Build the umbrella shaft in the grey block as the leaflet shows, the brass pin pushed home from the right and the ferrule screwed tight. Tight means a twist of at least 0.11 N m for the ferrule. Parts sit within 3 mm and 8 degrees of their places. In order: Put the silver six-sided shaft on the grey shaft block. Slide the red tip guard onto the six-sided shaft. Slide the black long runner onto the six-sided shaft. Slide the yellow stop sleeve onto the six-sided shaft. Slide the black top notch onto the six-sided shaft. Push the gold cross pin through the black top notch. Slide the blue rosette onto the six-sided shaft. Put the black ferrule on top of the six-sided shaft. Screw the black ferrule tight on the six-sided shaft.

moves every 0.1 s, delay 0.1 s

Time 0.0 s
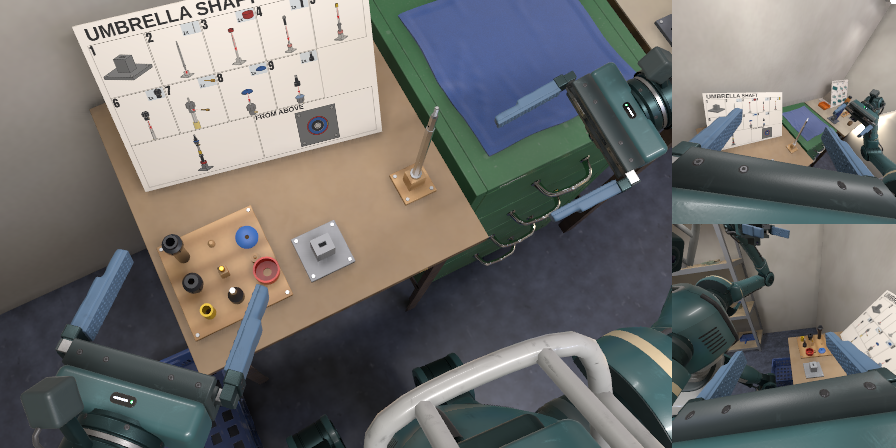C573 R556661314413529459455490588110e634707307 L475627277526526593597495475110e414671220

hold
R500498500 L500498500
R500493500e500493500 L500493500e500493500
R500486500e500486499 L500486500e500486499
R500480500e500480500 L500480500e500480500
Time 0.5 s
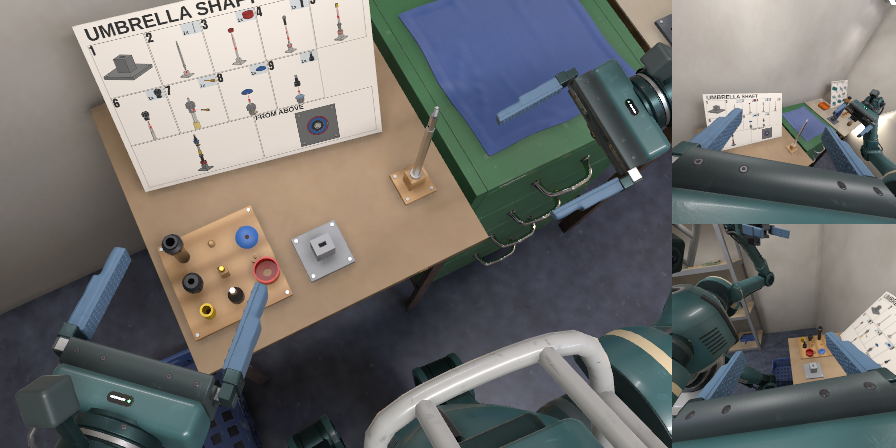C573 R556658314413529459455490588110e634706308 L475624277526526593597495475110e414669220

R500476500e500476502 L500476500e501476502
R500476500e500476502 L500476500e501476502
R500477500e500478501 L500477500e500477501
R500479500e500479500 L500479500e500479500
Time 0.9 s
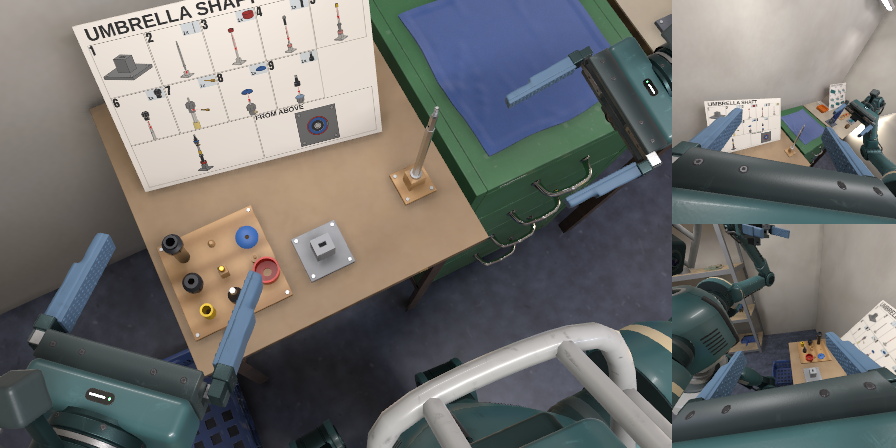C573 R556648314414529459454490588110e634696308 L475614277525526593597495475110e415660221

R500480500e500480499 L500480500e500480500
R500480500e500480499 L500479500e500479499
R500479500e500479500 L500479500e500479499
R500478500e500479501 L500479500e500479500
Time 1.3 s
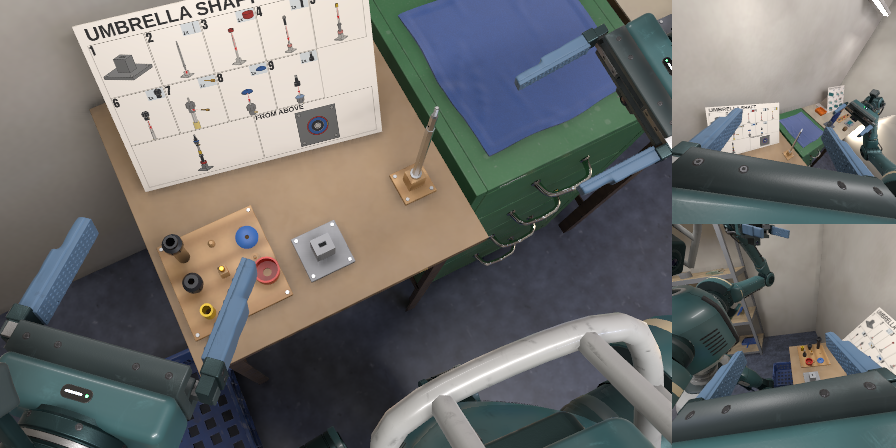C573 R556639314413529459455490588110e634687308 L475605277525526593597495475110e415650221

R500480500e500480500 L500480500e500481500
R500482500e500481499 L500481500e500481500
R500484500e500483497 L500484500e499484498
R500490500e500488497 L500490500e499489497
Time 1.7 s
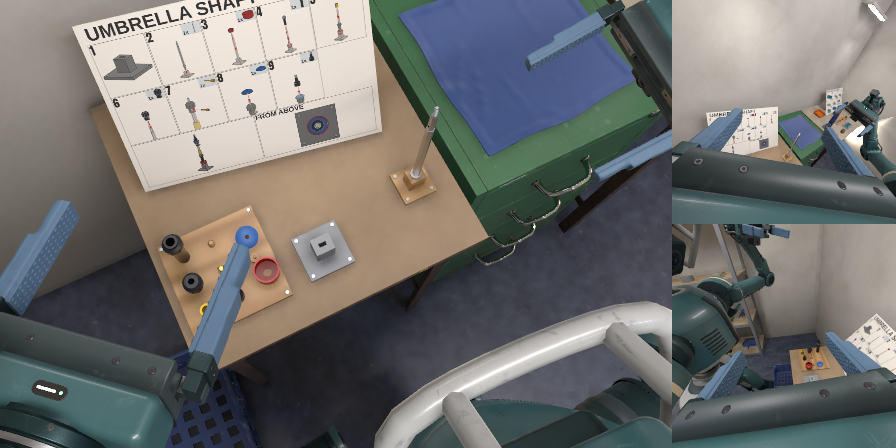C573 R556630314413529459455490588110e634678308 L475596277526526593597495475110e415641221

hold
hold
R500499500
hold
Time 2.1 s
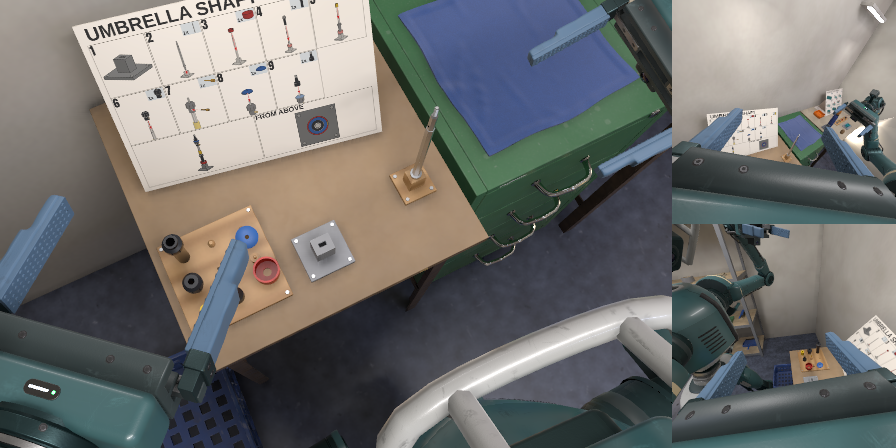C573 R556628314414529459454490588110e634675307 L475595277525526593597495475110e414639220

hold
B498501501
B489504504
L500499499 B477508509
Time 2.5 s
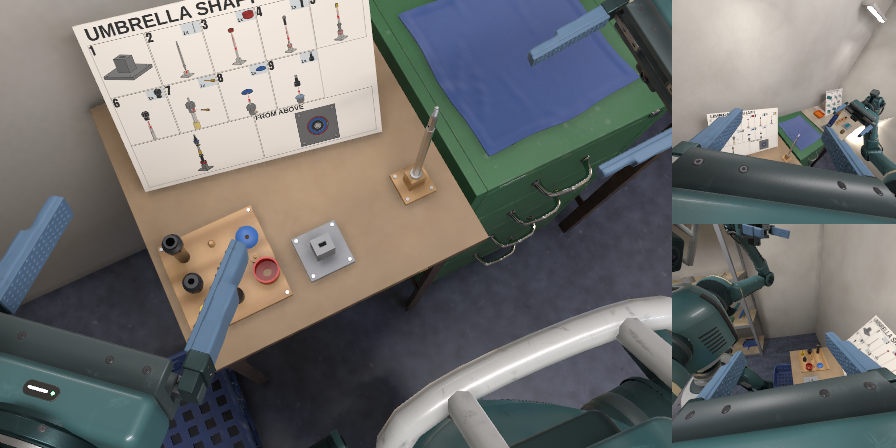C573 R556628313414529459454490588110e634675307 L475595277525526593597495475110e414638219

B471511511
B475510509
B488505504
hold
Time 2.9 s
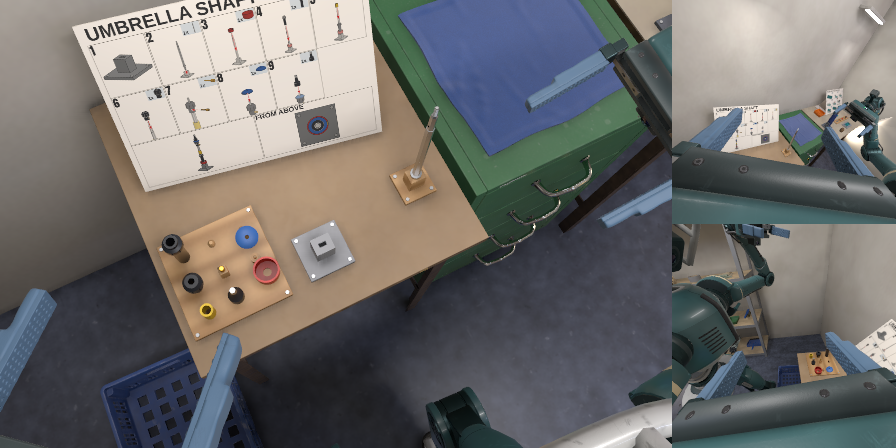C573 R555628300415529456452489587110e633675298 L474594261523526594597495478110e415638205

hold
hold
hold
hold
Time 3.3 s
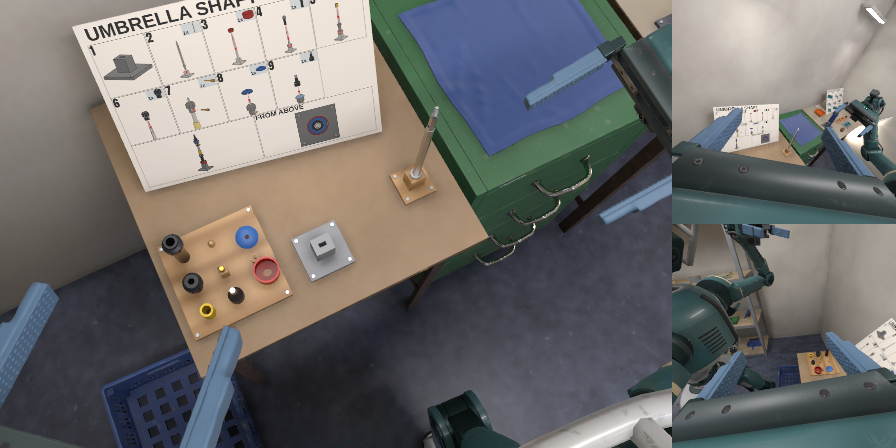C573 R555628302415529456452490587110e633675298 L474594263523526594597495478110e415638204

hold
R498516510500503495493
R496531519501507490484
R495539524501509488500
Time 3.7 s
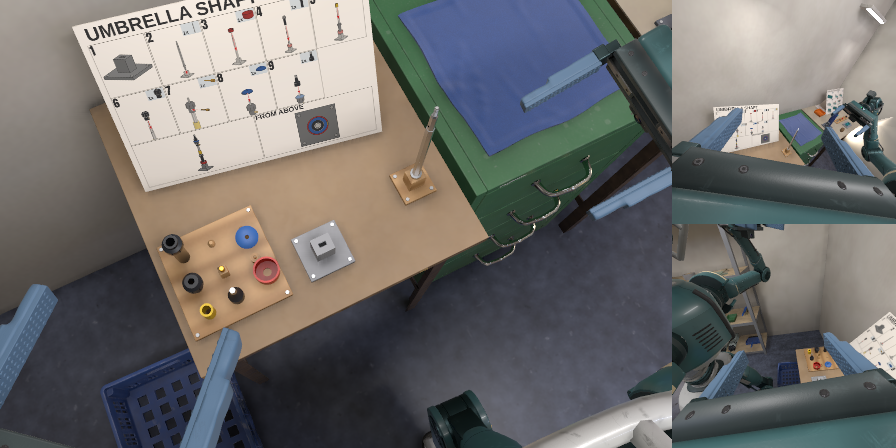C573 R554633305415533459454492589100e633675298 L474594263523526594597495478110e415638204

R495542525501510487490
R495544526502510486500
R495543527502510486491
R496543527501511486500
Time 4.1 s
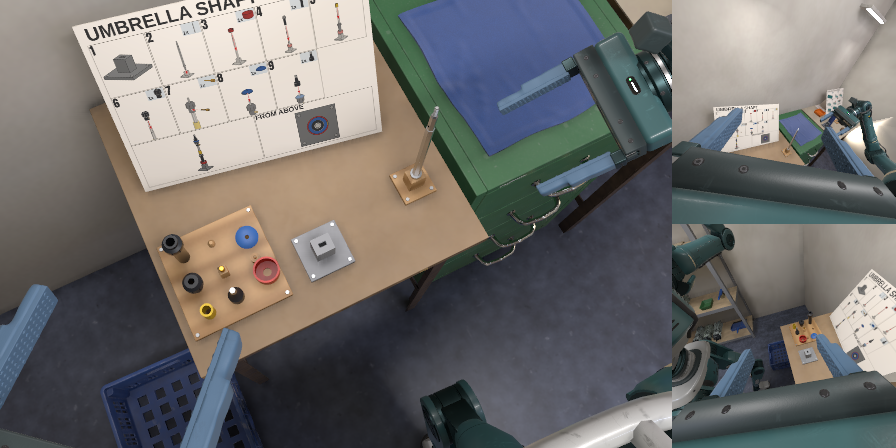C573 R552652316418551472467498594082e637675294 L474594263523526594597495478110e415638204

R496543526501511486491
R496543526502510486500
R496542526502510487491
R497542526502510487500e492504504
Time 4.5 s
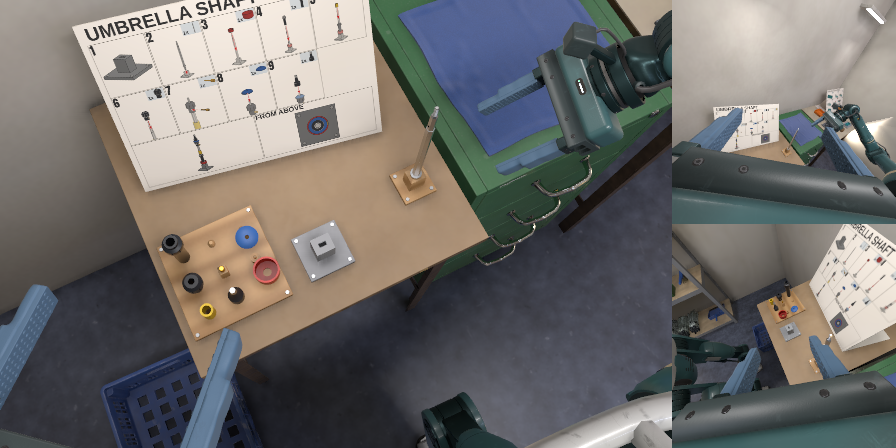C573 R550671327428568485481502598064e638674294 L474594263523526594597495478110e415638204

R497543526501510486492
R497543525501510486500
R497541525502510486492
R497538523502510487500
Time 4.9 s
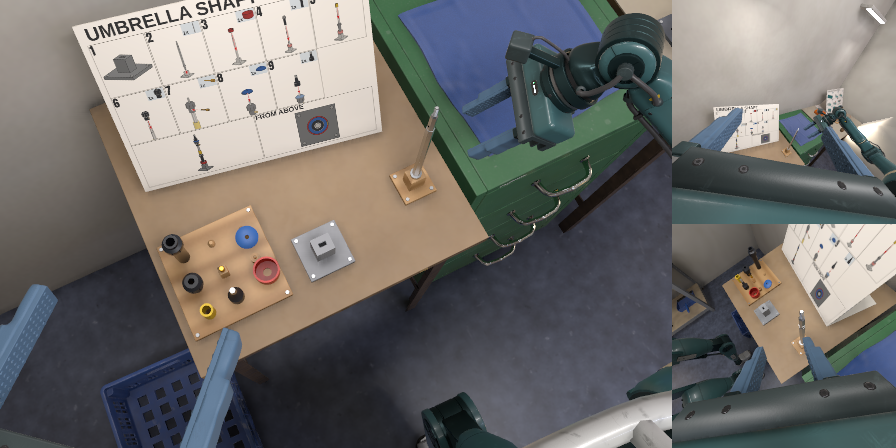C573 R549690339442581496497502600047e634676296 L474594263523526594597495478110e415638204

R497533520501508489500
R499520512501505494500
hold
hold
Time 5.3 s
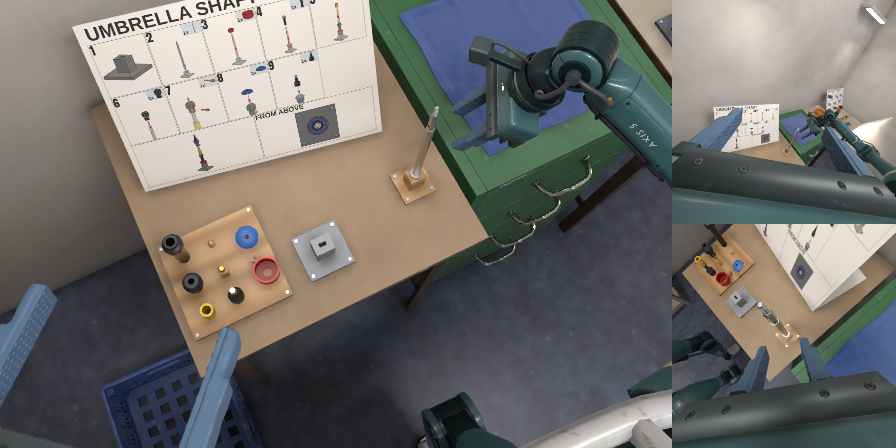C573 R548702346453588503507501600044e628678299 L474594263523526594597495478110e415638204

R500499500
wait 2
L501500500
L503501501500502501500
L508503502500506502500e500502499
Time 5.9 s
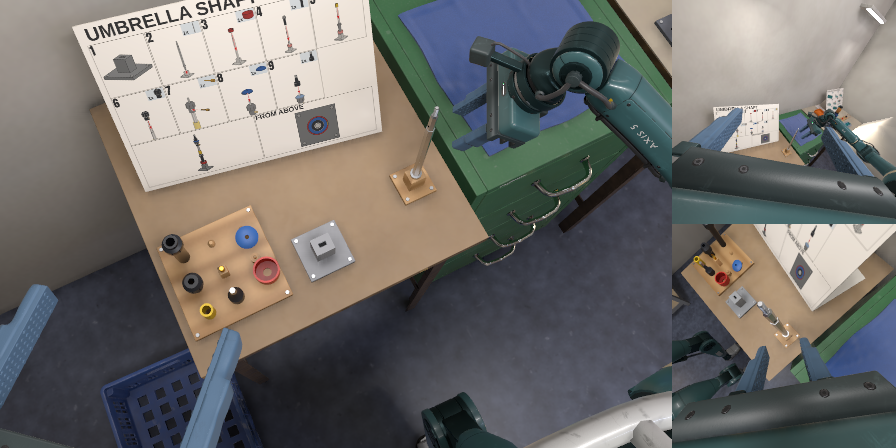C573 R548702346453588503507500600044e629678299 L474594263523526594597495478110e415638204

L514505503499509502500e500501499
L519506503499513503500e500503501
L525507503500517503500e501505503
L529507502501520503500e501505504
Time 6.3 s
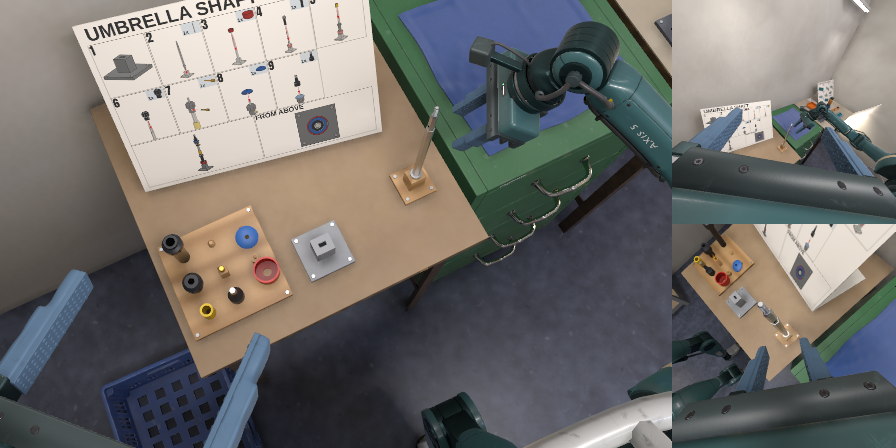C573 R548701346453588503507500600044e629678299 L480596264534528590594498465110e415639205

L532507500502522502500e500507502
L534505499503524499500e501506502
L534501497504526496500e500509502
L532497496506526493500e501511504
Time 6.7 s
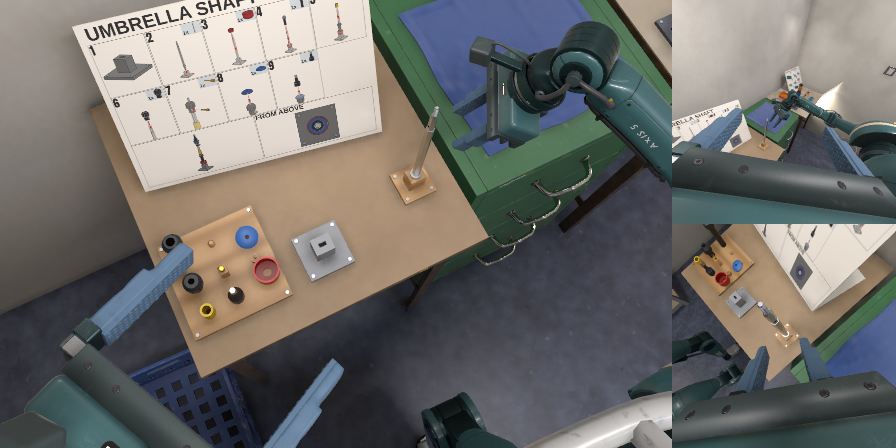C573 R548702346453588503507500600044e629678299 L494599265561527575577502436110e416642206

L529492497508524489500e501510503
L523487499509521484500e502511503
L515482504510517480500e502512503
L506479512510511477500e502512503
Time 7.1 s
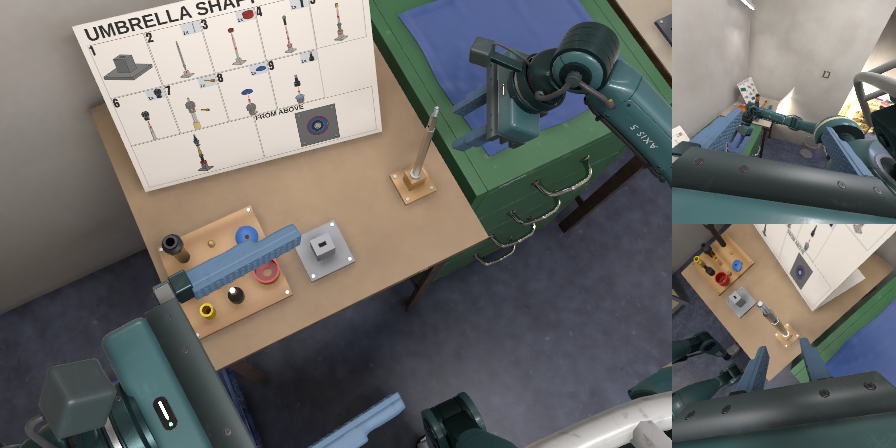C573 R548702346453588503507500600044e629678299 L507596264587508549549501413110e416646208

L496479522508504474500e501513501
L486483533506496473500e501513500
L476492544503489474500e502514501
L467504554498483476500e503515502
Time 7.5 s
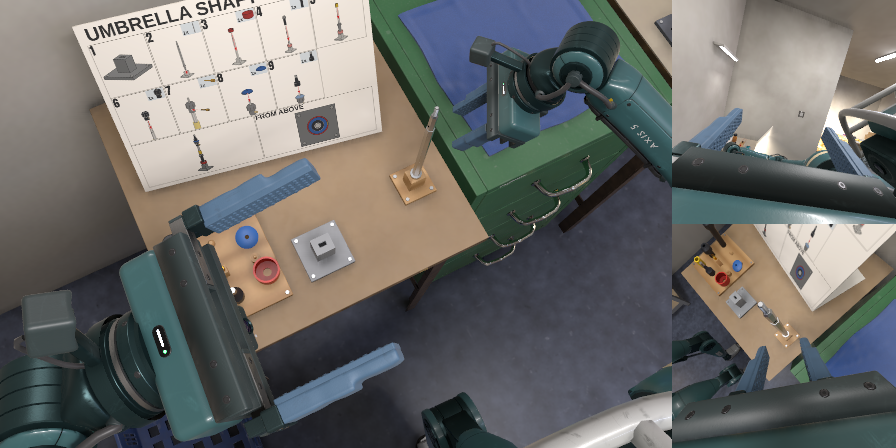C573 R548701346453588503507500600044e629678299 L506587273585469541542495409110e417651209

L461520562493477479500
L458538565488472485500e503514500
L458556563482470491500e503511500
L459575558477471497500e503511499
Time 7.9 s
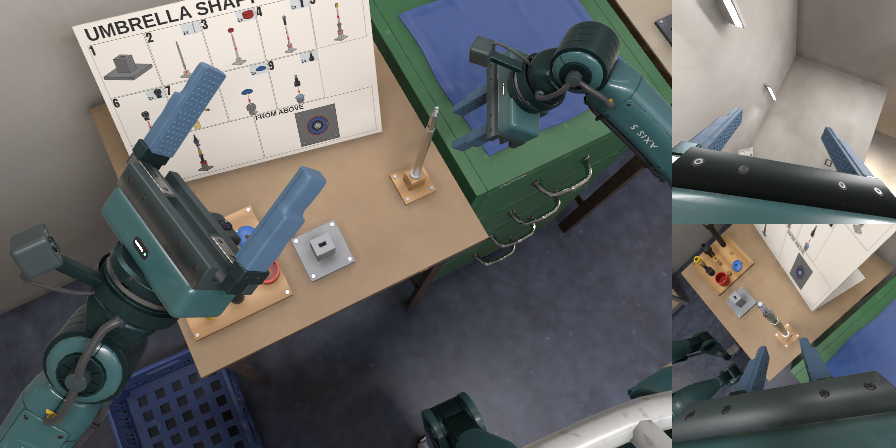C573 R548701346453588503507500600044e629678299 L490596299554451568564472429110e419658210

L462588548473473502500e503511499
L467598536470476507500e503511499
L473604522467480511500e503510500
L478604508466485514500e503509500
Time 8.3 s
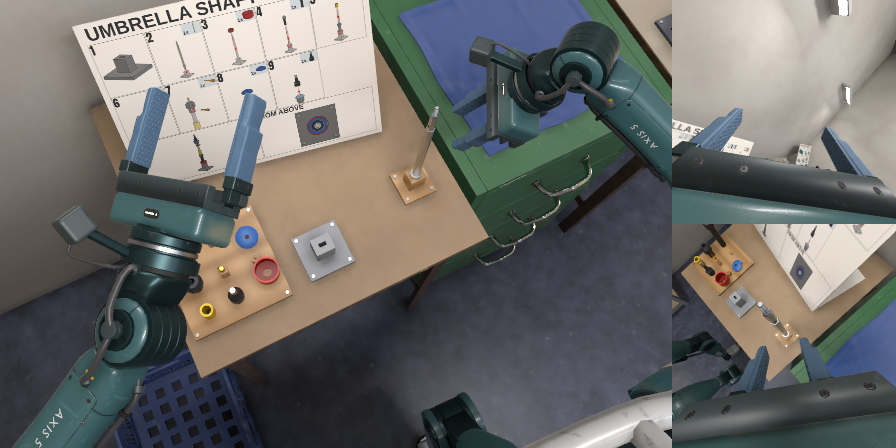C573 R548702346453588503507500600044e629678299 L473633321520486597586454476110e420663209

L483601495466489515500e503509499
L488594484467493514500e503508499
L493584477468497513500e503507500
L495573473470500512500e502506500
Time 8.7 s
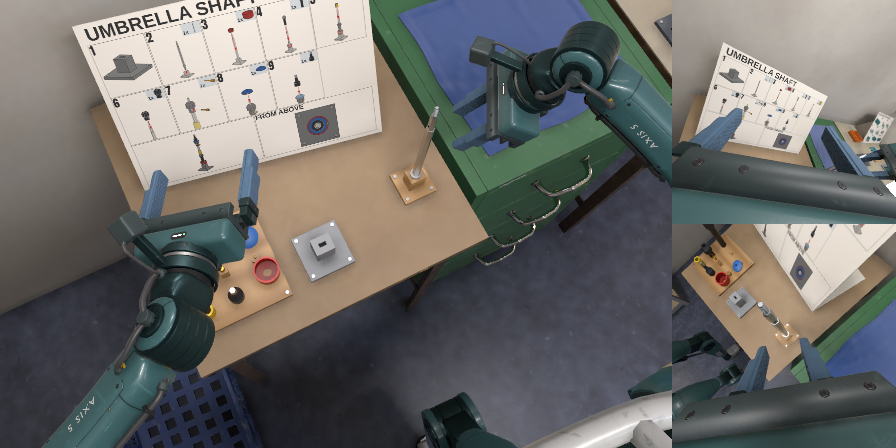C573 R548701346453588503507500600044e629678299 L465678319500537593595471512110e422668208

L497561471474502510500e502505500
L498549472478503508500e501505499
L499538475482503506500e501504499
L500527481487503505500e501503500
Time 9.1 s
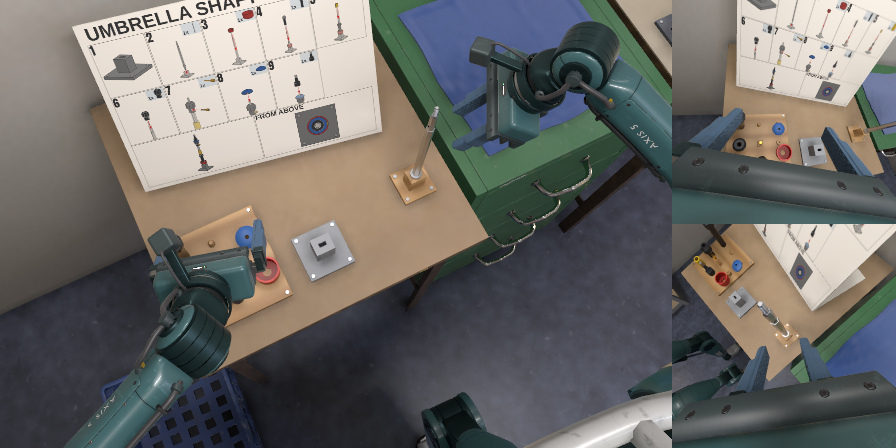C573 R548702346453588503507500600044e629678299 L464706307493570571598493517110e423670208

L500516488492502503500e501501500
L500507494496501501500
hold
hold
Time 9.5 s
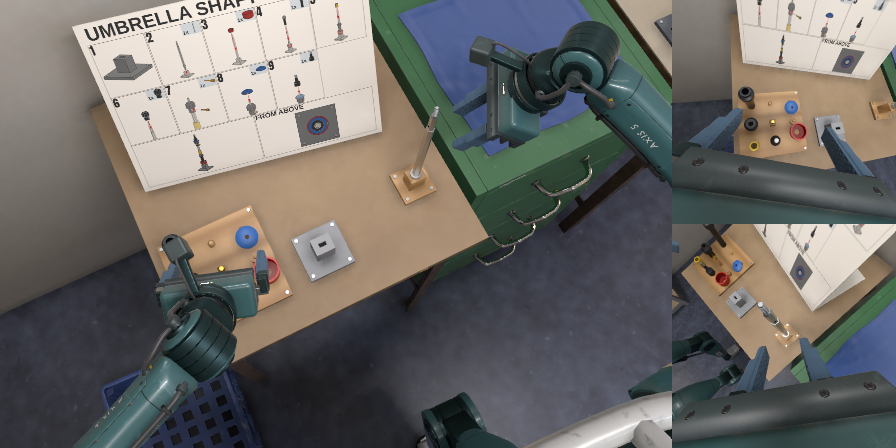C573 R548701346453588503507500600044e629677299 L464714301491579561599500514110e423671208

hold
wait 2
L500499501
hold
hold
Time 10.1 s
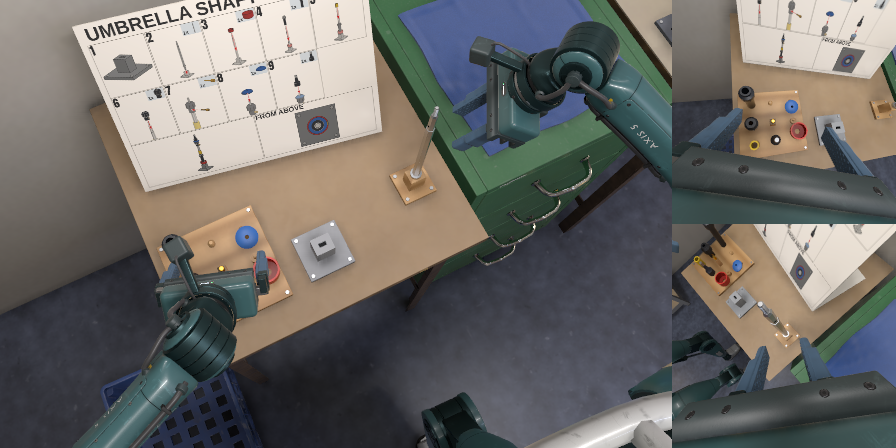C573 R548701346453588503507500600044e629677299 L464714301491579561599500514110e423671208

hold
R489509499500500499487 L500500500500500500460
R478517498500500499480 L500500500500500500460
R473514499 L500500500500500500460
R475507500 L500500500500500500460
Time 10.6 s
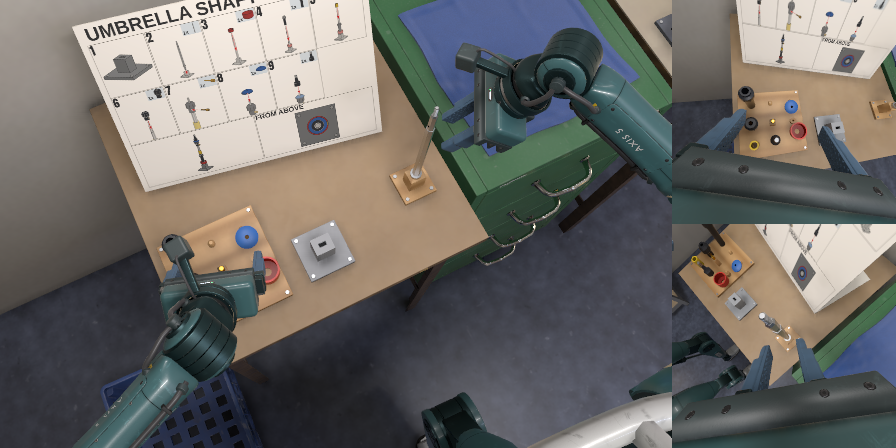C573 R544705345454589503507500600029e625680300 L464714301491579561599500514096e423671208

R485502500
hold
R500500500
R500500500500499500476
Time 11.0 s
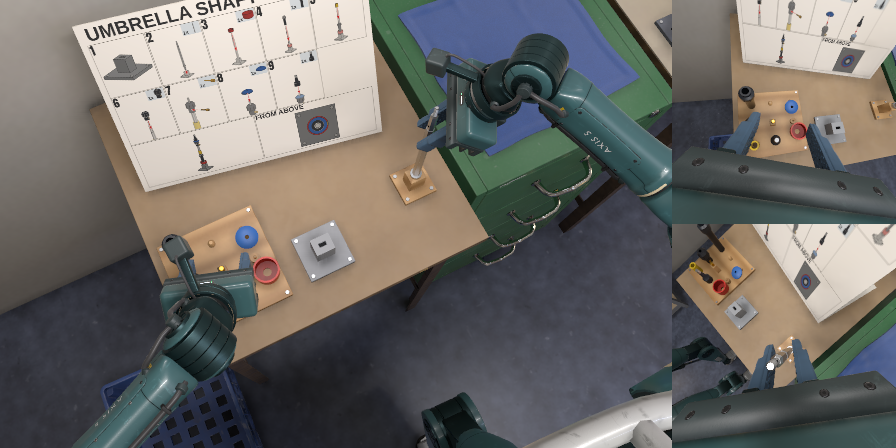C573 R537707345454589503507500600024e620681301 L464714301491579561599500514060e423671208

hold
hold
hold
hold
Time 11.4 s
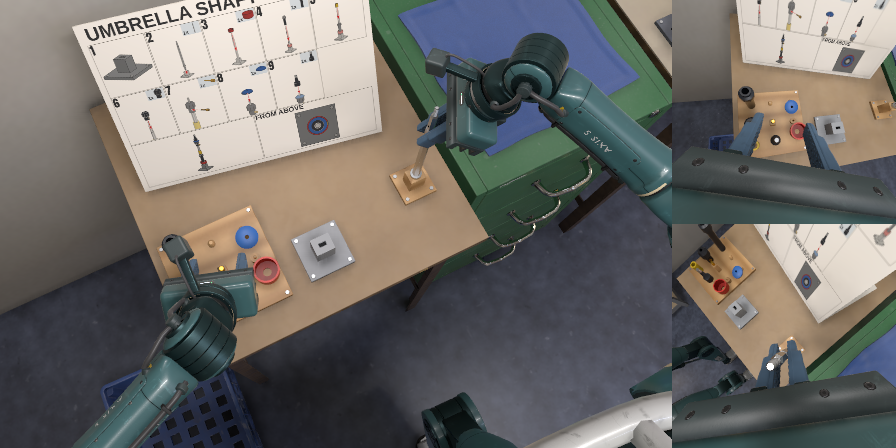C573 R537707345454589503506500600011e619681301 L464714301491579561599500514056e423671208

hold
R500490500e497500502
R500479500
R500472500
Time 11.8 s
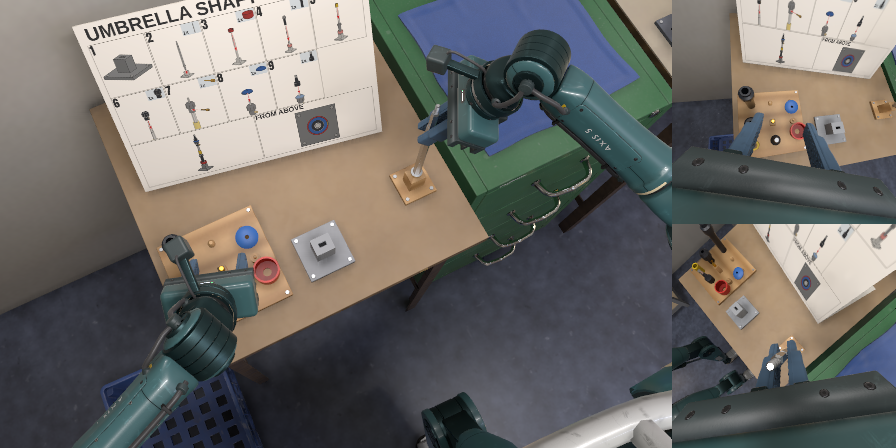C573 R537704345454589503506500600011e619681302 L464714301491579561599500514056e423671208

R498471498
R484479487
R469489476
R462495470
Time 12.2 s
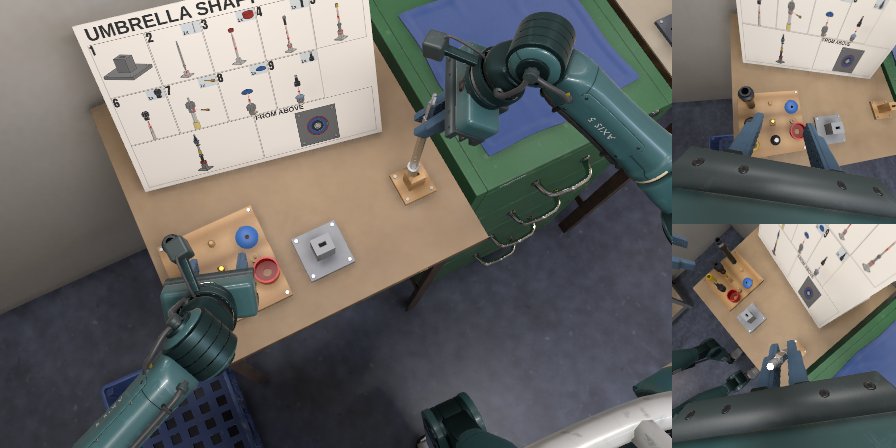C573 R532694341454589503506500600011e616678305 L464714301491579561599500514056e423671208

R461498469
R460501469e469509501
R460501469e466509500
R460500468
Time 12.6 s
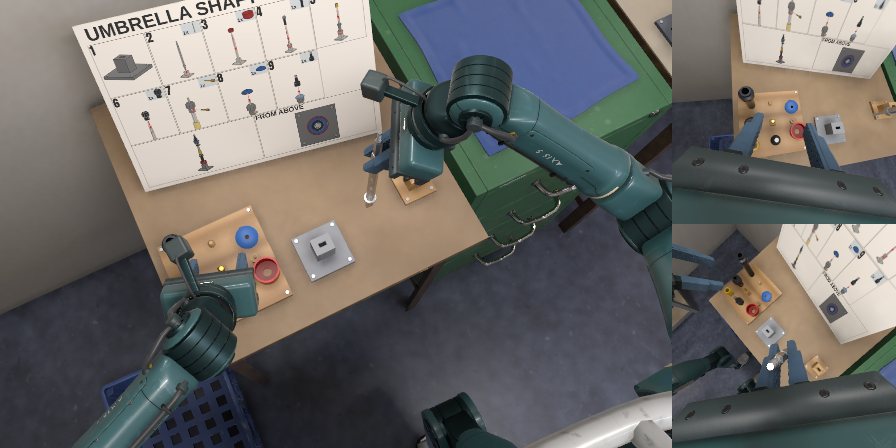C573 R514694328454589503506500600011e604681307 L464714301491579561599500514056e423671208

R463501470
R471505477
R481508485
R491506493
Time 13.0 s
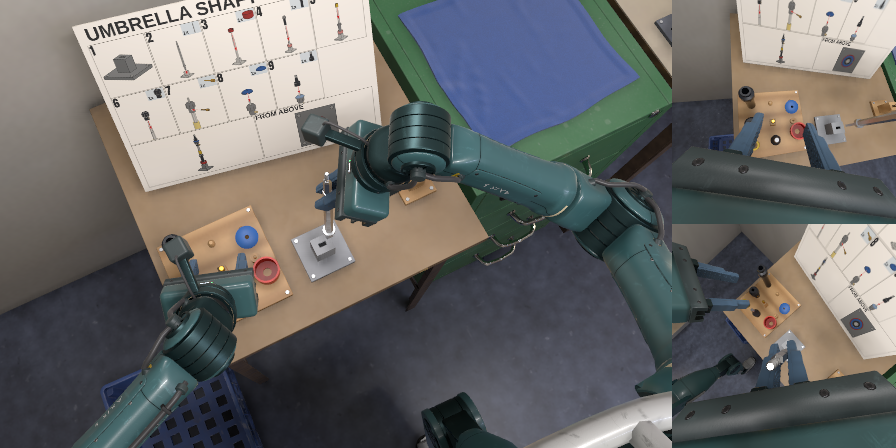C573 R500695316454589503506500600011e591683306 L464714301491579561599500514056e423671208

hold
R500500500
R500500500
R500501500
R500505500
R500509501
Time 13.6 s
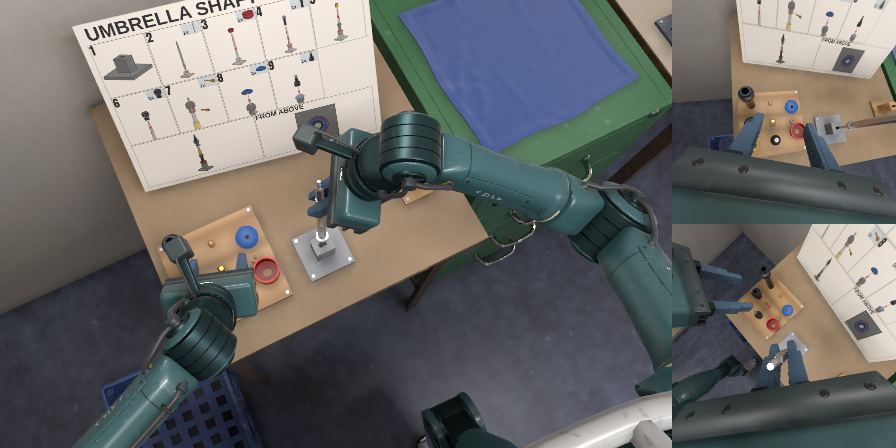C573 R498696315454589503506500600011e589684306 L464714301491579561599500514056e423671208

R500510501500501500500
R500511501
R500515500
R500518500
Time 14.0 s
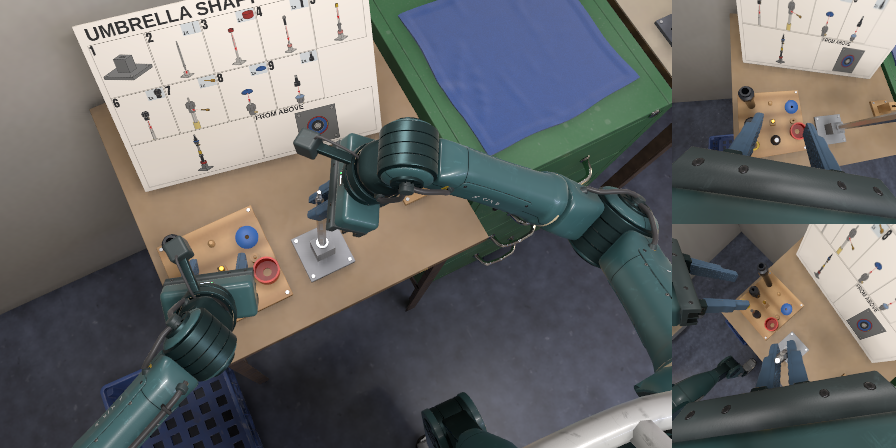C573 R498701316454589503507500600011e590685304 L464714301491579561599500514056e423671208

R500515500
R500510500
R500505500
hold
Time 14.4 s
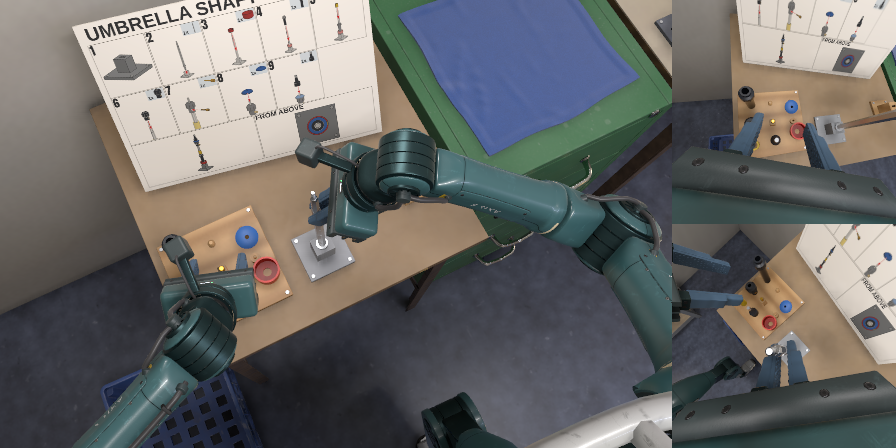C573 R499706316453588503507500600010e592688303 L464714301491579561599500514056e423671208

R499504500
hold
R499504500500500499526
hold
hold
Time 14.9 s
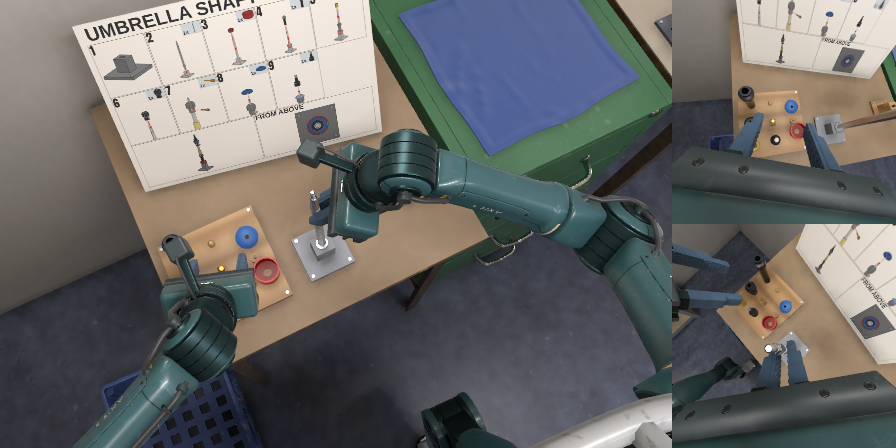C573 R499707316453588503507500600014e592688303 L464714301491579561599500514056e423671208

hold
hold
hold
R501497500 L501502501
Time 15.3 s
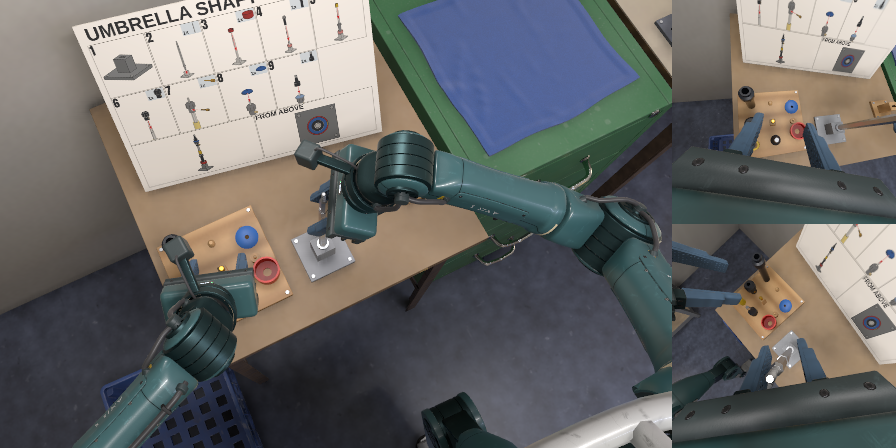C573 R498708316454589503507500600036e592688303 L464714301491579561599500514056e423671208

R507486499 L508514502502497501500
R515475499500499501497e508495504 L515528503505495501500
R524471501500499506500e522498500 L521538505506493501500
R529474502499498511497 L524541506507492501500
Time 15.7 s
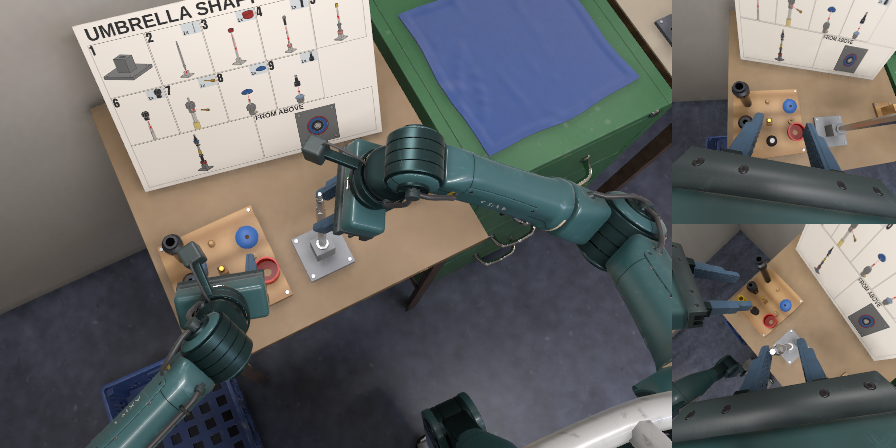C573 R502702315453588503506500600034e594686304 L467720302488577563598500518056e426676209

R530482504500497514500 L523539505506493502500
R528491505500497516497 L519533504505494502500
R527495505500497517500 L511519502504496501500
R527495504500496518497
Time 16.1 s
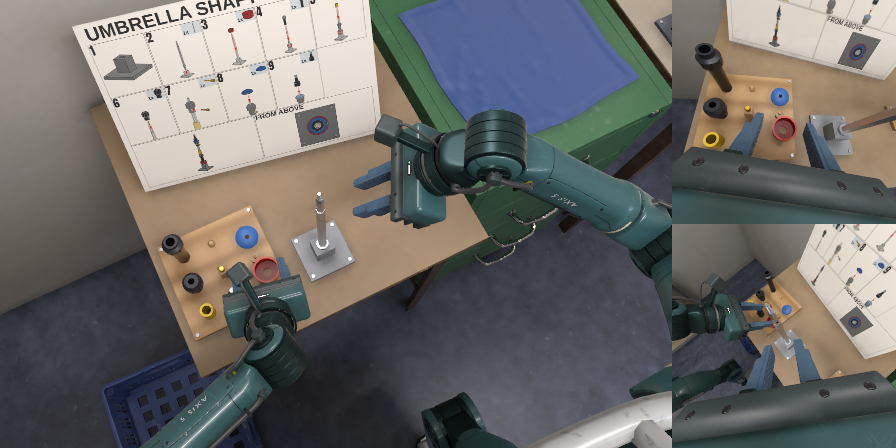C573 R514693317436577501503501600028e612688299 L477737304479570568596501528056e437689213

R527494504500496518500
R527495505499497517497
R527495505499497517500e530505470
R526494504500497517500e523507469
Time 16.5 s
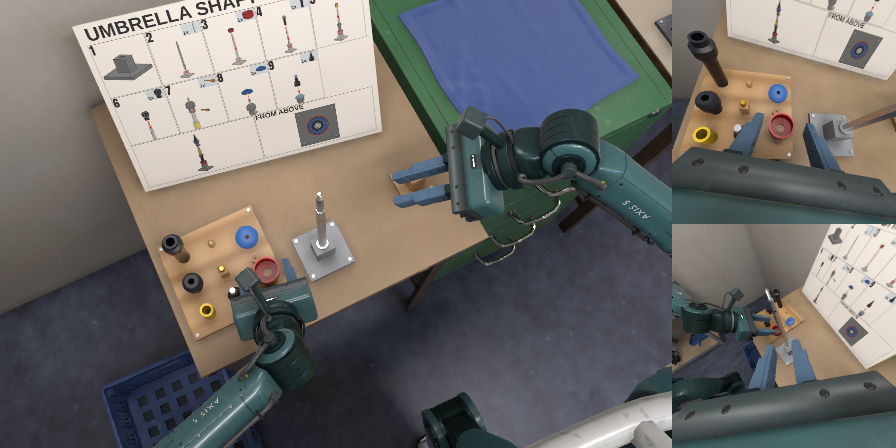C573 R526691319418557497497501600022e631689287 L478738304479569569596500529056e438690213

R525494504500497516500
R522495504500498513500
R513498502500499508500
R504500500500499503497
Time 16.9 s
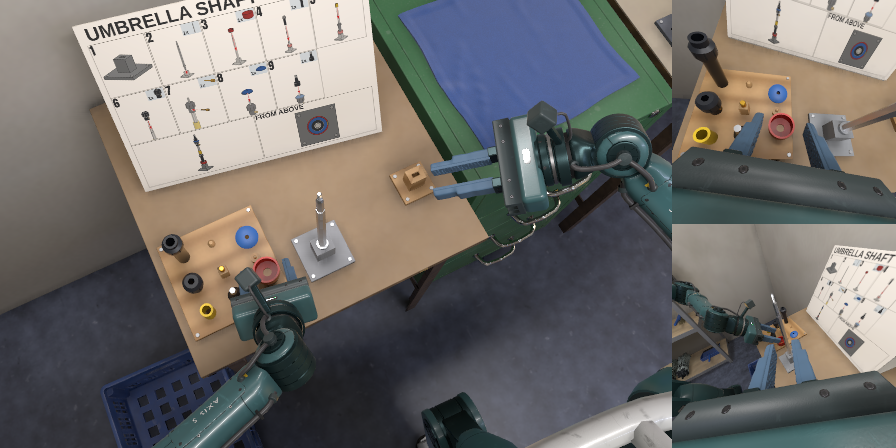C573 R537688320407536493493501600022e639692275 L477738304479569569596500529056e438690213

R499500500500499500497
R499500500
hold
hold
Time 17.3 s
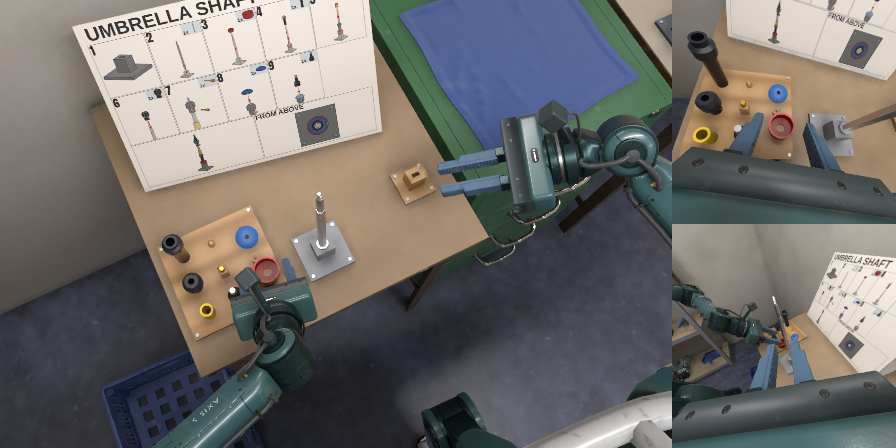C573 R538688321406534492492500600019e639693274 L477738304479569569596500529056e438690213

hold
L499510504
L498520507
L498524508
L498521507
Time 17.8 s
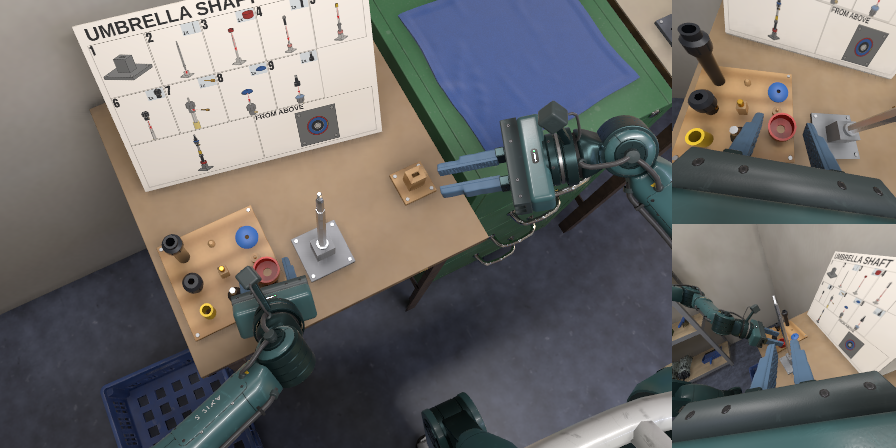C573 R538688320406534492492500600019e640693274 L477743306479569569596500529056e439692213

L499513504
hold
hold
L500499500500500500460
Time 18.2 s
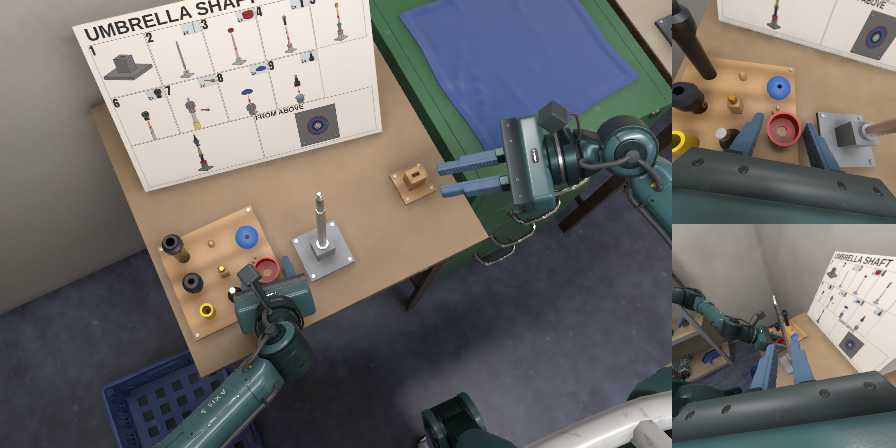C573 R538688321406534492492500600019e639693274 L477749308479569569596500529056e441693214

L499500500500500500460
L499500500500500500460
L500500500500500500460
L500500500500500500490
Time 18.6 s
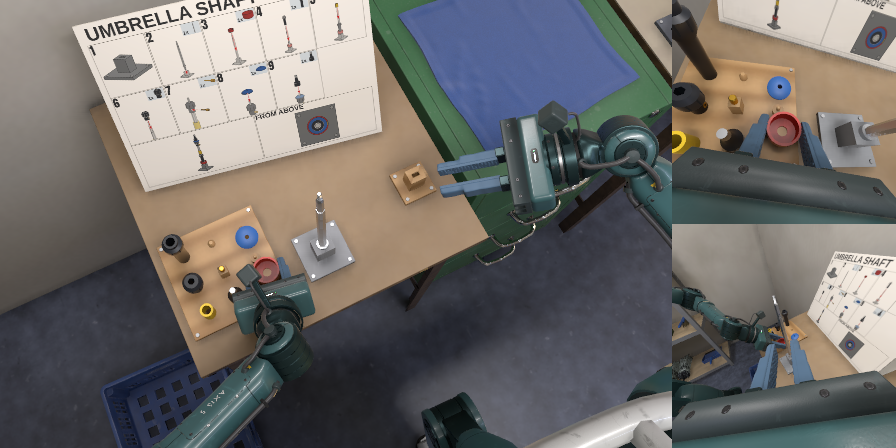C573 R538688321406534492492500600019e639693274 L476749308479569569596500529041e441693214

L500500500500500500490
L500500500500500500490
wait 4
L500488500
L500474500
L502461501499501500500
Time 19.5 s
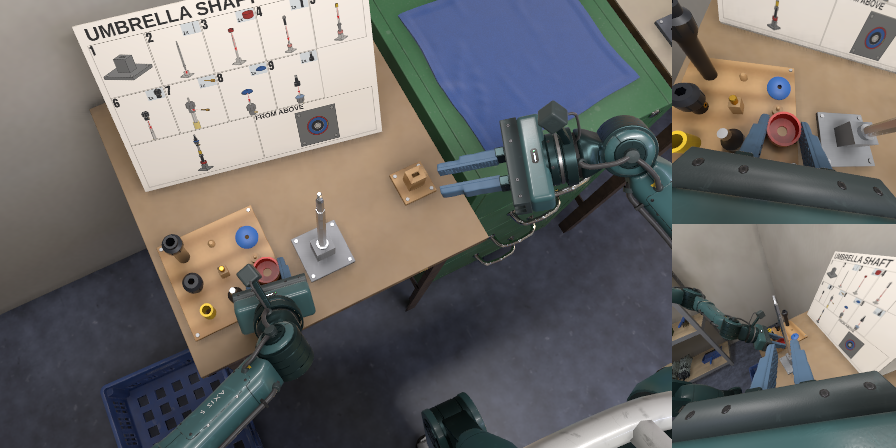C573 R538688321406534492492500600019e639693274 L477747308479569569596500529041e441693214

L505453502499502500500
L508450503500504500500
L511450505500506500500
L513449506500507500500
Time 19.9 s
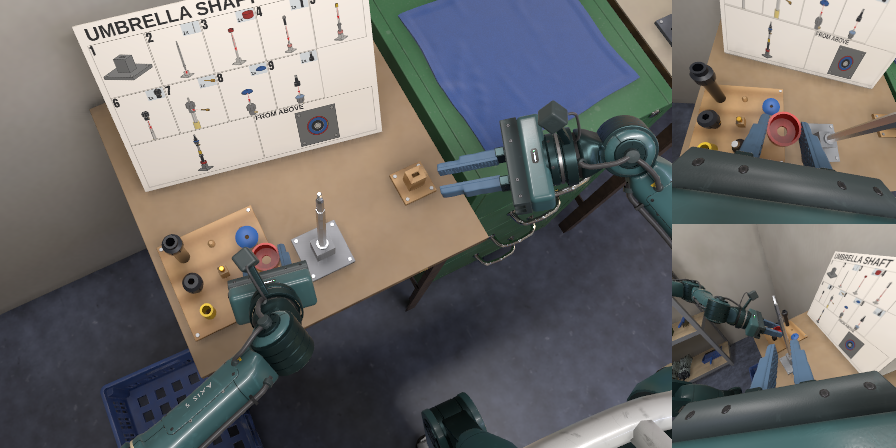C573 R538688321406534492492500600019e639693274 L479727309481569569597500526041e436686217

L514449506500507500500
L514450506500507500500
L513450506500507500500
L513450505500507500500
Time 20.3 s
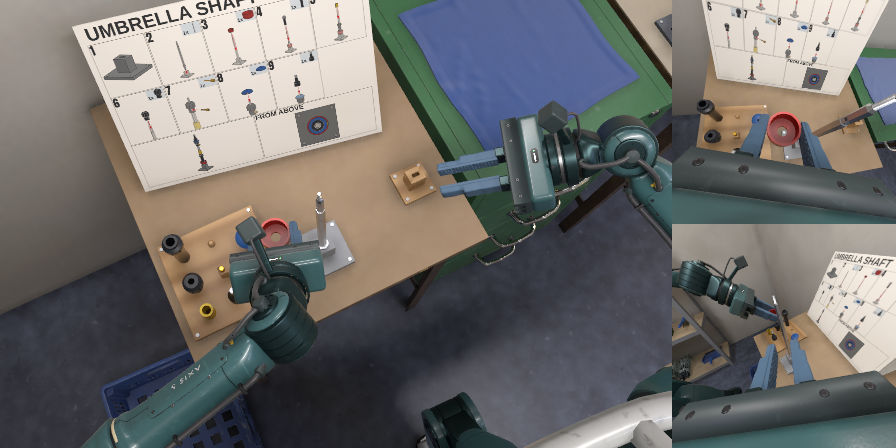C573 R538688321406534492492500600019e639693274 L484704311489569571599500516041e434677225

L515450506500507500500
L521456509500506500500
L526465511500505500500
L523484510500503500500
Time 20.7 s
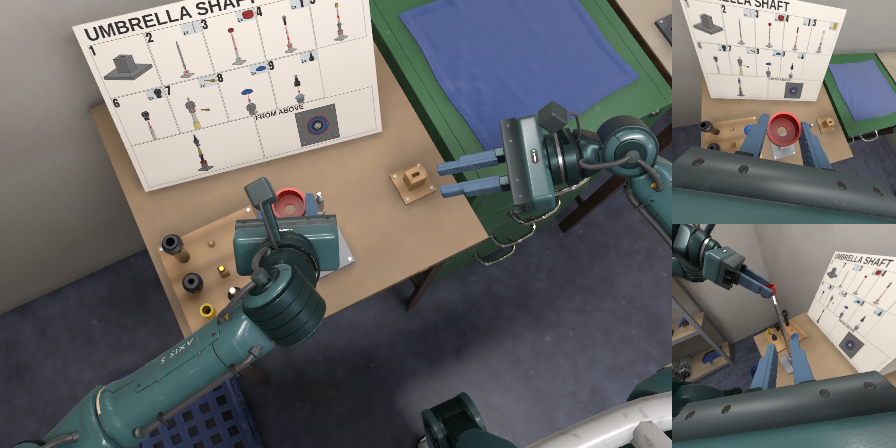C573 R538688320406534492492500600019e639693274 L492683314496569572600500505041e435667234

L517501508e513504512
L508505504
L503502501
hold
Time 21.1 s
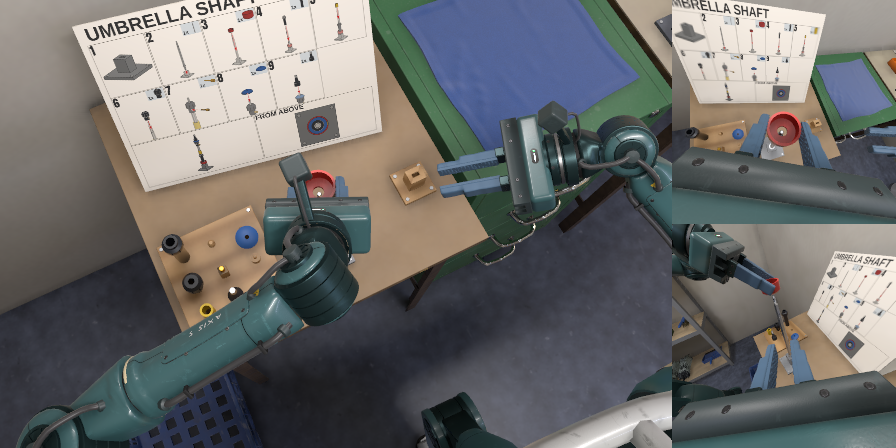C573 R538688321406534492492500600019e639693274 L499680318498570572600500503041e440666240

hold
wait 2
L499501500
hold
hold
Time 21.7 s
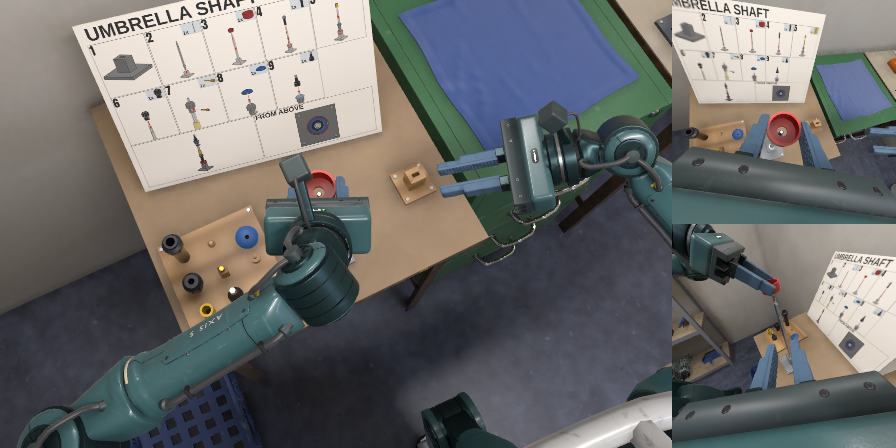C573 R538688321406534492492500600019e639693274 L499680318498569572600500503041e440666240

hold
L500510500
L500520501
L500525501
L500525500
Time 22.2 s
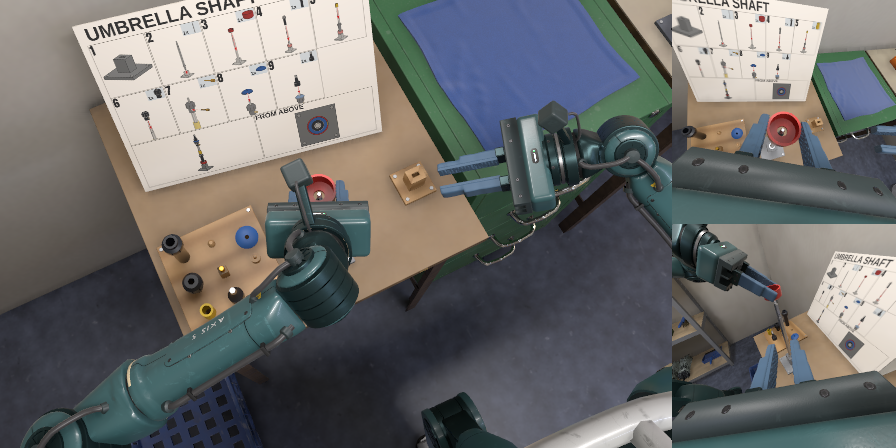C573 R538688320406534492492500600019e639693274 L499685318498570572600500503041e440668239

L500523500
L500519500
L501515500
L500511500
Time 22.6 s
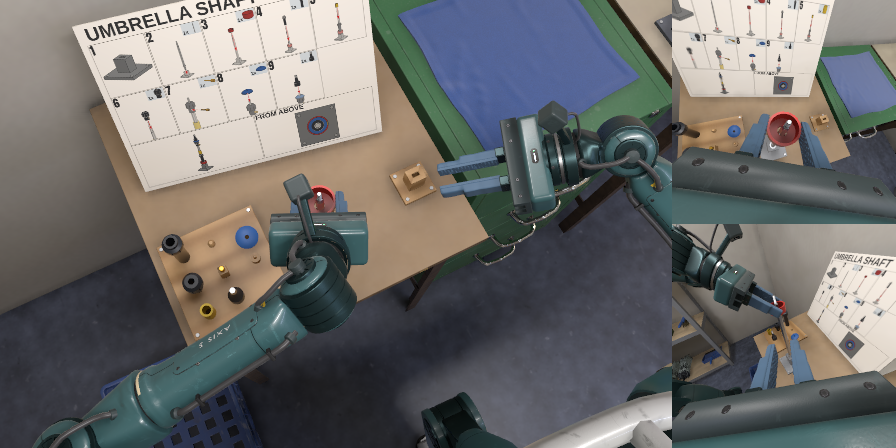C573 R538688321406534492492500600019e639693274 L499695318498569572600500503041e440673237

L500505500
hold
hold
L500513500
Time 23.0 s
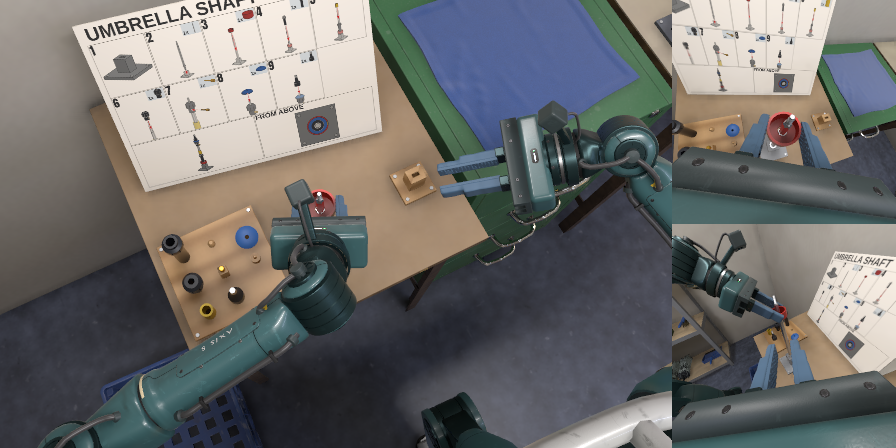C573 R538688321406534492492500600019e639693274 L499698318498569572600500503041e440674236

L500527500
L500535500
L500537500
L500538500
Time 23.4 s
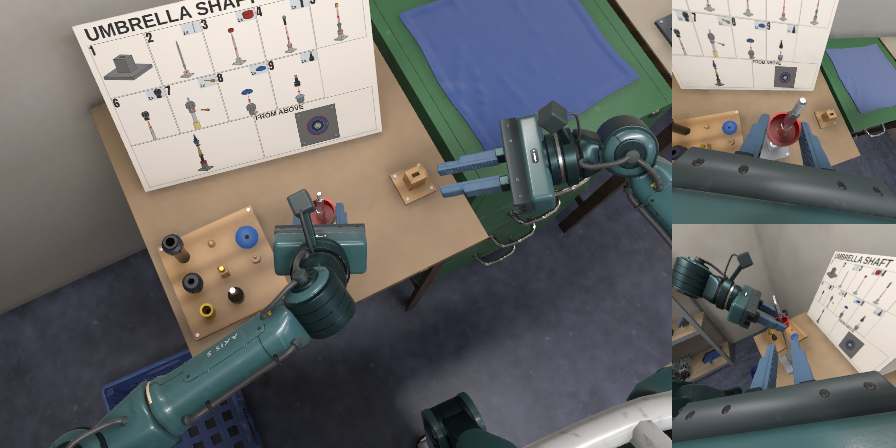C573 R538688321406534492492500600019e639693274 L499708318498570572600500503041e441678234

L499538500
L500537500
L500536500e508517490
L500533499
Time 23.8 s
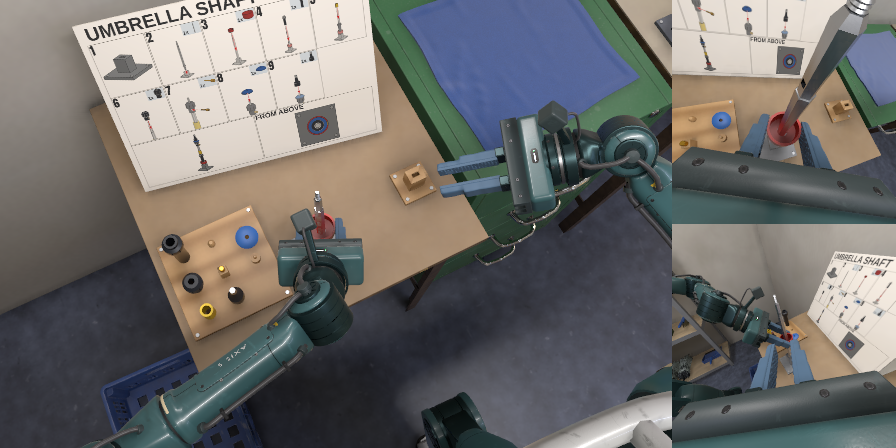C573 R538688320406534492492500600019e639693274 L499724318498570572600500503041e443684230

L500528500
L500520500
L500513500500500499516
L500506500
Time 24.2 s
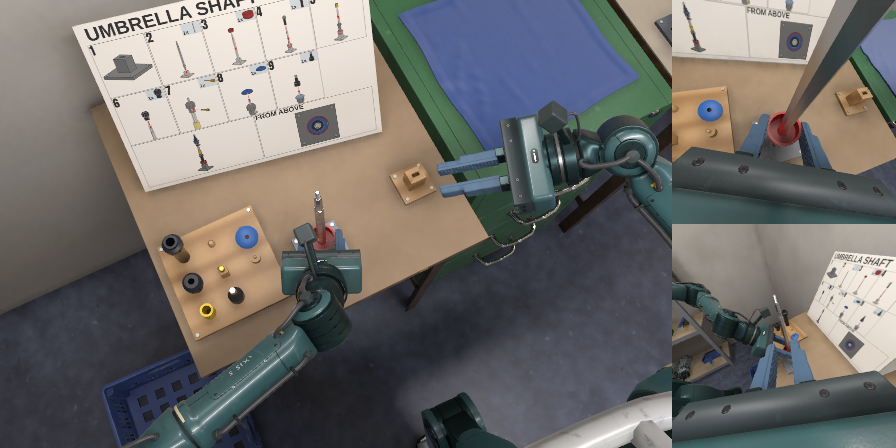C573 R538688321406534492492500600019e639693274 L499737318498570572600500503041e446690227

L500502500500500500500
hold
hold
hold
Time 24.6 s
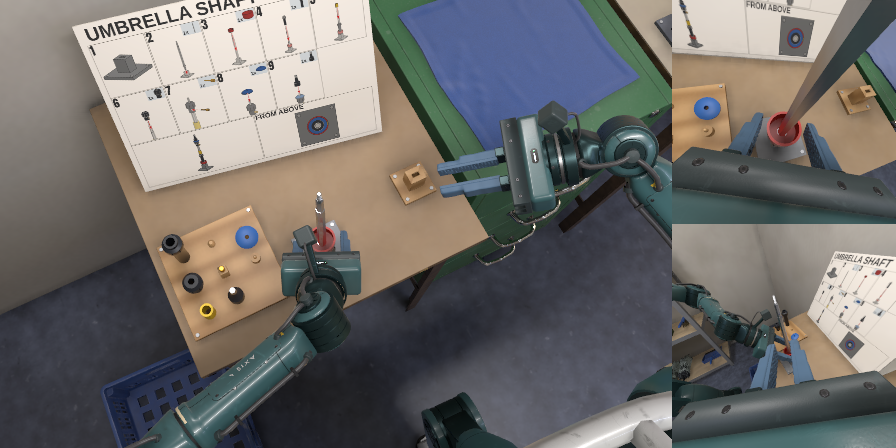C573 R538688321406534492492500600019e639693274 L499738318498569572600500502057e447690227

L500488488
L497477477500499500497
L482475477500496500500
L465479484500492500500
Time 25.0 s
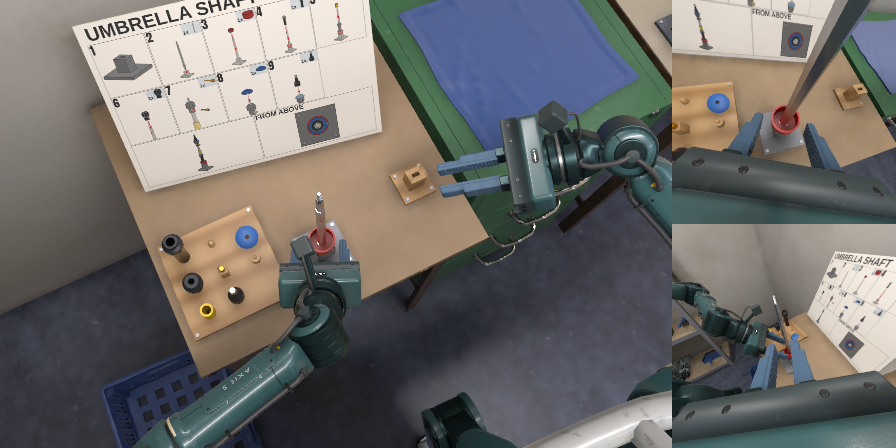C573 R538688320406534492492500600019e639693274 L498732311498569572600500504054e444689224

L453484493500489500500
L447489499500488500494
L445492502500488500500
L444493502499488501497
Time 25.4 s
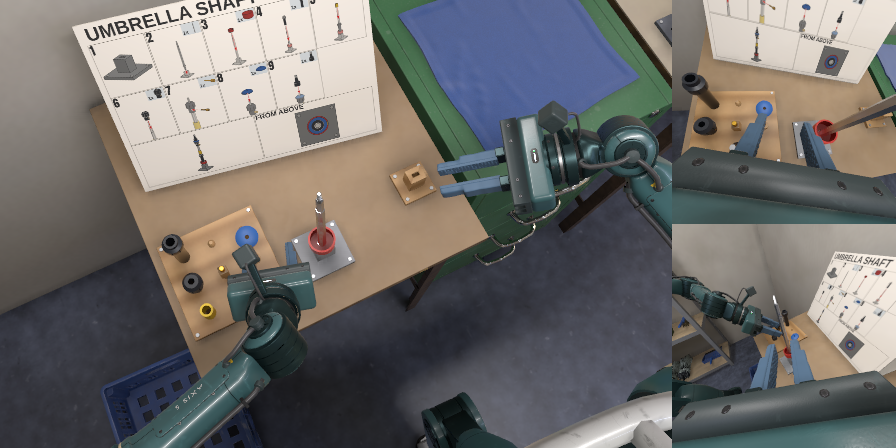C573 R538688321406534492492500600019e639693274 L477726309486569571598500520048e434684216

L445493502499487501500
L446492502500487500500
L450494501500489500500
L457495501500490500500
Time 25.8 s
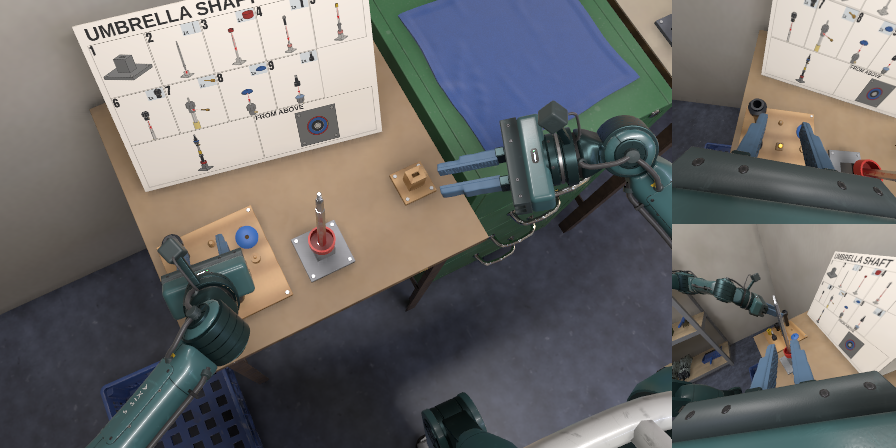C573 R538688321406534492492500600019e639693274 L453722309473570566592500538045e428679211

L475496501
L492498500500498501497
hold
L501501500500500500500
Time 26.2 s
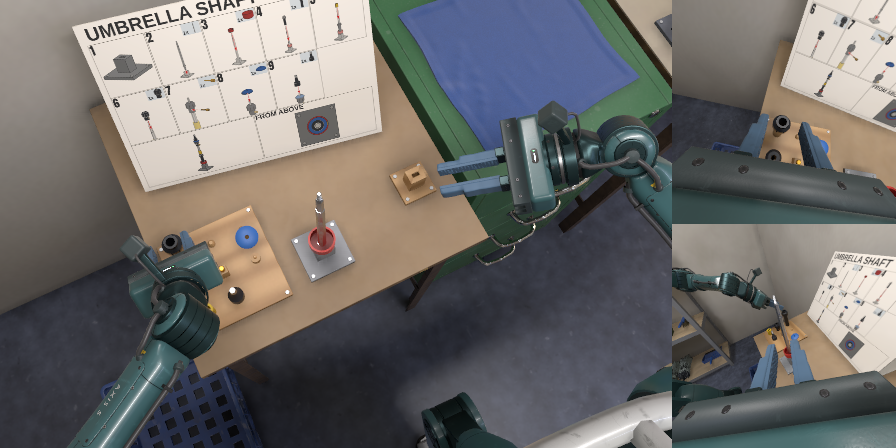C573 R538688320406534492492500600019e639693274 L444721310468570564589501545042e426676209

hold
hold
hold
L499508503
L497516506
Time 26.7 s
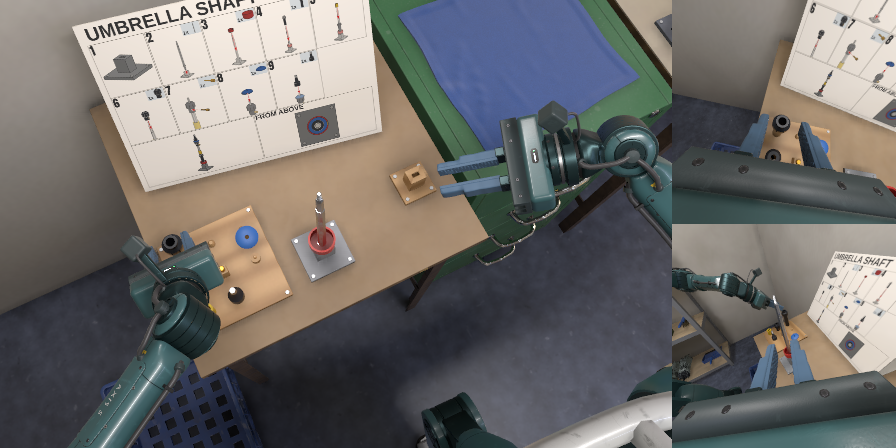C573 R538688321406534492492500600019e639693274 L444721310468570564589500545042e426677209

L497521507
L496521506
L497520506
L497518506
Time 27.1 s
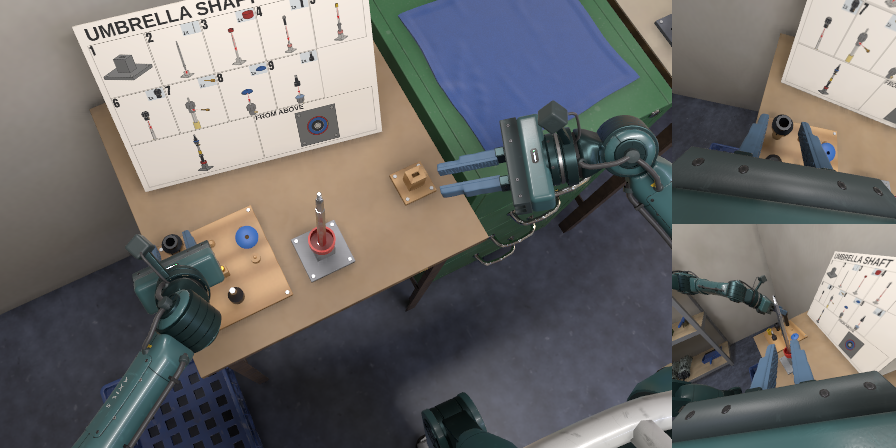C573 R538688321406534492492500600019e639693274 L442730312468570564590501545042e428679210

L498511504
hold
hold
L500500499500500500460
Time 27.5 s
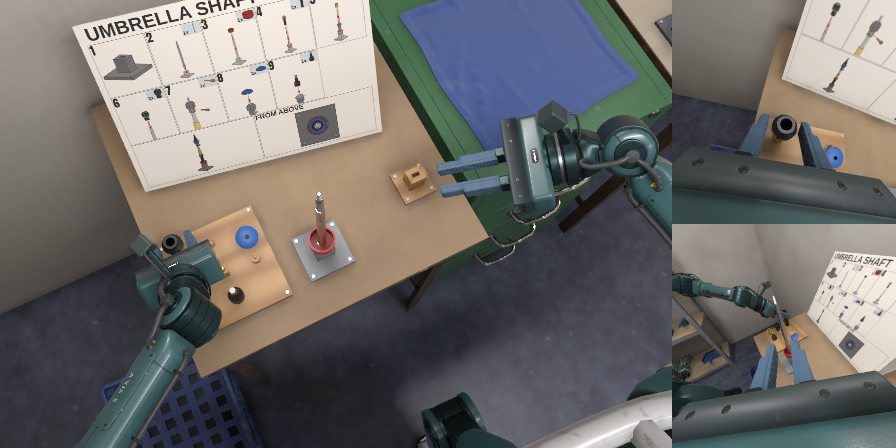C573 R538688321406534492492500600019e639693274 L442735314468570564590501545042e430681212

L500500500500500500460
L500500500500500500464
hold
hold
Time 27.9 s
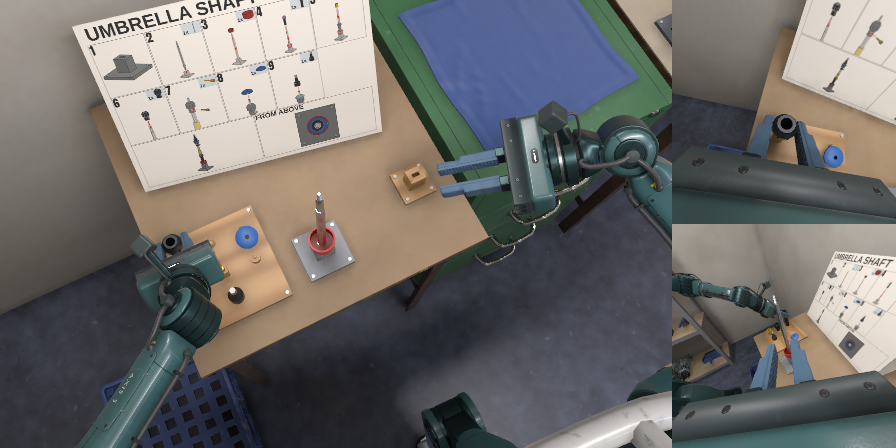C573 R538688321406534492492500600019e639693274 L442735314468570564590501545030e430681211

hold
L500487500
L501473500
L506461501500502500500
L513454502500504500500
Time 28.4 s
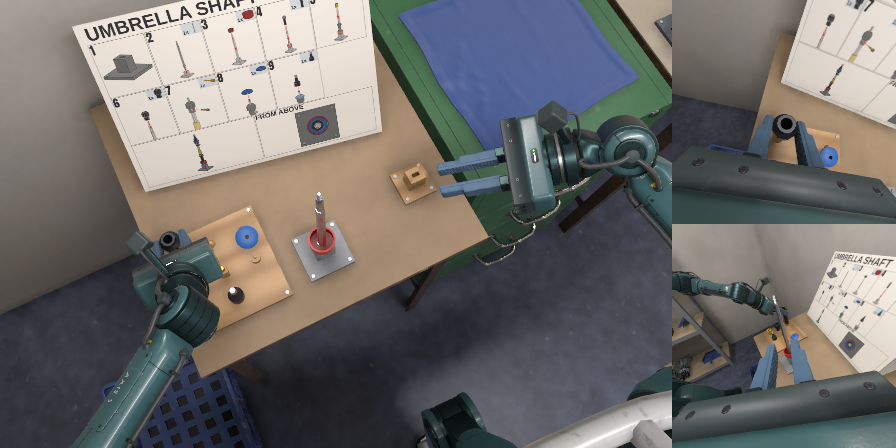C573 R538688321406534492492500600019e639693274 L442729314468570564590500544030e428679211

L522453503500506500500
L531456504500508500500
L535458504500509500500
L535458504500510500500
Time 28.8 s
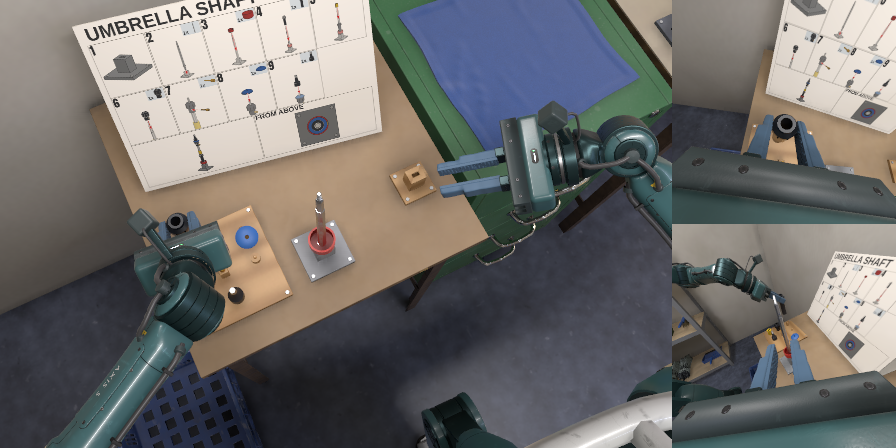C573 R538688320406534492492500600019e639693274 L451709315474569567593500536030e426672215

L534458504500510500500
L534458504500509500500
L535458504500509500500
L535458504500509500500
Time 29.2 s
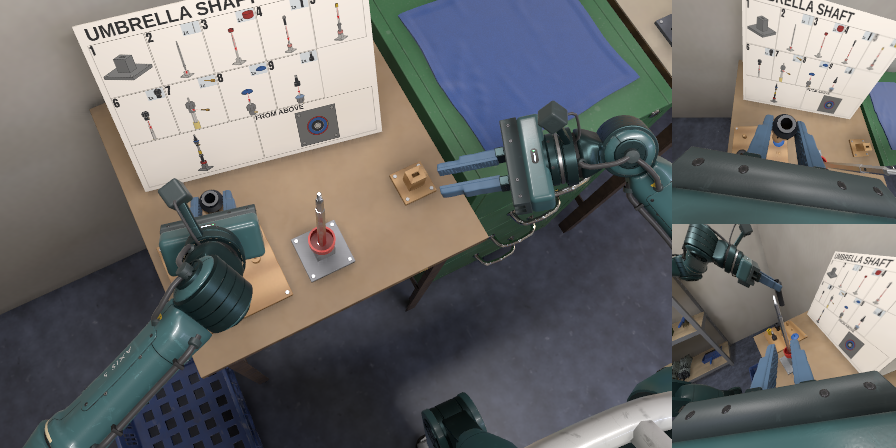C573 R538688320406534492492500600019e639693274 L467690317484569570597500523030e427666223

L535458504500510500500
L535459504500510500500
L538465504500508500500
L540473504500506500500
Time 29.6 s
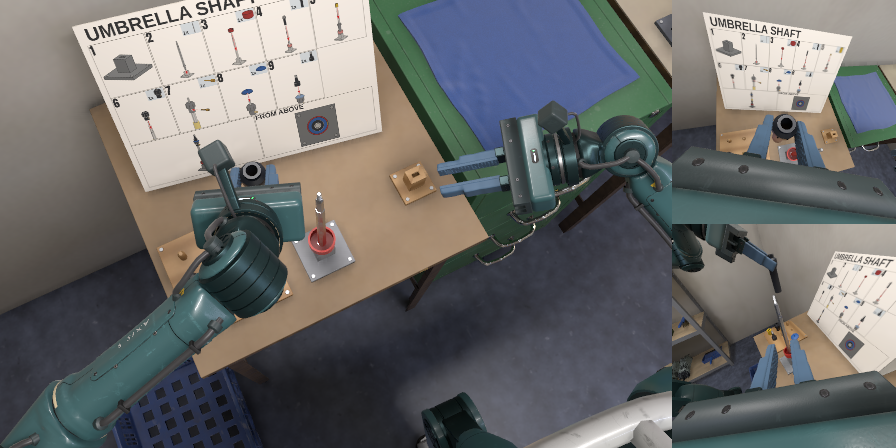C573 R538688320406534492492500600019e639693274 L482672319494569572600500508030e431657233

L532488503
L521502501
L510505500
L503502500
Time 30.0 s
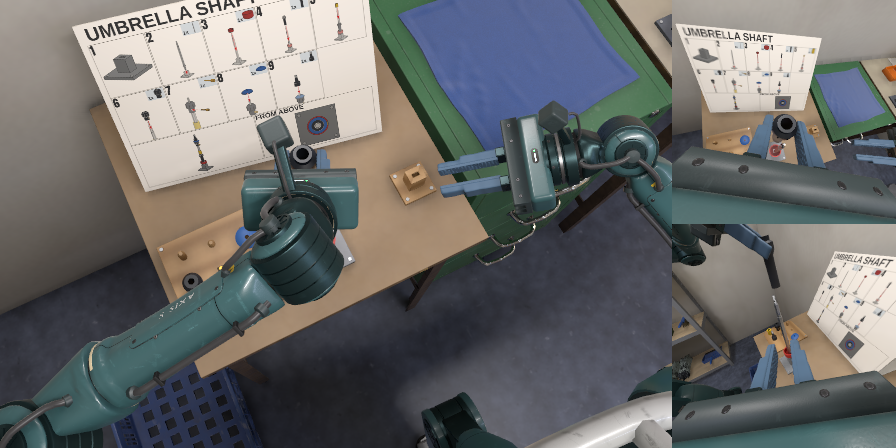C573 R538688321406534492492500600019e640693274 L496666320498570572600501503030e438653243

hold
hold
L504501496
L508504492e502505501
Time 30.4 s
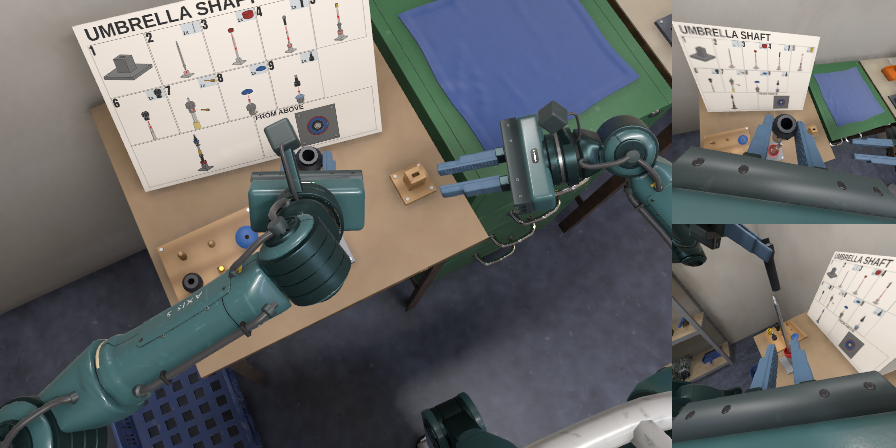C573 R538688321406534492492500600019e639693274 L497666320498569572600500503030e438653243

L507512494e501510499
L503520498e499513496
L500524500e498514494
L499525500e499515494
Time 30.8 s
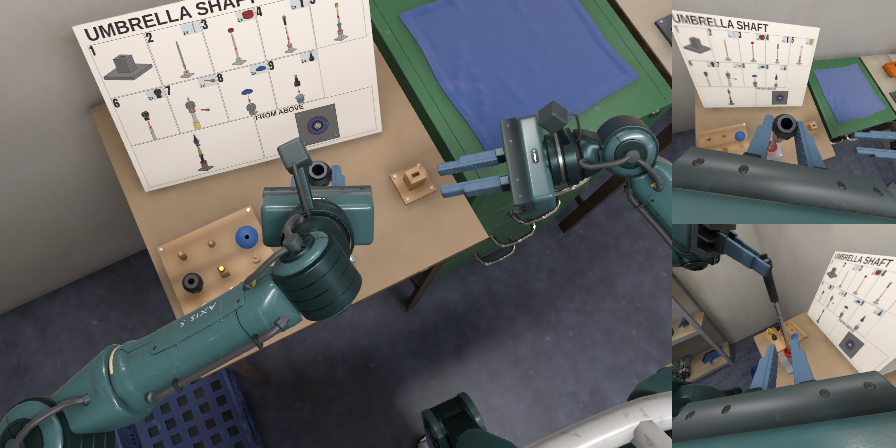C573 R538688321406534492492500600019e639693274 L499673318498569572600500503030e439657243

L500522500
L500519500
L500514500
L500509500
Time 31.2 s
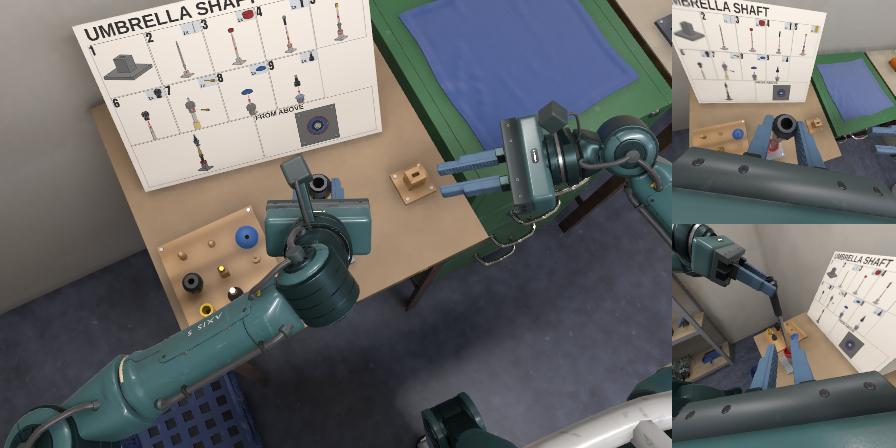C573 R538688321406534492492500600019e640693274 L499682318498569572600500503030e439663240

L500505499
hold
L500500500
hold
L500503500
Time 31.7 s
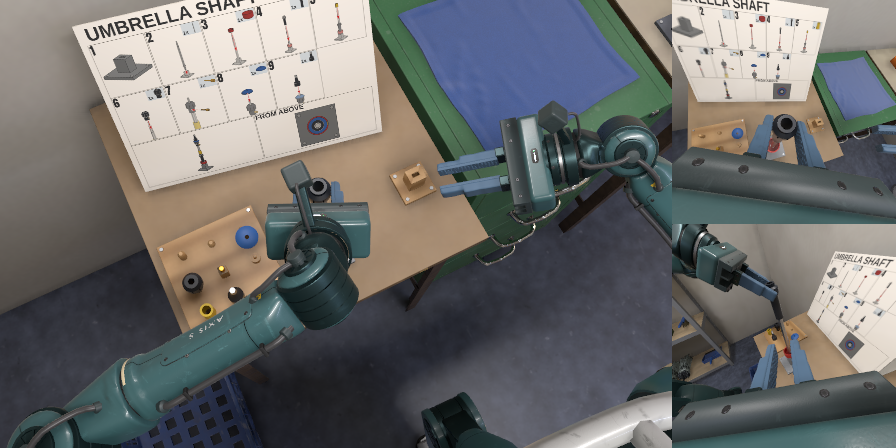C573 R538688321406534492492500600019e639693274 L499684317498569572600500503030e439664240

L500516500
L500531500500500499500
L500540500
L500543500
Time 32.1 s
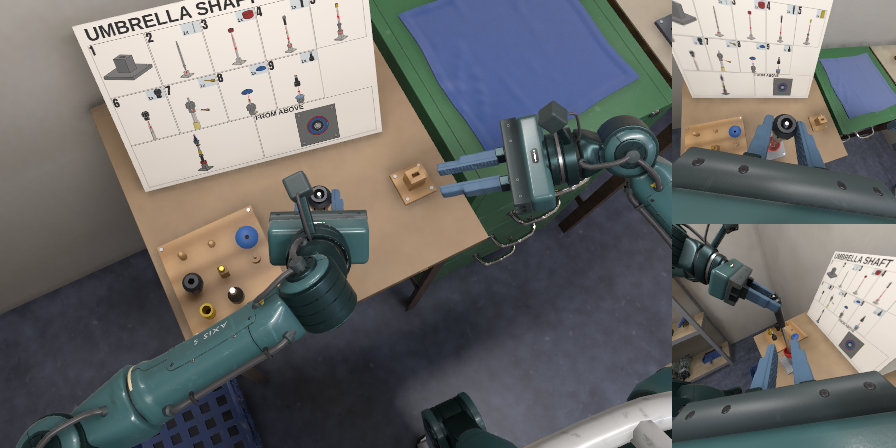C573 R538688321406534492492500600019e640693274 L499693317498570572600500503030e439667238

L500544500
L500544500
L500542499
L500538499
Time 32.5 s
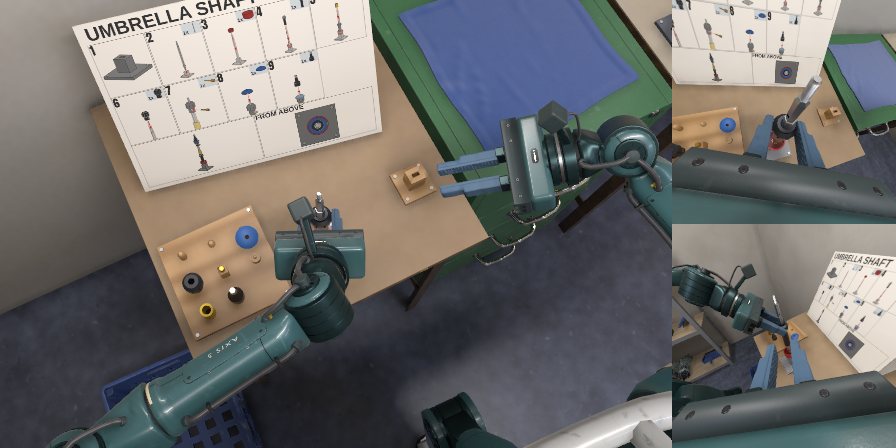C573 R538688321406534492492500600019e640693274 L499713317498570572600500503030e440676234

L500527500
L500516500500500500515
L500507500
hold
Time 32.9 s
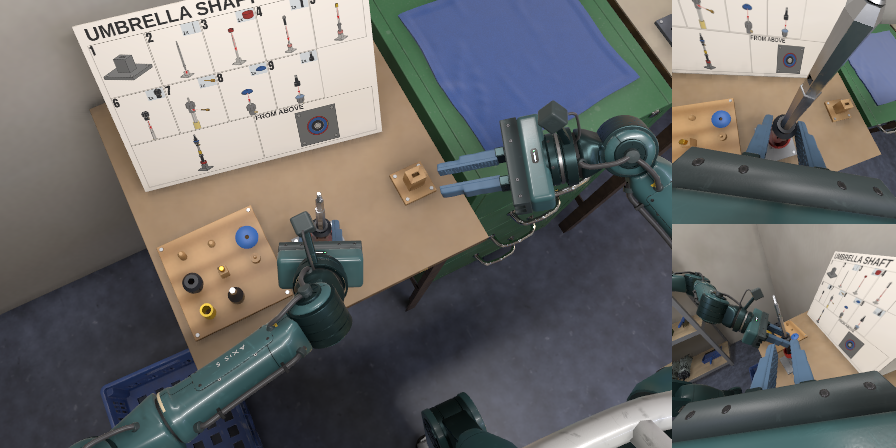C573 R538688321406534492492500600019e639693274 L499723317498569572600500503036e442681231

hold
L500500500
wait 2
L500489489
L498480477500500500497
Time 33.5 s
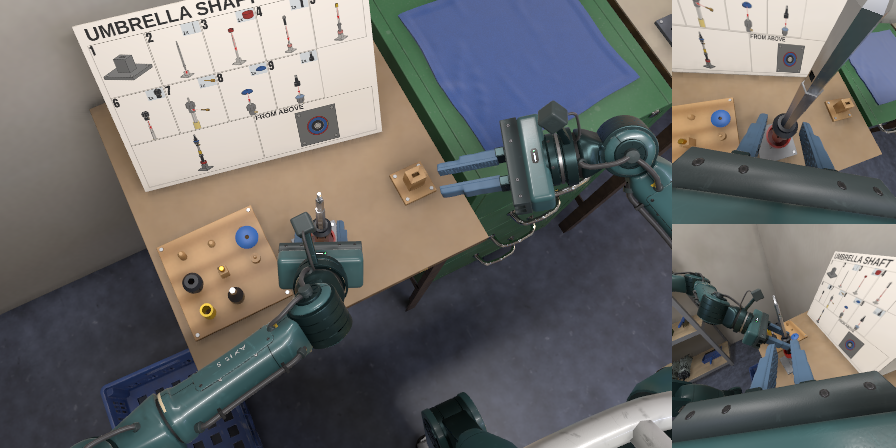C573 R538688321406534492492500600019e640693274 L499723317498570572600500503045e442682231

L486485471500496500500
L473496469500492500500
L463509473500490500500
L458519478500489500495
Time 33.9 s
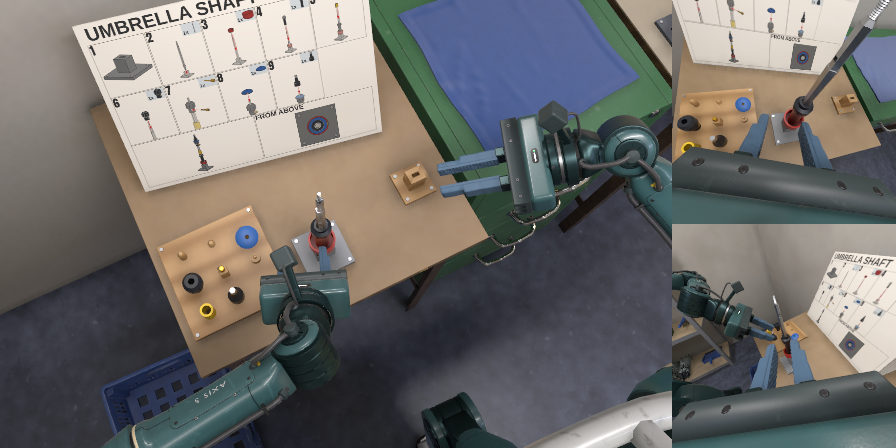C573 R538688321406534492492500600019e639693274 L491718304493569572599500510042e435680223

L456524480499488500500
L456524481500488500500
L456523481500488501500
L457522480500489501496
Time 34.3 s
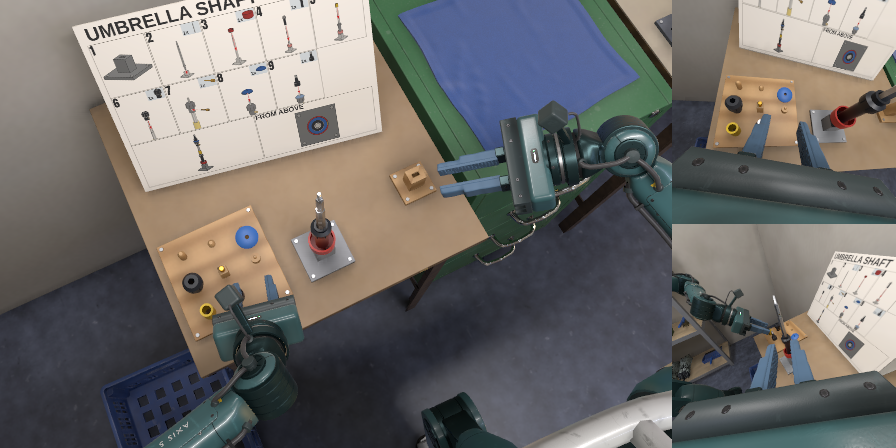C573 R538688321406534492492500600019e639693274 L472728295480569569596500528037e428681209

L460520482500489500500
L466518485500491500500
L480511491500495500500
L494503497500498500500
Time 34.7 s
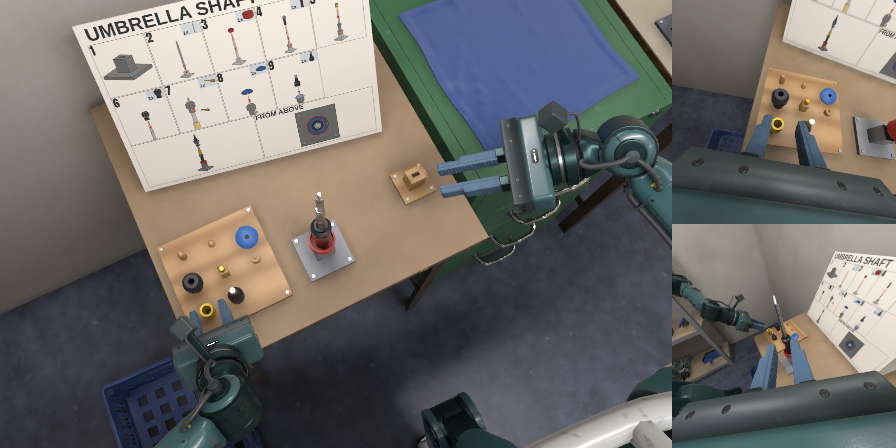C573 R538688320406534492492500600019e639693274 L456737288470569566591500541033e425680197

hold
hold
hold
L499507502
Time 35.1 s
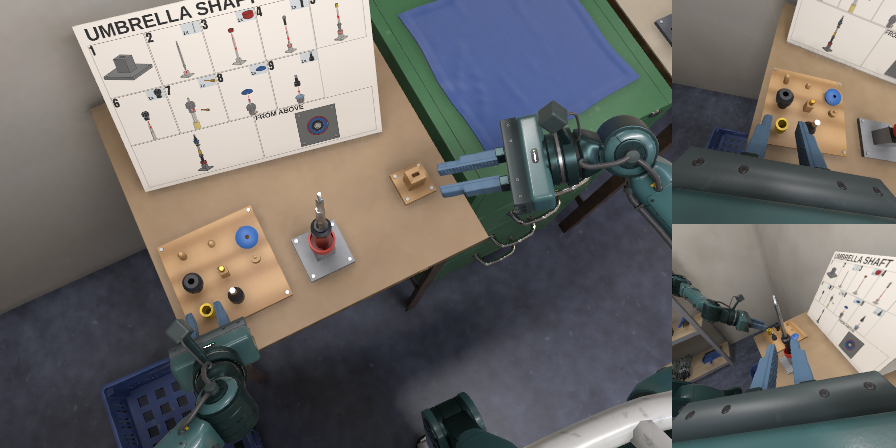C573 R538688321406534492492500600019e640693274 L455737287470569565591500542033e425680196

L498515505
L498518506
L498518506
L497517506
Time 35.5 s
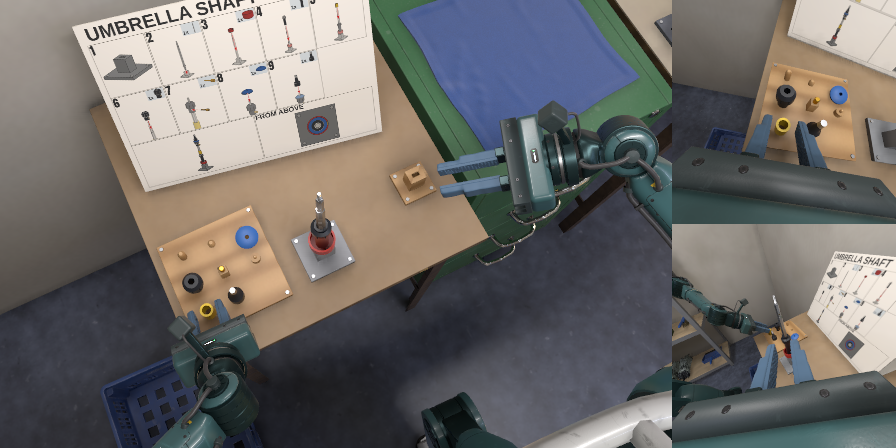C573 R538688321406534492492500600019e639693274 L455743289470569565591500542033e426682197

L497515505
L499509503
hold
hold
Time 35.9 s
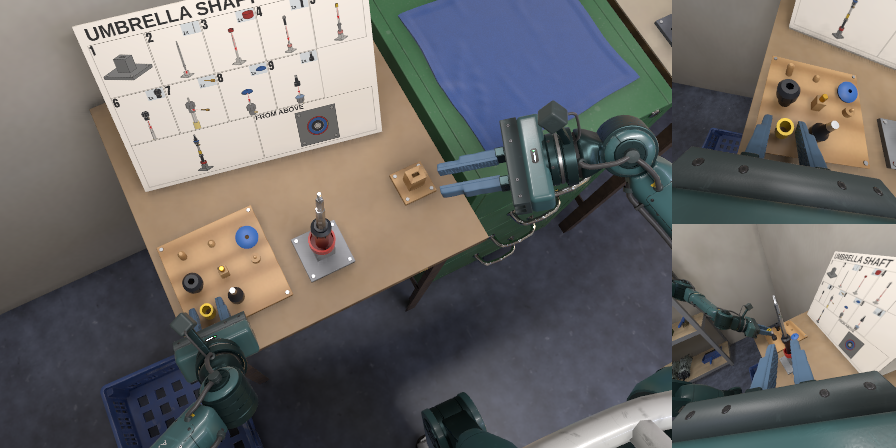C573 R538688321406534492492500600019e639693274 L454748291470569565591500542033e428684199

L500500500500500500467
hold
hold
hold
hold
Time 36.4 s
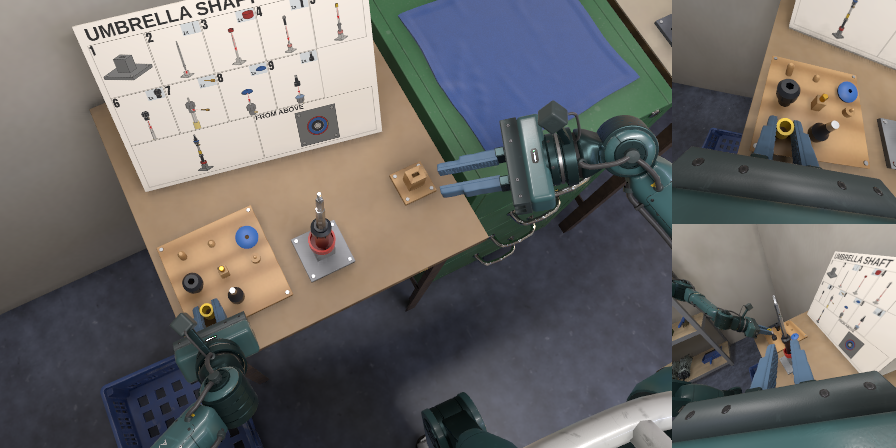C573 R538688321406534492492500600019e640693274 L454748291470569565591500542020e428684199

hold
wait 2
L500487500
L501474500
L504462503500501500500
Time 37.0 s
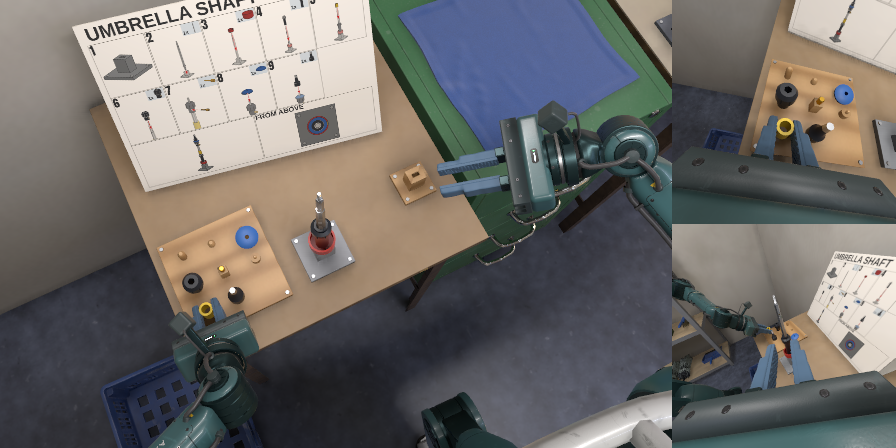C573 R538688321406534492492500600019e640693274 L454744291470569565591500542019e428683199

L510455507500503500500
L517454512500506500500
L524456517500508500500
L527457519500509500500
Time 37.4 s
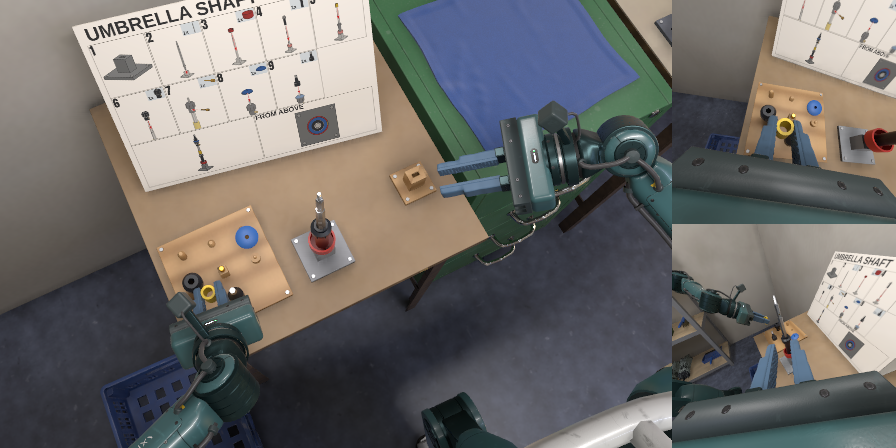C573 R538688320406534492492500600019e639693274 L460725295474569567593500536019e425677202

L528458519500509500500
L527458519500509500500
L527458519500509500500
L527458519500509500500
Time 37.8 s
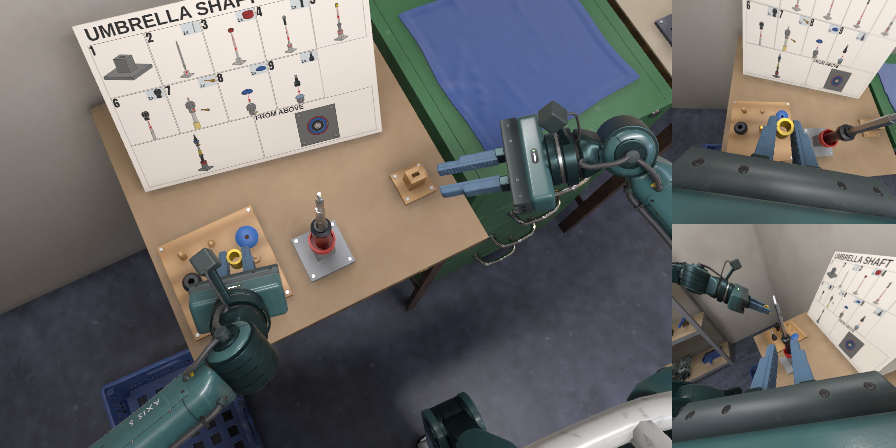C573 R538688320406534492492500600019e639693274 L472706304483569570597500523019e425672213

L528458519500509500500
L527457519500509500500
L528459519500509500500
L531464521500507500500
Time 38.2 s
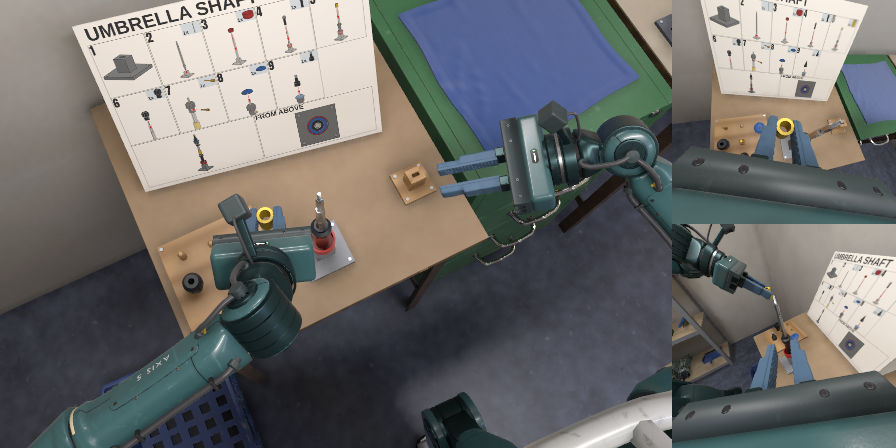C573 R538688321406534492492500600019e639693274 L484688312493569572600500509019e428664226

L533472521500506500500
L527488516
L518502511
L509505505501500499500
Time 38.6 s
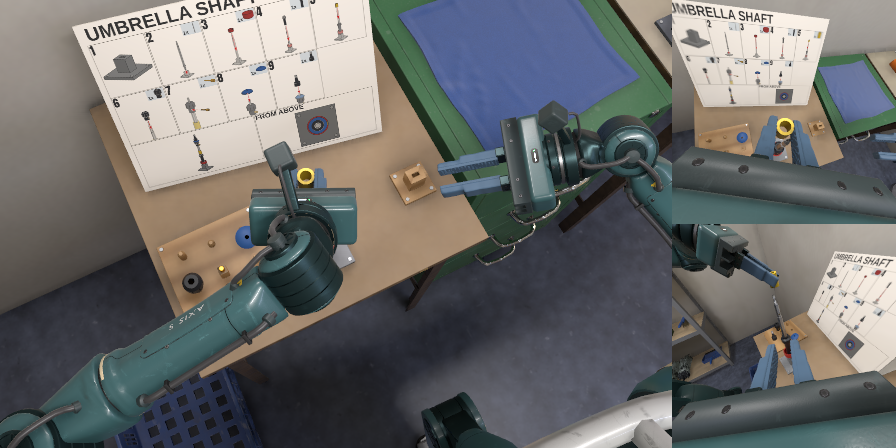C573 R538688321406534492492500600019e639693274 L497679320498570572600501502019e436658240

hold
L500501500
hold
hold
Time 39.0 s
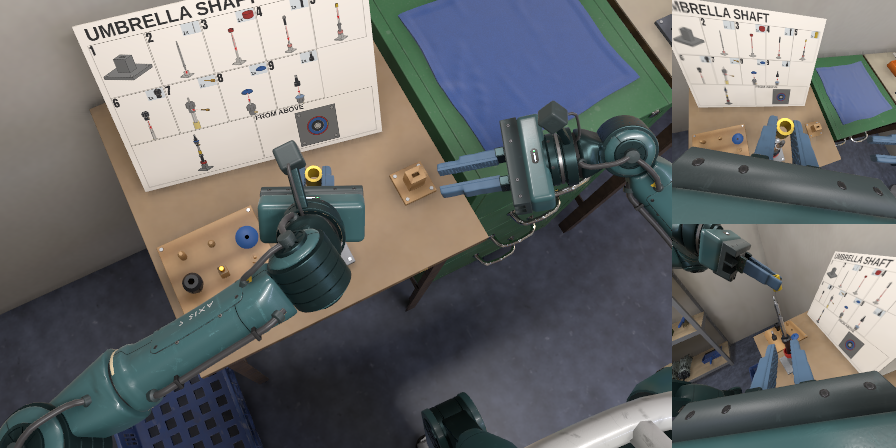C573 R538688320406534492492500600019e639693274 L498680321499569572600500502019e438659241

hold
L503501494
L505504489499500500500
L504512492
L501520497
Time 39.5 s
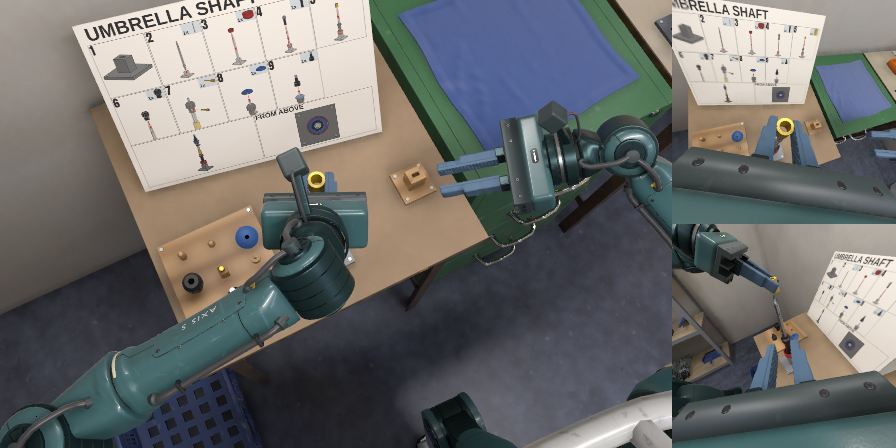C573 R538688321406534492492500600019e640693274 L499681319499570572600500502019e438660241

L500524500
L500525500
L500522500
L500519500
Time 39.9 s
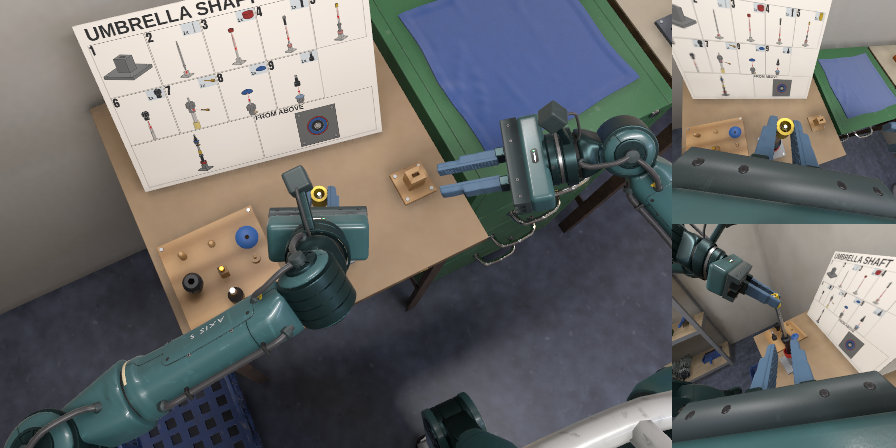C573 R538688321406534492492500600019e639693274 L499691318499570571600500502019e438664239

L500515500
L500510500
L500504500
L500502500
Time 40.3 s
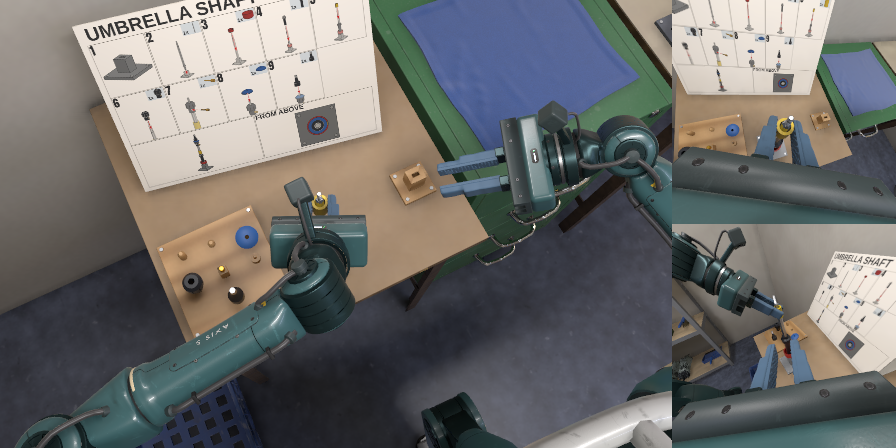C573 R538688321406534492492500600019e640693274 L499697318499570572600500502019e438668237

hold
hold
L500514500
L500528500e504517493
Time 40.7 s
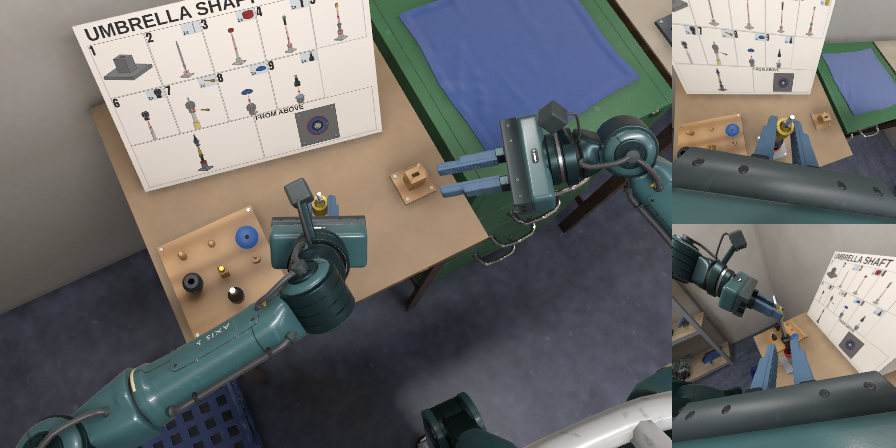C573 R538688321406534492492500600019e640693274 L499698318499570572600500502019e438668237

L500533500
L500531500
L500523499
L500514499500500500515
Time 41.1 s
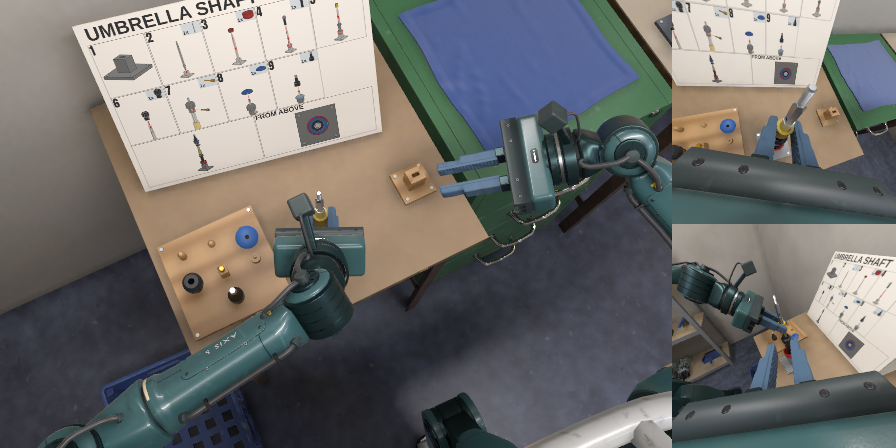C573 R538688320406534492492500600019e639693274 L499711318499570571600500502019e440675234

L500507500
hold
hold
hold
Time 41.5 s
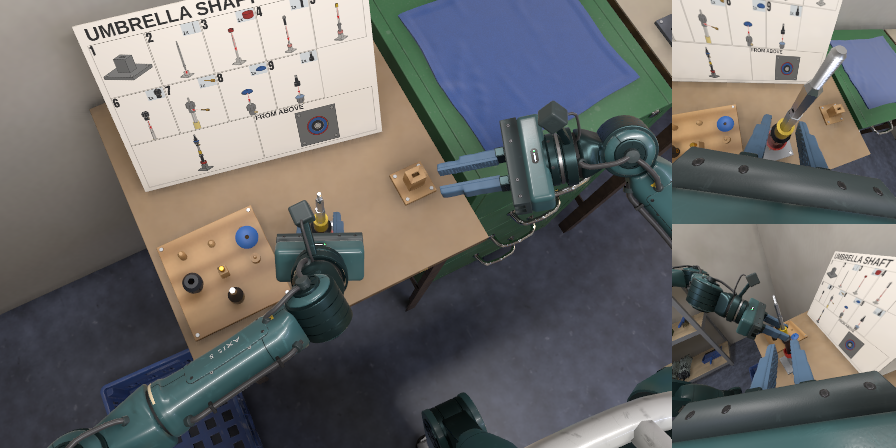C573 R538688321406534492492500600019e639693274 L499715318499570572600500502034e440677233

hold
L501490490
L499482480
L487485475498498500500
L475495476495497500503
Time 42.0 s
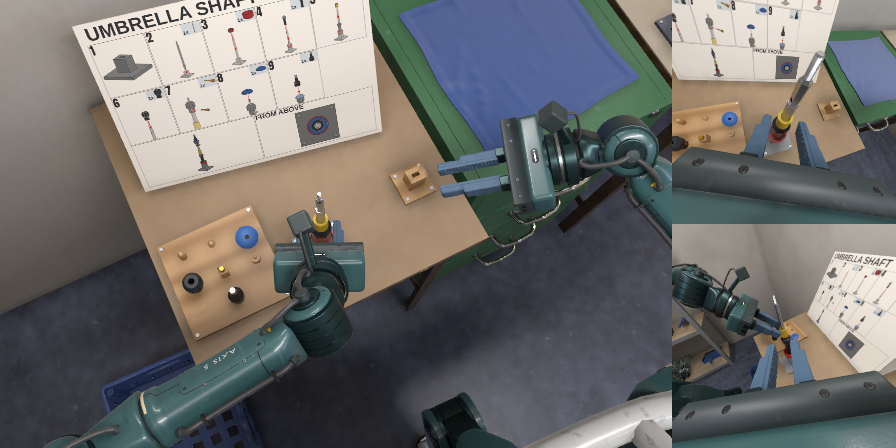C573 R538688320406534492492500600019e639693274 L499710312499570571600500502034e438675232

L465508483493496499500
L460519490492495499500
L458524493492495499500
L458524494492495499503
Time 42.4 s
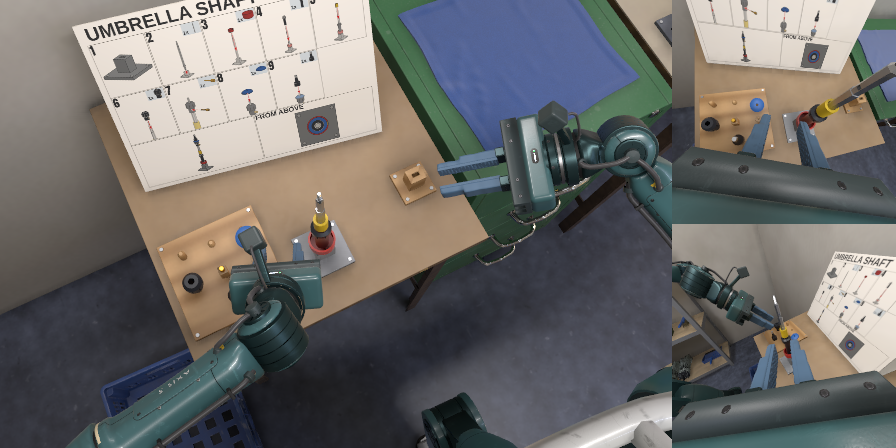C573 R538688320406534492492500600019e639693274 L483715305495577563600499509037e430672222

L458524494491495499500
L458525493491495499500
L458524493492495499500
L459524493492495499500
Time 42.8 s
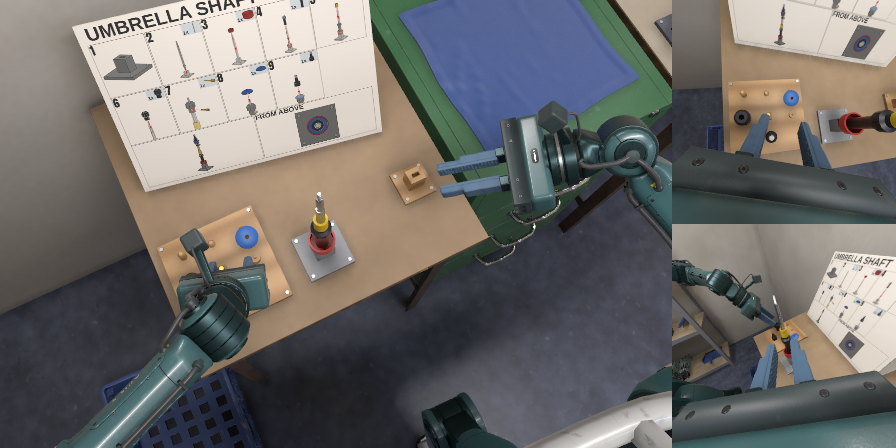C573 R538688321406534492492500600019e639693274 L464726302492585552599499517040e425670214

L463522493493495499500
L469518494494496500503
L481510497496498500500
L494503499
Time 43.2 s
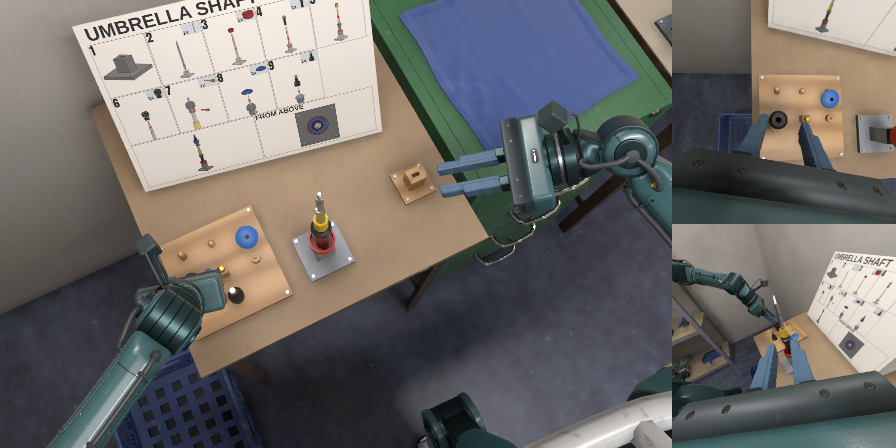C573 R538688320406534492492500600019e639693274 L449734299490590543597500523043e423669210

hold
hold
hold
hold
L499511503
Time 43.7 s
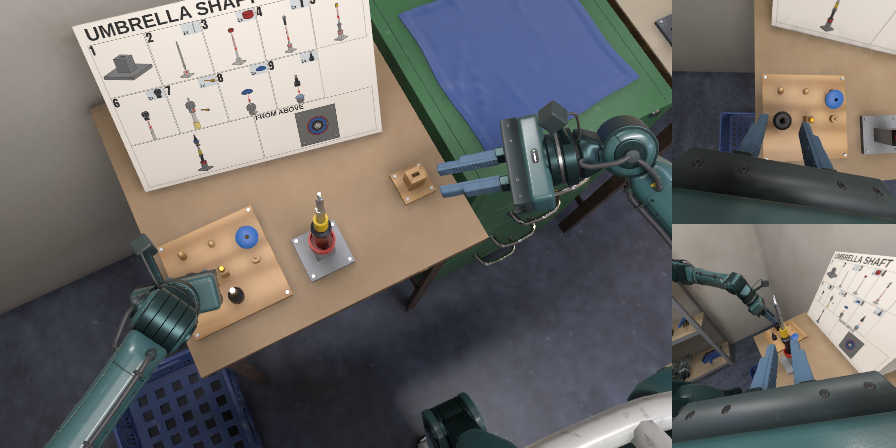C573 R538688321406534492492500600019e639693274 L449734299490590542597500523043e423669210

L499522505
L499527505
L499524505
L499515503
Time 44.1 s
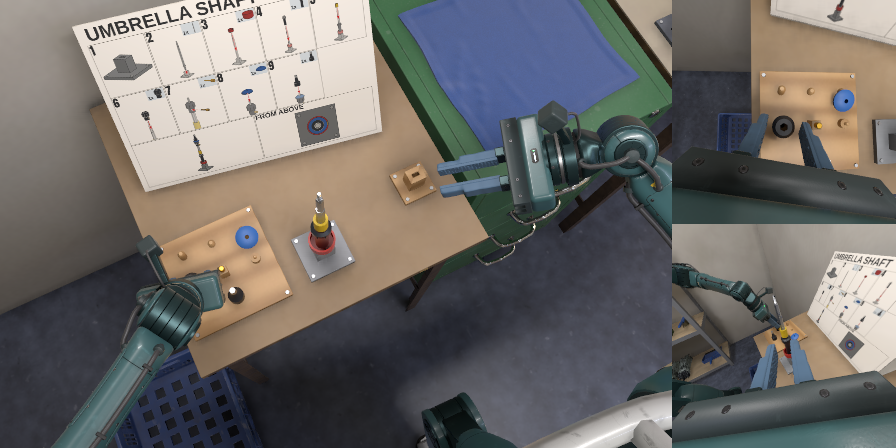C573 R538688321406534492492500600019e639693274 L448744301490590542597500523043e425672212

hold
hold
L501500500500500500460
L500500500500500500460
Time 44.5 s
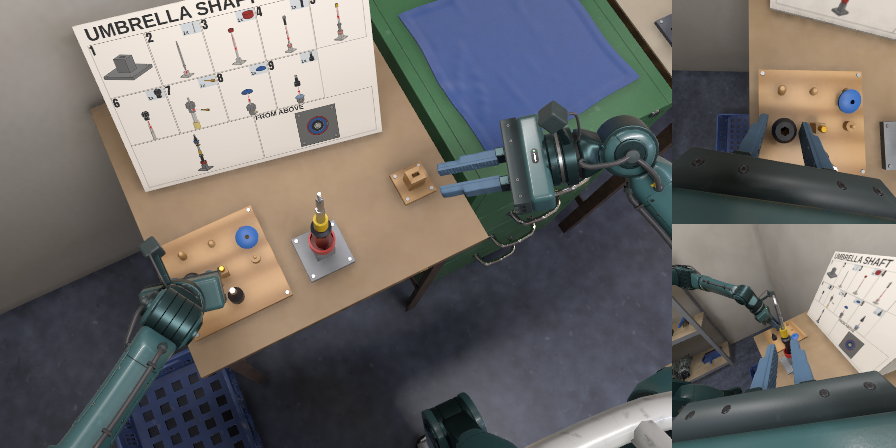C573 R538688320406534492492500600019e639693274 L448746302490590542597500523043e426674212

L500500500500500500460
hold
hold
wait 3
L500488500
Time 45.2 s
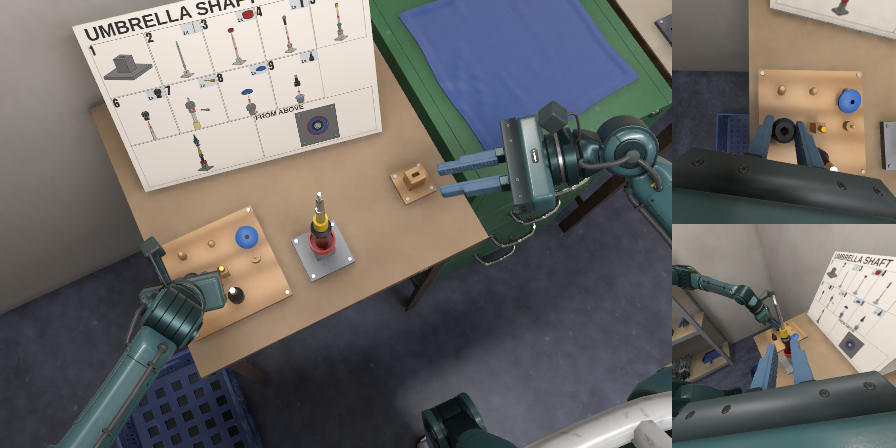C573 R538688321406534492492500600019e639693274 L448746302490590542597500523029e426674212

L501474500
L505461501
L511454502
L520453503
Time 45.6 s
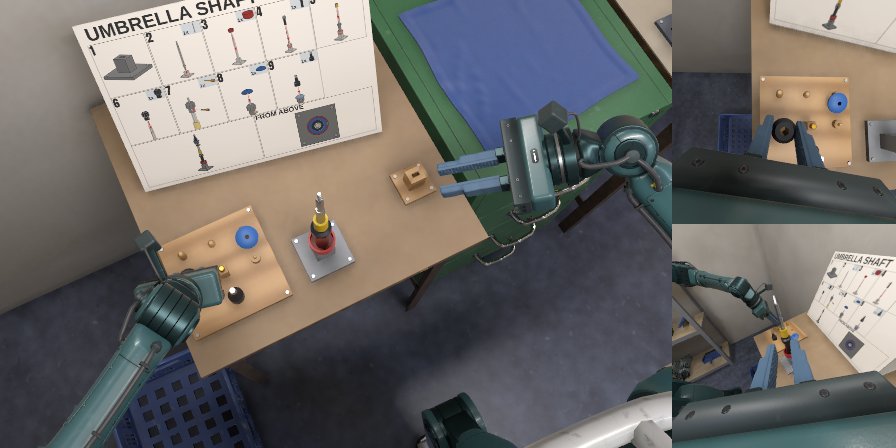C573 R538688320406534492492500600019e639693274 L449736302490590543597500523029e424670212

L527457504
L530458506
L531458506
L531457505
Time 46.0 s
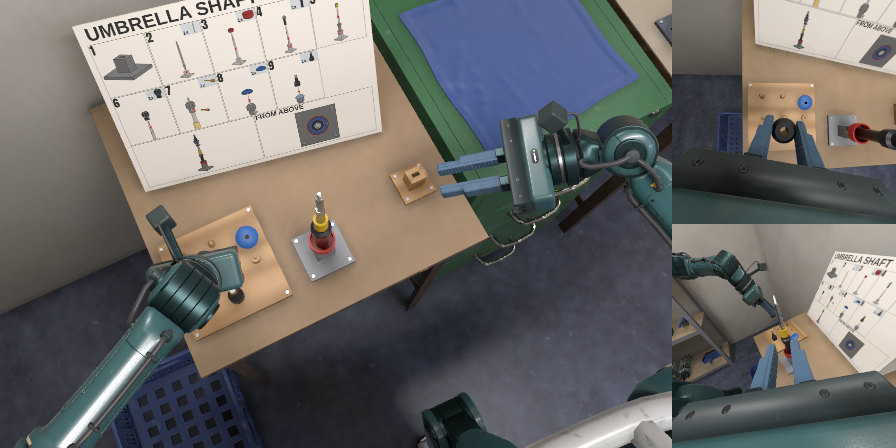C573 R538688321406534492492500600019e639693274 L460716304490590543597500523029e424664218

L531457505
L531458505
L531458505
L531458505
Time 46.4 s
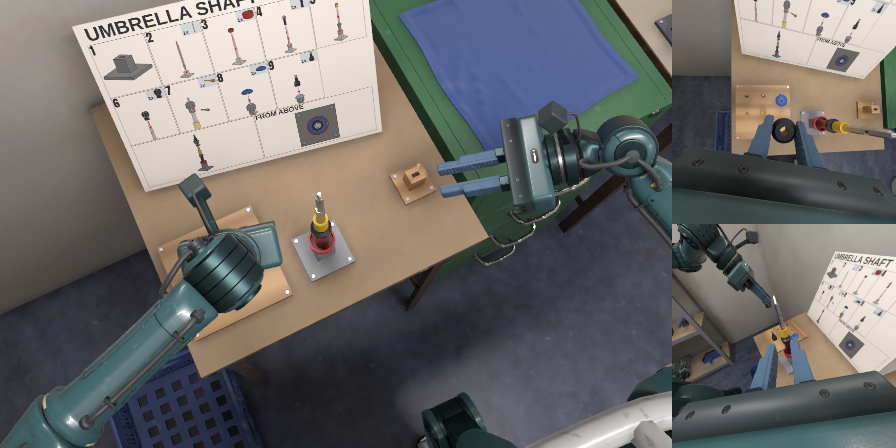C573 R538688320406534492492500600019e639693274 L474697306490590543597500523029e428658229

L531459506
L534464508
L537473509
L530488508
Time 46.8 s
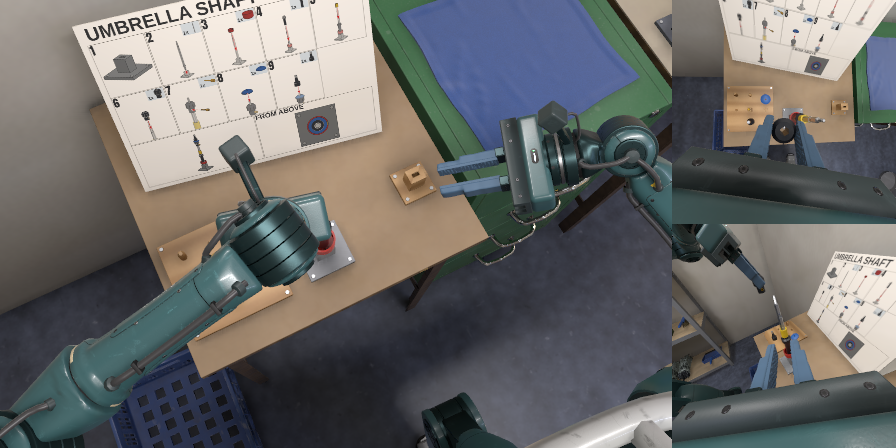C573 R538688320406534492492500600019e639693274 L488679309490590542597500523029e436649242

L520502506
L509506503
hold
hold
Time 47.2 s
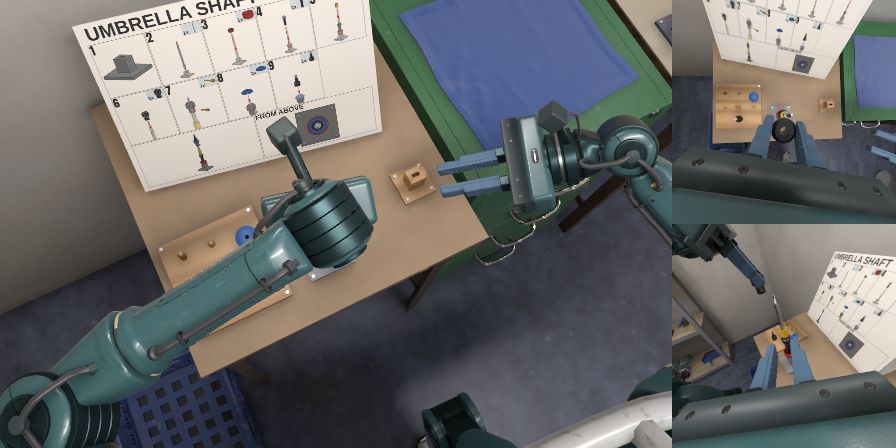C573 R538688321406534492492500600019e639693274 L497677311490590542597500524029e443648248

L500500500
L501500501
L502500506
L503501511
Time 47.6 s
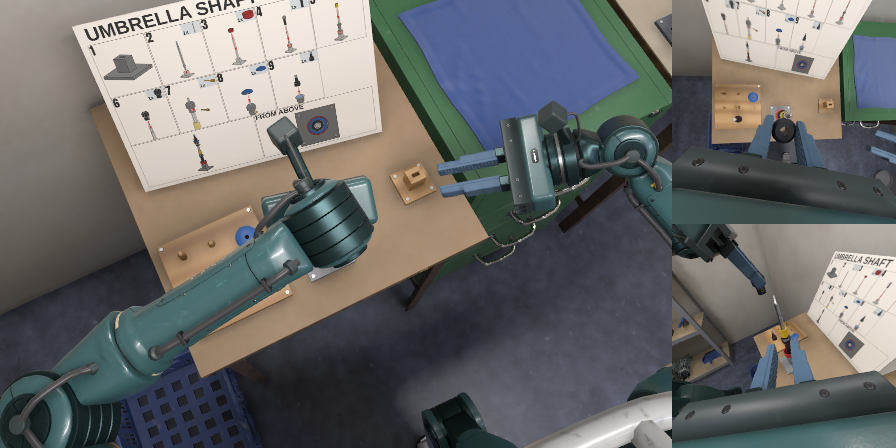C573 R538688320406534492492500600019e639693274 L498677312490590543597500523029e443648248

L503502514
L503503513500501500500
L502508508
L501514503
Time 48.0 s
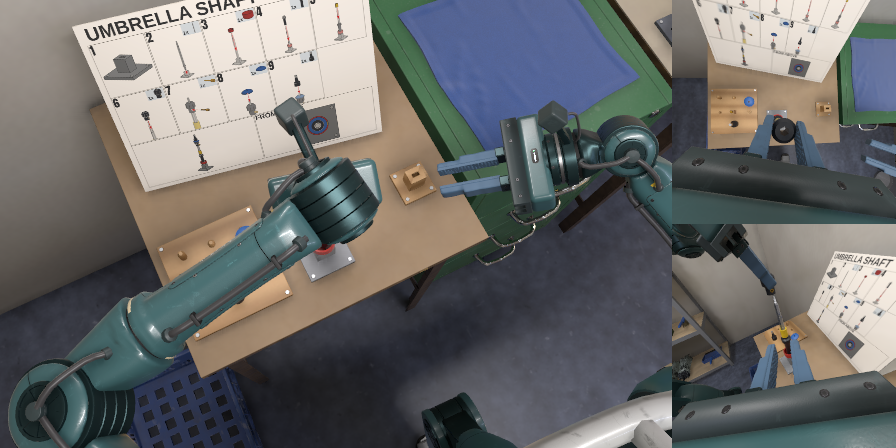C573 R538688321406534492492500600019e639693274 L499679317490590542597500523029e446647250

L500514500
L500511500
L500510500
L500508500
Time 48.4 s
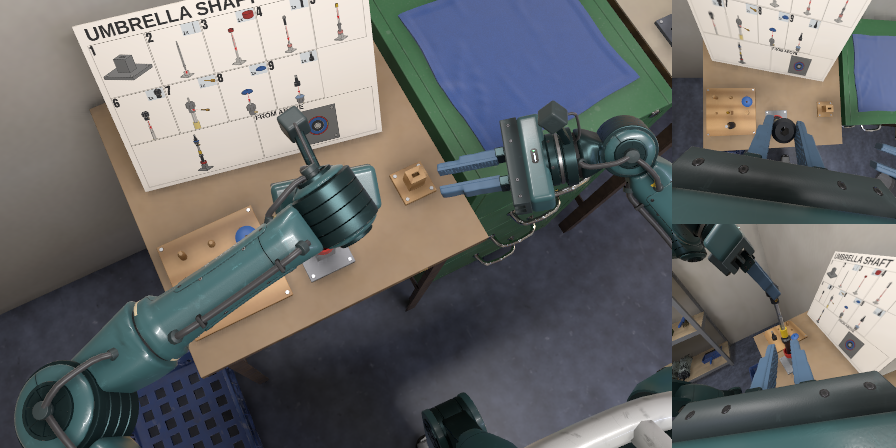C573 R538688320406534492492500600019e639693274 L499684318490590542597500522029e446650250

L499504500
hold
hold
hold
L500511500
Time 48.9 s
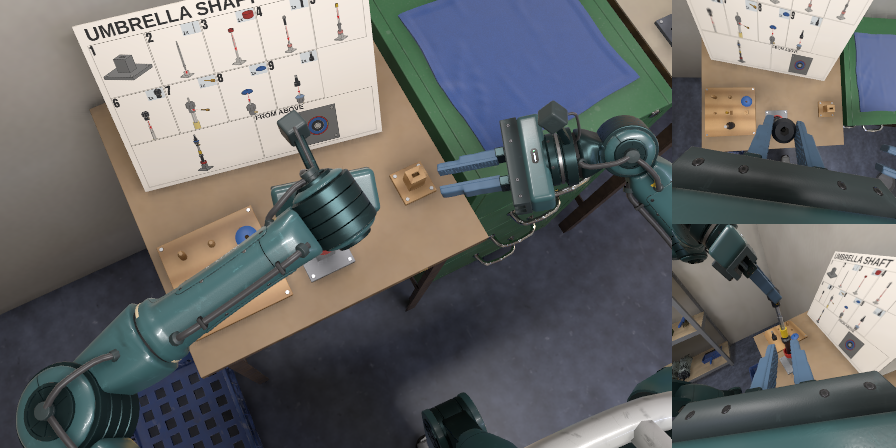C573 R538688321406534492492500600019e639693274 L499686318490590543597500522029e446652250

L500521500
L500521500
L500514500500500500516
hold
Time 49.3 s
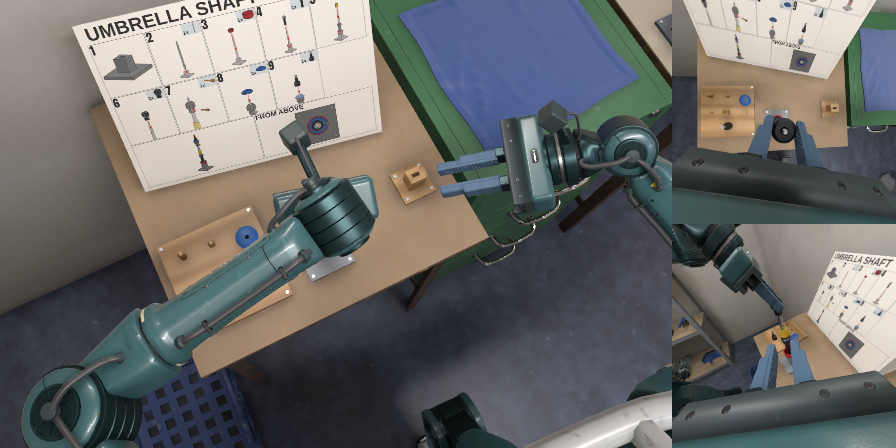C573 R538688321406534492492500600019e639693274 L499693318490590542597500523029e446655249

L500502500
hold
hold
hold
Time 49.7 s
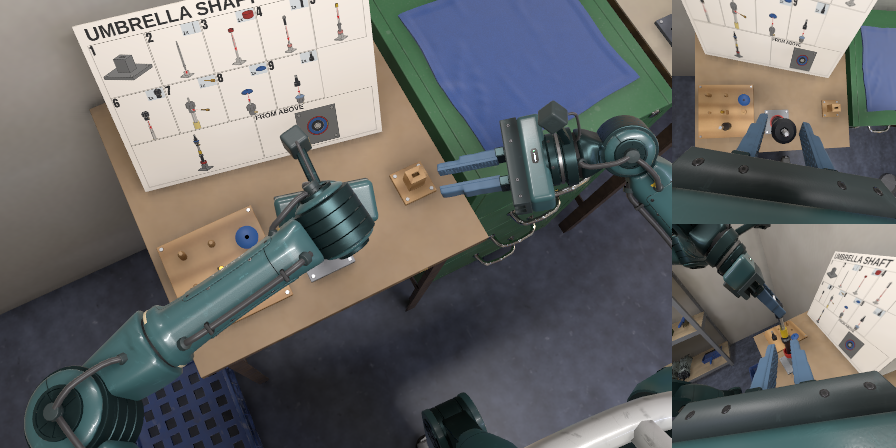C573 R538688321406534492492500600019e639693274 L499695318490590542597500522045e446656249

R486510491499502496500 L501487493
R471520481499504492500 L501474486
R464524475499505491500e488508505 L489474482501500500500
R462525473498506490500e480514505 L475481480
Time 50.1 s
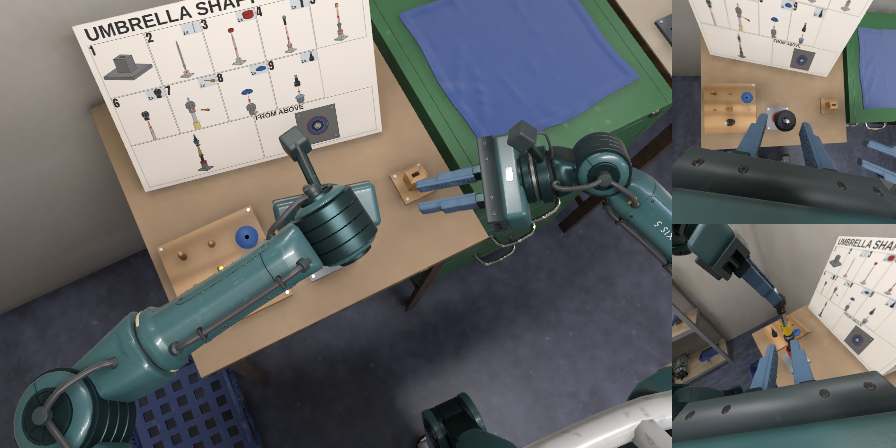C573 R530694315409541495496502600019e638693275 L499687314490590543597500522045e445653248

R461526472498506489500e472518504 L463494481501500500500
R461526472499506489500e465521501 L456504484502500501500
R461527472499506490500e459524497 L454509485502500501500
R461526473498506490500e454524494 L454510486502500500500
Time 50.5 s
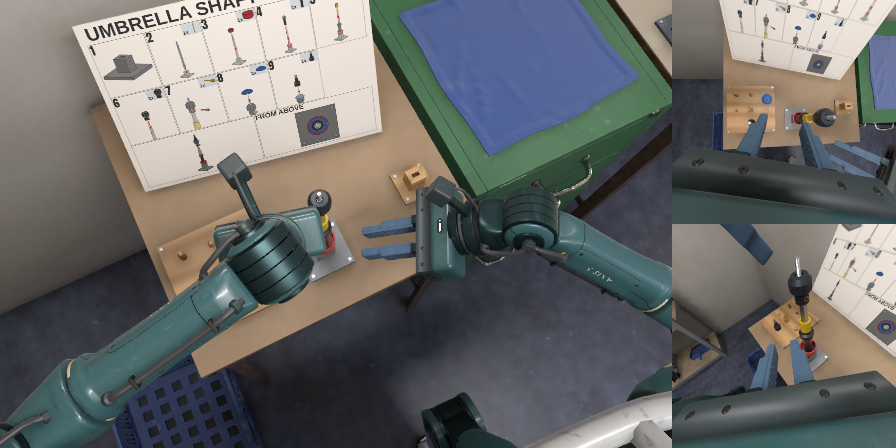C573 R513705303417555502505504600019e626701276 L482686306489589545597500522045e432652237

R461526475498506489500 L454510486502500500500
R460527478498506488500 L454509486502500501500
R458528485498507486500 L454509486502501501500
R456527493498508485500 L454509486
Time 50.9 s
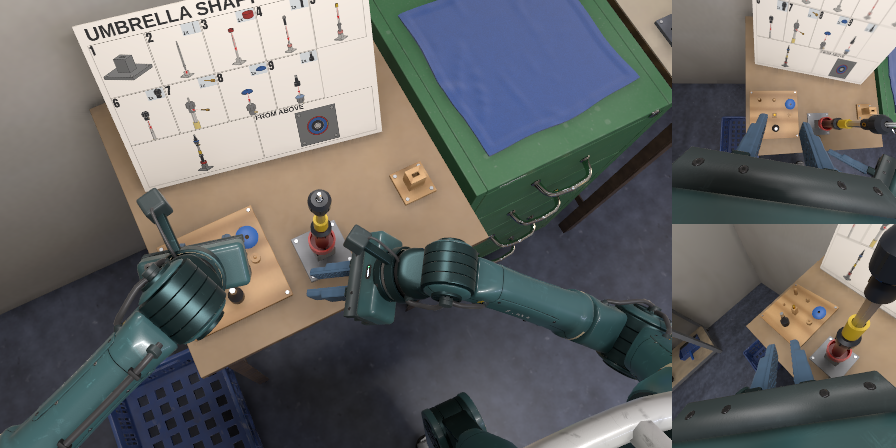C573 R495717292428569507515506599019e605710273 L462690299489587548598500522045e421654218

R455526503498508485500 L454510485502500500500
R456525513497508485500e443484517 L455509486
R458523520497508485500e447471531 L458508487502500501500
R461521526498508485500e448462533 L464507489502500501500
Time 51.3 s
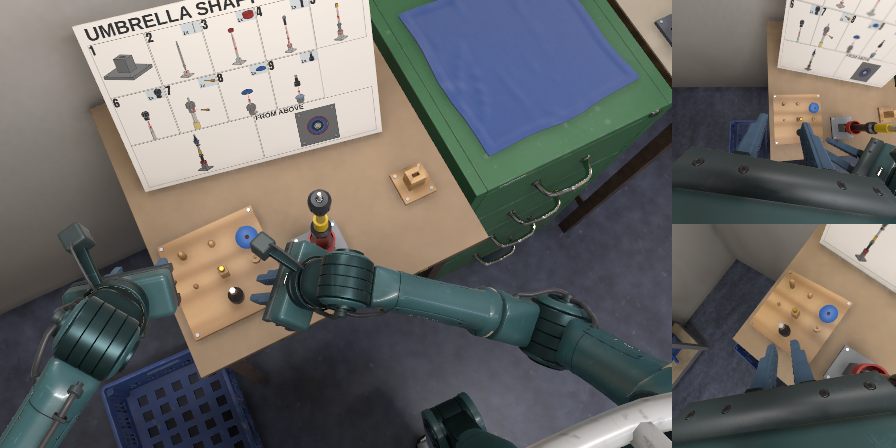C573 R475729295447584512528504596019e578708276 L441694293489586550598500522045e416654200

R465518526498507486500e450458527 L479505493
R470515522498506489500e455458518 L493501498
R484508514498504494500e473474509
R496502506
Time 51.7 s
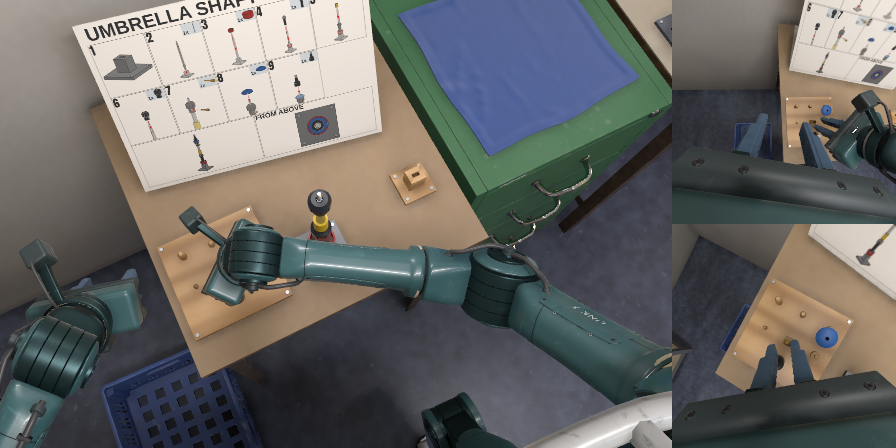C573 R461737305466593515538499592019e556690287 L433695290488585552598500522045e415653191

hold
hold
hold
hold
R498507501e499497502
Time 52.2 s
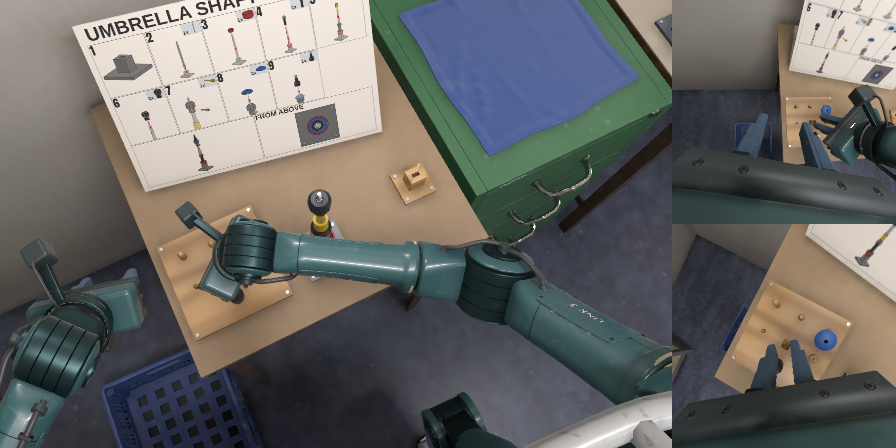C573 R461737305466593514539500592019e554688288 L434695290488585552598500522045e415653192

R497514502e497495503
R497517502501501500500e497497500
R497516501
R498510500500500500500
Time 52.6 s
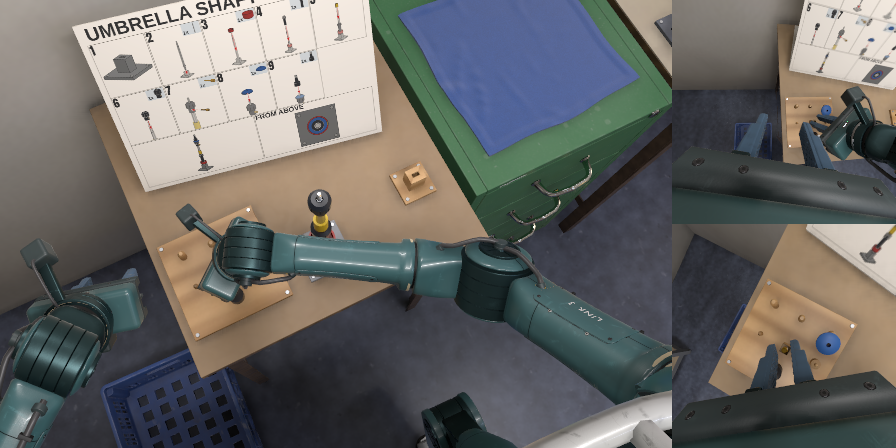C573 R460742306466593515539500592019e553687289 L434695291488585552598500522045e415653192

R500503500
hold
R500500500500500500481
R500500500
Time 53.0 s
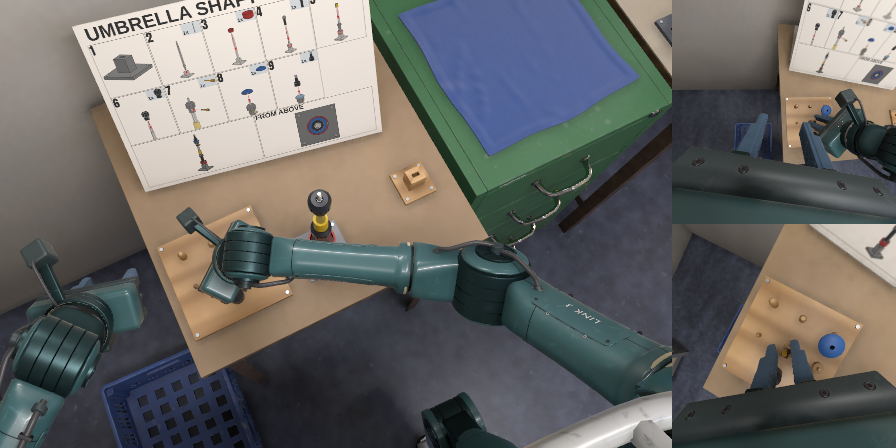C573 R459744306466593515539500592019e552687288 L434695291488585552598500522045e415653192

hold
hold
hold
hold
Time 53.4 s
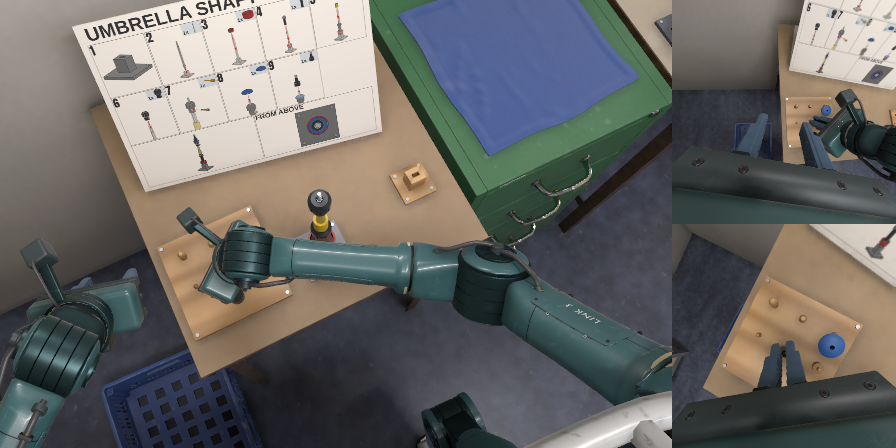C573 R459744306466593515539500592008e552687288 L434695291488585552598500522045e415653192

R500488500
R501475499500500501500
R507464497500498504500
R515461493499497507500
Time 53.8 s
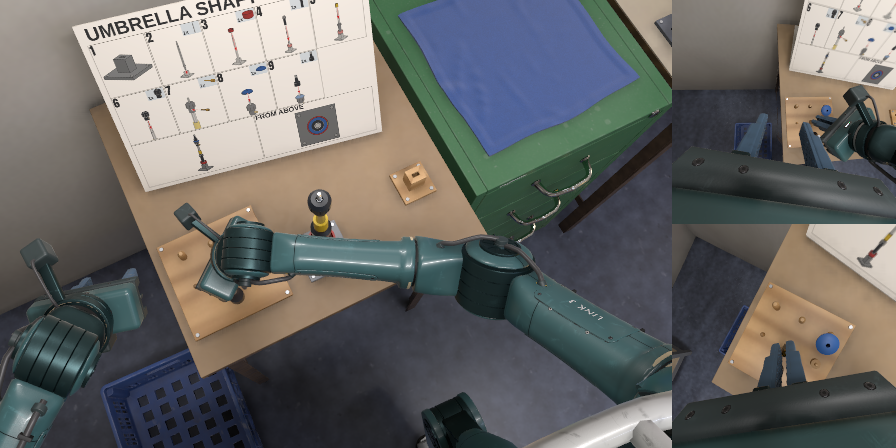C573 R460737306465592515539500592008e553686290 L434695290488585552598500522045e415653192

R524470487499495511500
R532483482499494515500
R536489480499493517500
R537489480500492517500
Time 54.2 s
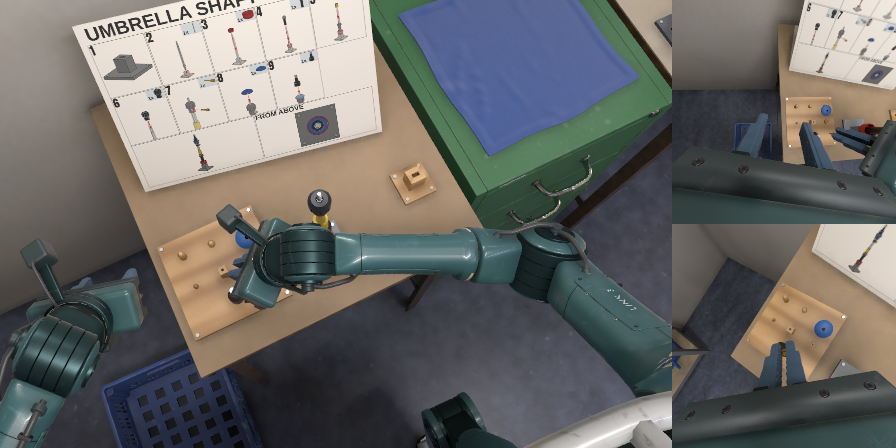C573 R472725299447584511531507595008e571691296 L434695291488585552598500522045e415653192

R536489481500492517500
R535489483499493517500
R533488488499493518500
R530488492499492518500
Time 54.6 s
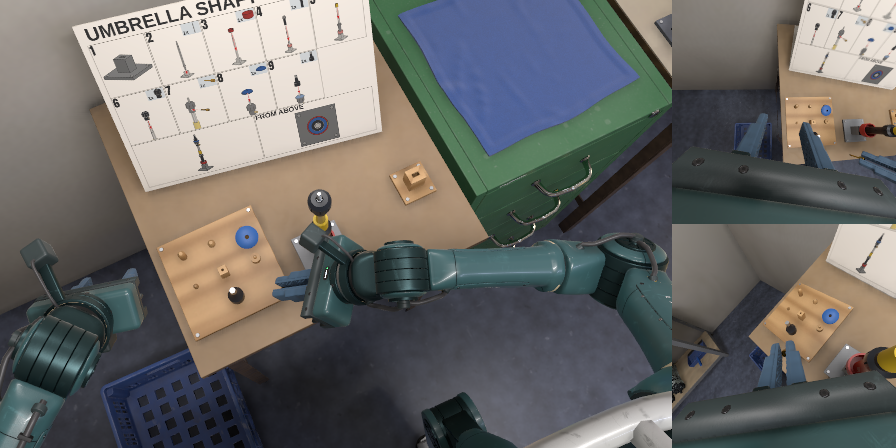C573 R487720291426568503517514597008e598697294 L434695290488585552598500522045e415653192

R527488496499492517500
R525489499499492517500
R524489502500492517500
R522489504500493516500
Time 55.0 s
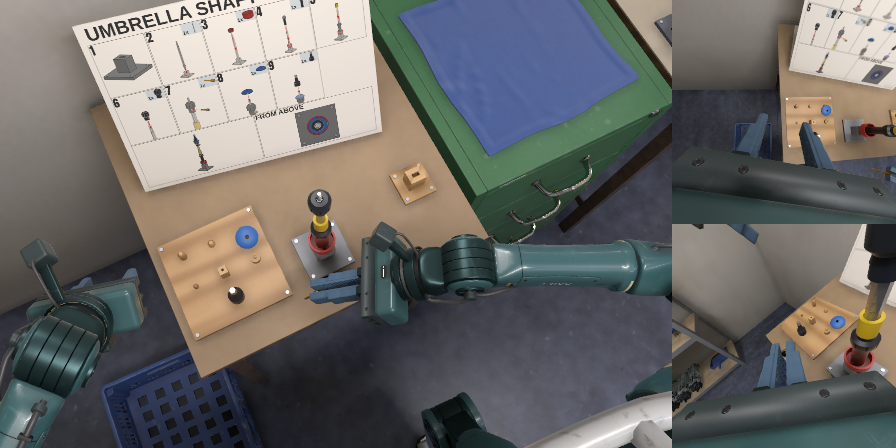C573 R499715290412546493501518598008e620692292 L434695290488585552598500522045e415653192

R517490505499494513500
R512493507499496510500
R509495507500498508500
R509495504500498507500e510511484
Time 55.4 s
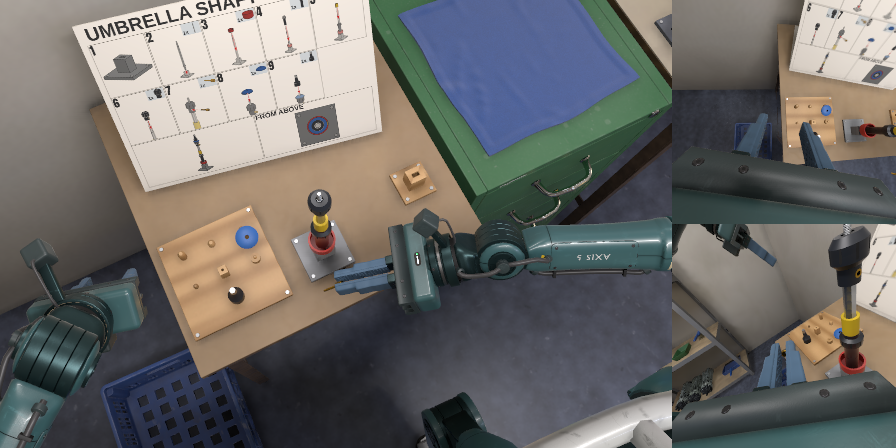C573 R506711293405529486491518598008e631680296 L434695291488585552598500522045e415653192

R510493503500496509500e509518478
R514491508500494513500
R517489512499493516500
R517488515499493518500
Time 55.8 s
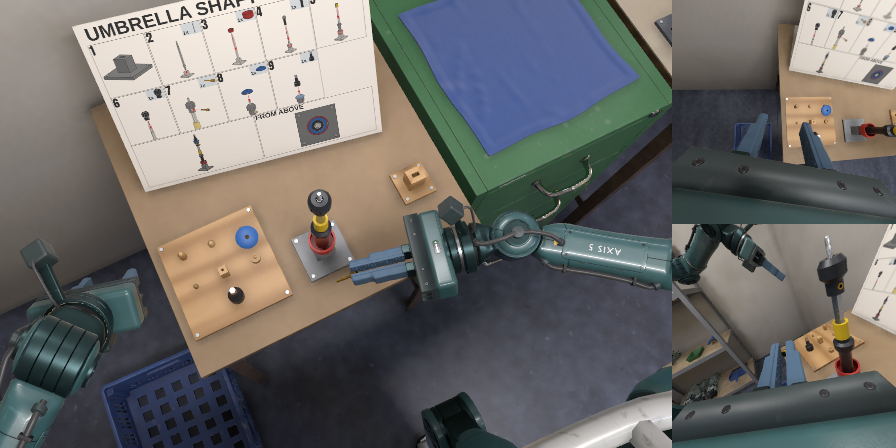C573 R512708296403514479482517597008e635687286 L434695290488585552598500522045e415653192

R513488517500493518500
R509489520500493518500
R503490525500493518500
R495492531500493517500
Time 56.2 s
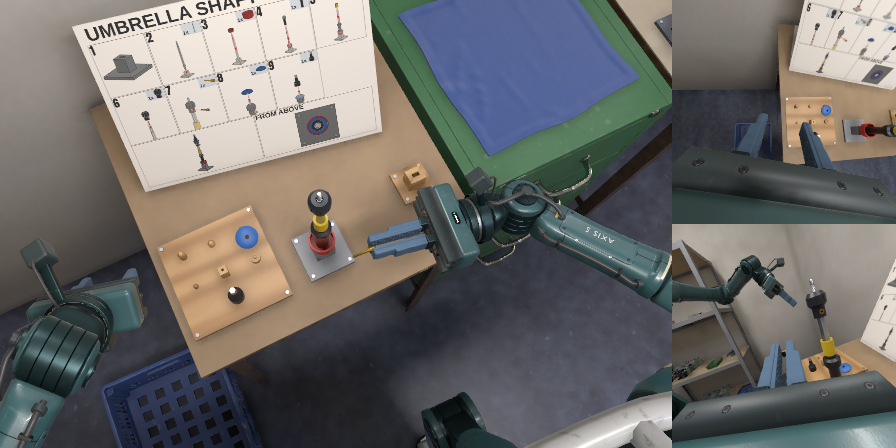C573 R517703304406487469468510594008e631697278 L434695290488585552598500522045e415653192

R489493534499493516500
R486494533499493515500
R488496527500495512500
R494498514500498506500
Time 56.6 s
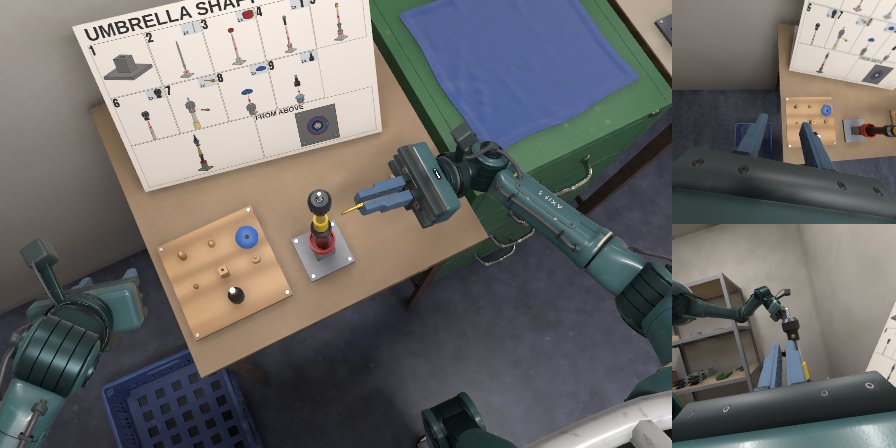C573 R513700319415465460456502590008e610702285 L434695291488585552598500522045e415653192

R498500504
hold
hold
R497494499500500498507
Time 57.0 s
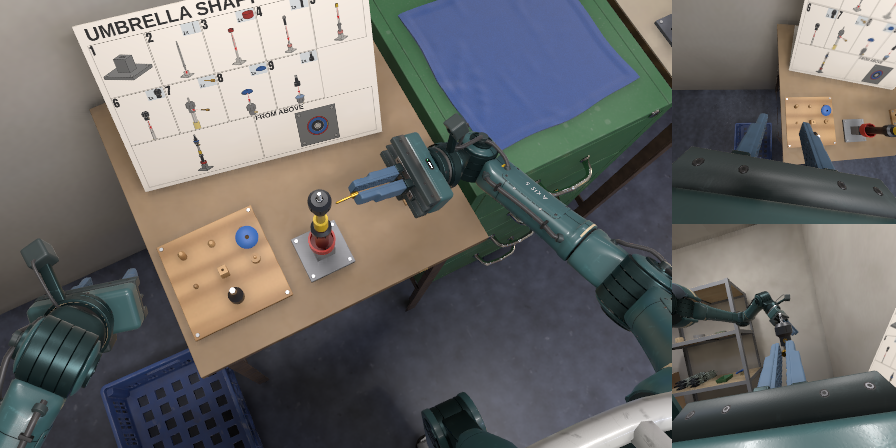C573 R512699321417462459456500590008e604702288 L434695290488585552598500522045e415653192

R495488498501500497500
R494490497
R493496497501500499507
R492499496500500500500
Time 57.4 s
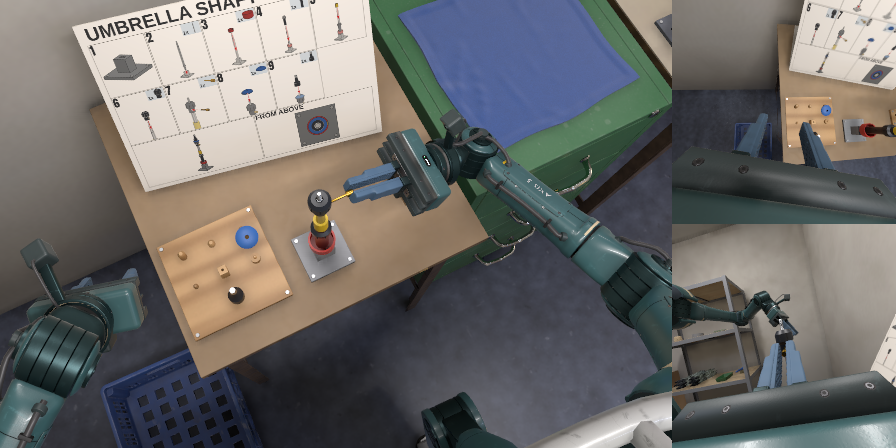C573 R509696320416465459456501590008e605701288 L434695290488585552598500522045e415653192

R493500496
R496500498
hold
R500500500
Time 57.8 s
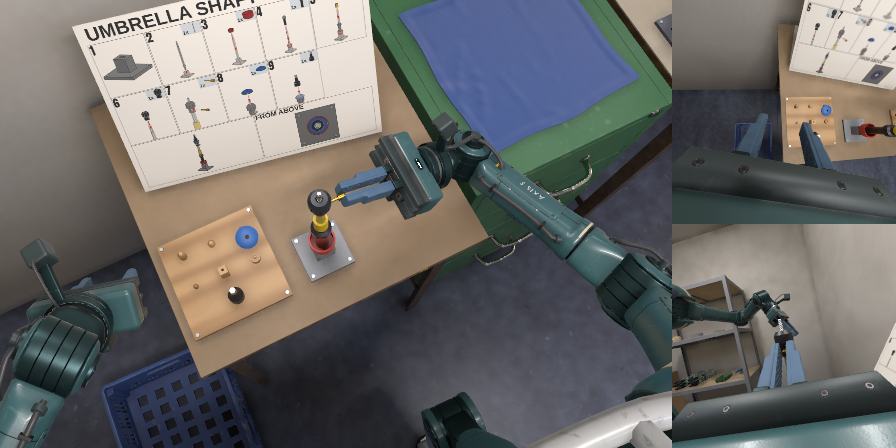C573 R507696319416465459456501590008e604701288 L434695290488585552598500522045e415653192

hold
R499500499
R495500498
R491501496
R490501495500499499500
R490500495
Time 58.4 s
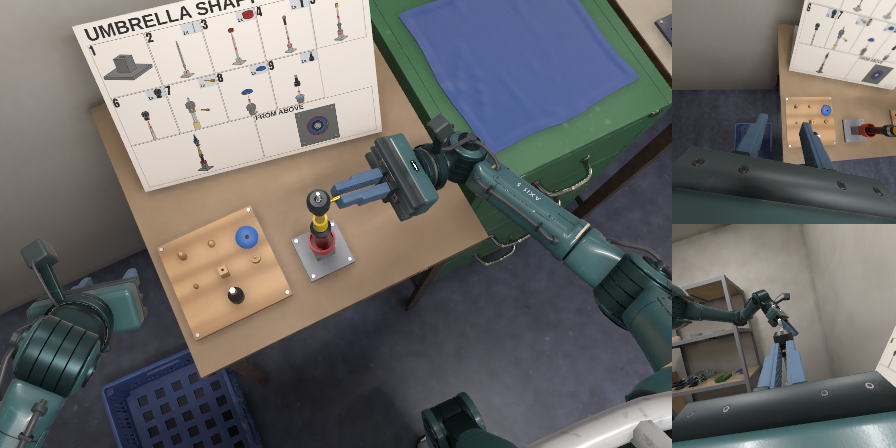C573 R505696318416465459456501590008e603702288 L434695290488585552598500522045e415653192

R496500498501500499500
R502500502501501500514
R503500502500500500500
hold
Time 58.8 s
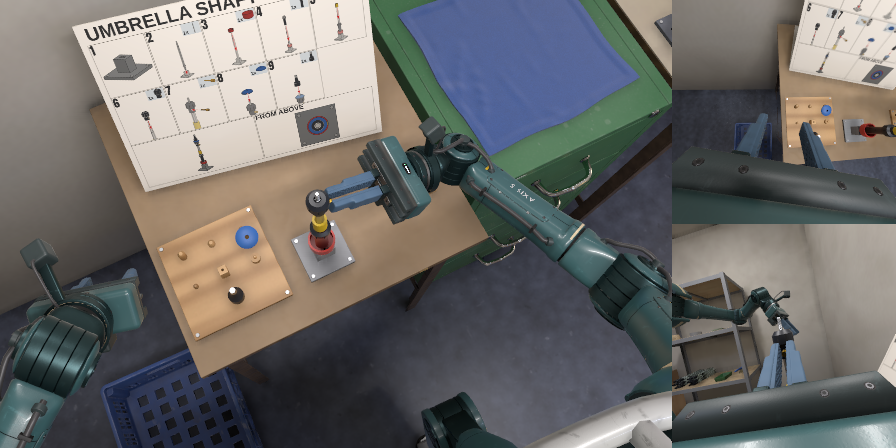C573 R503696317416466458455500590009e602702288 L434695290488585552598500522045e415653192

R500500500500500500500
hold
hold
R512500506 L510513508501497500500
R524499512 L520527517502494501500
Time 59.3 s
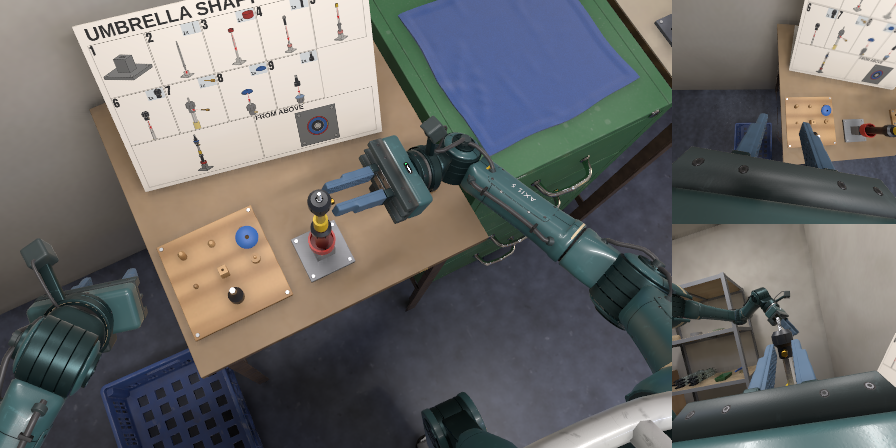C573 R503696317416466458455501589022e602702288 L434695290488585552598500522045e415653192

R533498516501501497500 L526534522503492501500
R538495516503502494500 L527535523504491501503
R540491515505503491500 L528536523504490502500
R538489514505503489500e541477505 L528536523503490502500
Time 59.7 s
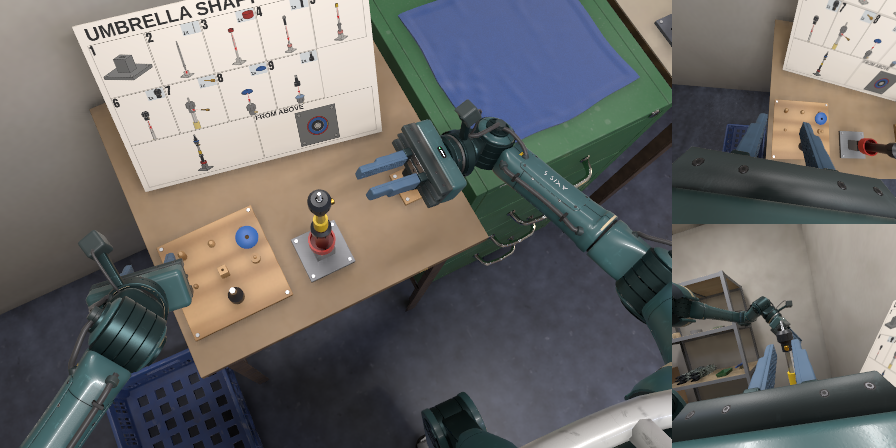C573 R517695323414471459457501590022e612698289 L444709299482583553595500532048e419662204

R534490512505503489500 L528536523503491501500
R527492510504503491500 L528536523503491501500
R515495505503502495500 L528536523504491502500
R505499502501500499500 L528536523504491502500
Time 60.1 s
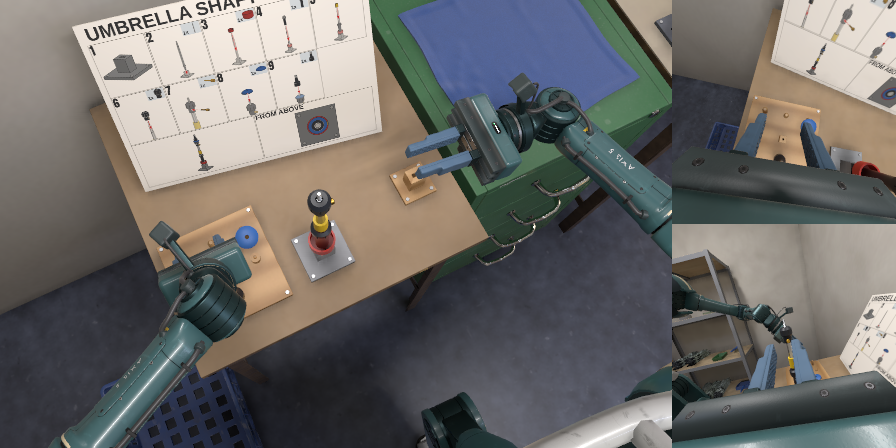C573 R532691329408488462461501592022e627689291 L456725310472580554589500546048e429675219

L526534521503492501500
L522529518502493501500
L513517510502496501500
L504505503501499500500
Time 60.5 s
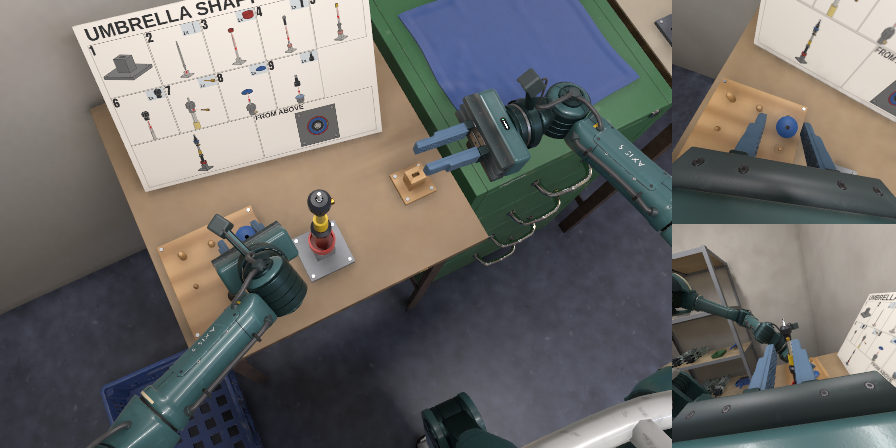C573 R533690329408490462462500592022e628688291 L468740319463576553582500557048e444685230

hold
hold
R500500500 L499507502499499501500
L497515504
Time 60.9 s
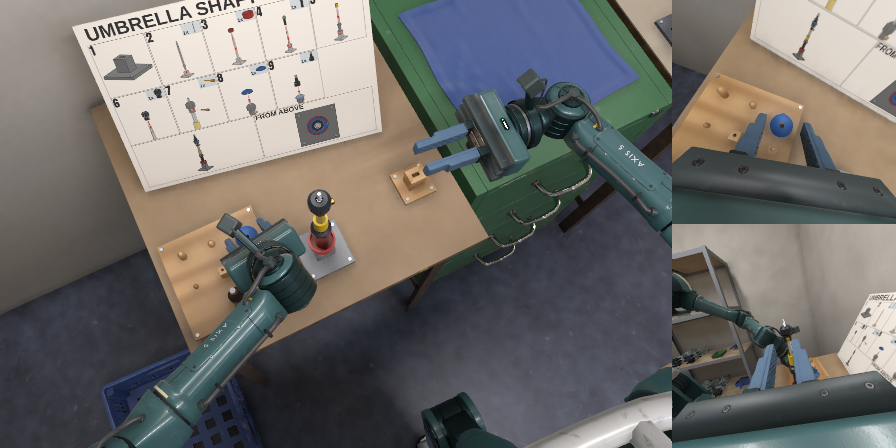C573 R533690329408490462461500592022e628688291 L469741320463576553582500557048e445686231

L497518505499500501500
L496516504499500501500
L498510502
L500503501
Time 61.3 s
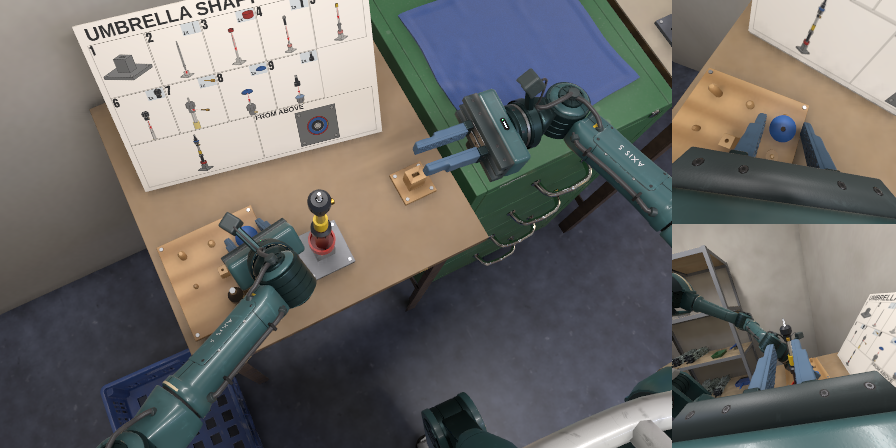C573 R533690329408490462461500592022e628688291 L467748322461576552581502558048e449687233

hold
L500500500500500500460
L500500500500500500460
L500500500500500500460
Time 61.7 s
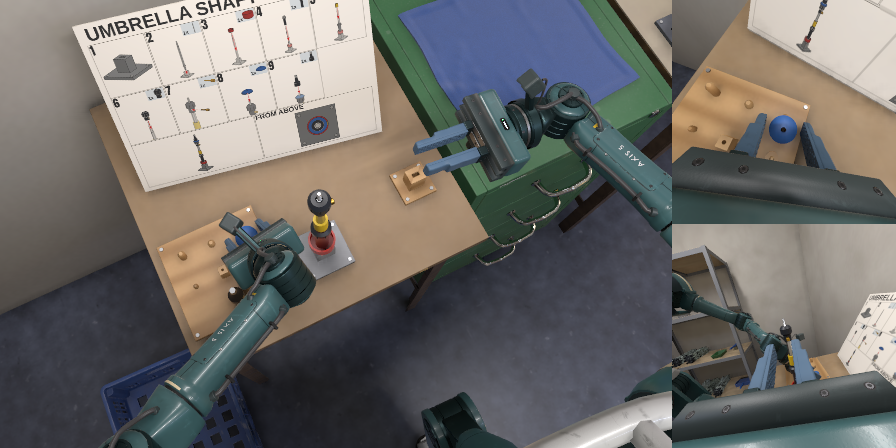C573 R533690329408490462461500592022e628688291 L467749322461576552581502558043e449687233

L500500500500500500461
hold
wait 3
L501488498
L502474497
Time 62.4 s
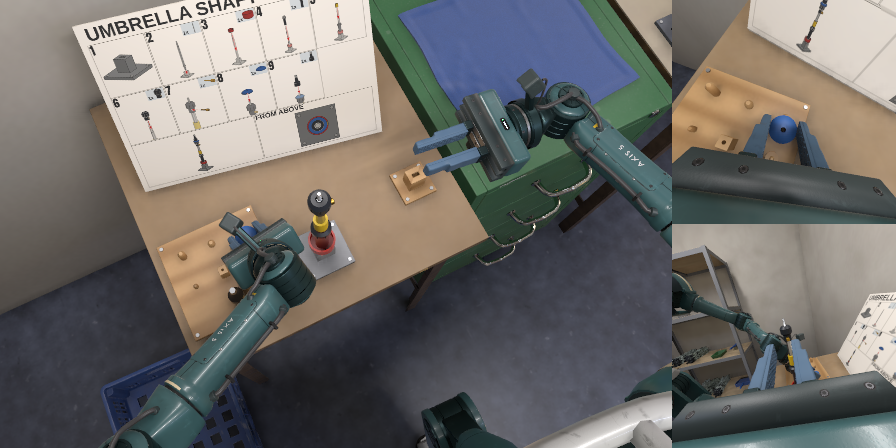C573 R533690329408490462461500592022e628688291 L467749322461576552581502558036e449687233

L504461498499502500500
L506453498498505499500
L510451495496510498500
L514451493494514498500
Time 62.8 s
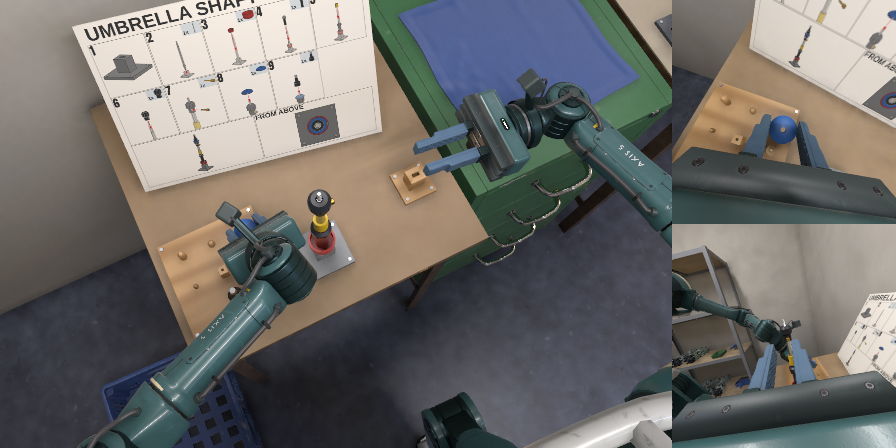C573 R533690329408489462461500592022e628688291 L469733321463577552583502555036e444682233

L516451492494515498500
L516450492494515497500
L516451492493515497500
L516451492493516498500
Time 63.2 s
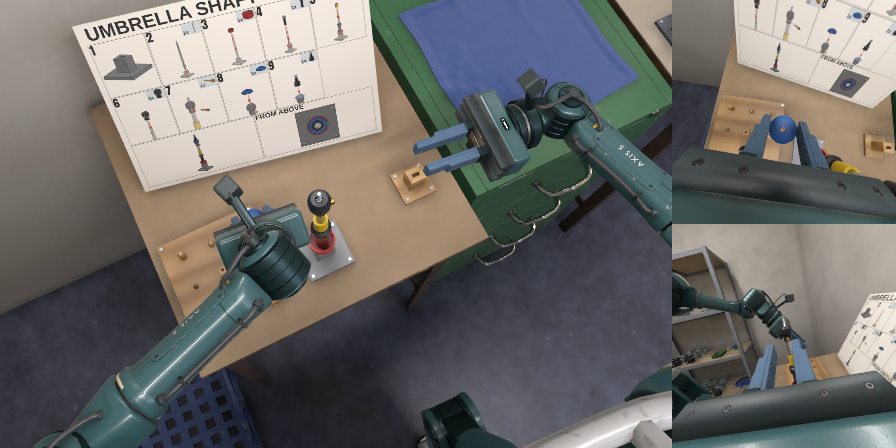C573 R533690329408489462461500592022e628688291 L476711317478582552593503536036e437672234

L517451492494516498500
L518451491494515497500
L524457491494513497500
L529466492495510498500
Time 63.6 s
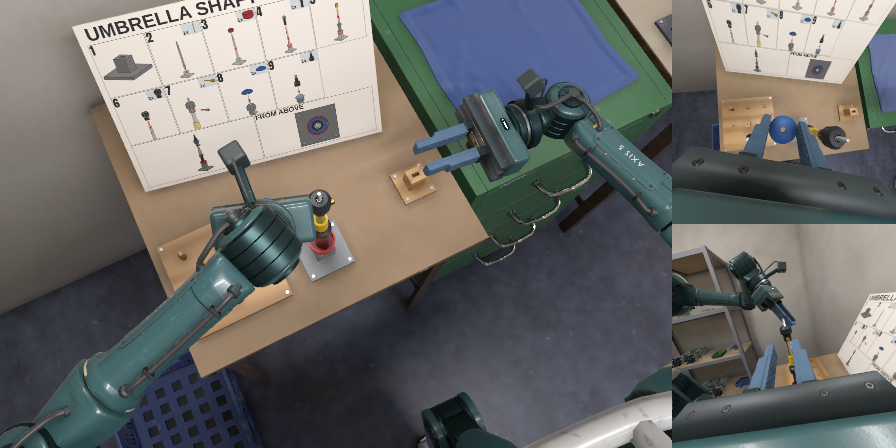C573 R533690329408489462461500592022e628688291 L483690314492588547599502513036e435661237

L526484494498506499500
L519501497
L509506499
hold
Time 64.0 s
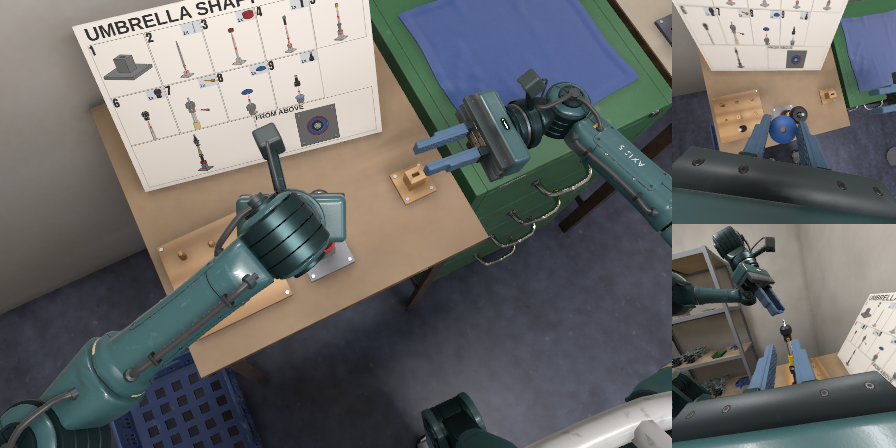C573 R533690329408489462461500592022e628688291 L494682311499590544600500503036e439656243

hold
L500500499
hold
L501500501
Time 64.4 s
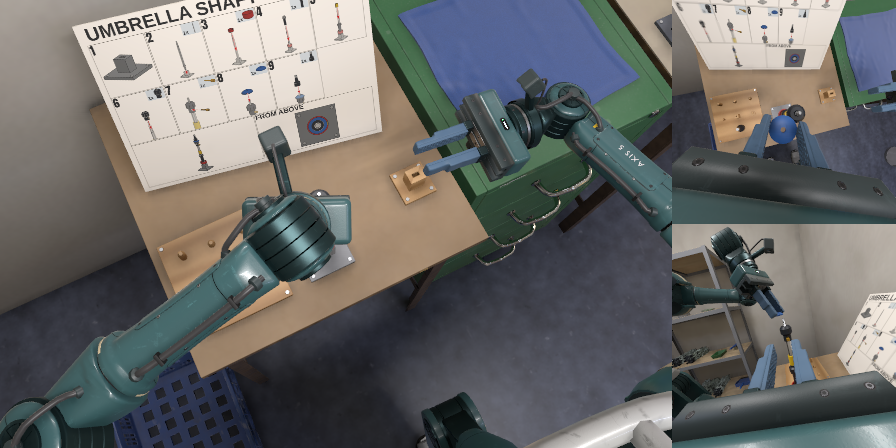C573 R533690329408490462461500592022e628688291 L494682311499590544600500503036e439657243

L505501507
L509501513
L511501516
L511502515501500500500
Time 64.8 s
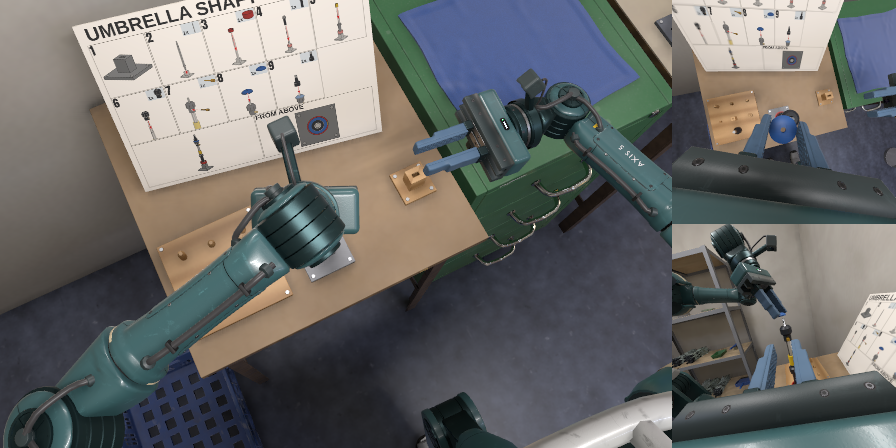C573 R533690329408490462461500592022e628688291 L497683314499590544600500503036e441656245

L506505508
L502507502
L500505500
hold
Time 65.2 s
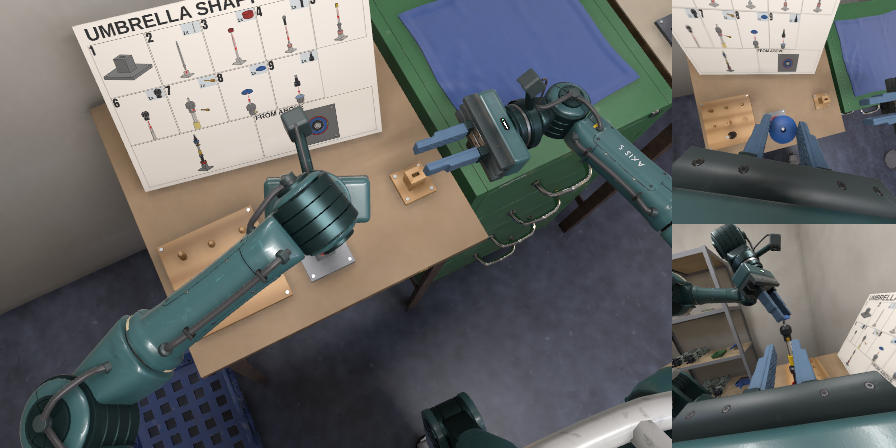C573 R533690329408490462461500592022e628688291 L499685318499589545600500503036e445657247

hold
L500504500
L499509500
L499510500
L500508500500500500516
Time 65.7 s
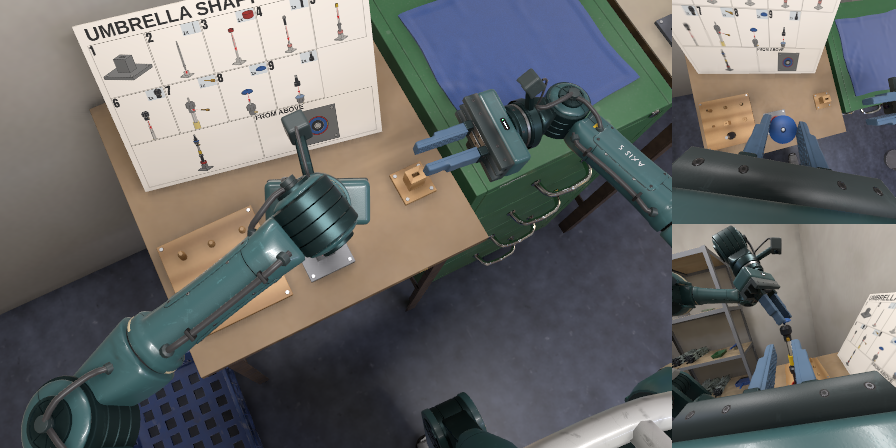C573 R533690329408490462461500592022e628688291 L499687318499589545600500503036e444658247

hold
L500502500
hold
hold
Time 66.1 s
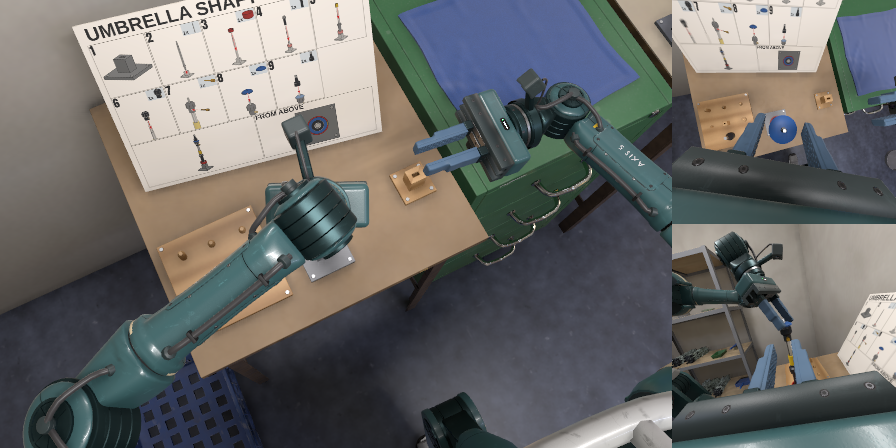C573 R533690329408490462461500592022e628688291 L499689318499589545600500503052e444659247

hold
L500486493
L499474485500499500500
L495478479498494499497
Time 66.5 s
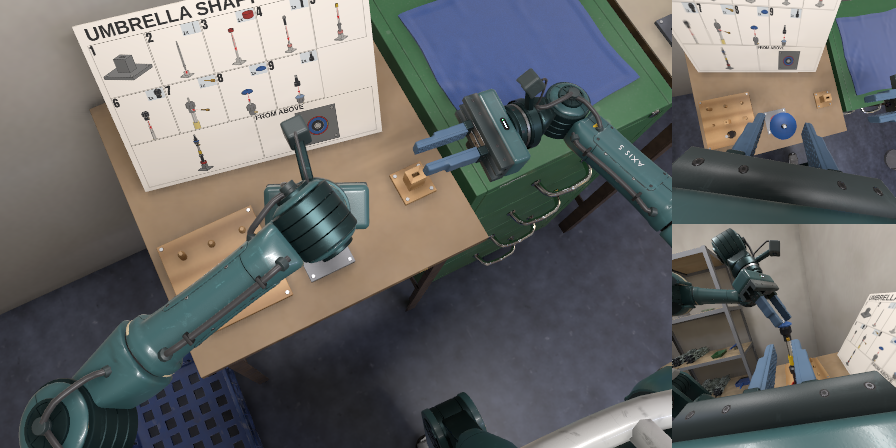C573 R533690329408490462461500592022e628688291 L499685316499589545600500503052e444658246

L489491478496488497500
L486505481495484496497
L486515484494483496495
L485519485494484496500
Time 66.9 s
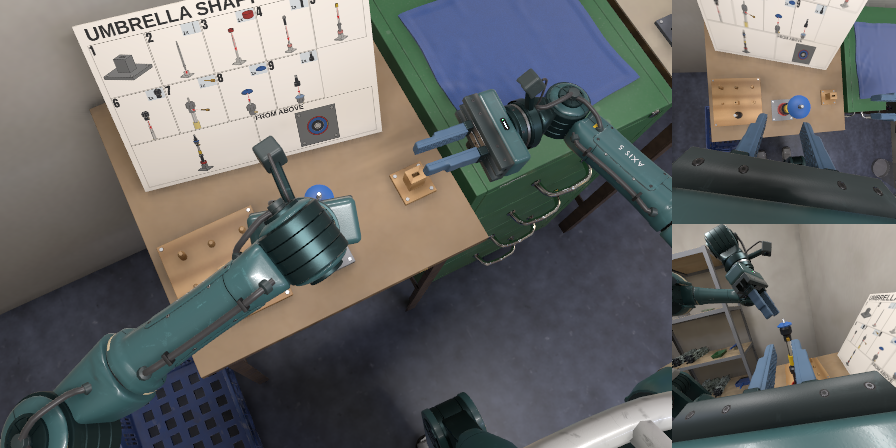C573 R533690329408490462461500592022e628688291 L495683307495592539597496522044e440657244

L485519485494484496500
L486519486494483496500e492505490
L486519487495483496495e491500490
L485520487495484496500e490502488
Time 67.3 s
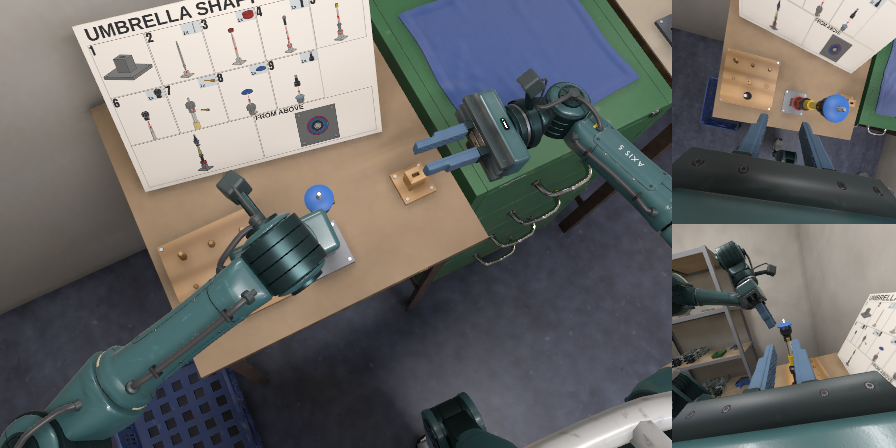C573 R533690329408490462461500592022e628688291 L488692300492595530588493546040e437661239

L485522488494484496500
L485523490494484496500
L484525492495483496500
L484527494495483496500
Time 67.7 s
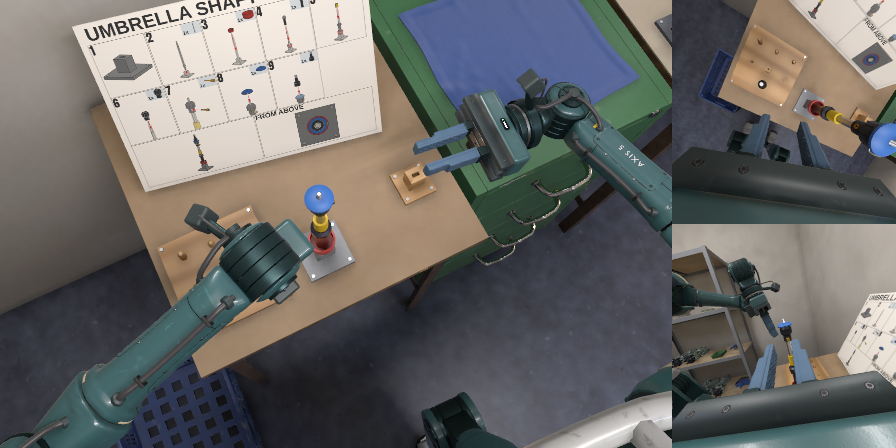C573 R533690329408490462461500592022e628688291 L481702295492598520573492568039e434664234

L483529497494484496497
L483532500494484496497
L483535502495484496500
L482536503495484497500
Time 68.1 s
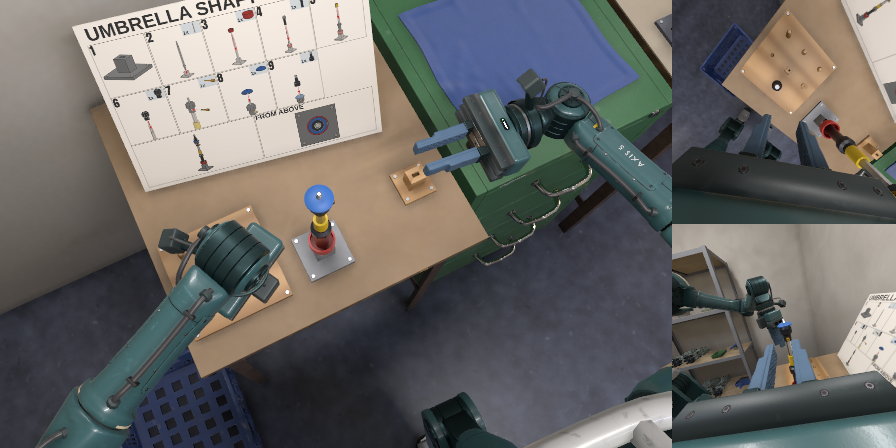C573 R533690329408490462462500592022e628688291 L474715294495599509553495584036e433670230

L482536504495484496500
L484533504496485496500
L486528504496487497500
L492516502498493499500
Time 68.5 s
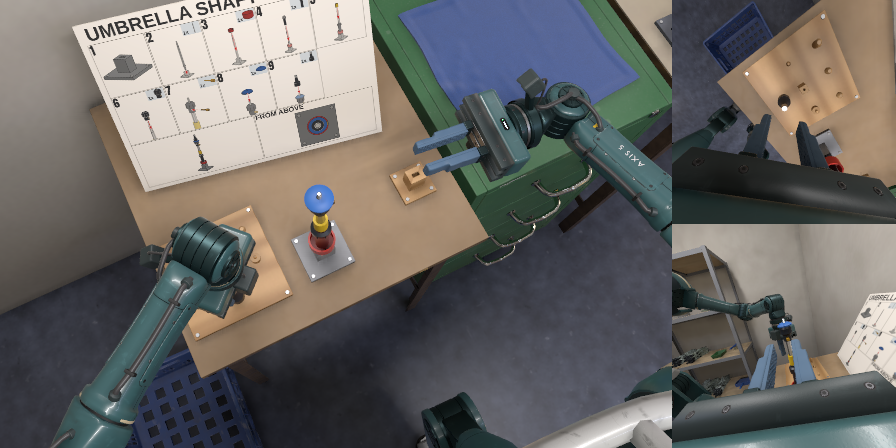C573 R533690329408490462462500592022e628688291 L466731296499600501532499595036e435676227

hold
hold
L500499500500500500500
L500501501
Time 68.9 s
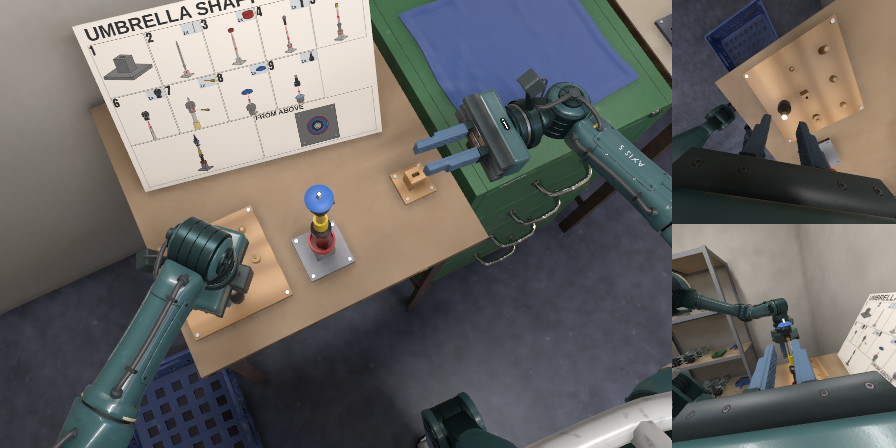C573 R533690329408490462461500592022e628688291 L465733296500600500528500596036e436677227

L500511501
L500521500
L500526500
L500527500
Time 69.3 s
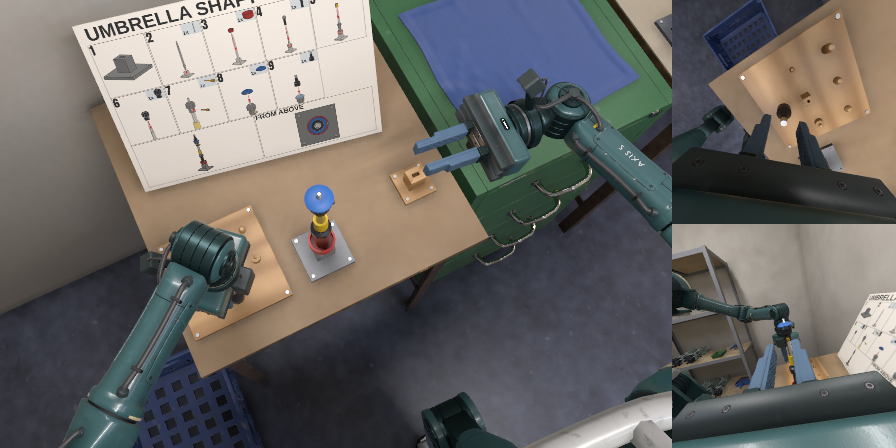C573 R533690329408490462461500592022e628688291 L465739296500600500528500596036e437679227

L500527500
L500524500
L500514500
hold
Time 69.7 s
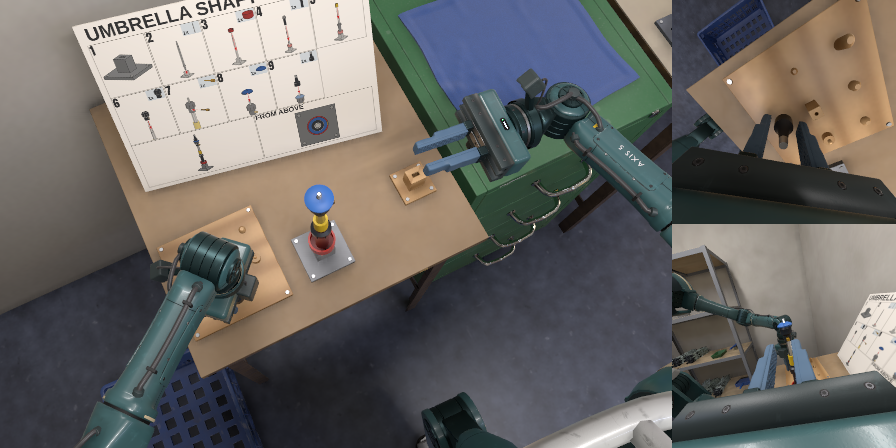C573 R533690329408490462461500592022e628688291 L465750296500600500528501596036e440683227

hold
L500500500500500500464
hold
hold
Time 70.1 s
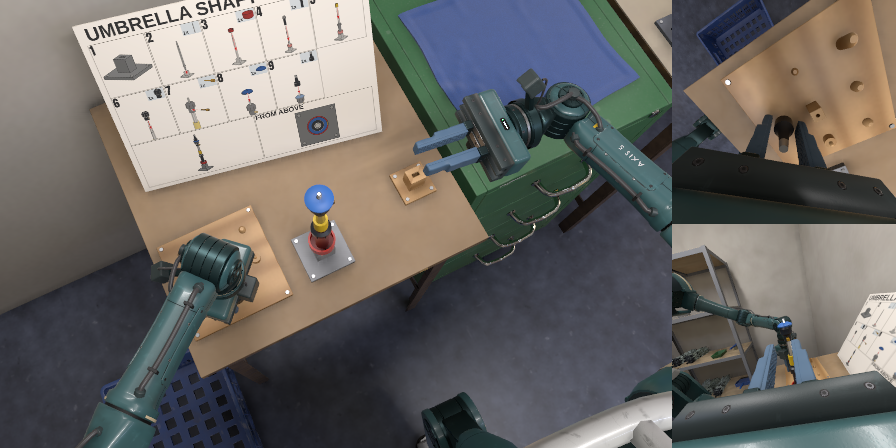C573 R533690329408490462461500592022e628688291 L465751296500600500528500596028e440683227

hold
hold
hold
L500488500
L501475500500499500500
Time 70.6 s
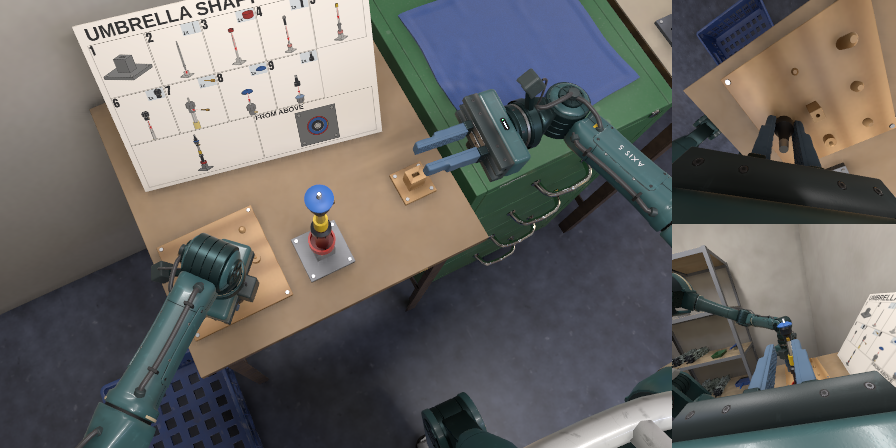C573 R533690329408490462461500592022e628688291 L465750296500600499528501596023e440683227

L503463502500497500500
L506456504500493500500
L511456508500488500500
L516461511499485500500
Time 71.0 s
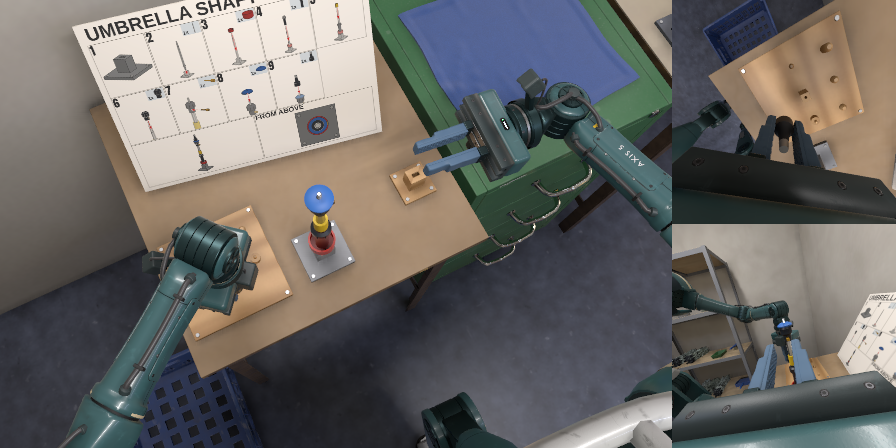C573 R533690329408490462461500592022e628688291 L467733298500600501520500598023e437679228

L518464512499483500500
L518464512500482500500
L518464511500482500500
L517464512500483500500e508481520
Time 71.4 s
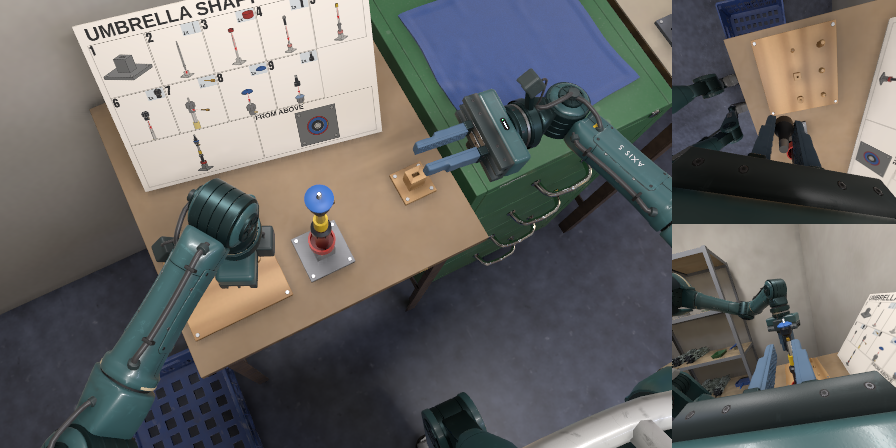C573 R533690329408490462461500592022e628688291 L475717303500600500494500600023e441675236

L517465512500483500500e505472520
L517465511500482500500e504467519
L518465511500482499500e506466519
L518464512500483499500e508465518
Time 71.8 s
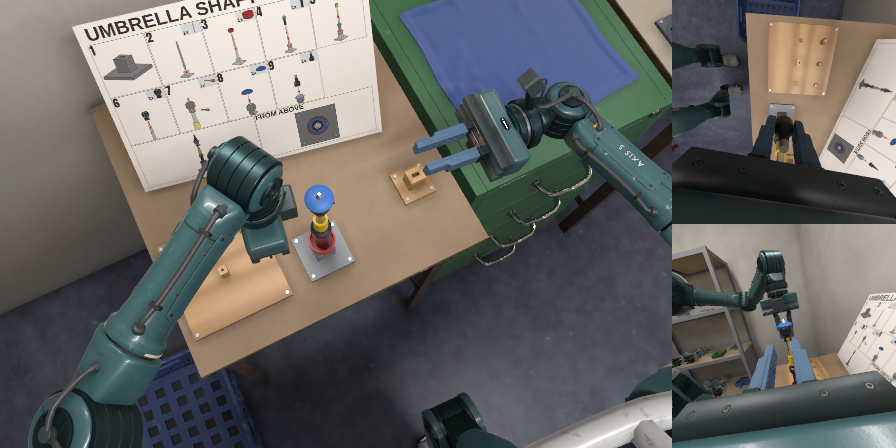C573 R533690329408489462461500592022e628688291 L482701308500600500467500595023e444663245

L518464512500483500500e510462517
L519465512500483500500e513462516
L523469515500485499500e521470518
L528475518500487499500
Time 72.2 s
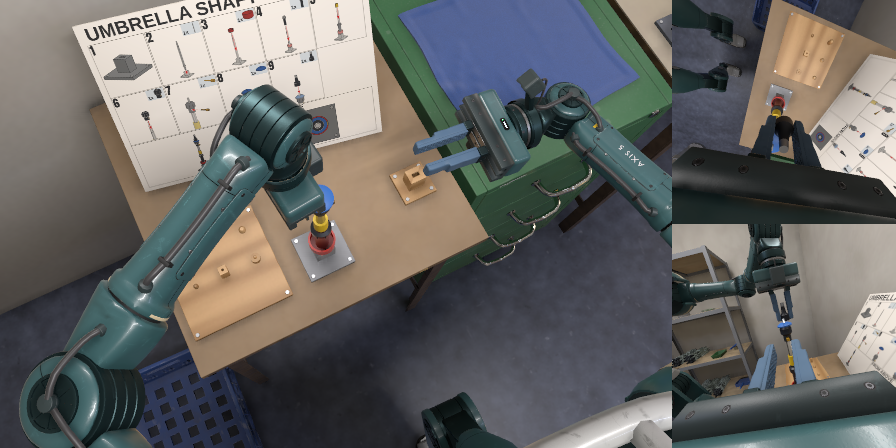C573 R533690329408490462461500592022e628688291 L491685314500600500444500583023e448647252

L524489515500493500500
L517502510
L507506505501500500500
L502503501
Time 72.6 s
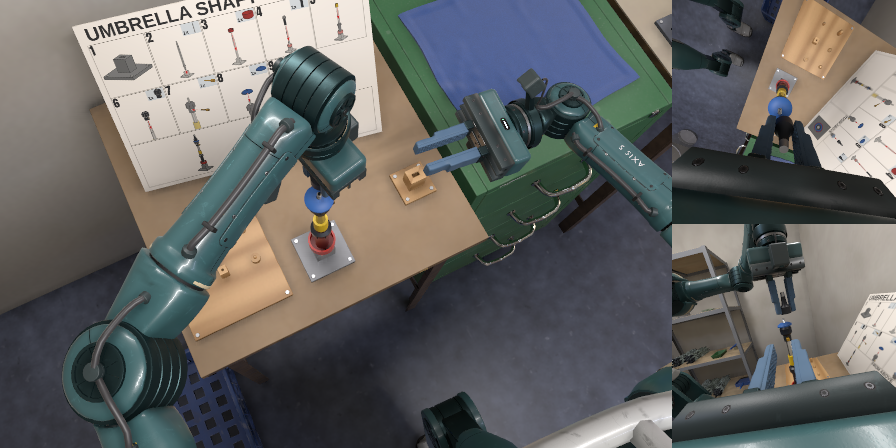C573 R533690329408490462461500592022e628689291 L500682319500600500437500578023e459642258

L500500500
hold
L499500499
L498501493
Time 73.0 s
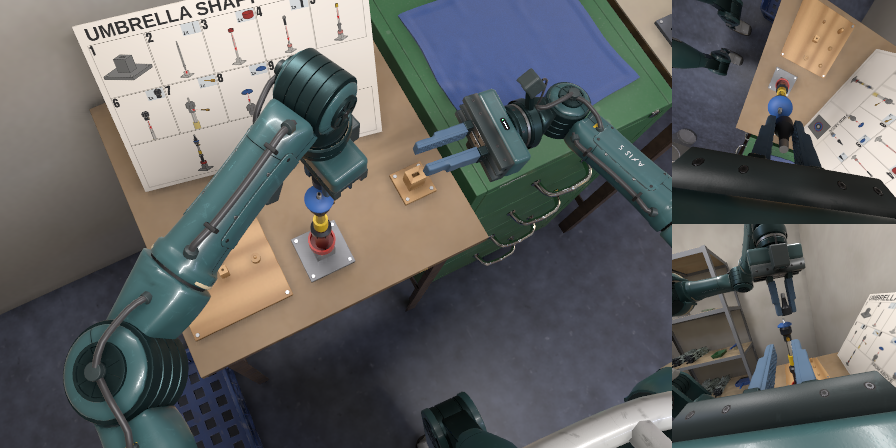C573 R533690329408490462461500592022e628689291 L500682319501600500437500578023e459643258

L497503488
L497506491
L499508497
L500509500
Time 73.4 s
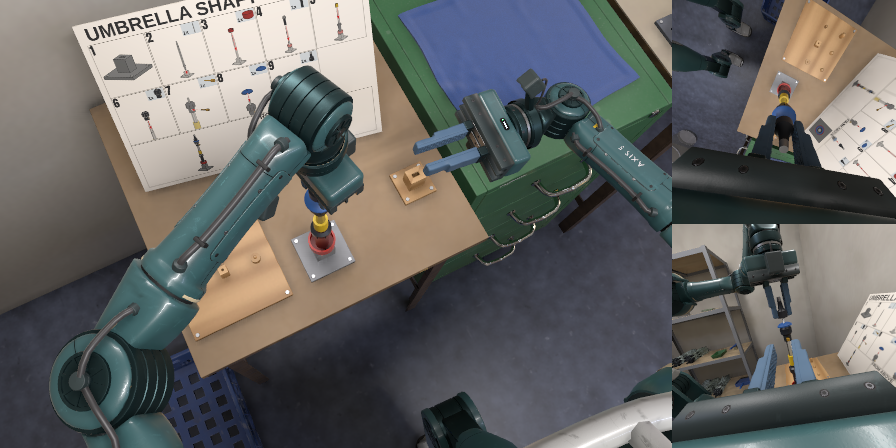C573 R533690329408490462461500592022e628689291 L499684316501600501437500578023e456644257

L500508500
hold
L500502500
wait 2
L500502500500521500500
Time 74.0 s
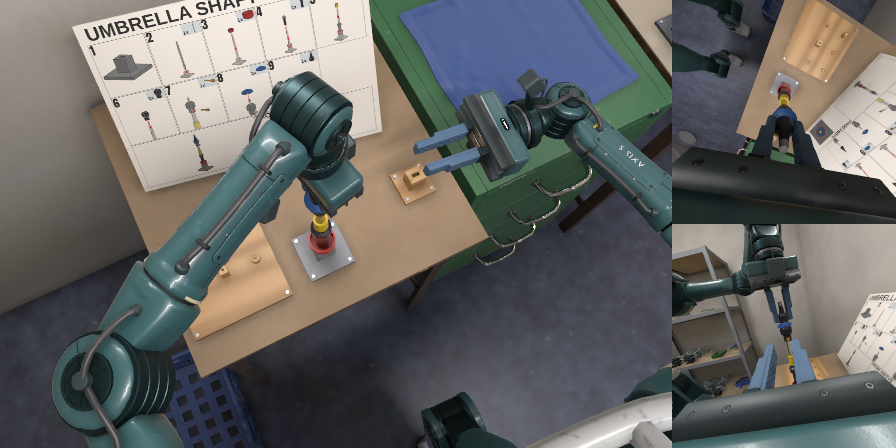C573 R533690329408490462461500592022e628689291 L499686316501600501437500578023e455646256

L500502500500542500500
L500502500500550500500
L500502500500551500500
L500502500500552500500e499494500
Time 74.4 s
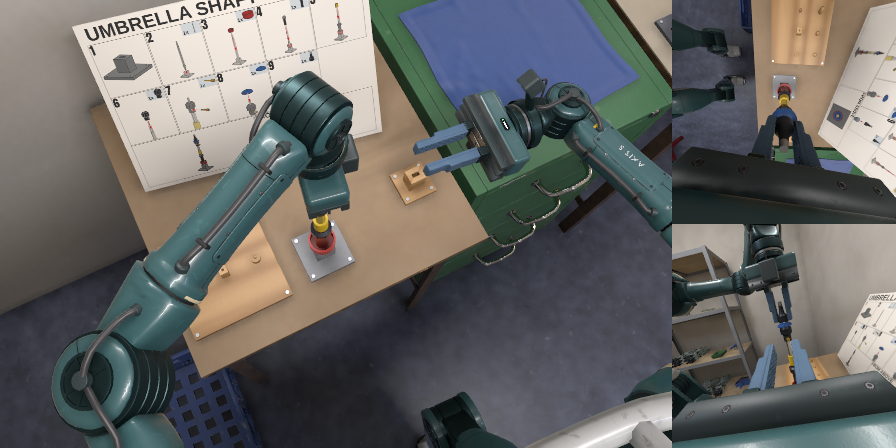C573 R533690329408490462461500592022e628689291 L499686316501600500482500598023e455645256

L500502500500552500500
R500500500 L500502500500551500500
L500502500500551500500
L500502500500551500500
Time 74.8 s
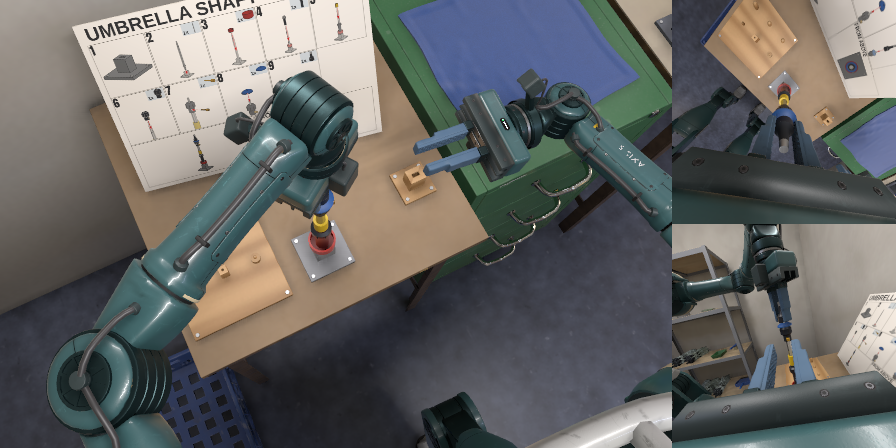C573 R533690329408490462461500592022e628688291 L499686316500600500556500583023e455644256

L500502500500551500500
L500502500500552500500e498498498
L500502500500552500500
L500503500500551500500
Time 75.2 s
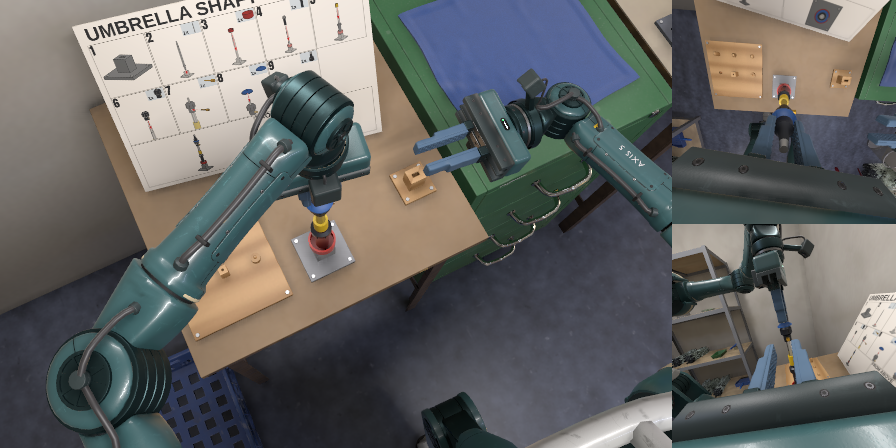C573 R533690329408489462462500592022e628688291 L499686316500600500598500520023e455643256

L500503500500547500500
L500503500500530500500
hold
hold
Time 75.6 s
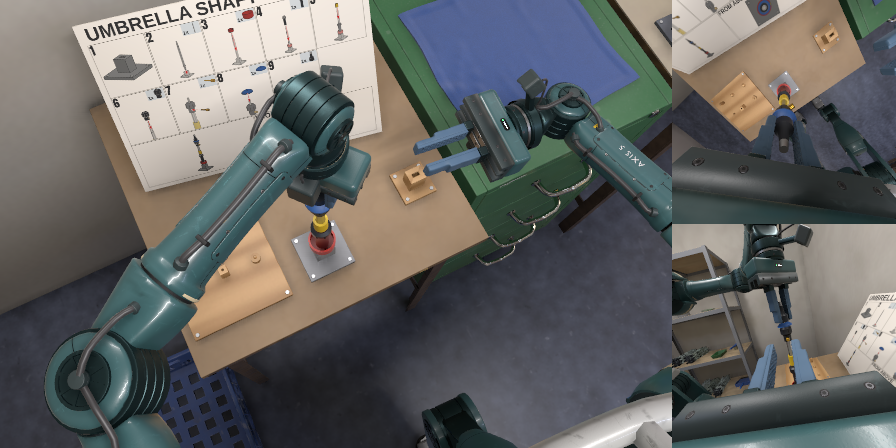C573 R533690329408489462461500592022e628688291 L499686316500600500590500457023e455643256

hold
L500501500500500500510
L500500500500496500508
L500500500500477500500e499499499
L500500500500457500500
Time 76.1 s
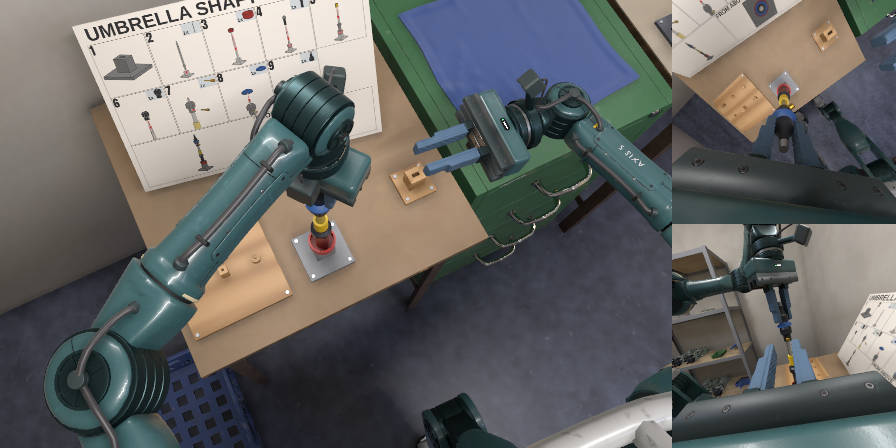C573 R533690329408490462461500592022e628688291 L499686316500600500591500458023e455643256

L500500500500447500500
L500500500500446500500e499501499
L500500500500446500500
L500499500500446500500
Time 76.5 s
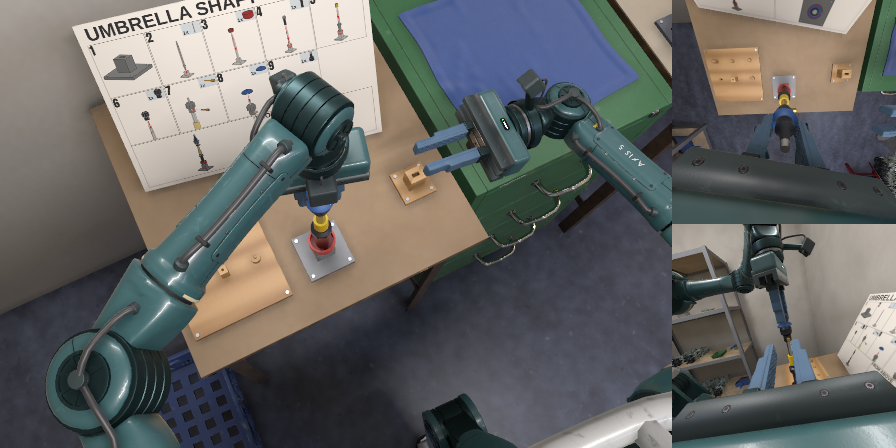C573 R533690329408490462461500592022e628688290 L499686316500600500596500529031e455643256

L500500500500446499500
L500500500500446500500e500501500
L500500500499446500500
L501500500499446500500
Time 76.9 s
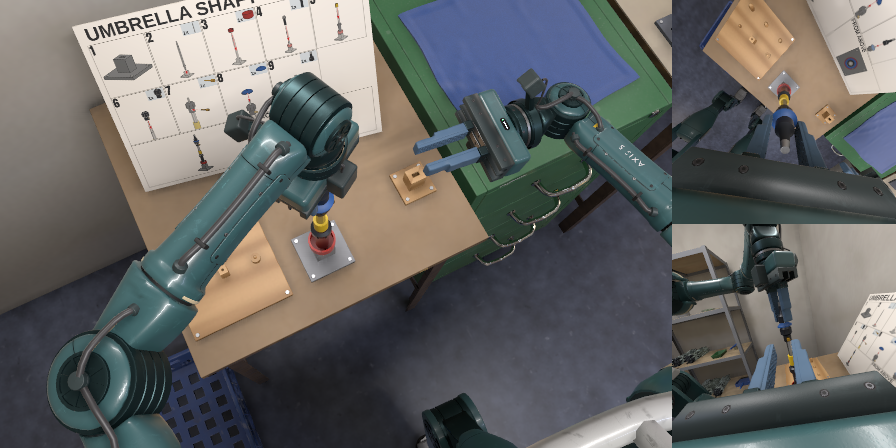C573 R533690329408490462461500592022e628688291 L499686316500600500543499590031e455644256

L500500500500446500500e500502500
L500500500500446500500
L499500500500446500500
L500500500500446500500
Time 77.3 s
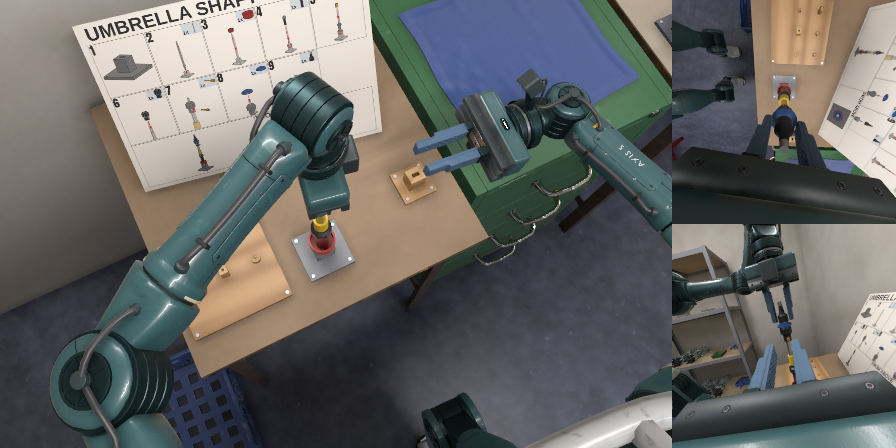C573 R533690329408490462461500592022e628688291 L499686316500600501463500593031e455645256

L500500500499446500500e501502500
L500500500500446499500
L500500501500446500500
L500500500499446500500e501502500
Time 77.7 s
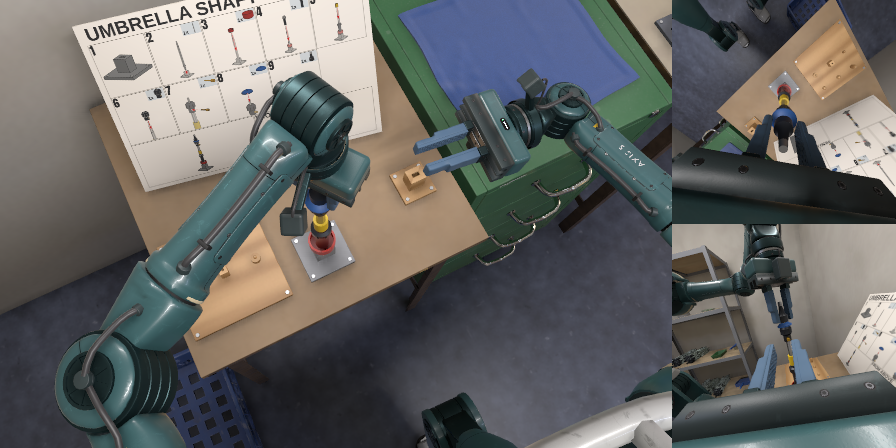C573 R533690329408490462461500592022e628688291 L499686316501600501407500536031e456647256

L500500500500446500500e498492500
L500500500500445500500
L500499500500445499500
L500500500500446499500e500503500
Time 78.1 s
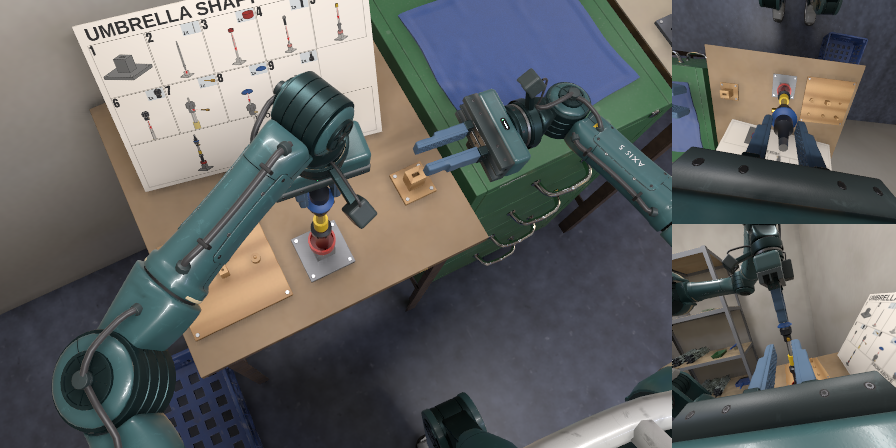C573 R533690329408490462461500592022e628688291 L499686316500600501410500456031e456646256

L500500500500446500500
L500500500499446500500
L500500500499446500500e501501500
L500500500500446500500
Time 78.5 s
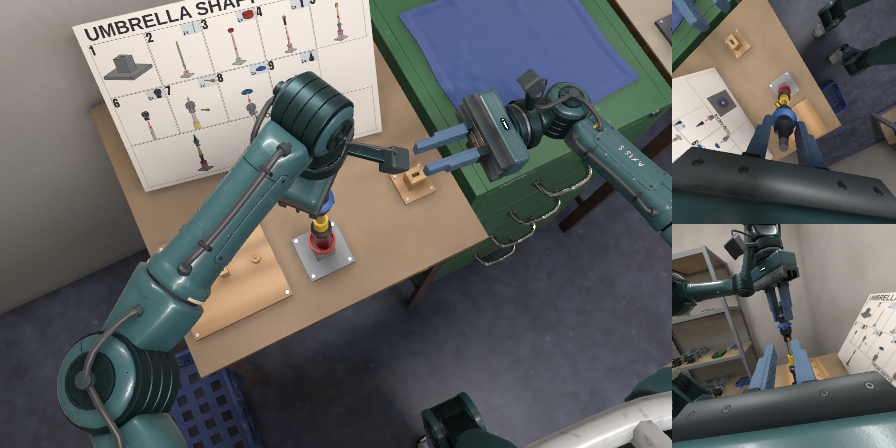C573 R533690329408490462461500592022e628688291 L499686316500600500472500404031e456648257

L500500500500446500500
L500500500500450500500
L500500500500469500500
L500500500500489500500
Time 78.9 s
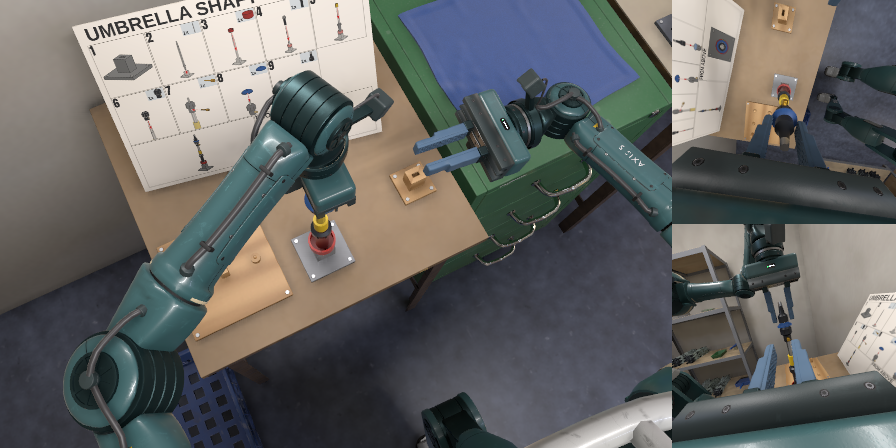C573 R533690329408490462461500592022e628688291 L499686316500600500550500413031e457649257

hold
L500500500500501500468
hold
L500500500500500500500
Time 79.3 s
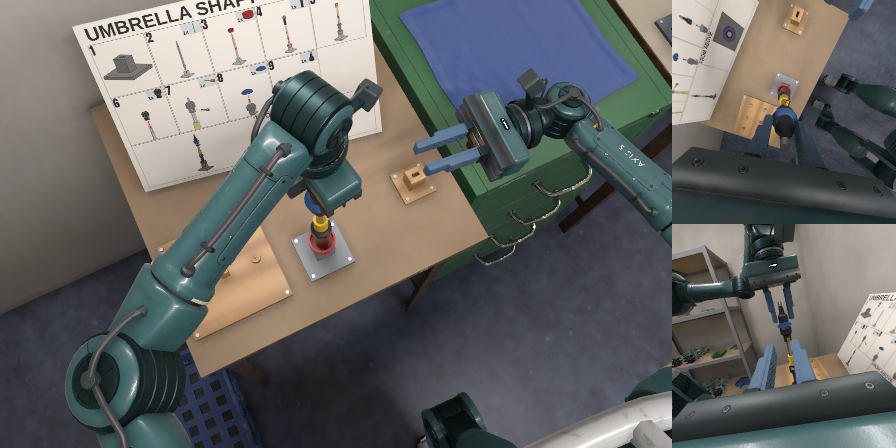C573 R533690329408490462461500592022e628688291 L499686316500600500558500418026e457649257

hold
L500500500500504500500
L500500500500523500500
L500500500500543500500
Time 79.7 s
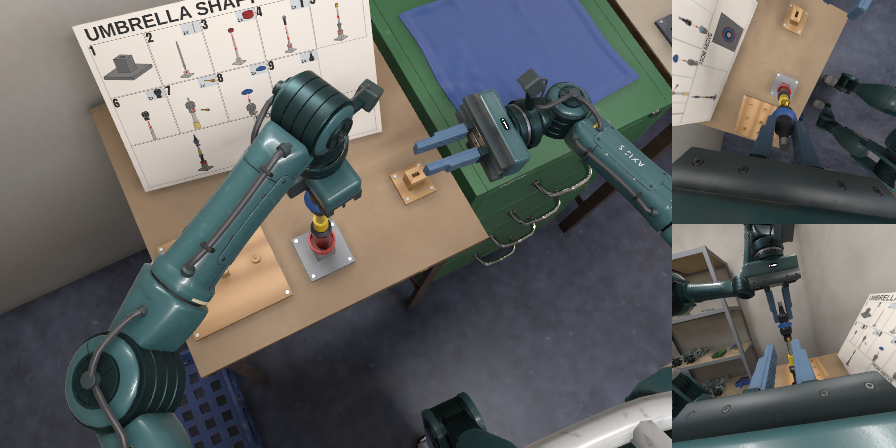C573 R533690329408490462461500592022e628688291 L499686316500600500556500417024e457649257

L500500500500552500500e497493499
L500500500500554500500
L500500500500554500500
L500500500500554500500
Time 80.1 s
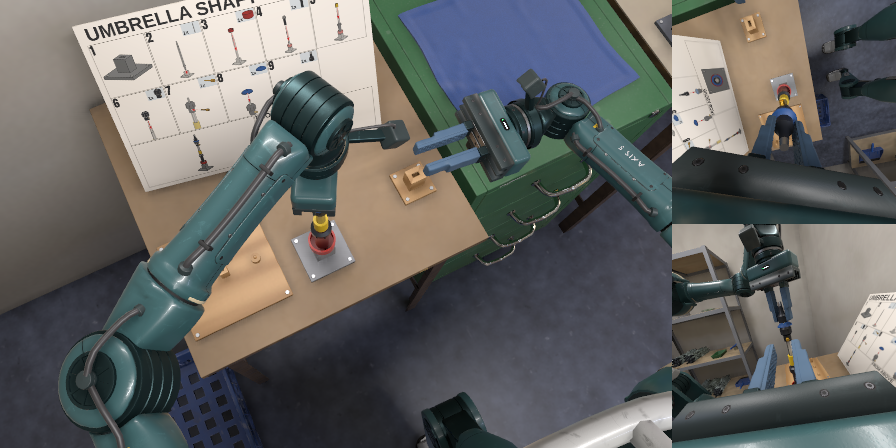C573 R533690329408490462461500592022e628688291 L499686316500600500486500401024e456647257

L500500500500554500500
L500500500501554500500e497494499
L500501500501555500500
L500501500500555500500
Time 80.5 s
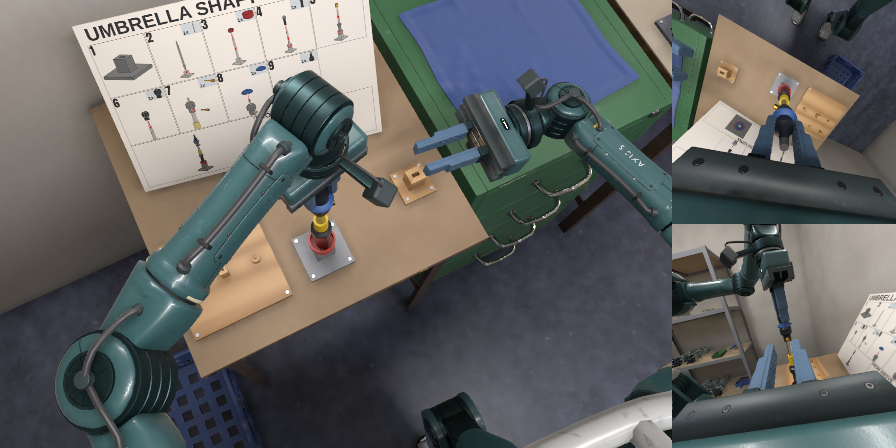C573 R533690329408490462462500592022e628688291 L499686316500600500418501443024e456646256

L500501500500554500500
L500501500500554500500
L500501500500554500500e498494499
L500501500500554500500
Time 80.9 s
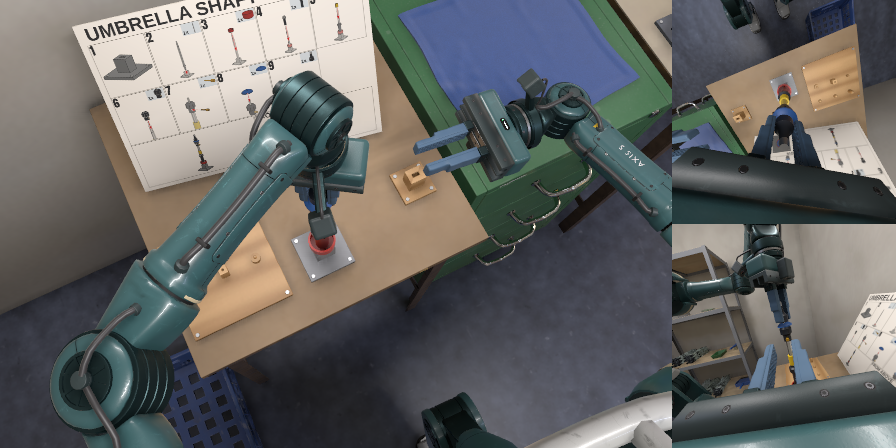C573 R533690329408490462461500592022e628688291 L499686316500600500403500522024e455645256

L500501500500554500500
L500501500501554500500
L500501500501554500500
L500501500500554500500
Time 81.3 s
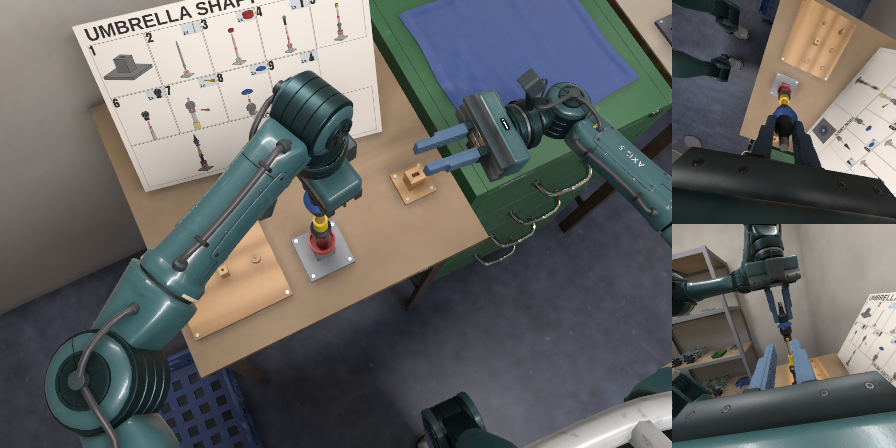C573 R533690329408490462461500592022e628689291 L499686316500600500450500587024e455643256

L500501500500555500500e500497500
L500501500500555500500
L500501500500554500500
L500501500500554500500
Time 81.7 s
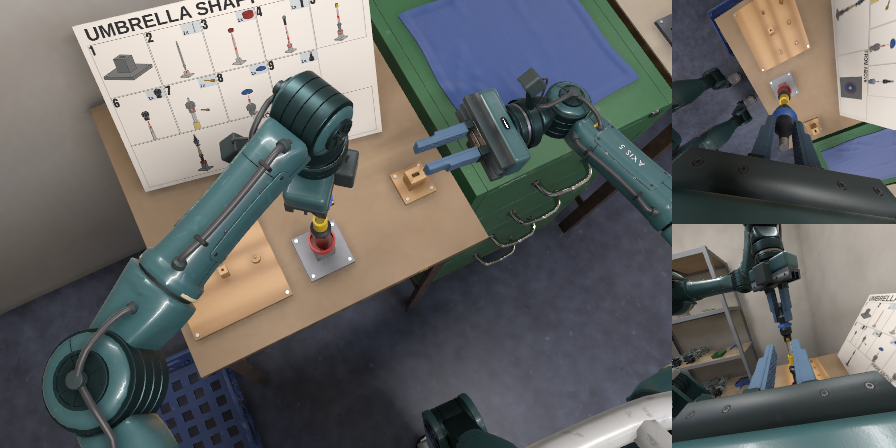C573 R533690329408489462462500592022e628688291 L499686316500600500530500595024e455642256

L500501500500554500500e499496500
L500501500500554500500
L500501500500554500500
L500501500500554500500
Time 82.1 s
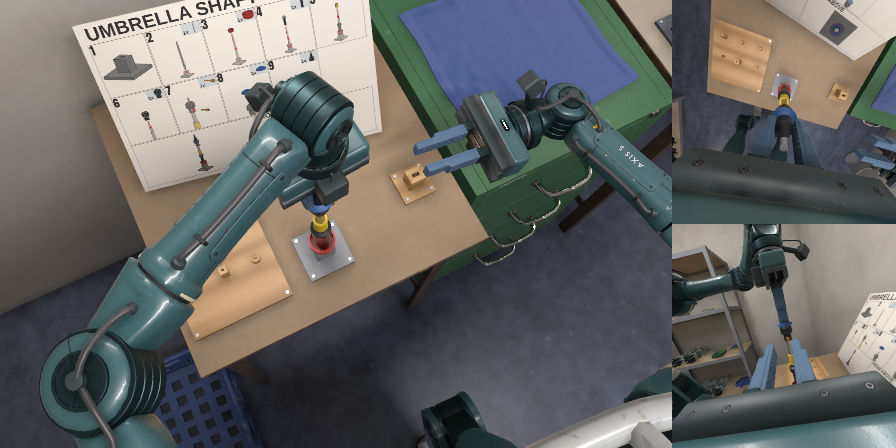C573 R533690329408490462461500592022e628689291 L499686316500600500590500543024e455641256

L500501500500555500500e500498500
L500501500500551500500
L500501500500531500500
L500501500500511500500
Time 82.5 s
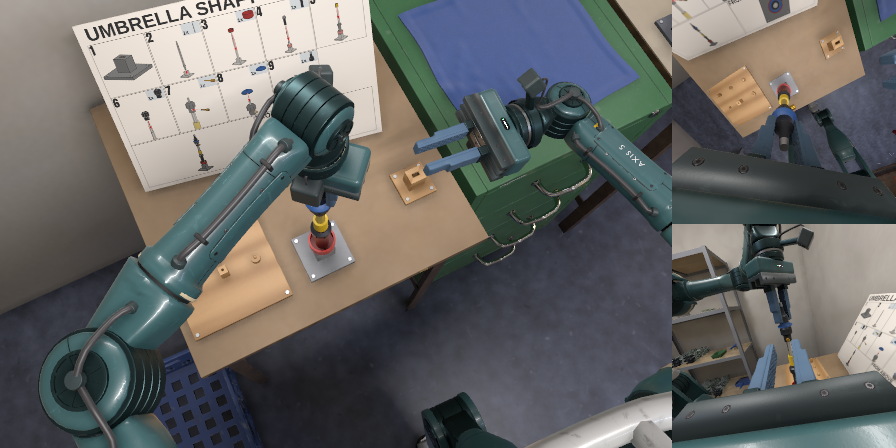C573 R533690329408490462462500592022e628688291 L499686316500600500593500464024e455641256

hold
hold
L500501500500499499510
L500501500500499499508
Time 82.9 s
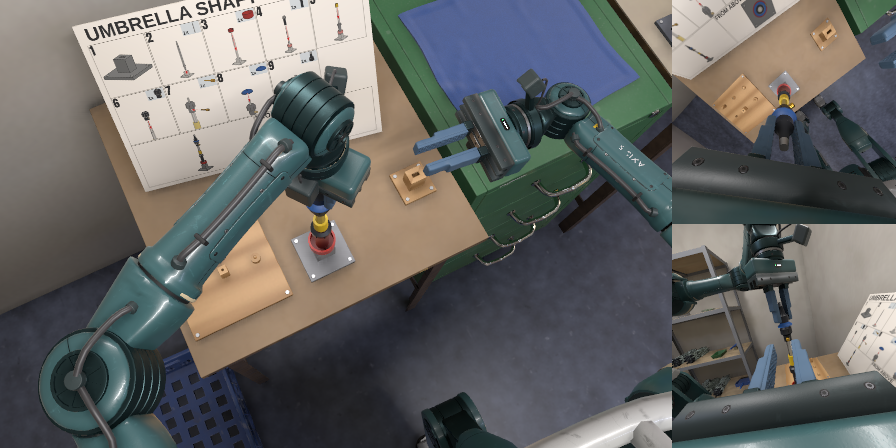C573 R533690329408490462461500592022e628688291 L499686316500600500589500455024e455641256

hold
hold
L500500500500496500500
L500500500500477500500
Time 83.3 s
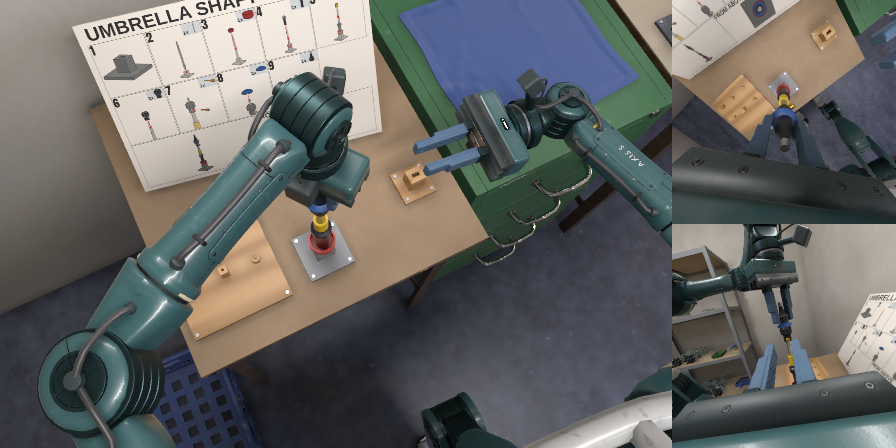C573 R533690329408489462461500592022e628688291 L499686316501600500589500455032e454641256

L500500500500457500500
L500500500500448500500e500498501
L500500500499446500500
L500499500499445500500
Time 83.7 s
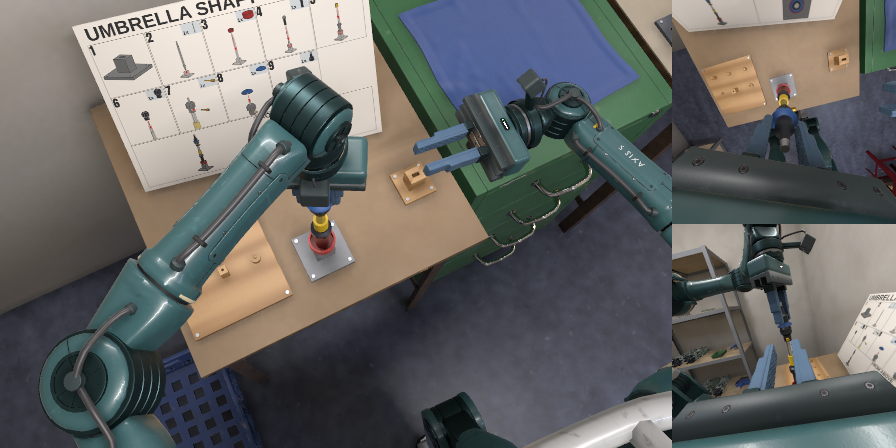C573 R533690329408490462461500592022e628689291 L499686316501600501600499508032e454641256

L500499500500445500500
L500500500500446500500
L500500500499446500500e501501500
L500500501499446500500
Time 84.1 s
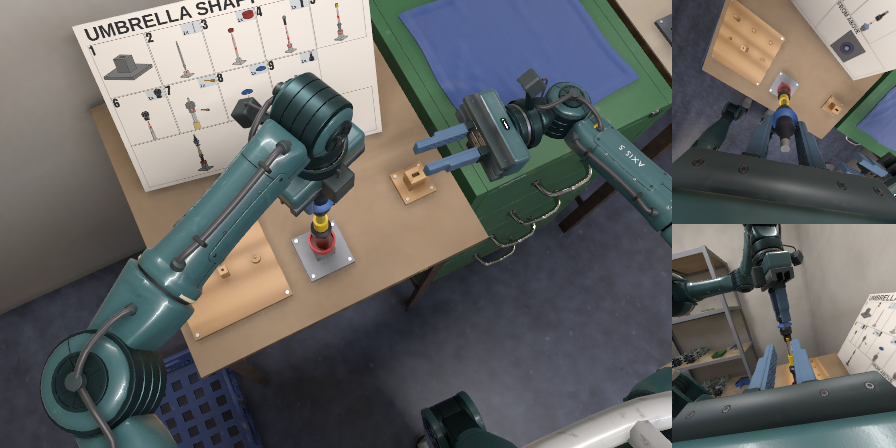C573 R533690329408490462461500592022e629689291 L499686316501600501561499579032e454643256

L500501500500446500500
L500501500500446500500e499503499
L500499500500446500500
L500499500499446500500
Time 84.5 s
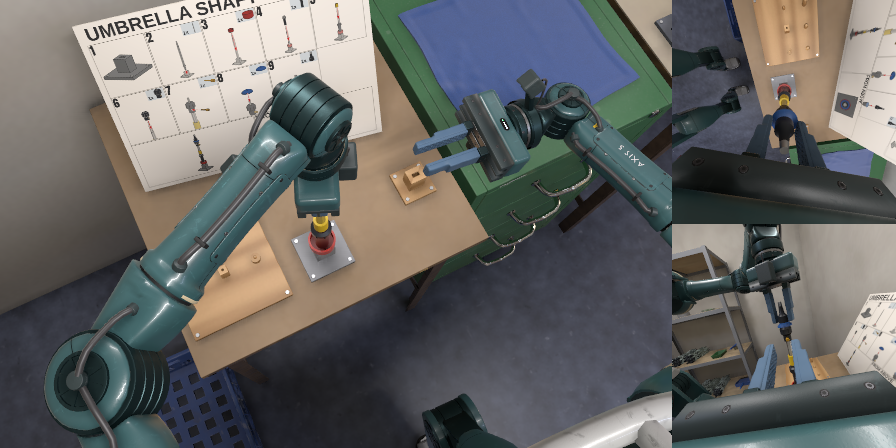C573 R533690329408489462461500592022e628688290 L499686316501600500483500599032e455643256

L501500500499446500500e501501500
L500500500500446500500
L500500500500446500500
L500500500500446500500e500502500
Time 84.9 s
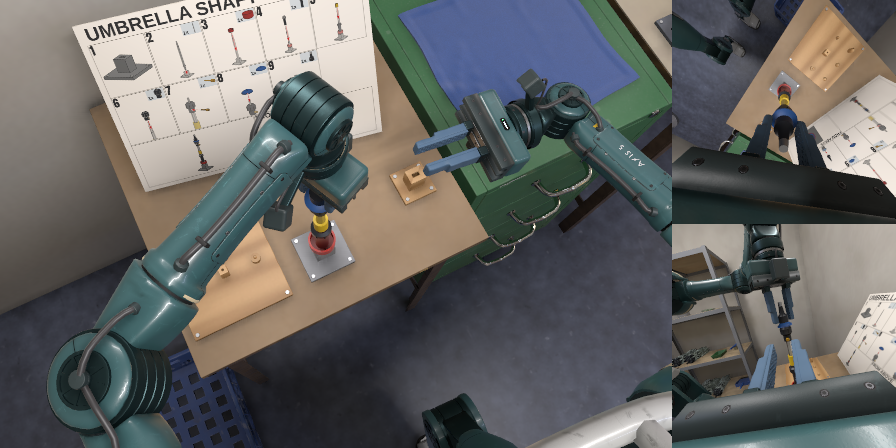C573 R533690329408490462461500592022e628688291 L499686316500600501416500555032e455644256

L500500500500446500500
L500500500500445500500
L500500500500445499500
L500500500499446499500e500502499
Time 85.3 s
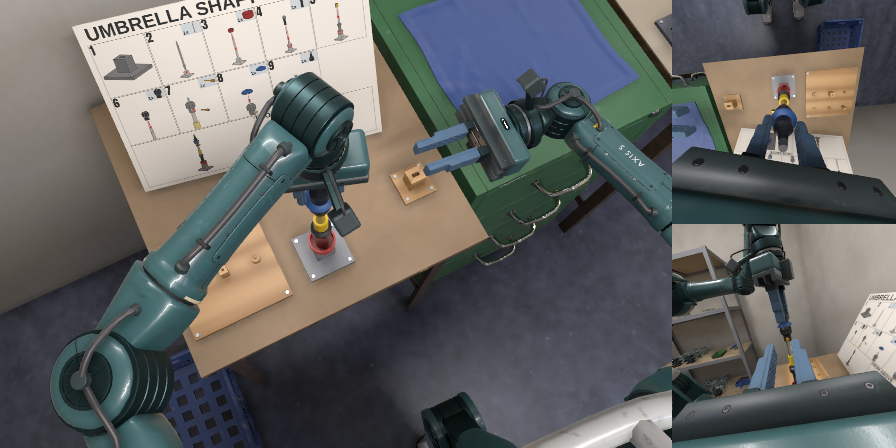C573 R533690329408490462461500592022e628688291 L499686316500600501403500475032e455646256

L499500500499446500500
L500500500500446500500
L500500500500446500500
L500500500500446500500e501502501
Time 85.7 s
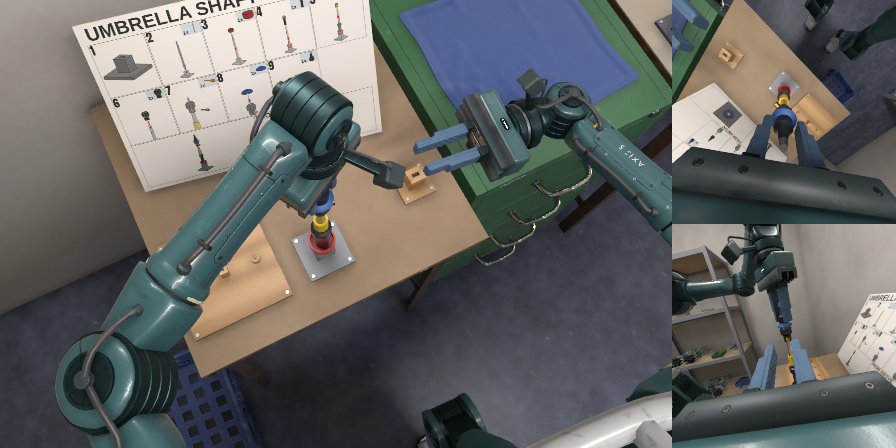C573 R533690329408490462461500592022e628688291 L499686316500600501453501412032e456647256

L500500500500446500500
L500500500500446500500
L500500500500450500500
L500500500500469500500
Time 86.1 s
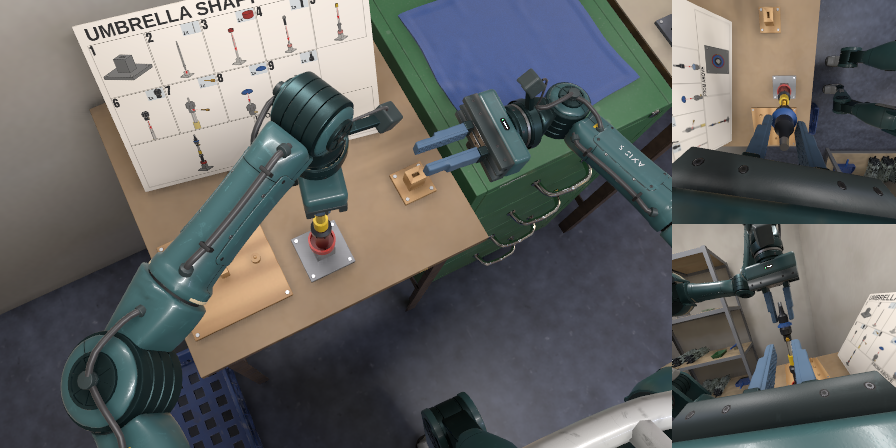C573 R533690329408490462461500592022e628688291 L499686316500600501533501405032e456649257

L500500500500489500500
hold
L500500500500500500468
hold
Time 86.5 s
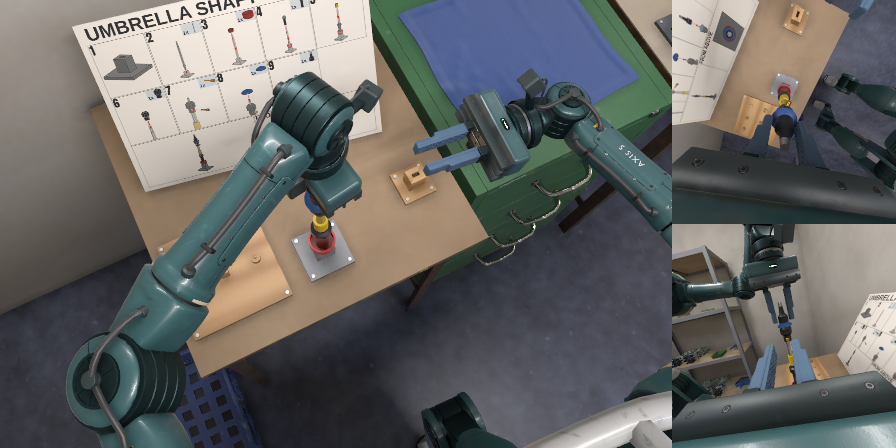C573 R533690329408490462461500592022e628688291 L499686316500600501558500418032e457650257

hold
hold
L500500500500504500500
L500500500500523500500e498493500
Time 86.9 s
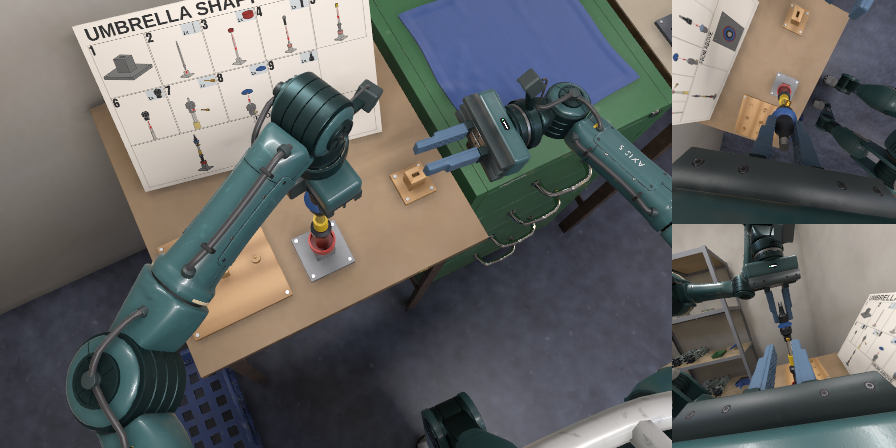C573 R533690329408490462461500592022e628688291 L499686316500600501558500418024e457650257

L500500500500544500500
L500500500500552500500
L500500500500554500500
L500500500500554500500
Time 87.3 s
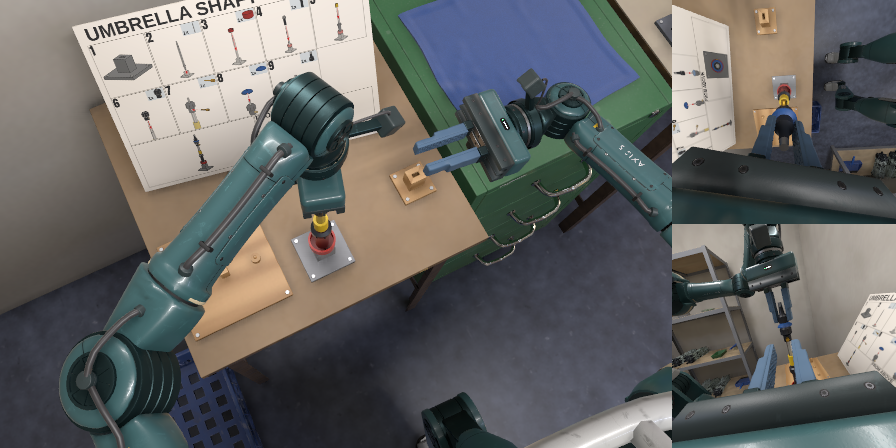C573 R533690329408490462461500592022e628688291 L499686316500600501507501400024e456648257

L500500500500554500500
L500500500500554500500e498495499
L500500500500554500500
L500500500500554500500
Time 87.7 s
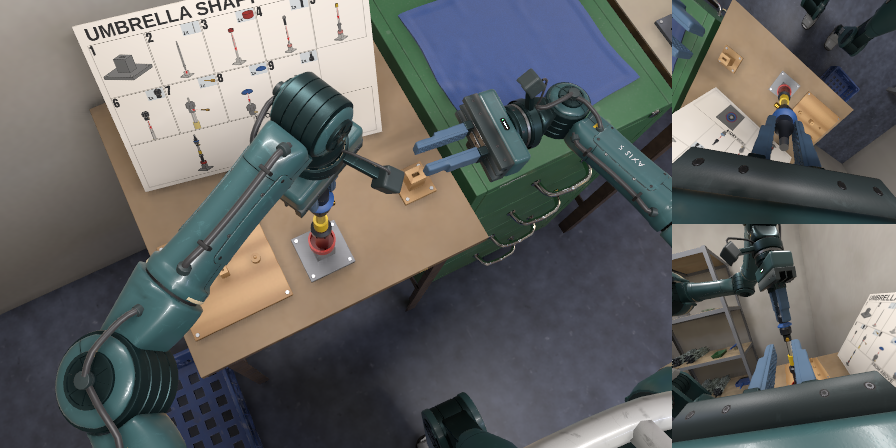C573 R533690329408490462461500592022e628688291 L499686316500600501431501427024e456646256

L500500500500554500500
L500501500500555500500e499494500
L500501500501555500500
L500501500501554500500
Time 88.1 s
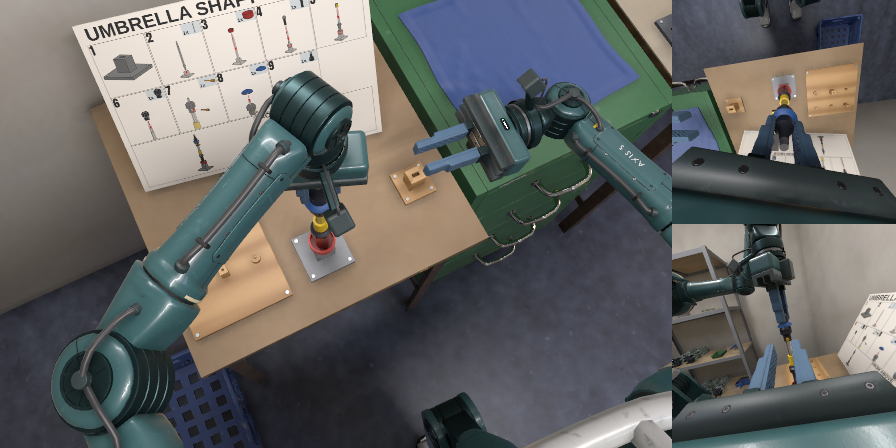C573 R533690329408490462461500592022e628688291 L499686316501600500400501502024e455645256

L500501500501554500500
L500501500501554500500
L500501500501554500500
L500501500500554500500e500496500
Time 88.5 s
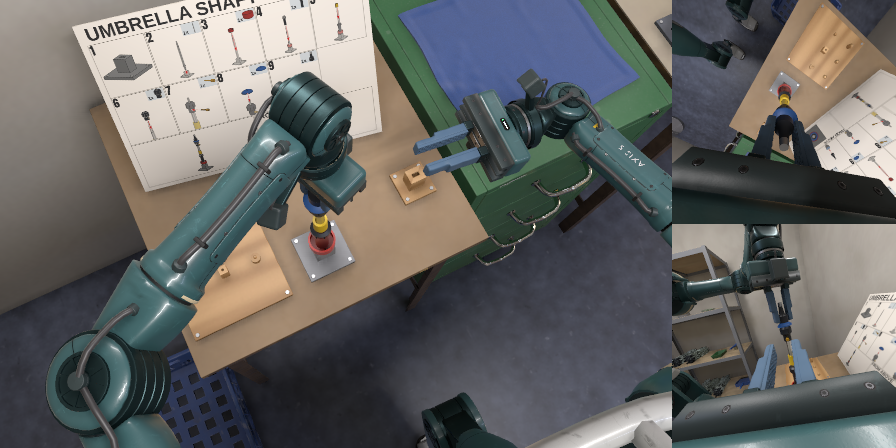C573 R533690329408490462461500592022e628688291 L499686316501600500433500575024e455644256

L500501501500554500500
L501501500501555500500
L501501500501555500500
L500501501501554500500
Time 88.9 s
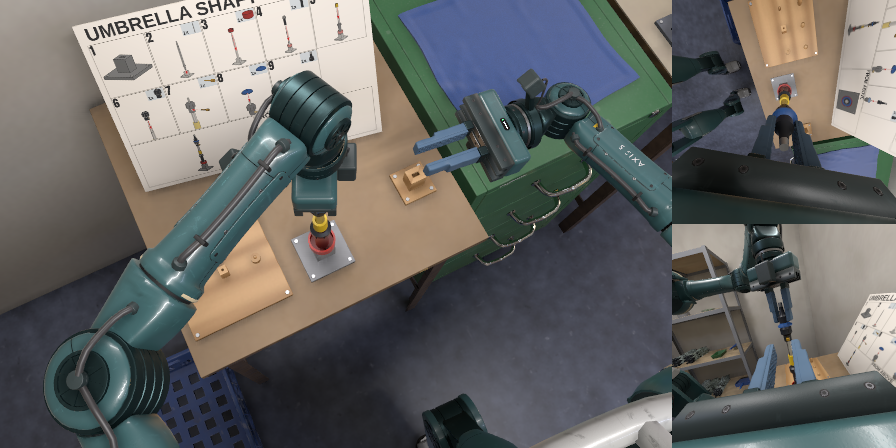C573 R533690329408489462461500592022e628688290 L499686316501600500510500599024e455643256

L500501501500554500500e499497499
L500501500501554500500
L500501500501554500500
L500501501500554500500
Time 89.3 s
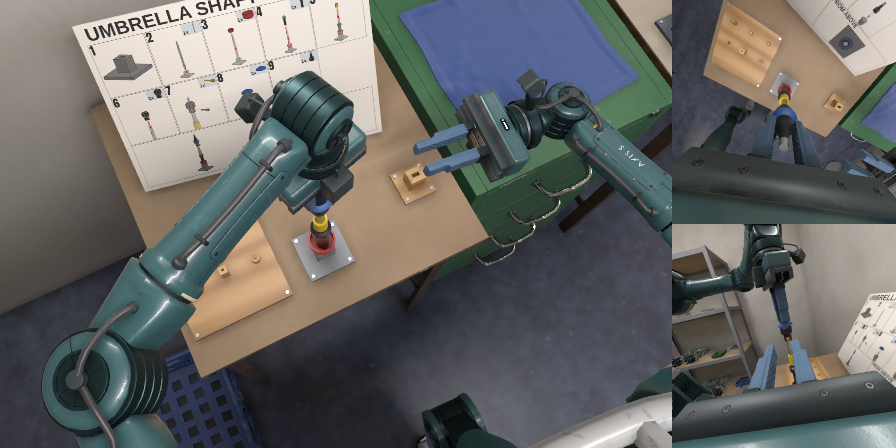C573 R533690329408490462461500592022e628688291 L499686316500600500580500560024e455642256

L500501501500554500500e499496500
L500501500501554500500
L500501500500551499500
L500501501500532499500
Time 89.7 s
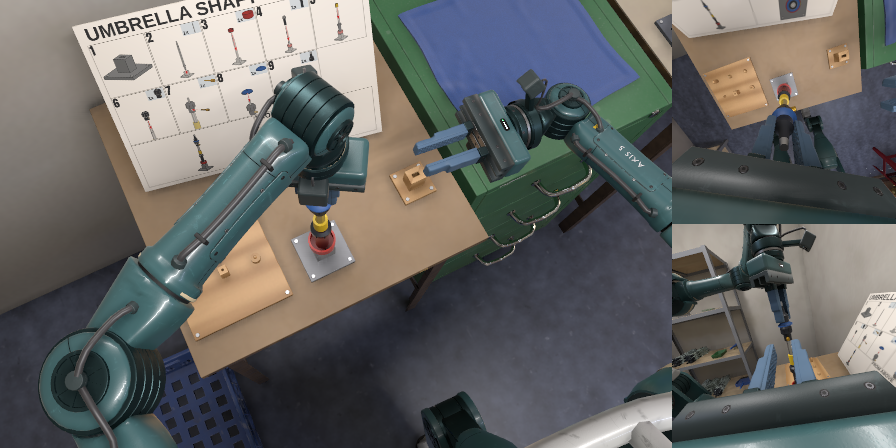C573 R533690329408490462461500592022e628689291 L499686316500600500598500482024e455641256

hold
hold
L501501500500500500500
L501501500500500500510
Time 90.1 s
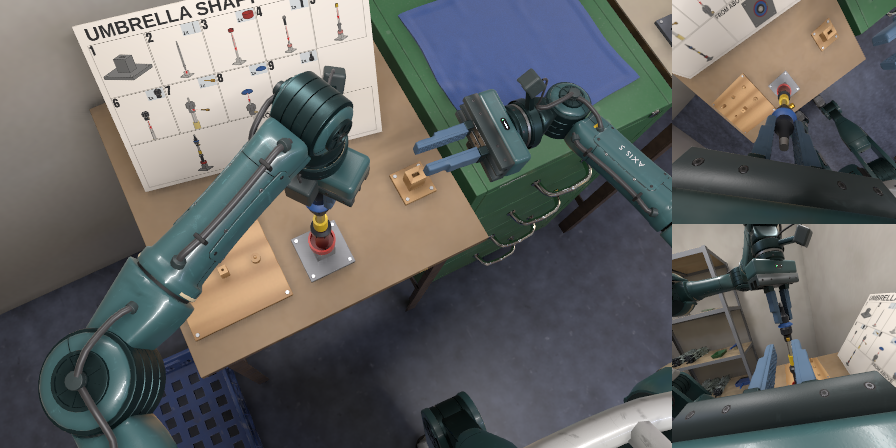C573 R533690329408490462461500592022e628689291 L499686316500600500590500455024e455641256

L500501500500500499508
L500501500
hold
L500500500500496500500
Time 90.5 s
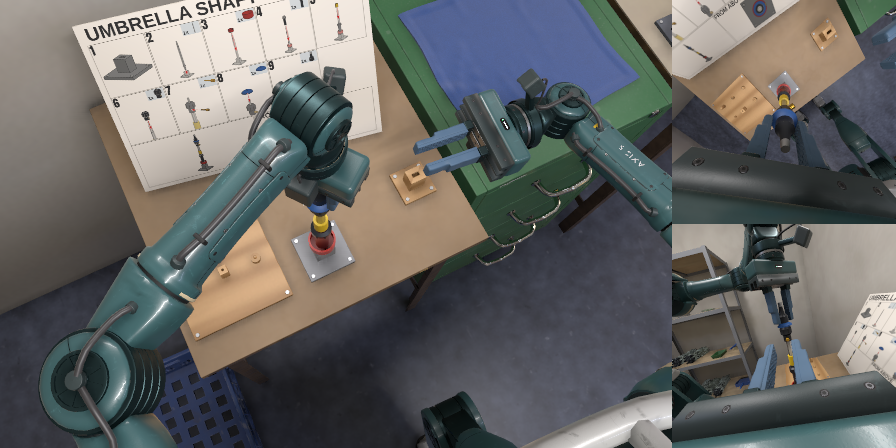C573 R533690329408490462461500592022e628689291 L499687316501600500589499455032e455641256

L500500500500477500500
L500500500500456500500
L500500500500447500500e499497500
L500500500499446500500
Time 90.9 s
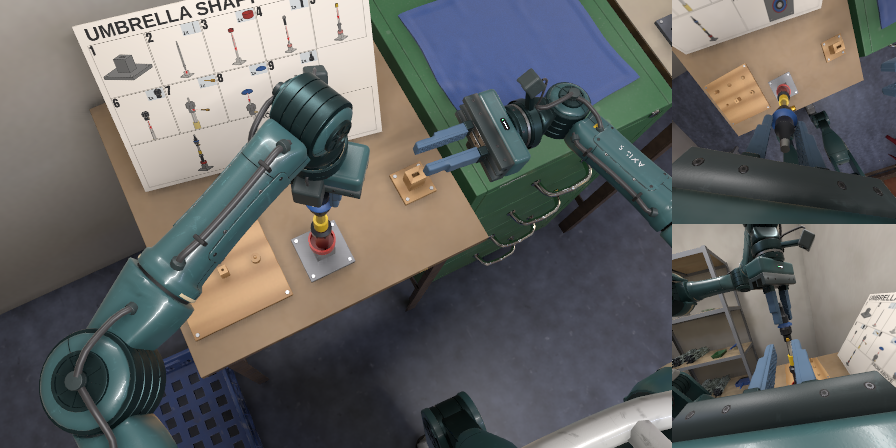C573 R533690329408490462461500592022e628689291 L499687316501600500599499488032e454642256

L500499500499446500500
L500500500500446500500
L500500500500446500500
L500500500499446500500
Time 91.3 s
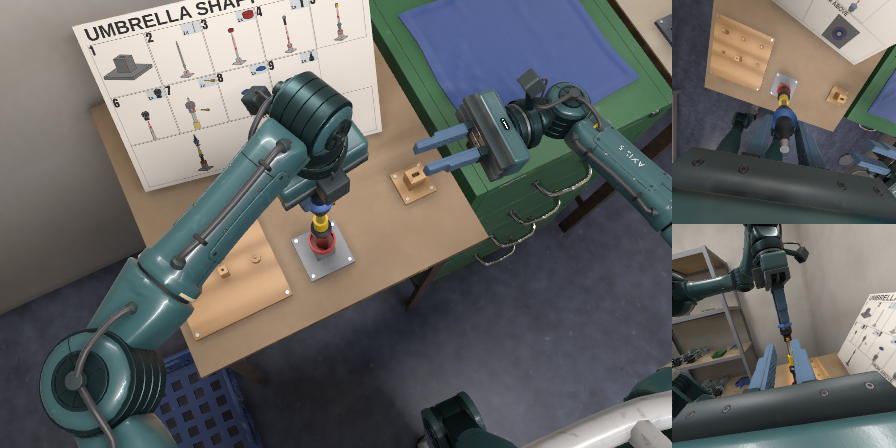C573 R533690329408490462461500592022e628689291 L499687316501600500576499565032e455642256

L500500500499446500500
L500500500500446500500e500500500
L500500500500446500500
L500500500500446500500
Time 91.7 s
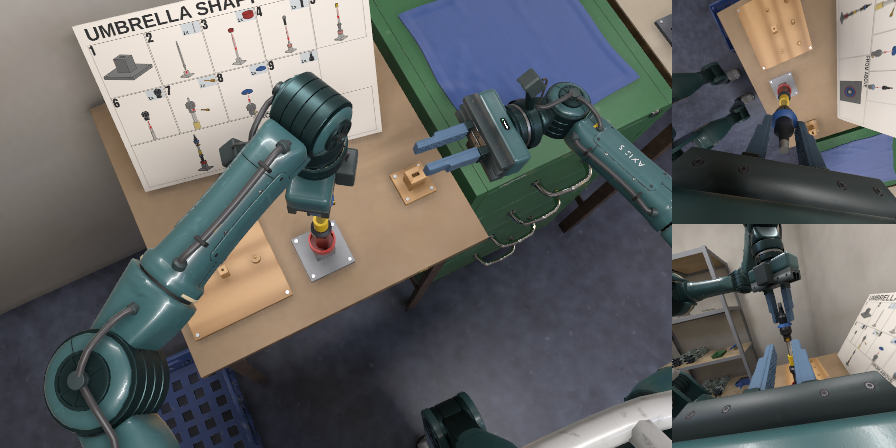C573 R533690329408489462462500592022e628688291 L499686316501600500504500600032e455643256

L500501500499446500500
L501499500499446500500e500501499
L500500500500446500500
L500500500500446500500
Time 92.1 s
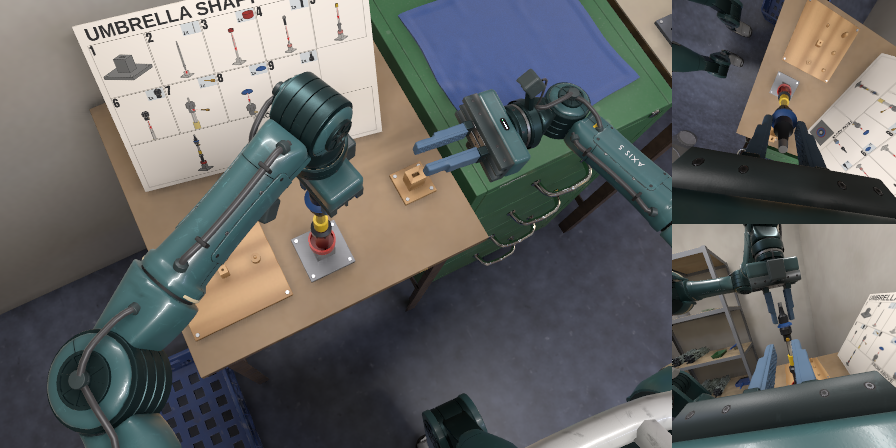C573 R533690329408489462461500592022e628688290 L499686316501600500429500571032e455644256

L500500500499445500500e500500500
L500500500499446500500
L500499500500446500500
L500499500500446500500
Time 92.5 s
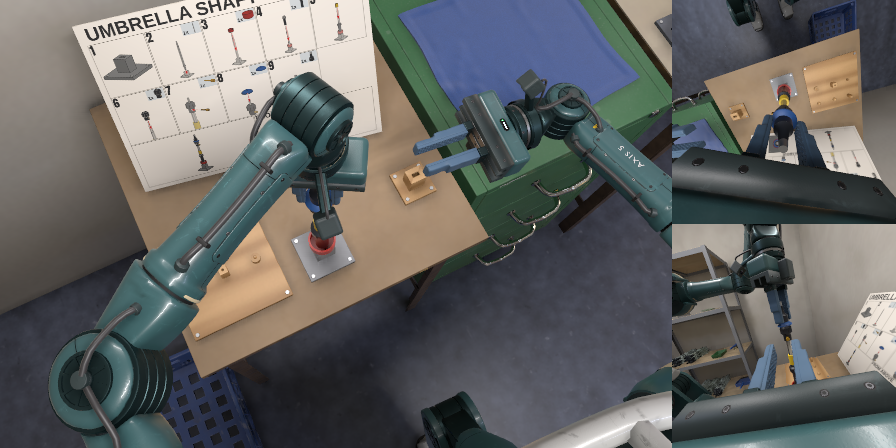C573 R533691329408490462461500592022e628689291 L499687316500600500400500496032e455645256

L500500500500446500500
L500500500500446500500
L500501500500446499500e499502499
L500500500500446499500
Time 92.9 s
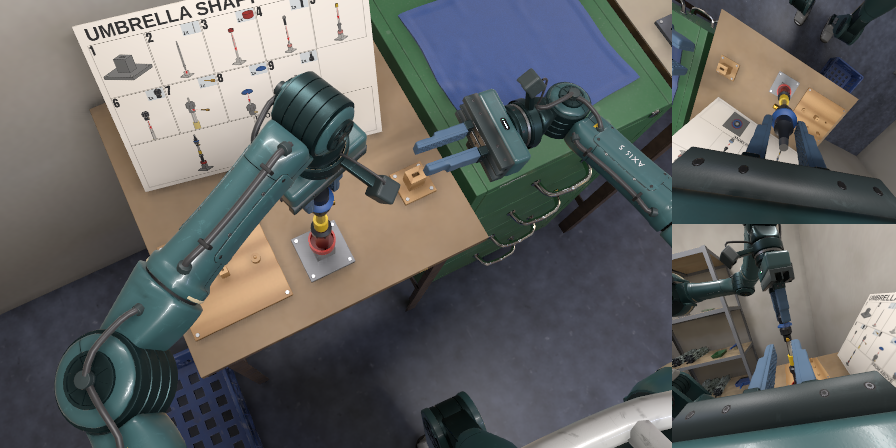C573 R533690329408490462461500592022e628689291 L499686316500600500435500424032e456647257

L499500500500445500500
L500500500499446500500
L500500500499446500500
L500500500500449500500e500501500
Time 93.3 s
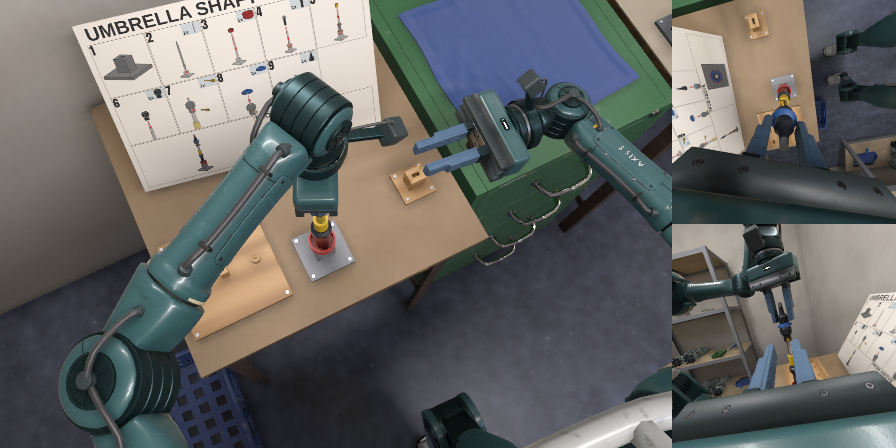C573 R533690329408490462461500592022e628688291 L499686316501600500512500401032e456648257

L500500500500469500500
L500500500500490500500
hold
L500500500500500500468
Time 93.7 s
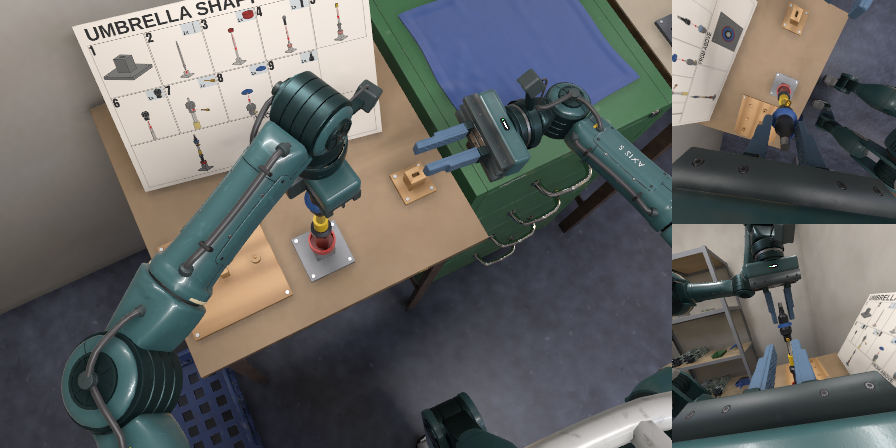C573 R533690329408490462461500592022e628688291 L499686316501600500557500418032e456649257

hold
hold
hold
hold
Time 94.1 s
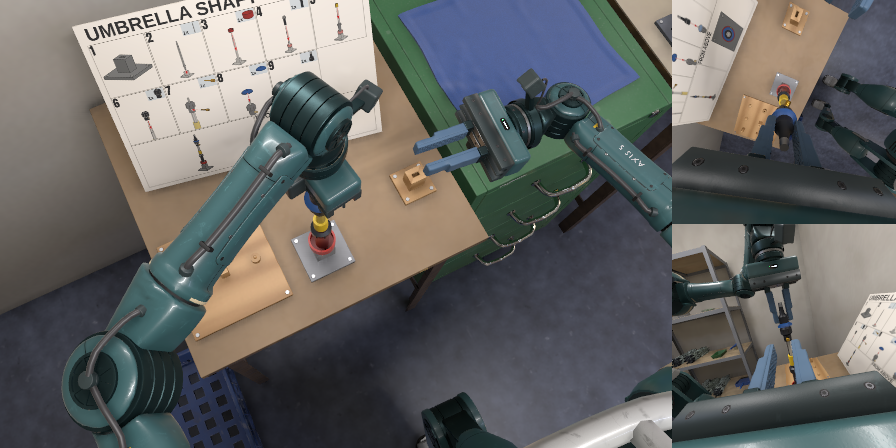C573 R533690329408490462461500592022e628688291 L499686316501600500557500418024e456649257

hold
L500500500500523500500
L500500500501546500500
L500500500501554500500
L500500500501554500500
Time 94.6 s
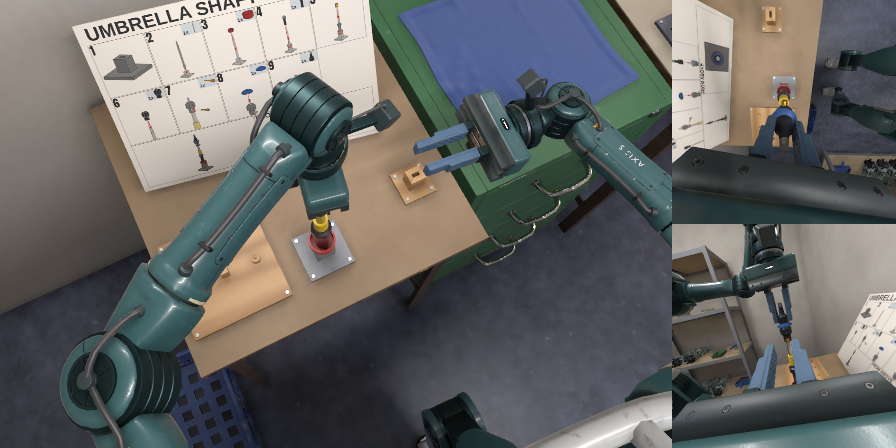C573 R533690329408490462461500592022e628688291 L499686316501600500516500401024e456648256

L500500500500554500500
L500500501501555500500e498493500
L500500500501555500500
L500500500501554500500
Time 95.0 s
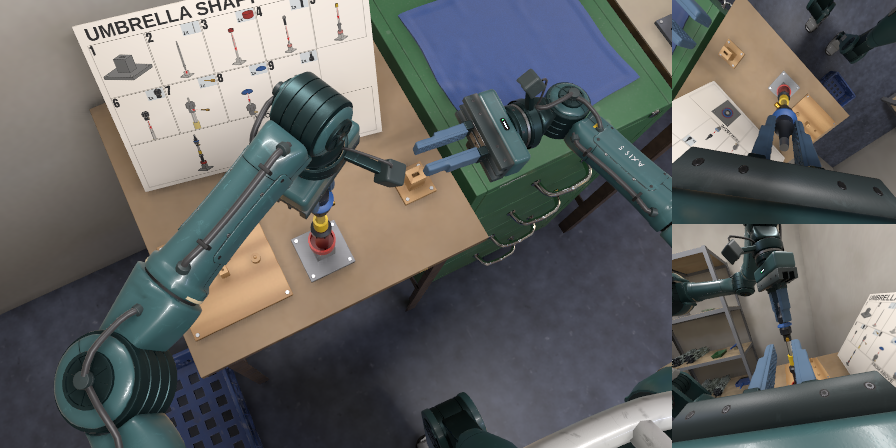C573 R533690329408490462461500592022e628688291 L499686316500600500438500421024e456646256

L501500500501554500500
L501500500500554500500
L500500500500555500500e499494500
L500500500500555500500
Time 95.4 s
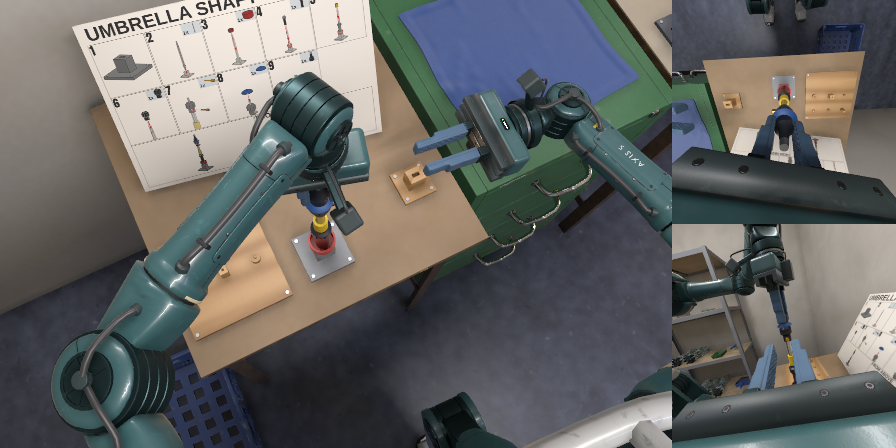C573 R533690329408490462461500592022e628688291 L499686316500600500400500492024e455645256

L500500500500554500500
L500500500500554500500
L500500500500555500500
L500501500500555500500e499497499
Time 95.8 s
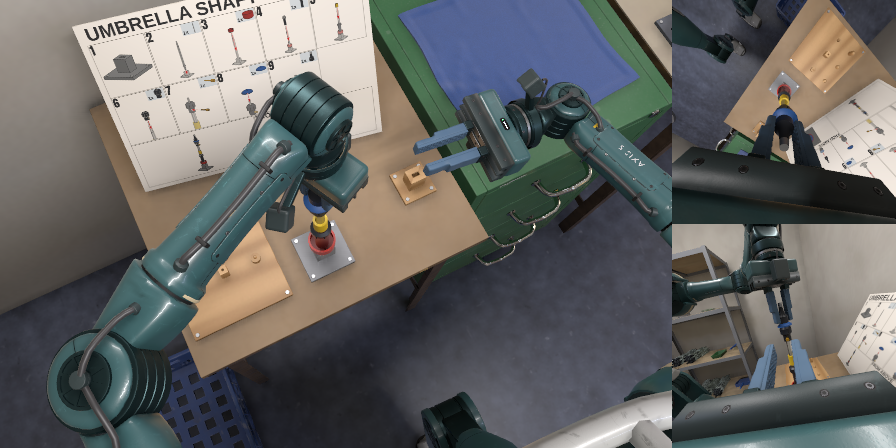C573 R533690329408490462461500592022e628688291 L499686316500600500427500568024e455644256

L500501500500554500500
L500501500500554500500
L500501500500554500500
L500501500500554500500e499495500
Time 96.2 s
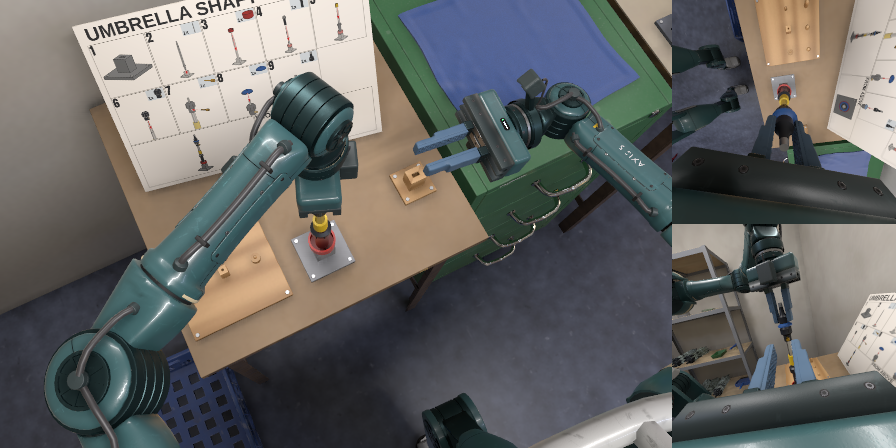C573 R533690329408489462461500592022e628688291 L499686316500600500501500600024e455643256

L500501500500555500500
L500501500500553500500
L500501500500543500500
L500501500500532500500
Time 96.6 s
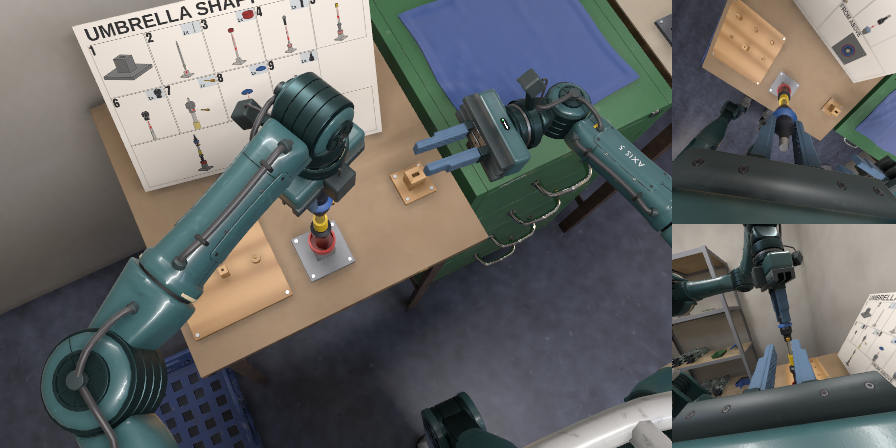C573 R533690329408490462461500592022e628689291 L499686316500600500572500569024e455642256

L500501500500527500500
L500501500500527500500
L500501500500527500500
L500501500500526500500e499496500
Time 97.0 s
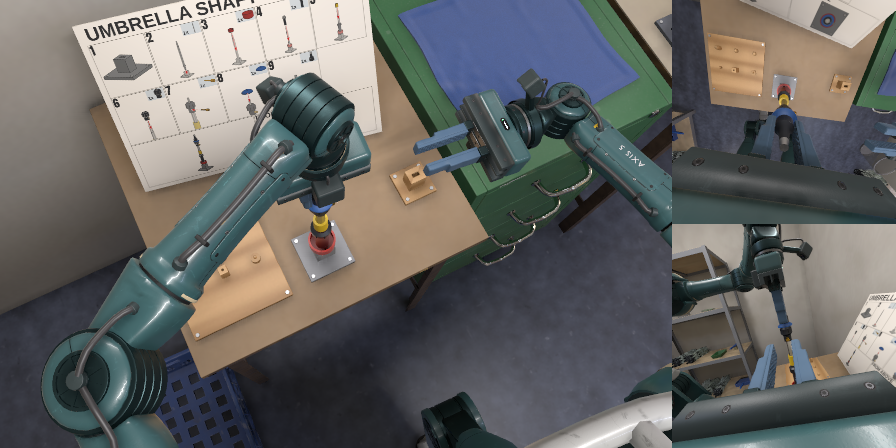C573 R533690329408490462461500592022e628688291 L499687316500600500595500533024e455642256

L500501500500526500500
L500501500500527500500
L499501501500528500500
L500501501500528500500
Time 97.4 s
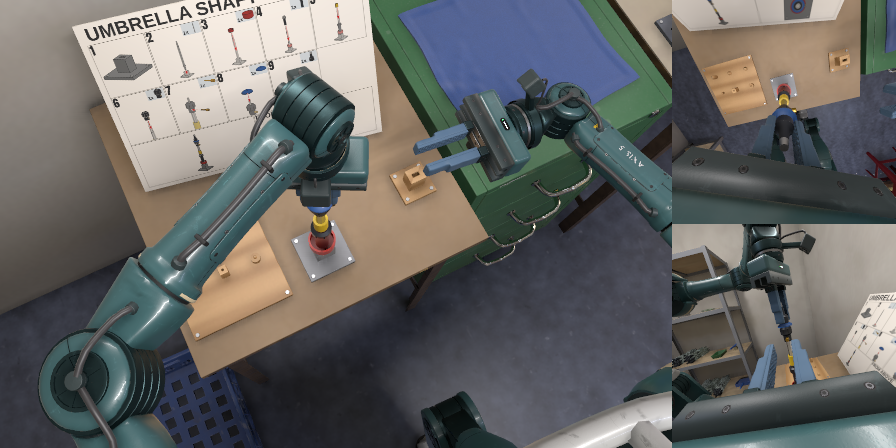C573 R533690329408490462461500592022e628689291 L499687316500600501600500493024e455641256

L500501500500527500500
L500501500500525500500
L500501500500516500500
hold
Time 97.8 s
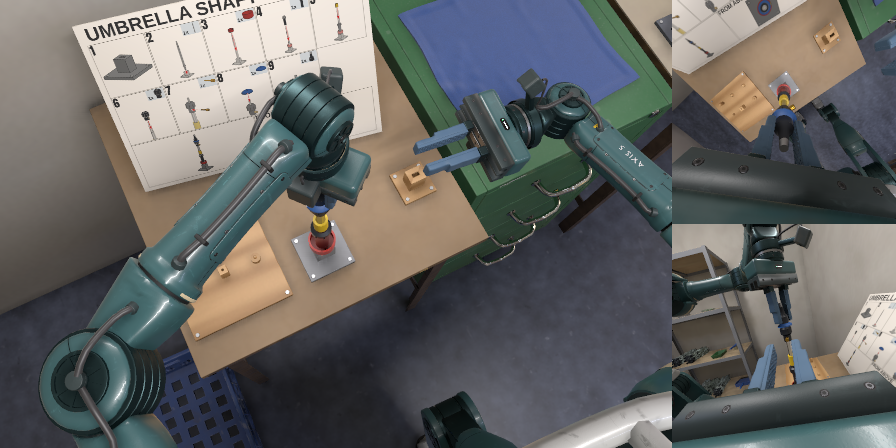C573 R533690329408490462461500592022e628689291 L499687316500600501591500458023e455641256

hold
hold
L500501500500501500512
hold
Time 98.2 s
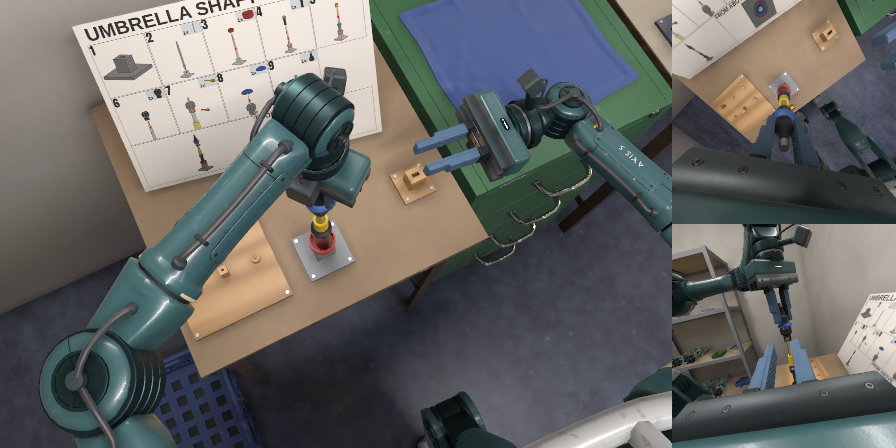C573 R533690329408490462461500592022e628689291 L499687316500600501590500456023e455641256

hold
hold
hold
hold
L500487500
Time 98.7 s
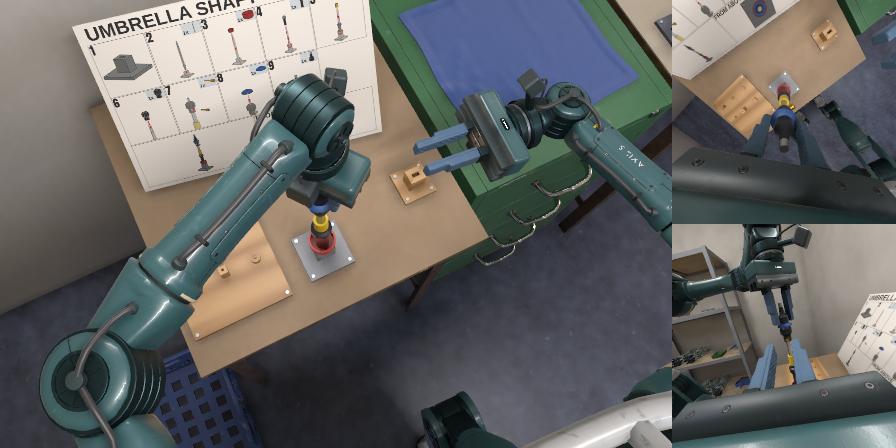C573 R533690329408490462461500592022e628689291 L499687316500600500589500455035e455641256

L499473500
L499464497500498500500e499479498
L498462493500496500500
L495470486500491500500e490483493
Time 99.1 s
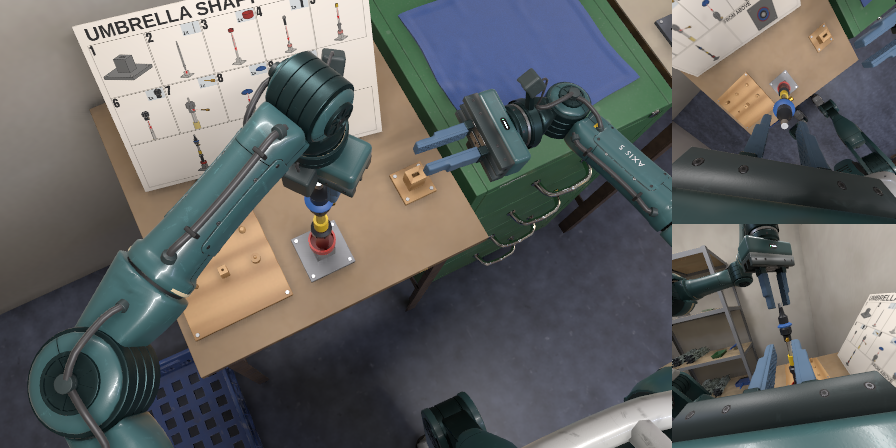C573 R533690329408489462462500592022e628689291 L499675315500600501590500457035e455636256

L492482478499487500500e482483487
L491487474500485500500e479484484
L491488474500485500500e481489485
L492489478499487500500e484489486
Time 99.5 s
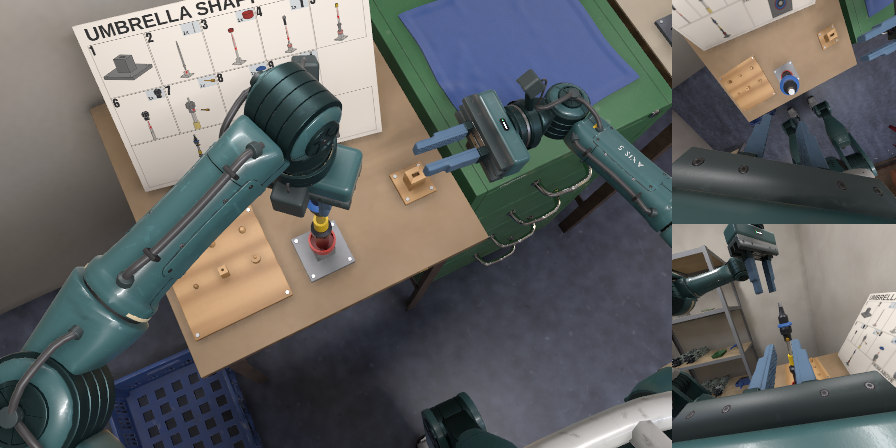C573 R533690329408490462461500592022e628688291 L496666305500600501597500475035e448628251

L494491482499489500500e488485487
L497496489499493500500
hold
L500500501500500500500
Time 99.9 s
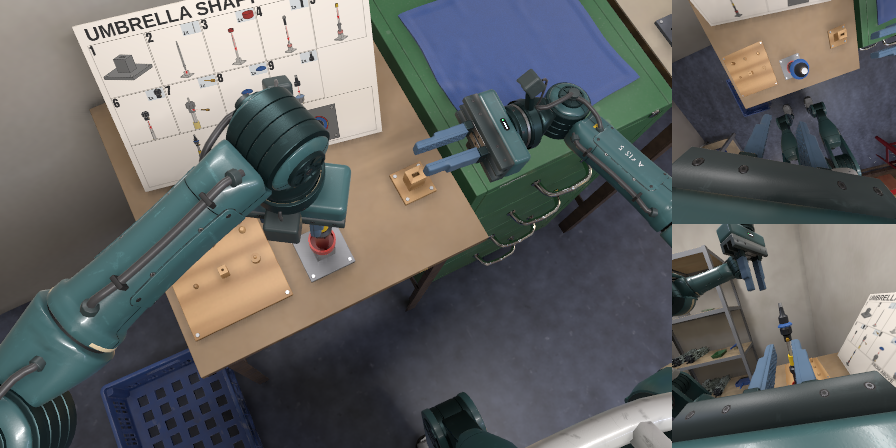C573 R533690329408490462461500592022e628688291 L494663299500600500599500489035e443623246

hold
hold
hold
L500500500
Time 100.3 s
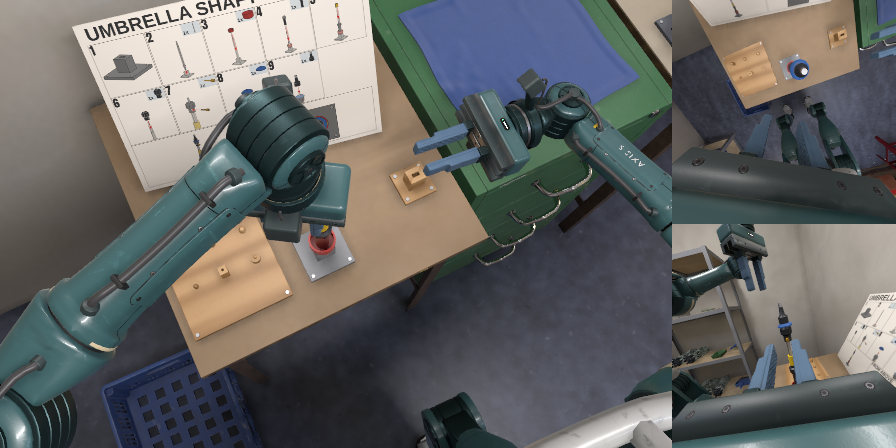C573 R533690329408490462461500592022e628688291 L494663299500600501599500489035e443624246

hold
hold
hold
hold
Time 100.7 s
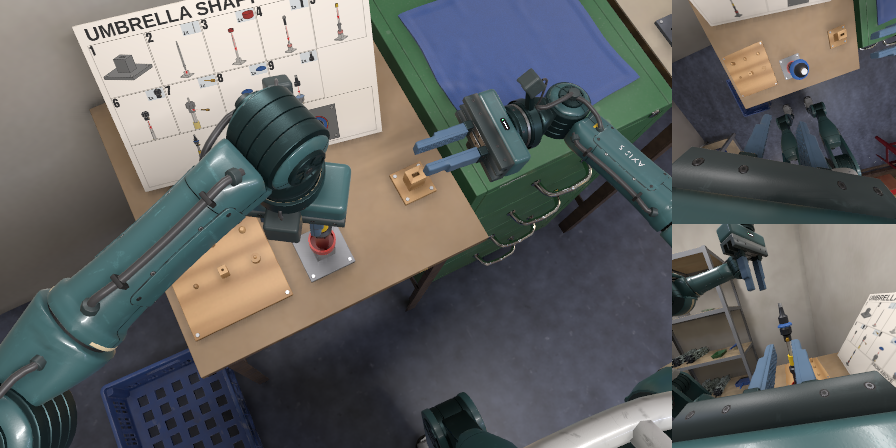C573 R533690329408490462461500592022e628688291 L494663299500600501599500489035e443624246

done
